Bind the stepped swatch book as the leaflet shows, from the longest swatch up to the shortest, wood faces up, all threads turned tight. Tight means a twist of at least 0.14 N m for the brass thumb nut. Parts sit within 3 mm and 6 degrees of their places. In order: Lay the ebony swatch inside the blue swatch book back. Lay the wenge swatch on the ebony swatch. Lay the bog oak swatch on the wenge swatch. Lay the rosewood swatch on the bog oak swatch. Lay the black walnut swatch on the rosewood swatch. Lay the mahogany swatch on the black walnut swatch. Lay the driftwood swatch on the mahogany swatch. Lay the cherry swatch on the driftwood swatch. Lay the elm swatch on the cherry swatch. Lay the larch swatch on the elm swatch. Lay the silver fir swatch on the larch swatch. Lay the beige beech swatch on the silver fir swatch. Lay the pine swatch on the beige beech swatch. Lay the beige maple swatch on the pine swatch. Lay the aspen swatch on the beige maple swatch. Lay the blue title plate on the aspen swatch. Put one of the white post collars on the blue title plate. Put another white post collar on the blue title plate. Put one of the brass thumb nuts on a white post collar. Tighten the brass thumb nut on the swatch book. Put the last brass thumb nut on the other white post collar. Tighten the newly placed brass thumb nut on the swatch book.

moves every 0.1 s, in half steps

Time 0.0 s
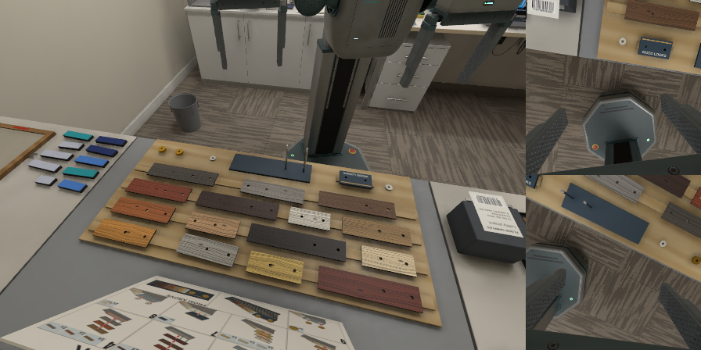C549 R492570402500600500400500491128e448491475 L599572382500600500400500492128e681516402

R502498504 L502498504
B503497497
B509489488
B517477477
L493502496 B525466466
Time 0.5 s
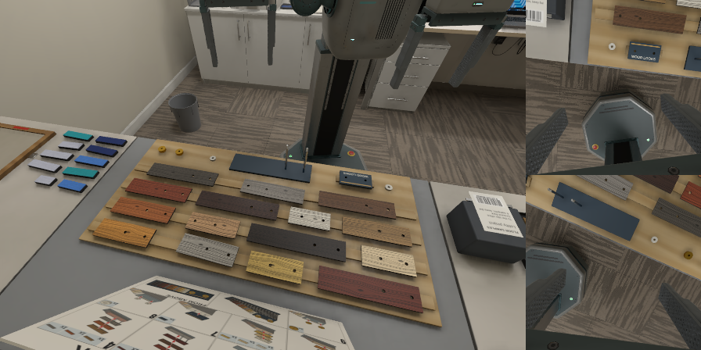C549 R483569403499600500400499496128e443491476 L589572378499600500400499496128e673516395

R489504496 B532458458
B537452452
B538449449
B537450449
B534454453
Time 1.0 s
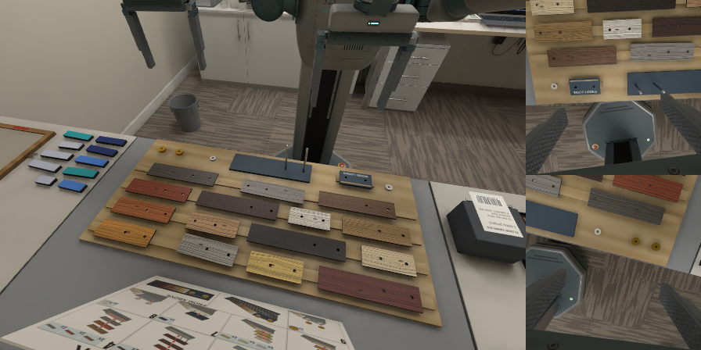C549 R439570403500600500401500513128e416491483 L539573360501600500401500513128e628516365

B530460459
B523469468
B515480479
B507491490
hold
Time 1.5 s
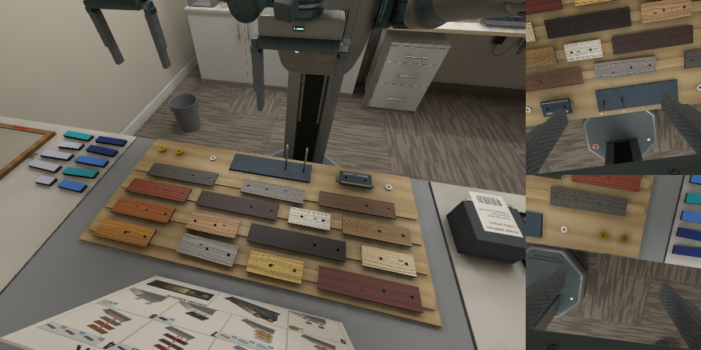C549 R420570407501600500402501521128e400491490 L516573356501600500402501522128e601516351

hold
hold
hold
hold
hold
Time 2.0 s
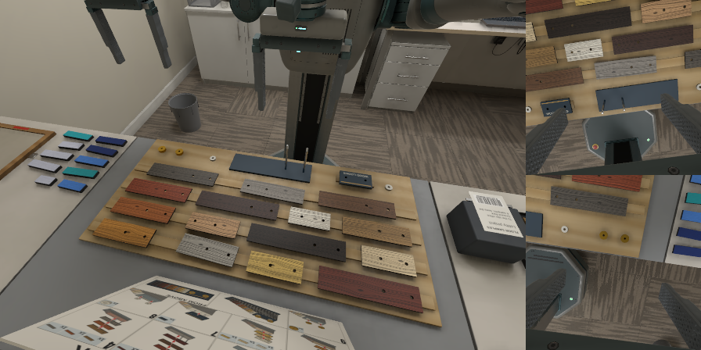C549 R420570407500600500402500521128e400491489 L516573356500600500402500522128e600516351

hold
hold
R503498502 L503498502
R500500500
R498500499498500499500
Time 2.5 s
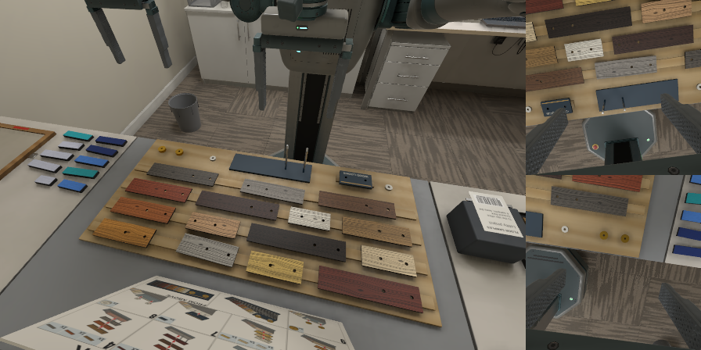C549 R420570407500600500402500521128e400491489 L516572356500600500402500522128e600516351

R498500496494498499500
R497500494492496498500e495510509
R495500493489496498500
R494500490488494497500
R492500486485494498500e489520519
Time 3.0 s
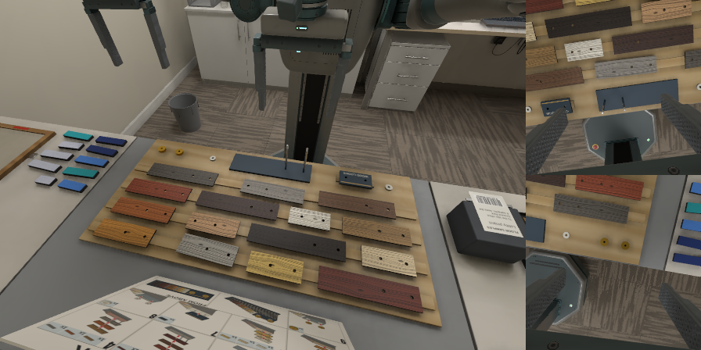C549 R419570406502600495402503519128e399493492 L516573356500600500402500522128e600516351

R491502483482492499500e488522521
R489502480479490500500e489524523
R491502476478488499500e485532526
R488502472474488496500e484540528
R490502469472486497500e484544528
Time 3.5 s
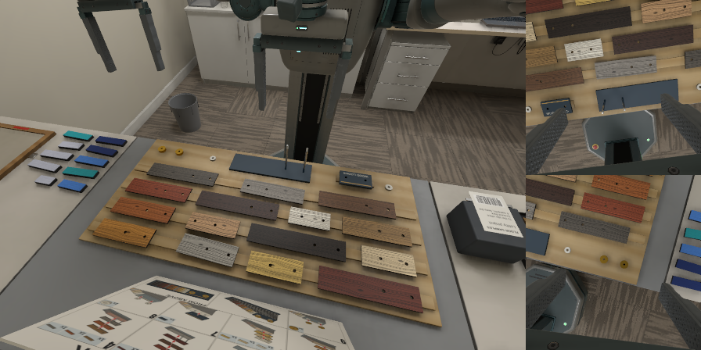C549 R416571400505598479401507511128e397499497 L516573356500600500402500522128e600516351

R490500466470486499500e481548528
R493498461468484500500e480552526
R493496457465482500500e480558523
R496494451462480501500e480562523
R499490446461478503500e477568519
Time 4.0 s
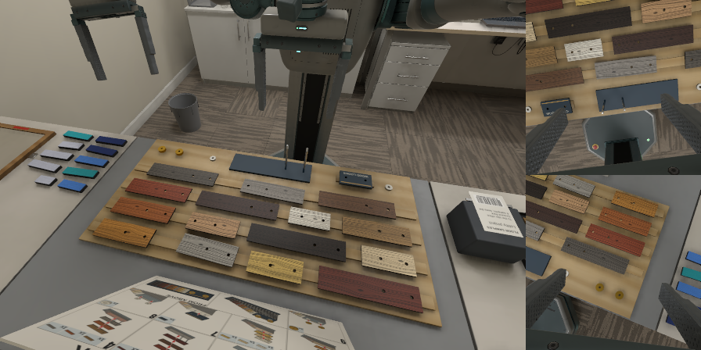C549 R414571392509590458400509496128e393510503 L516573356500600500402500522128e600516351

R504488442459476504500e478570515
R510484439458474505500e475578506
R515478435455474506500
R522472432452472507500
R530464429450472510500e478580490
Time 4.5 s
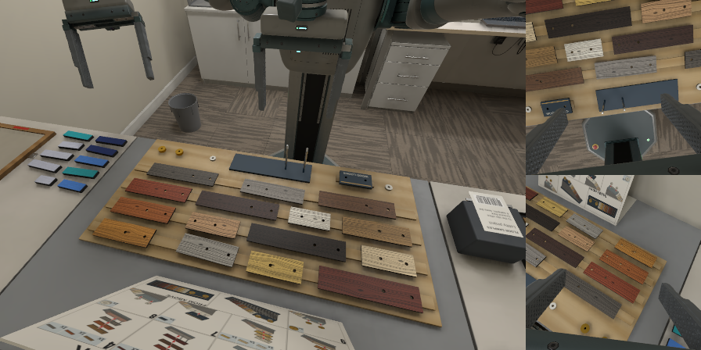C549 R416568378517574435403501476128e388525505 L516573356500600500402500522128e600516351

R538458427449470512500e478582482
R545452424446470513500e478588471
R542456413446480505500e478586462
R540460400445492495500
R544464394445498486500
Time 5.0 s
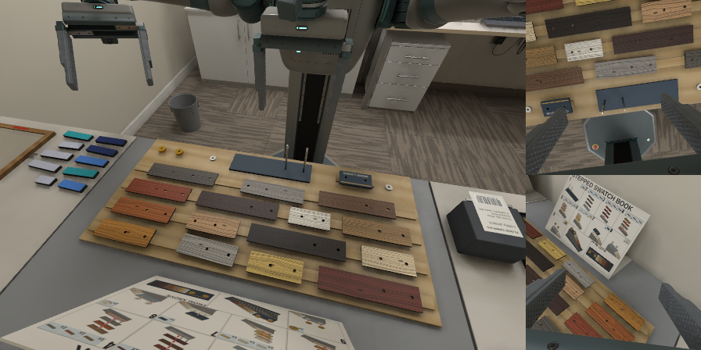C549 R424560361525547415407486465128e384541500 L516572356500600500402500522128e600516351

R558462397446496482500
R577456408445490479500e487586423
R598450423446482478500e494584420
R620446441446474478500e498578416
R632438457445468484500e502574413
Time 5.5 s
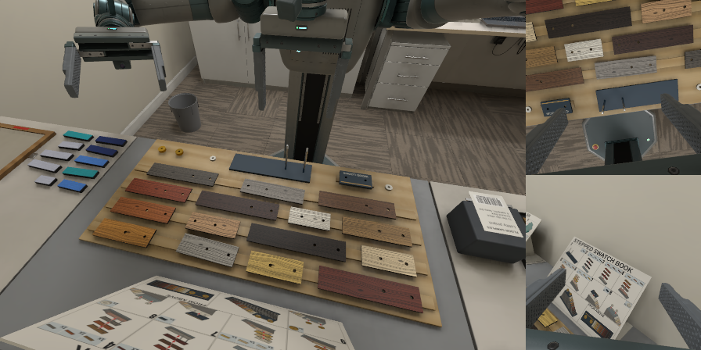C549 R441551343538509408409485461128e382558484 L516572356500600500402500522128e600516351

R616414468432468509500e505552412
R595390479417472535500
R585380494407476557500
R589388510402478568500
R599406525402476572500
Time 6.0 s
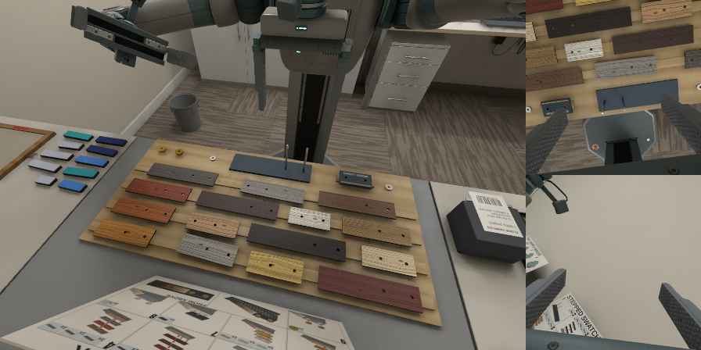C549 R460530340559473424429439467128e383565468 L516573356500600500402500522128e600516351

R609432536403476575500
R614460543406474577500
R616488547410472579500
R613514552414470579500e515464423
R606540553417466581500e517454424
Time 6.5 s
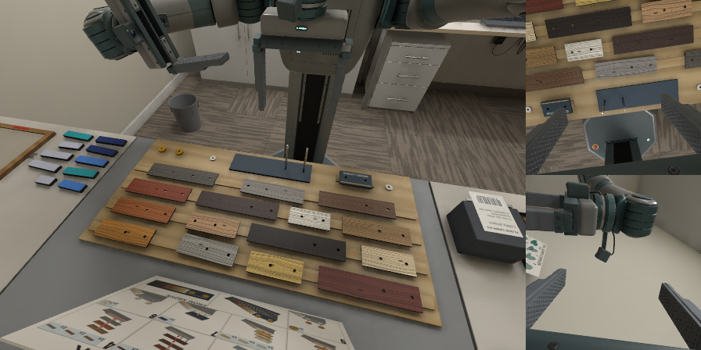C549 R482525349586474457477403512128e385561453 L516573356500600500402500522128e600516351

R592562549422464582500e516452433
R575582542427464585500e518448434
R554598534432462585500e520442438 Le498504499
R539614532442460584500e522440439
R537624543462456573500e524436442
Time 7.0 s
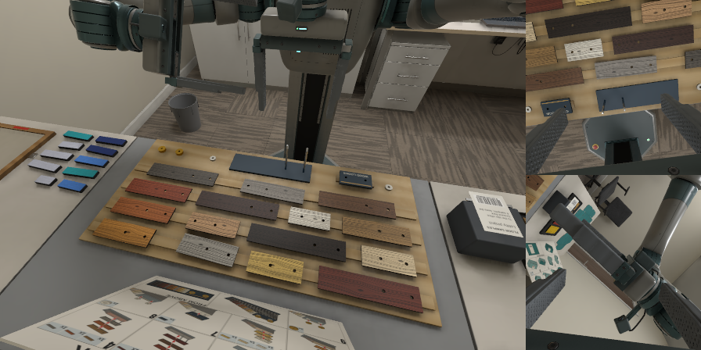C549 R495543357598515486520421557128e388550440 L516573356500600500402500522128e600516351

R538630557483454564500e526440443
R536634572499454557500e526446448
R522626578504454553500e527446451
R502616557496458554500e533440448
R477598519483462557500e536440447
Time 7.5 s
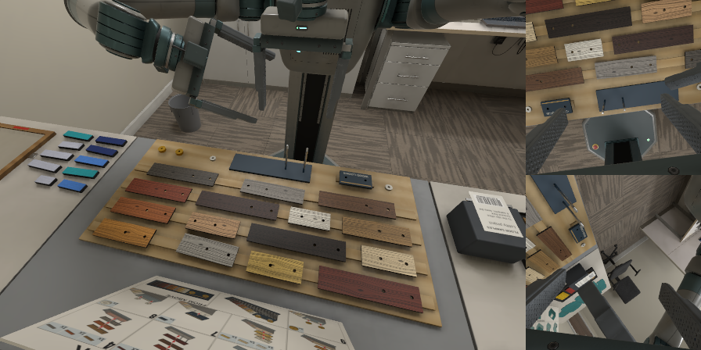C549 R500569369585551513529433569128e393539431 L516573356500600500402500522128e600516351

R458580485471464562500e542434444
R445566463465466563500e542436448
R437552454466468561500e543434454
R430540450468472558500e543438458
R425526449472474556500e542440464
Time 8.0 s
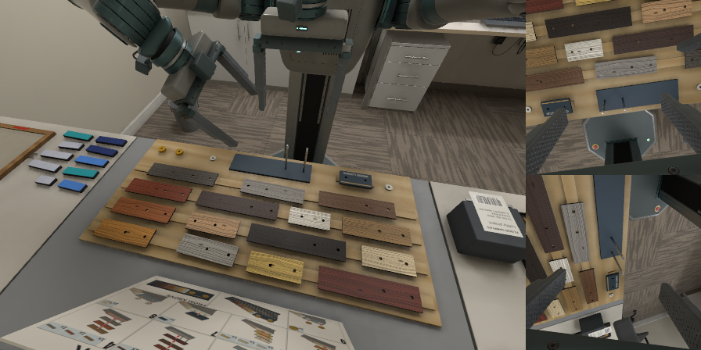C549 R488582361554583514532464588128e401526422 L516573356500600500402500522128e600516351

R425514449473476554500e539444469
R428504453477478551500e540446472
R431498455480482546500e537450476
R436492458484484544500
R441486463487486539500
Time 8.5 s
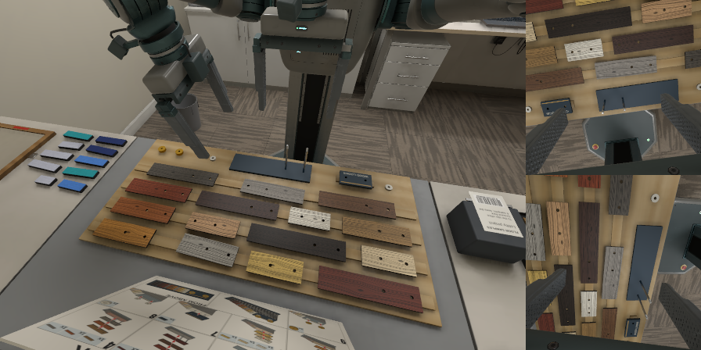C549 R473583352522597506527488595128e408515417 L516573356500600500402500522128e600516351

R446482466487488534500
R454482471490490529500
R462482478492492525500
R471484483492494521500
R479488488495496516500
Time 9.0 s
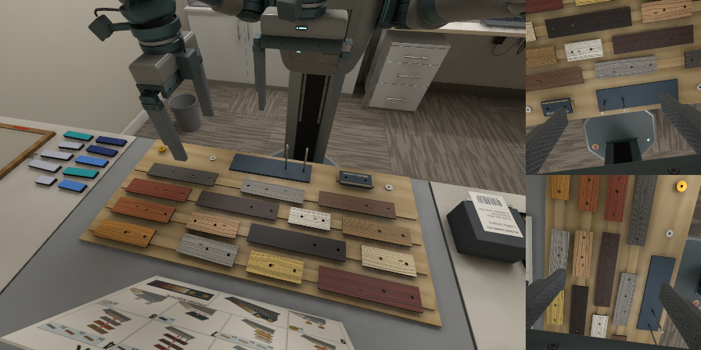C549 R464580346503600501522498597128e412510415 L516573356500600500402500522128e600516351

R488490493497498510500
hold
hold
hold
R502498501
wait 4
R504496505
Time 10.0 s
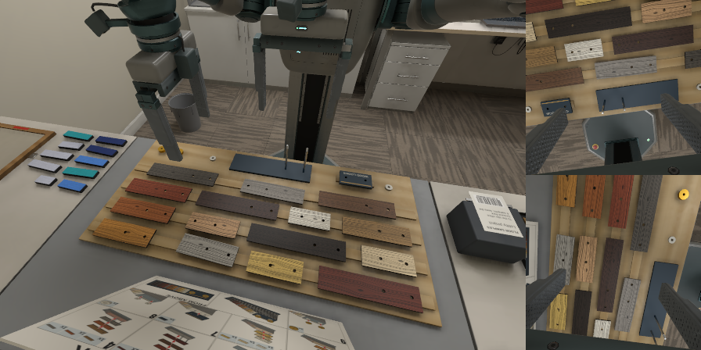C549 R462579345500600500522500598128e413508415 L516573356500600500402500522128e600516351

hold
hold
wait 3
L502500504502500501500
L501500510503498502500
L500502516508496502500
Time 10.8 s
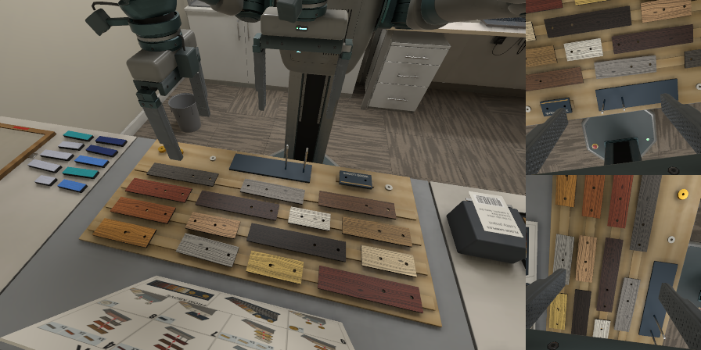C549 R463579346500600500522500598128e413508415 L516573357500600501402500521128e600516351

L499502522511494502500e501504498
L499504530514492504500e503502499
L498504536519488504500e507500500
L495504544522486506500e510502499
R503496502 L494502550526484506500e511506497
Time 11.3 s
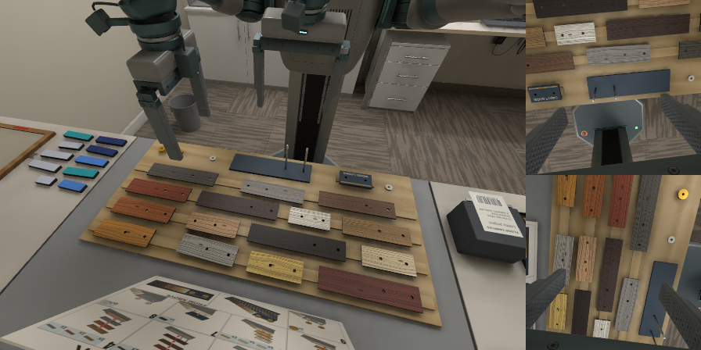C549 R463579346500600500522500598128e413508415 L515574362497599511401496515128e601516351

L491500555531480507500e511508497
L490496561535478507500e512512495
L487490566541474505500e514510496
L485484570545472506500e516510496
L479478571548466505500e518510497
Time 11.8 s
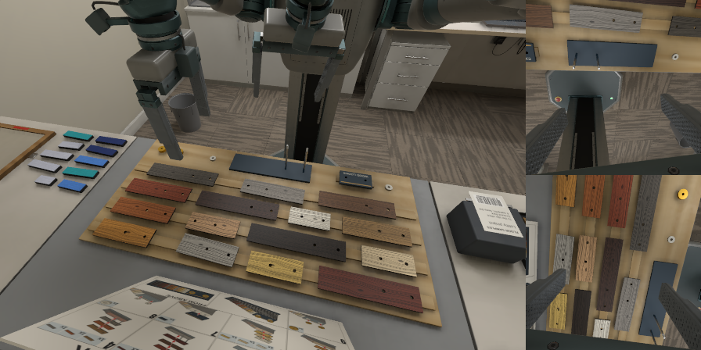C549 R463579346500600500522500598128e413508415 L512573374490594534401490497128e604517350

L476470572551464504500e521512496
L473462570554460504500e521512496
L469452565557456501500e521514496
L465442560563452500500e524516495
L459434550567450497500e524516495
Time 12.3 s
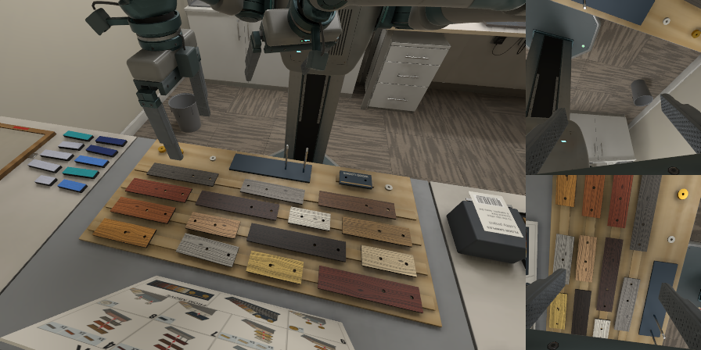C549 R463579346500600500522500598128e413508415 L506566388475575561406496466128e608518350

L456426539570448495500e525514496
L451418525572444491500e525516496
L447414508577442487500e527516497
L444410488581440485500e527518497
L442410468585438482500e532518498
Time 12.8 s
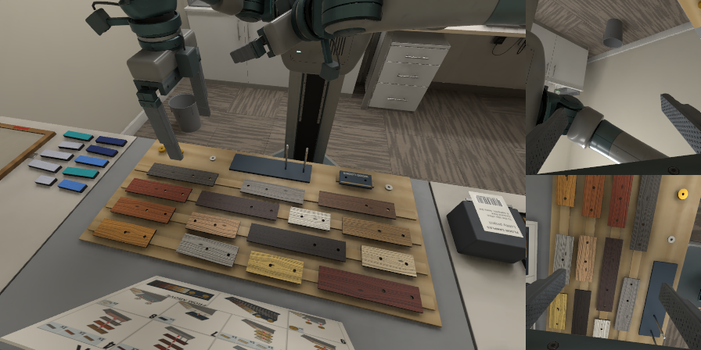C549 R463579346500600500522500598128e413508415 L496550392451542577426527438128e614519350

L442412445586438481500e532518498
L442420424589436478500e529516498
L443430407591436475500e524516498
L445446389595436472500e522514499
L445462373596436471500e519512499
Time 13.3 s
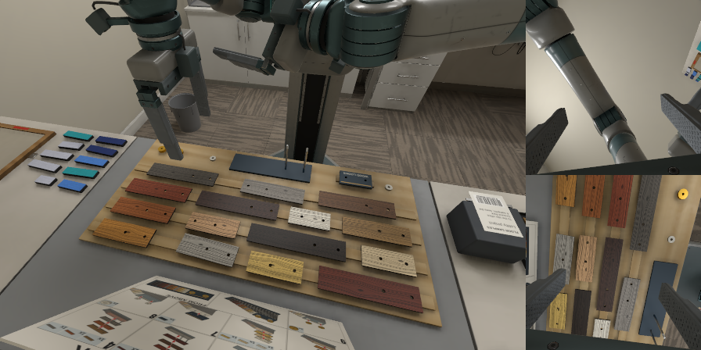C549 R463579346500600500522500598128e413508415 L484534377423507563463576446128e619521350

L447482360595436468500e510508499
L452504353596436466500e507504500
L459526348597438464500e504500500
L470550346598436463500
L483572344598434460500e497498501
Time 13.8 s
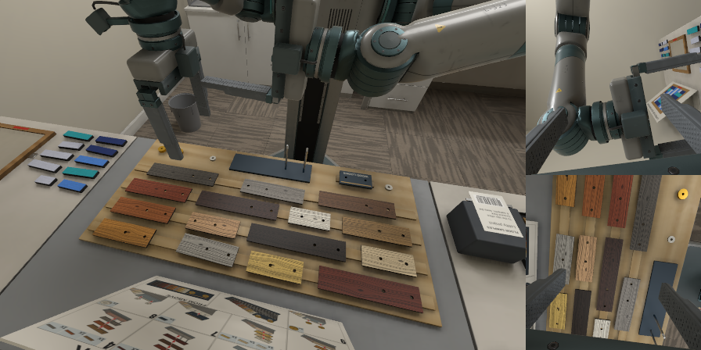C549 R463579346500600500522500598128e413508415 L474535347403498525498600501128e621521350

L499594347592432459500e499494502
L517608360579432456500
L535616381562436453500
L552614403548442449500e502488504
L565610425538450448500e503480506
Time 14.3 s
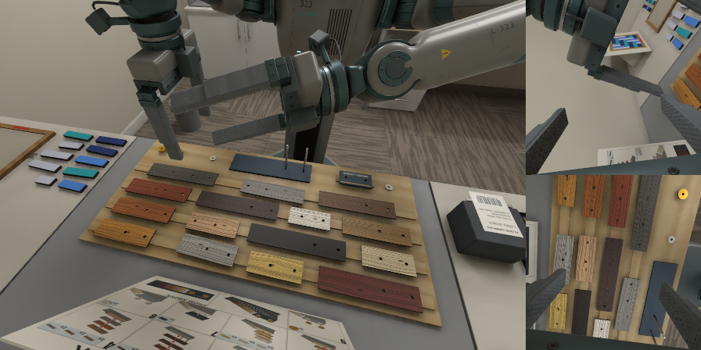C549 R463579346500600500522500598128e413508415 L477557320404525485513582555128e622521350

L575604444533456448500e500476507
L583602465531460447500e499480506
L591598484531464447500e499482506
L599592498531468447500e499482506
L604584508530470448500e501486505
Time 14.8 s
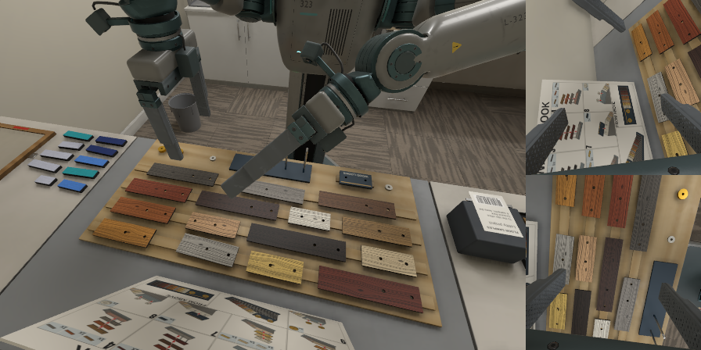C549 R463579346500600500522500598128e413508415 L491576311424559472520563575128e623517352

L613576513528474449500e507490504
L623568516527476451500e512498503
L635558514526480452500
L645548511525482454500
L654538507521486457500
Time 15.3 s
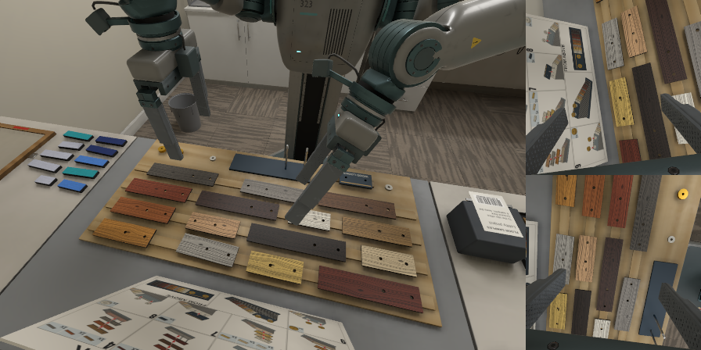C549 R463579346500600500522500598128e413508415 L518591314456587476523537590128e628515353

L659532505519488460500e550508510
L660526504517490463500e557516510
L655520508517490466500
L647516510518492469500
L636512513518494473500
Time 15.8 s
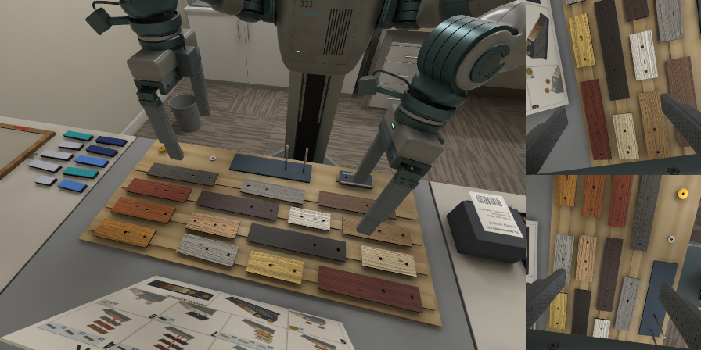C549 R463579345500600500522500598128e413508415 L549597315481597485523519596128e640516356

L623510516517496475500
L608506517515496479500
L593504520513498482500
L578502518513498486500e528516507
L564502517512498488500
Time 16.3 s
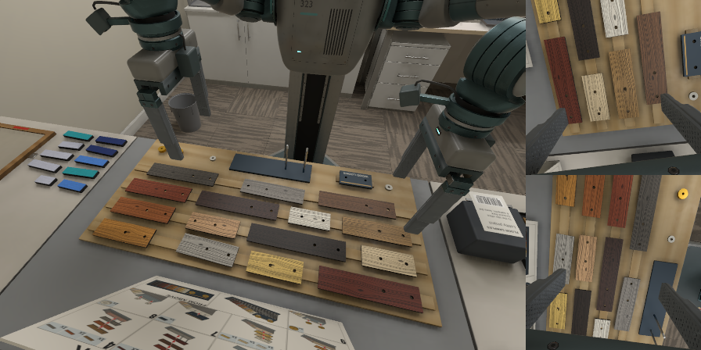C549 R463579346500600500522500598128e413508415 L571599318495600495522506597128e649518359

L550500513508498491500
L535500511507500492500
L521498508
hold
hold
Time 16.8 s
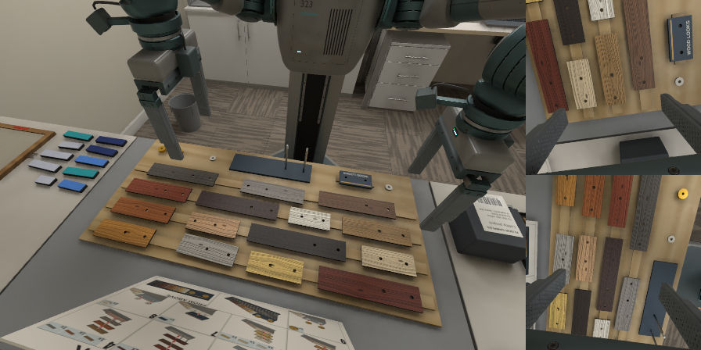C549 R463579346500600500522500598128e413508415 L578599319500600500522500598128e652519360

hold
hold
hold
L501498503
L500496504
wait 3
R515508495500500500460 L508504491500500500460
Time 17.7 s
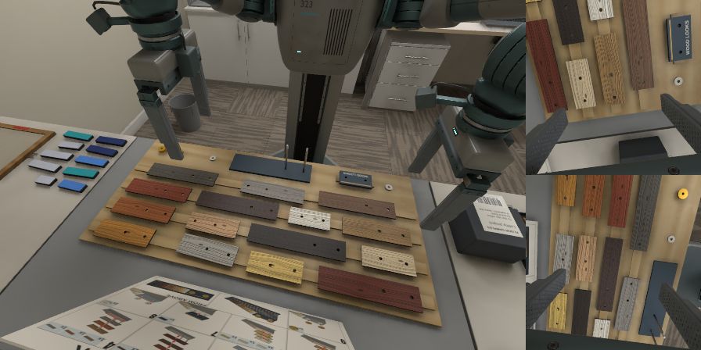C549 R463579346500600500522500598128e413508415 L578599320500600500522500598128e652519360

R533520487500500500460e524502470 L518510473500500500460
R561538471500500500460e545506447 L533522448500500500460
R584554459499500502471 L546530425500500500461
R600564452 L550536418
R607568452 L548536422
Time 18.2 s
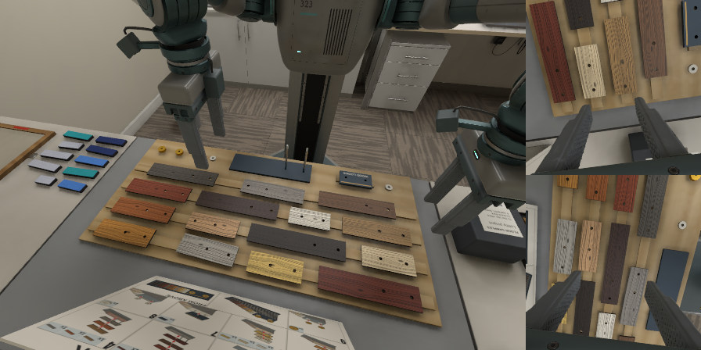C549 R475586340500600500522500598088e421510405 L584603309500600501522499598059e652523359

R607568452 L537532441
R607568452 L526528460
R606570453e591538424
R607570452 L505508491
R607568452
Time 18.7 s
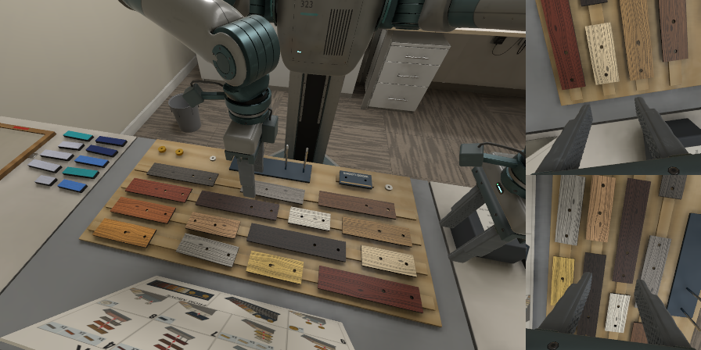C549 R497601329499600501522499598059e439516389 L589609301500600501522499597059e652528358

R607568452
R605568451
R605570451 L498498503
R605572451
R603572451
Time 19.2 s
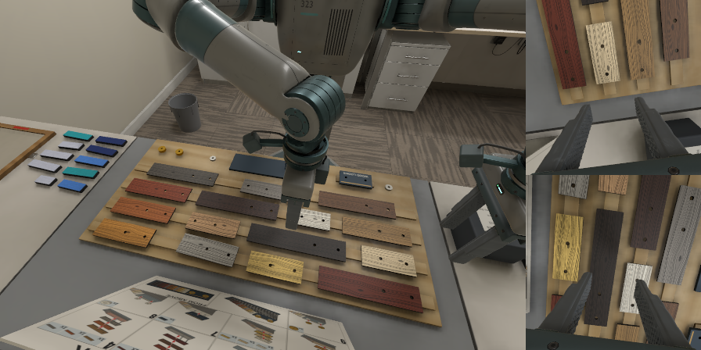C549 R518615319499600501522499598059e460527377 L589609300500600500522500598059e652528358

R596570454
R587566458
R567556469
R547544479
R524526491
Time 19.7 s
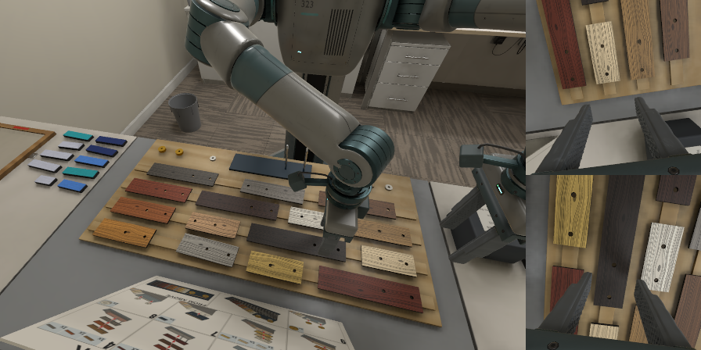C549 R534628311499600501522499598059e479540372 L590609300500600500522500598059e651528358

R509512496
hold
hold
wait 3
R496496502
R494496503
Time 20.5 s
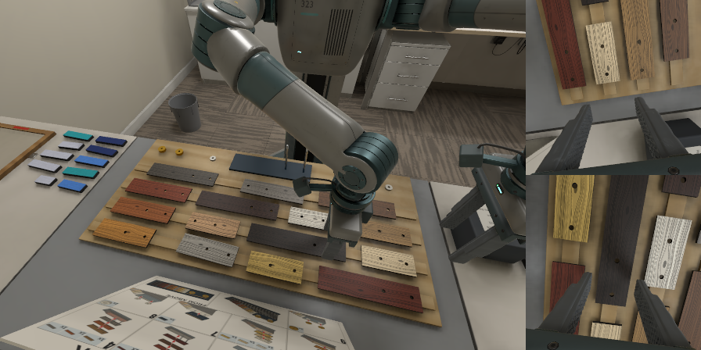C549 R537630310500600500522500598059e481541371 L589609300500600500522500598059e651528358

hold
hold
hold
R502516504e513512498
R504534505500498500500
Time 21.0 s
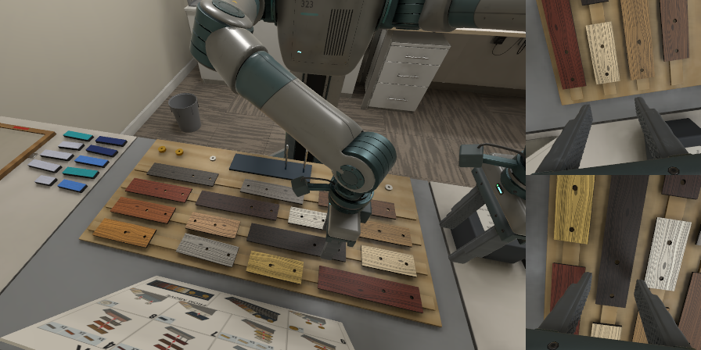C549 R536630310500600500522500598059e480541371 L589609300500600500522500598059e651528358

R504548505
R502548504
R500536504
hold
hold
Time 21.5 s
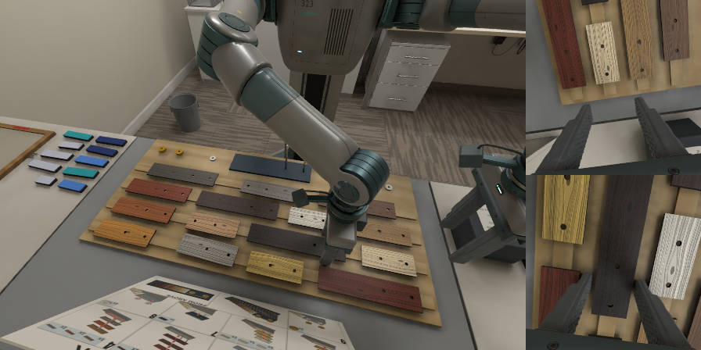C549 R537639310500600500521500598059e482546371 L589609300500600500522500598059e651527358

R498498503498500499483
hold
hold
R499498502
hold
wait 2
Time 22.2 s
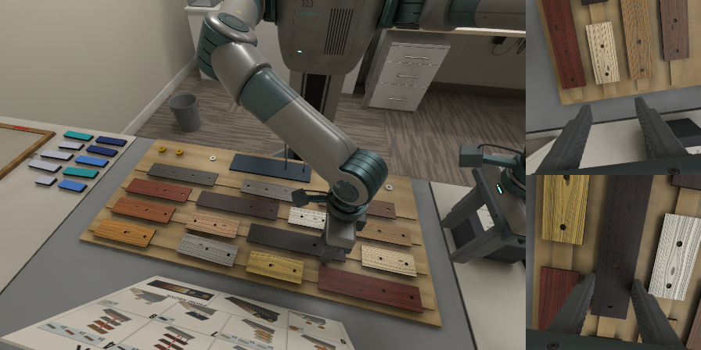C549 R537639310500600500521500598049e482546371 L589609300500600500522500598059e651527358

R498474503501500498500 L494492483
R499448506 L491488464500498500500
R494412522 L487492451
R488390544 L488500453e454508480
R481388577 L490504469
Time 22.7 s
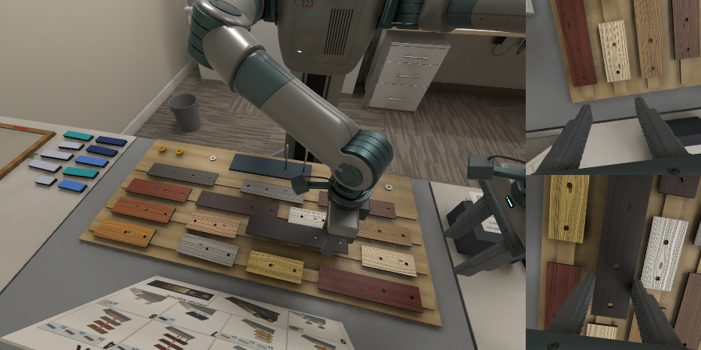C549 R536631311500600500521500598049e478538372 L588608295500600501521499598059e646528355

R473400605e427406526 L496502484
R469422628
R466438640
R463454645
R462464647
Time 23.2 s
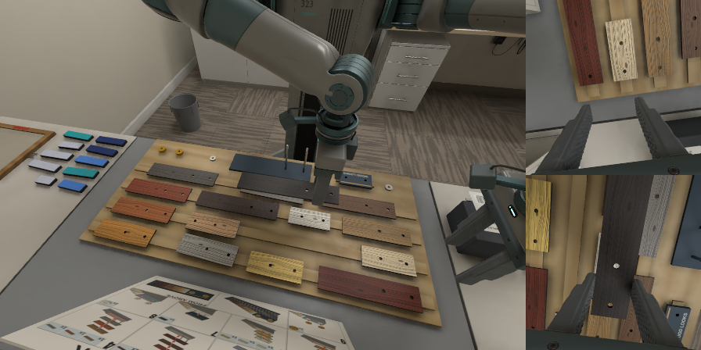C549 R531613336501600499521501598049e461520379 L588609291500600501521499598059e644528354

R463474650
R463478650e439454541 L498498503
R465486646e447460539
R467496636e457468533
R474512603
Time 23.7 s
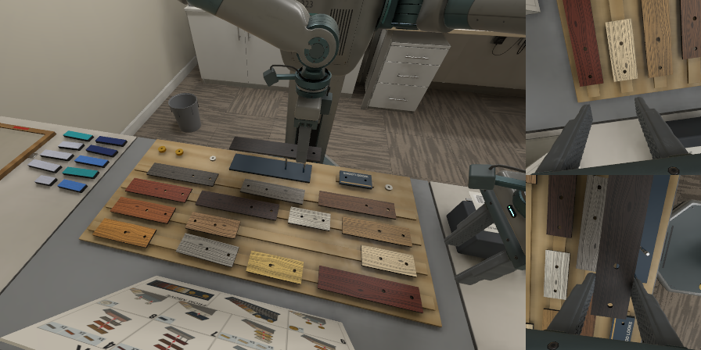C549 R524609364501600499521501598049e448510388 L588609291500600500521500598059e644528354

R483522569
R490520536
hold
hold
R498500503
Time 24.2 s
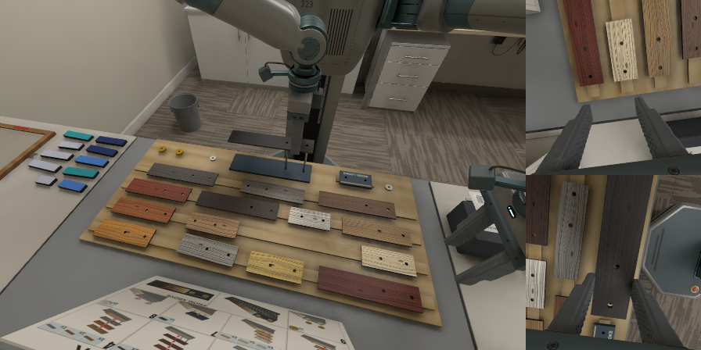C549 R522612373501600500521500598049e445510389 L587609291500600501521499598059e644528354

hold
hold
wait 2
R501500503
hold
hold
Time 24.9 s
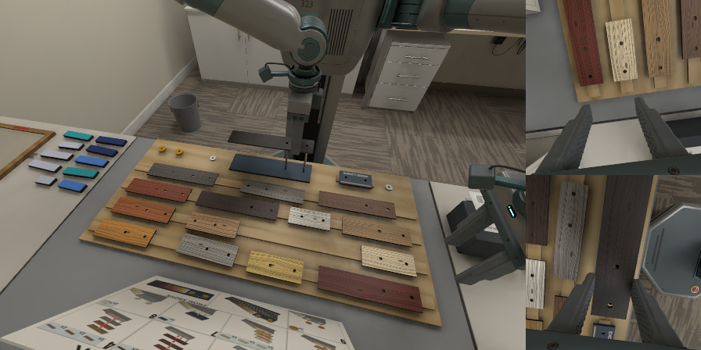C549 R522612373501600500521500598049e446510388 L587609291500600500521500598059e644528354

R499498502
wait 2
R499498502
R501500503
R503504502
R502508504
R501510503
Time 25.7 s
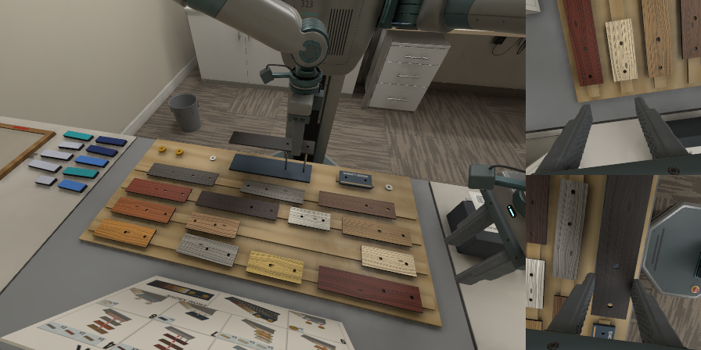C549 R522613373500600500521500598049e446511388 L588609291500600500521500598059e644528354

R499512502
R499512502
R499514502
R498514503
R498514503
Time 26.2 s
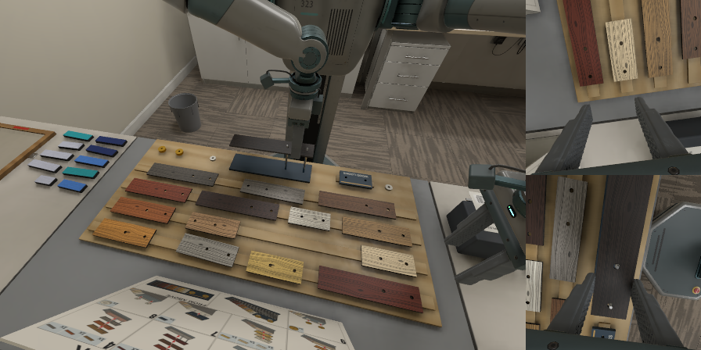C549 R522616373500600500521500598049e446512387 L588609291500600500521500598059e644528354

R498510503
R499498502
hold
hold
hold
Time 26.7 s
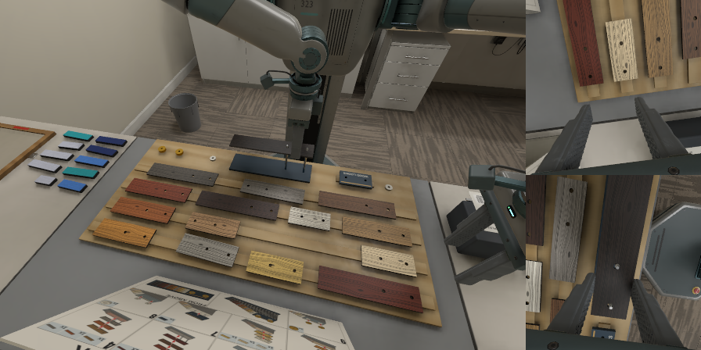C549 R522616373500600500521500598049e447513387 L587609291500600500521500598059e644528354

hold
hold
R498498503
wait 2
R498502503
R498506503
R500508504
hold
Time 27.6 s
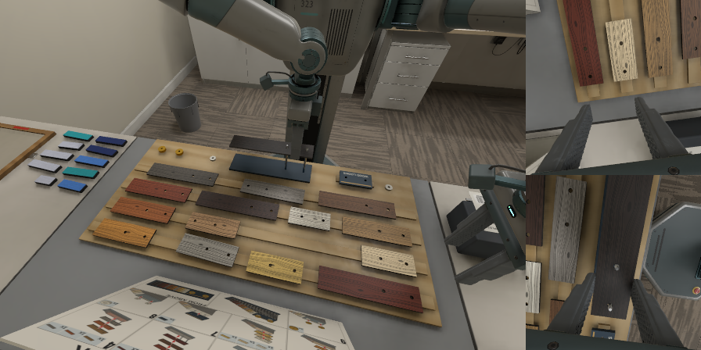C549 R522617373501600500521500598049e446513387 L588609291500600500521500598059e644528354

hold
hold
R498532503
R498566503
R498598503
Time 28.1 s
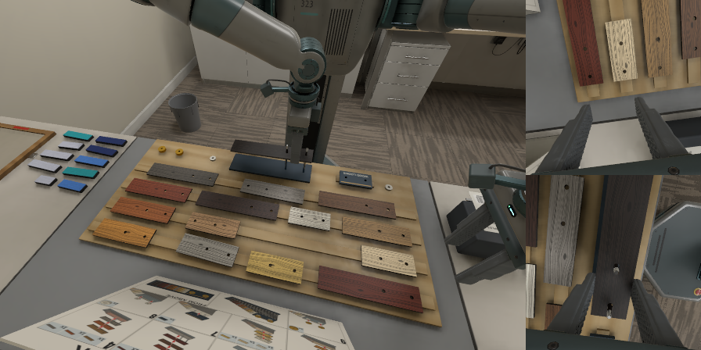C549 R522624373500600500521500598049e447516385 L588609291500600500521500598059e644528354

R497602501e517570471
R499586502
R498560503
R500532504
R498514503500500500510
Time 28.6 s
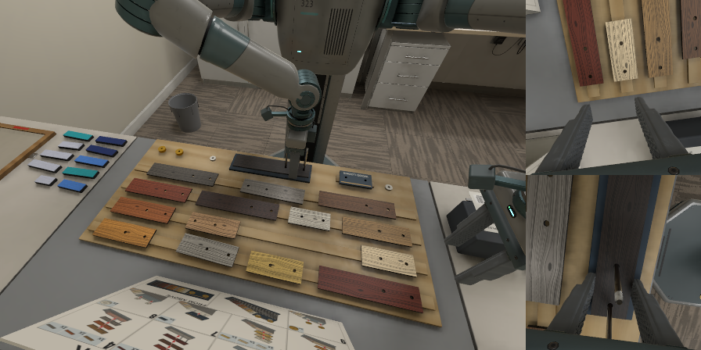C549 R522638373501600500521500598049e449527381 L588609291500600500521500598059e644528354

hold
hold
hold
R498496503 L496500502
R498476503 L487508499
R499450502 L475522492
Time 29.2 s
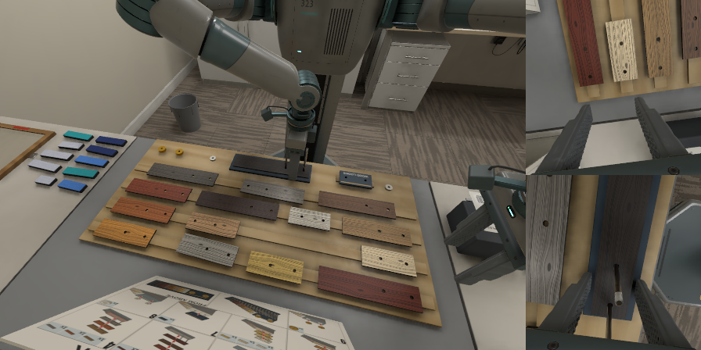C549 R522638373500600500521499598059e449527381 L587609291500600500521500598059e644528354

R497408498 L454544484
R494378494e483420534 L437564477
R486360485 L426580475
R478362473 L425584474
R462394450 L442574480
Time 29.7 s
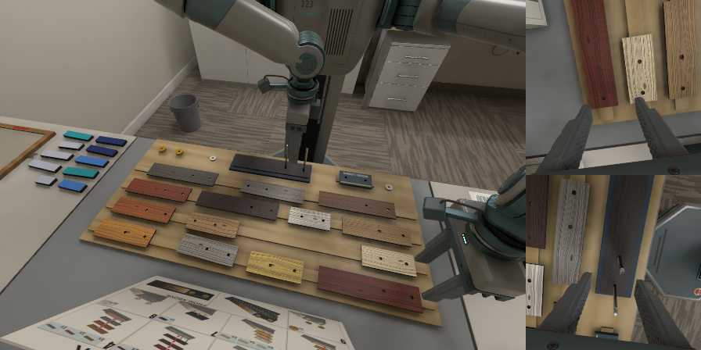C549 R521618371500600500521500598059e445512388 L577620287500600501521499598059e631537349

R446436429 L459558487e446538485
R428476405 L478536494
R419502390e464532507
R416526386499502502500
R419548390
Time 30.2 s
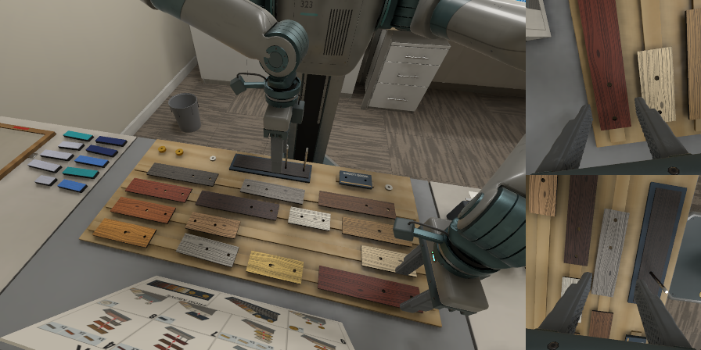C549 R507609352501600501521499598059e437514392 L570630285500600501521499598059e625541347

R429578407
R443600427
R463604453
R480590474
R493558491
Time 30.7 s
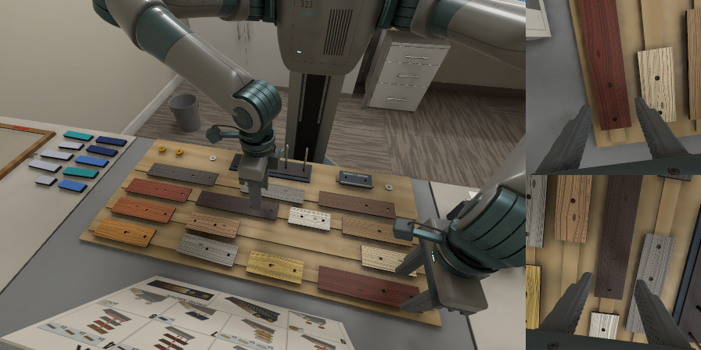C549 R497626338500600501522499598059e435528388 L570630285500600500521500598059e625541347

R498528499
hold
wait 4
R501498503
hold
hold
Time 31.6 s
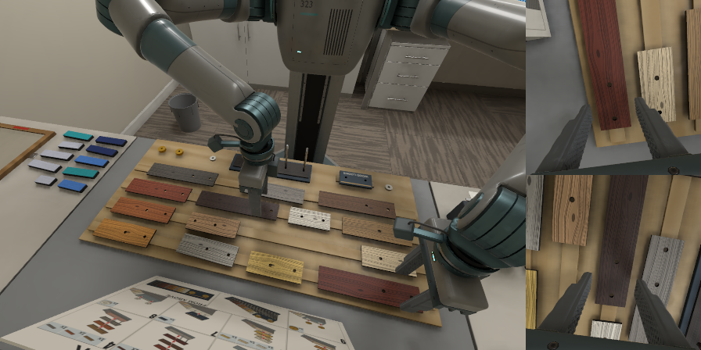C549 R497630337500600500522500598059e435530387 L570630285500600500521500598059e625541347

R505514503e509508493
R507532504e511520490
R507548504e513530486
R502550504500498500500e509532489
R501536503
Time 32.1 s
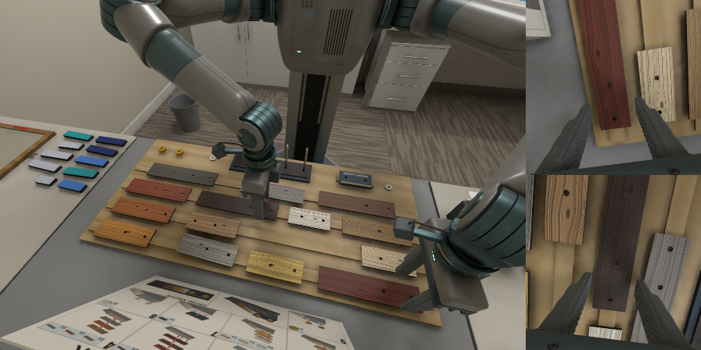C549 R498636337500600500522500598059e437533386 L570630285500600500521500598059e625541347

hold
hold
R499500502500500500483
hold
hold
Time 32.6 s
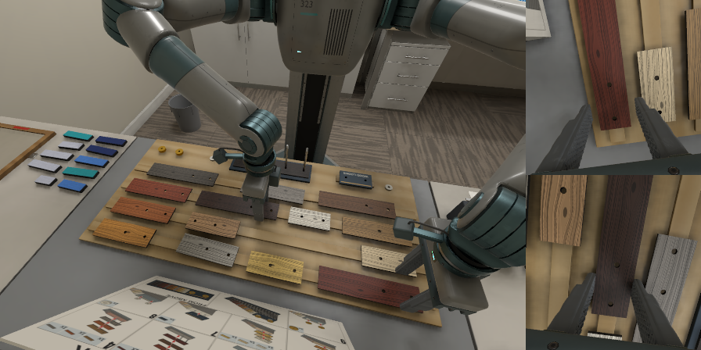C549 R497639337500600500521500598049e437534385 L570630285500600500521500598059e625541347

hold
hold
R501498503498500499493
hold
hold
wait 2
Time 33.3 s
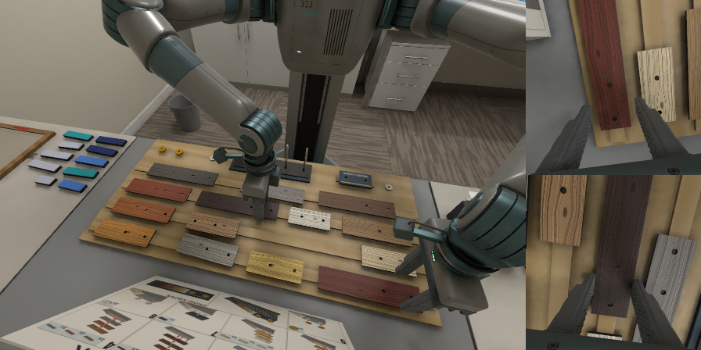C549 R497639338500600500521500598049e437534385 L570630285500600500521500598059e625541347

R499478502
R501456503
R506420510
R514394524
R531386546502500501500
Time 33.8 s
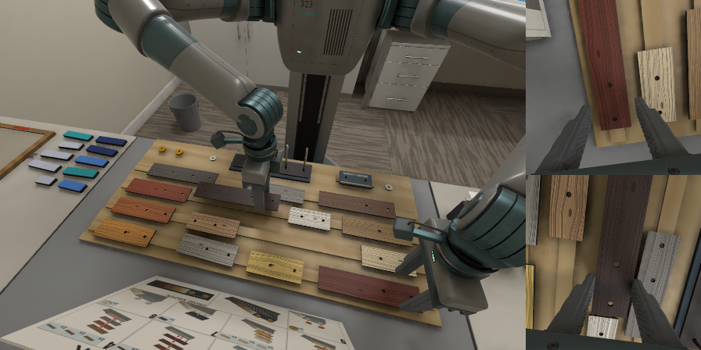C549 R499627339501600499521501598049e436529387 L570630285500600500521500598059e625541347

R545392566
R559412586e516434512
R568430598e523438509
R574450606e531446502
R579462611e539454497
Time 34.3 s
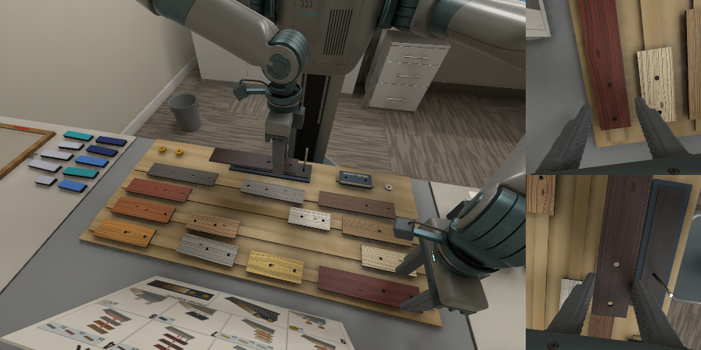C549 R511611357500600500521500598049e438515390 L570630285500600501521500598059e625541347

R575476609
R567488599
R549506575
R533520547
R515520525
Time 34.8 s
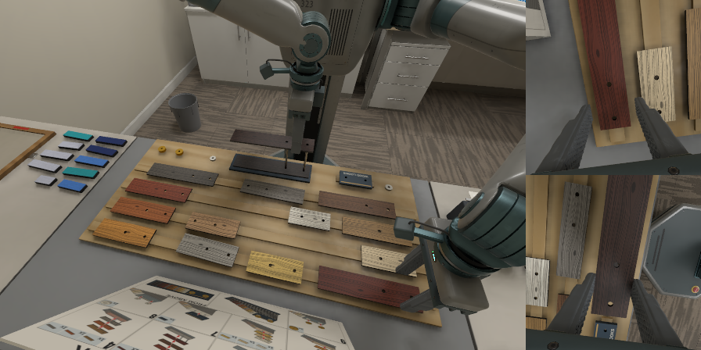C549 R522611372500600500521500598049e446509389 L571630285500600500521500598059e625541347

hold
hold
hold
R499498502
hold
R499502502
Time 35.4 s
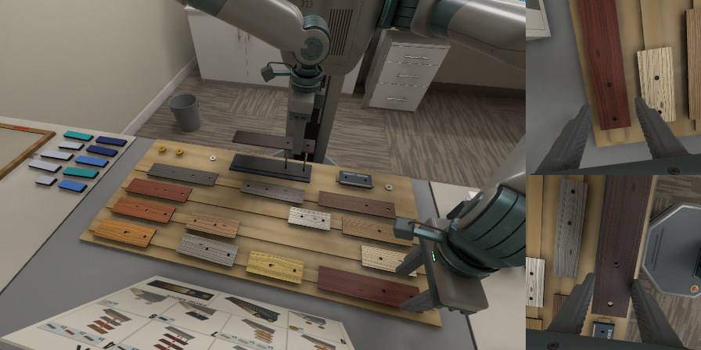C549 R523612373500600500521499598049e446510388 L571630285500600500521500598059e625541347

R499506502
R501510503
R500512504
R500512504
R498514503
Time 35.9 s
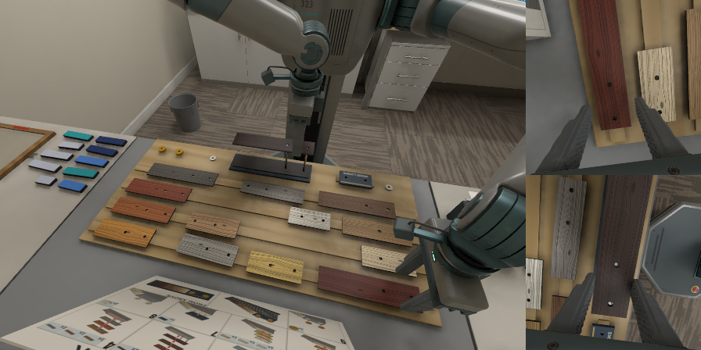C549 R523614373500600500521500598049e447512387 L571630285500600500521500598059e625541347

R499514502
R499514502
R499512502
R499508502
hold
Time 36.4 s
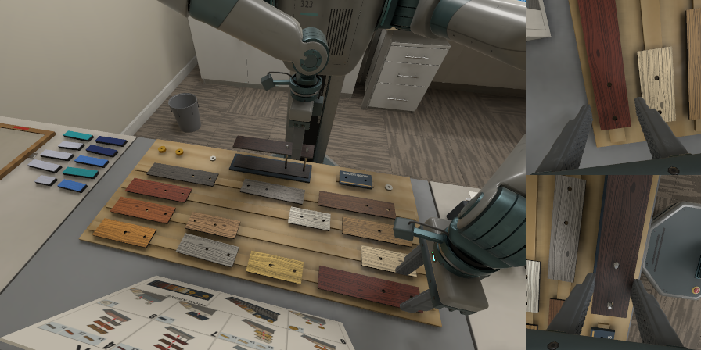C549 R523617373500600501521499598049e447514386 L570630285500600500521500598059e625541347

hold
hold
R498530503e508518491
R498564503e511538481
R498592503
R499596502
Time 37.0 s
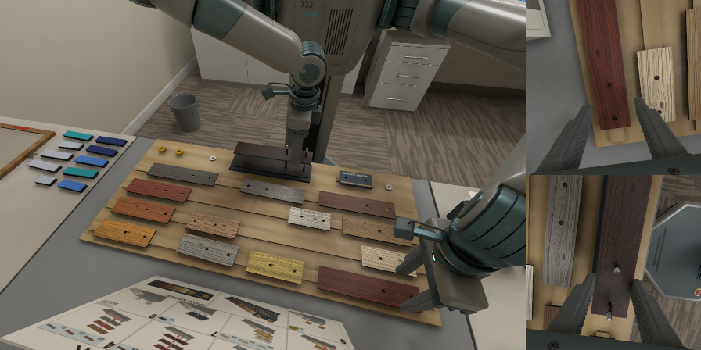C549 R523625373500600501521499598049e448518384 L571630285500600500521500598059e625541347

R501580503
R501556503
R500530504
R500514504500500500510
hold
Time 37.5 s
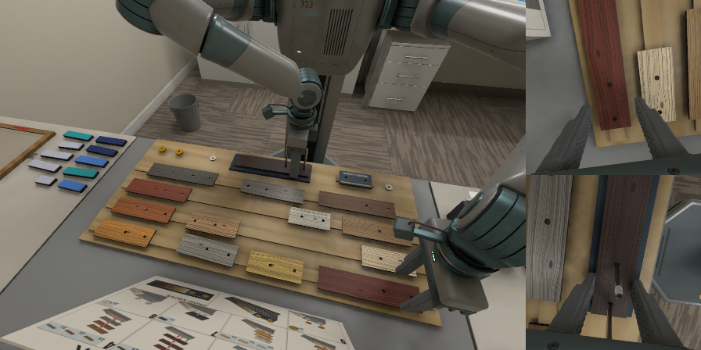C549 R523637373500600500521500598058e450527381 L571630285500600500521500598059e625541347

R499500502
hold
R499496502
R499480502
R492464502
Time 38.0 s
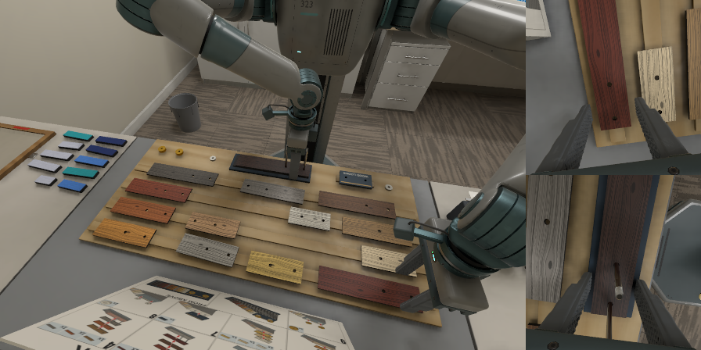C549 R523637373500600501521499598059e450526381 L571630285500600500521500598059e625541347

R462452498e462466526
R427454494
R391466492
R369478490
R359488491e384498576
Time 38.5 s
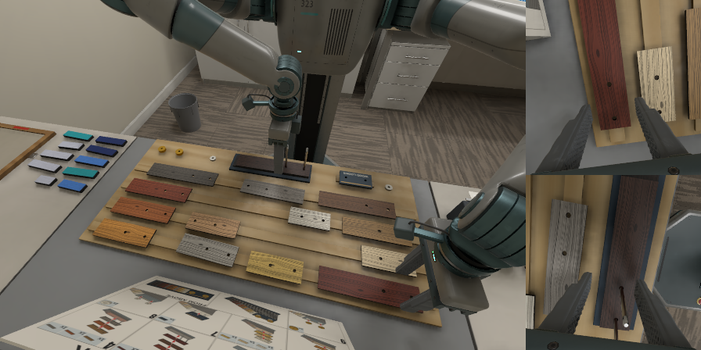C549 R509629372500600501521499598059e436521389 L571630285500600500521500598059e625541347

R355492489e388500580
R355494489499502502500e395502584
R356494488e401508586
R356496488e405520588
R356496488e405540590
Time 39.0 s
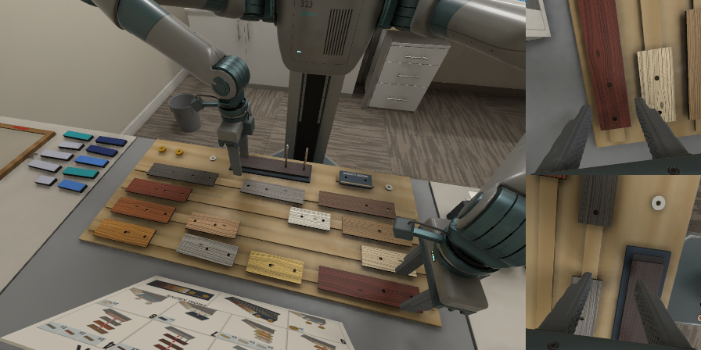C549 R479628369501600500522500598059e414522407 L570630285500600500521500598059e625541347

R355500489
R362504491
R384510492
R415514494
R451510497
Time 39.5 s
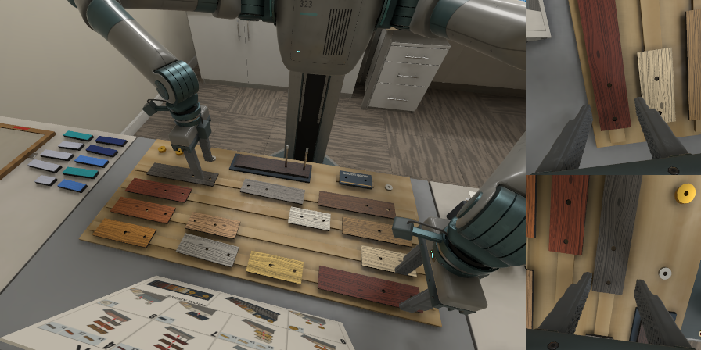C549 R454629367501600500522500598059e399529424 L570630285500600500521500598059e625541347

hold
R493500500
hold
hold
hold
R503516502
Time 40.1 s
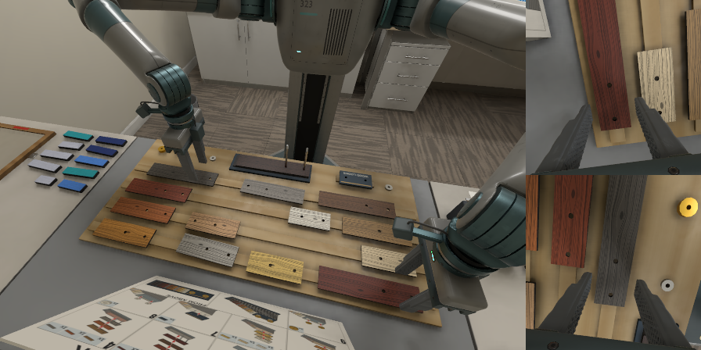C549 R450630366500600500522500598059e398530425 L570630285500600500521500598059e625541347

R503534502500498500500
R503548502
R502550501e496548491
R501536503e497540494
Re498530496
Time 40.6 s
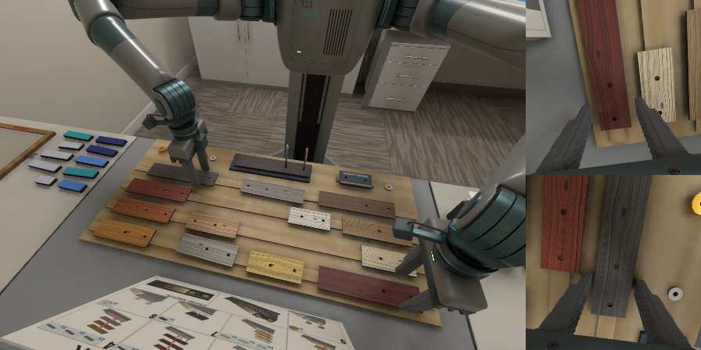C549 R451639366500600501521499598059e398536423 L570630285500600500521500598059e625541347

hold
R502498501498500499483
R502498501
hold
R502498501500500500500
hold
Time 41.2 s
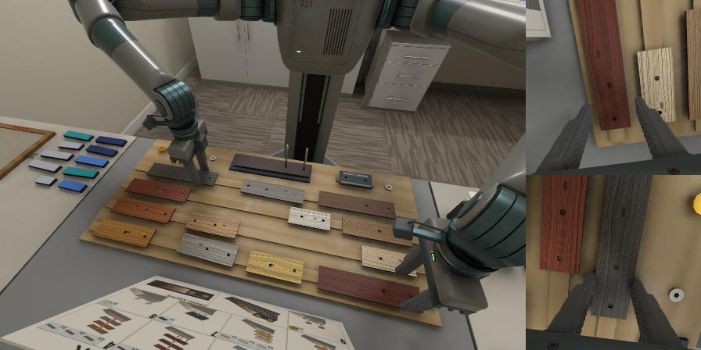C549 R451639366500600500521500598049e397537424 L570630285500600500521500598059e625541347

hold
hold
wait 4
R503476502
R506452501
R521418503
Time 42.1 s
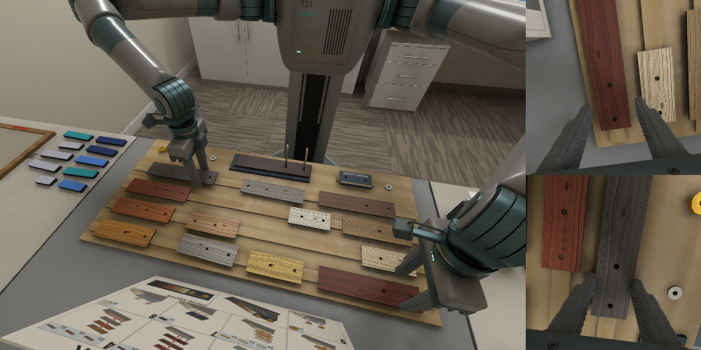C549 R451637366500600500521500598049e397536424 L570630285500600500521500598059e625541347

R541396505
R571394509e529440475
R598404511e542442455
R619424514e558444437
R631440514e570452425
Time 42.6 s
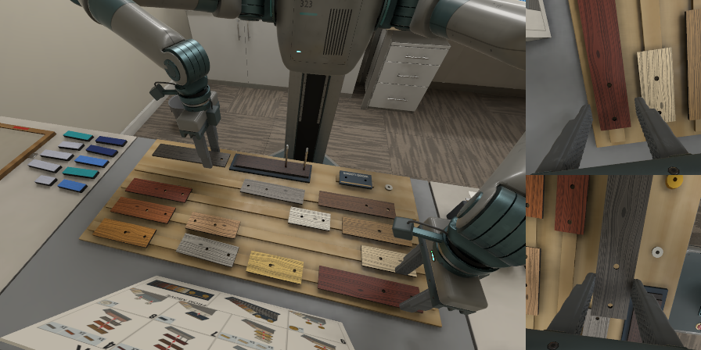C549 R465618367500600500521500598049e402525420 L570630285500600500521500598059e625541347

R638456514e578458418
R641466516e587464414
R643472517e592470415
R643474517e601474415
R643478517e605472420
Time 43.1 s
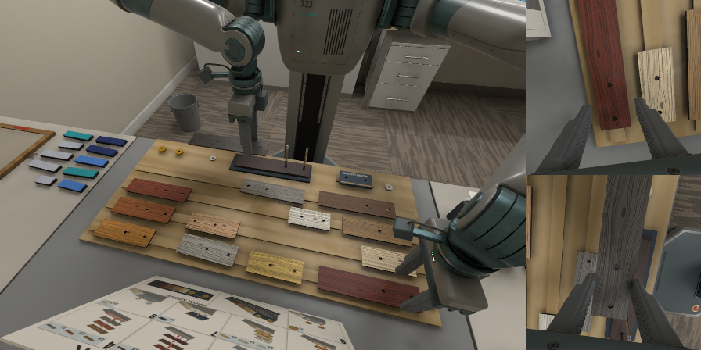C549 R493611370500600500521500598049e420517403 L570630285500600500521500598059e625541347

R641484516
R637490515
R624500515
R592512512
R559522509
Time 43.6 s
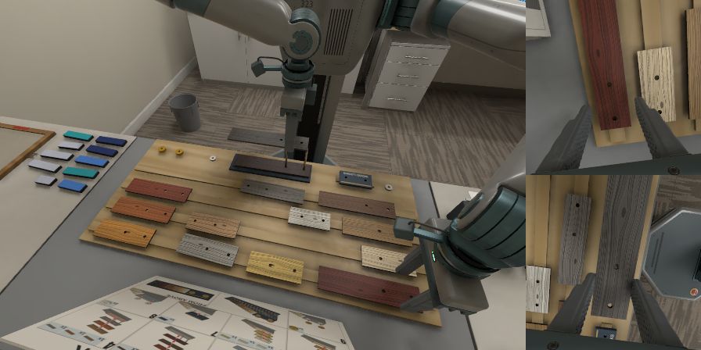C549 R519609373500600500521500598049e441513389 L571630285500600500521500598059e625541347

R529518506
hold
R501502503
hold
hold
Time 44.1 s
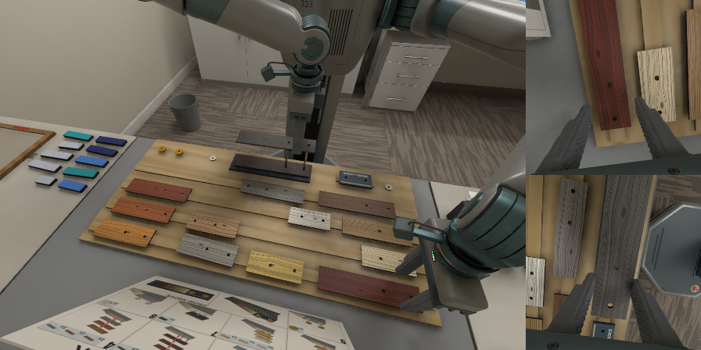C549 R523612373500600500521500598049e444515387 L570630285500600500521500598059e625541347

hold
hold
R496500502
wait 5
R496500502
R496504502
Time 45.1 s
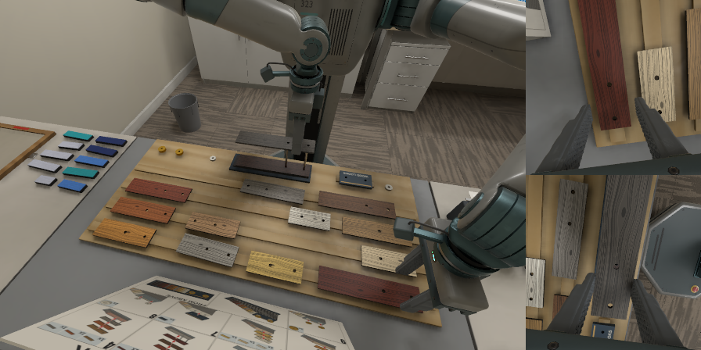C549 R523612373500600500521500598049e444515387 L571630285500600500521500598059e625541347

R496508502
R498510503
R499512502
R499514502
R499514502e507506495
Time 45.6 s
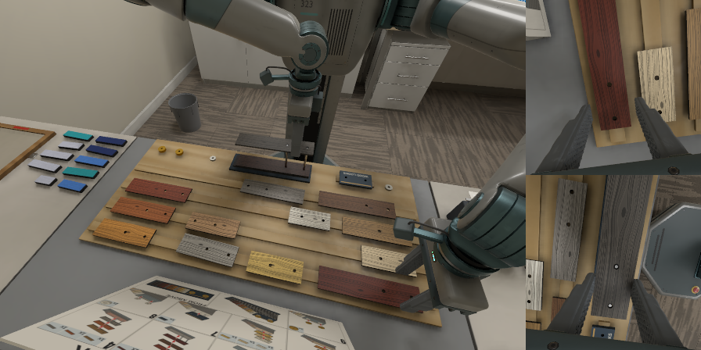C549 R522615373500600500521500598049e444517387 L571630285500600500521500598059e625541347

R499514502e505506496
R499514502
R501510503
hold
hold
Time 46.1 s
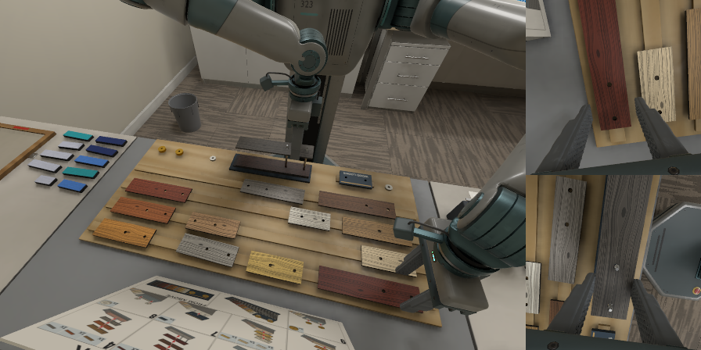C549 R522617373500600500521500598049e445518386 L570630285500600500521500598059e625541347

R498500503
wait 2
R499498502
R499502502
R499526502 L499502502
R499556502 L499508502
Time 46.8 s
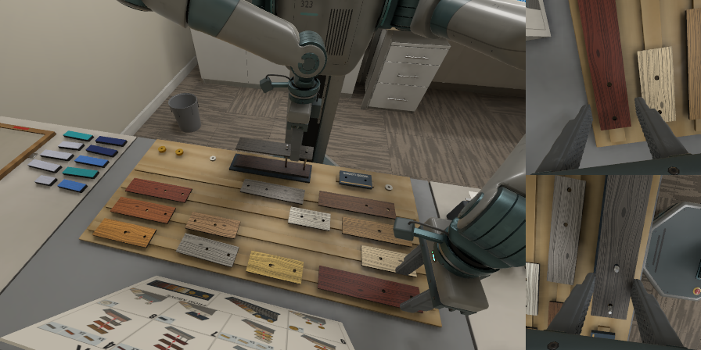C549 R522620373500600500521500598049e444519386 L571630285500600500521500598059e625541347

R499580502 L497520501
R499586502 L498530499
R501574503 L498534499
R501554503e513536486 L499534502
R500530504e507522492 L501528503
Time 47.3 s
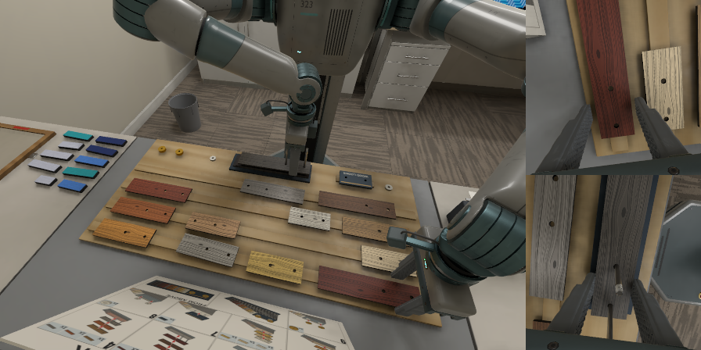C549 R522635373500600500521500598049e446529382 L570637284500600501521499598059e624545346

Re506506497 L501520503498502499500
L501510503
R499500502
hold
R499500502500502500510 L499498502500500500483
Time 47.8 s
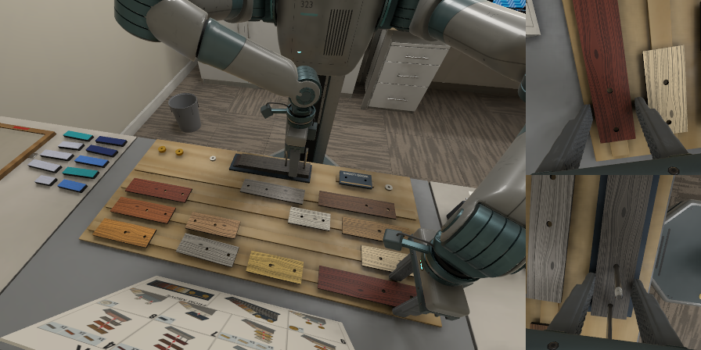C549 R522636373500600500521500598049e447530381 L570639284500600500522500597059e624547346

hold
hold
hold
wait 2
R499476502 L500478504
R499450502 L498458508
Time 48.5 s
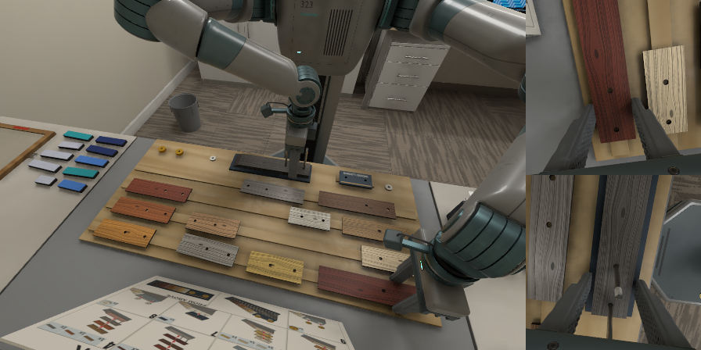C549 R522635373500600500522500598059e447530382 L570638284500600500522500598049e624546346

R493412500 L485438530
R484386500 L469430561e513450505
R459376495 L453438593e520446509
R435382488 L440448613e511444509
R403416480 L434458624
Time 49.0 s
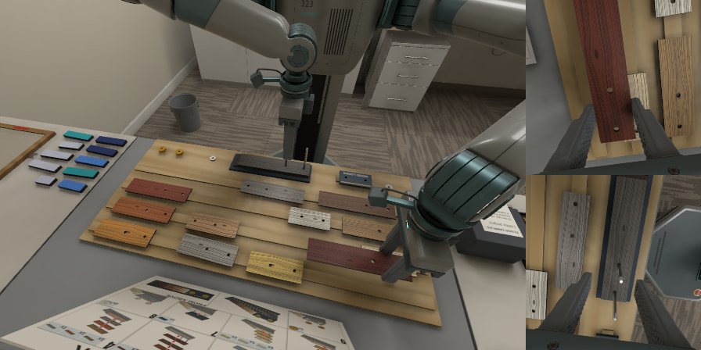C549 R515613371501600500522500598059e439517389 L563626298500600499522501597049e628536348

R381454474 L432462627
R365488469e397514569 L431464629
R359508468e402526568 L431464629
R359516468e409530567 L431464629
R359520468e418534565 L433462630502498501500
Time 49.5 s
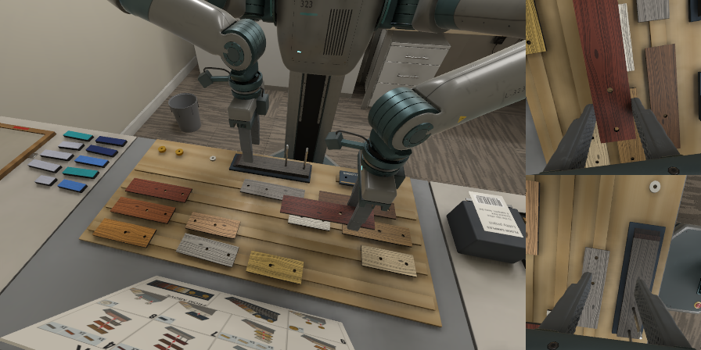C549 R489611365501600500522499598059e419518403 L549619324501600499522501598049e627527349

R359520468e426534563 L433464630
R359522468e434534561 L433464630
R359522468 L434464628
R359524468 L434464628
R360528469 L434466628e428464504
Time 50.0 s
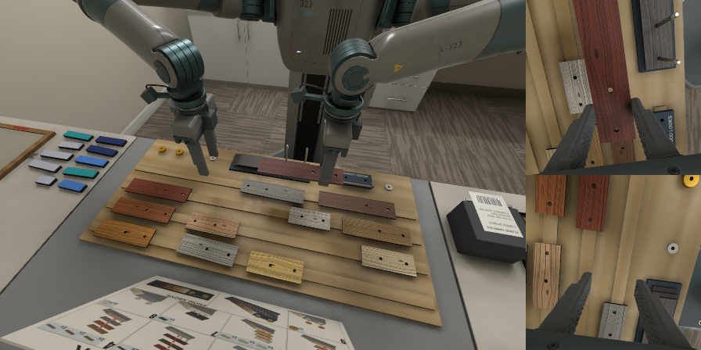C549 R463615359501600501522499598059e405525417 L537613347500600499521501598049e618519350

R362534470 L434470628e423466506
R368544471 L436478625e417468507
R379554473 L442488614e419478508
R408558479 L458504584
R441556486 L475518555
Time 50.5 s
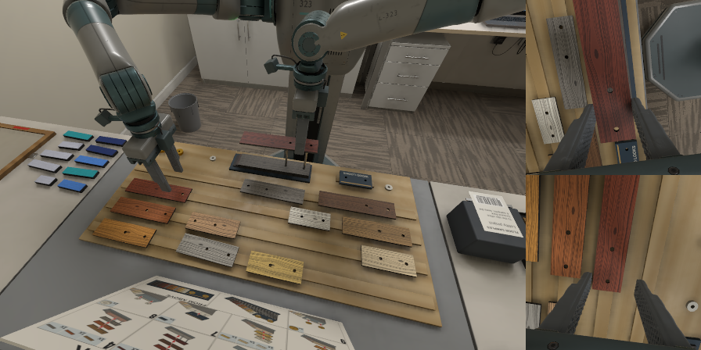C549 R435626352501600501522499598059e398533424 L524610371501600499521501598049e601513352

R472538493 L489518526
R490520497 L497512512
hold
hold
hold
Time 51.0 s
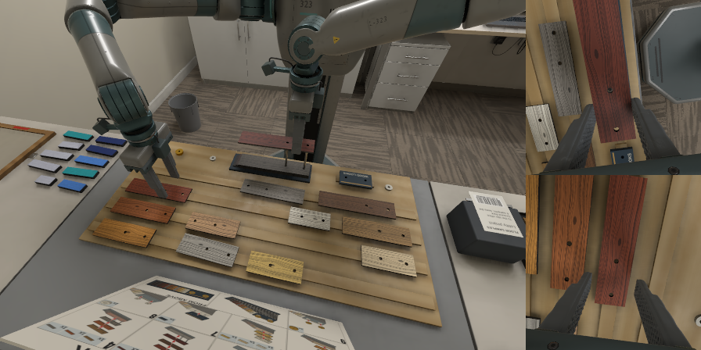C549 R433630352500600500522500598059e397536424 L522612373500600500521500598049e598514351

hold
hold
L504498500
R506496501 L507498500
hold
hold
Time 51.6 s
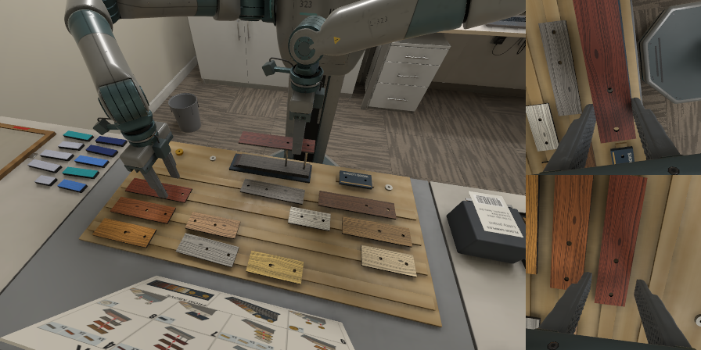C549 R433630352500600500522500598059e397536424 L523612373500600500521500598049e599514351

R504496500
hold
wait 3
L499500502500502500500
L497504501
L497508501
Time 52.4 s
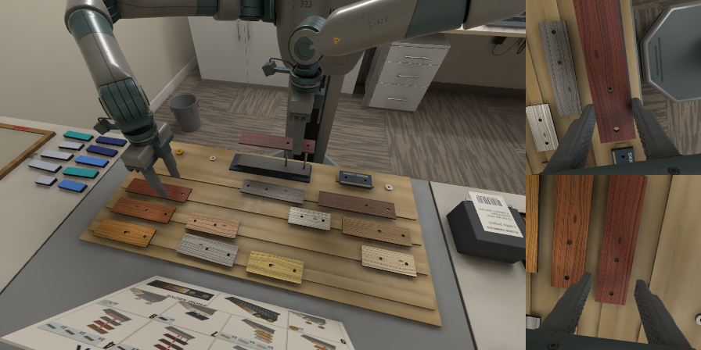C549 R433630351500600500522500598059e397536424 L523612373501600500522500598049e598514351

L500510500
L502512501
L503512502
L503514502
L503514502
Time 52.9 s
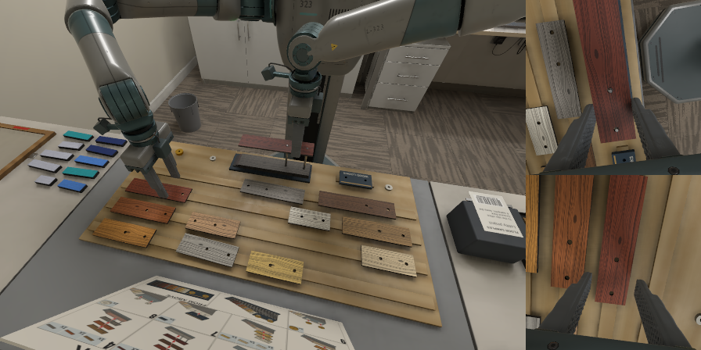C549 R433630351500600500522500598059e397536424 L522615373501600500522500598049e598516351

L503514502
L502510501
L502506501
hold
hold
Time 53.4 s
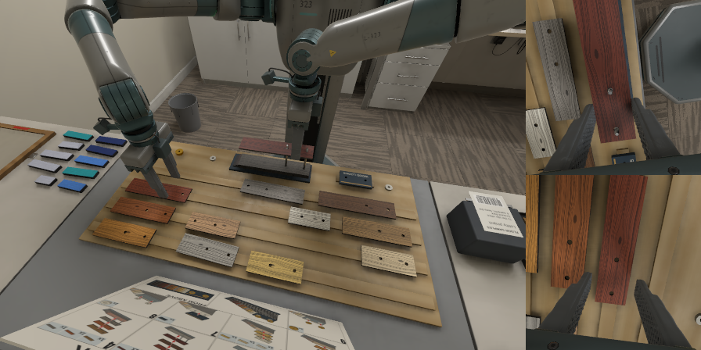C549 R433630351500600500522500598059e397536424 L523618373501600500522500598049e597518350

hold
L501524503
L501552503
L503576502e482552487
L503582502e485554486
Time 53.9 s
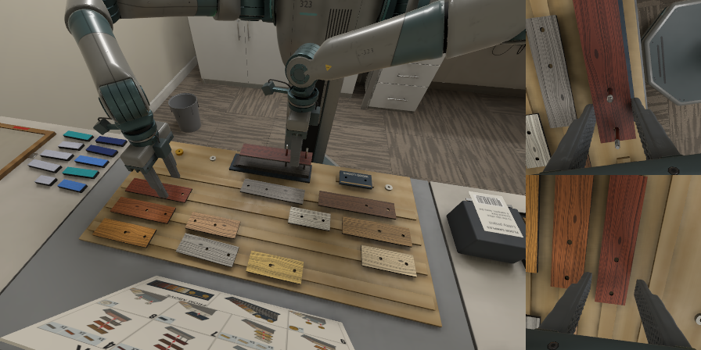C549 R433630351500600500522500598059e397536424 L522626373501600500522500598049e596522349

L503568502e487544490
L502552504e491536492
L501528503
L503514502499500502510
hold
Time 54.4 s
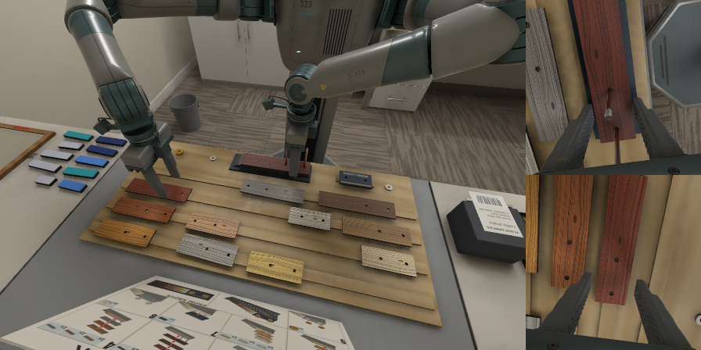C549 R433630351500600500522500598059e397535424 L523635373500600500522500598059e593528348

hold
hold
L502496501
L502480501
L509462496
L535452479
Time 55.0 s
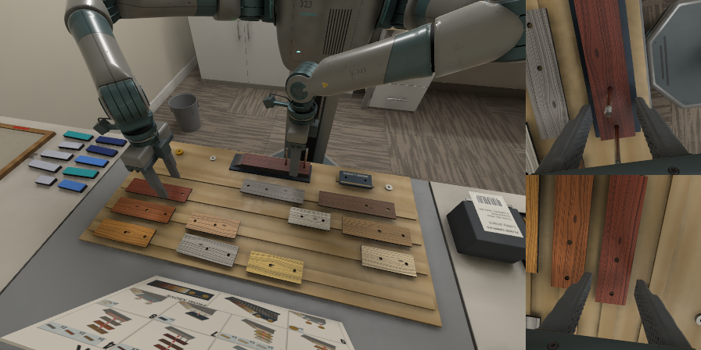C549 R433630351500600500522500598059e397536424 L523632373500600500522500598059e595527348

L568456459
L598470439e615482502
L617484427e631492505
L624494422e637498511
L625498421e634508516
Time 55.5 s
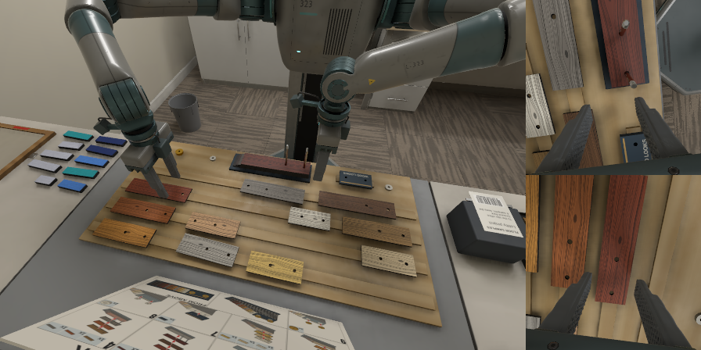C549 R433630351500600500522500598059e397535424 L541627361500600500522500598059e617523349

L627500422e633510522
L627502422e627512528
L628504420e622516532
L623508424e610518534
L605512436
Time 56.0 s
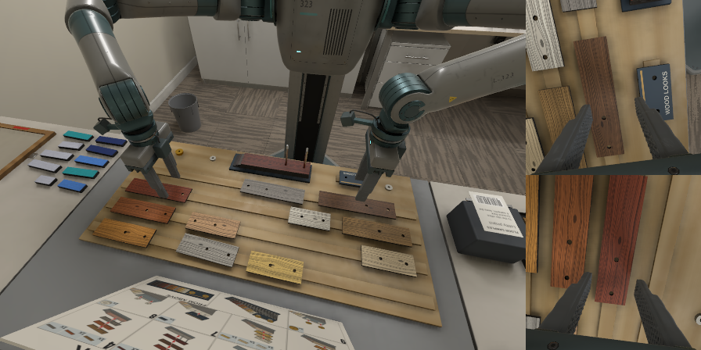C549 R433630351500600500522500598059e397536424 L566627345499600500522500598059e643526355

L579516452
L547512472
hold
L508502498
hold
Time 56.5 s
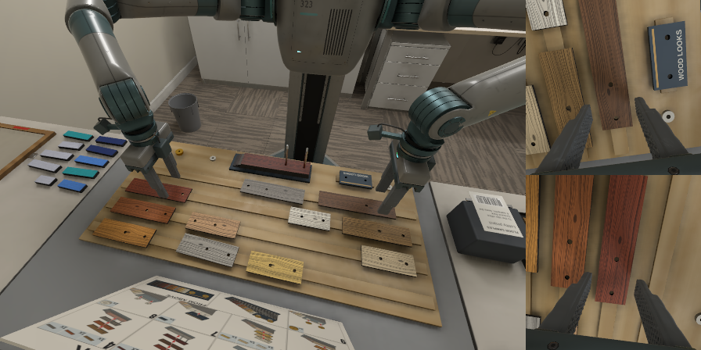C549 R433630351500600500522500598059e397536424 L576630338500600500522500598059e652528358

hold
L501498503500498500500
L501502503
L502516501
L502534501500500500500
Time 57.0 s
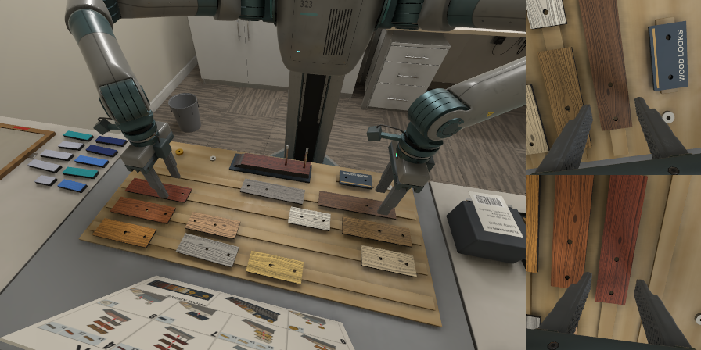C549 R433630351500600500522500598059e397536424 L576631338500600500521500598059e652528357

L502548501
L502550501
L501536503
hold
R501498503
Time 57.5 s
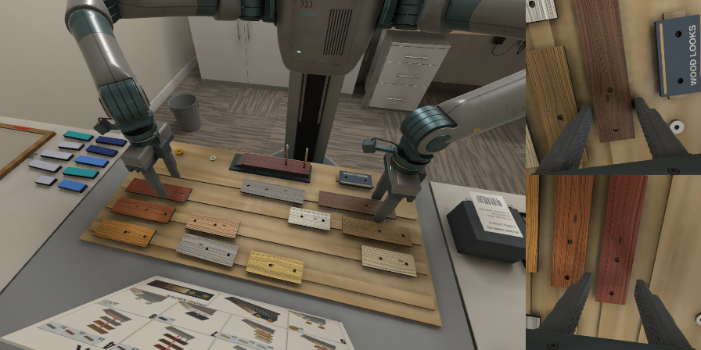C549 R433630351500600500522500598059e397536424 L576639338500600500522500598059e650534356

L502500501500500500483
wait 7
L499498502
hold
hold
L501480503e499484502
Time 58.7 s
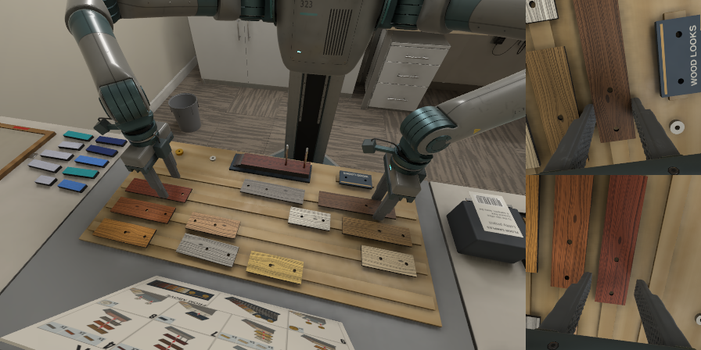C549 R433630351500600500522500598059e397536424 L576639338500600500522500598049e650534356

L500456504
L493418508
L486392512
L467378525e482432510
L448382537e465428505
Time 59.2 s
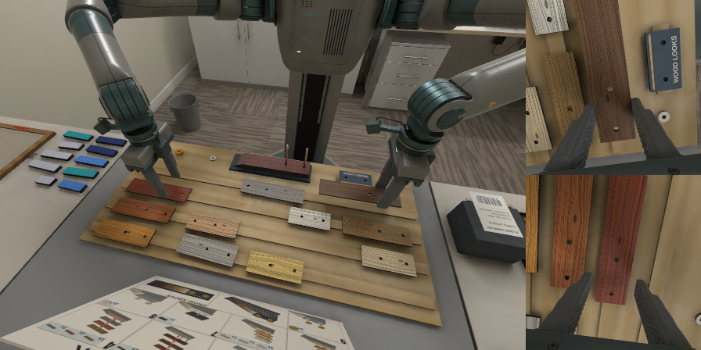C549 R433630351500600500522500598059e397536424 L574624340500600500522500598049e651525358

L424400551e440434495
L408424562e422446487
L397448569e403458480
L389466574e390466477
L385482578e381474477
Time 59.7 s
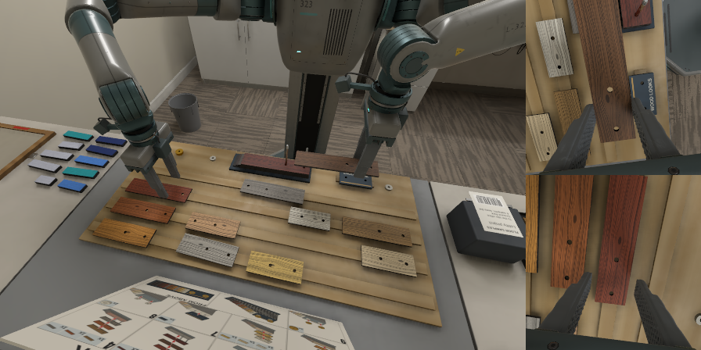C549 R433630351500600500522500598059e397536424 L556609351501600500521500598049e635513356

L384492580e378482479
L385498578e373488483
L385502578e370492489
L392506573
L405512567
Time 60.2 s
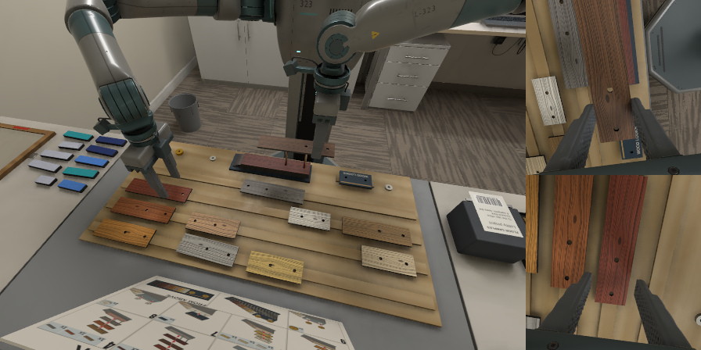C549 R433630351500600500522500598059e397536424 L532608367501600500521500598049e609509353

L431518550
L458522531
L482516515
hold
L501502503
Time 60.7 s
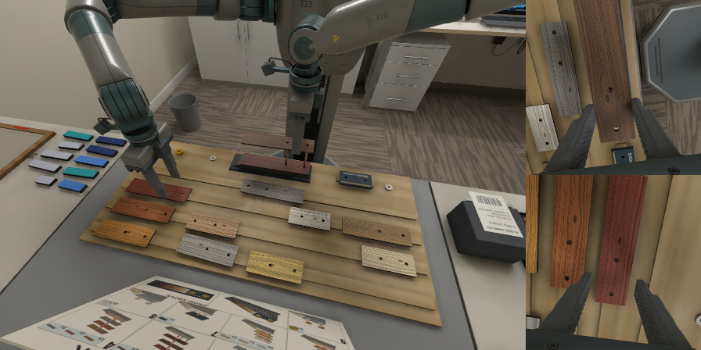C549 R433630351500600500522500598059e397535424 L522612373500600500521500598049e598511353

hold
hold
L502500501
L503502502
L504506500499502502500
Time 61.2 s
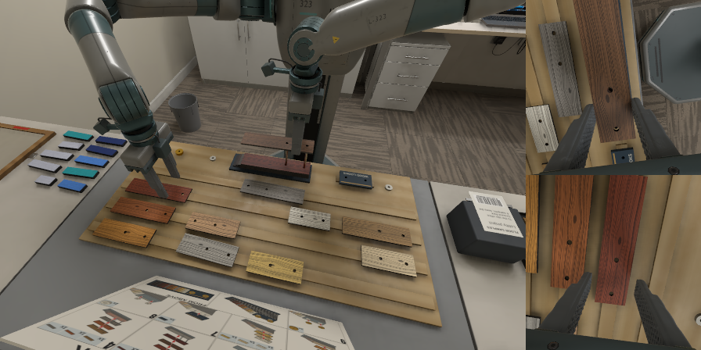C549 R433630351500600500522500598059e397535424 L522613373500600500522500598049e597511352

L503510502
L502512501
L502512501500500500500
L502512501
L502514501
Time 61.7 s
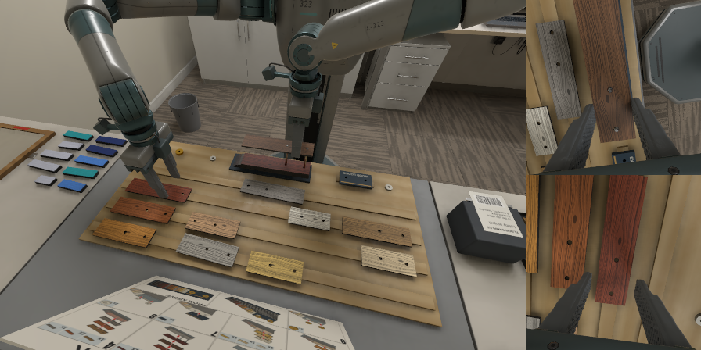C549 R433630351500600500522500598059e397536424 L522615373500600500522500597049e597513352

L503514502
L503512502
hold
L501502503
L501500503
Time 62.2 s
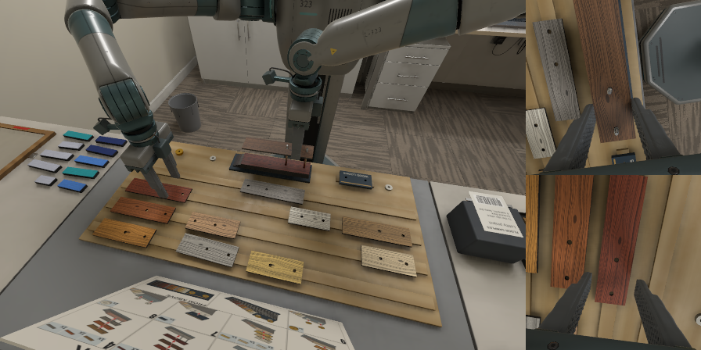C549 R433630351500600500522500598059e397536424 L523618373500600500522500597049e597514351

hold
hold
R503502502 L502522501e493514496
R503508502 L502548501e486528492
R503520502 L502570501
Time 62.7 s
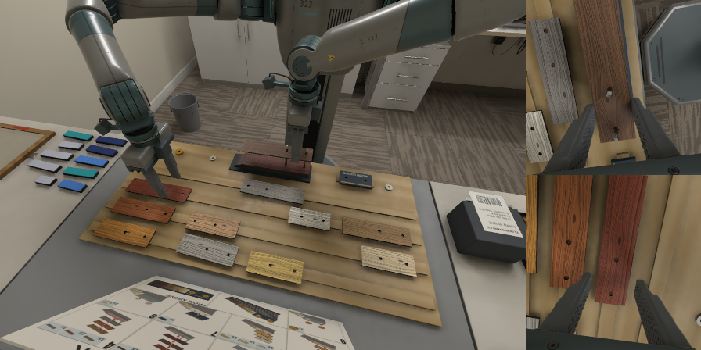C549 R433631352500600500522500598059e397536424 L523622373500600500522500598049e596516351

R503530502 L502574501
R503536502 L502564501
R502534504 L502548504
R502528504 L502528504
R502520504
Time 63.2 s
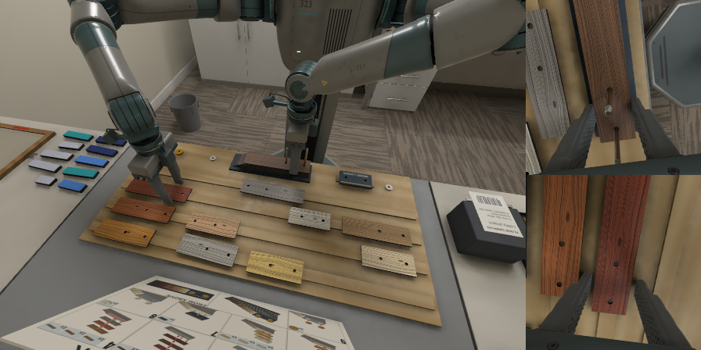C549 R434638352500600500522500598059e398539423 L523633373500600500522500598049e593524349

R502510501
hold
hold
R502498501499498502483 L502500501500500500510
hold
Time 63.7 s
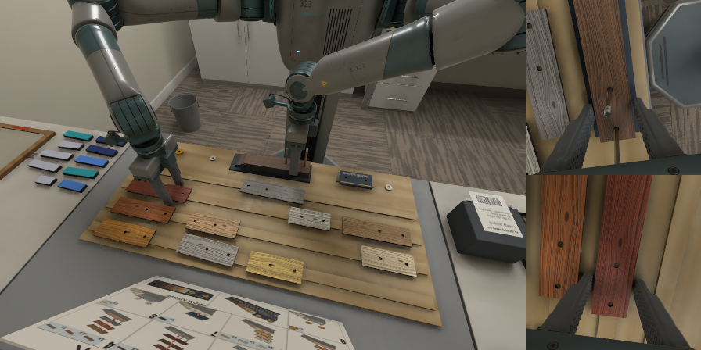C549 R433639352500600500522500598049e398540423 L522633373500600500522500598059e592524349

hold
R502498501500500500500
Re505498491
hold
hold
hold
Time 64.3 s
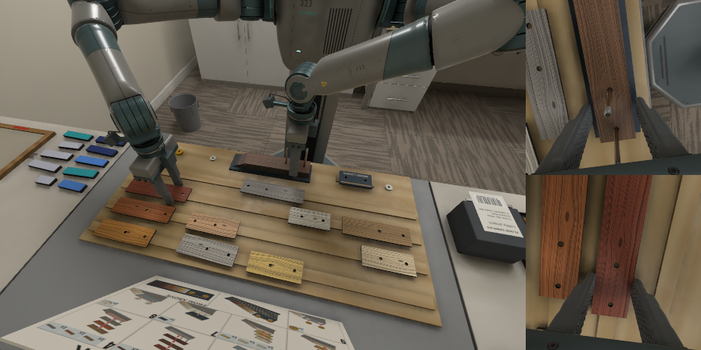C549 R433639352500600500521500598049e398539422 L522633373500600500522500598059e592524349

hold
L502478501500494500500
R502494501 L503458502500484500500
R502482501 L504430500500454500500e515450514
R505464503 L508412498500424500500e521434519
R521440508 L511400490500400500500e530422524
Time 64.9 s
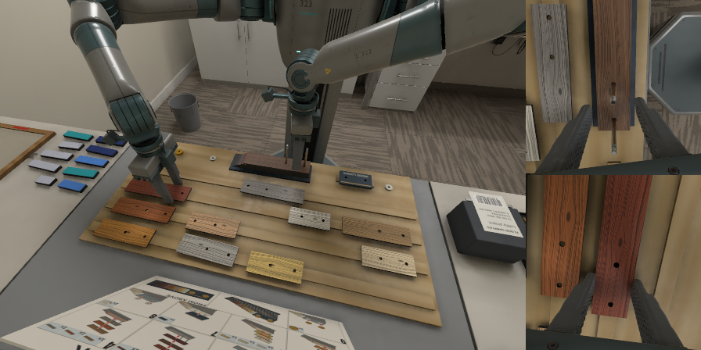C549 R433637352500600500521500598049e398539423 L523625373500600500502500600059e594518350

R544424512 L519400483500390500500e539424525
R572422519 L534416466500386500500e551434523
R594430522 L547434451500386500500e562446520
R606444525 L558456437500386500500e567462516
R614454527 L565470429500386500500e568472514
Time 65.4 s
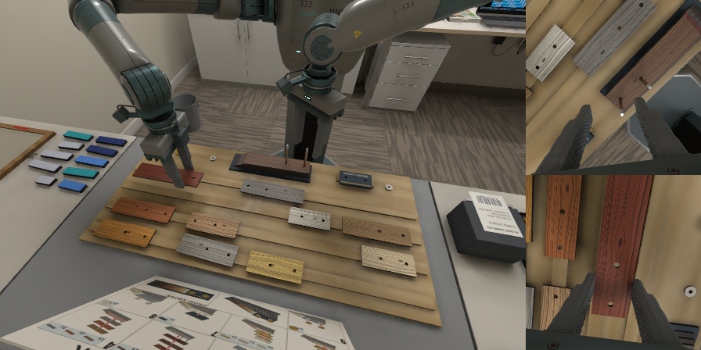C549 R447624355500600500522500598049e400531421 L529609365500600500431500572059e605504355

R617462529 L566480423500386500500e562478513
R619466530 L562482418500386500500e557480513
R619468530 L555482414500386500500e544484512
R621470531 L545480411500386500500e531486511
R621472531 L534478406498386499500e517490507
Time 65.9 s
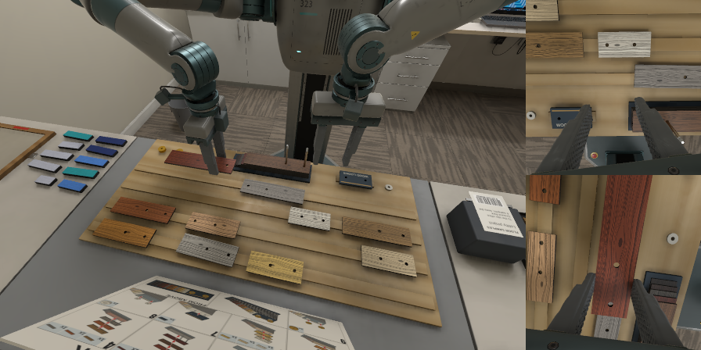C549 R470617360500600500522500598049e408525413 L541605349500600501400500500059e616499358

R622474530 L520476403498386499500e509510496
R619474530 L501476403498386499500e490516489
R619474530 L484480405498386499500e470522485
R619474530 L468496412498388499500e455534478
R619476530 L463516425498390499500
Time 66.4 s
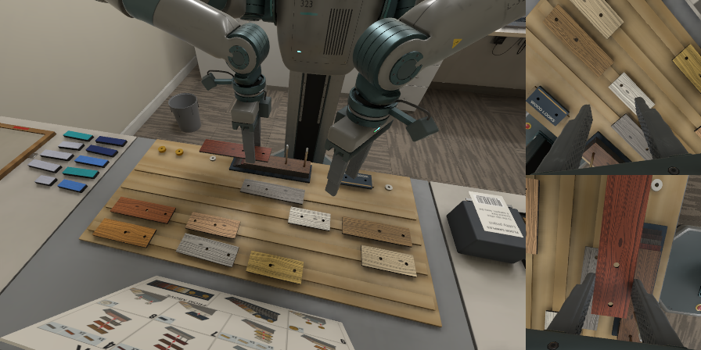C549 R495612366500600500522500598049e422518401 L541601329500600501431501428059e614501357

R621478531e592472442 L470538448497404501500
R621482531e595474444 L482546471497420501500
R613488529 L493536489497448501500
R599496525
R569510520 L500506500
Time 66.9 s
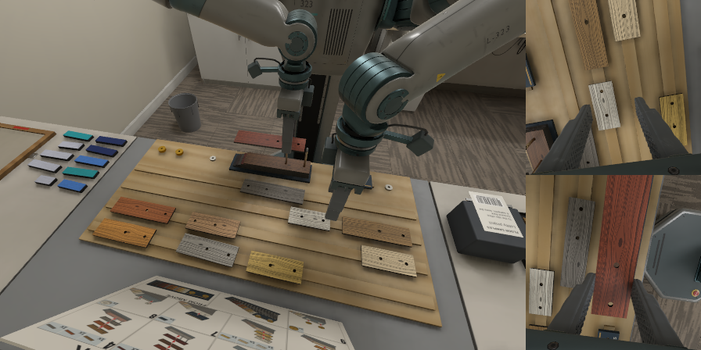C549 R518609371500600500521500598049e440513390 L537608322500600500475500403059e607506354

R541520513
R519518507
hold
hold
hold
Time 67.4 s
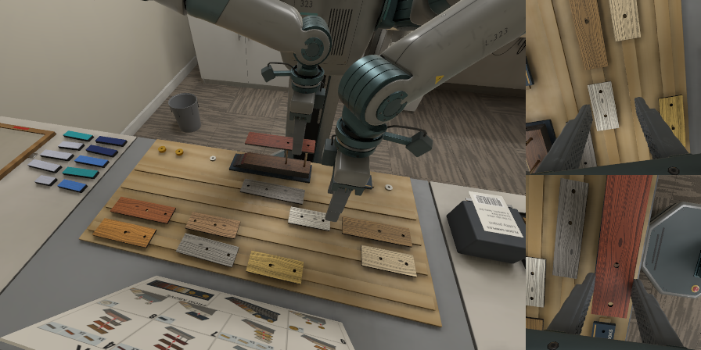C549 R523612373500600500521500598049e445515387 L537609322500600500476500403059e607506354

hold
hold
R499498502
R496500502
hold
hold
R499498502
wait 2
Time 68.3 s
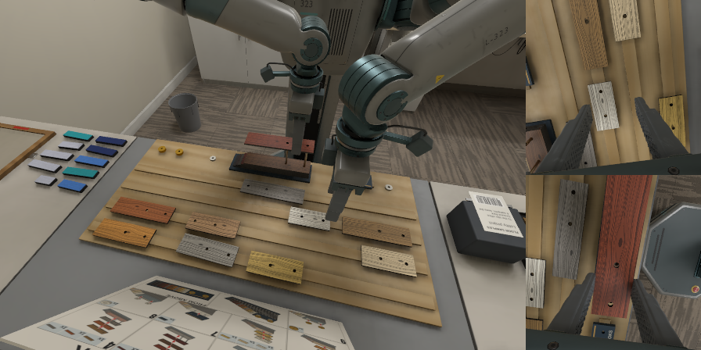C549 R523612373500600500521500598049e444515387 L537609322500600500476500403059e607506354

hold
R501502503500502500500
R501506503
R501510503
R501512503
R501512503
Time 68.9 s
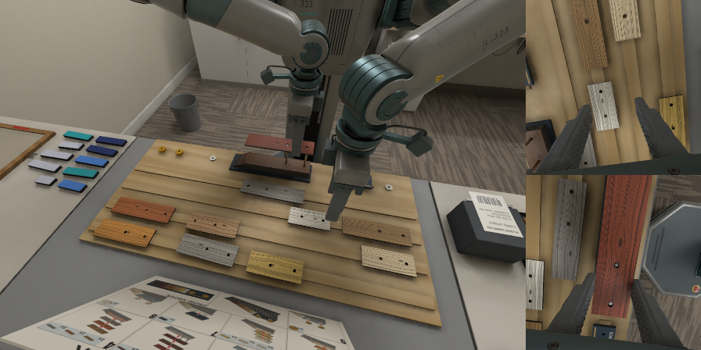C549 R523614373500600500522500597049e444516387 L537609322500600500476500403059e607506354

R501512503
R501512503
R501512503
R501512503
R501510503
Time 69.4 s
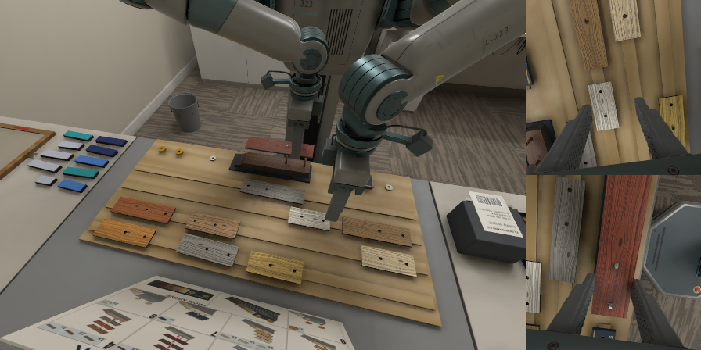C549 R523617373500600500522500597049e445518386 L537609322500600500476500403059e607506354

hold
hold
hold
hold
R500520500
R500542500e512524488
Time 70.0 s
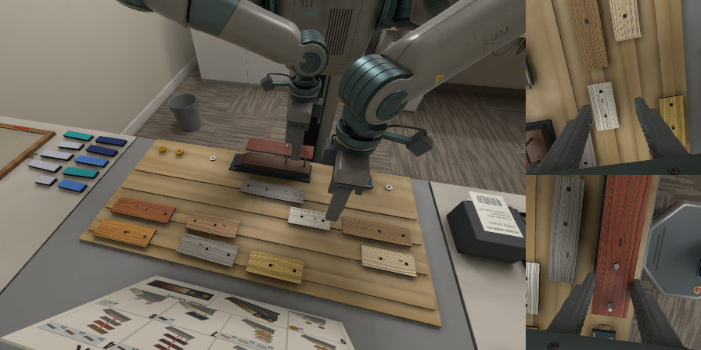C549 R523619373500600500522500597049e445519385 L537609322500600500476500403059e607506354

R499562502e512538484
R501566503
R501558503
R501546503
R499528502
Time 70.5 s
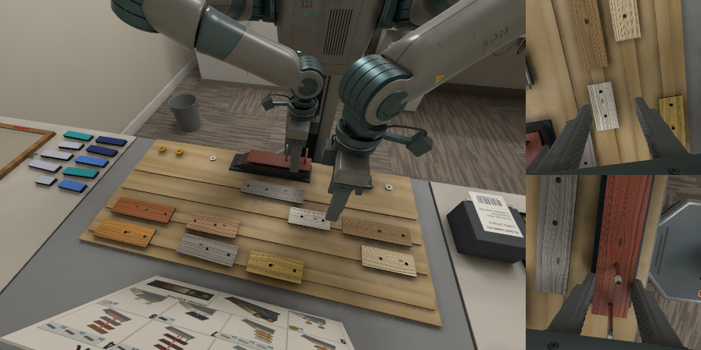C549 R523631373500600500522500597049e447526382 L537609322500600500476500403059e607506354

R499514502499500502510
hold
hold
L501498503
R501494503
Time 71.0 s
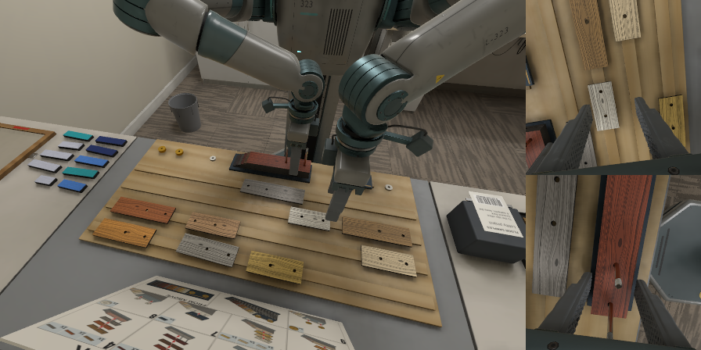C549 R523632373500600500522500597059e447527382 L537609322500600500476500403059e607506354

R501476503
R499450502
R496414500
R488386497e474430533
R471380490e461432542
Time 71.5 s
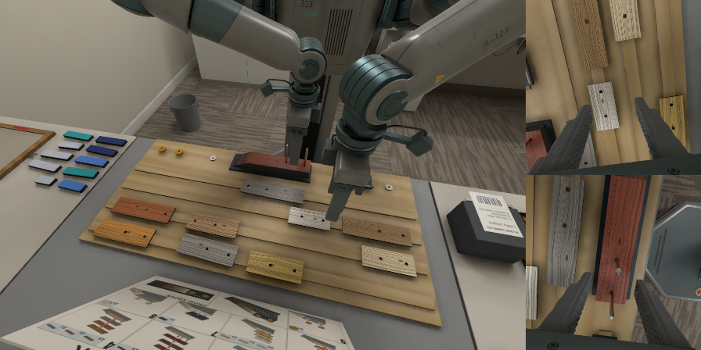C549 R522619372500600500522500597059e445520385 L537609322500600500476500403059e607506354

R450396482e446444549
R419440471e427478550
R395480462e412508551
R376512455e406530549
R368524453e408540550
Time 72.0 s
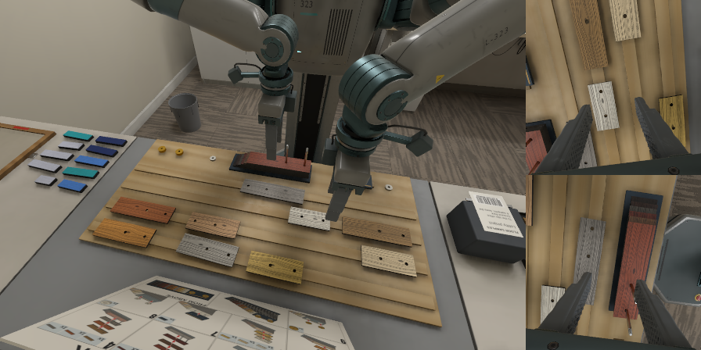C549 R503610365500600500522500597059e431515395 L537609322500600500476500403059e607506354

R366526452500500500500e414540552
R366528452e420538553
R365528449e432538548
R365528449e438538547 L500498504
R365528449e448536541 L485504514
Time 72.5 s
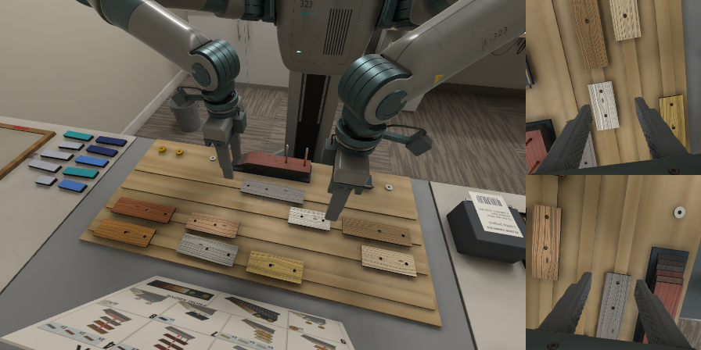C549 R476616355501600500522499598059e414523406 L536609322500600500476500403059e607506354

R364528451 L467514529
R364528451 L439526552
R365526449 L416536572
R367528450 L399542585e401514502
R367528450 L394546591e392516506
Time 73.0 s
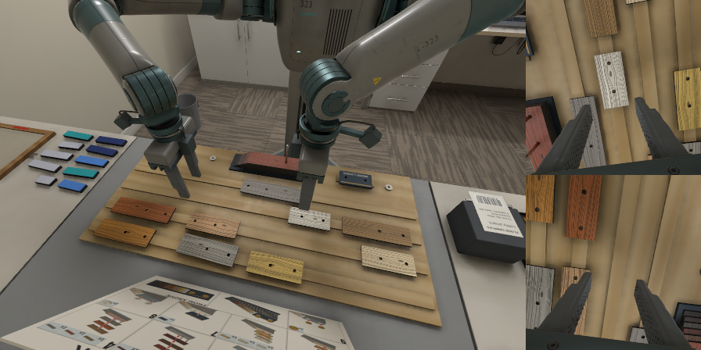C549 R449622344501600501522499598059e406530413 L522615333501600500476500403059e596507354

R367530450 L394546591e389518511
R373532451 L394546591e390524514
R396534460 L395548589e390530517
R424532472 L401550586e392536518
R458522485 L419548571e409538516
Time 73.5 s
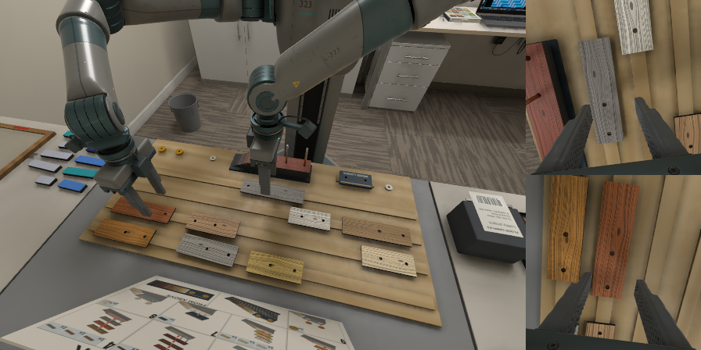C549 R426629336501600501522499598059e403537414 L500625351501600500476500403059e574511358

L441542553e432534513
R497500498499498502500 L467528532e459526506
Le480516502
hold
hold
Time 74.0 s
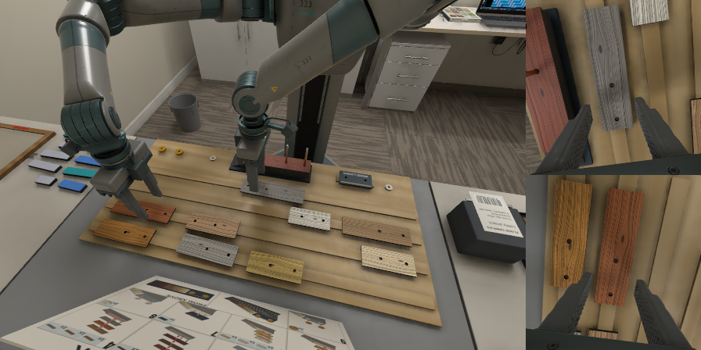C549 R425630335500600500521499598059e404538414 L494630356500600500476500403059e565514360

hold
hold
L502498501
R503496502
R506496501
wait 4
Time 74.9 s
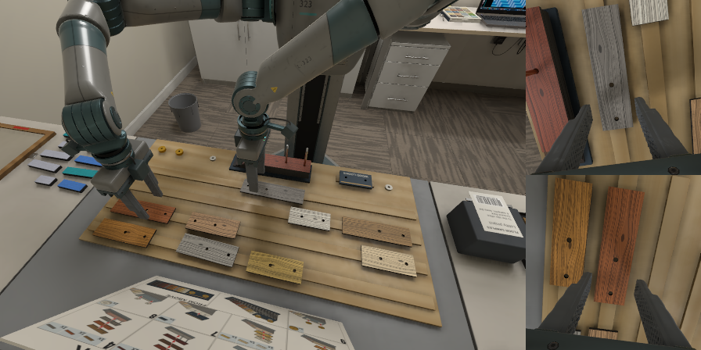C549 R425630335500600500521500598059e404538414 L494630356500600500476500403059e565514360

L502516501
L499534502
L499548502
L499550502
L502536501
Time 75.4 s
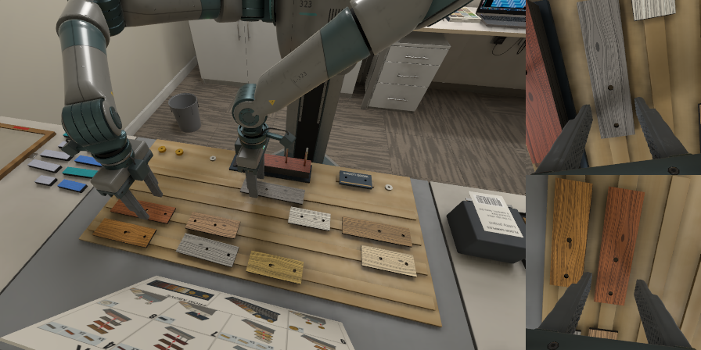C549 R425630335500600500521500598059e404538414 L494637356500600500476500403059e563519359

hold
hold
L502498501500502500483
L502498501
hold
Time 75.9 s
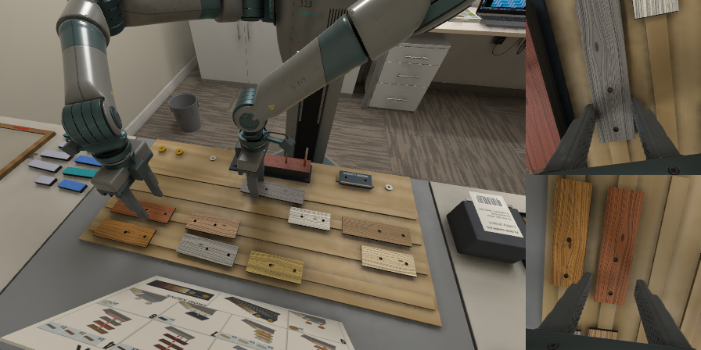C549 R425630335500600500521500598059e404538414 L494639356501600500475500403049e562521359

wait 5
L503498502
hold
hold
L503480502499504502500
L503460502500512500500
L502440501500544500500e520480498
L503430502500576500500e527484493
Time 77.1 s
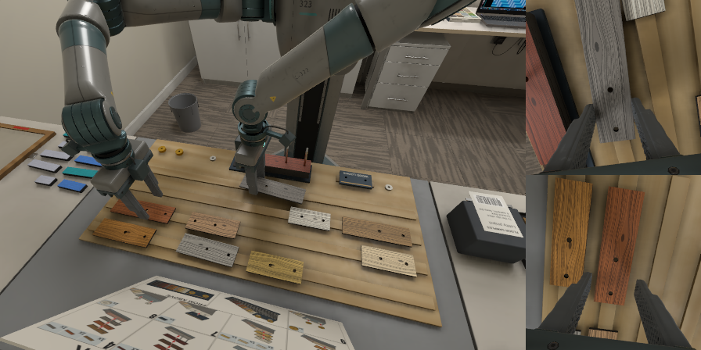C549 R425630335500600500521500598059e404538414 L494633356500600500463500407049e564518359

L505426503500602500500e534488490
L505424503500612500500e537492489
L508424502500616500500e537494489
L510424506501618498500e534494490
L514424508501618498500e536492491
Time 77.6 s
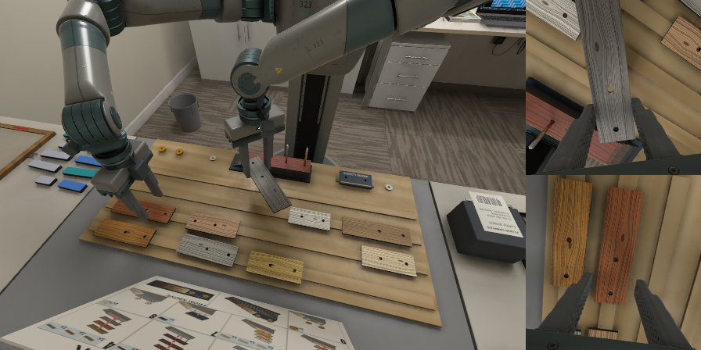C549 R425630335500600500521500598059e404538414 L495620356500600500412500453049e572515357

L518428513501618498500e536494491
L529438517500618500500e544496489
L541450524500618500500e549496487
L553466531500618500500
L562480536501618498500
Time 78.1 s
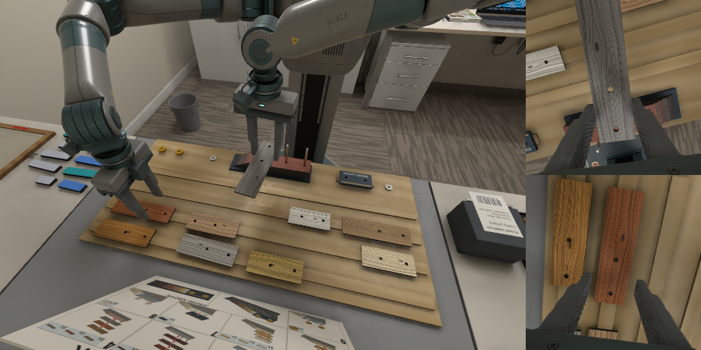C549 R425630335500600500521500598059e404538414 L502608360500600500409500541049e581512355

L565490540501618498500
L566494541501618498500e556516484
L566496541500618500500e555516486
L566498538500618500500e556516487
L565504540500618500500e552522486
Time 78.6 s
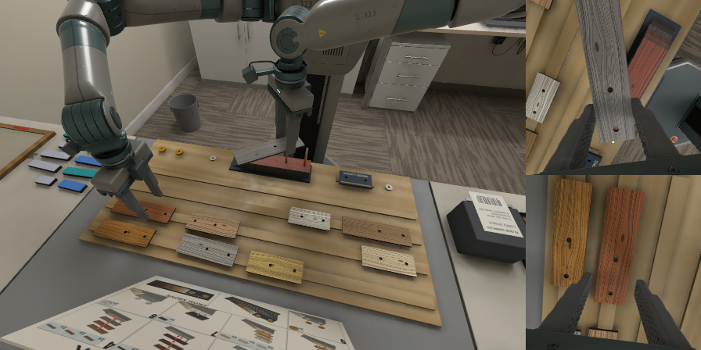C549 R425630335500600500521500598059e404538414 L515607368500600500469500595049e593515351

L562512536500612500500e548528486
L549524531500590500500e533534487
L535530520501562498500e520530489
L519526511501534498500
hold
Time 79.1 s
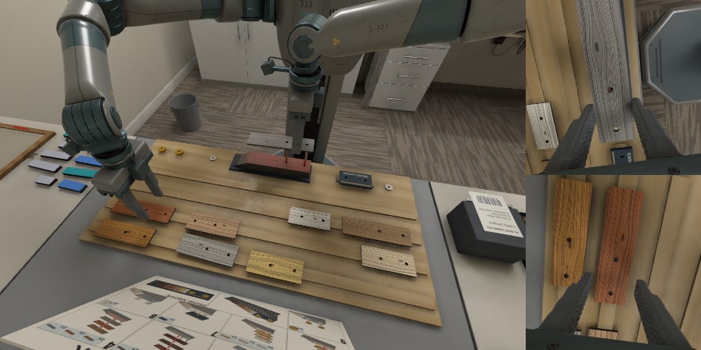C549 R425630335500600500521500598059e404538414 L522612373501600500520500598049e600520349

hold
hold
L502498504499500502500
hold
hold
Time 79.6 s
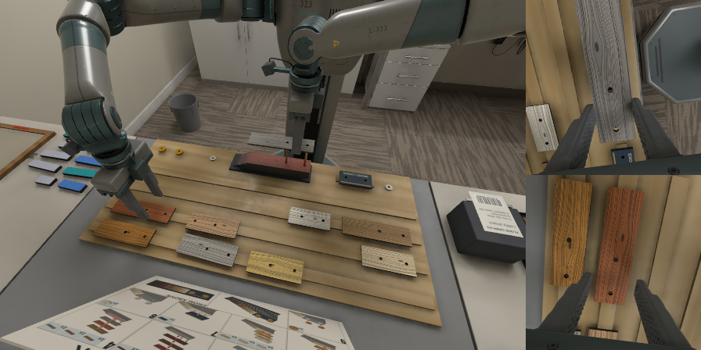C549 R425630335500600500521500598059e404538414 L523612373500600500521500598049e600520349

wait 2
L504502500
L504506500
L504510500
L503512502
L502512501
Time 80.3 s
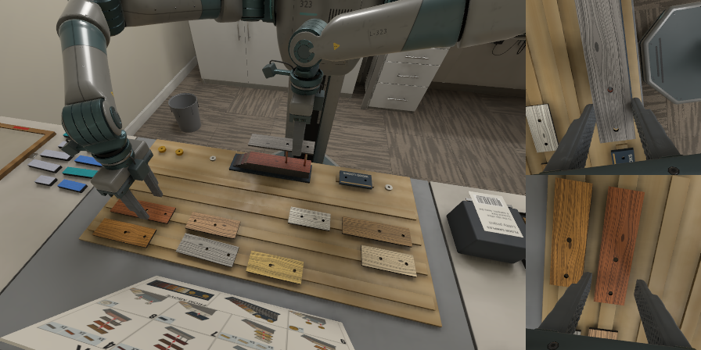C549 R425630335500600500521500598059e404538414 L523614373500600500521500598049e600521349

L501512503
L501512503
L502512504
L503514502
hold
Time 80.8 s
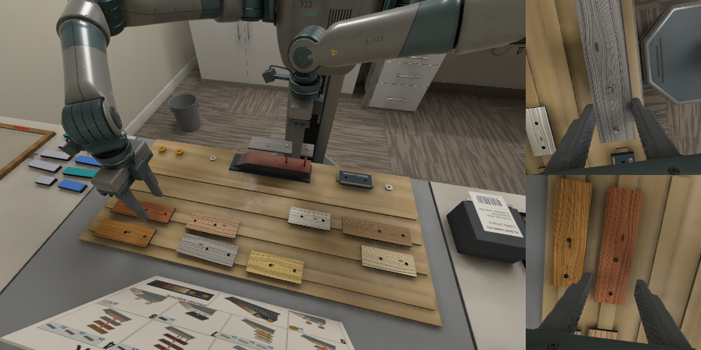C549 R425630335500600500521500598059e404538414 L523617373500600500521500598049e600523348

L502506501
hold
hold
hold
R501502503 L503518502
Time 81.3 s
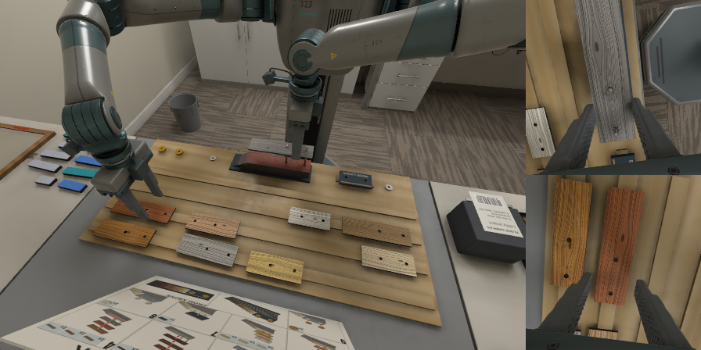C549 R425630335500600500521500598059e404538414 L523618373500600500521500598049e599524348

R502508501 L503538502
R503520502 L503556502
R504530500 L502558501
R503536502 L502552501
R503536502 L502542501
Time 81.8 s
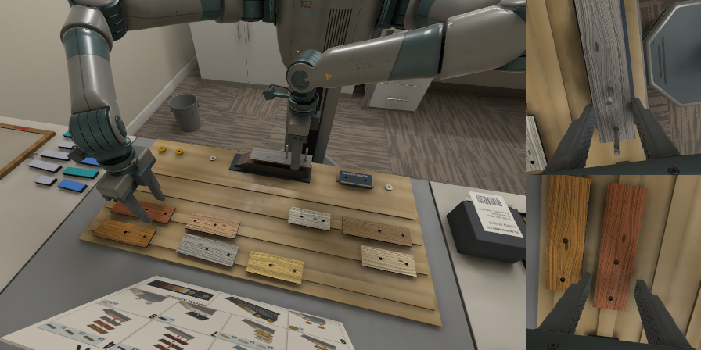C549 R425635335500600501521499598059e404540413 L523628373500600500521500598049e598531347

R502528504 L502526501
R503520502
R502510501
hold
hold
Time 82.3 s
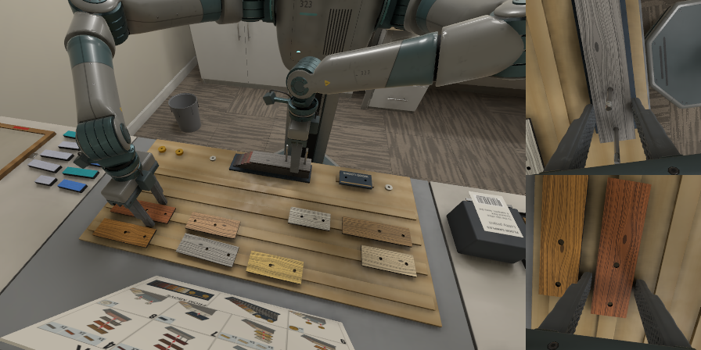C549 R425639335500600500521500598059e404543413 L523631373500600500521500598049e598533346

R501498503500500500483 L503500502500500500510
hold
hold
L502498501
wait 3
R503476502 L501478503e501484503
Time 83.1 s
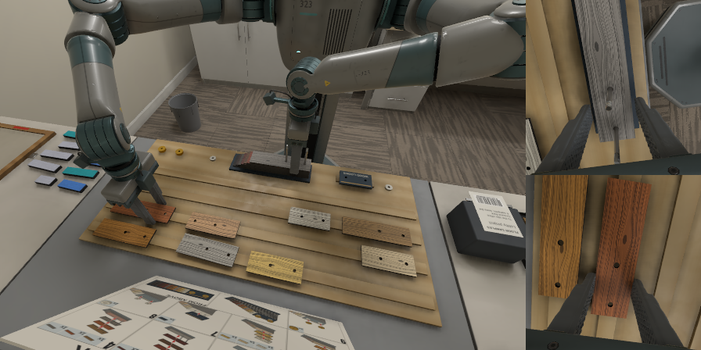C549 R425639335500600501521499598049e404543413 L523631373500600500521500598059e598534346

R511456504e502476501 L502456501e506468506
R539436513e502462504 L506418497e520444509
R572432528e503456502 L519394488e537434512
R606440541e507458500 L537390468
R624450550e510464494 L560406449
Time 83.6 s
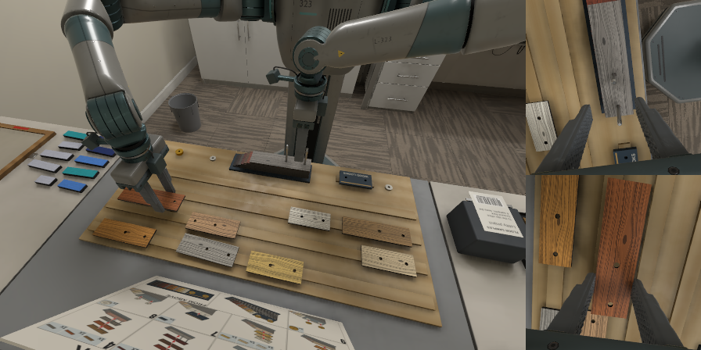C549 R437628339500600500522500598049e404536414 L526614370500600500521500598059e603523348

R634460553e518468485 L579444428
R635462554e524468479 L593478416
R639464556e531468472 L599506410
R639464556e535468467 L603518407
R639464556e545468459 L603522407
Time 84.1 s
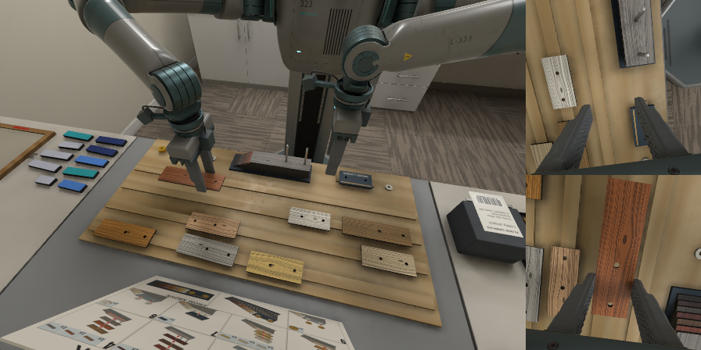C549 R461622349500600500521500598049e408528411 L542611354500600500521500598059e625522350

R637464555e551464456 L601524406
R637462555e559466451 L601524406
R637462555e564466450 L601528406
R637462555e571466446 L600532408
R636464557e578466446 L599538410
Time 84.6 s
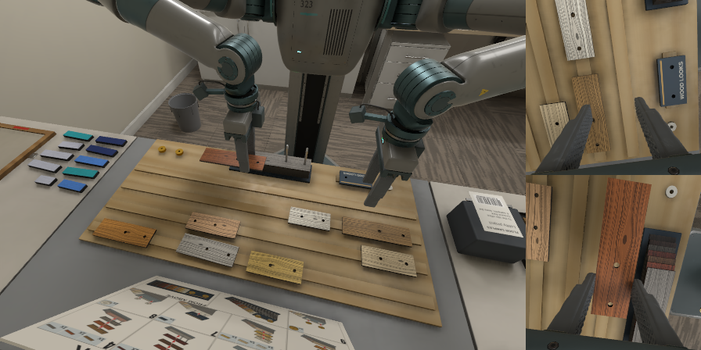C549 R491614360500600500522500598049e420521402 L564617333500600501521499598059e643529354

R636466557e585464446 L594548414
R634470556 L586556421
R631476554 L565560441
R621488550500500500500 L543556463
R592504537 L521538484
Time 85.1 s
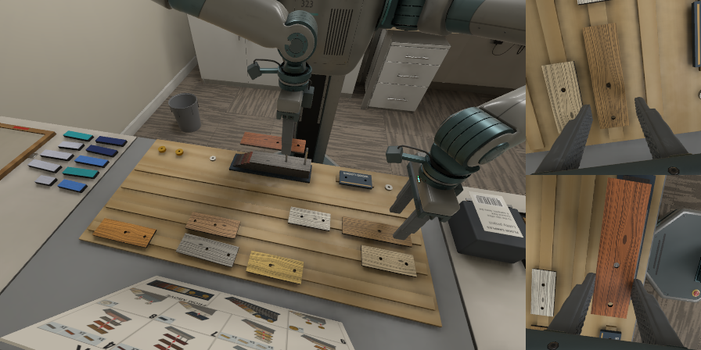C549 R518609371499600500522500598049e438514391 L579628320500600501521499598059e652537356

R557518526 L507518495
R526518515 L500504500
R509512508
hold
hold
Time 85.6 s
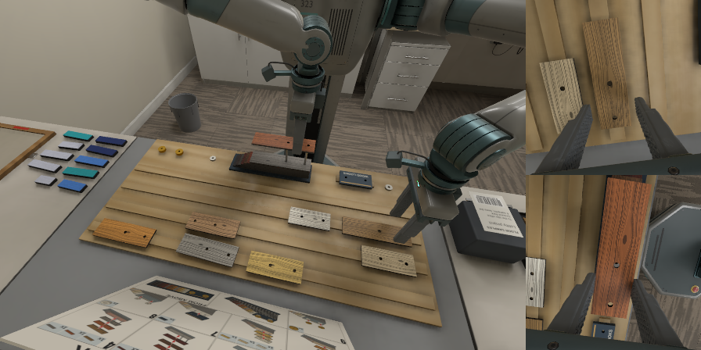C549 R523612373500600500522500598049e445515387 L579630319500600500521500598059e652538356

hold
hold
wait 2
R494500503 L496496502
L495496501
hold
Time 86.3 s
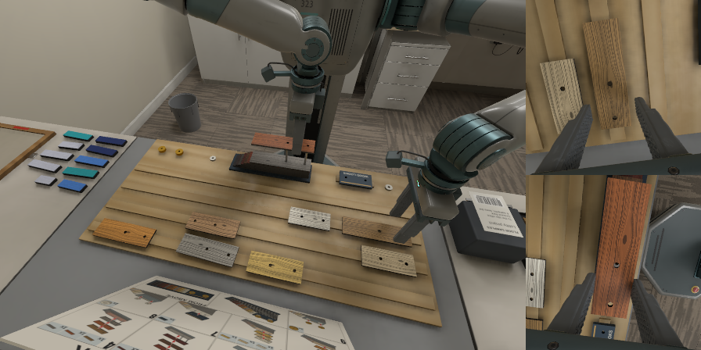C549 R523612373500600500521500598049e445515387 L579630319500600500521500598059e652538356

hold
L498498503
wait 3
R499504502
R501508503
R501512503
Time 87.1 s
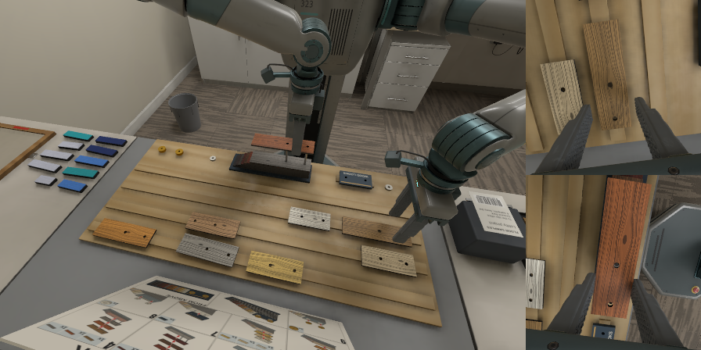C549 R523613373500600500522500598049e445515387 L579630320500600500521500598059e652538356

R498512503
R498512503
R498514503
R499514502
R499514502
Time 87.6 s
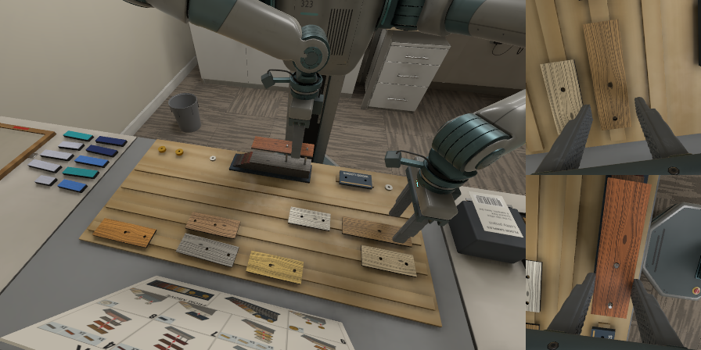C549 R523616373500600500521500598049e445517386 L579630320500600500521500598059e652538356

R499510502
hold
hold
hold
R499534502e505518491 L499506502
R499566502 L498516499
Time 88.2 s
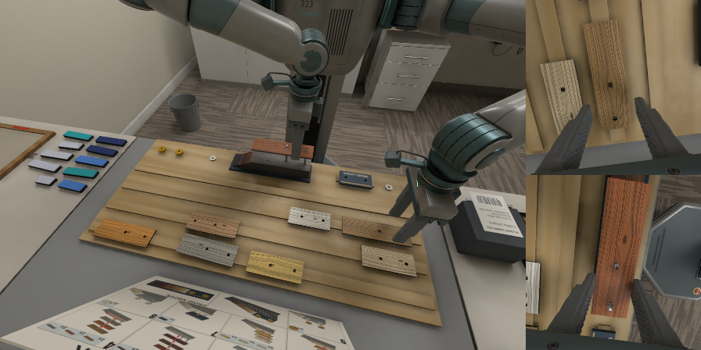C549 R523618373500600500522500598049e445519385 L579630320500600500521500598059e652538356

R499576502 L498532499500502500500
R499560502 L498542499
R498532503 L499542502
R500514504 L498532503e488516493
L498518503
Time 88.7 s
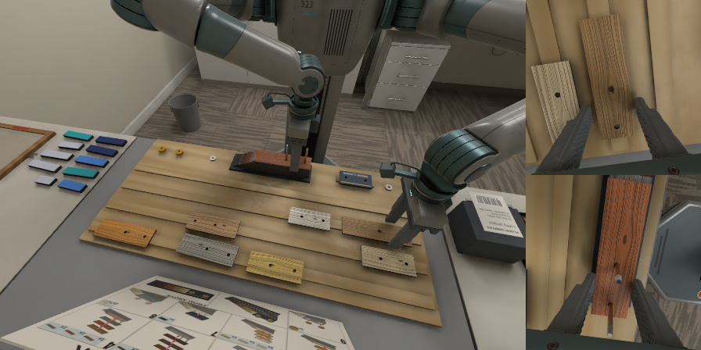C549 R523629373500600500522500598049e447526383 L579637319500600500522500598059e651542355

hold
hold
R499500502500500500510 L499498502500500500483
L499498502
hold
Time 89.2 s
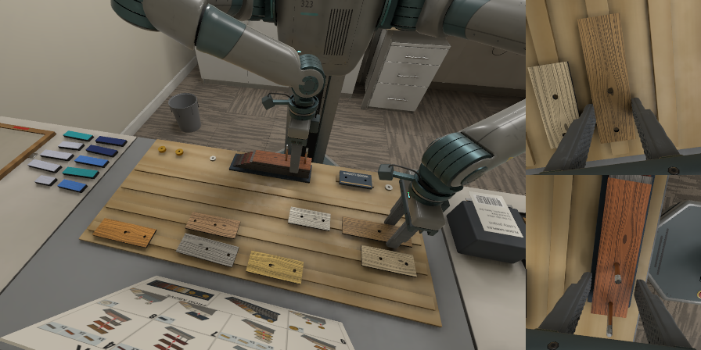C549 R523630373500600500521500598059e447526382 L579639319500600500522500598049e651543355

hold
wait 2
R498476503 L499474502
R496452502 L497448505
R492412498 L482414519
R482388494e473432535 L463394539e487444502
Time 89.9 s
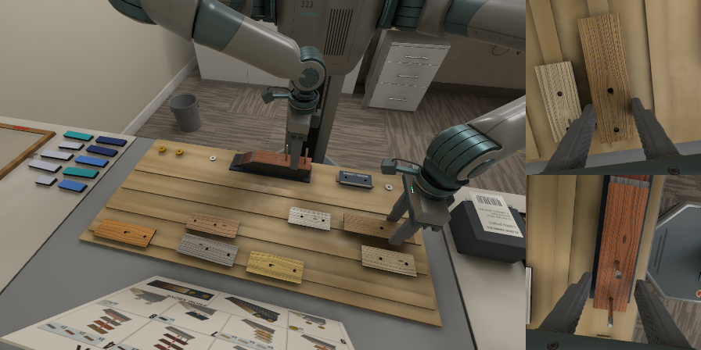C549 R522624373500600500522500598059e445522384 L578633320500600500522500598049e651540355

R459392483 L437394560e468438495
R434414470 L419406578
R407456457 L407428591
R388490446 L398446598
R376514439 L394460602e415466478
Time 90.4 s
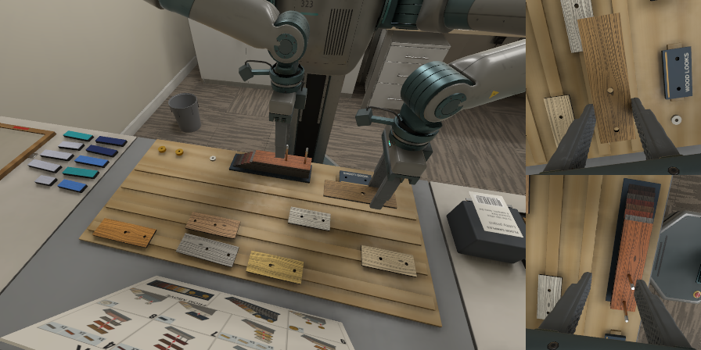C549 R509609366500600500521500598059e433515394 L563615334500600499522501598049e643528354

R372522437 L393468604e408466479
R371524436 L392472606e398468480
R370524438 L392474608e392472483
R370524438 L392478608e385476486
R371524436 L393482607e381478490
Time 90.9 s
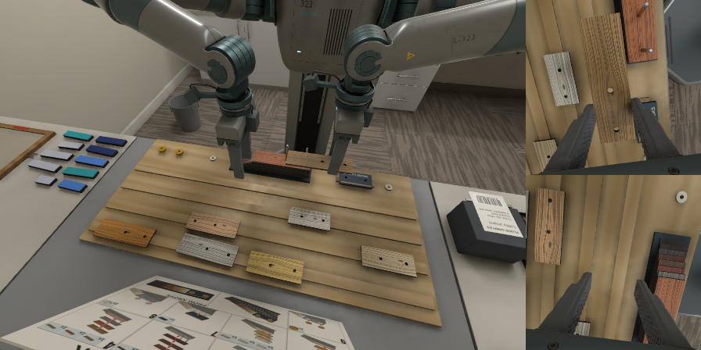C549 R483614353500600501521499598059e418522402 L541610355500600499522500598049e623521350

R371524436 L396490602
R371524436 L406498593
R372524437e474532517 L430512572
R372524437e482528510 L456522548
R375522436 L479520525
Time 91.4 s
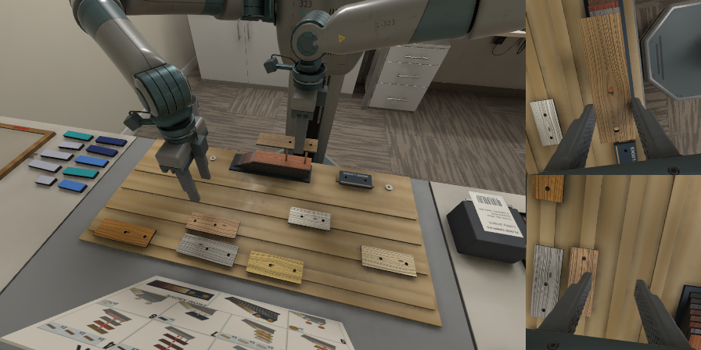C549 R457619340501600501521499598059e411529407 L523610372501600500522500598049e601519349

R376524434
R376524434
R373524435
R375526436
R380530439
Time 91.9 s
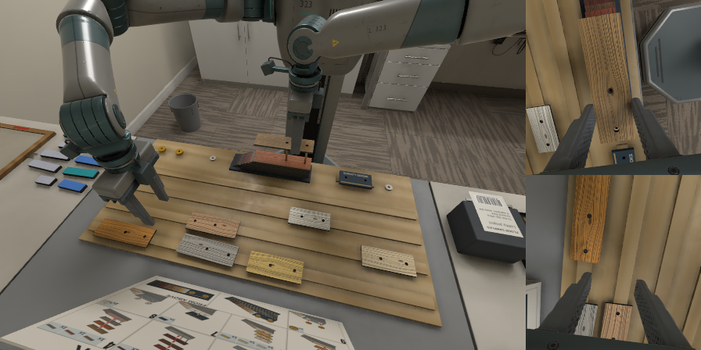C549 R431625326501600501522499598059e410537406 L522612373500600500522500598049e600521349

R402530450
R429530463 L503498502
R460520477
hold
hold
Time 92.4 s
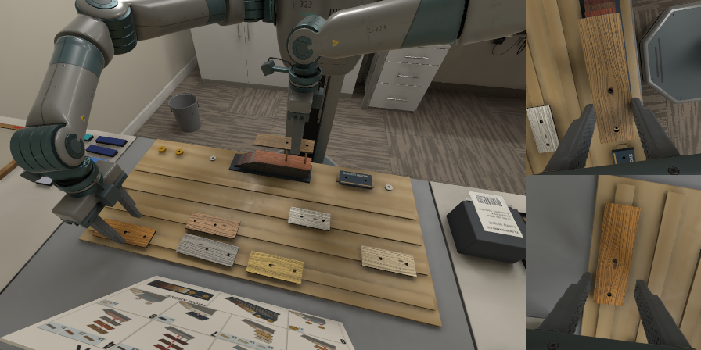C549 R416630319501600501522499598059e413543402 L522612373500600500522500598049e600520349

hold
hold
hold
hold
R506496501 L503500502
L506500501
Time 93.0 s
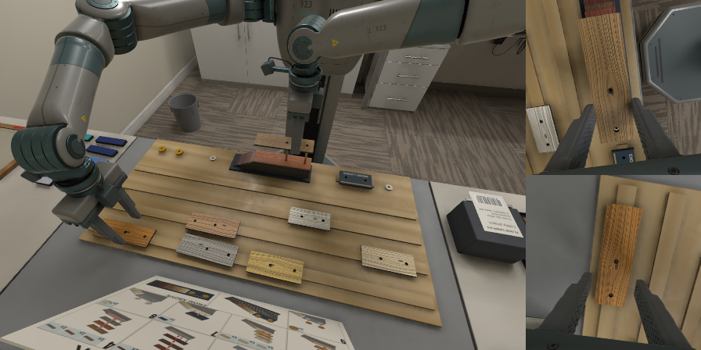C549 R416630318500600500522500598059e413543402 L522612373500600500522500598049e600521349

R508494502
R506496501500502500500
hold
L502498501500498500500
hold
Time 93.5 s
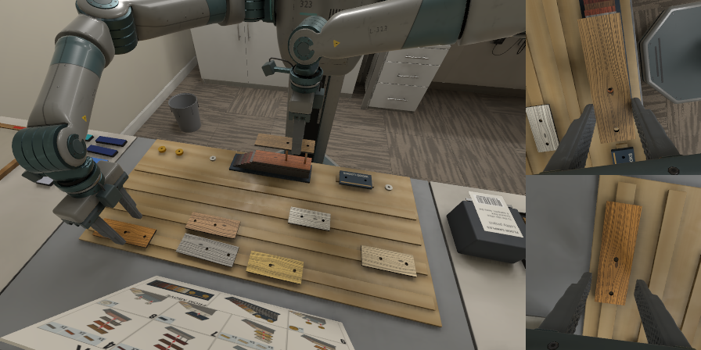C549 R417630318500600500522500597059e414543402 L522612373500600500522500598049e600521349

hold
L502500501
L502504501
L502510501
L502512501
L502514501
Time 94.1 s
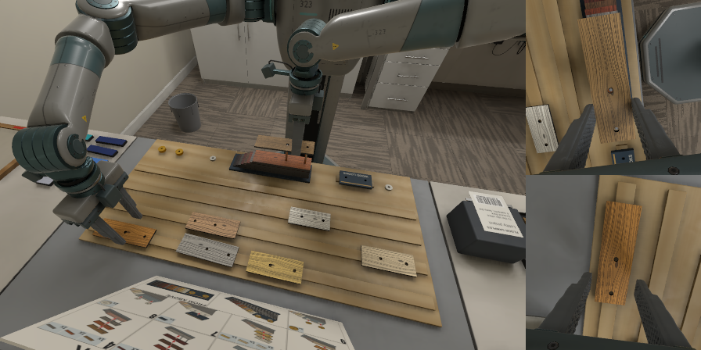C549 R417630318500600500522500597059e414543402 L522614373500600500521500598049e600522349

L501514503
L502514504
L502514504
L503512502
L502508501
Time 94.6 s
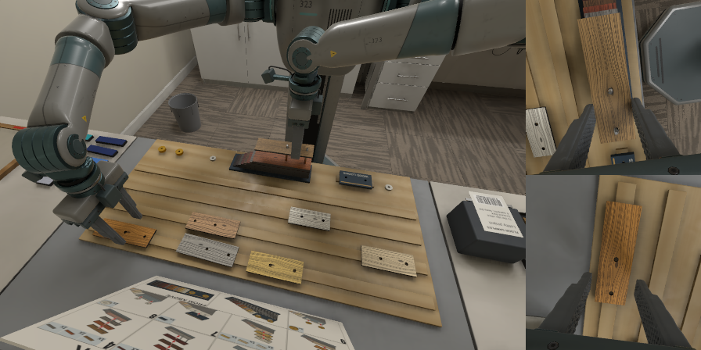C549 R417630318500600500522500597059e414543402 L522617373500600500521500598049e599524348

hold
hold
hold
R502504504 L503528502
R503514502 L503556502e491536492
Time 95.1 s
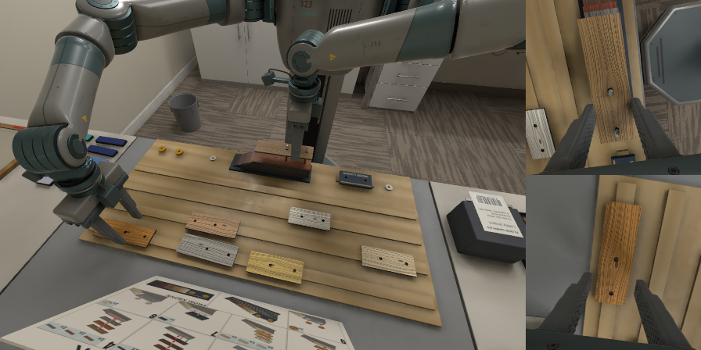C549 R417630318500600500522500597059e414543402 L522619373500600500521500598049e599525348

R503530502500498500500 L503568502
R503542502 L502554501
R502542504 L502532501
R502534504
R502518501
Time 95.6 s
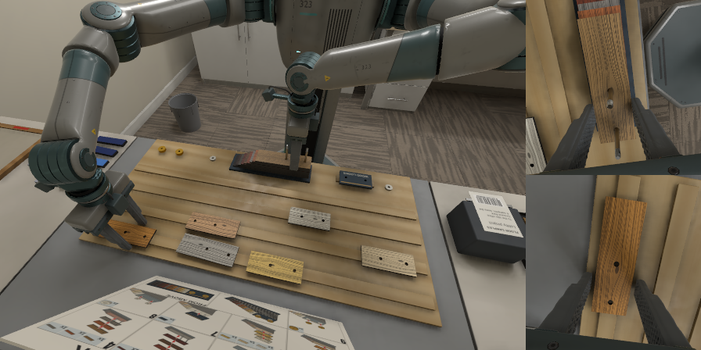C549 R417638318500600500522499598059e414547401 L522628373500600500521500598049e597531347

hold
hold
R502498504500500500483 L503500502500502500510
hold
hold
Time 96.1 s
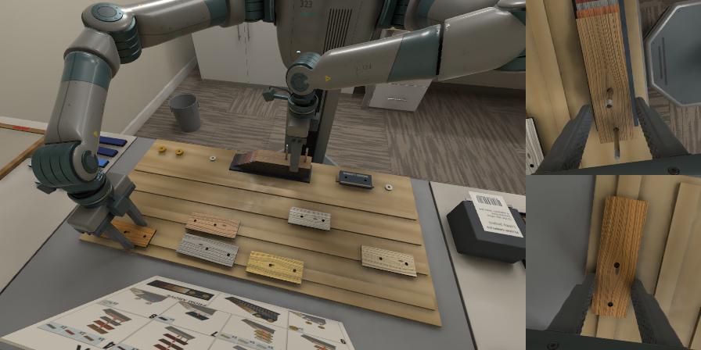C549 R417639319500600501521499598049e414548401 L522629373500600500522500598059e597531347

L502498501500500500500
hold
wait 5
R502476504 L502478501
R510456506 L502454501
R539438521e492454514 L505418496
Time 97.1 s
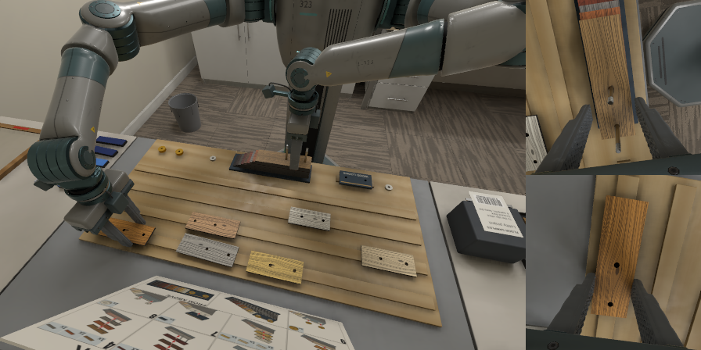C549 R417636319500600500522500598049e414547402 L522625373500600500522500598059e598529347

R573436538 L511394493
R605444555 L523398476e543440514
R622454565 L536418458
R631462570 L551460433
R633466569 L566496411
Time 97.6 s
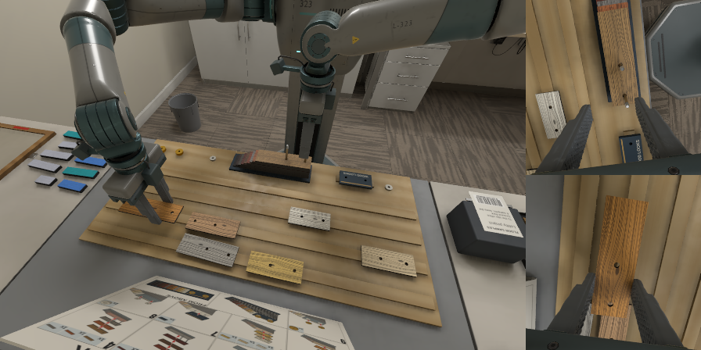C549 R438626330500600500521500598049e410536407 L528609365500600500522500598059e607519349

R635466570 L576522398
R635466570 L582530392
R635466570 L584530392e582534502
R634466572 L584530392e574534504
R635466570 L583532391e570532506
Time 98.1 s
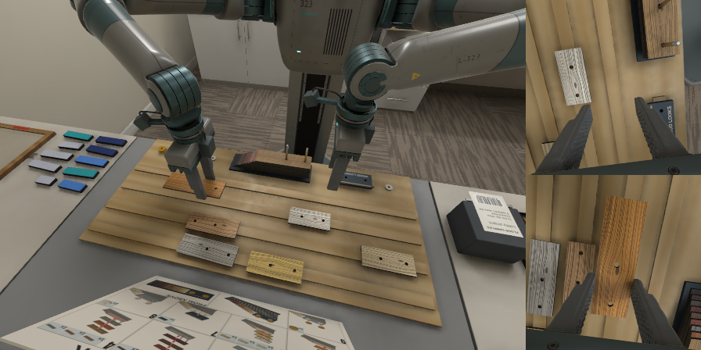C549 R465619343500600500522500598049e412528407 L544615343500600501522499598059e625526349

R635466570 L583532391e563534507
R635468570 L583532391e554534506
R635468570 L582530392e545534506
R635468570 L582530392e541536505
R635466570 L582532392e528534503
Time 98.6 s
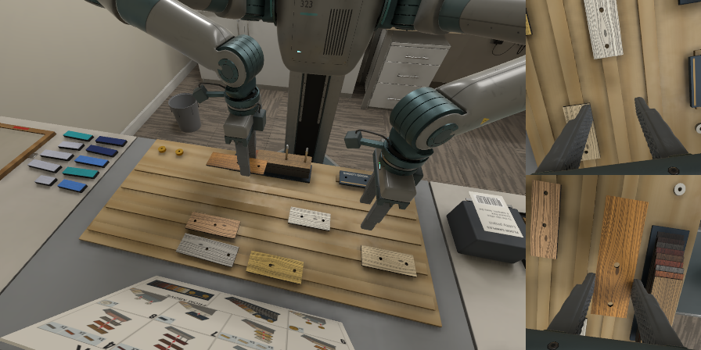C549 R492613357500600500522500598049e421521400 L560621321500600501522499598059e637532351

R634468572 L579536393
R632472571e588464452 L577538397
R627480568500500500500 L560538417
R618490564 L544534440
R589506550 L525522466
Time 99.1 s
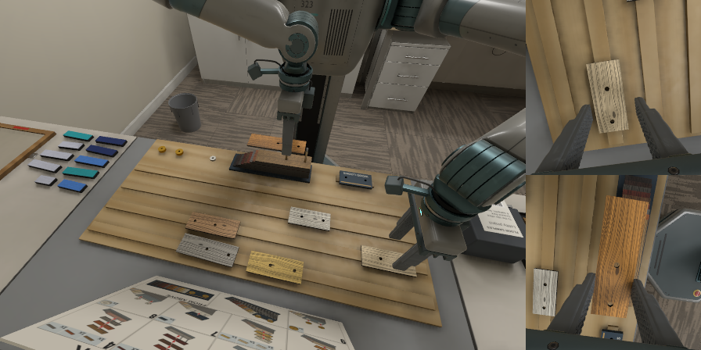C549 R518609370499600500522500598049e439513391 L573629303500600501522499598059e640539351

R557518533 L511510485
R527520518
hold
hold
hold
hold
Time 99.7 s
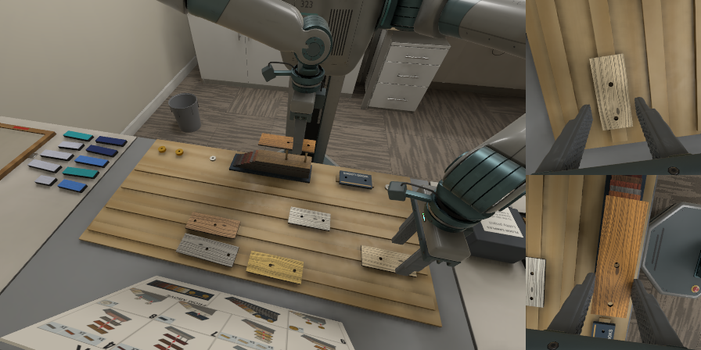C549 R523612373500600500522500598049e445514387 L574630302500600500522500598059e641541351

hold
hold
R496500502 L496496502
R495500501
hold
hold
L498498503
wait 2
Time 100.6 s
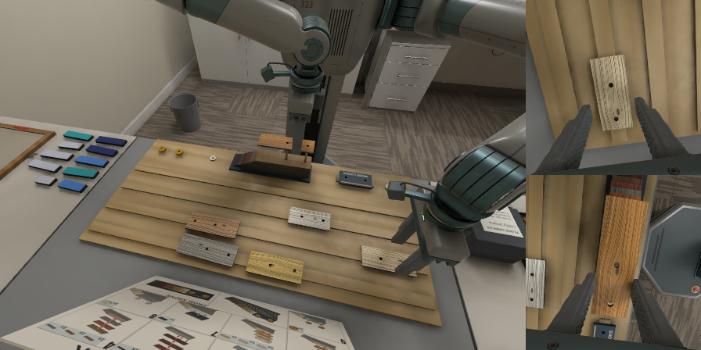C549 R523612373500600500522500598049e445515387 L574630302500600500522500598059e640540351

R499500502
R501502503
R501506503500498500500
R500510504
R498512503
R498512503
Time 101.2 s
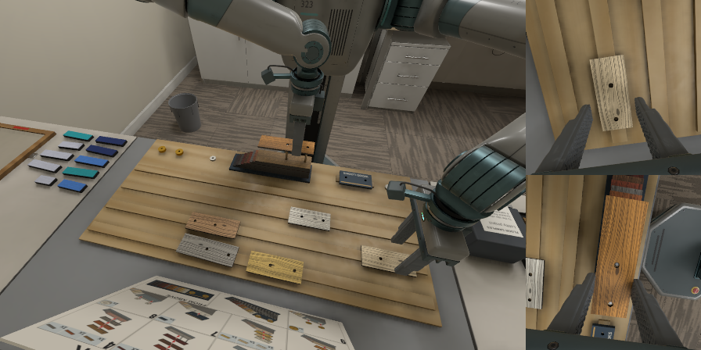C549 R523614373500600500521500598049e445516387 L574630302500600500522500598059e640540351

R499512502
R501512503
R501514503
R499514502
hold
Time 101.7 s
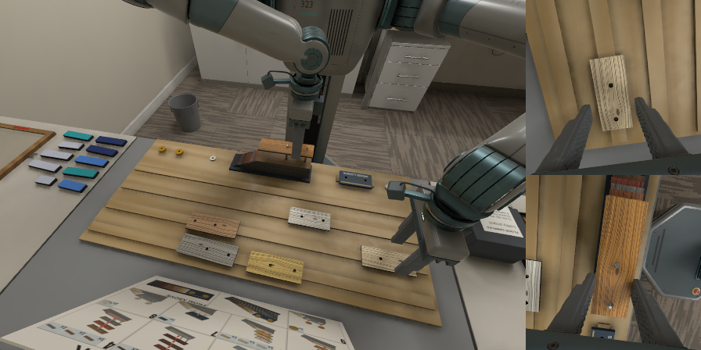C549 R523617373500600500521500598049e445518386 L574630302500600500522500598059e640540351

hold
hold
hold
R501524503e504512493
R501546503
R501558503
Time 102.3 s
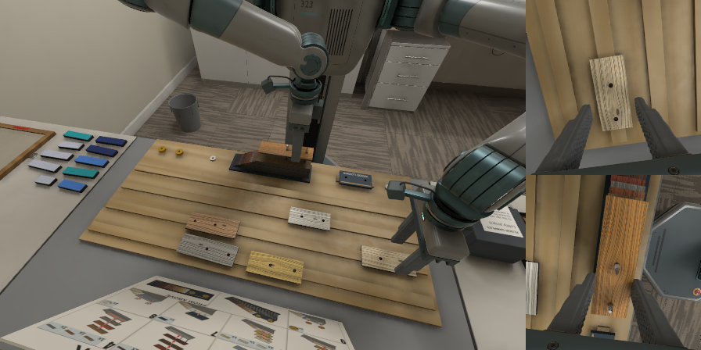C549 R523621373500600500521500598049e446520385 L574630302500600500522500598059e640540351

R499548502
R498530503
R498514503498500499510
R498502503498500499507
hold
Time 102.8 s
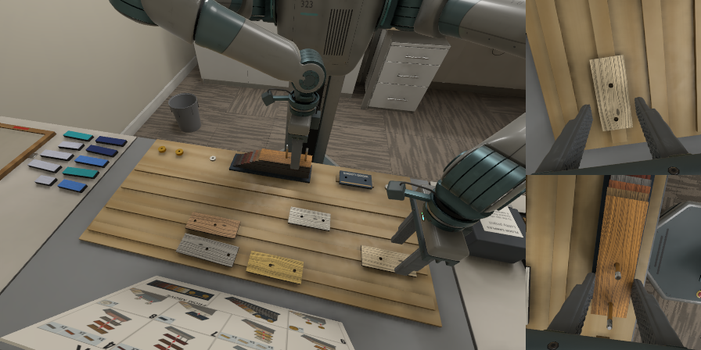C549 R523627373500600500521500598049e446524383 L574630302500600500522500598059e640540351

hold
hold
R499500502
R499494502
R499476502
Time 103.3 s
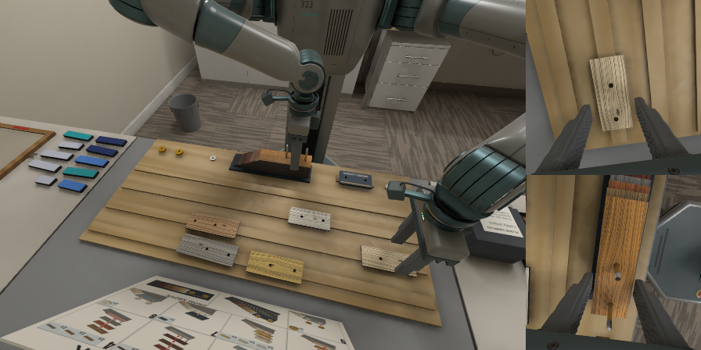C549 R523627373500600500521500598056e446524383 L574630302500600500522500598059e640540351

R499450502
R496414495500502500500
R488392486e482436531
R473406468
R454438448
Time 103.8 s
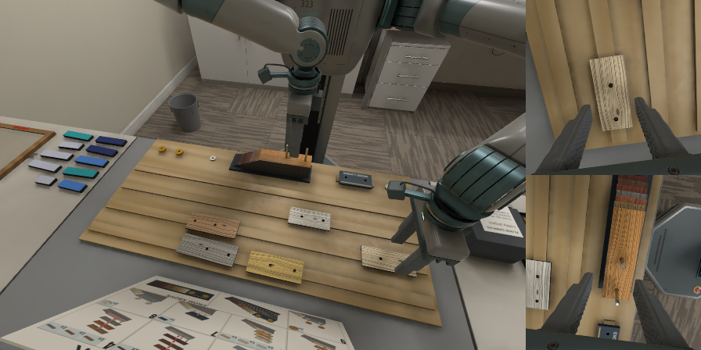C549 R520611370500600500522500598056e443514388 L574630302500600500522500598059e640540351

R435482425502502501500
R421510405
R412528393500502500500
R410534389e465546505
R410534389497502501500
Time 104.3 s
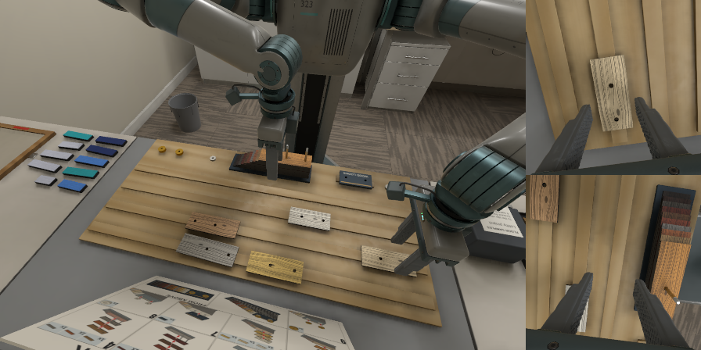C549 R505613350501600501523499597056e435520391 L574630302500600500522500598059e640540351

R410534389
R410536389497504501500
R410536389
R410536389
R410536389497502501500
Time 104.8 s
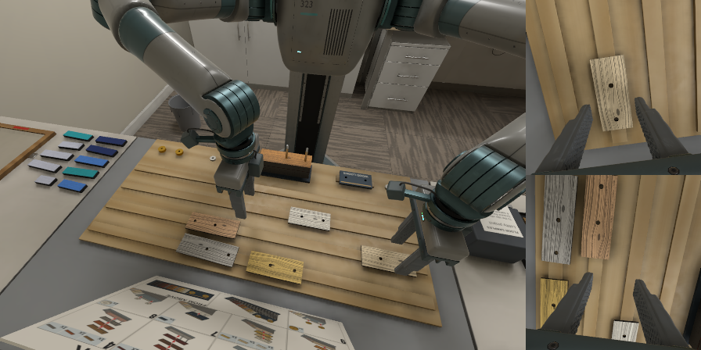C549 R488620329501600501525499597056e432530389 L574630302500600500522500598059e640540351

R411538390e528552472
R416540395
R432540411496502502500
R450538436
R471526462
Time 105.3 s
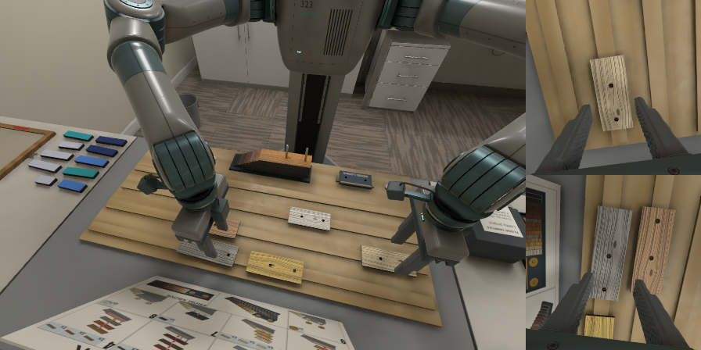C549 R472629309501600501526499597056e437540385 L574630302500600500522500598059e640540351

hold
hold
hold
R501498503500500500500
hold
hold
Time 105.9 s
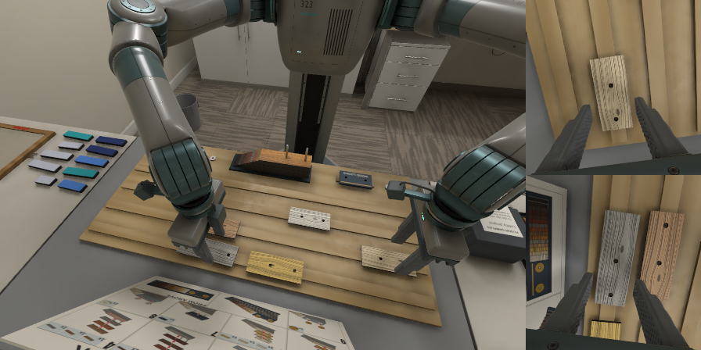C549 R471630307500600500526500597056e438541384 L574630302500600500522500598059e640540351

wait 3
R502496501
hold
hold
R501498503
hold
hold
R501516503
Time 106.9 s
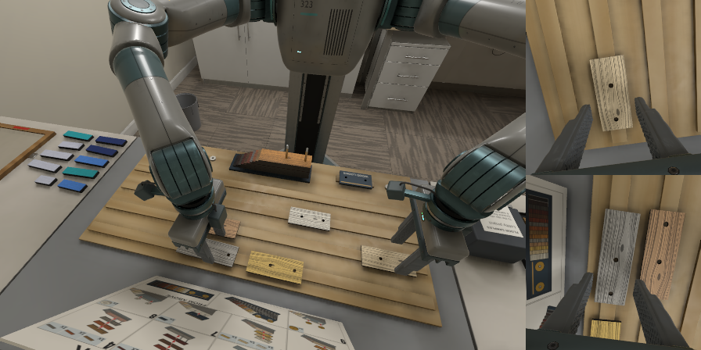C549 R471630307500600500526500597056e438541384 L574630302500600500522500598059e640540351

R502534504500498500500
R502550504
R501550503
R501536503
hold
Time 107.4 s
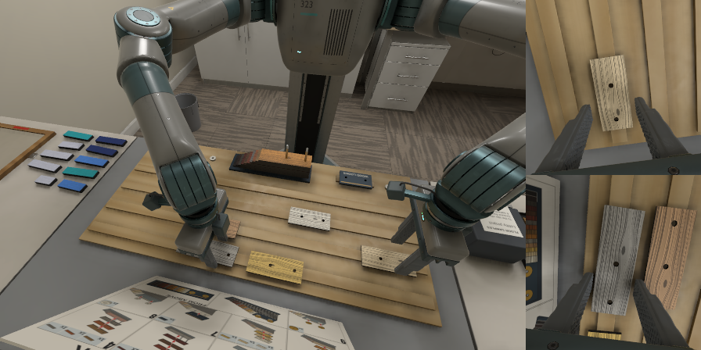C549 R471638307500600501525499597056e439546383 L574630302500600500522500598059e640540351

hold
R501500503500500500486
hold
hold
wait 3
R498480503
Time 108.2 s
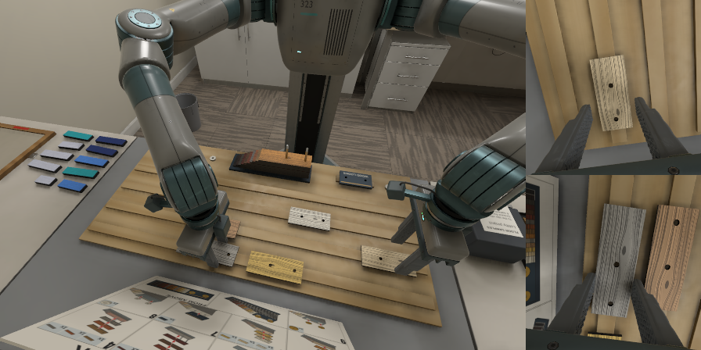C549 R472639307500600501525499597049e440547383 L574630302500600500522500598059e640540351

R502460508
R519440527
R539434553
R560438579500498500500
R572446595e475444523
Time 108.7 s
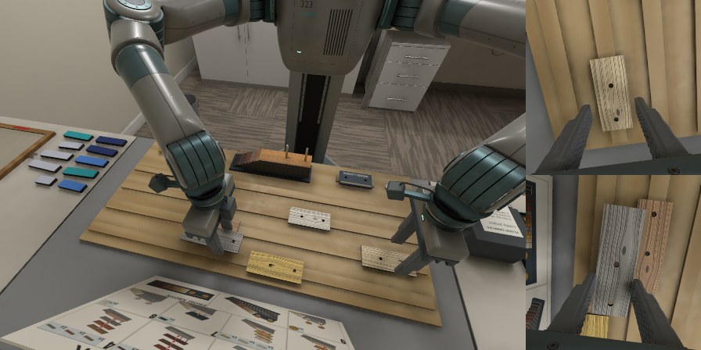C549 R476629313500600500525500597049e436539386 L574630302500600500522500598059e640540351

R578454604e481446521
R581456608e491448516
R582458609503498499500
R581458610
R581458610
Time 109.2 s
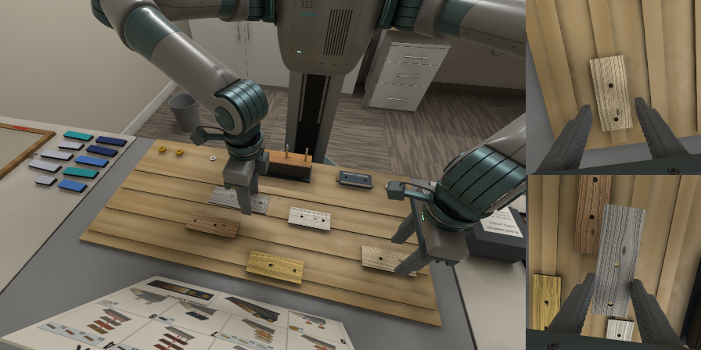C549 R491622332500600499524501597049e433528390 L574630302500600500522500598059e640540351

R581458610
R582458609501498498500
R582460609e530456497
R583460607
R582462609502498501500
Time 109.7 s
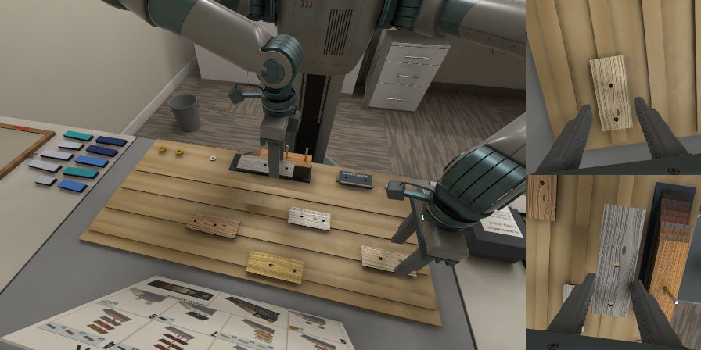C549 R509613355500600499523501597049e436518390 L574630302500600500522500598059e640540351

R580472605
R572484595
R554504571
R532518544
R515518522
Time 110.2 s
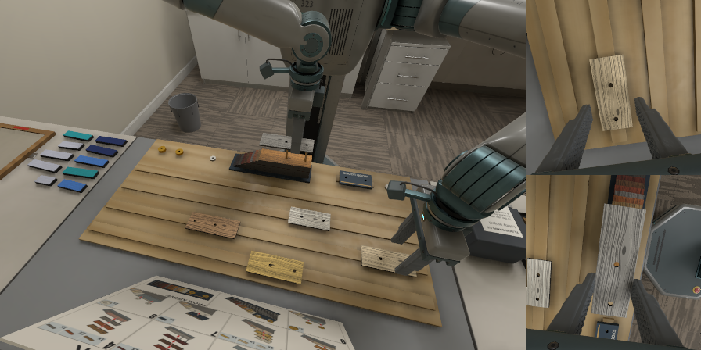C549 R522611372499600500522500598049e444513388 L574630302500600500522500598059e640540351

hold
hold
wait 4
R497500501
hold
hold
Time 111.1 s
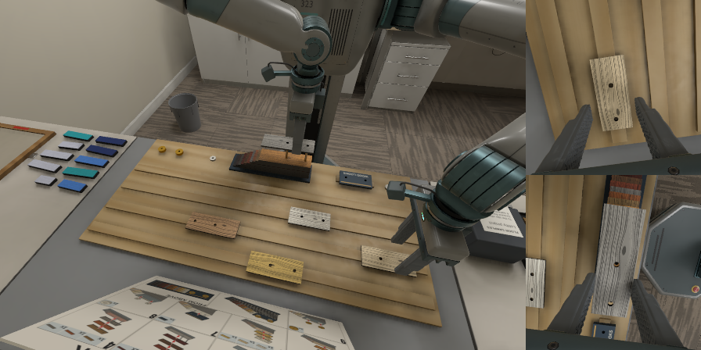C549 R523612373500600500522500598049e445515387 L574630302500600500522500598059e640540351

R499500502
R499502502
R499506502500502500500
R499510502
R499512502
R501514503
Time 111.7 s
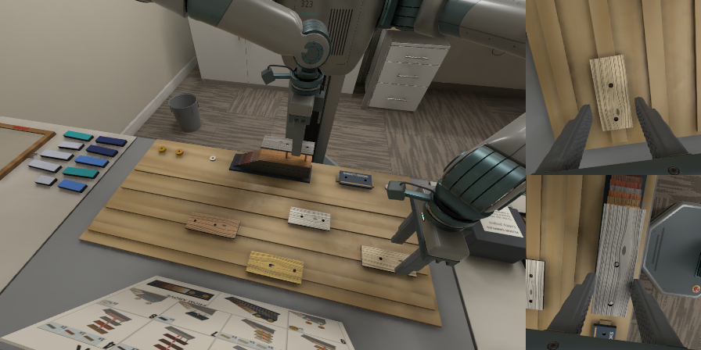C549 R523614373500600500523500597049e445516386 L574630302500600500522500598059e640540351

R499514502e505506496
R499514502
R499512502
R499510502
R499498502
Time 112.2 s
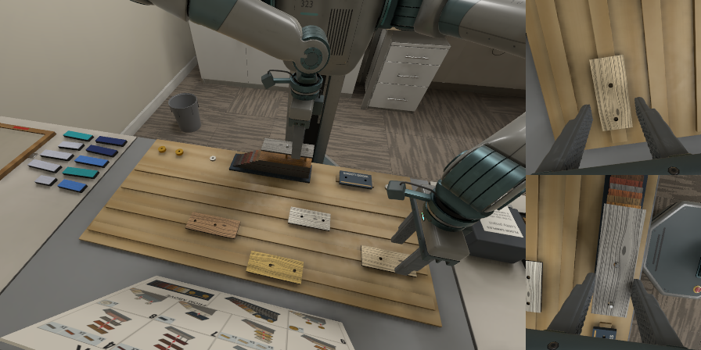C549 R523616373500600500523500597049e445516386 L574630302500600500522500598059e640540351

hold
hold
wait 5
R501496503
R501500503
R501502503
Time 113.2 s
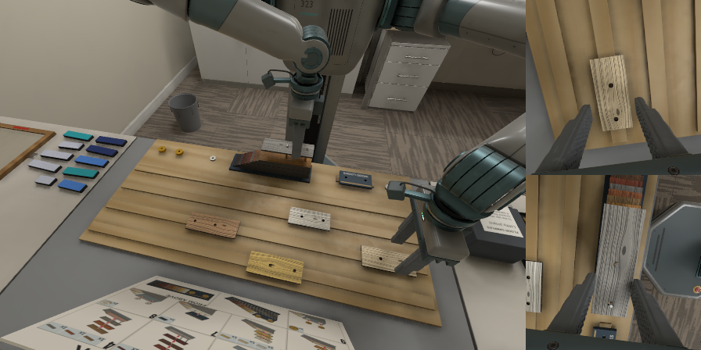C549 R523616373500600500523500597049e446516386 L574630302500600500522500598059e640540351

R498506503
R498508503
hold
R498498503
hold
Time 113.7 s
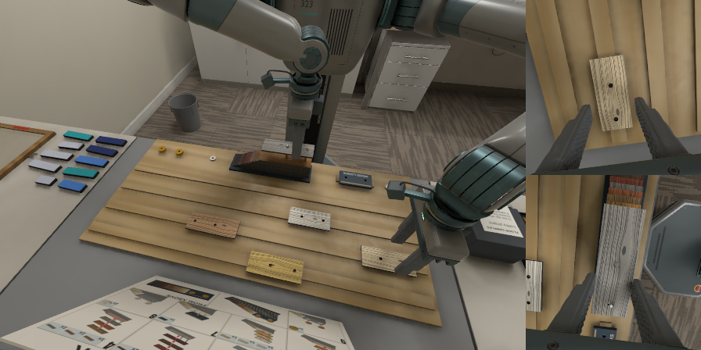C549 R523616373500600500523500597049e445517386 L574630302500600500522500598059e640540351

hold
hold
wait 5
R498500503
R498504503
R498506503
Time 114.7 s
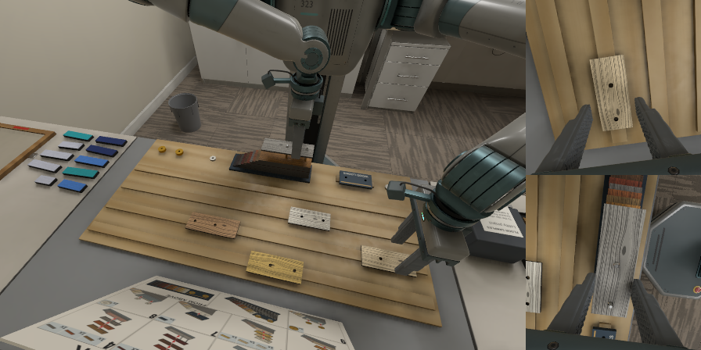C549 R523616373500600500523500597049e446517386 L574630302500600500522500598059e640540351

R501506503
R501504503
hold
hold
hold
R498520503
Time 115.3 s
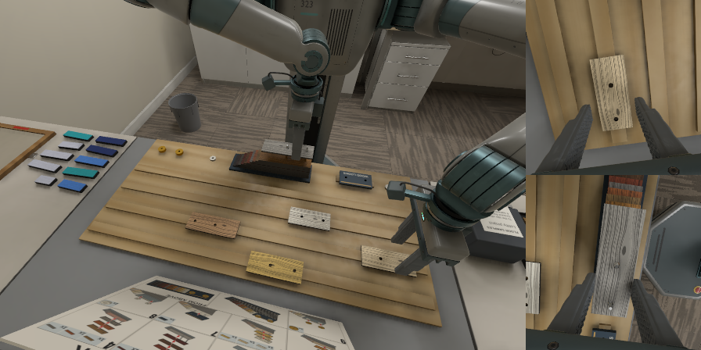C549 R523618373500600500523500597049e446517385 L574630302500600500522500598059e640540351

R498538503
R498550503
R499542502
R499526502
R499512502498500499510
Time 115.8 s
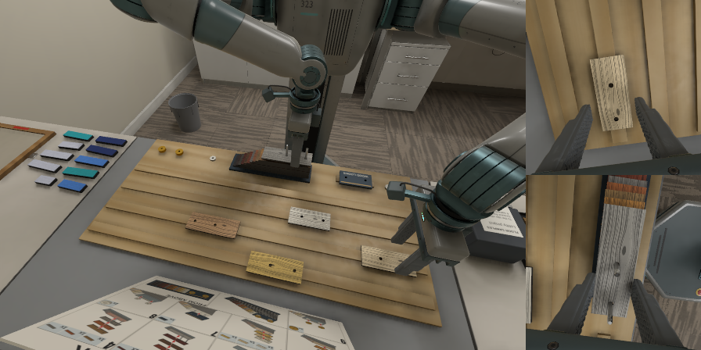C549 R523625373500600500523500597049e446523383 L574630302500600500522500598059e640540351

hold
hold
R499500502
R499496502
R499480502500506500500
R497458501500516500500
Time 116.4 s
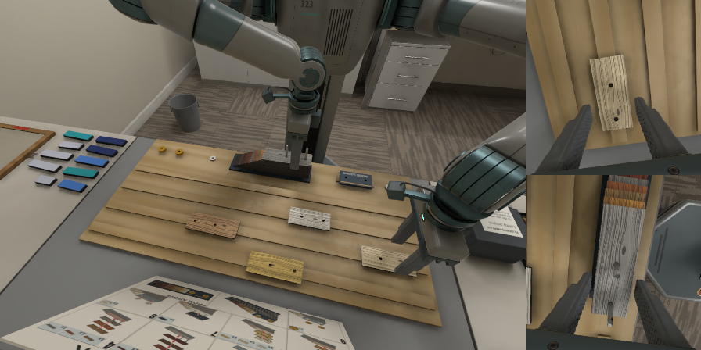C549 R523625373500600500523500597059e446523383 L574630302500600500522500598059e640540351

R490430497500546500500e490450522
R479412488500578500500e481436533
R459420471500600500500e468440539
R437440456500610500500e455458541
R420474446500614500500e449482535
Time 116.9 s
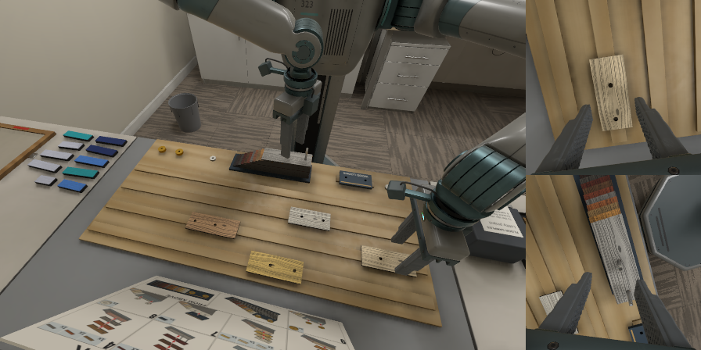C549 R518611369500600500567500574059e441512390 L574630302500600500522500598059e640540351

R413500439500614500500e451498529
R409518437500614500500e456508523
R410524436500614500500
R410526436499614502500
R410528436499614502500
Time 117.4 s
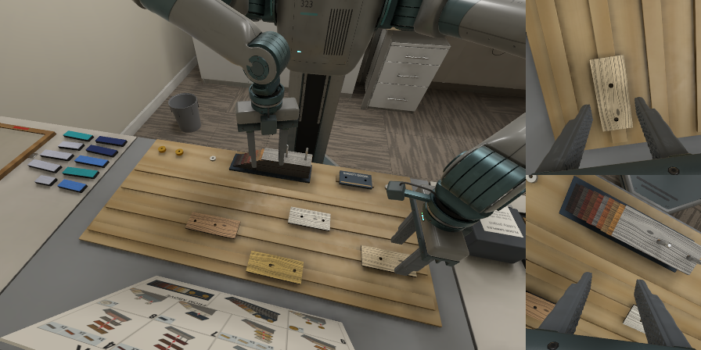C549 R500614356500600501600499503059e432512395 L574630302500600500522500598059e640540351

R410528436499614502500
R410528436499614502500e480518507
R409530437499614502500e483516506
R409530437499614502500e480530502
R412530437497614501500e477544500
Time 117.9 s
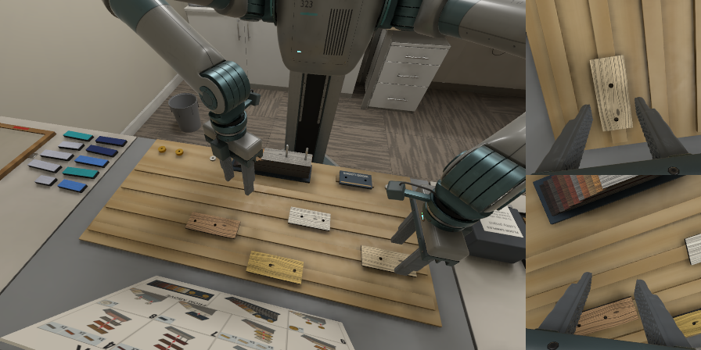C549 R482620343500600501571500430059e427516397 L574630302500600500522500598059e640540351

R412532437499614502500
R412532437499614502500e485550494
R415534439499612502500e486558492
R428534449499598502500
R445534463497578501500
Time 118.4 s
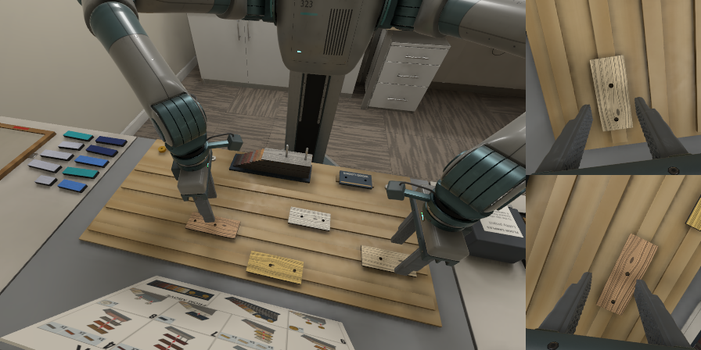C549 R465627330500600501501501400059e423526397 L574630302500600500522500598059e640540351

R467524478497550501500
hold
hold
R499498502
hold
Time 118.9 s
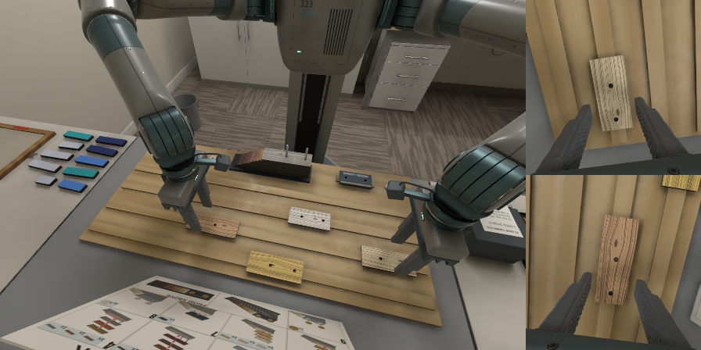C549 R460630327500600500479500402059e423529396 L574630302500600500522500598059e640540351

hold
R499516502
R499534502
R501548503
R501548503
R501534503500500500500
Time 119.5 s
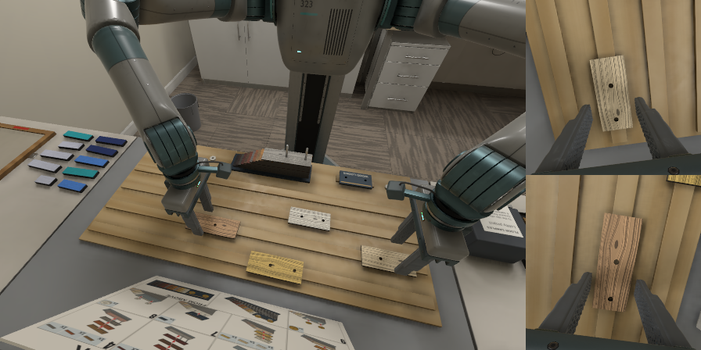C549 R460637327500600500479500402059e423532395 L574630302500600500522500598059e640540351

R501518503
hold
R501500503500500500483
hold
hold
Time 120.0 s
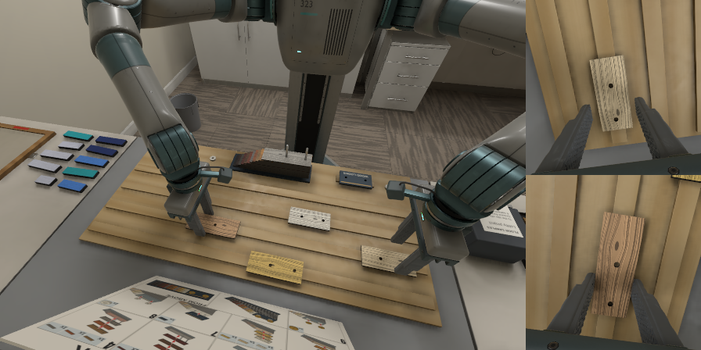C549 R460639327500600500479500402049e423534395 L574630302500600500522500598059e640540351

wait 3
R499498502500500500504
R499494502
R499478502500492500500
R502454504500478500500
R513428510500448500500
R527414521500418500500
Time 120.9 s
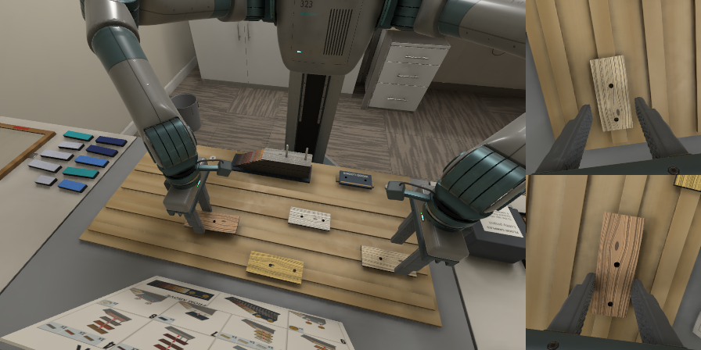C549 R461634327500600500490500401049e423531396 L574630302500600500522500598059e640540351

R549422538500394500500
R568440554500384500500e499470509
R581456564500382500500e505476503
R586464567500382500500e510478499
R590468569501382498500
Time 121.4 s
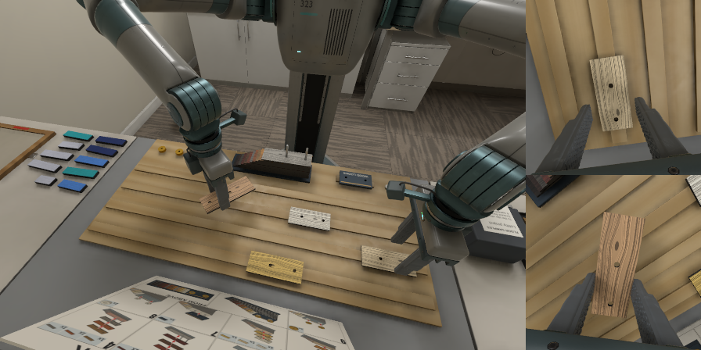C549 R473622336500600499562500422049e422524398 L574630302500600500522500598059e640540351

R590470569503380499500
R590470569501380498500
R590470569501382498500
R590470569500382500500e526490483
R590470569500382500500e535486479
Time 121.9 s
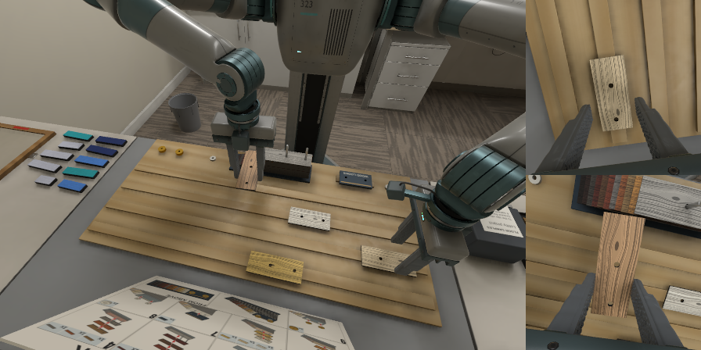C549 R491616350500600500600500494049e425522397 L574630302500600500522500598059e640540351

R591470570500380500500e539486477
R591470570503382499500e540488475
R591470570503382499500e544492472
R590474569503382499500e548496470
R590480569501382498500e551500468
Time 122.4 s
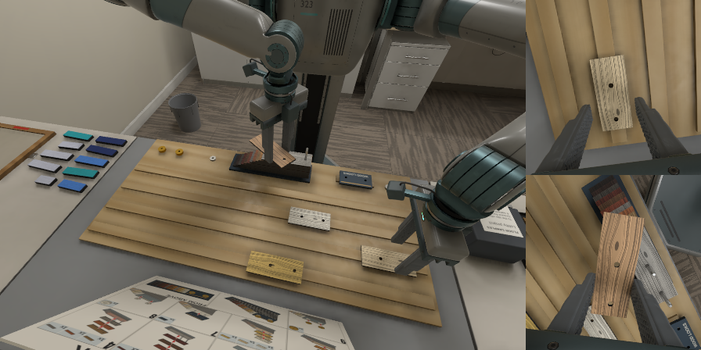C549 R508611362500600500577500564049e434518392 L574630302500600500522500598059e640540351

R584490566501388498500
R565508552500414500500
R542522536500444500500
R521522519
R507512509501490498500
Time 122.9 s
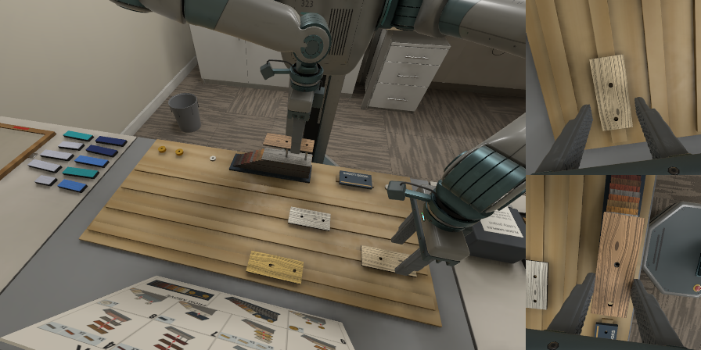C549 R522611373500600500524500597049e442520386 L574630302500600500522500598059e640540351

hold
hold
hold
hold
R501502503
R501504503
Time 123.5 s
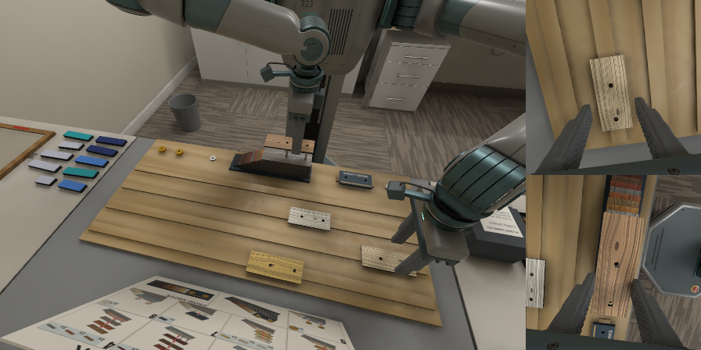C549 R523612373500600500522500598049e442521386 L574630302500600500522500598059e640540351

R502508504
R501510503
R501512503
R499514502
R499514502
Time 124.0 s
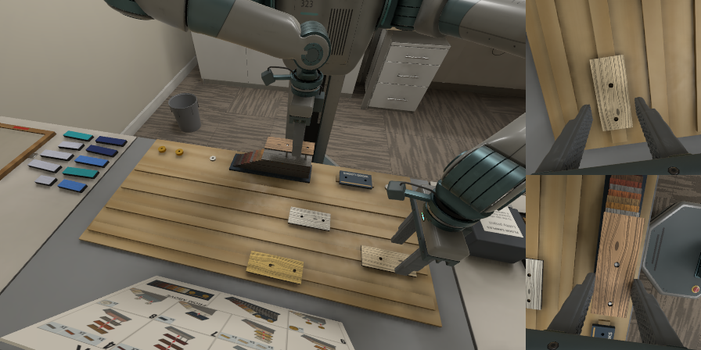C549 R523615373500600500522500598049e443522385 L574630302500600500522500598059e640540351

R499514502
R499514502
R498510503
R498506503
hold
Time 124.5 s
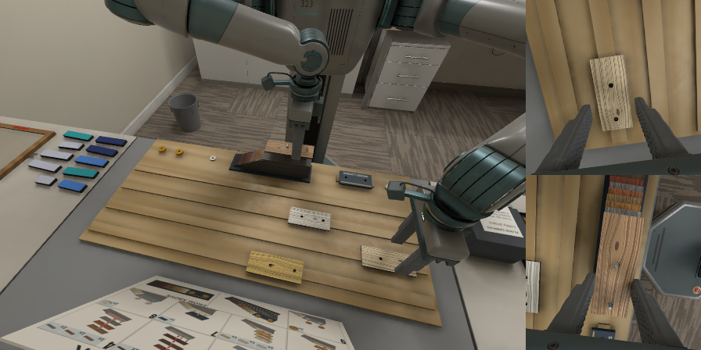C549 R523618373500600500522500598049e443524385 L574630302500600500522500598059e640540351

hold
hold
R499514502
R499528502
R499540502
R501536503
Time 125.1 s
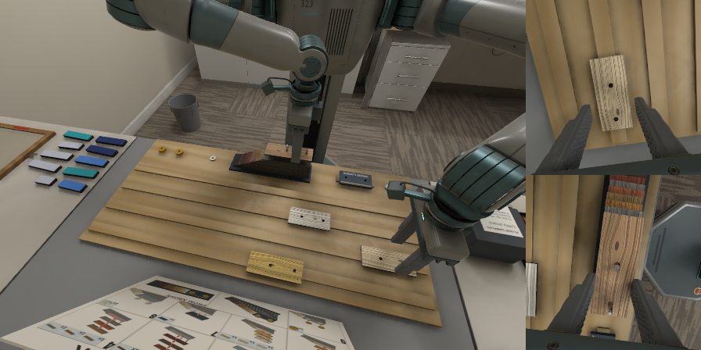C549 R523621373500600500522500598049e443527384 L574630302500600500522500598059e640540351

R501526503e506514494
R501512503500500500510e504504498
Re503500499
hold
hold
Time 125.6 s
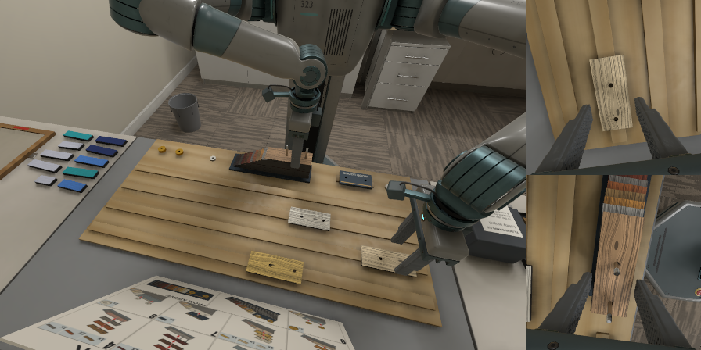C549 R523625373500600501522499598059e444528383 L574630302500600500522500598059e640541351

R499496502
R499478502
R498454499
R494424483
R491410460
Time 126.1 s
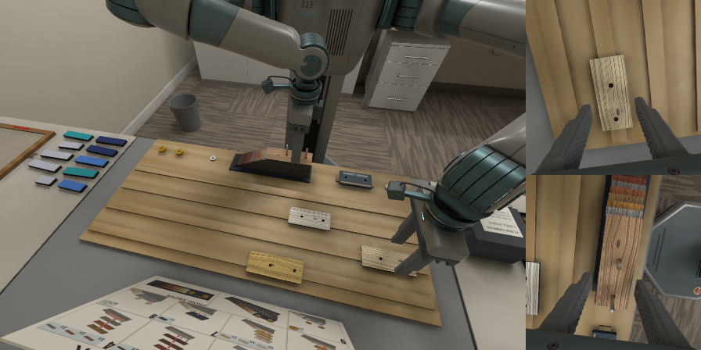C549 R523619372500600500522500598059e443525384 L574630302500600500522500598059e640540351

R483428425
R480462396
R476500375e513524486
R476522367e521534480
R475534365497500501500
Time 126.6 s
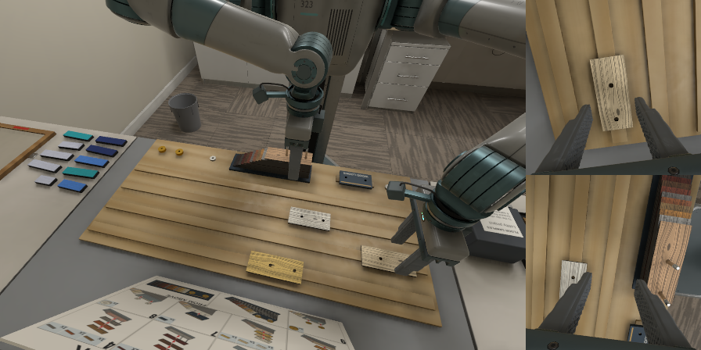C549 R519613349500600501522498598059e443524384 L574630302500600500522500598059e640540351

R474536366
R474538366
R474538366
R473540364
R475540365
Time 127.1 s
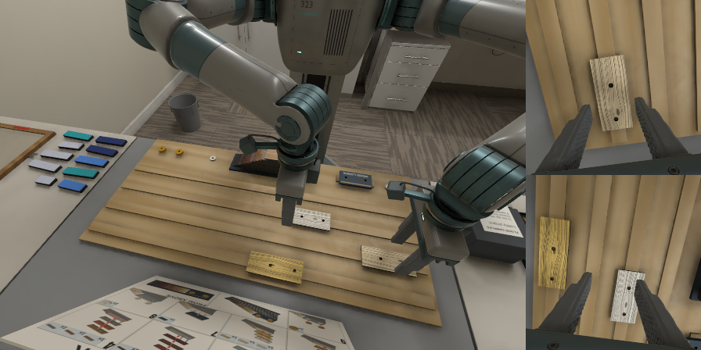C549 R514620322500600501522499598059e451534379 L574630302500600500522500598059e640540351

R474544366
R477546373
R480544396
R484538424
R490526457
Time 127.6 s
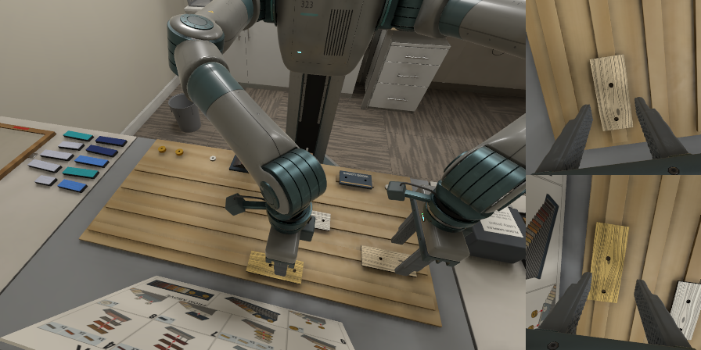C549 R510629299500600501522498598059e467546373 L574630302500600500522500598059e640540351

hold
hold
hold
hold
R502516501
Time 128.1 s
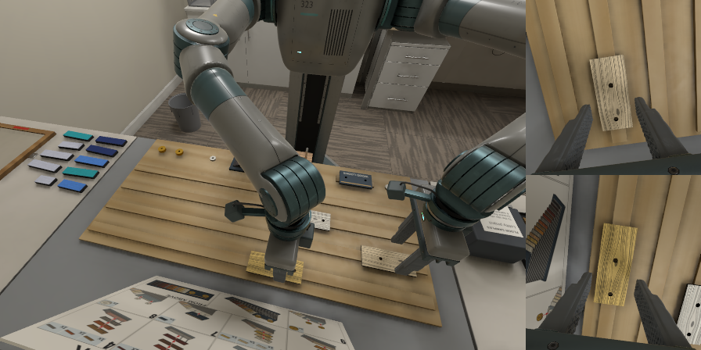C549 R510630298500600500522500598059e469548372 L574630302500600500522500598059e640540351

R503534499
R502548501
R501550503
R499534502
hold
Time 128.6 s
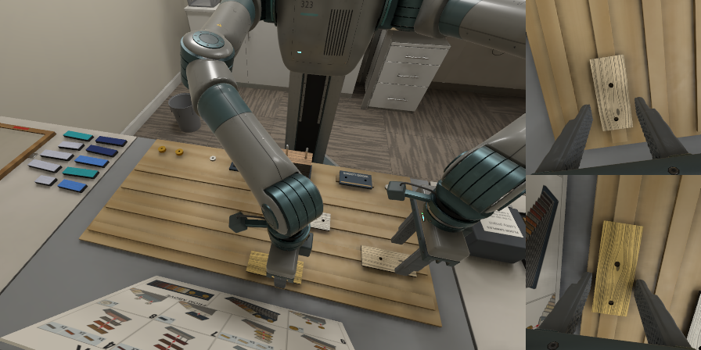C549 R510639297500600500522500598059e471553372 L574630302500600500522500598059e640540351

R498504503
R498500503500500500483
hold
hold
hold
hold
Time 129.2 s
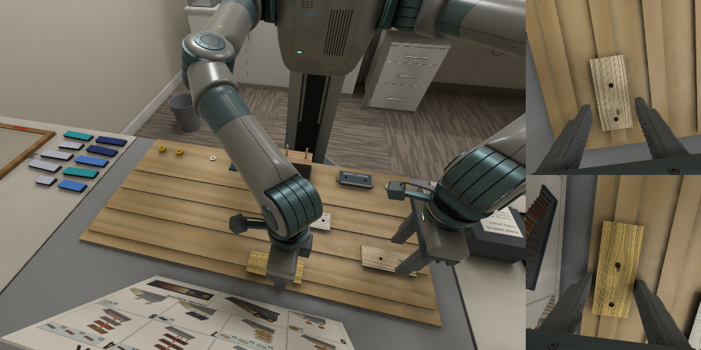C549 R510639297500600500522500598054e472554372 L574630302500600500522500598059e640540351

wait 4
R500496504500500500504
R499496506
hold
hold
R498496503
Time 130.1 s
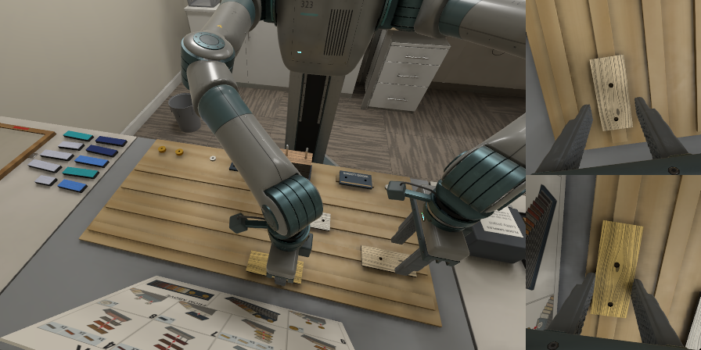C549 R510639298500600500522500598049e471554372 L574630302500600500522500598059e640540351

hold
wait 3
R500478504
R500456512
R504430537
R510416571e437428516
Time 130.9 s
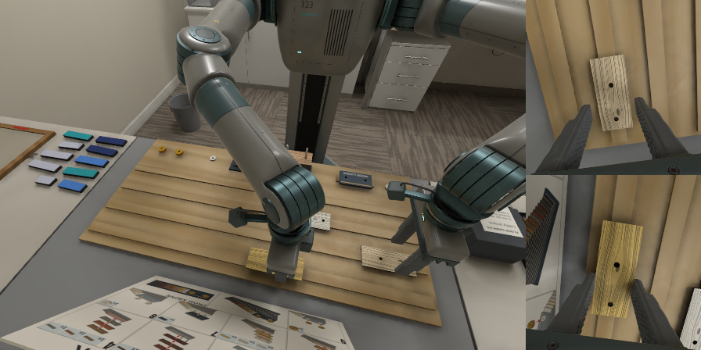C549 R510634299500600500522500598049e469550372 L574630302500600500522500598059e640540351

R515416601
R519426622
R521440635
R520450639
R521456642
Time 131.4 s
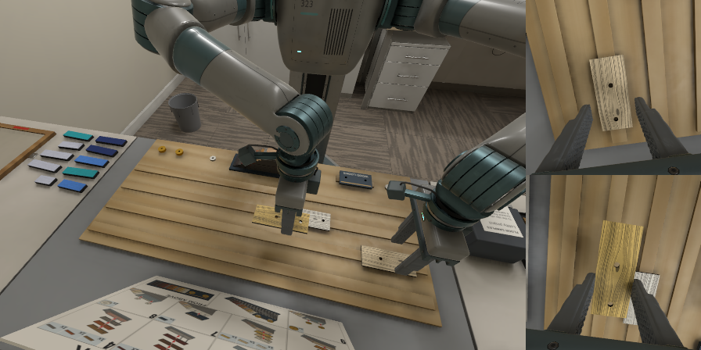C549 R514620321500600499522501598049e452534378 L574630302500600500522500598059e640540351

R521460642e450452531
R523460643e460452528
R523462643e469454526
R522466645e475460523
R523470643e482464519
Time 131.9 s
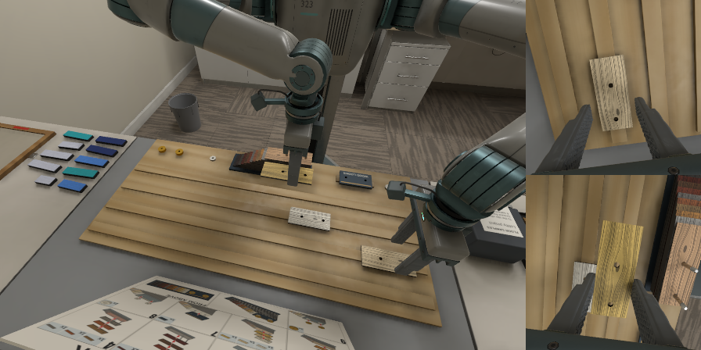C549 R519612349500600499522501598049e444524384 L574630302500600500522500598059e640540351

R521476638e489470515
R519486625e494478510
R516502595e501490503
R509516563
R504518533
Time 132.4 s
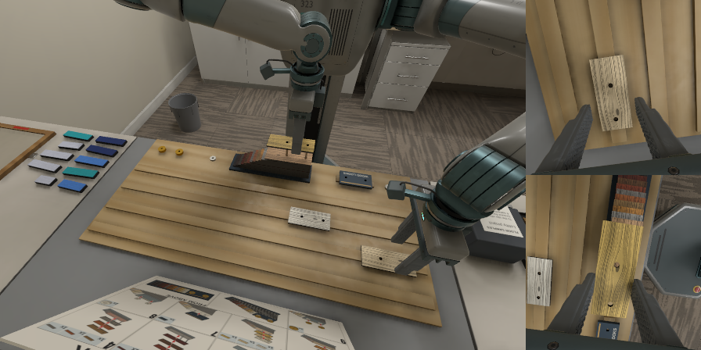C549 R522610372500600500522500598049e442519387 L574630302500600500522500598059e640540351

hold
hold
hold
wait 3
R502500501
hold
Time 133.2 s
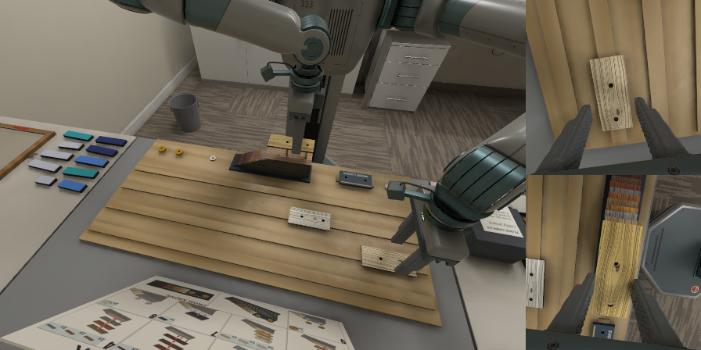C549 R523612373500600500522500598049e443520386 L574630302500600500522500598059e640540351

hold
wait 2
R499500502
R499502502
R499506502
R501510503
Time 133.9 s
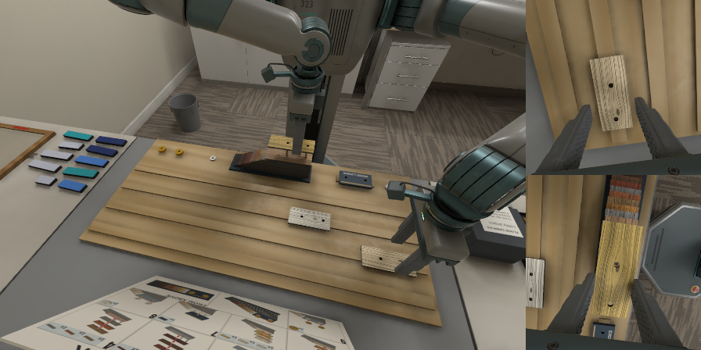C549 R523613373500600500522500598049e443520386 L574630302500600500522500598059e640540351

R501512503
R501512503
R499512502
R499512502
R499512502
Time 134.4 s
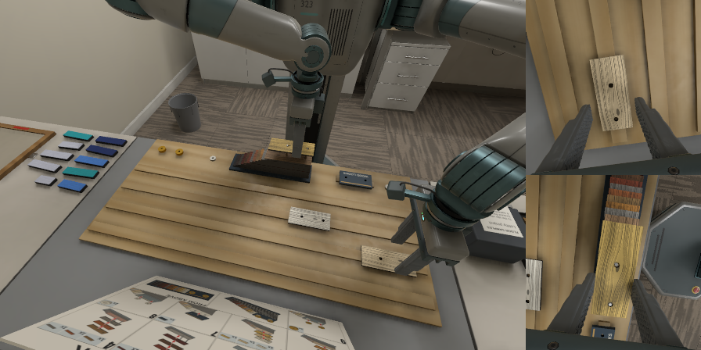C549 R523616373500600500522500598049e443522385 L574630302500600500522500598059e640540351

R499512502
R499510502
R499498502
hold
hold
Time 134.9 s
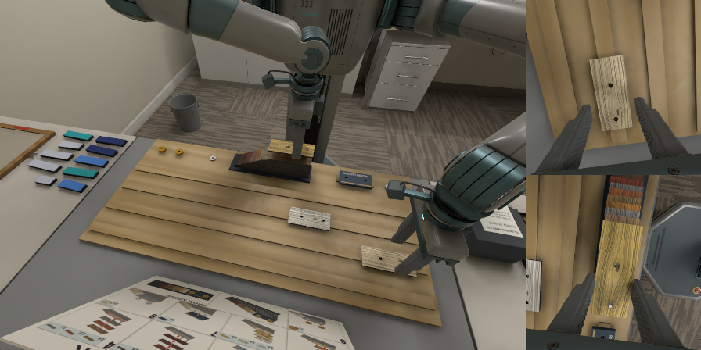C549 R523616373500600500522500598049e443523385 L574630302500600500522500598059e640540351

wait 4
R498498503
hold
R498500503
R498506503
R498508503
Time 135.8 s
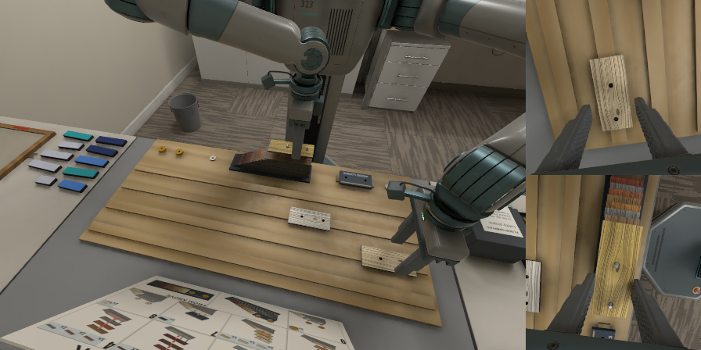C549 R523617373500600500522500598049e443523385 L574630302500600500522500598059e640540351

hold
hold
hold
hold
R499510502 L501506503
R499520502 L501516503
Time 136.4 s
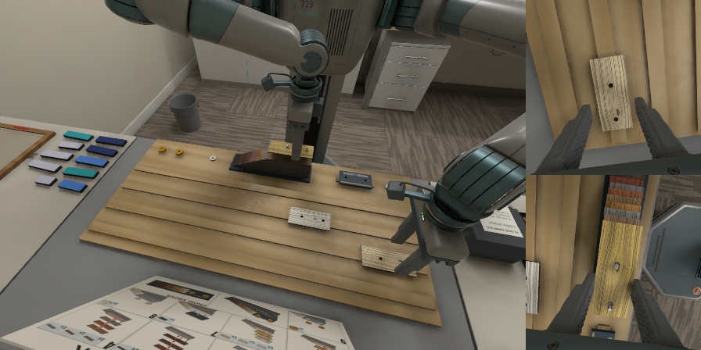C549 R523618373500600500522500598049e443524385 L574630302500600500522500598059e640540351

R499530502 L502532501
R499530502 L502542501
R501522503 L501540503
R501512503 L499532502
L499518502
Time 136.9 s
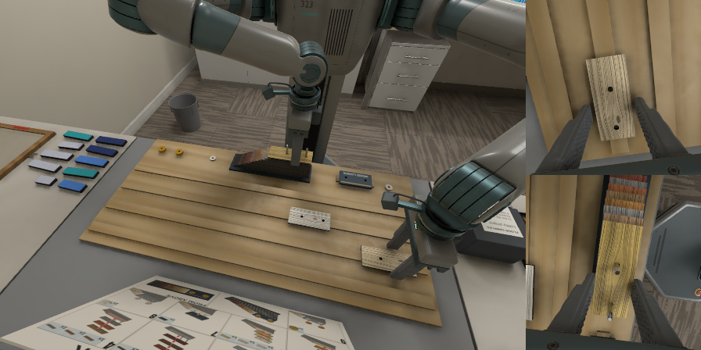C549 R523623373500600500522500598049e444528383 L574638302500600500522500598059e640545350

L499508502
hold
R498500503500500500510 L499498502500500500483
hold
hold
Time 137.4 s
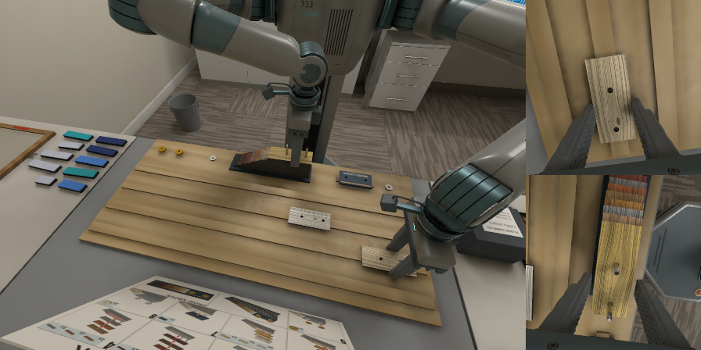C549 R523623373500600500522500598059e444528383 L574639302500600500522500598049e640546350

hold
hold
L501498503498500499504
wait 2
L499498502500500500500
hold
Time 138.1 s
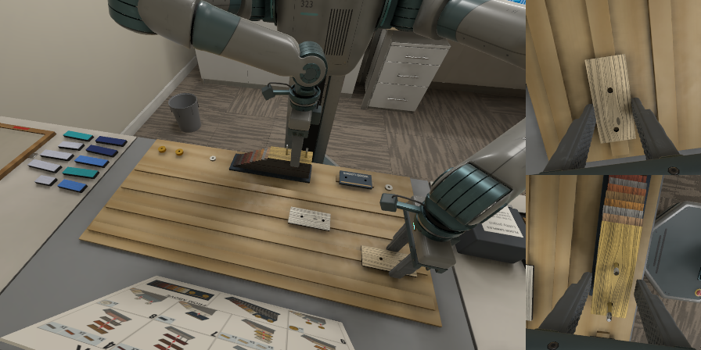C549 R523623373500600500522500598059e444528383 L574639302500600500522500598049e640546350

hold
hold
hold
R499480502 L498478503
R494460503 L494456510
R467448509 L479430532e501460503
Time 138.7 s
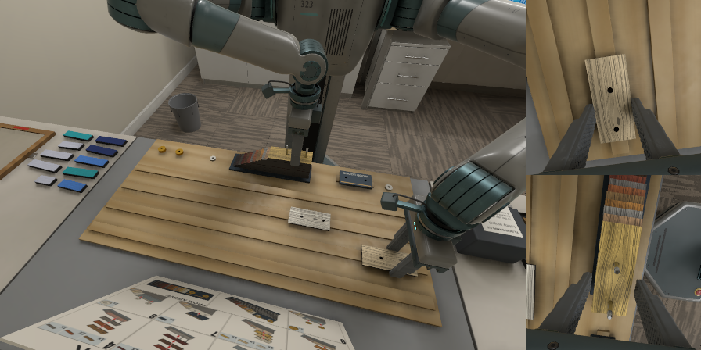C549 R523621373500600500522500598059e443526384 L574637302500600500522500598049e640545350

R433450519 L460418560e492446502
R397470525e403482563 L439420585
R375490531e386500577 L427432601
R365510532e381514584 L420444609
R363522531500500500469e382524591 L420454613
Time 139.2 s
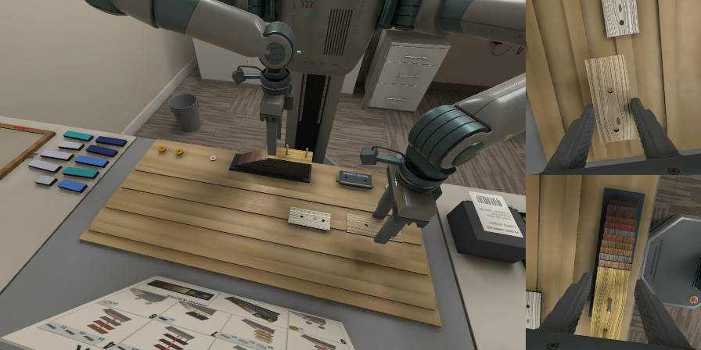C549 R504616377500600500522500598059e425523396 L563622317500600499522501598049e638534351

R365528532e385530597 L419460615
R365532532e391534603 L420464617
R367536533e402538605 L418464616
R365538532e406538612 L418466616
R368540532 L418468616
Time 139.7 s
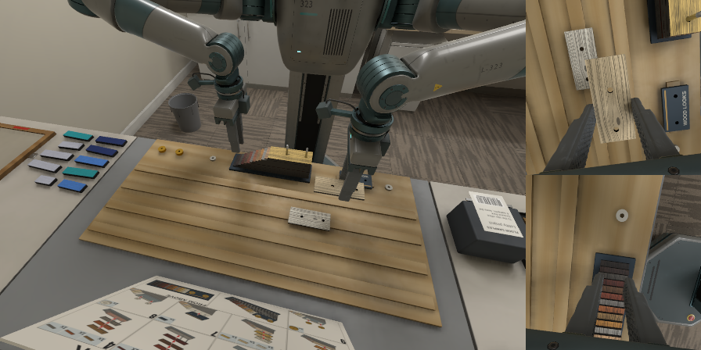C549 R476623383501600500522500598028e403530418 L546615340500600499522501598049e628526350

R373540530 L418468616
R397540525 L420470617
R423536520 L421474616
R458524512 L424482611
L432492599
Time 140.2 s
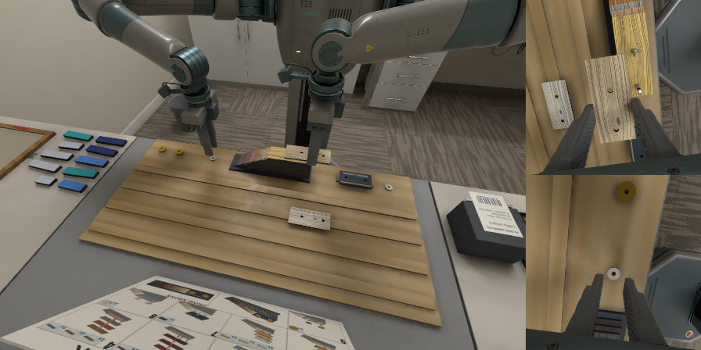C549 R456631388501600500522500598028e391537436 L529610363501600499522501598049e610521349

L450506577
L469518549
R502498501 L487518527
hold
hold
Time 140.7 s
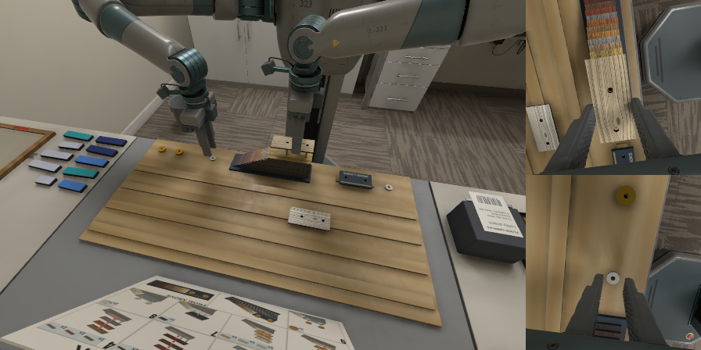C549 R456631388500600500522500598028e391538436 L522612373501600500522500598049e600521349

hold
L502498501
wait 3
R504496500 L504500500
L505500499
hold
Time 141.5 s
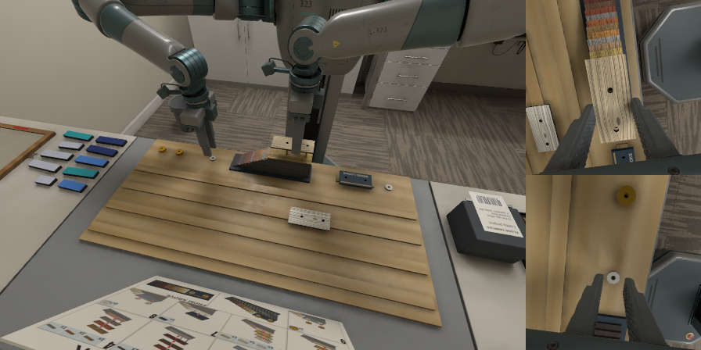C549 R456631388500600500522500598028e391538436 L522612373500600500522500598049e600522349

R504498500 L504498500
hold
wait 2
L503500502
L503504502e497500501
L503510502
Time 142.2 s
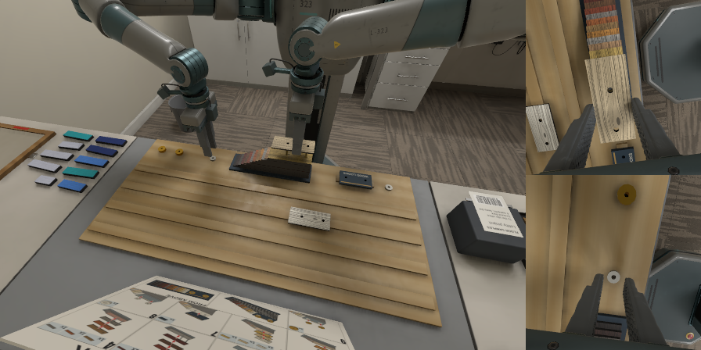C549 R456631388500600500522500598028e391538436 L523613373500600500522500598049e601522349

L501512503
L501512503
L502514501
L503514502
L503514502
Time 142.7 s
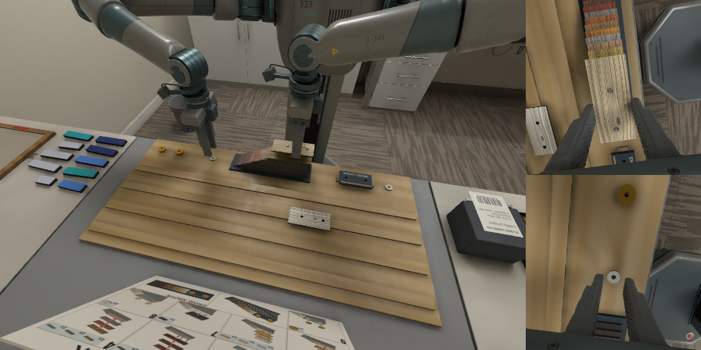C549 R456631388500600500522500598028e391538436 L523616373500600500522500598049e600523348

L503512502
L502508501
L502496501
hold
hold
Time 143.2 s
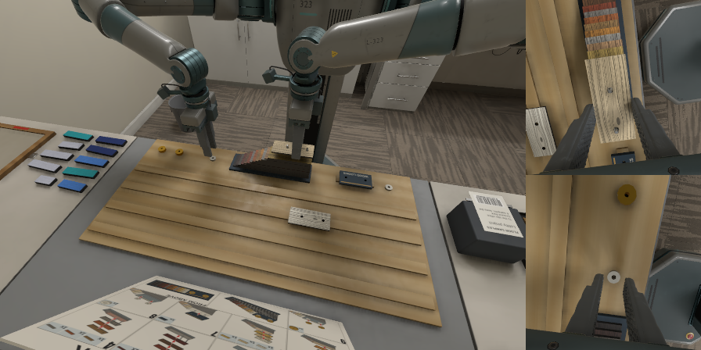C549 R456631388500600500522500598028e391538436 L523616373500600500522500598049e600524348

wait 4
L501496503
L501498503
L501504503
L502508501
hold
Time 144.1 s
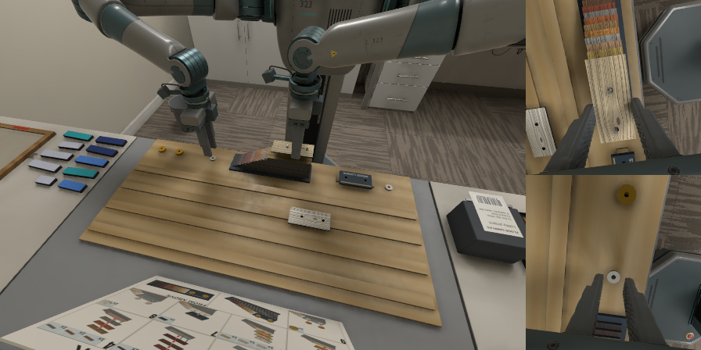C549 R456631388500600500522500598028e391538436 L523617373500600500522500598049e600524348

hold
hold
L502506504
L502514504
L503524502
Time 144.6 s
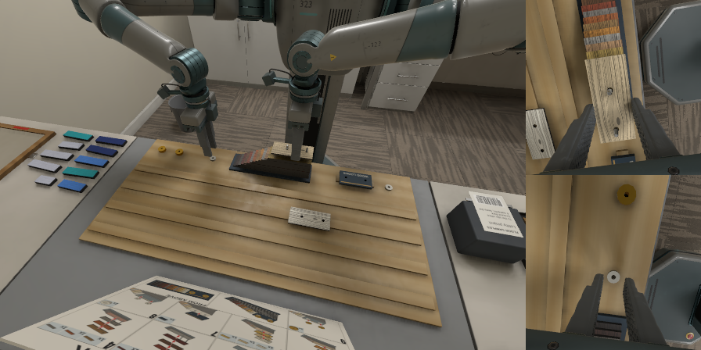C549 R456631388500600500522500598028e391538436 L523619373500600500522500598049e599525348

L502528501
L502522501
L502510501500500500510
hold
L503500502
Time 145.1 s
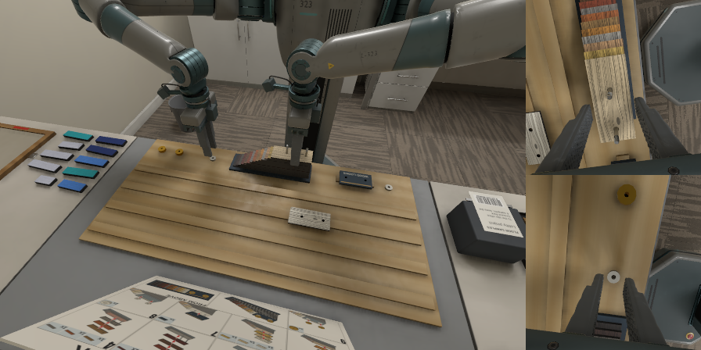C549 R456631388500600500522500598028e391538436 L523622373500600500522500598059e599528347

hold
L502496501
L502478501
L503458499
L505430487
L508418470
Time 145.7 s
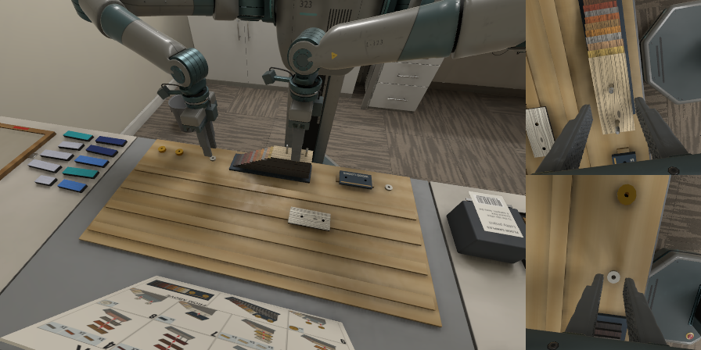C549 R456631388500600500522500598028e391538436 L523615372500600500522500598059e600525348

L515438439e538472506
L521474413e541494501
L525510390
L528530377
L528542373
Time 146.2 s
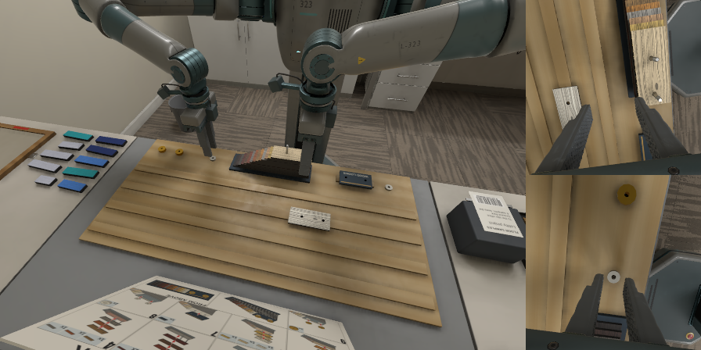C549 R456631388500600500522500598028e391538436 L527613353501600501522499598059e608524348

L528550377
L526562385e513556489
L525574399e508554491
L518574425
L511564453
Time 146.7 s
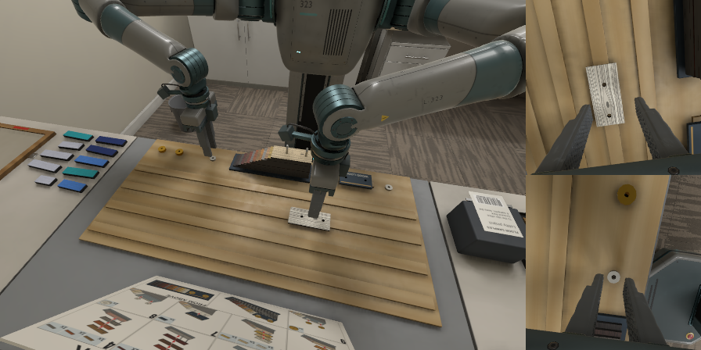C549 R456631388500600500522500598028e391538436 L531626332501600501522499598059e611534346

L507542481
hold
hold
L502500501
hold
hold
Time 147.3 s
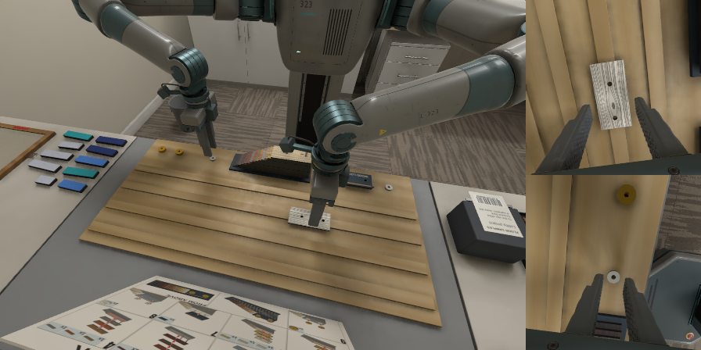C549 R456631388500600500522500598028e391538436 L531630330500600500522500598059e611538346

L502516501
L502534501
L502548501
L502548501
L502534501
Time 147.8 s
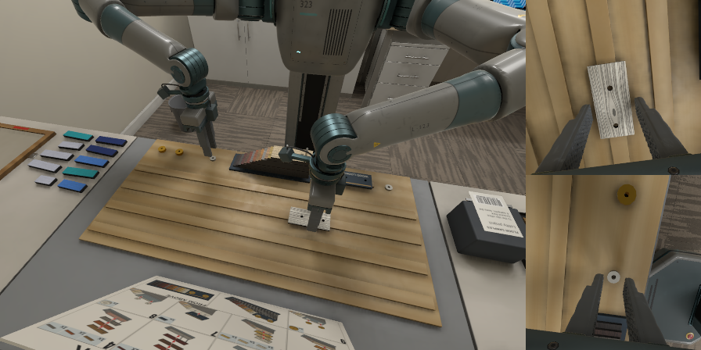C549 R456631388500600500522500598028e391538436 L531636330501600500522499598059e610542345

L502518501
hold
L502500501499500502483
hold
hold
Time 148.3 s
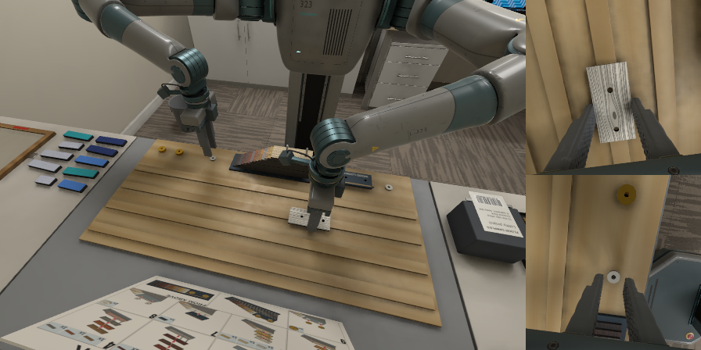C549 R456631388500600500522500598028e391538436 L531639330500600500522500598049e610544345

hold
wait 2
L502480504500500500504
L501456505
L500422516e504452505
L497398533e500436507
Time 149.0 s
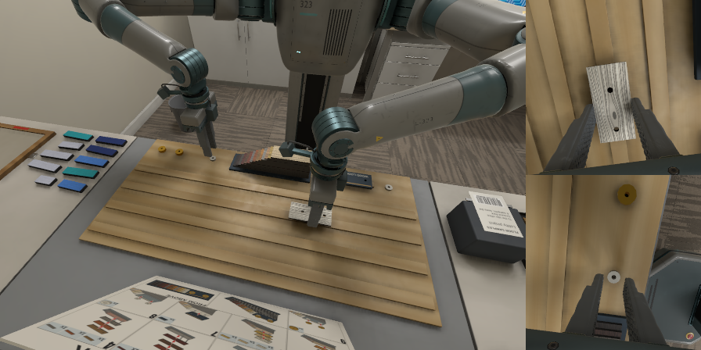C549 R456631388500600500522500598028e391538436 L531632331500600500522500598049e611541345

L490390557e501428510
L486396582e496430511
L481416603
L480432618
L479448627
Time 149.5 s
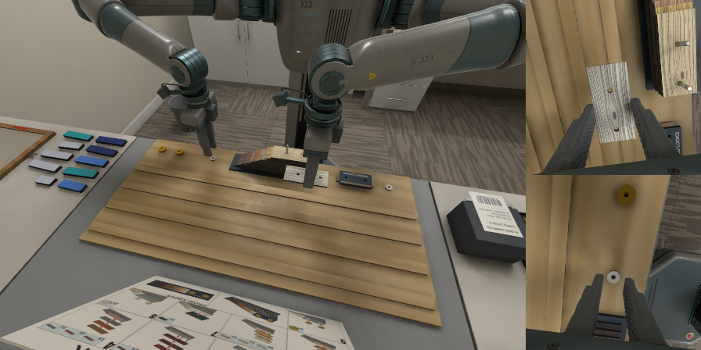C549 R456631388500600500522500598028e391538436 L527613349500600499522501598049e611527347

L477460630e460462509
L479474627e455468509
L481486616e454474508
L486504587
L491518555
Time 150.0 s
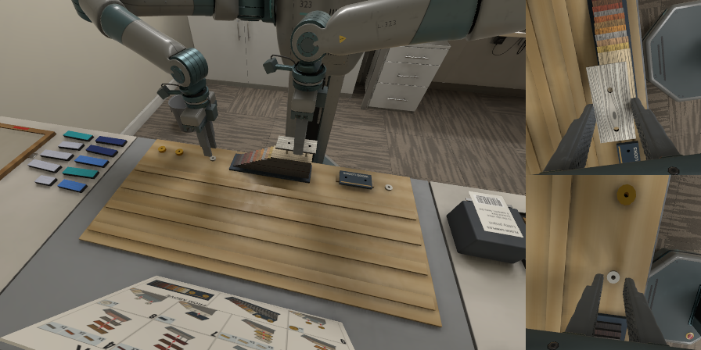C549 R456631388500600500522500598028e391538436 L523610371500600499522501598049e602520349

hold
L500512512
hold
hold
L503498502
hold
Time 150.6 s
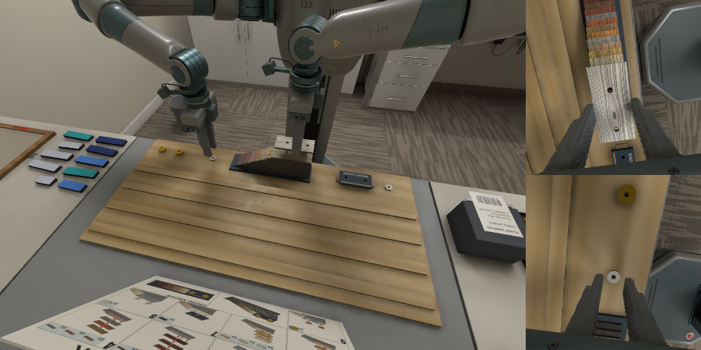C549 R456631388500600500522500598028e391538436 L523612373500600500522500598049e600521349

L503500502
L502506501
L502510501
L502512501
L502512501
L503512502
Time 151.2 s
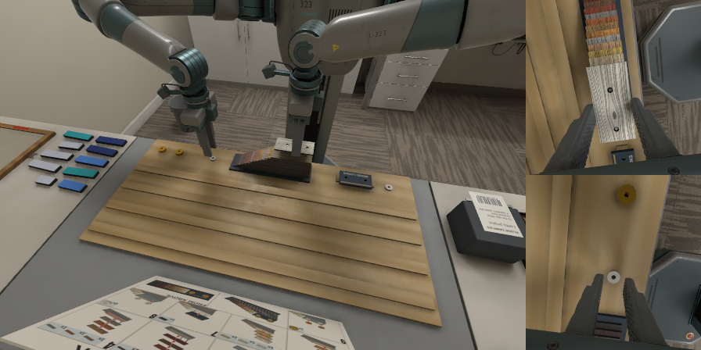C549 R456631388500600500522500598028e391538436 L523614373500600500522500598049e600522349

L503514502
L503514502
L502514501
L502512501
hold
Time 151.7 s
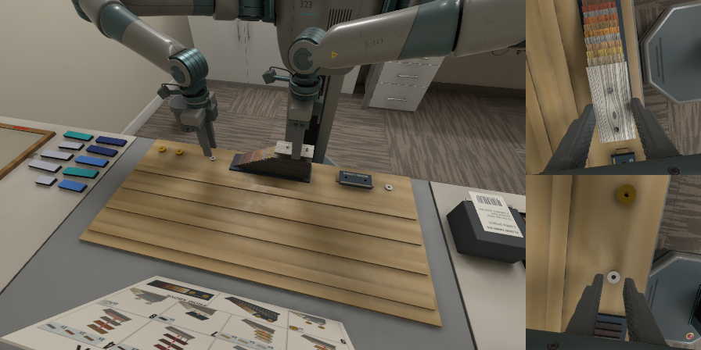C549 R456631388500600500522500598028e391538436 L523617373500600500522500598049e600525348

hold
hold
hold
L501510503
L501520503
L503522502
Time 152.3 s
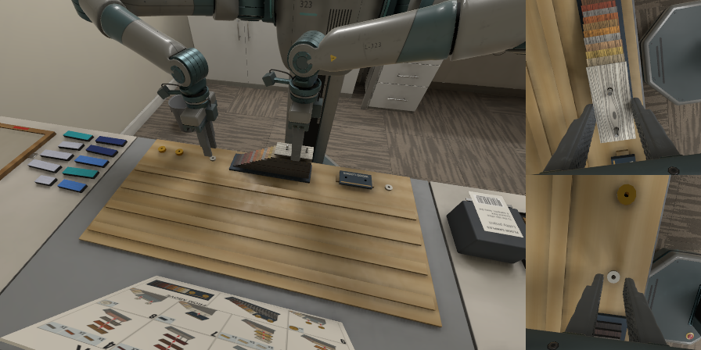C549 R456631388500600500522500598028e391538436 L523618373500600500522500598049e599526348

L503512502500500500510
hold
L502500501
hold
L502496501
L503478502
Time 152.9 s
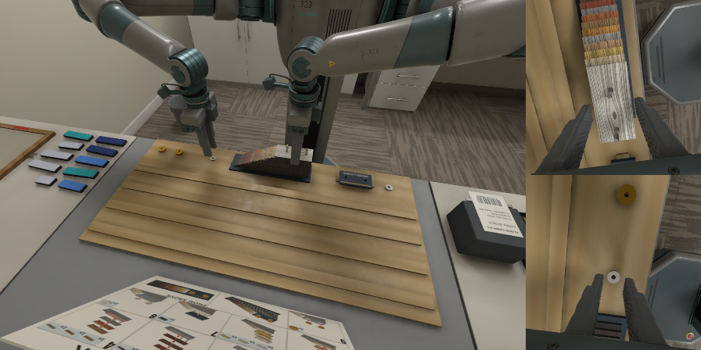C549 R456631388500600500522500598028e391538436 L523621373500600500522500598059e599527348

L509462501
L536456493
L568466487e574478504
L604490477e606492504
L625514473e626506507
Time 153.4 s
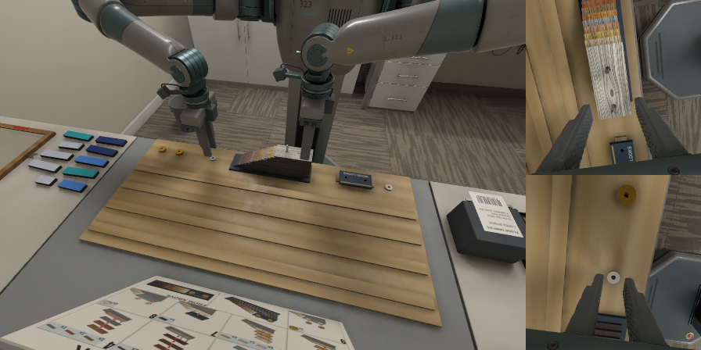C549 R456631388500600500522500598028e391538436 L531615371500600500522500598059e609523348

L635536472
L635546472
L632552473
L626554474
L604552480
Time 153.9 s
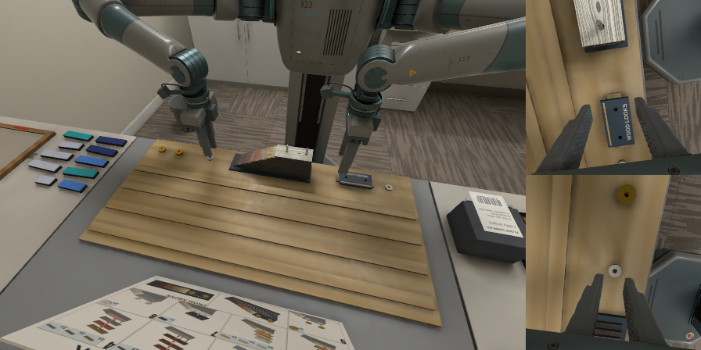C549 R456631388500600500522500598028e391538436 L557624365500600500522500598059e637530351

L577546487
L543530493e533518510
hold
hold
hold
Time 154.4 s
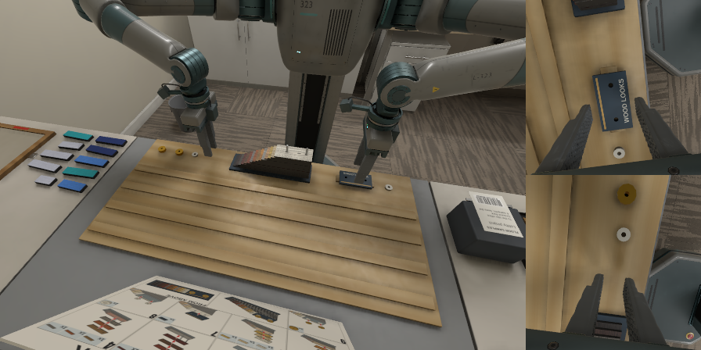C549 R456631388500600500522500598028e391538436 L567630363500600500522500598059e646534354

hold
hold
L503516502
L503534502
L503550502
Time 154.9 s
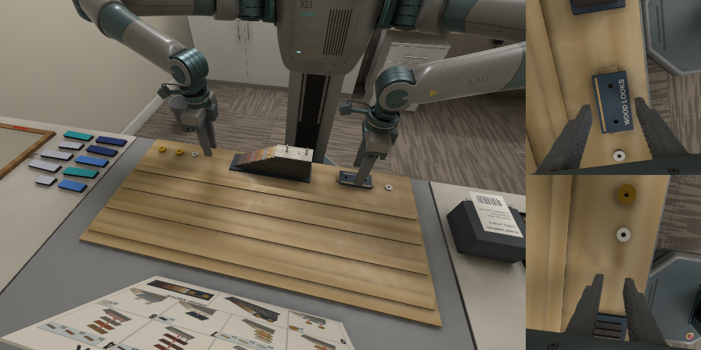C549 R456631388500600500522500598028e391538436 L567633363500600500522500598059e646535354

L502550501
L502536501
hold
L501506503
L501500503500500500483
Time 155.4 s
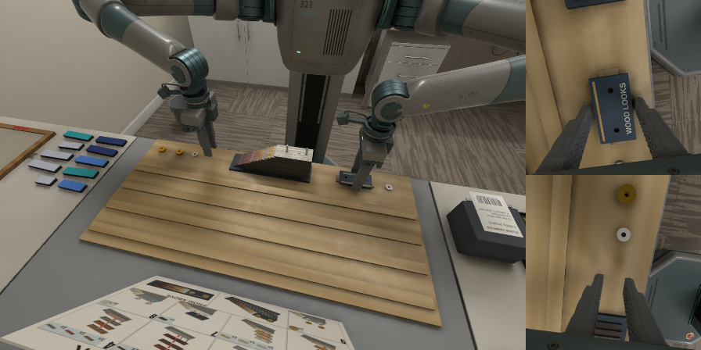C549 R456631388500600500522500598028e391538436 L567639363500600500522500598059e645540353

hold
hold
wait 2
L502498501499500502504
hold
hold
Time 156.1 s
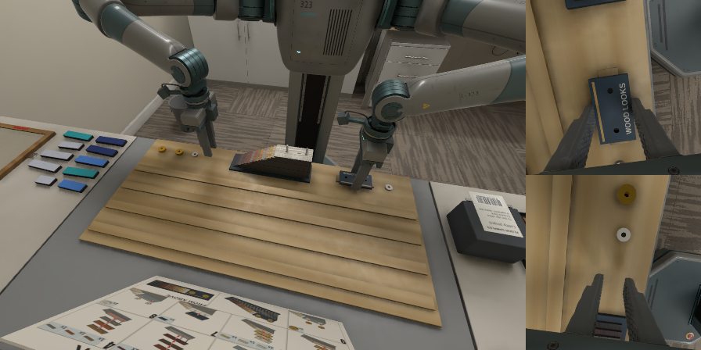C549 R456631388500600500522500598028e391538436 L567639363500600500522500598049e646540353

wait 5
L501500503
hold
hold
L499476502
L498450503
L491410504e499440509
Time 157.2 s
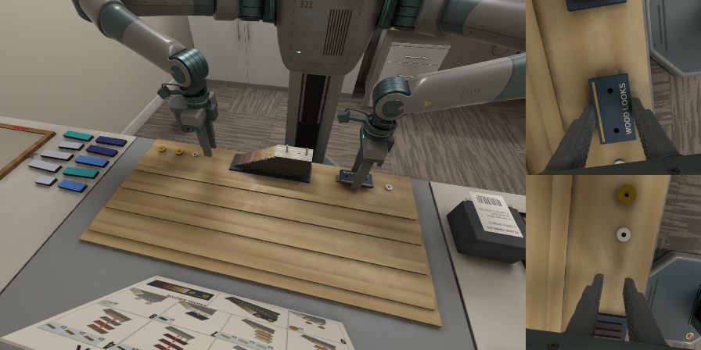C549 R456631388500600500522500598028e391538436 L567636363500600500522500598049e646538353

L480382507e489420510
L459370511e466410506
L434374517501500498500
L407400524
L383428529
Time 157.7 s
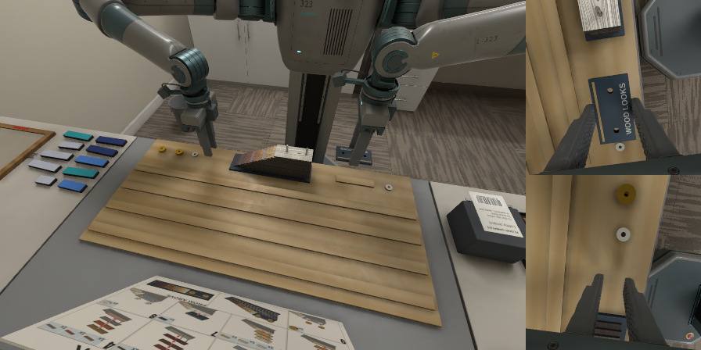C549 R456631388500600500522500598028e391538436 L558613365500600500522500598049e638522354

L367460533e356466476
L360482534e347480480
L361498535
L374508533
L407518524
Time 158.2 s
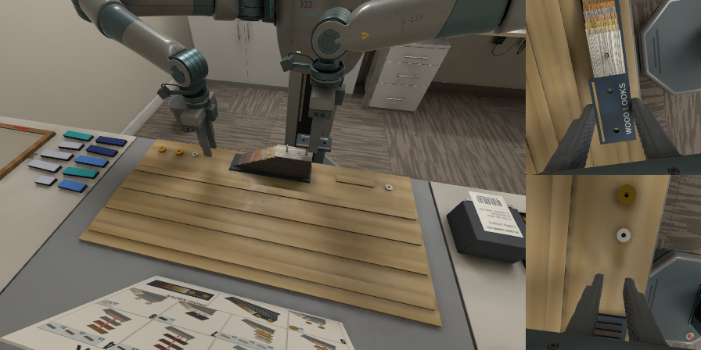C549 R456631388500600500522500598028e391538436 L530609371501600500522499598049e608517350

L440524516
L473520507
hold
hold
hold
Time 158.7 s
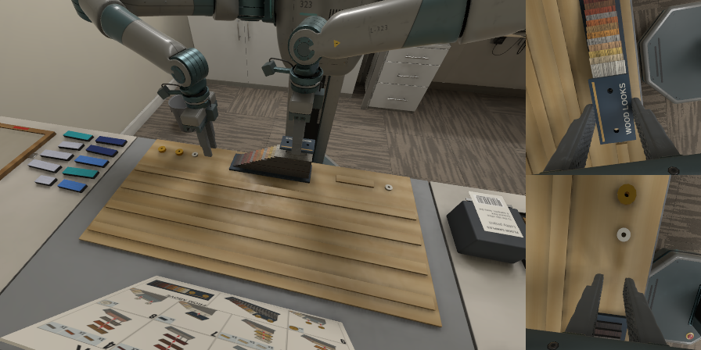C549 R456631388500600500522500598028e391538436 L523612373500600500522500598049e600520349

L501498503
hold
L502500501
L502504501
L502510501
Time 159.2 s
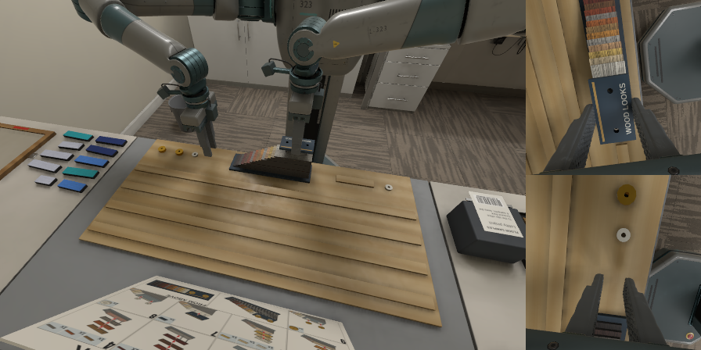C549 R456631388500600500522500598028e391538436 L522613373500600500522500598049e600520349

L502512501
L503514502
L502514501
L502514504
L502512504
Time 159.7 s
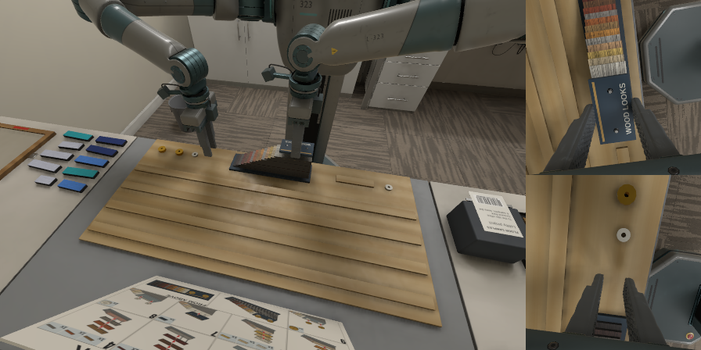C549 R456631388500600500522500598028e391538436 L522616373500600500522500598049e599522349

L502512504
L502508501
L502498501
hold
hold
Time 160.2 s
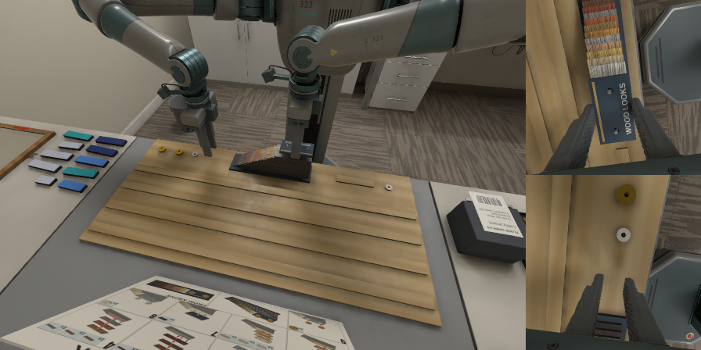C549 R456631388500600500522500598028e391538436 L522616373500600500522500598049e599523349

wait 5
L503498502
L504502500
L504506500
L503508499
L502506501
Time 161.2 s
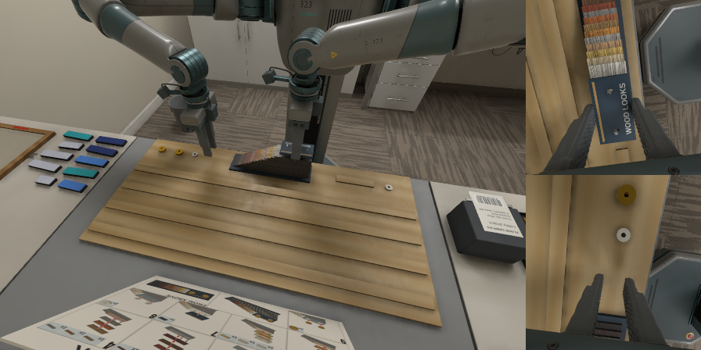C549 R456631388500600500522500598028e391538436 L523617373500600500522500598049e600524348

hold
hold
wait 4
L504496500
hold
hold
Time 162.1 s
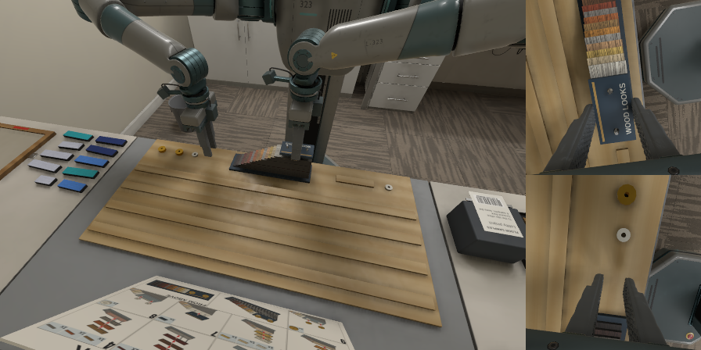C549 R456631388500600500522500598028e391538436 L523617373500600500522500598049e600524348

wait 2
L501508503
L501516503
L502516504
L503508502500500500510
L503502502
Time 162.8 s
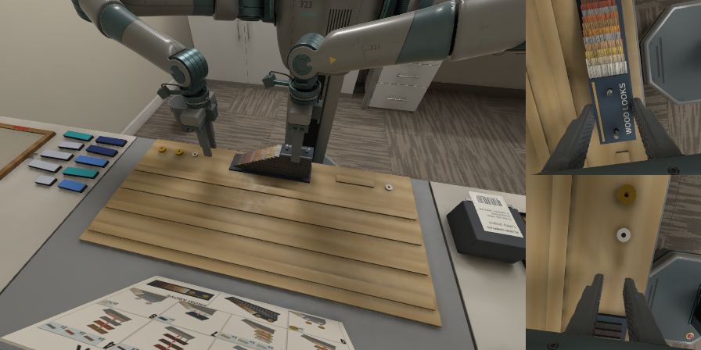C549 R456631388500600500522500598028e391538436 L523620373500600500522500598059e599525348

hold
hold
R499498502 L502496501
R487494506 L502482501
R470492512 L507466500
R441486521 L536460493
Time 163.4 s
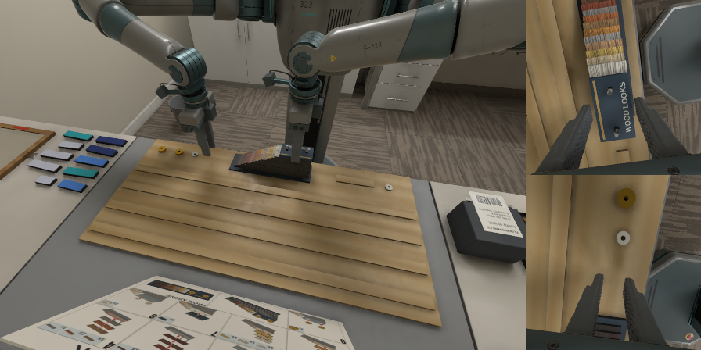C549 R455631388500600500521500598028e390538438 L523619373500600500522499598059e600524348

R419486527 L569468485
R424496527 L604486477e611492505
R444506520 L626504472e630506507
R470510512 L637518469e641514513
L639528468500500500469e647522519
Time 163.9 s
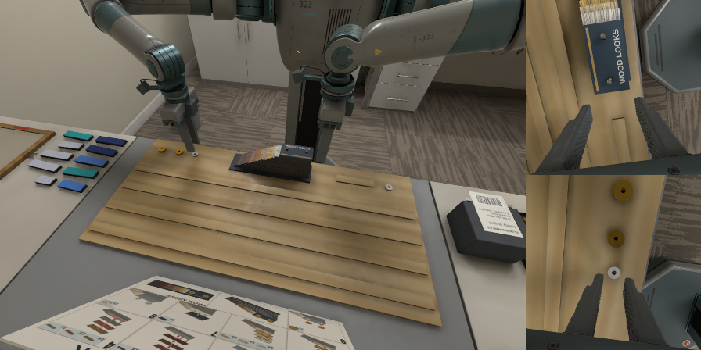C549 R441630392501600500522500598028e385541453 L542615368500600500522500598059e621523350

R496502502 L640532471e644528527
L638534470e642530535
L637536472
L636538470
L636540470
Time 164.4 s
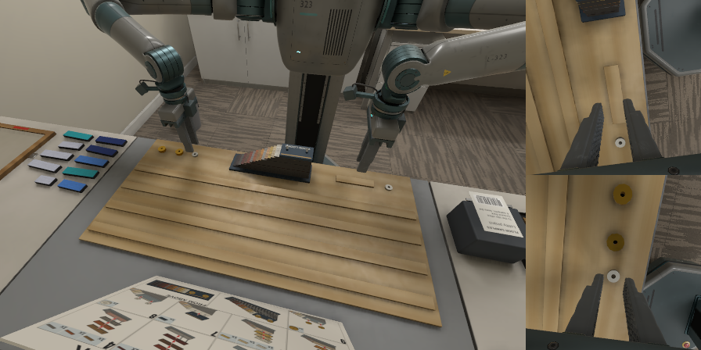C549 R440631393500600500522500598028e385541453 L569622362500600500522500598028e650529357

L630542472
L608540478e594532553
L580536482
L546524490
hold
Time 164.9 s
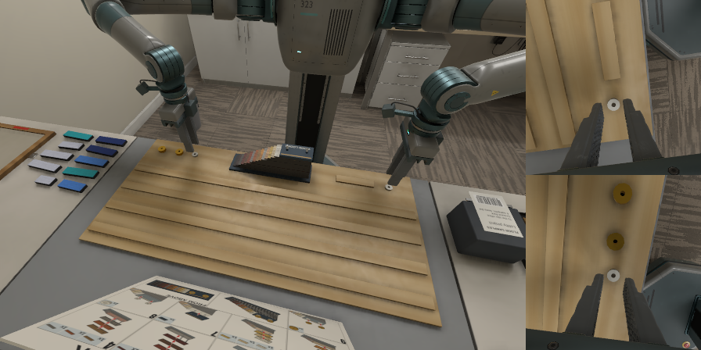C549 R440631393500600500522500598028e385541453 L589630357500600501522500598028e669536367

L507504500
hold
hold
hold
R501516503
R501534503
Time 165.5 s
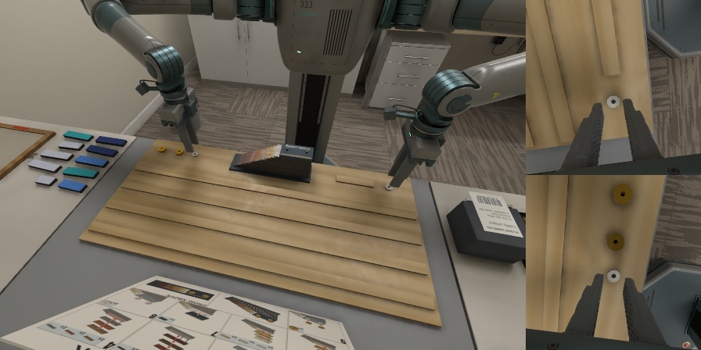C549 R440631392500600500522500598028e385541453 L590631357500600500522500598028e670536367

R501548503e503510483
R501548503e503510483
R499534502e503508488
R501520503
hold
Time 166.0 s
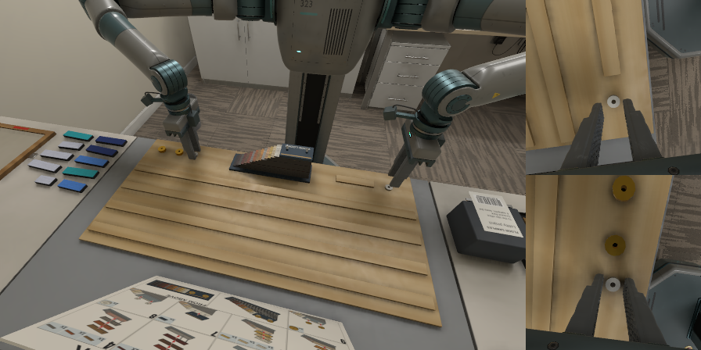C549 R440640393500600500522500598028e385543451 L590631357500600500522500598028e670536367

R502500501500500500488
hold
hold
hold
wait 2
R502478501
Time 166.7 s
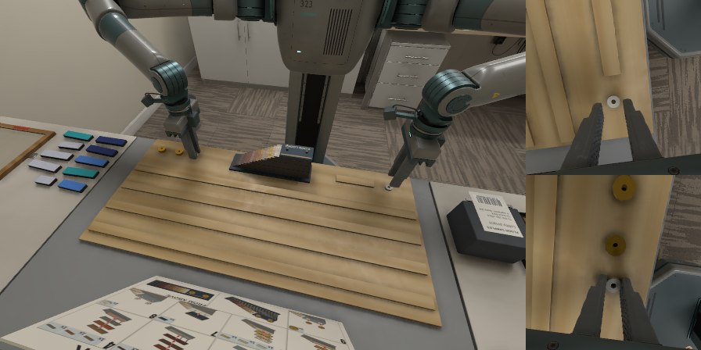C549 R440640393500600500522500598019e385544451 L590631357500600500522500598028e670536367

R509460501
R536438493
R569430485
R604432477e539454402
R623440472e551450381
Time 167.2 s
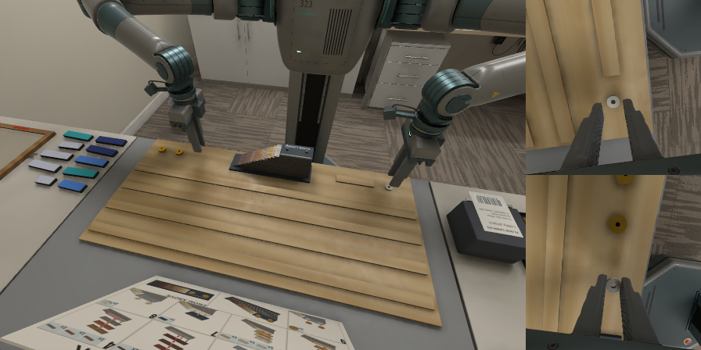C549 R449629391500600500522500598019e388539445 L590631357500600500522500598028e670536367

R634446469e561452371
R637450469e575452368
R636450470
R637452472
R637452472 L501498503
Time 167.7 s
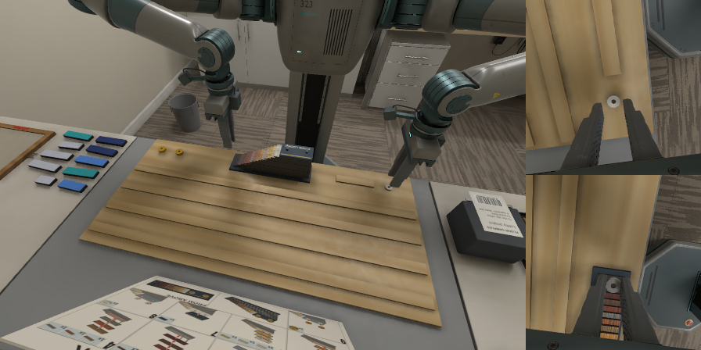C549 R476619384499600500522500598019e402528419 L590631357500600500522500598028e670536367

R638454470e604458390
R638454470e611454398
R637458469
R631464470
R622476474
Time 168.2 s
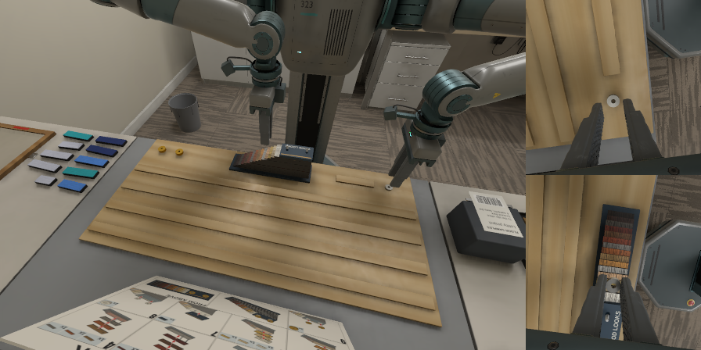C549 R503611377500600500522500598019e425520398 L591631357500600500522500598028e670536367

R592496482
R560512489
R528516496
hold
hold
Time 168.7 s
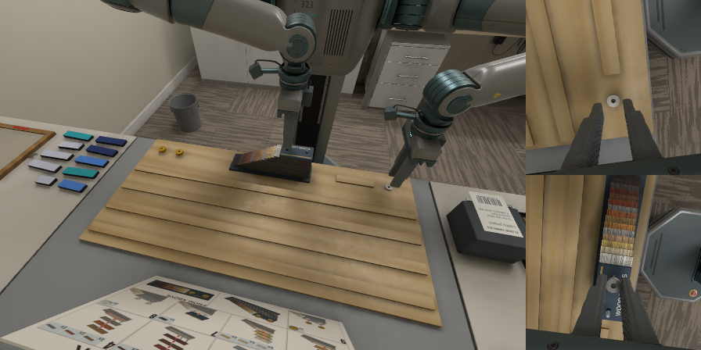C549 R516611374500600500522500598019e436520390 L591631357500600500522500598028e670536367

hold
hold
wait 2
R496498502
R494500503
hold
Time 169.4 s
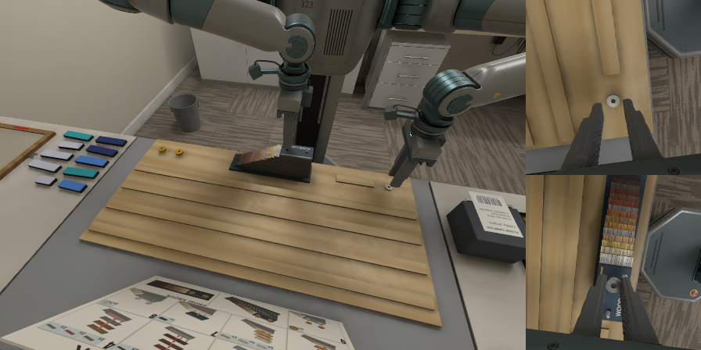C549 R516612374500600500522500598019e436521390 L591631357500600500522500598028e670536367

hold
R498498503
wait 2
R499500502
R499506502
R501510503
R500512504
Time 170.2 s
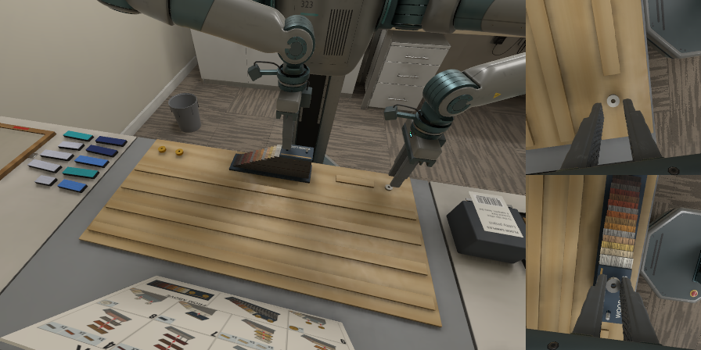C549 R516612374500600500522500598019e436521390 L591631357500600500522500598028e670536367

R500512504
R498514503
R499514502
R499514502e505504496
R499512502e505506496
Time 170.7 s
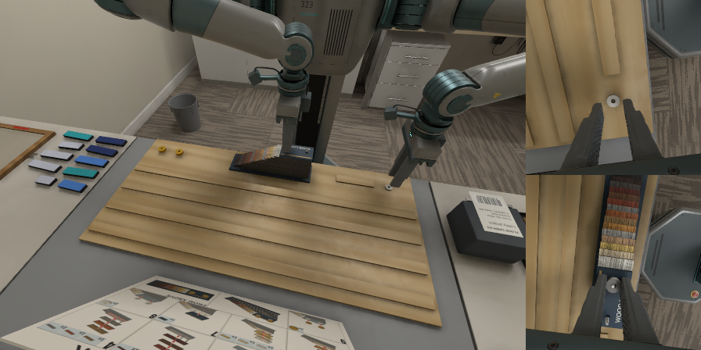C549 R516616375500600500522500598019e436523389 L591631357500600500522500598028e670536367

R499512502e505506496
R498510503
hold
hold
R499500502
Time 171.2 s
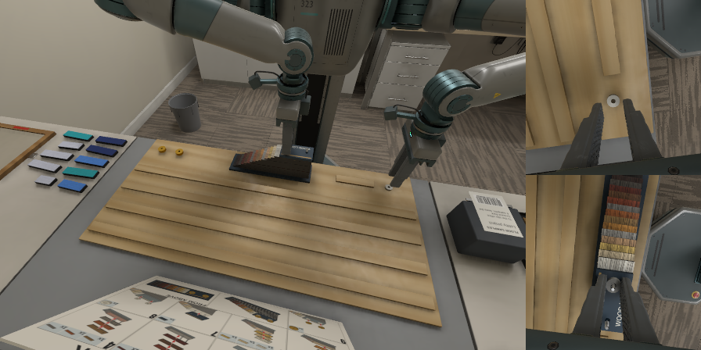C549 R516618375500600500522500598019e436524388 L591631357500600500522500598028e670536367

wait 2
L501516503
L501534503
L501548503
L501550503
L499534502
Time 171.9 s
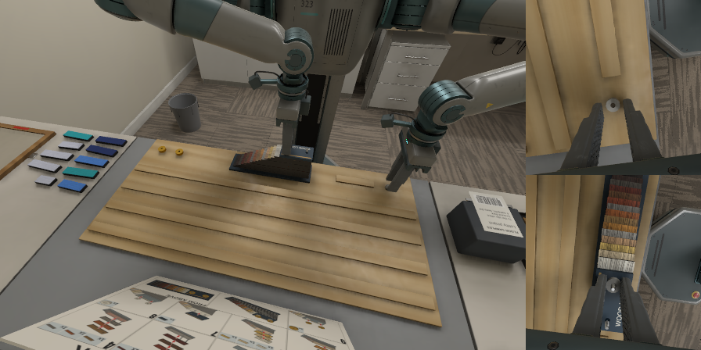C549 R516618375500600500522500598019e436524388 L591637357500600500522499598028e669540366

L499518502
hold
R498500503500500500510 L499500502500500500488
R498500503500500500509
hold
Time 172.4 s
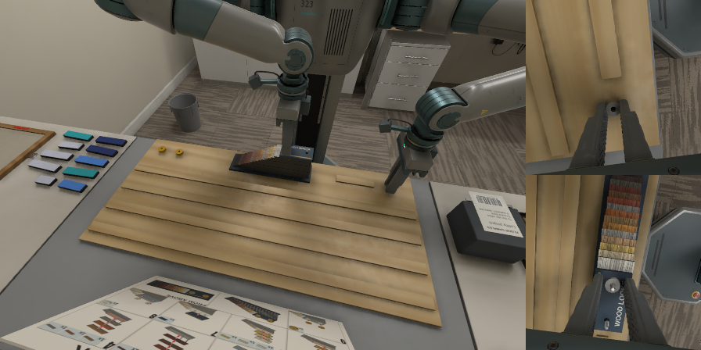C549 R516618375500600500522500598028e436524388 L591640357500600500522500598018e669541366

R499500502
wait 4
L496498502
hold
hold
L496498502
hold
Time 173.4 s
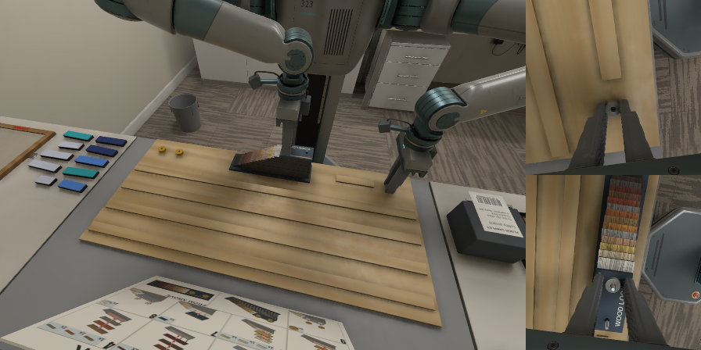C549 R516618375500600500522500598028e436524388 L591640357500600501522499598018e669541366

hold
hold
R498484503500500500506 L499478502
R493468505 L493458505
R463462511500498500500 L466436510e477460489
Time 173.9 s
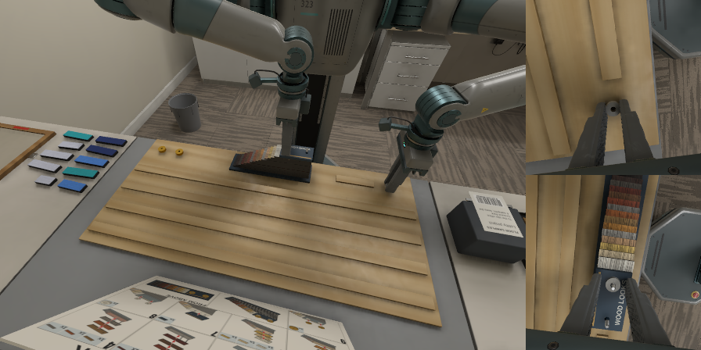C549 R516616375500600500521500598034e436523389 L590638357500600501522499598018e669540366

R429468519500494500500 L435426520e446452470
R393486525500492500500 L401426526e410450452
R369500530500490500500 L383432529e391450445
R360512534500488500500 L374440533
R357518534500488500500 L371442534
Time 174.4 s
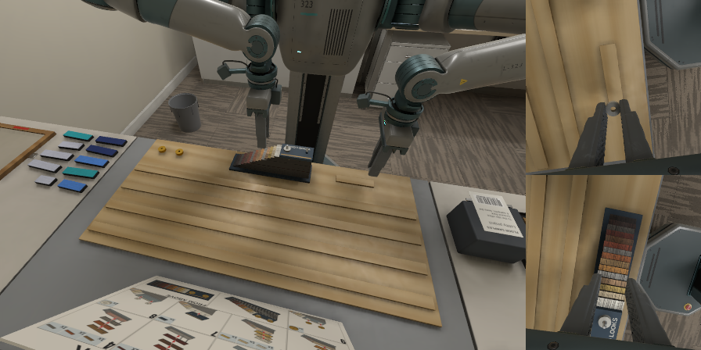C549 R496613379500600500516500599034e418523403 L572624361500600500522500598018e653530358

R359520535500488500500e391532615 L370442535
R360522534500488500500e399532621 L370444535
R360522534501488503500 L370446535
R360522534501488503500 L371450534e365462481
R360522534501490503500 L377458532
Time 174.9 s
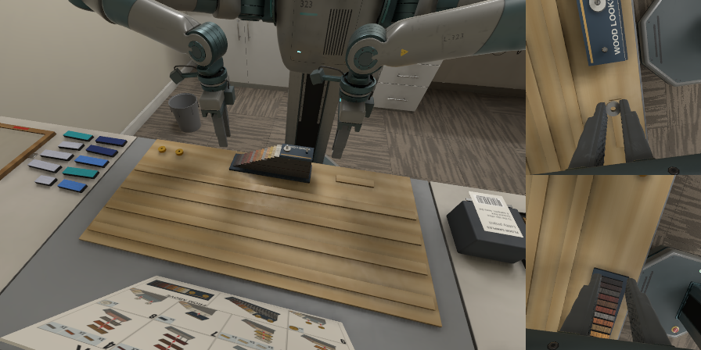C549 R467618385500600500507500600034e396530428 L546613367501600500522500598018e625522351

R359522535500490500500 L388470529
R360522534500490500500 L415490522
R360522534499488502500e457538628 L447508515
R362522533501488503500 L476514509499498502500
R363522531501488503500
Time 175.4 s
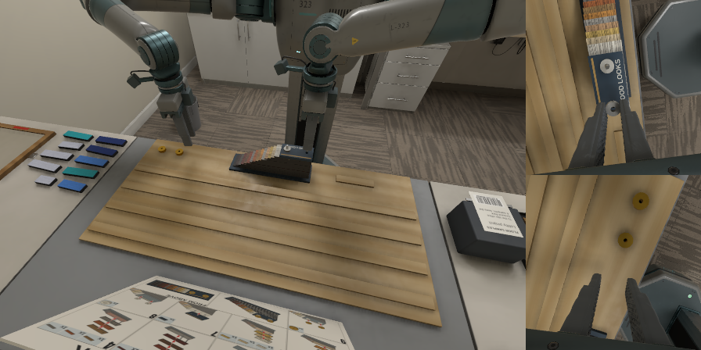C549 R438623392501600500500500600034e385538456 L529611372501600500522499598018e608520349

R362526533501488503500
R367530533499488502500
R389532528499490502500
R418528521 L502498501
R453518512501496503500
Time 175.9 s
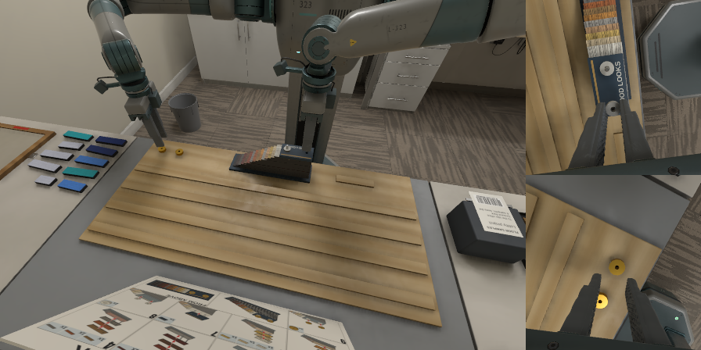C549 R413629398501600500492500600034e382546475 L529612372500600500521500598018e607520349

hold
hold
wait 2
R502498501
hold
R505498499 L504500500
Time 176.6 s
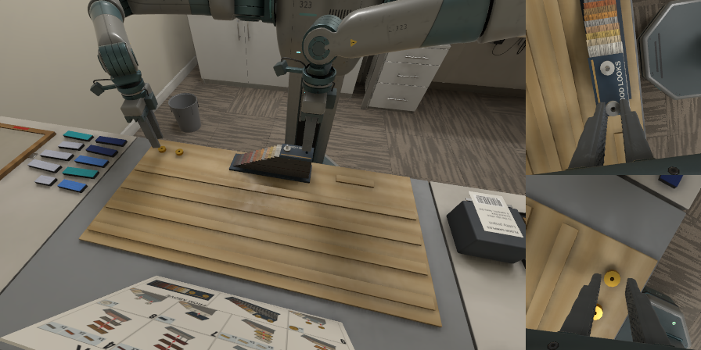C549 R410630398500600500491500600034e382547476 L529612372500600500521500598018e607520349

hold
hold
L503498502
L503498502
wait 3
L504500500
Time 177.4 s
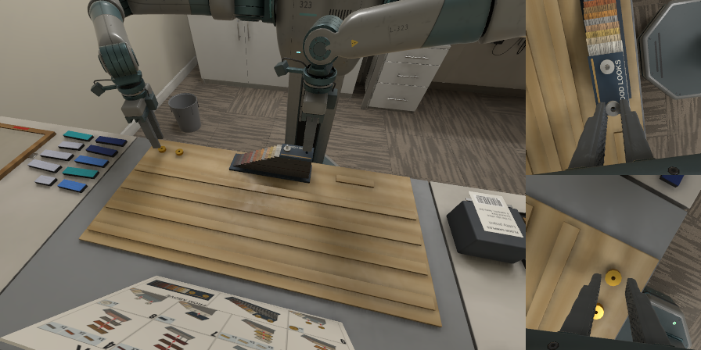C549 R411630398500600500491500600034e382547476 L529612372500600500521500598018e608520349

L506504501
L506508501
L503512502
L503514502
L502514501
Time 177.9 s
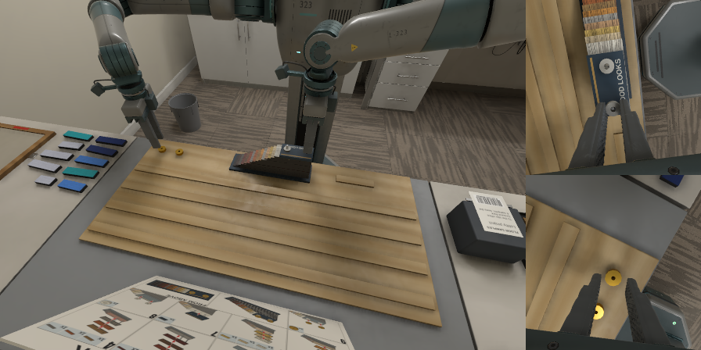C549 R411630398500600500491500600034e382547476 L530614371500600500521500598018e608522349

L502514501
L502514501
L503514502
L503514502
L503510502
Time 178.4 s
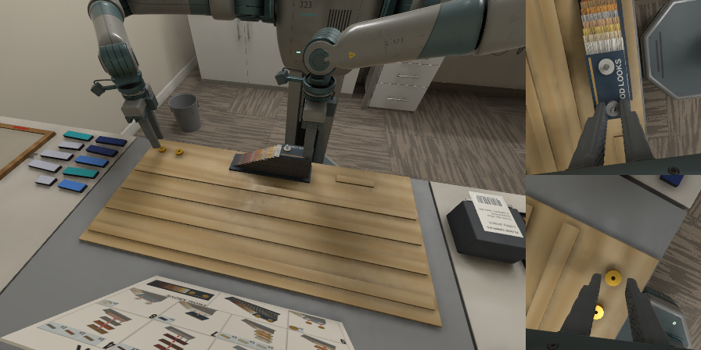C549 R411630398500600500491500600034e382547476 L530617371500600500521500598018e607524348

L501506503
Le496498500
hold
hold
hold
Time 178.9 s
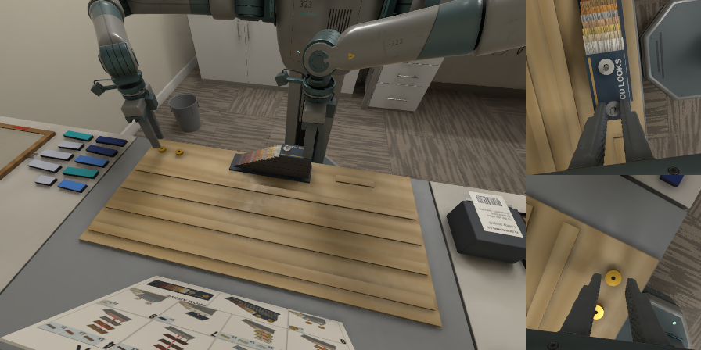C549 R411630398500600500491500600034e382546476 L530618371500600500521500598018e607523348

R503514502
R503532502
R503548502
R503548502
R503534502
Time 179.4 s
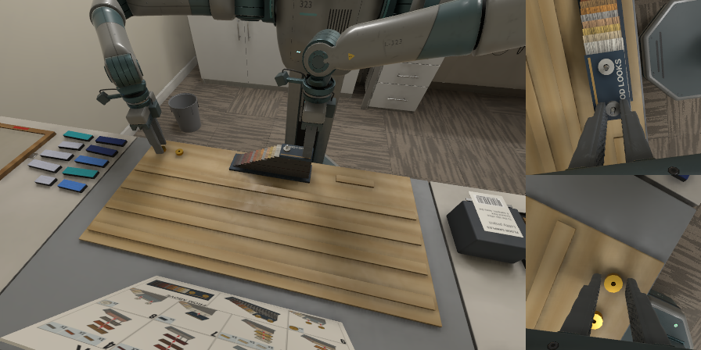C549 R411638398500600501491499600034e382548474 L530618371500600500521500598018e607523348

Re501498491
R503504502
R502500501498500499484 L503500502500500500510
hold
R502498501
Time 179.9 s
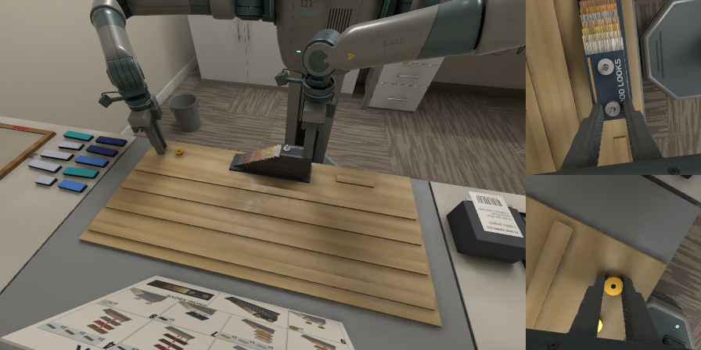C549 R411639398500600500491500600024e382548474 L530618372500600500521500598028e607523348

L502500501
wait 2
R503478502 L502484501
R512456500 L507466500
R542438492 L531452495
R579432484e504472454 L563450488
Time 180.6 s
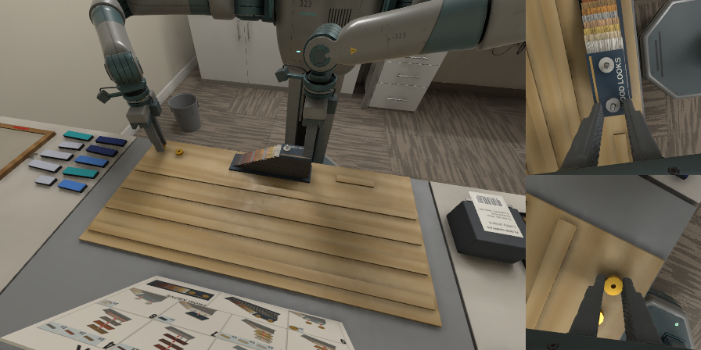C549 R412636398501600500491500600024e382547475 L530615371501600500521500598028e609521349

R614440476e509462422 L595460479
R636450470502500501500e515456395 L617474474e625494520
R643458470e521454380 L627484473e637498527
R645460469e530454374 L632488473e640502534
R646462472e539454370 L633492476e641510541
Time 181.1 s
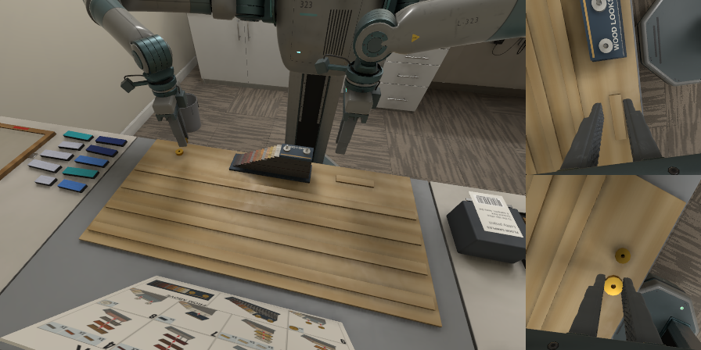C549 R438624391499600500491500600024e385538455 L553608366500600500521500598028e634519353

R646462472e548456366 L632492473e641516548
R647462470e560454361 L632494473e637520555
R647462470e570454360 L626498474e628524559
R647462470e581454362 L605504478e604524552
R647462470e590456367 L580508487
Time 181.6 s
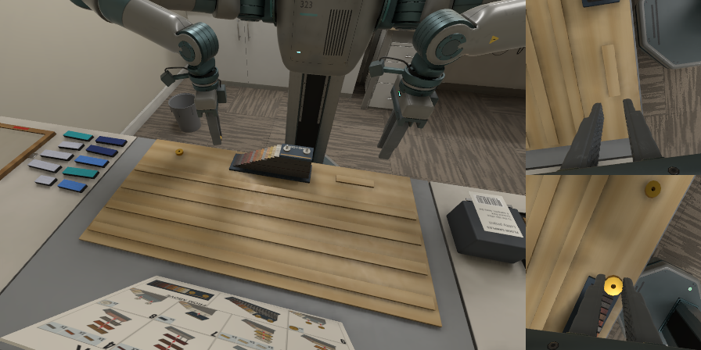C549 R467617385499600500492499600024e397529427 L578608361500600500521500598028e661523364

R645462469e601460371 L546506492
R645464469e609460378
R645464469
R645466469
R642474472498500499500
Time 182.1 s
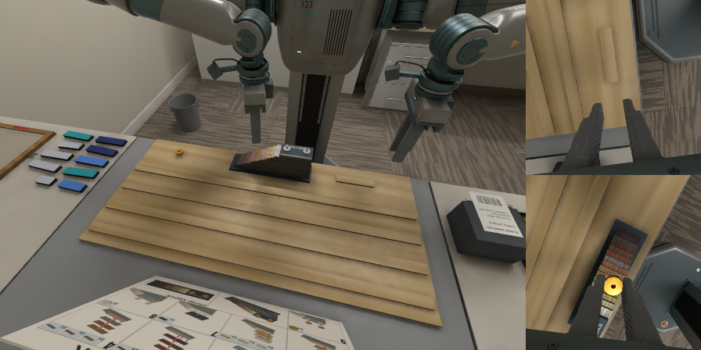C549 R497610378499600501492499600024e419520403 L584609359500600500521500598028e666524367

R631486475e617486415
R599504482e590496437
R564518489
R531518495
hold
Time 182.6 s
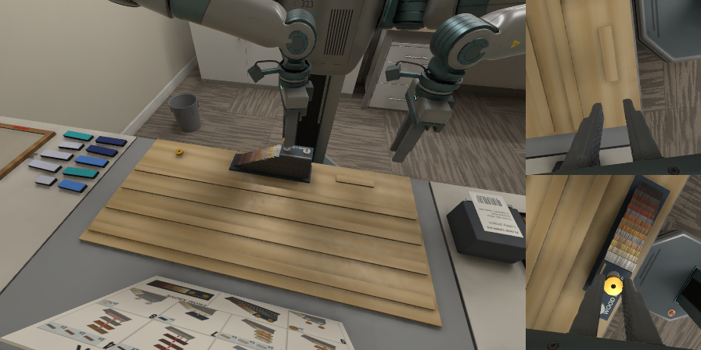C549 R516610374499600500491500600024e436519390 L584609359500600500521500598028e666524367

L498498503
R499500502
hold
hold
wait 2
R495498504 L496498502
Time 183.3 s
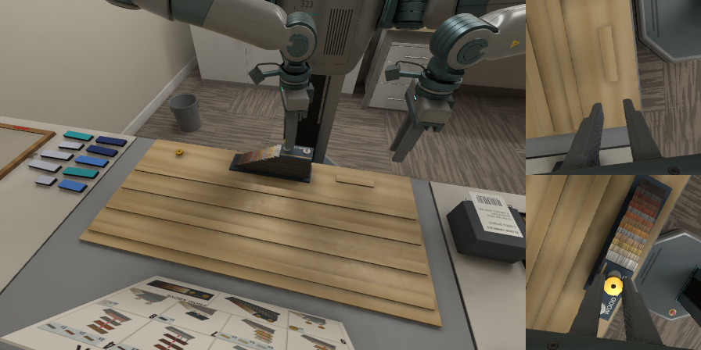C549 R516611374500600500491500600024e436519390 L584609359500600500521500598028e666524367

hold
hold
hold
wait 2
R498502503
R498506503
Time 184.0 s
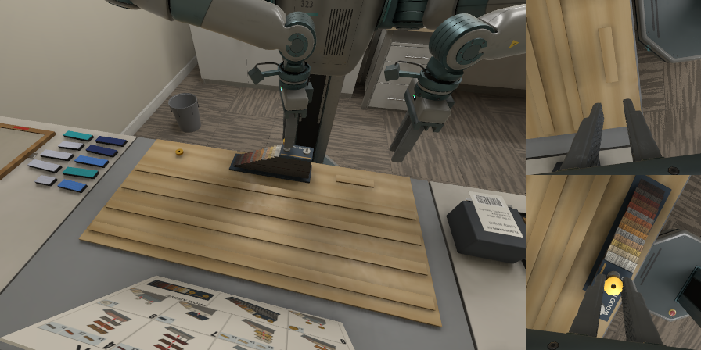C549 R516611374500600500491500600024e436519390 L584609359500600500521500598028e666524367

R498510503
R498512503
R498512503
R498512503
R499508502
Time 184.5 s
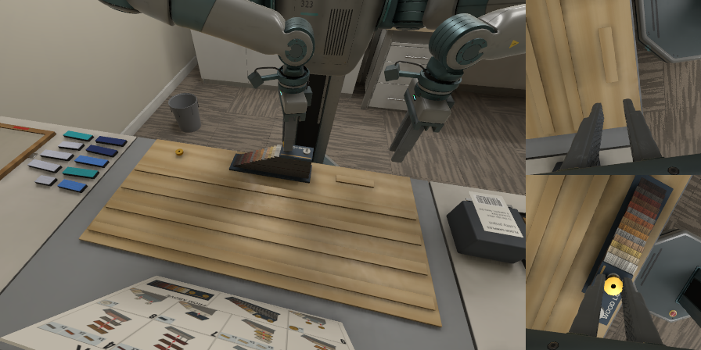C549 R516613375500600500491500600024e436521389 L584609359500600500521500598028e666524367

hold
R498502503
hold
hold
R498502503500546500500
R498502503500594500500e506490501
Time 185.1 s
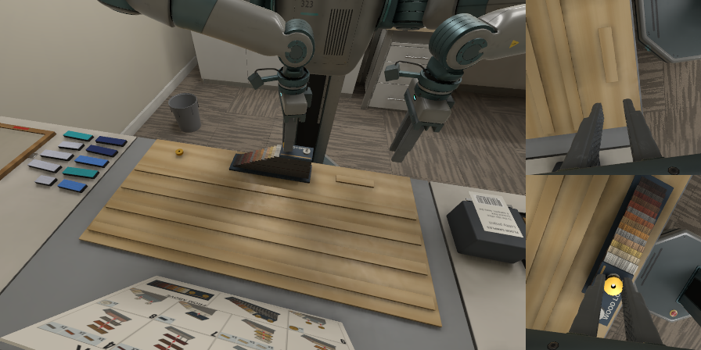C549 R516614374500600500495500600024e436521389 L584609359500600500521500598028e666524367

R498502503500632500500
R498502503500646500500
R498502503500650500500e511478502
R498502503500650500500
R498502503500650500500
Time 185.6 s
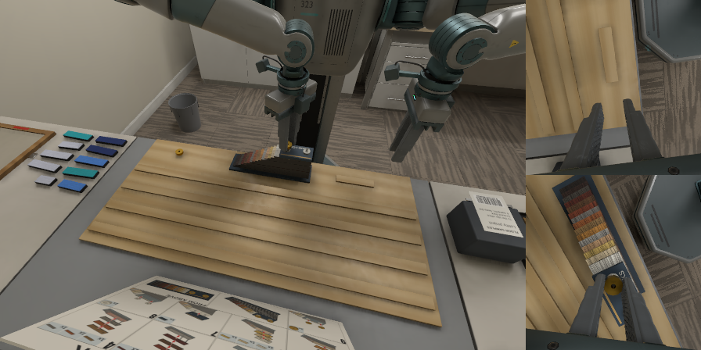C549 R516614374500600500573500569024e437517390 L584609359500600500521500598028e666524367

R498502503500650500500e512478503
R498502503500652500500
R498502503500652500500
R498502503502652501500e517472503
R498502503502654501500
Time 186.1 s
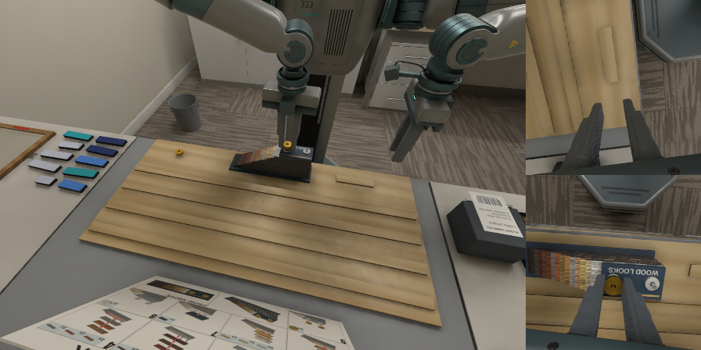C549 R516614374500600500592500461024e440512391 L584609359500600500521500598028e666524367

R498502503502656501500
R498502503499658502500
R498502503499632502500
R498502503500586500500
hold
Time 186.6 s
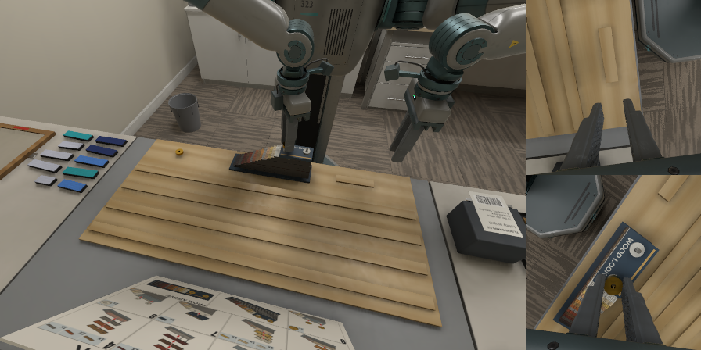C549 R516614374500600500521500402024e443506392 L584609359500600500521500598028e666524367

hold
hold
R499502502502502501500
hold
hold
hold
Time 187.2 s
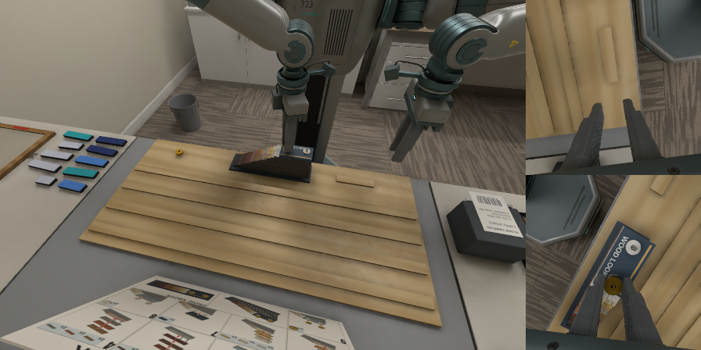C549 R516614374500600500515500401024e443506392 L584609359500600500521500598028e666524367

R499498502500500500500
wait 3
R499498502500500500510
R499498502500500500509
R499500502500496500500
R498500503500460500500
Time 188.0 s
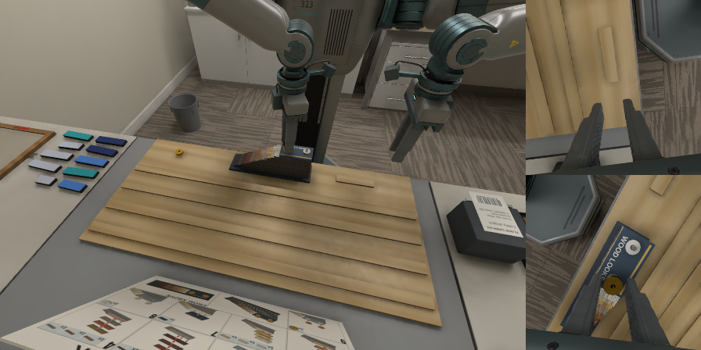C549 R516614374500600500515500401033e443506392 L584609359500600500521500598028e666524367

R500502504500412500500
R500502504500374500500
R498502503500356500500e486534492
R499500502500350500500
R499498502500350500500
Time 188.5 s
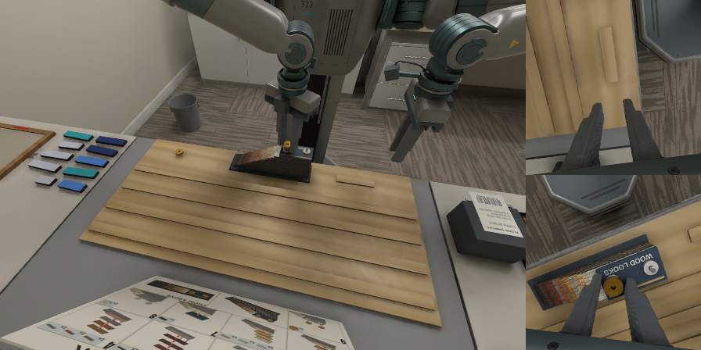C549 R516614375500600500580500440033e441511391 L584609359500600500521500598028e666524367

R499498502500350500500e487530495
R499498502501350498500
R498500503500348500500e489526496
R499498502501348498500
R498500503500350500500
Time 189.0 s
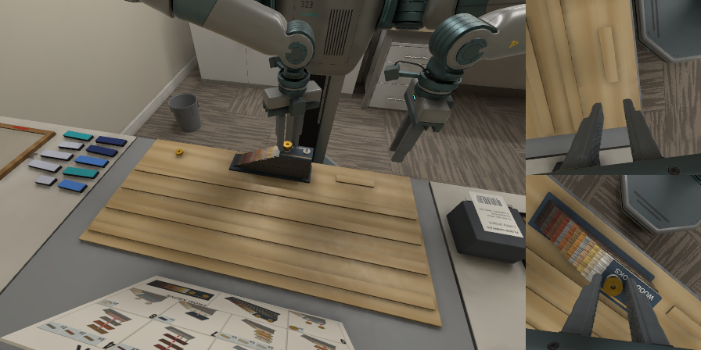C549 R516614375500600500591500541033e438517390 L584609359500600500521500598028e666524367

R499498502501350498500e490526497
R499500502500350500500
R499498502501350498500
R499498502501350498500e492522498
R498498503500350500500
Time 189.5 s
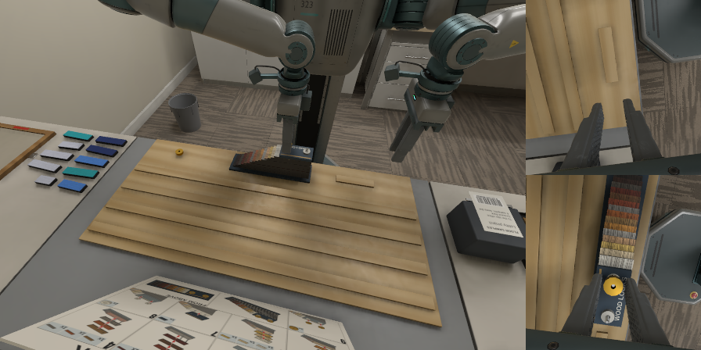C549 R516614374500600500510500599033e436522389 L584609359500600500521500598028e666524367

R499500502500348500500
R501498503500348500500e493522496
R499500502500348500500
R499498502501350498500e494518499
R498500503501350498500
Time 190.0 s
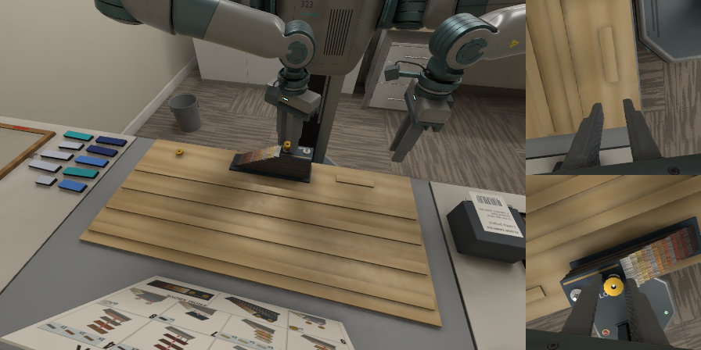C549 R516614374500600500418500558033e435526389 L584609359500600500521500598028e666524367

R498498503500350500500
R498498503500350500500e497518498
R501498503500350500500
R499498502500350500500
R499500502500348500500e497514498
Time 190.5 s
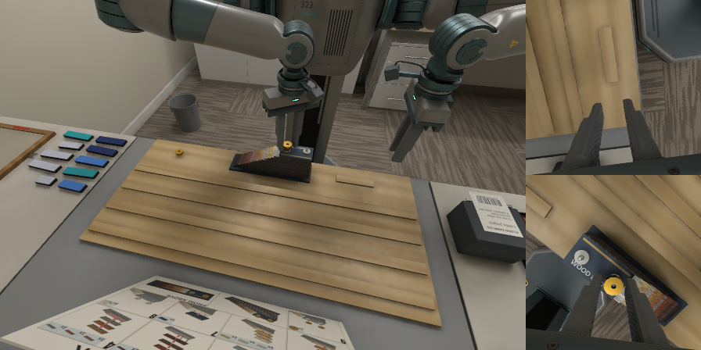C549 R516614375500600500409500458033e434529388 L584609359500600500521500598028e666524367

R499500502500348500500
R499500502500378500500
R499498502500424500486
R499498502
hold
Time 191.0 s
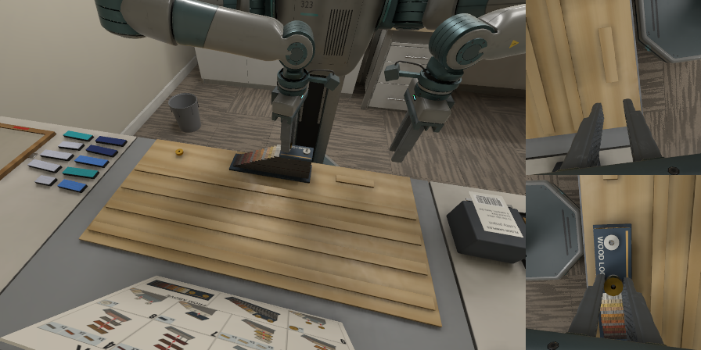C549 R516615374500600501462500407025e434531388 L584609359500600500521500598028e666524367

hold
R498498503500500500493
R498498503500530500504
R498498503500574500500e502492501
R498498503500616500500
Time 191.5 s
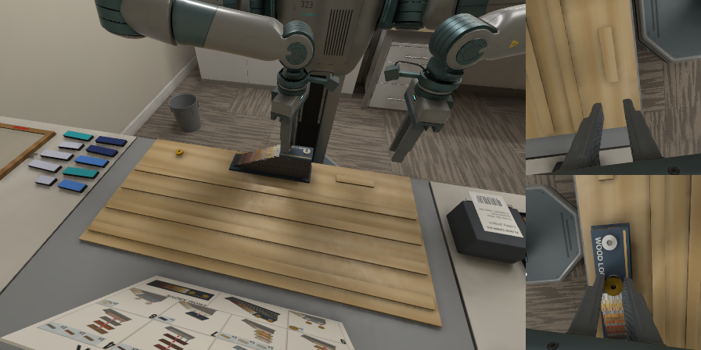C549 R516615374500600500451500413025e434531388 L584609359500600500521500598028e666524367

R498498503500640500500
R498498503499648502500e504486500
R498498503499650502500
R499498502499650502500e506478501
R499498502500650500500
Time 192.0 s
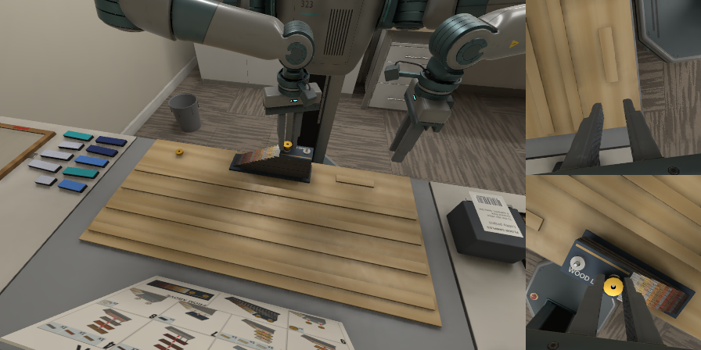C549 R516615375500600500400500495025e434528388 L584609359500600500521500598028e666524367

R499498502500650500500
R498498503499652502500e504486500
R498498503499652502500
R498498503499652502500e506478501
R498498503500650500500
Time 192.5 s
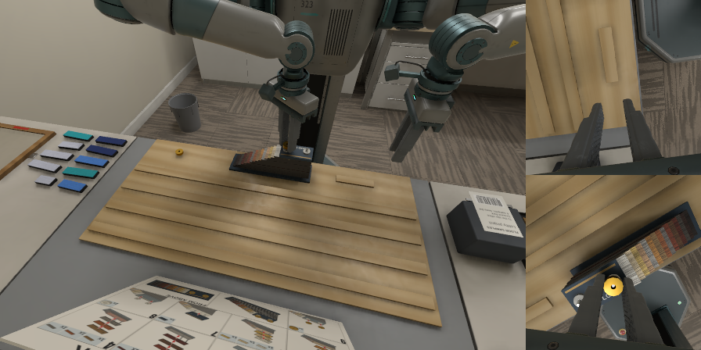C549 R516615374500600500446500584025e435525389 L584609359500600500521500598028e666524367

R498498503500650500500e508478502
R498498503500650500500
R498498503500652500500
R498498503500652500500e510478503
R498498503500652500500
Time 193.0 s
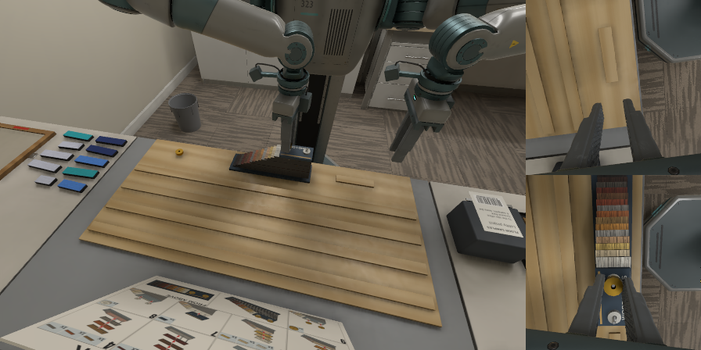C549 R516615374500600500547500588025e436520389 L584609359500600500521500598028e666524367

R498498503500650500500
R498498503500650500500e512476503
R498498503500650500500
R498498503500650500500
R498498503500652500500e515478502
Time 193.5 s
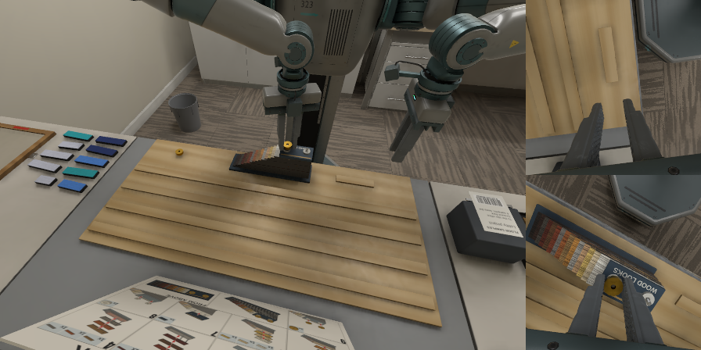C549 R516615374500600500600500503025e438515390 L584609359500600500521500598028e666524367

R498498503500652500500
R498498503500652500500e517472503
R498498503500650500500
R498498503500650500500
R498498503500634500500e519474504
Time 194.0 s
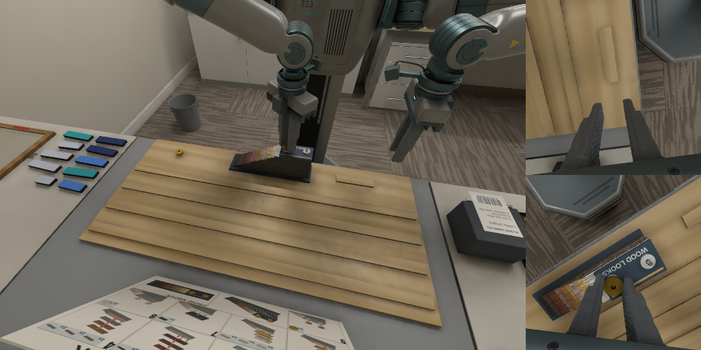C549 R516615374500600500552500415025e441510391 L584609359500600500521500598028e666524367

R498498503500590500500
R498498503500546500500
hold
hold
hold
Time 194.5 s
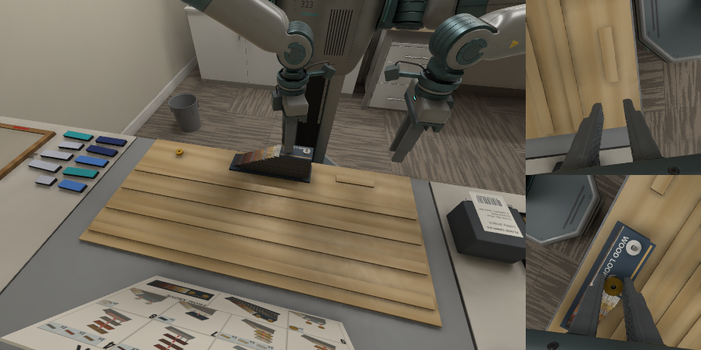C549 R516615375500600500515500401025e443507392 L584609359500600500521500598028e666524367

R499498502500500500510
R499498502500500500508
hold
hold
R499498502500496500500
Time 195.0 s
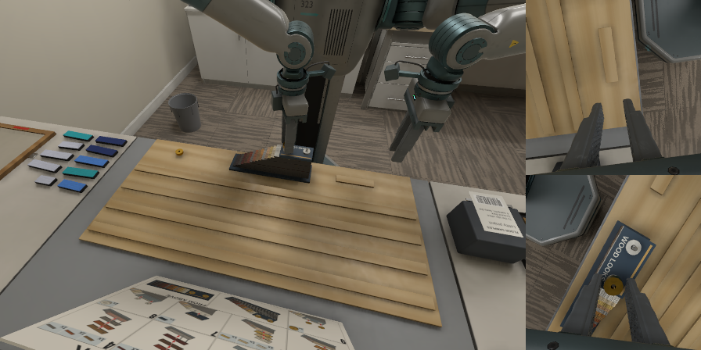C549 R516615374500600500515500401033e443507392 L584609359500600500521500598028e666524367

R499498502500462500500
R498498503500416500500
R498498503500378500500
R498500503500358500500e485532494
R499500502500352500500
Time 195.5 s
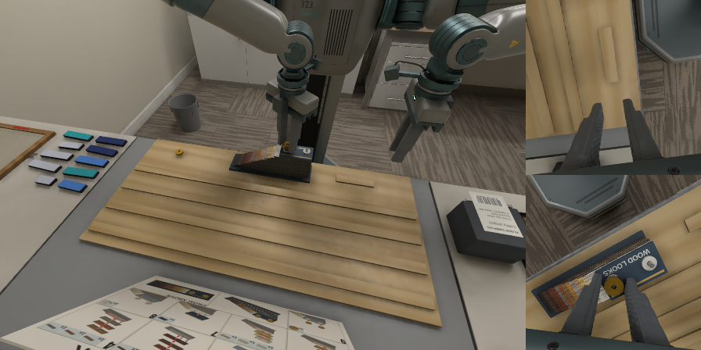C549 R516615375500600500572500431033e441511391 L584609359500600500521500598028e666524367

R499500502500350500500
R499498502500350500500e487528495
R501498503500350500500
R499498502500348500500
R501498503501348498500e489528496
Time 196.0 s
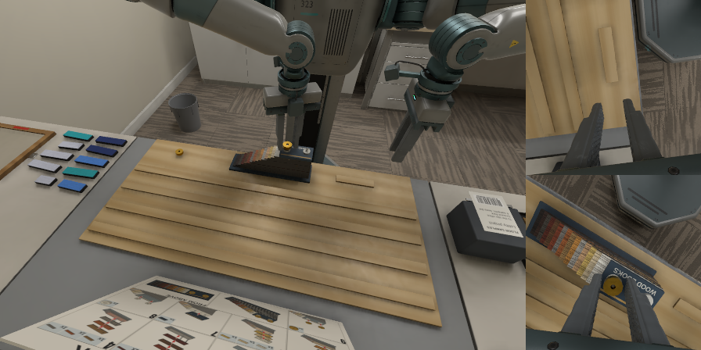C549 R516615375499600500596501529033e439516390 L584609359500600500521500598028e666524367

R498500503501350498500
R499498502501350498500
R498500503500350500500e490524497
R499498502500348500500
R499498502500350500500
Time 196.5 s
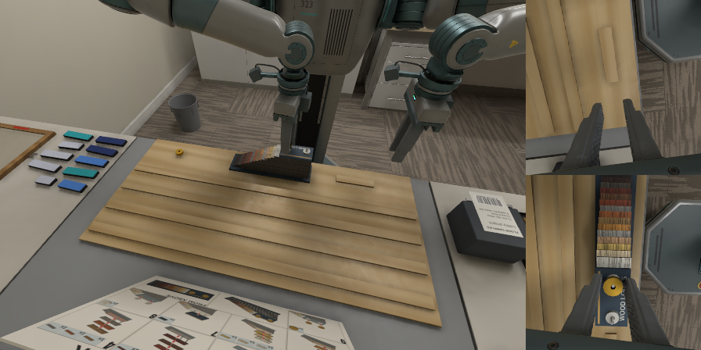C549 R516615375500600500533500595033e436521389 L584609359500600500521500598028e666524367

R499498502500350500500e492522498
R499498502500350500500
R499498502500348500500e495520497
R498500503500348500500
R501500503501350498500e497516498
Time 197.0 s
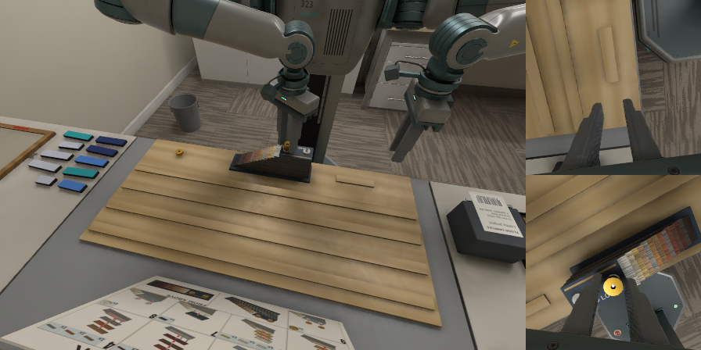C549 R516615374500600500434500575033e435525389 L584609359500600500521500598028e666524367

R499500502501350498500
R499498502500350500500
R498498503500350500500
R498498503500350500500e499516497
R499498502500348500500
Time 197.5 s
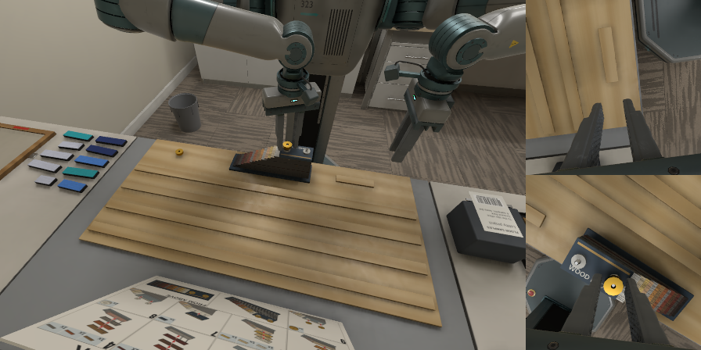C549 R516615375500600500405500470033e434529388 L584609359500600500521500598028e666524367

R499498502500348500500
R499500502500348500500e497516498
R499500502500374500500
R499500502500420500500
R501498503500462500486
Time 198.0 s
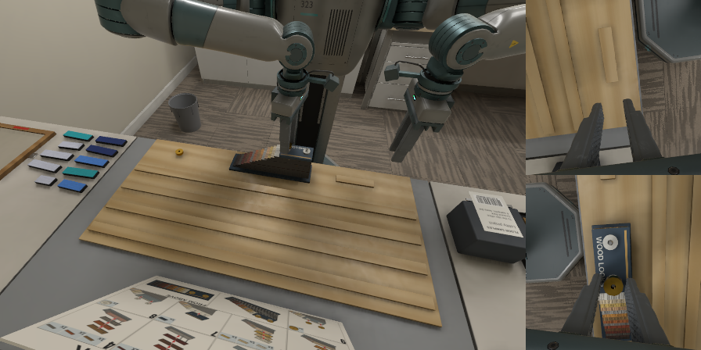C549 R516615375500600501459500409033e434531388 L584609359500600500521500598028e666524367

hold
hold
hold
R499498502498526499493
R499498502498570499504
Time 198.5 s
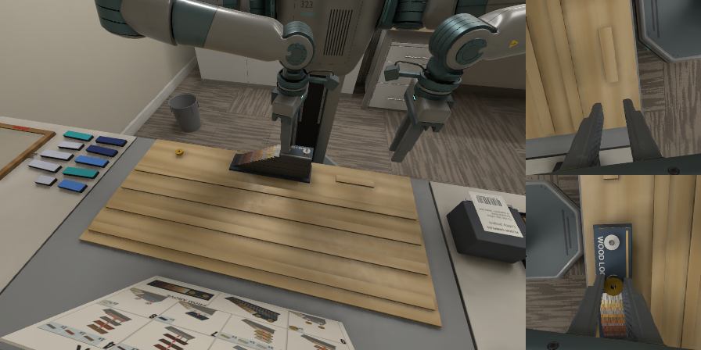C549 R516615375500600500458500409025e434531388 L584609359500600500521500598028e666524367

R499498502500614500500e502490501
R499498502499638502500
R499498502499648502500
R499498502499650502500e504486500
R499498502499650502500
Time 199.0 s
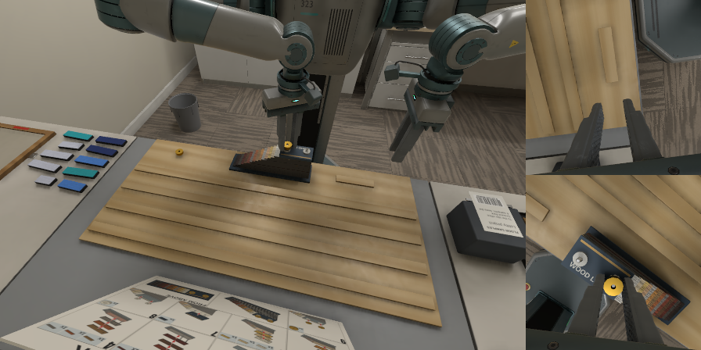C549 R516615375500600500402500482025e434529388 L584609359500600500521500598028e666524367

R499498502499650502500e506480501
R499498502499652502500
R499498502499652502500
R499498502500652500500e503484502
R498498503500650500500
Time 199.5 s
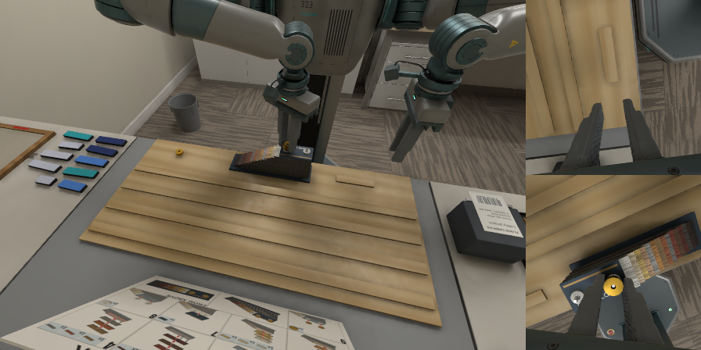C549 R516615375500600500436500577025e435526389 L584609359500600500521500598028e666524367

R498498503500650500500
R498498503499650502500e506480501
R498498503499652502500
R498498503499652502500e511476502
R498498503500652500500
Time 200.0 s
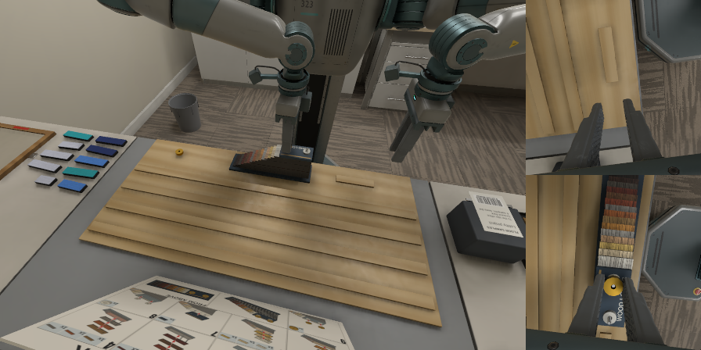C549 R516615374500600500535500594025e436522389 L584609359500600500521500598028e666524367

R498498503500650500500e510478503
R498498503500650500500
R498498503499650502500
R498498503499650502500e511476502
R498498503499650502500
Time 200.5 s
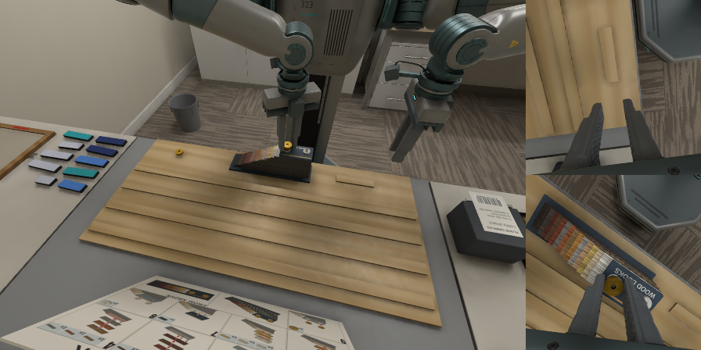C549 R516615374500600500599500516025e438517390 L584609359500600500521500598028e666524367

R498498503500652500500e514472504
R498498503500652500500
R498498503500652500500
R498498503502650501500e517474503
R498498503502650501500
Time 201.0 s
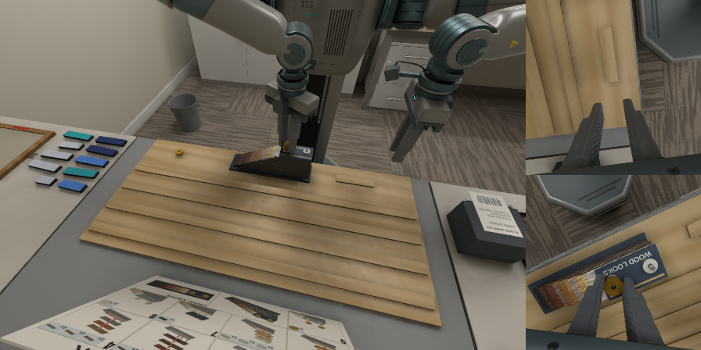C549 R516615374500600500562500422025e440512391 L584609359500600500521500598028e666524367

R498498503502636501500
R498498503499596502500
hold
hold
hold
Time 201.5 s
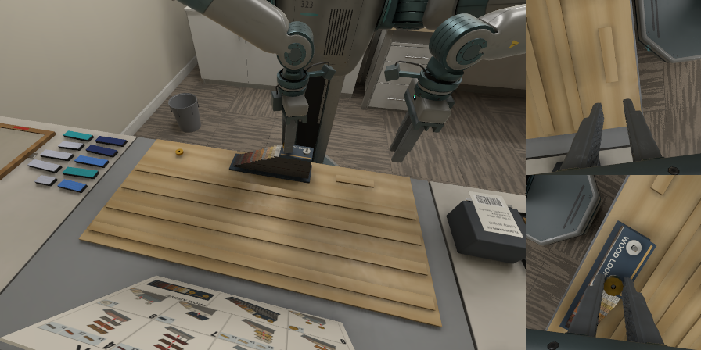C549 R516615375500600500515500401025e442508391 L584609359500600500521500598028e666524367

hold
R499498502500500500510
R499498502500500500507
hold
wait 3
R498498503500498500500
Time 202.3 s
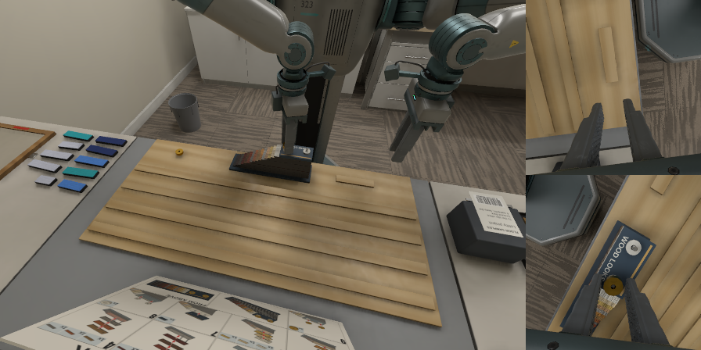C549 R516615374500600500515500401032e442508391 L584609359500600500521500598028e666524367

R498498503500466500500
R498498503500420500500
R501498503500380500500e487526495
R499500502500360500500
R499498502500352500500
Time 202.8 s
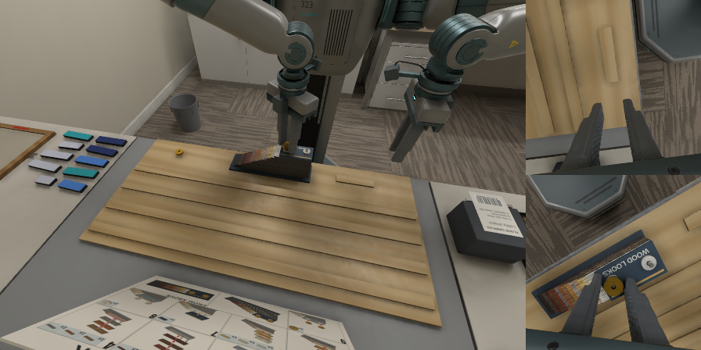C549 R516615375500600500571500429032e441511391 L584609359500600500521500598028e666524367

R499498502500350500500e487530495
R499498502500350500500
R499500502500350500500
R499500502500350500500e489526496
R498500503501350498500
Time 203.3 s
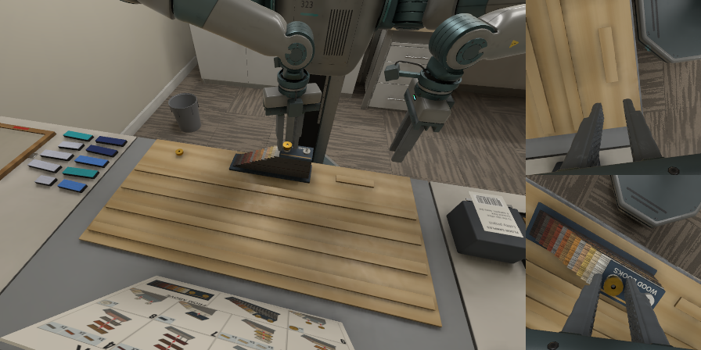C549 R516615374500600500596500526032e438517390 L584609359500600500521500598028e666524367

R498498503500350500500
R500498504500350500500e490524497
R501498503500348500500
R499498502500348500500
R499498502500348500500e495520497
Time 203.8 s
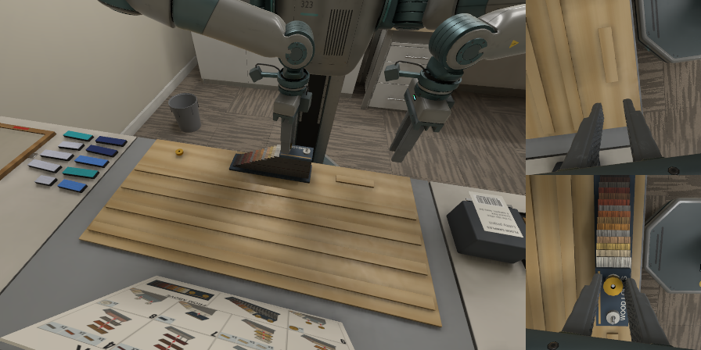C549 R516615375500600500524500597032e436521389 L584609359500600500521500598028e666524367

R499500502500350500500
R499498502500350500500
R501498503500350500500e495522497
R498500503502350501500
R498500503502350501500e495520497
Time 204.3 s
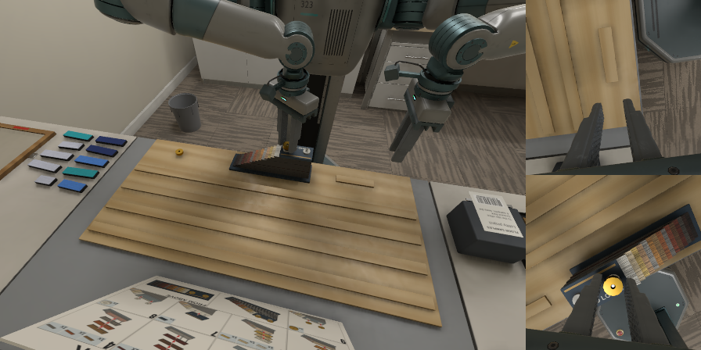C549 R516615375500600500428500569032e435525389 L584609359500600500521500598028e666524367

R499500502500350500500
R499498502500348500500e497516498
R499498502500348500500
R499498502500348500500
R499498502500350500500e497518498
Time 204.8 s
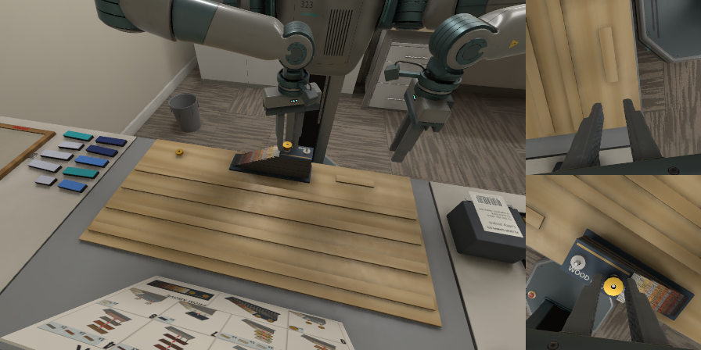C549 R516615375500600500404500471032e434529388 L584609359500600500521500598028e666524367

R499500502500350500500
R499498502500350500500e499514497
R501500503500370500500
R498498503500414500500
R498498503500458500486
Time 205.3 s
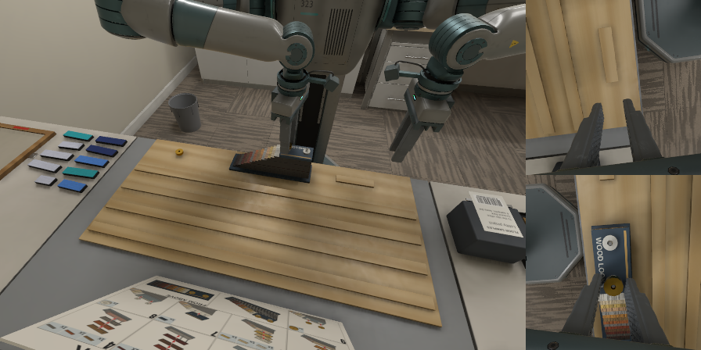C549 R516615375500600500461500408031e433532388 L584609359500600500521500598028e666524367

hold
hold
hold
R501498503500522500500
R501498503500566500500e504490500
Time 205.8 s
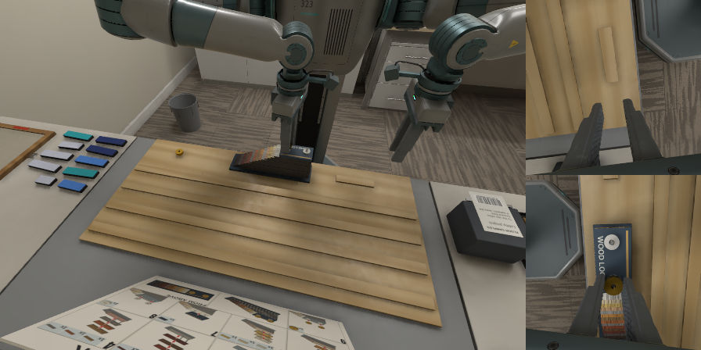C549 R516615375500600500458500409024e433532388 L584609359500600500521500598028e666524367

R501498503500608500500
R499498502500636500500
R499498502500646500500e503486502 L499498502
R499498502500650500500
R499498502499650502500
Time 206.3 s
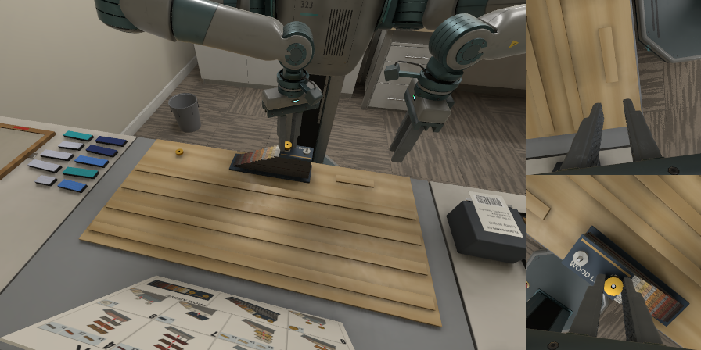C549 R516615375500600500402500480024e434529388 L584609359500600500521500598028e666524367

R499498502499652502500e504484500
R499498502499652502500
R499498502500652500500
R499498502500650500500e506484501
R499498502500650500500
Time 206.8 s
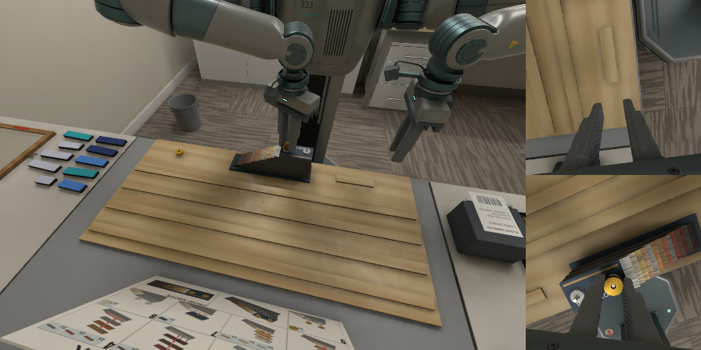C549 R516615375500600500434500575024e435526389 L584609359500600500521500598028e666524367

R499498502500650500500
R498498503500652500500e506484501
R498498503500652500500
R498498503500652500500e508478502
R498498503500650500500
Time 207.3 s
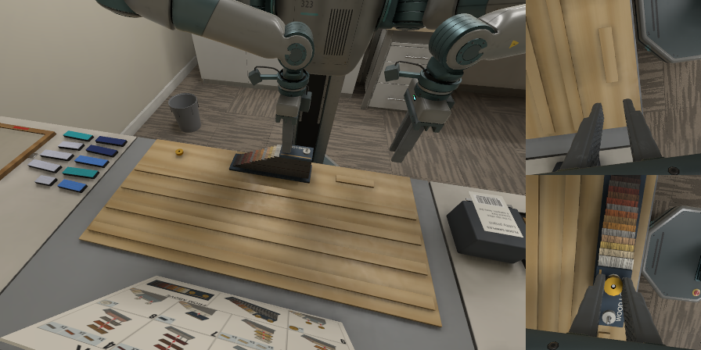C549 R516615374500600500534500594024e436522389 L584609359500600500521500598028e666524367

R498498503500650500500e512476503
R498498503500650500500
R498498503500650500500
R498498503500650500500e512476503
R498498503500652500500
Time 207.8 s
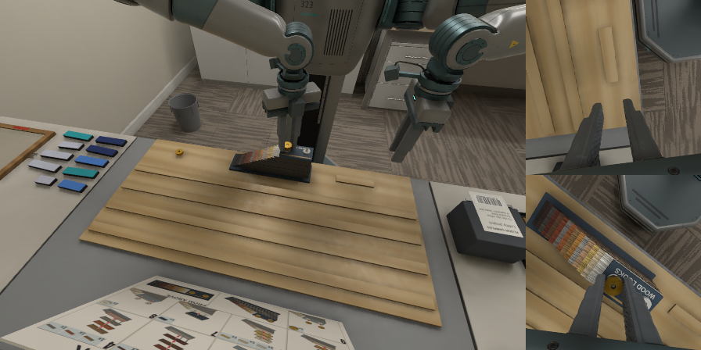C549 R516615374500600500596500528024e438518390 L584609359500600500521500598028e666524367

R498498503500652500500
R498498503500652500500
R498498503500650500500e515476502
R498498503500650500500
R500498504500650500500
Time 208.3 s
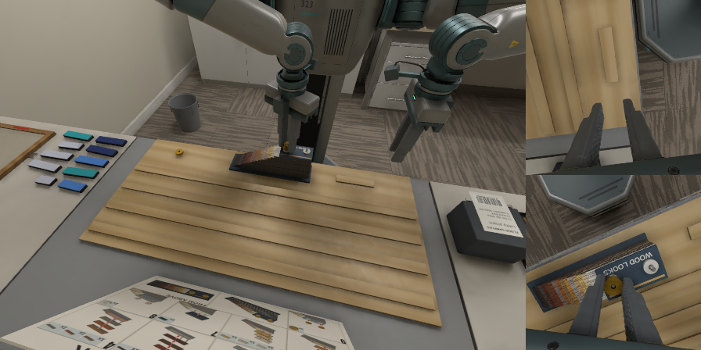C549 R516615374500600500572500430024e440512391 L584609359500600500521500598028e666524367

R500498504500640500500e517474503
R500498504500600500500
hold
hold
R499498502500506500500
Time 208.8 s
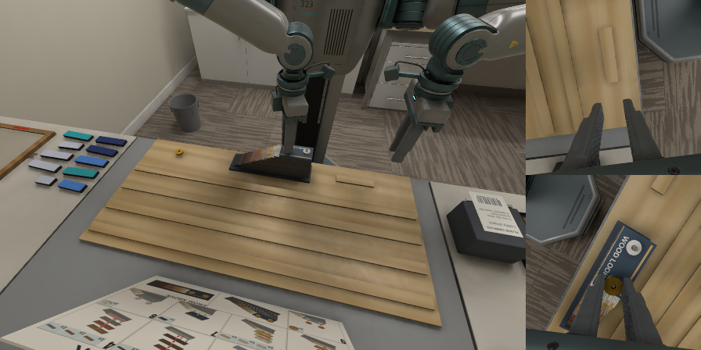C549 R516615375500600500515500401024e442508391 L584609359500600500521500598028e666524367

hold
hold
R499498502500500500510
R499498502500500500509
R499498502500498500500
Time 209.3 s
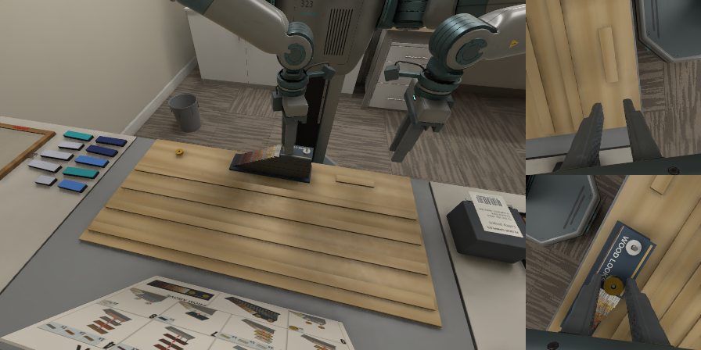C549 R516615375500600500514500401033e442508391 L584609359500600500521500598028e666524367

R499498502500470500500
R499498502500424500500
R499500502500384500500
R498500503500360500500e487530495
R498500503500352500500
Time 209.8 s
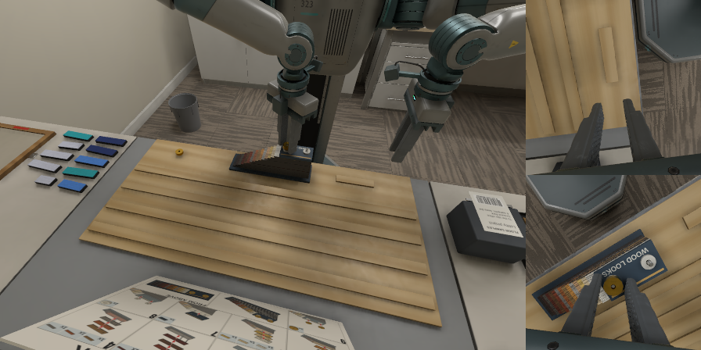C549 R516615374500600500569500428033e440512390 L584609359500600500521500598028e666524367

R498498503500350500500
R501498503500350500500e487528495
R499498502501350498500
R499498502501350498500e490524497
R499500502501350498500
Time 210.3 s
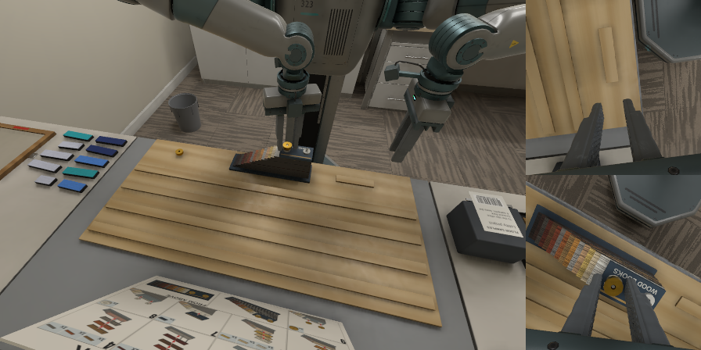C549 R516615375500600500597500524033e438517390 L584609359500600500521500598028e666524367

R499498502500350500500
R501498503500350500500e491528495
R498498503500348500500e495520497
R499498502500348500500
R499500502501348498500
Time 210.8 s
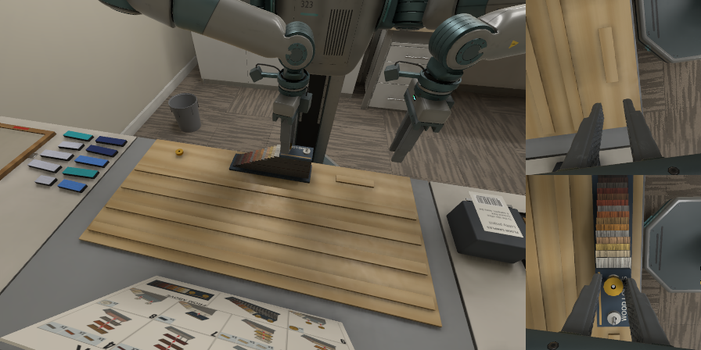C549 R516615375500600500536500593033e437521389 L584609359500600500521500598028e666524367

R499500502501350498500e492524498
R499500502501350498500
R499498502500350500500
R500498504500350500500e495520497
R500498504500350500500
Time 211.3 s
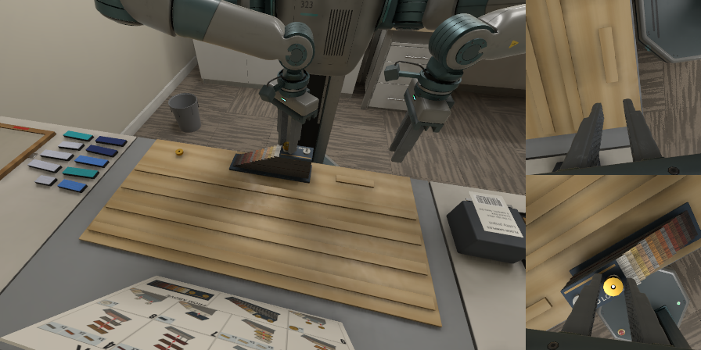C549 R516615375500600500429500571033e435526389 L584609359500600500521500598028e666524367

R499498502500350500500e494514499
R499500502500348500500
R499500502500348500500
R499500502500348500500e497516498
R499498502500350500500
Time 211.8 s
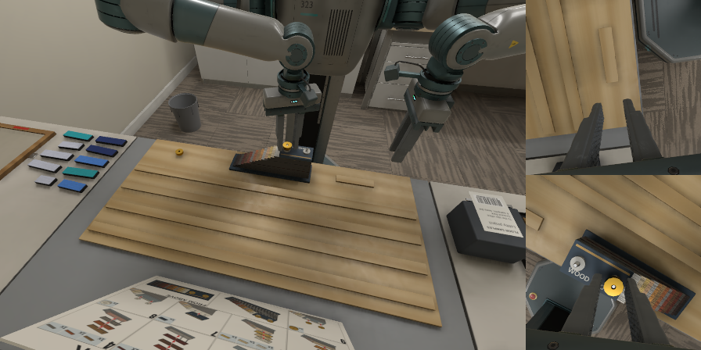C549 R516615374500600500404500473033e434529388 L584609359500600500521500598028e666524367

R498498503500350500500
R498498503500350500500e497518498
R499498502500366500500
R499498502500410500500
R499498502500454500486
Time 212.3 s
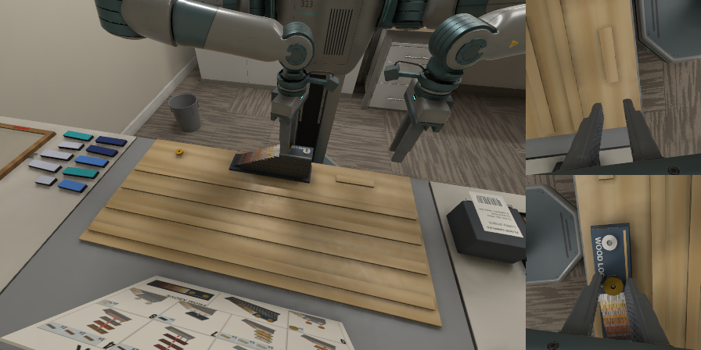C549 R516615374500600500460500408033e434532388 L584609359500600500521500598028e666524367

hold
hold
hold
R499500502500518500500
R499500502500562500493e502492501
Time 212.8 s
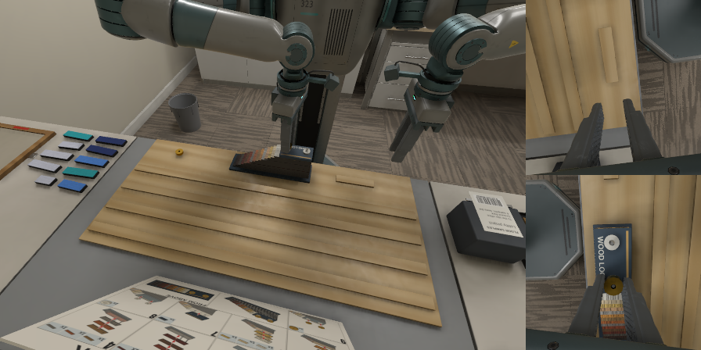C549 R516615375500600500459500409025e433532388 L584609359500600500521500598028e666524367

R499500502500606500504
R499500502500636500500
R499500502500646500500e502490501
R499500502500650500500
R499500502500650500500e506482501
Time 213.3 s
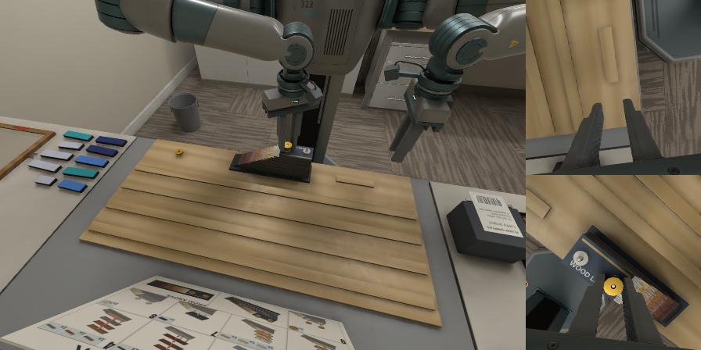C549 R516615375500600500402500479025e434529388 L584609359500600500521500598028e666524367

R499500502500652500500
R499500502499652502500
R499500502499652502500
R499500502499652502500e507484500
R499500502500652500500
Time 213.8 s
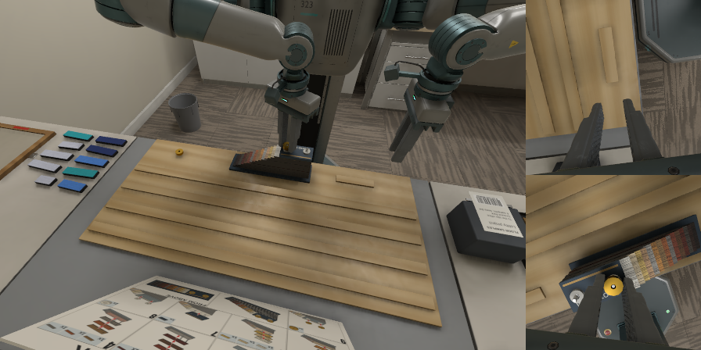C549 R516615375500600500434500575025e435526388 L584609359500600500521500598028e666524367

R498500503500652500500
R498500503500652500500e505482503
R498500503499652502500
R498500503499652502500
R498500503499650502500e509482501
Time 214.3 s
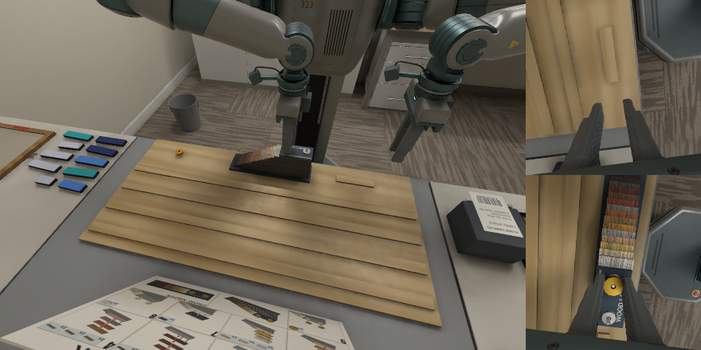C549 R516615374500600500533500594025e436522389 L584609359500600500521500598028e666524367

R498500503500650500500
R498498503500650500500e508478502
R498498503500652500500
R498498503499652502500
R498500503499652502500e511478502
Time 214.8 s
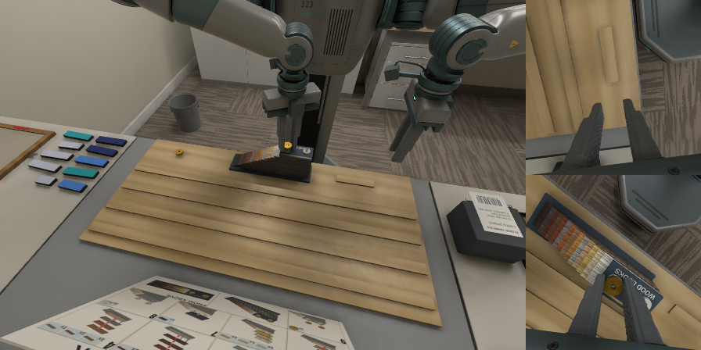C549 R516615374500600500598500518025e438518390 L584609359500600500521500598028e666524367

R498500503499652502500
R498500503500638500500
R499498502500596500500
hold
R497498501500518500504
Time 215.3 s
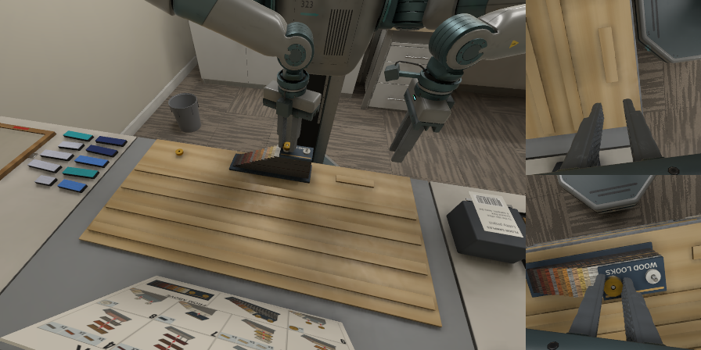C549 R516615375500600500586500448024e439515390 L584609359500600500521500598028e666524367

hold
hold
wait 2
R499498502499520502500e508494498
R499498502499534502500
R499498502500534500500
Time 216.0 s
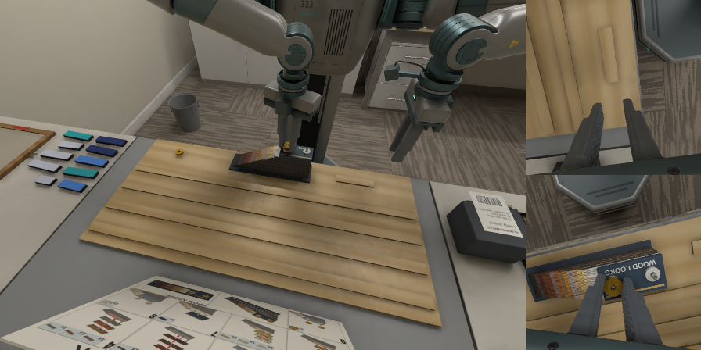C549 R516615375500600500581500441024e439514390 L584609359500600500521500598028e666524367

hold
hold
hold
hold
R497498501500514500500
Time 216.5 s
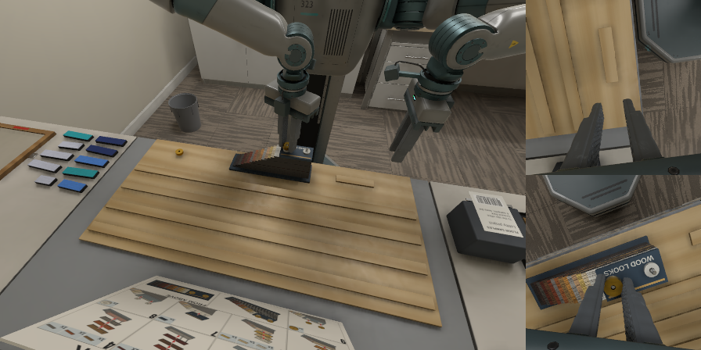C549 R516615375500600500576500434024e440514390 L584609359500600500521500598028e666524367

R497498501500526500500
R497498501500526500500
hold
hold
hold
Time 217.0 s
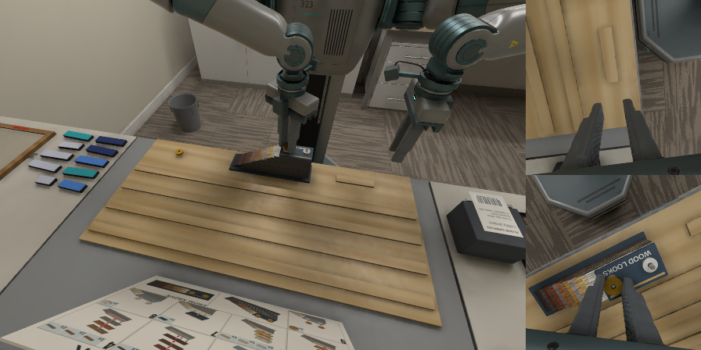C549 R516615374500600501568500427024e440513390 L584609359500600500521500598028e666524367

hold
R500498504499504502510
hold
hold
hold
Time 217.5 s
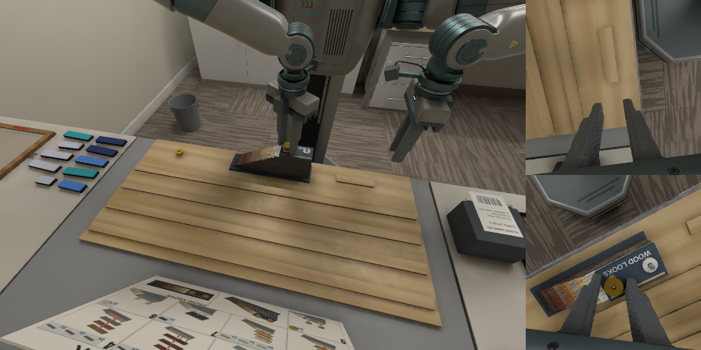C549 R516615375499600500567500425034e440513390 L584609359500600500521500598028e666524367

R499492502
R499476502e498484508
R483466506e482480519
R453466512e451484536
R419476520500484500500e420496553
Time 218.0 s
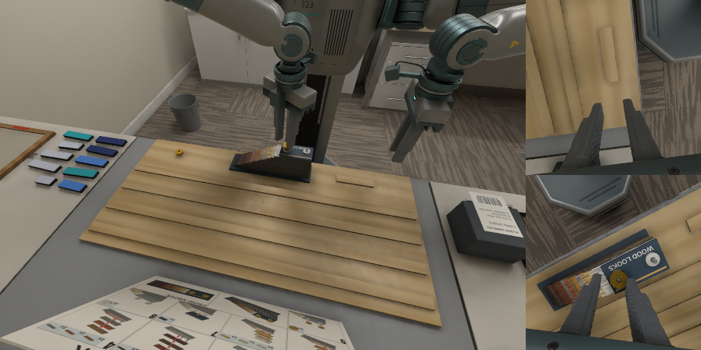C549 R512611375499600500567500425034e438510393 L584609359500600500521500598028e666524367

R390486526501456498500e394512570
R371494531501426498500e379524584
R365498532500406500500
R362498533500398500500
R362500533500394500500
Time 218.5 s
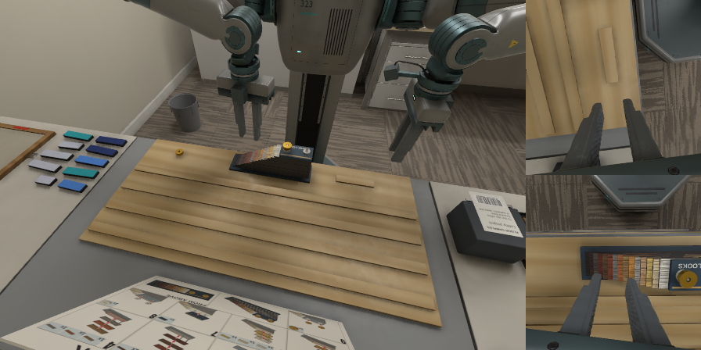C549 R487610381501600500596499470034e414514410 L583609359500600500521500598028e666524367

R362498533500394500500e395540619
R362500533499392502500
R363498536499392502500
R364498534501392503500
R364500534502392501500
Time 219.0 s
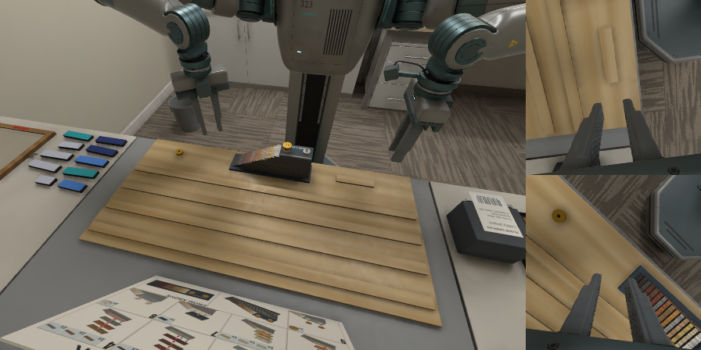C549 R459610387501600500590500544034e394523436 L583609359500600500521500598028e666524367

R363504531501392503500e444550623
R366516531500392500500e454552619
R371532531499392502500e464552609
R386558528499392502500
R408584523499394502500
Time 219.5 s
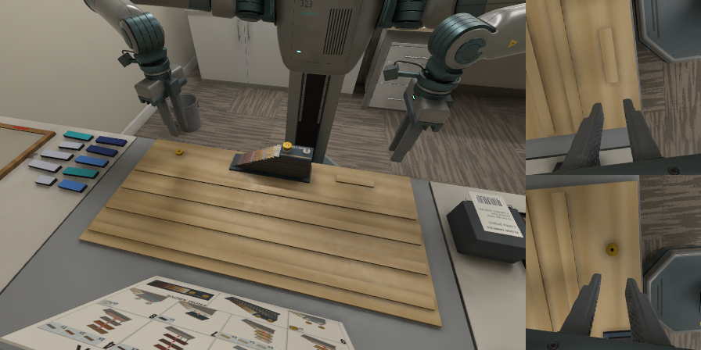C549 R433616393501600500536500593034e384535461 L583609359500600500521500598028e666524367

R437594516501404503500
R464586509501422503500
R485562505499446502500
R496534502499470502500
hold
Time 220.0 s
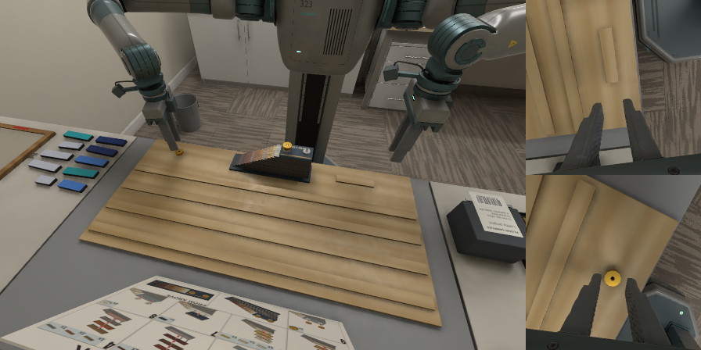C549 R426630394500600500492500600034e383542465 L583609359500600500521500598028e666524367

hold
hold
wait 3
R504496500
hold
hold
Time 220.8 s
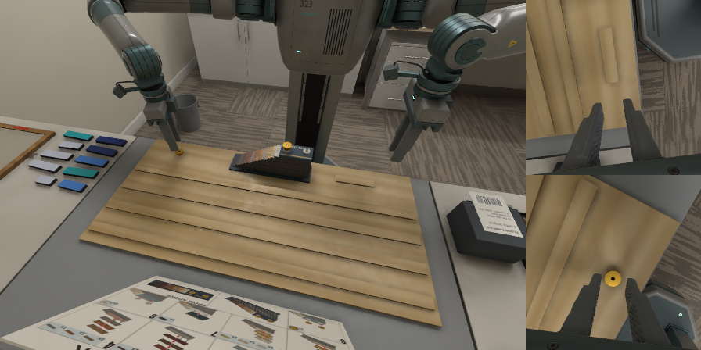C549 R426630394500600500491500600034e383542464 L583609359500600500521500598028e666524367

hold
hold
R503516502
R505534503
R505548503
R503550502
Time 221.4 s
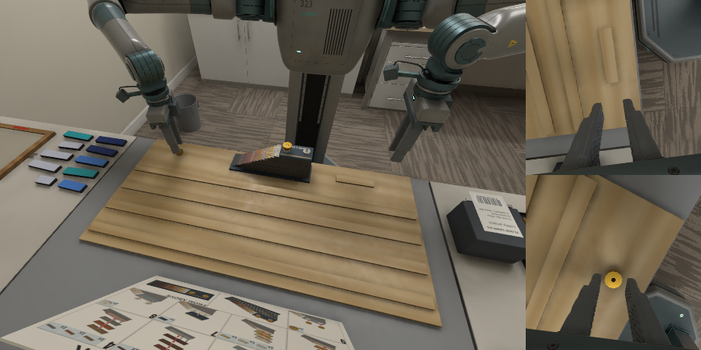C549 R427634394500600500492500600034e383543463 L583609359500600500521500598028e666524367

R502536501
hold
hold
R501498503500500500484
R501498503
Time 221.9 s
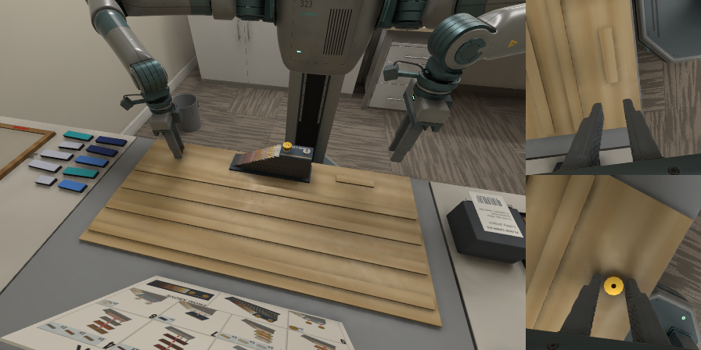C549 R427639394500600500491500600029e383545462 L583609359500600500521500598028e666524367

hold
R502498501
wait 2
R502474501
R507450500
R529420494
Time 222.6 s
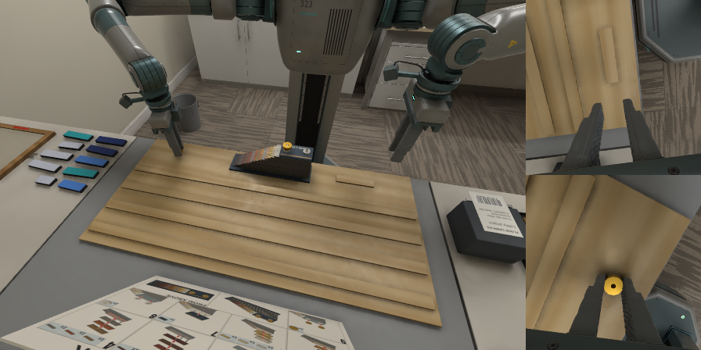C549 R427636394500600500492500600024e383544462 L583609359500600500521500598028e666524367

R557406489
R594416481
R622438474
R640458471
R645466469e550456363
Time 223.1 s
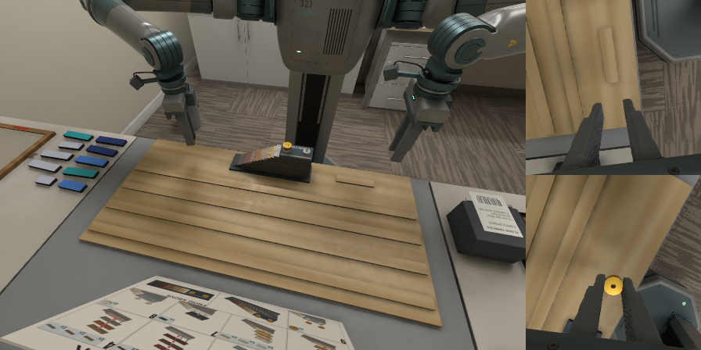C549 R442623391499600500492500600024e387537449 L583609359501600500521500598028e666524367

R647468470e560454361
R647468470e573456360
R649468471e584456361
R647468470e592460366
R647468470e600462373
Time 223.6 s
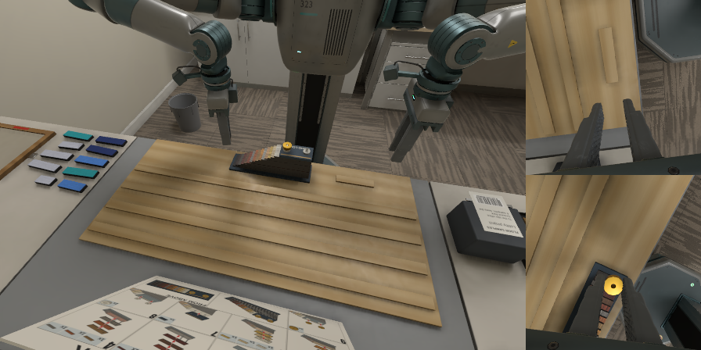C549 R471616384499600500492500600024e401528420 L583609359501600500521500598028e666524367

R647468470e608466380
R647470470e615468387
R647470470e622470395
R647470470e627476403
R647474470e630478412
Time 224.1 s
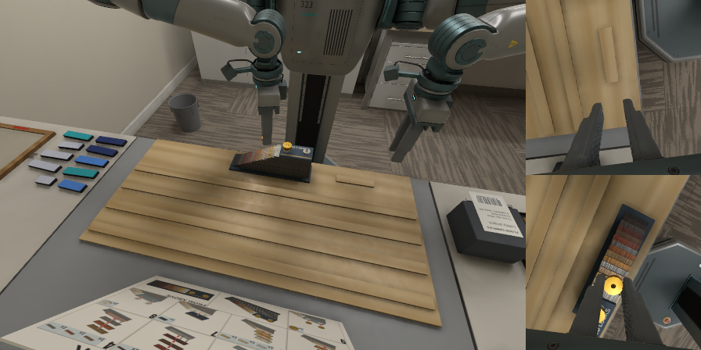C549 R504610377499600501492499600024e425520397 L584609359500600500521500598028e666524367

R643480470e627486422
R631492475e620494434
R600508480
R563522488
R531520495
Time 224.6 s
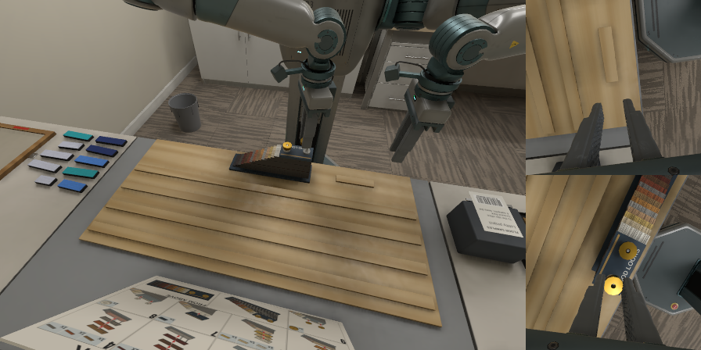C549 R528609372499600501491499600024e448519384 L584609359500600500521500598028e666524367

hold
hold
hold
hold
hold
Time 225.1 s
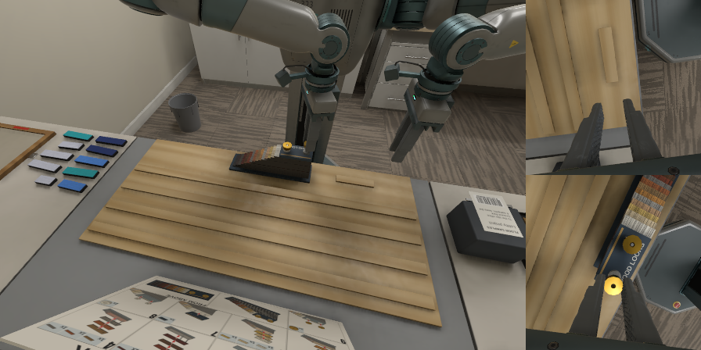C549 R530611371500600500491500600024e449520383 L584609359500600500521500598028e666524367

hold
R495500504
R494500503
hold
hold
R498498503
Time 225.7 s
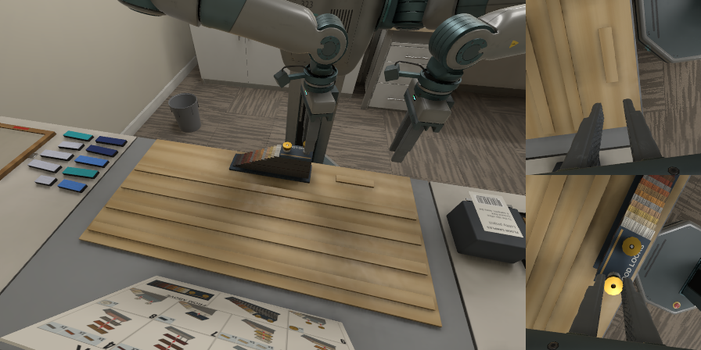C549 R529611371500600500492500600024e449520383 L584609359500600500521500598028e666524367

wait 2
R498500503
R498504503
R498508503
R499512502
R499512502
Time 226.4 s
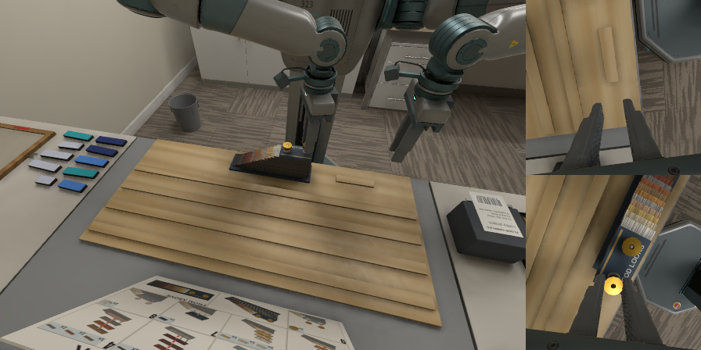C549 R529612372500600500491500600024e449521383 L584609359500600500521500598028e666524367

R498514503
R498510503
hold
R498498503500500500500
hold
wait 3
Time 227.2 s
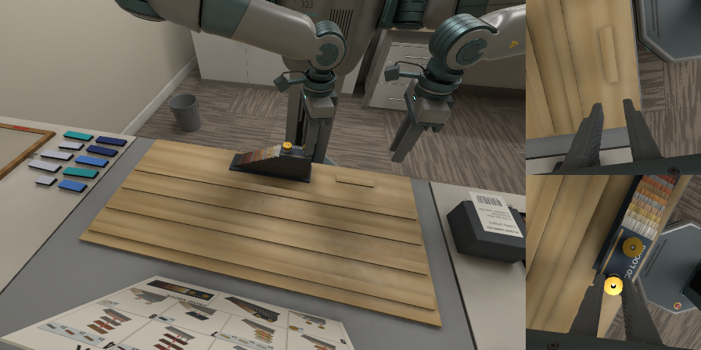C549 R530614371500600500491500600024e449522383 L584609359500600500521500598028e666524367

hold
R498498503500548500500
R498498503499596502500
R498498503499636502500e508480502
R496498502499650502500e511472504
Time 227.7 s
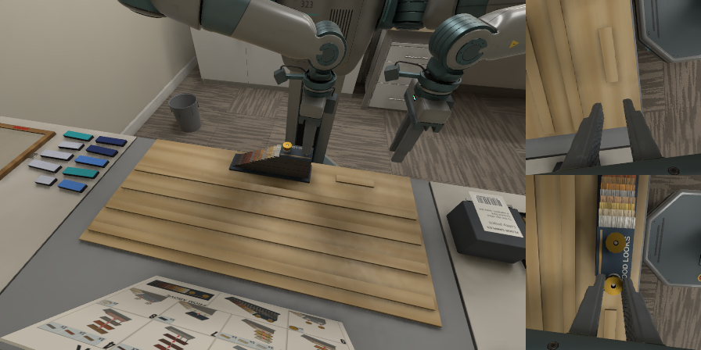C549 R530614371500600500540500592024e449521383 L584609359500600500521500598028e666524367

R496498502500654500500
R496498502500656500500e515468506
R498498503499656502500
R498498503499656502500
R498498503499656502500
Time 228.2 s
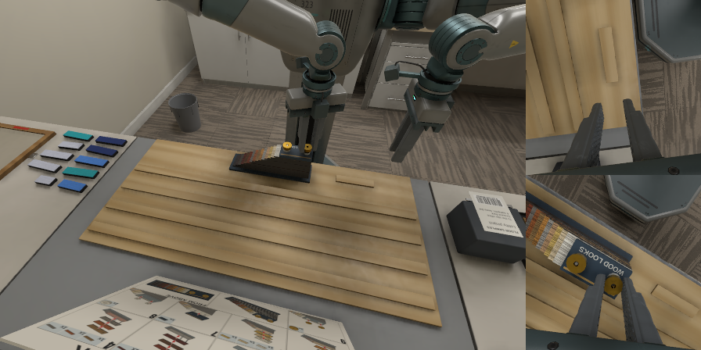C549 R529614371500600500600500507024e451514384 L584609359500600500521500598028e666524367

R497498505502656501500e519466507
R497498505502656501500
R497498505502656501500
R497498505502654501500
R498498503502646501500
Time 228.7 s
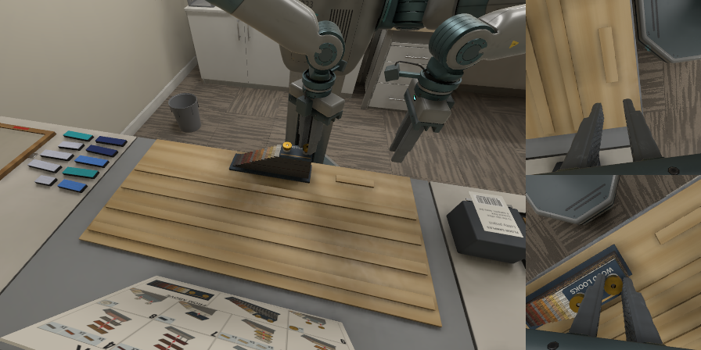C549 R529614371500600500553500415024e455507386 L584609359500600500521500598028e666524367

R498498503502606501500
R498498503502560501500
hold
hold
R498498503500502500500
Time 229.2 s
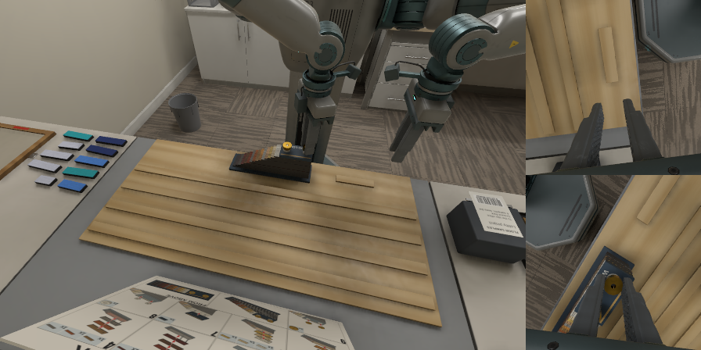C549 R529614371500600500519500402024e457504387 L584609359500600500521500598028e666524367

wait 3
R498498503500500500510
R498498503500500500509
hold
hold
R499498502500474500500
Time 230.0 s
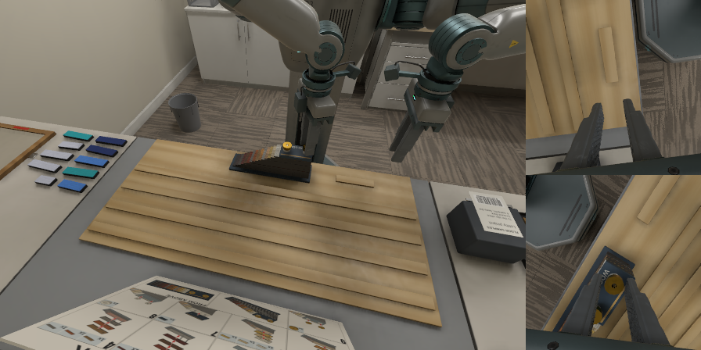C549 R529614372500600500519500402033e457504387 L584609359500600500521500598028e666524367

R499498502500426500500e492520493
R499498502500382500500
R498500503500356500500
R498500503500348500500
R499500502500346500500e481540489
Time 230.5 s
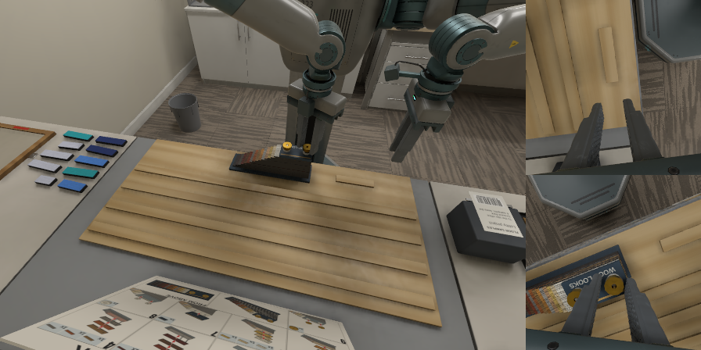C549 R529614372500600500580500440033e454509385 L584609359500600500521500598028e666524367

R499498502500348500500
R499498502500348500500
R498498503500348500500e483536493
R498500503500348500500
R499500502501350498500
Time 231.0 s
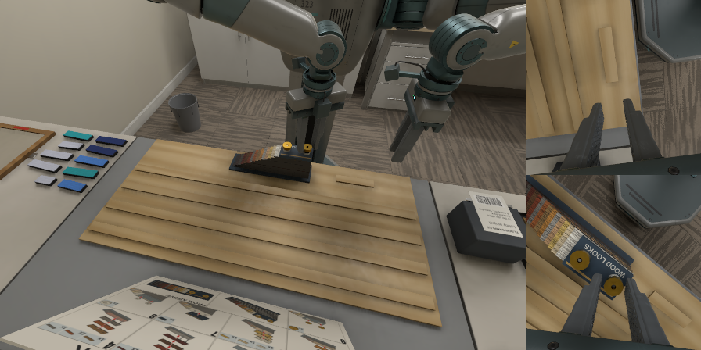C549 R529614372500600500591500541033e451516384 L584609359500600500521500598028e666524367

R499498502501350498500e487530495
R499498502501350498500
R499498502500350500500
R501500503500350500500e491526495
R498500503500350500500
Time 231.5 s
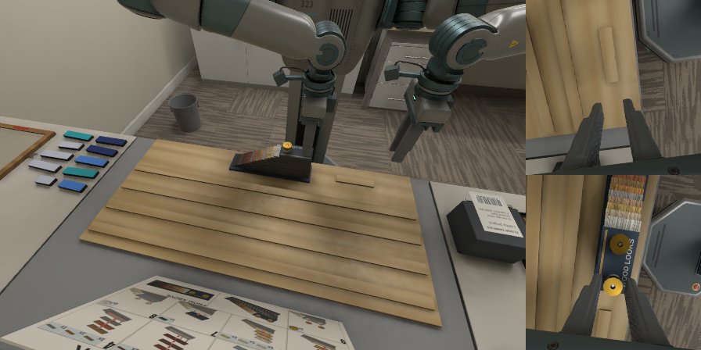C549 R529614372500600500510500600033e449522383 L584609359500600500521500598028e666524367

R499498502501348498500
R498498503500348500500e493526496
R498498503500348500500
R499498502500350500500
R499500502500350500500e493526496
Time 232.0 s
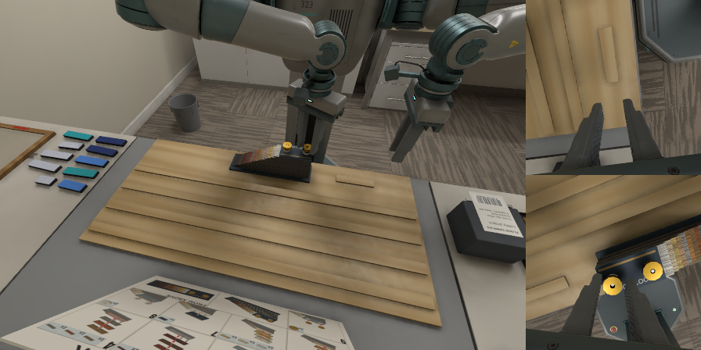C549 R529614372500600500418500557033e447527382 L584609359500600500521500598028e666524367

R499500502500350500500
R499498502500350500500e495520497
R498498503500350500500
R498498503500350500500e497518498
R499498502500348500500
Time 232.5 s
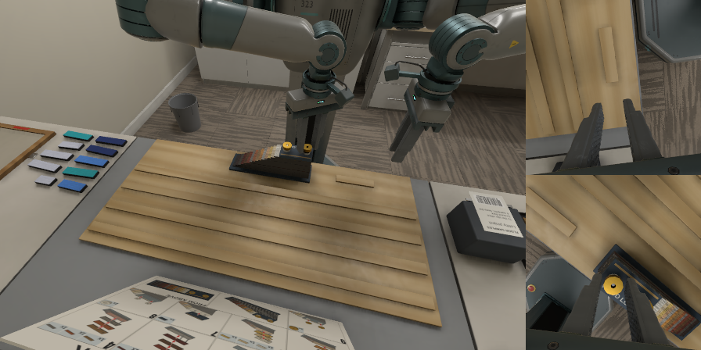C549 R529614372500600500409500457033e446531381 L584609359500600500521500598028e666524367

R499498502500348500500
R499500502500370500500e497518498
R499500502500414500500
R499498502500458500486
hold
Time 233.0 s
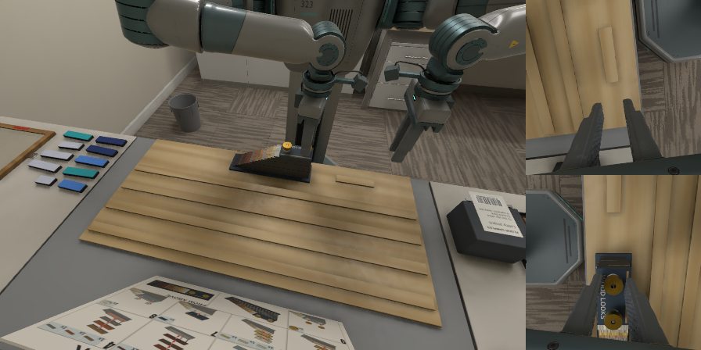C549 R529614372500600500466500406025e446534381 L584609359500600500521500598028e666524367

hold
hold
R498498503500522500493
R498498503500566500504
R498498503500610500500e503486502
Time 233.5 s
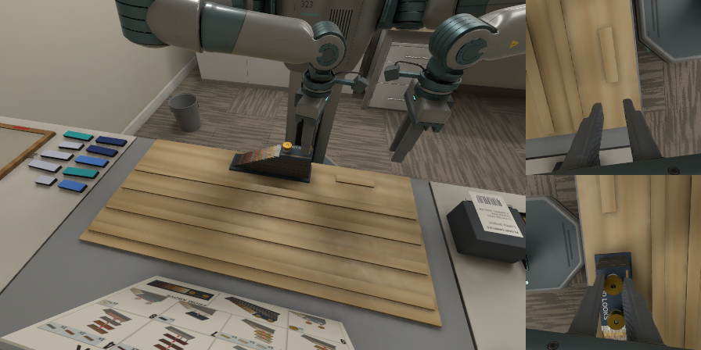C549 R529614372500600500451500413025e446533381 L584609359500600500521500598028e666524367

R498498503500636500500
R499498502500646500500
R499498502500650500500
R499498502500650500500e506482501
R499498502500652500500
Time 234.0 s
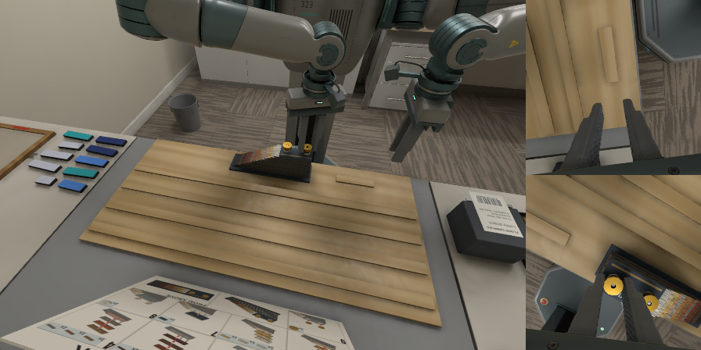C549 R529614372500600500401500486025e447530381 L584609359500600500521500598028e666524367

R499498502499650502500
R498498503499652502500e503482502
R498498503499650502500
R498498503500652500500e507476504
R496498502500650500500
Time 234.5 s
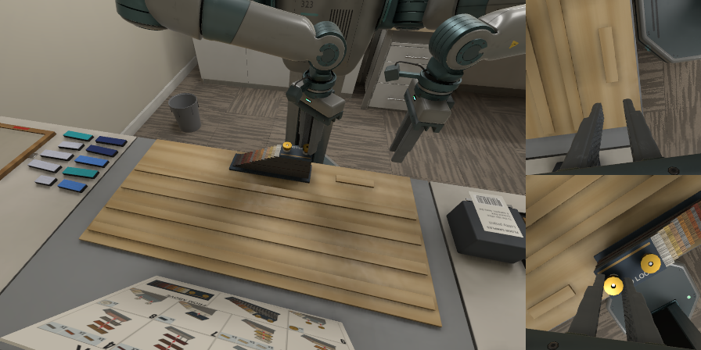C549 R530614372500600500448500585025e448526382 L584609359500600500521500598028e666524367

R496498502500650500500
R496498502500650500500e510478503
R496498502499652502500
R498498503499652502500
R498498503499652502500e510474503
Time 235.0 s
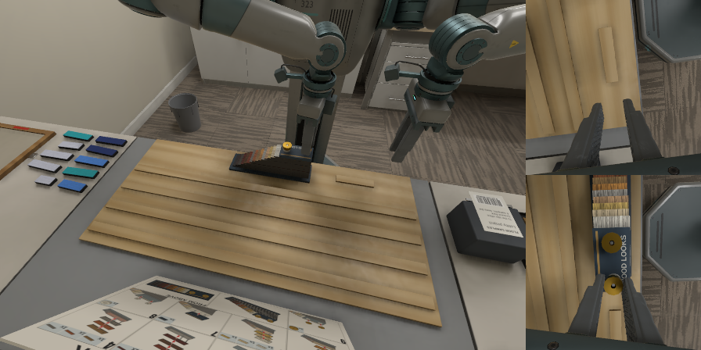C549 R530614371500600500548500587025e449521383 L584609359500600500521500598028e666524367

R498498503500650500500
R498498503500650500500e513470505
R497498505500650500500
R497498505500652500500
R497498505500652500500e517468507
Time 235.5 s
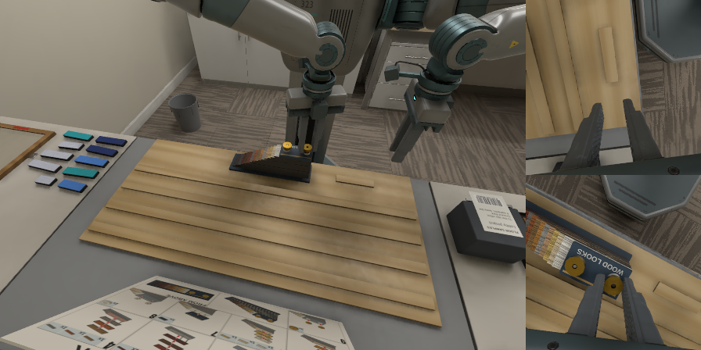C549 R529614371500600500600500501025e451515384 L584609359500600500521500598028e666524367

R498498503500652500500
R498498503502654501500
R498498503502656501500
R498498503500658500500e525460508
R498498503499640502500
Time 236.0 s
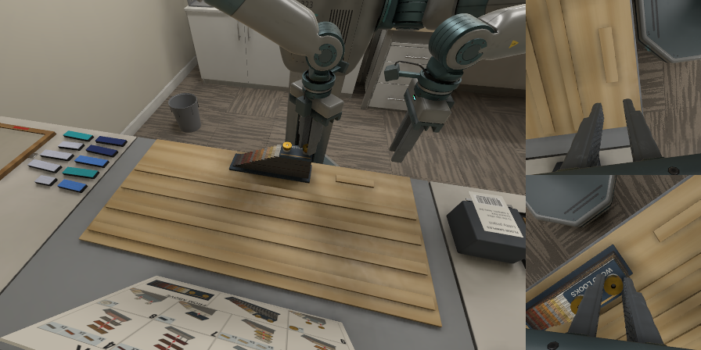C549 R529614371501600500548500412025e455508386 L584609359500600500521500598028e666524367

R498498503499594502500
hold
R498498503500516500500
hold
hold
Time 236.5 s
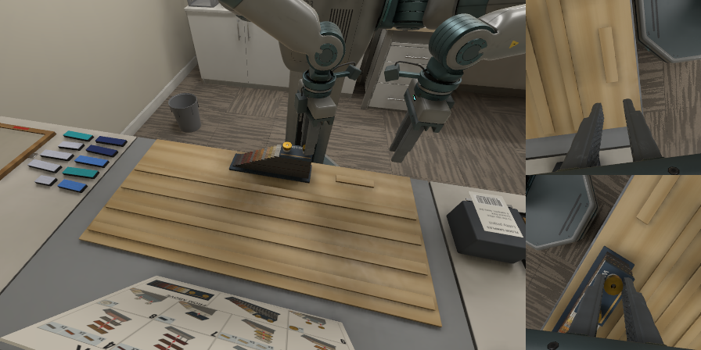C549 R529614372500600500519500402025e457504387 L584609359500600500521500598028e666524367

R498498503500500500510
R498498503500500500508
hold
hold
R499498502500498500500
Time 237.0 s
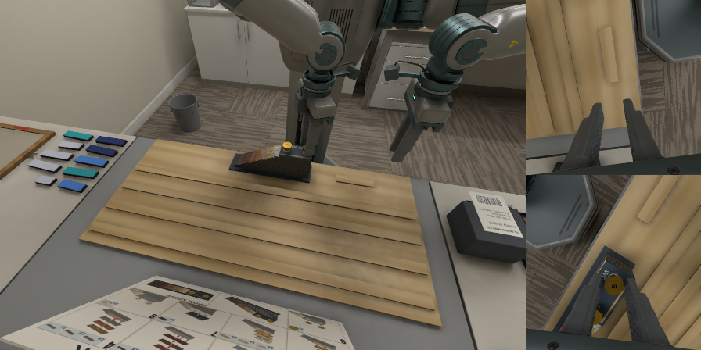C549 R529614372500600500519500402033e457504387 L584609359500600500521500598028e666524367

R499498502500460500500
R501498503500412500500
R499498502501370498500
R499500502500352500500e479546488
R499498502500346500500
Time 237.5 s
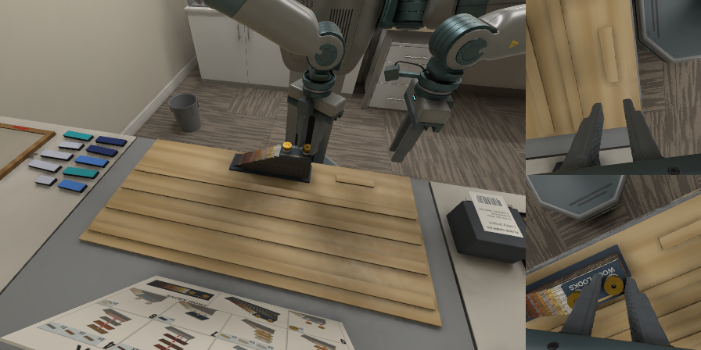C549 R529614372500600500577500436033e454509385 L584609359500600500521500598028e666524367

R498498503500346500500e484538491
R498498503500348500500
R498500503500350500500
R499500502500350500500e486534492
R499500502500348500500
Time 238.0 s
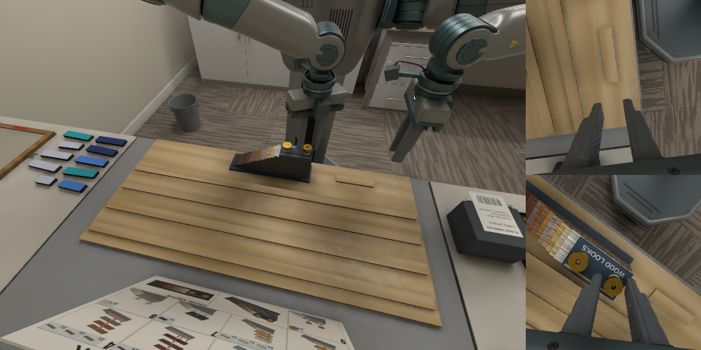C549 R529614372500600500593500537033e451516384 L584609359500600500521500598028e666524367

R499498502500348500500
R500498504501350498500e489530496
R498498503501350498500
R499498502501350498500
R499500502500350500500e491528495
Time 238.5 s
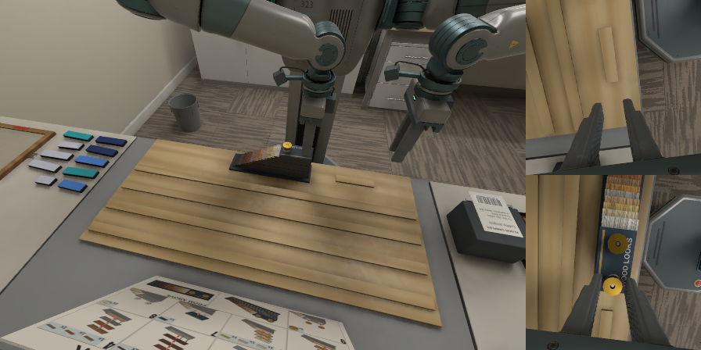C549 R529614372500600500514500599033e449522383 L584609359500600500521500598028e666524367

R499498502500350500500
R499498502500348500500
R498498503500348500500e493524496
R499498502500348500500
R498500503500350500500
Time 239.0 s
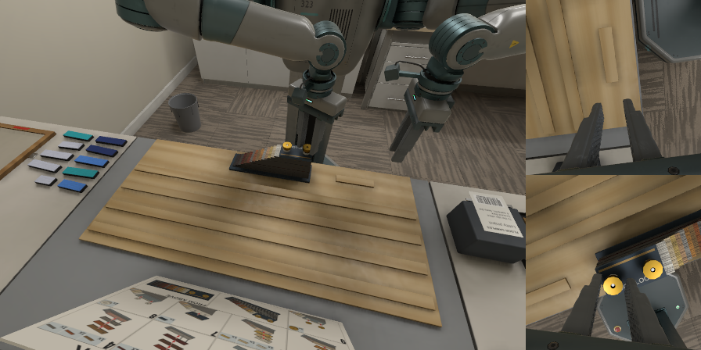C549 R529614372500600500420500561033e448526382 L584609359500600500521500598028e666524367

R499500502500350500500e495522497
R499498502500350500500
R498498503500350500500
R498498503500350500500e497518498
R498498503500350500500
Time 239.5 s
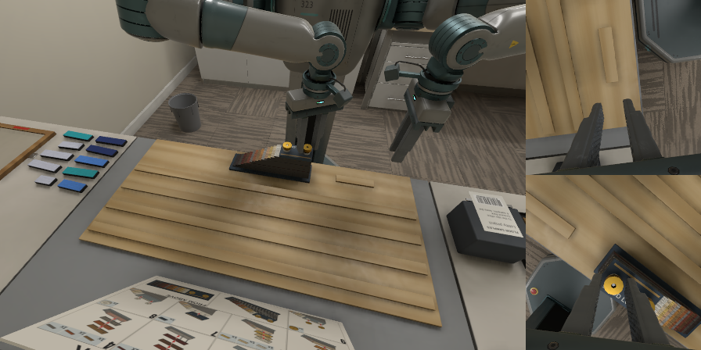C549 R529614372500600500408500461033e447531381 L584609359500600500521500598028e666524367

R499498502500348500500
R499500502500350500500e497518498
R499500502500382500500
R499498502500428500486
hold
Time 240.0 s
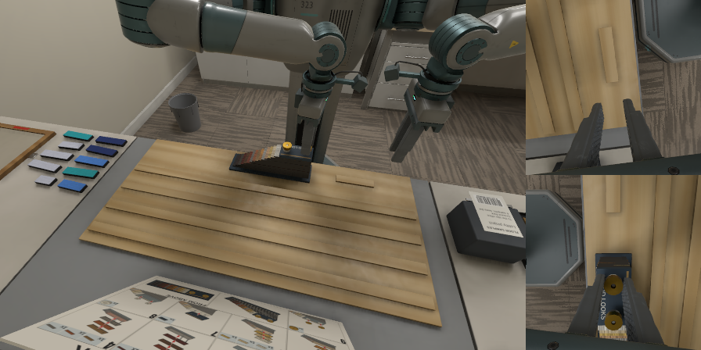C549 R529614372500600500466500406025e446533381 L584609359500600500521500598028e666524367

hold
hold
R498498503500502500493
R498498503500534500504
R498498503500580500500
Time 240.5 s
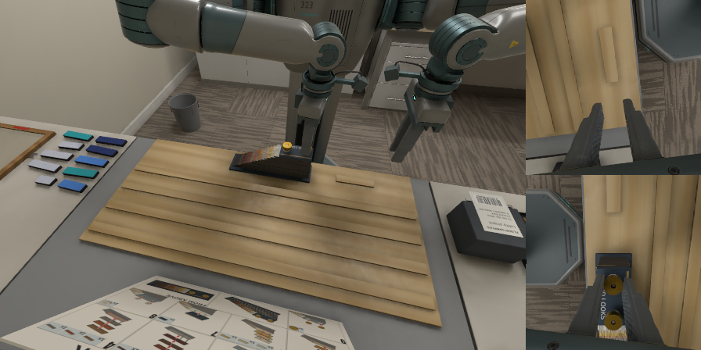C549 R529614372500600500460500408025e446533381 L584609359500600500521500598028e666524367

R498498503500620500500
R499498502500642500500e503482502
R499498502500648500500
R499498502499650502500
R499498502499650502500
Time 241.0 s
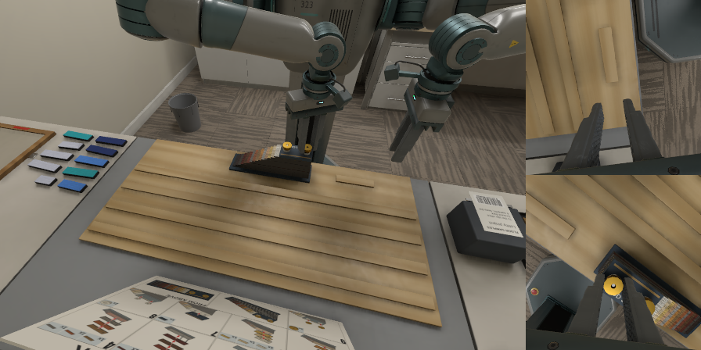C549 R529614372500600500402500482025e447530381 L584609359500600500521500598028e666524367

R499498502499650502500e506480501
R498498503500650500500
R498498503499652502500
R498498503499652502500
R498498503499652502500e508476502
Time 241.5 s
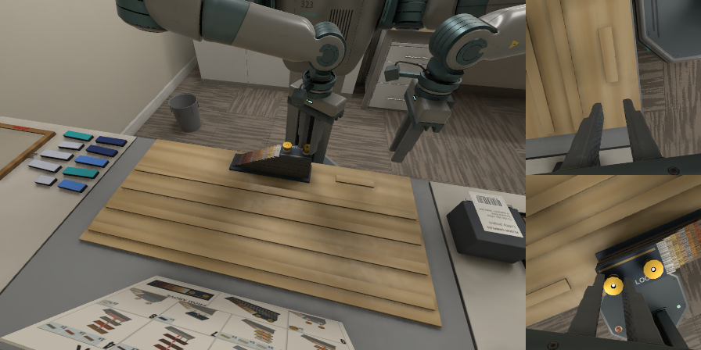C549 R529614372500600500436500577025e448527382 L584609359500600500521500598028e666524367

R498498503500650500500
R498498503500650500500
R496498502500650500500e507478504
R496498502500650500500
R498498503500652500500
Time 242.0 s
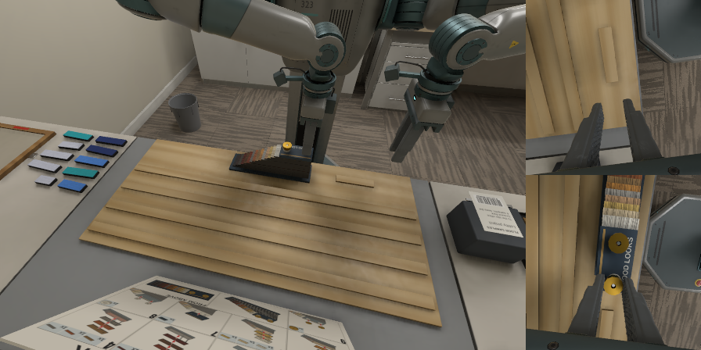C549 R530614371500600500535500594025e449522383 L584609359500600500521500598028e666524367

R498498503500652500500e511474504
R498498503500652500500
R498498503500650500500
R498498503500650500500e513472505
R498498503502650501500
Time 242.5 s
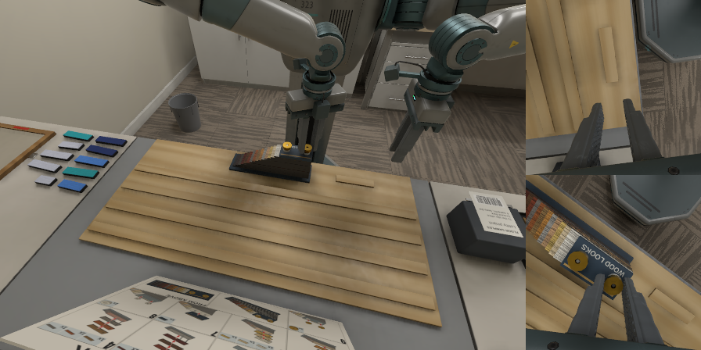C549 R529614371500600500599500516025e451516384 L584609359500600500521500598028e666524367

R498498503500650500500
R498498503500652500500e518468506
R498498503500652500500
R498498503500652500500
R498498503500654500500e523464509
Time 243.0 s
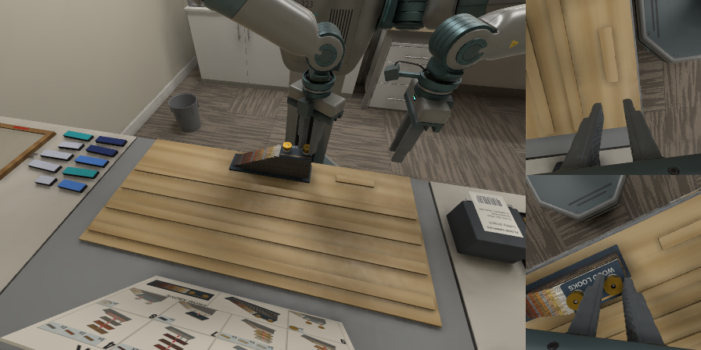C549 R529615371500600500562500422025e454509385 L584609359500600500521500598028e666524367

R498498503500630500500
R498498503502584501500
R498498503500540500500
hold
hold
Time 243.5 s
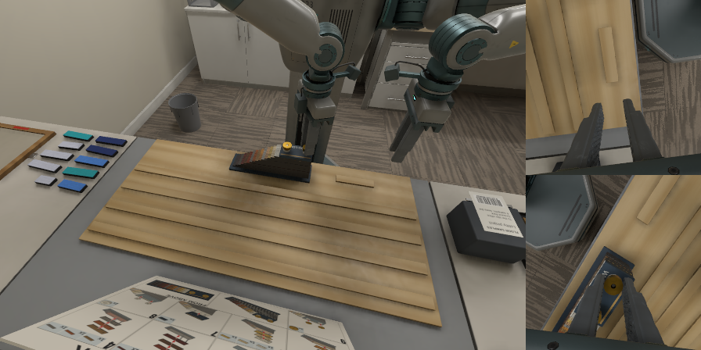C549 R529615372500600500519500402025e457505386 L584609359500600500521500598028e666524367

hold
R498498503500500500510
R498498503500500500507
hold
R499498502
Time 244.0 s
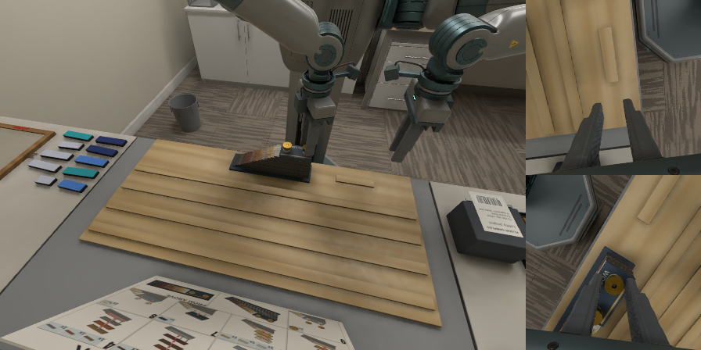C549 R529614372500600500519500402032e457505387 L584609359500600500521500598028e666524367

R499498502500492500500
R499498502500450500500
R499498502500404500500
R499498502500368500500
R499498502500354500500e483538490
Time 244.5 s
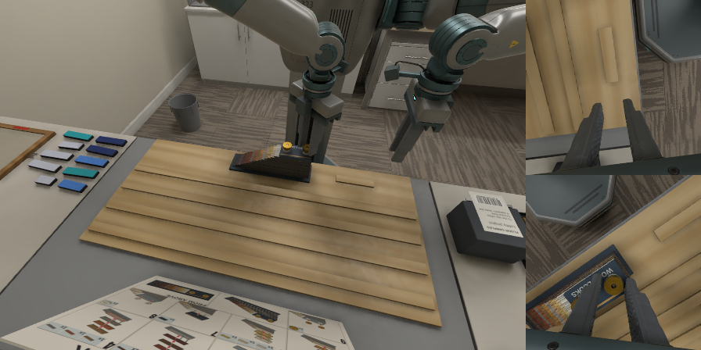C549 R529614372500600500565500424032e455508386 L584609359500600500521500598028e666524367

R499500502500350500500
R499498502500350500500
R499500502500350500500e484536491
R498498503500350500500
R498500503500348500500
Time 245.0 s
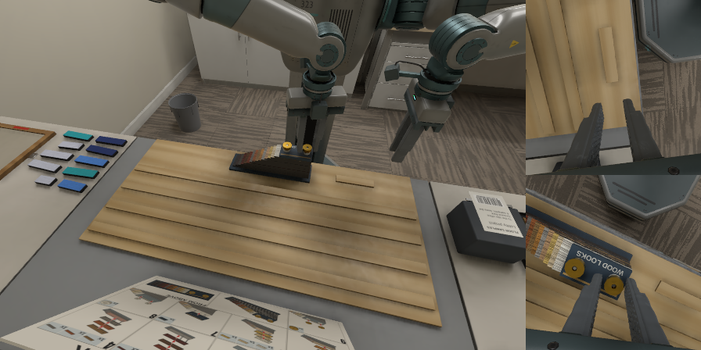C549 R529614372500600500598500518032e452515384 L584609359500600500521500598028e666524367

R500498504501348498500e485534494
R499498502501348498500
R499498502501350498500e489528496
R499498502500350500500
R499500502500350500500
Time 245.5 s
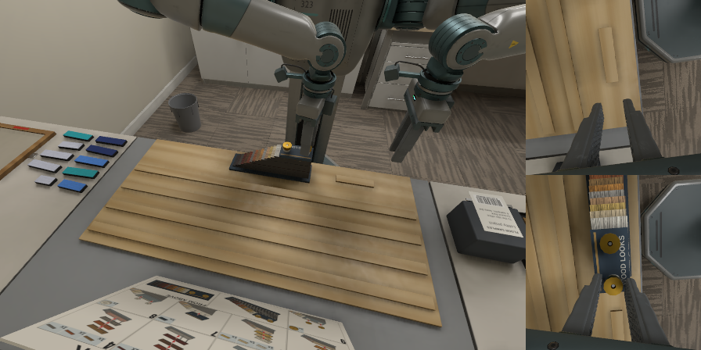C549 R529614372500600500532500595032e449521383 L584609359500600500521500598028e666524367

R498500503500350500500e491528495
R499498502501350498500
R498498503500348500500e490524497
R499498502500348500500
R499498502500348500500e495520497
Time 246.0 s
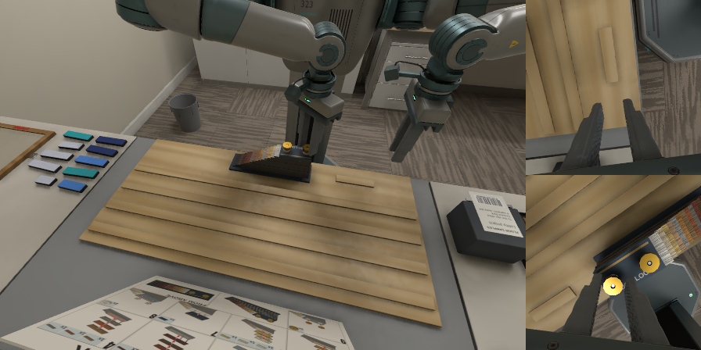C549 R529614372500600500433500575032e448526382 L584609359500600500521500598028e666524367

R498500503500350500500
R499498502500350500500
R498498503500350500500e495522497
R498498503500350500500
R499500502500350500500e497518498
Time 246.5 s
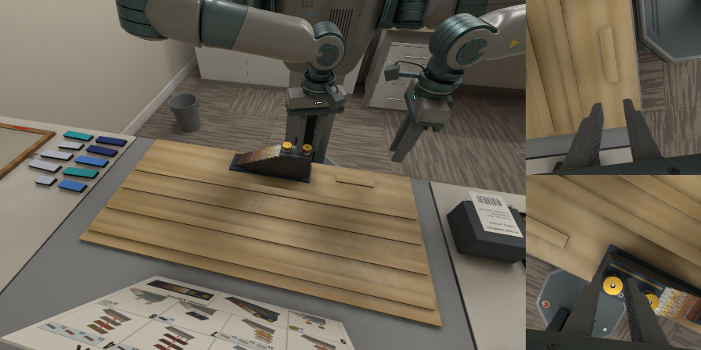C549 R529614372500600500402500479032e447530381 L584609359500600500521500598028e666524367

R499500502500350500500
R499500502500348500500
R499498502500352500500e497518498
R499498502500386500500
R499498502500434500486
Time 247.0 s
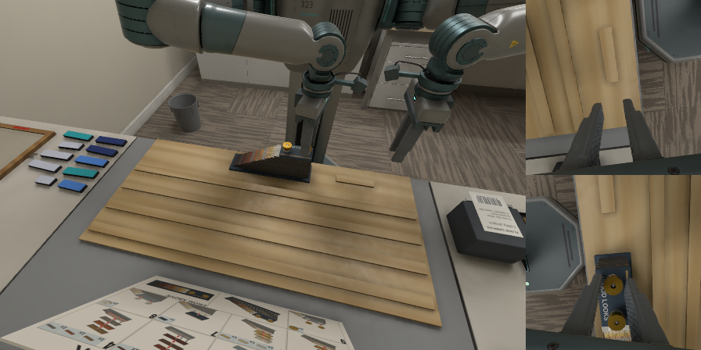C549 R529614372500600500456500410032e446534381 L584609359500600500521500598028e666524367

R498498503500472500500
hold
hold
R498498503500504500500
R498498503500538500500
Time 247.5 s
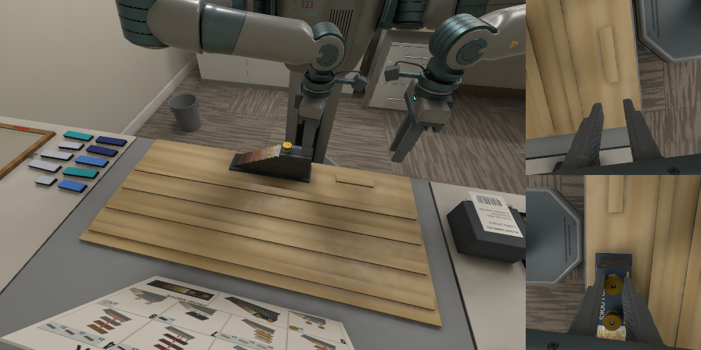C549 R529614372500600500467500406025e446534381 L584609359500600500521500598028e666524367

R498498503500584500500
R498498503500624500500e503484502
R498498503500642500500
R498498503500648500500
R499498502500650500500
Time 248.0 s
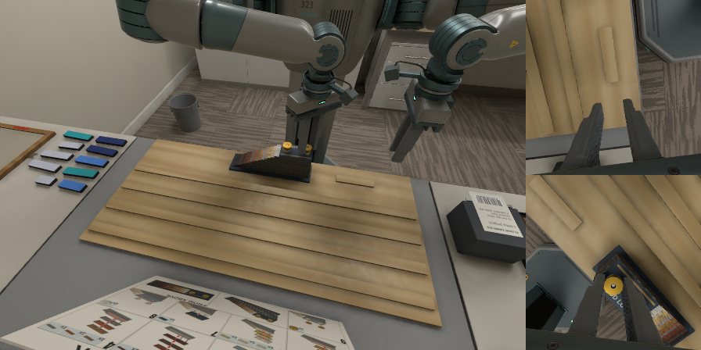C549 R529614372500600500407500464024e446531381 L584609359500600500521500598028e666524367

R499498502500650500500e506482501
R498498503500652500500
R498498503500652500500
R498498503500652500500
R498498503500650500500e508480502
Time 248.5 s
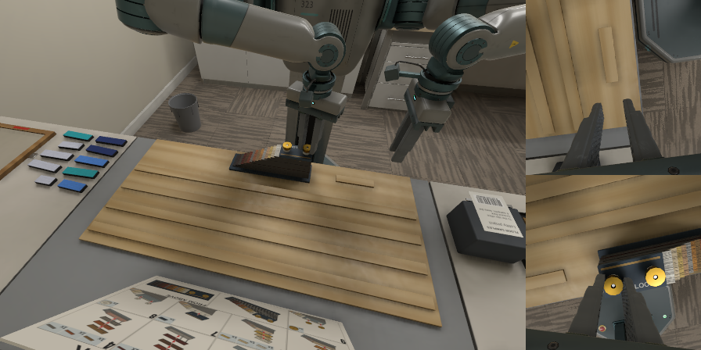C549 R529615372500600500423500563024e447528382 L584609359500600500521500598028e666524367

R498498503500650500500
R498498503500650500500
R498498503500650500500e508480502
R498498503502650501500
R498498503502652501500e512474503
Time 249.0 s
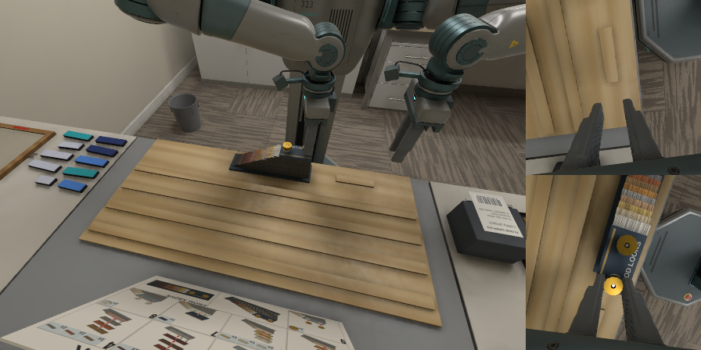C549 R529615372500600500516500599024e448523382 L584609359500600500521500598028e666524367

R498498503502652501500
R498498503499652502500
R498498503499650502500
R498498503499650502500e511474504
R498498503500650500500
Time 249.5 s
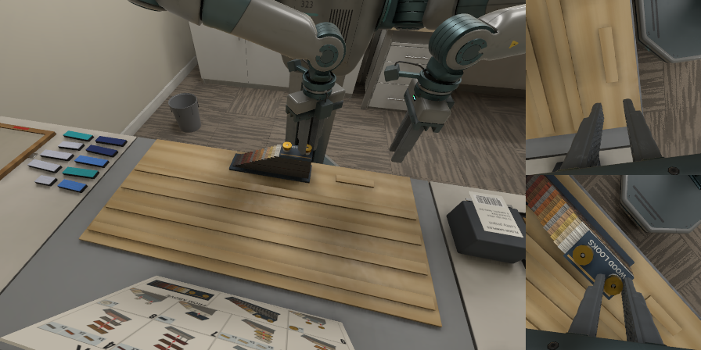C549 R529615371500600500594500534024e450518383 L584609359500600500521500598028e666524367

R498498503500652500500e515468506
R498498503499652502500
R498498503499650502500
R498498503500650500500
R498498503500652500500e519468507
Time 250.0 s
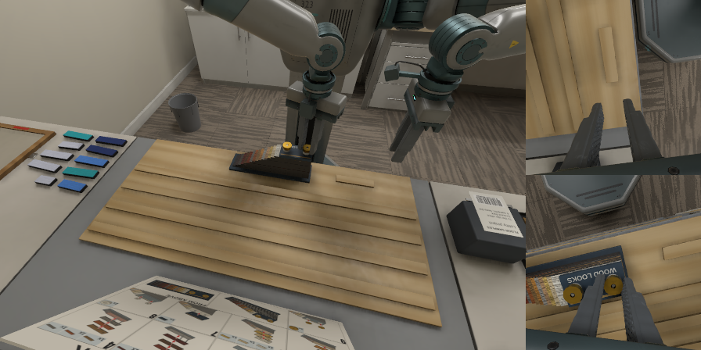C549 R529615372500600500583500444024e453512385 L584609359500600500521500598028e666524367

R498498503500654500500
R498498503502626501500
R498498503500580500500
hold
hold
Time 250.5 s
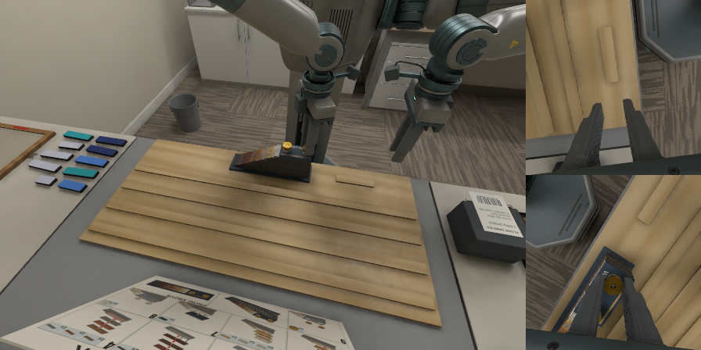C549 R529615372500600500520500402024e456506386 L584609359500600500521500598028e666524367

hold
hold
R498498503500500500510
R498498503500500500508
hold
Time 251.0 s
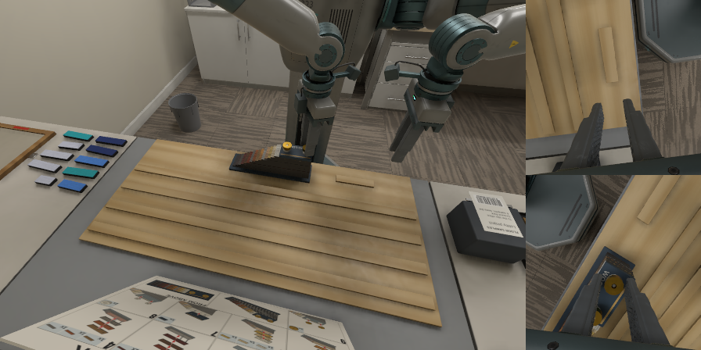C549 R529615372500600500519500402032e456506386 L584609359500600500521500598028e666524367

hold
R499498502500488500500
R499498502500446500500e496514495
R499498502500400500500
R499498502500366500500
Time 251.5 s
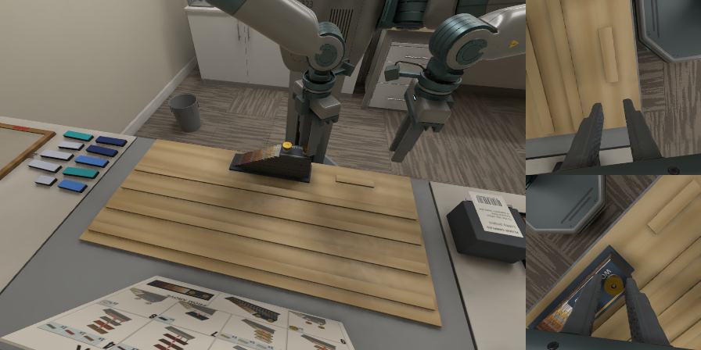C549 R529614372500600500550500413032e455507386 L584609359500600500521500598028e666524367

R499500502500352500500
R499500502500350500500e484538491
R499500502500350500500
R499498502500350500500
R498498503500350500500e483536493
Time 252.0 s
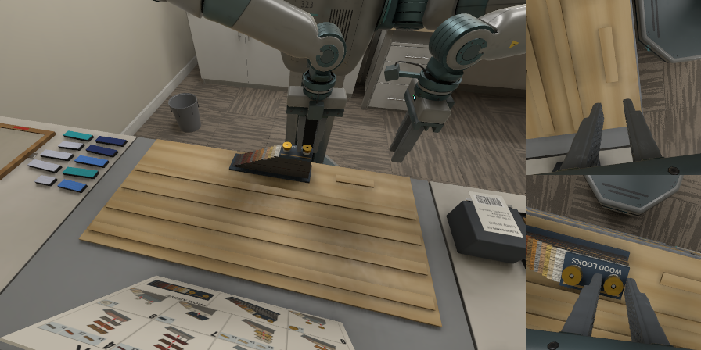C549 R529615372500600500600500500032e452515384 L584609359500600500521500598028e666524367

R499498502501348498500
R498500503500348500500e487528495
R499500502501350498500
R498498503500350500500
R499498502500350500500e491528495
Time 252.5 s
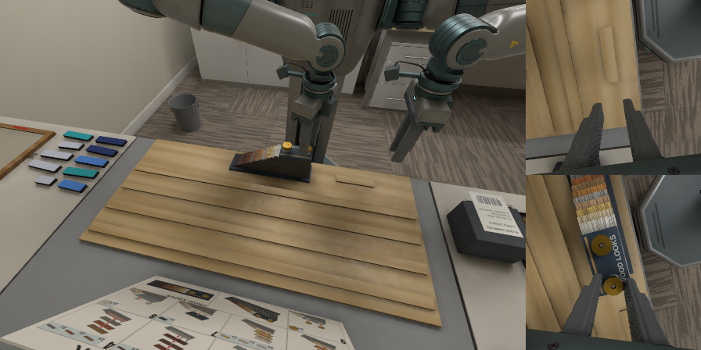C549 R529615372500600500559500581032e449521383 L584609359500600500521500598028e666524367

R499498502500350500500
R499498502500350500500e493524496
R498500503501348498500
R498500503501348498500e495522497
R499498502501348498500
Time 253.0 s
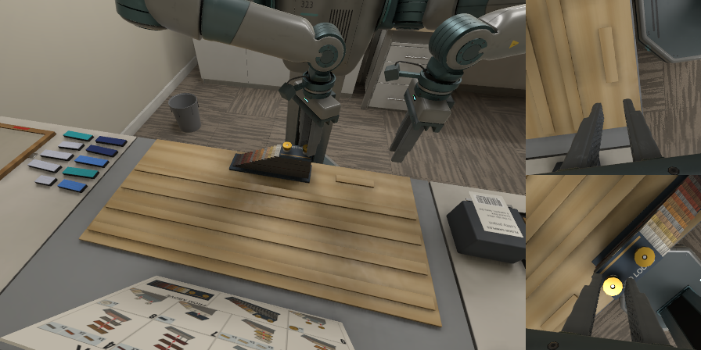C549 R529615372500600500449500586032e448526382 L584609359500600500521500598028e666524367

R499498502500350500500
R499498502500350500500
R499500502500350500500e498522496
R498498503500350500500
R498500503500350500500
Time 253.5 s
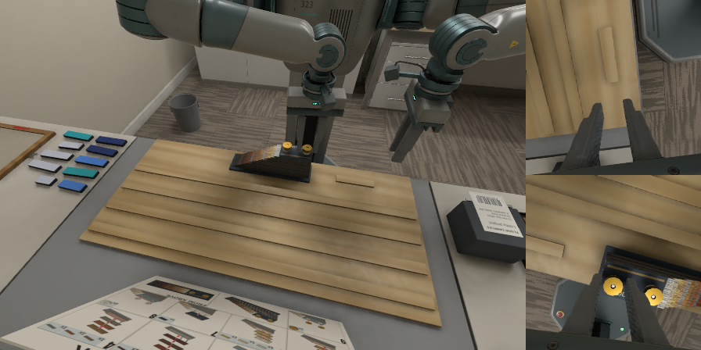C549 R529615372500600500400500498032e447530381 L584609359500600500521500598028e666524367

R498498503500350500500e497518498
R499498502500348500500
R499498502500348500500
R499500502500354500500e497516498
R499498502500392500500
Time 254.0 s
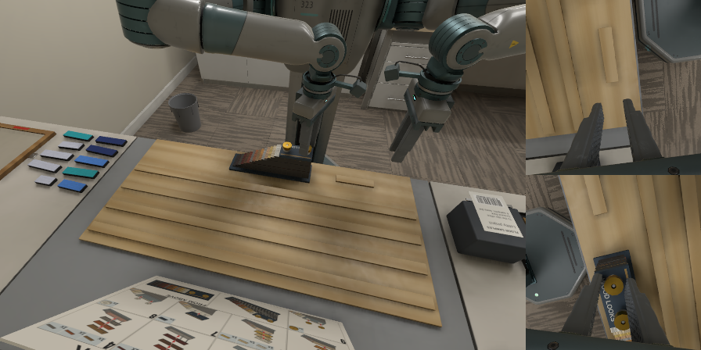C549 R529615372500600500443500418032e446534381 L584609359500600500521500598028e666524367

R499498502500438500486
hold
hold
hold
R498498503498504499500
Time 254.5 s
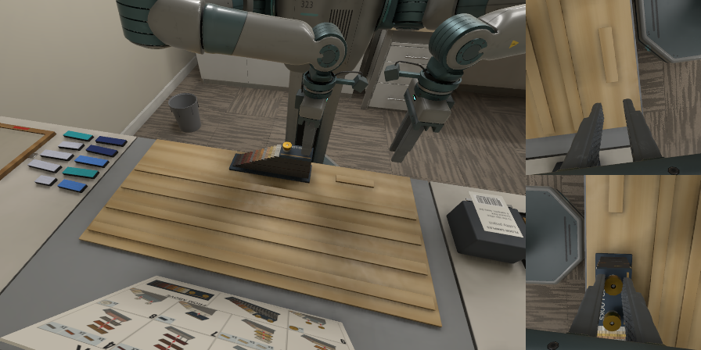C549 R529615372500600500467500405024e446534381 L584609359500600500521500598028e666524367

R498498503498542499500
R498498503500586500500
R498498503500624500500e502490501
R498498503500640500500
R498498503500644500500
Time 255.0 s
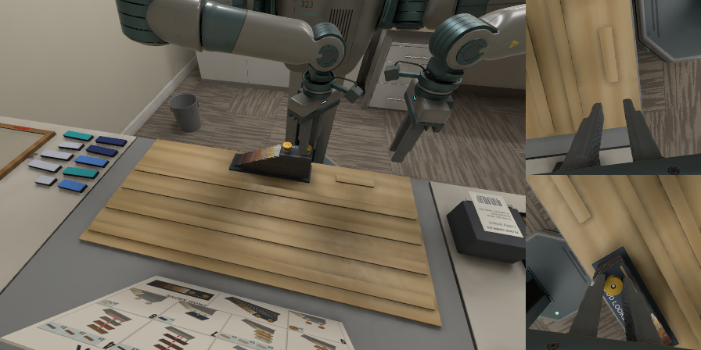C549 R529615372500600500416500446024e446532381 L584609359500600500521500598028e666524367

R498498503500646500500e503484502
R498498503500646500500
R498498503499648502500
R498498503499648502500e506482501
R498498503499648502500
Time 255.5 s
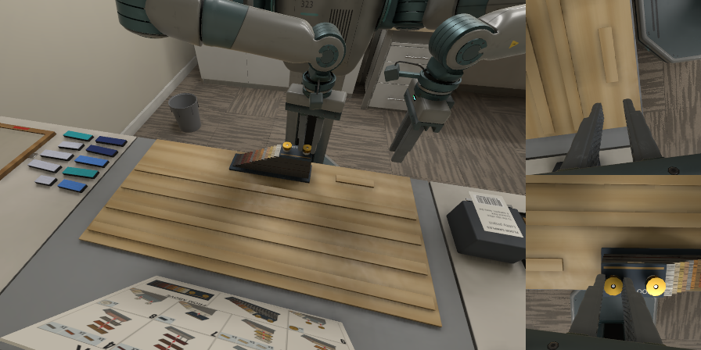C549 R529615372500600500410500544024e447529382 L584609359500600500521500598028e666524367

R498498503500648500500e508480502
R498498503500646500500
R498498503500646500500
R498498503500646500500e508480502
R498498503500648500500
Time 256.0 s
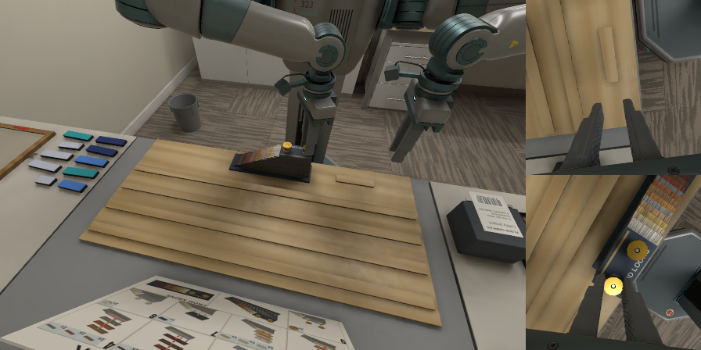C549 R529615372500600500491500600024e448525382 L584609359500600500521500598028e666524367

R498498503500648500500
R498498503500648500500e510476503
R498498503500648500500
R498498503500648500500
R498498503500646500500e511474504
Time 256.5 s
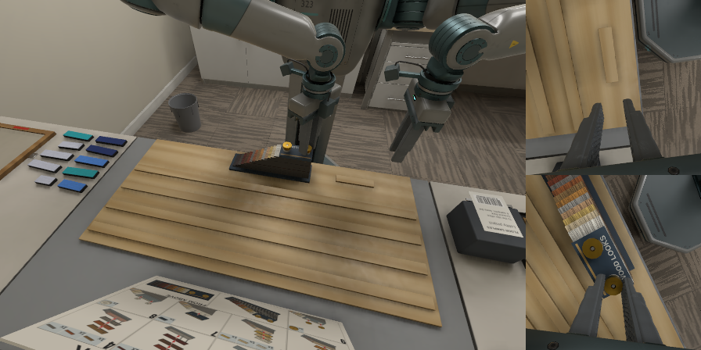C549 R529615372500600500581500559024e449520383 L584609359500600500521500598028e666524367

R498498503500646500500
R498498503500646500500
R498498503500648500500e516474505
R498498503500642500500
R498498503502606501500
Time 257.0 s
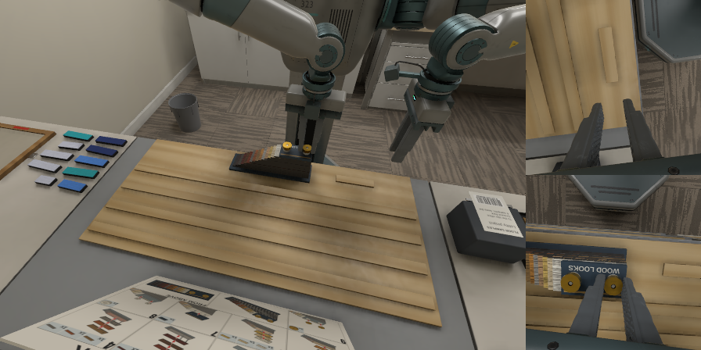C549 R529615372500600500593500463024e452514384 L584609359500600500521500598028e666524367

R498498503502562501500
hold
hold
hold
hold
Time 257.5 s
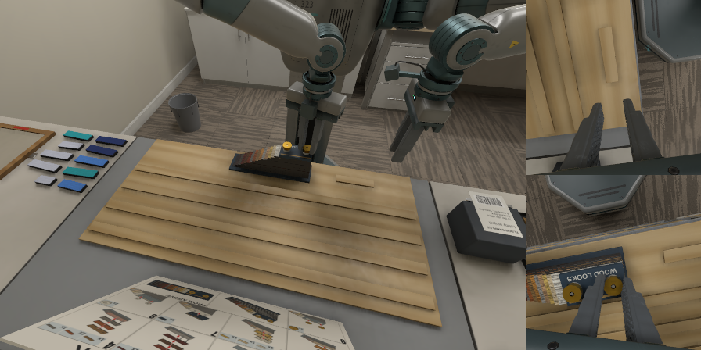C549 R529615372500600500585500447024e453513384 L584609359500600500521500598028e666524367

R499498502500502500511
hold
hold
hold
R499492502
R498476503
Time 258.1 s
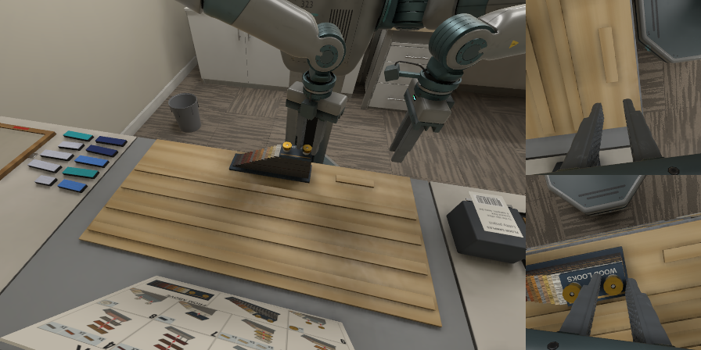C549 R529614372500600501585500447035e453513384 L584609359500600500521500598028e666524367

R485456505
R464434509
R437426516
R413426521e414460563
R397434525
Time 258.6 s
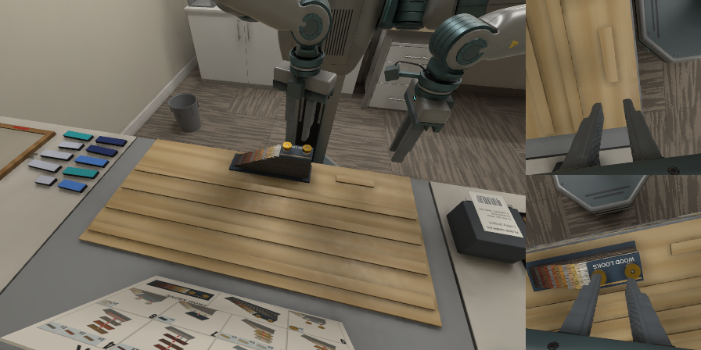C549 R522603373500600500585500447035e444506391 L584609359500600500521500598028e666524367

R389438528
R388442529
R389444528
R401454526
R421470521
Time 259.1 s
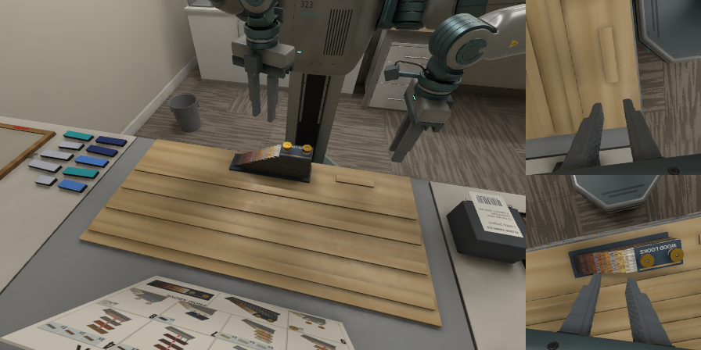C549 R498591379501600500585499447035e423503408 L583609359500600500521500598028e666524367

R445484514
hold
R488496505
hold
hold
hold
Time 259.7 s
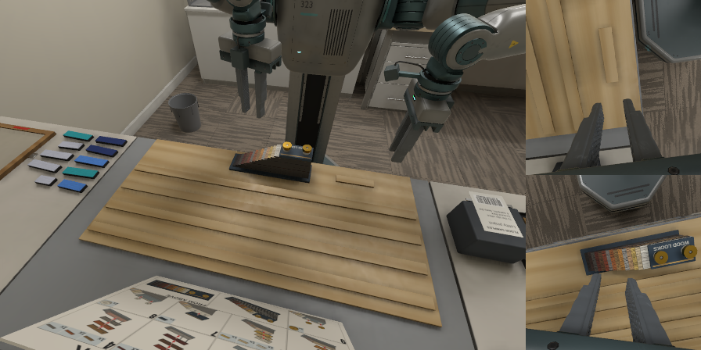C549 R493590380500600500585500447035e417504414 L584609359500600500521500598028e666524367

hold
hold
hold
R502500501
hold
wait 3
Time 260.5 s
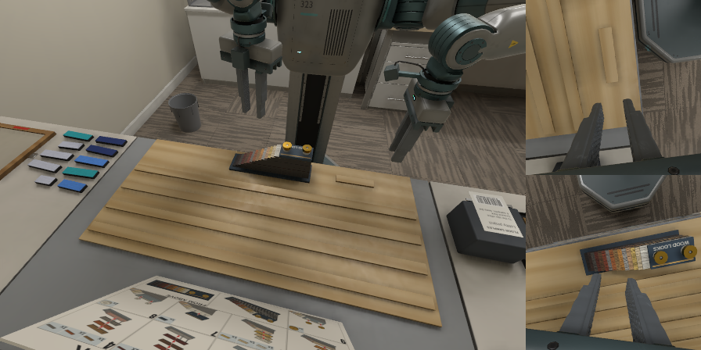C549 R493590380500600500585500447035e417504413 L583609359500600500521500598028e666524367

hold
hold
hold
hold
hold
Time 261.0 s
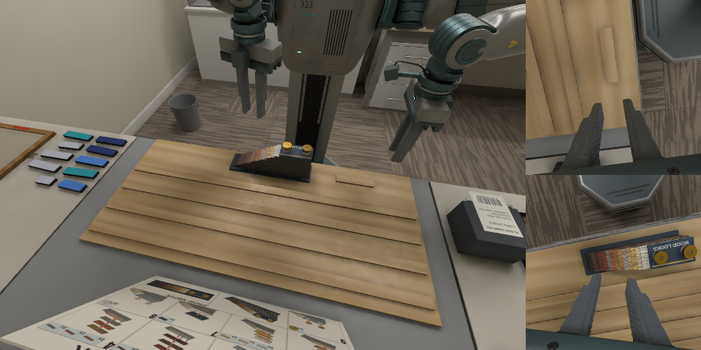C549 R493590380500600500585500447035e417504413 L583609359500600500521500598028e666524367

done
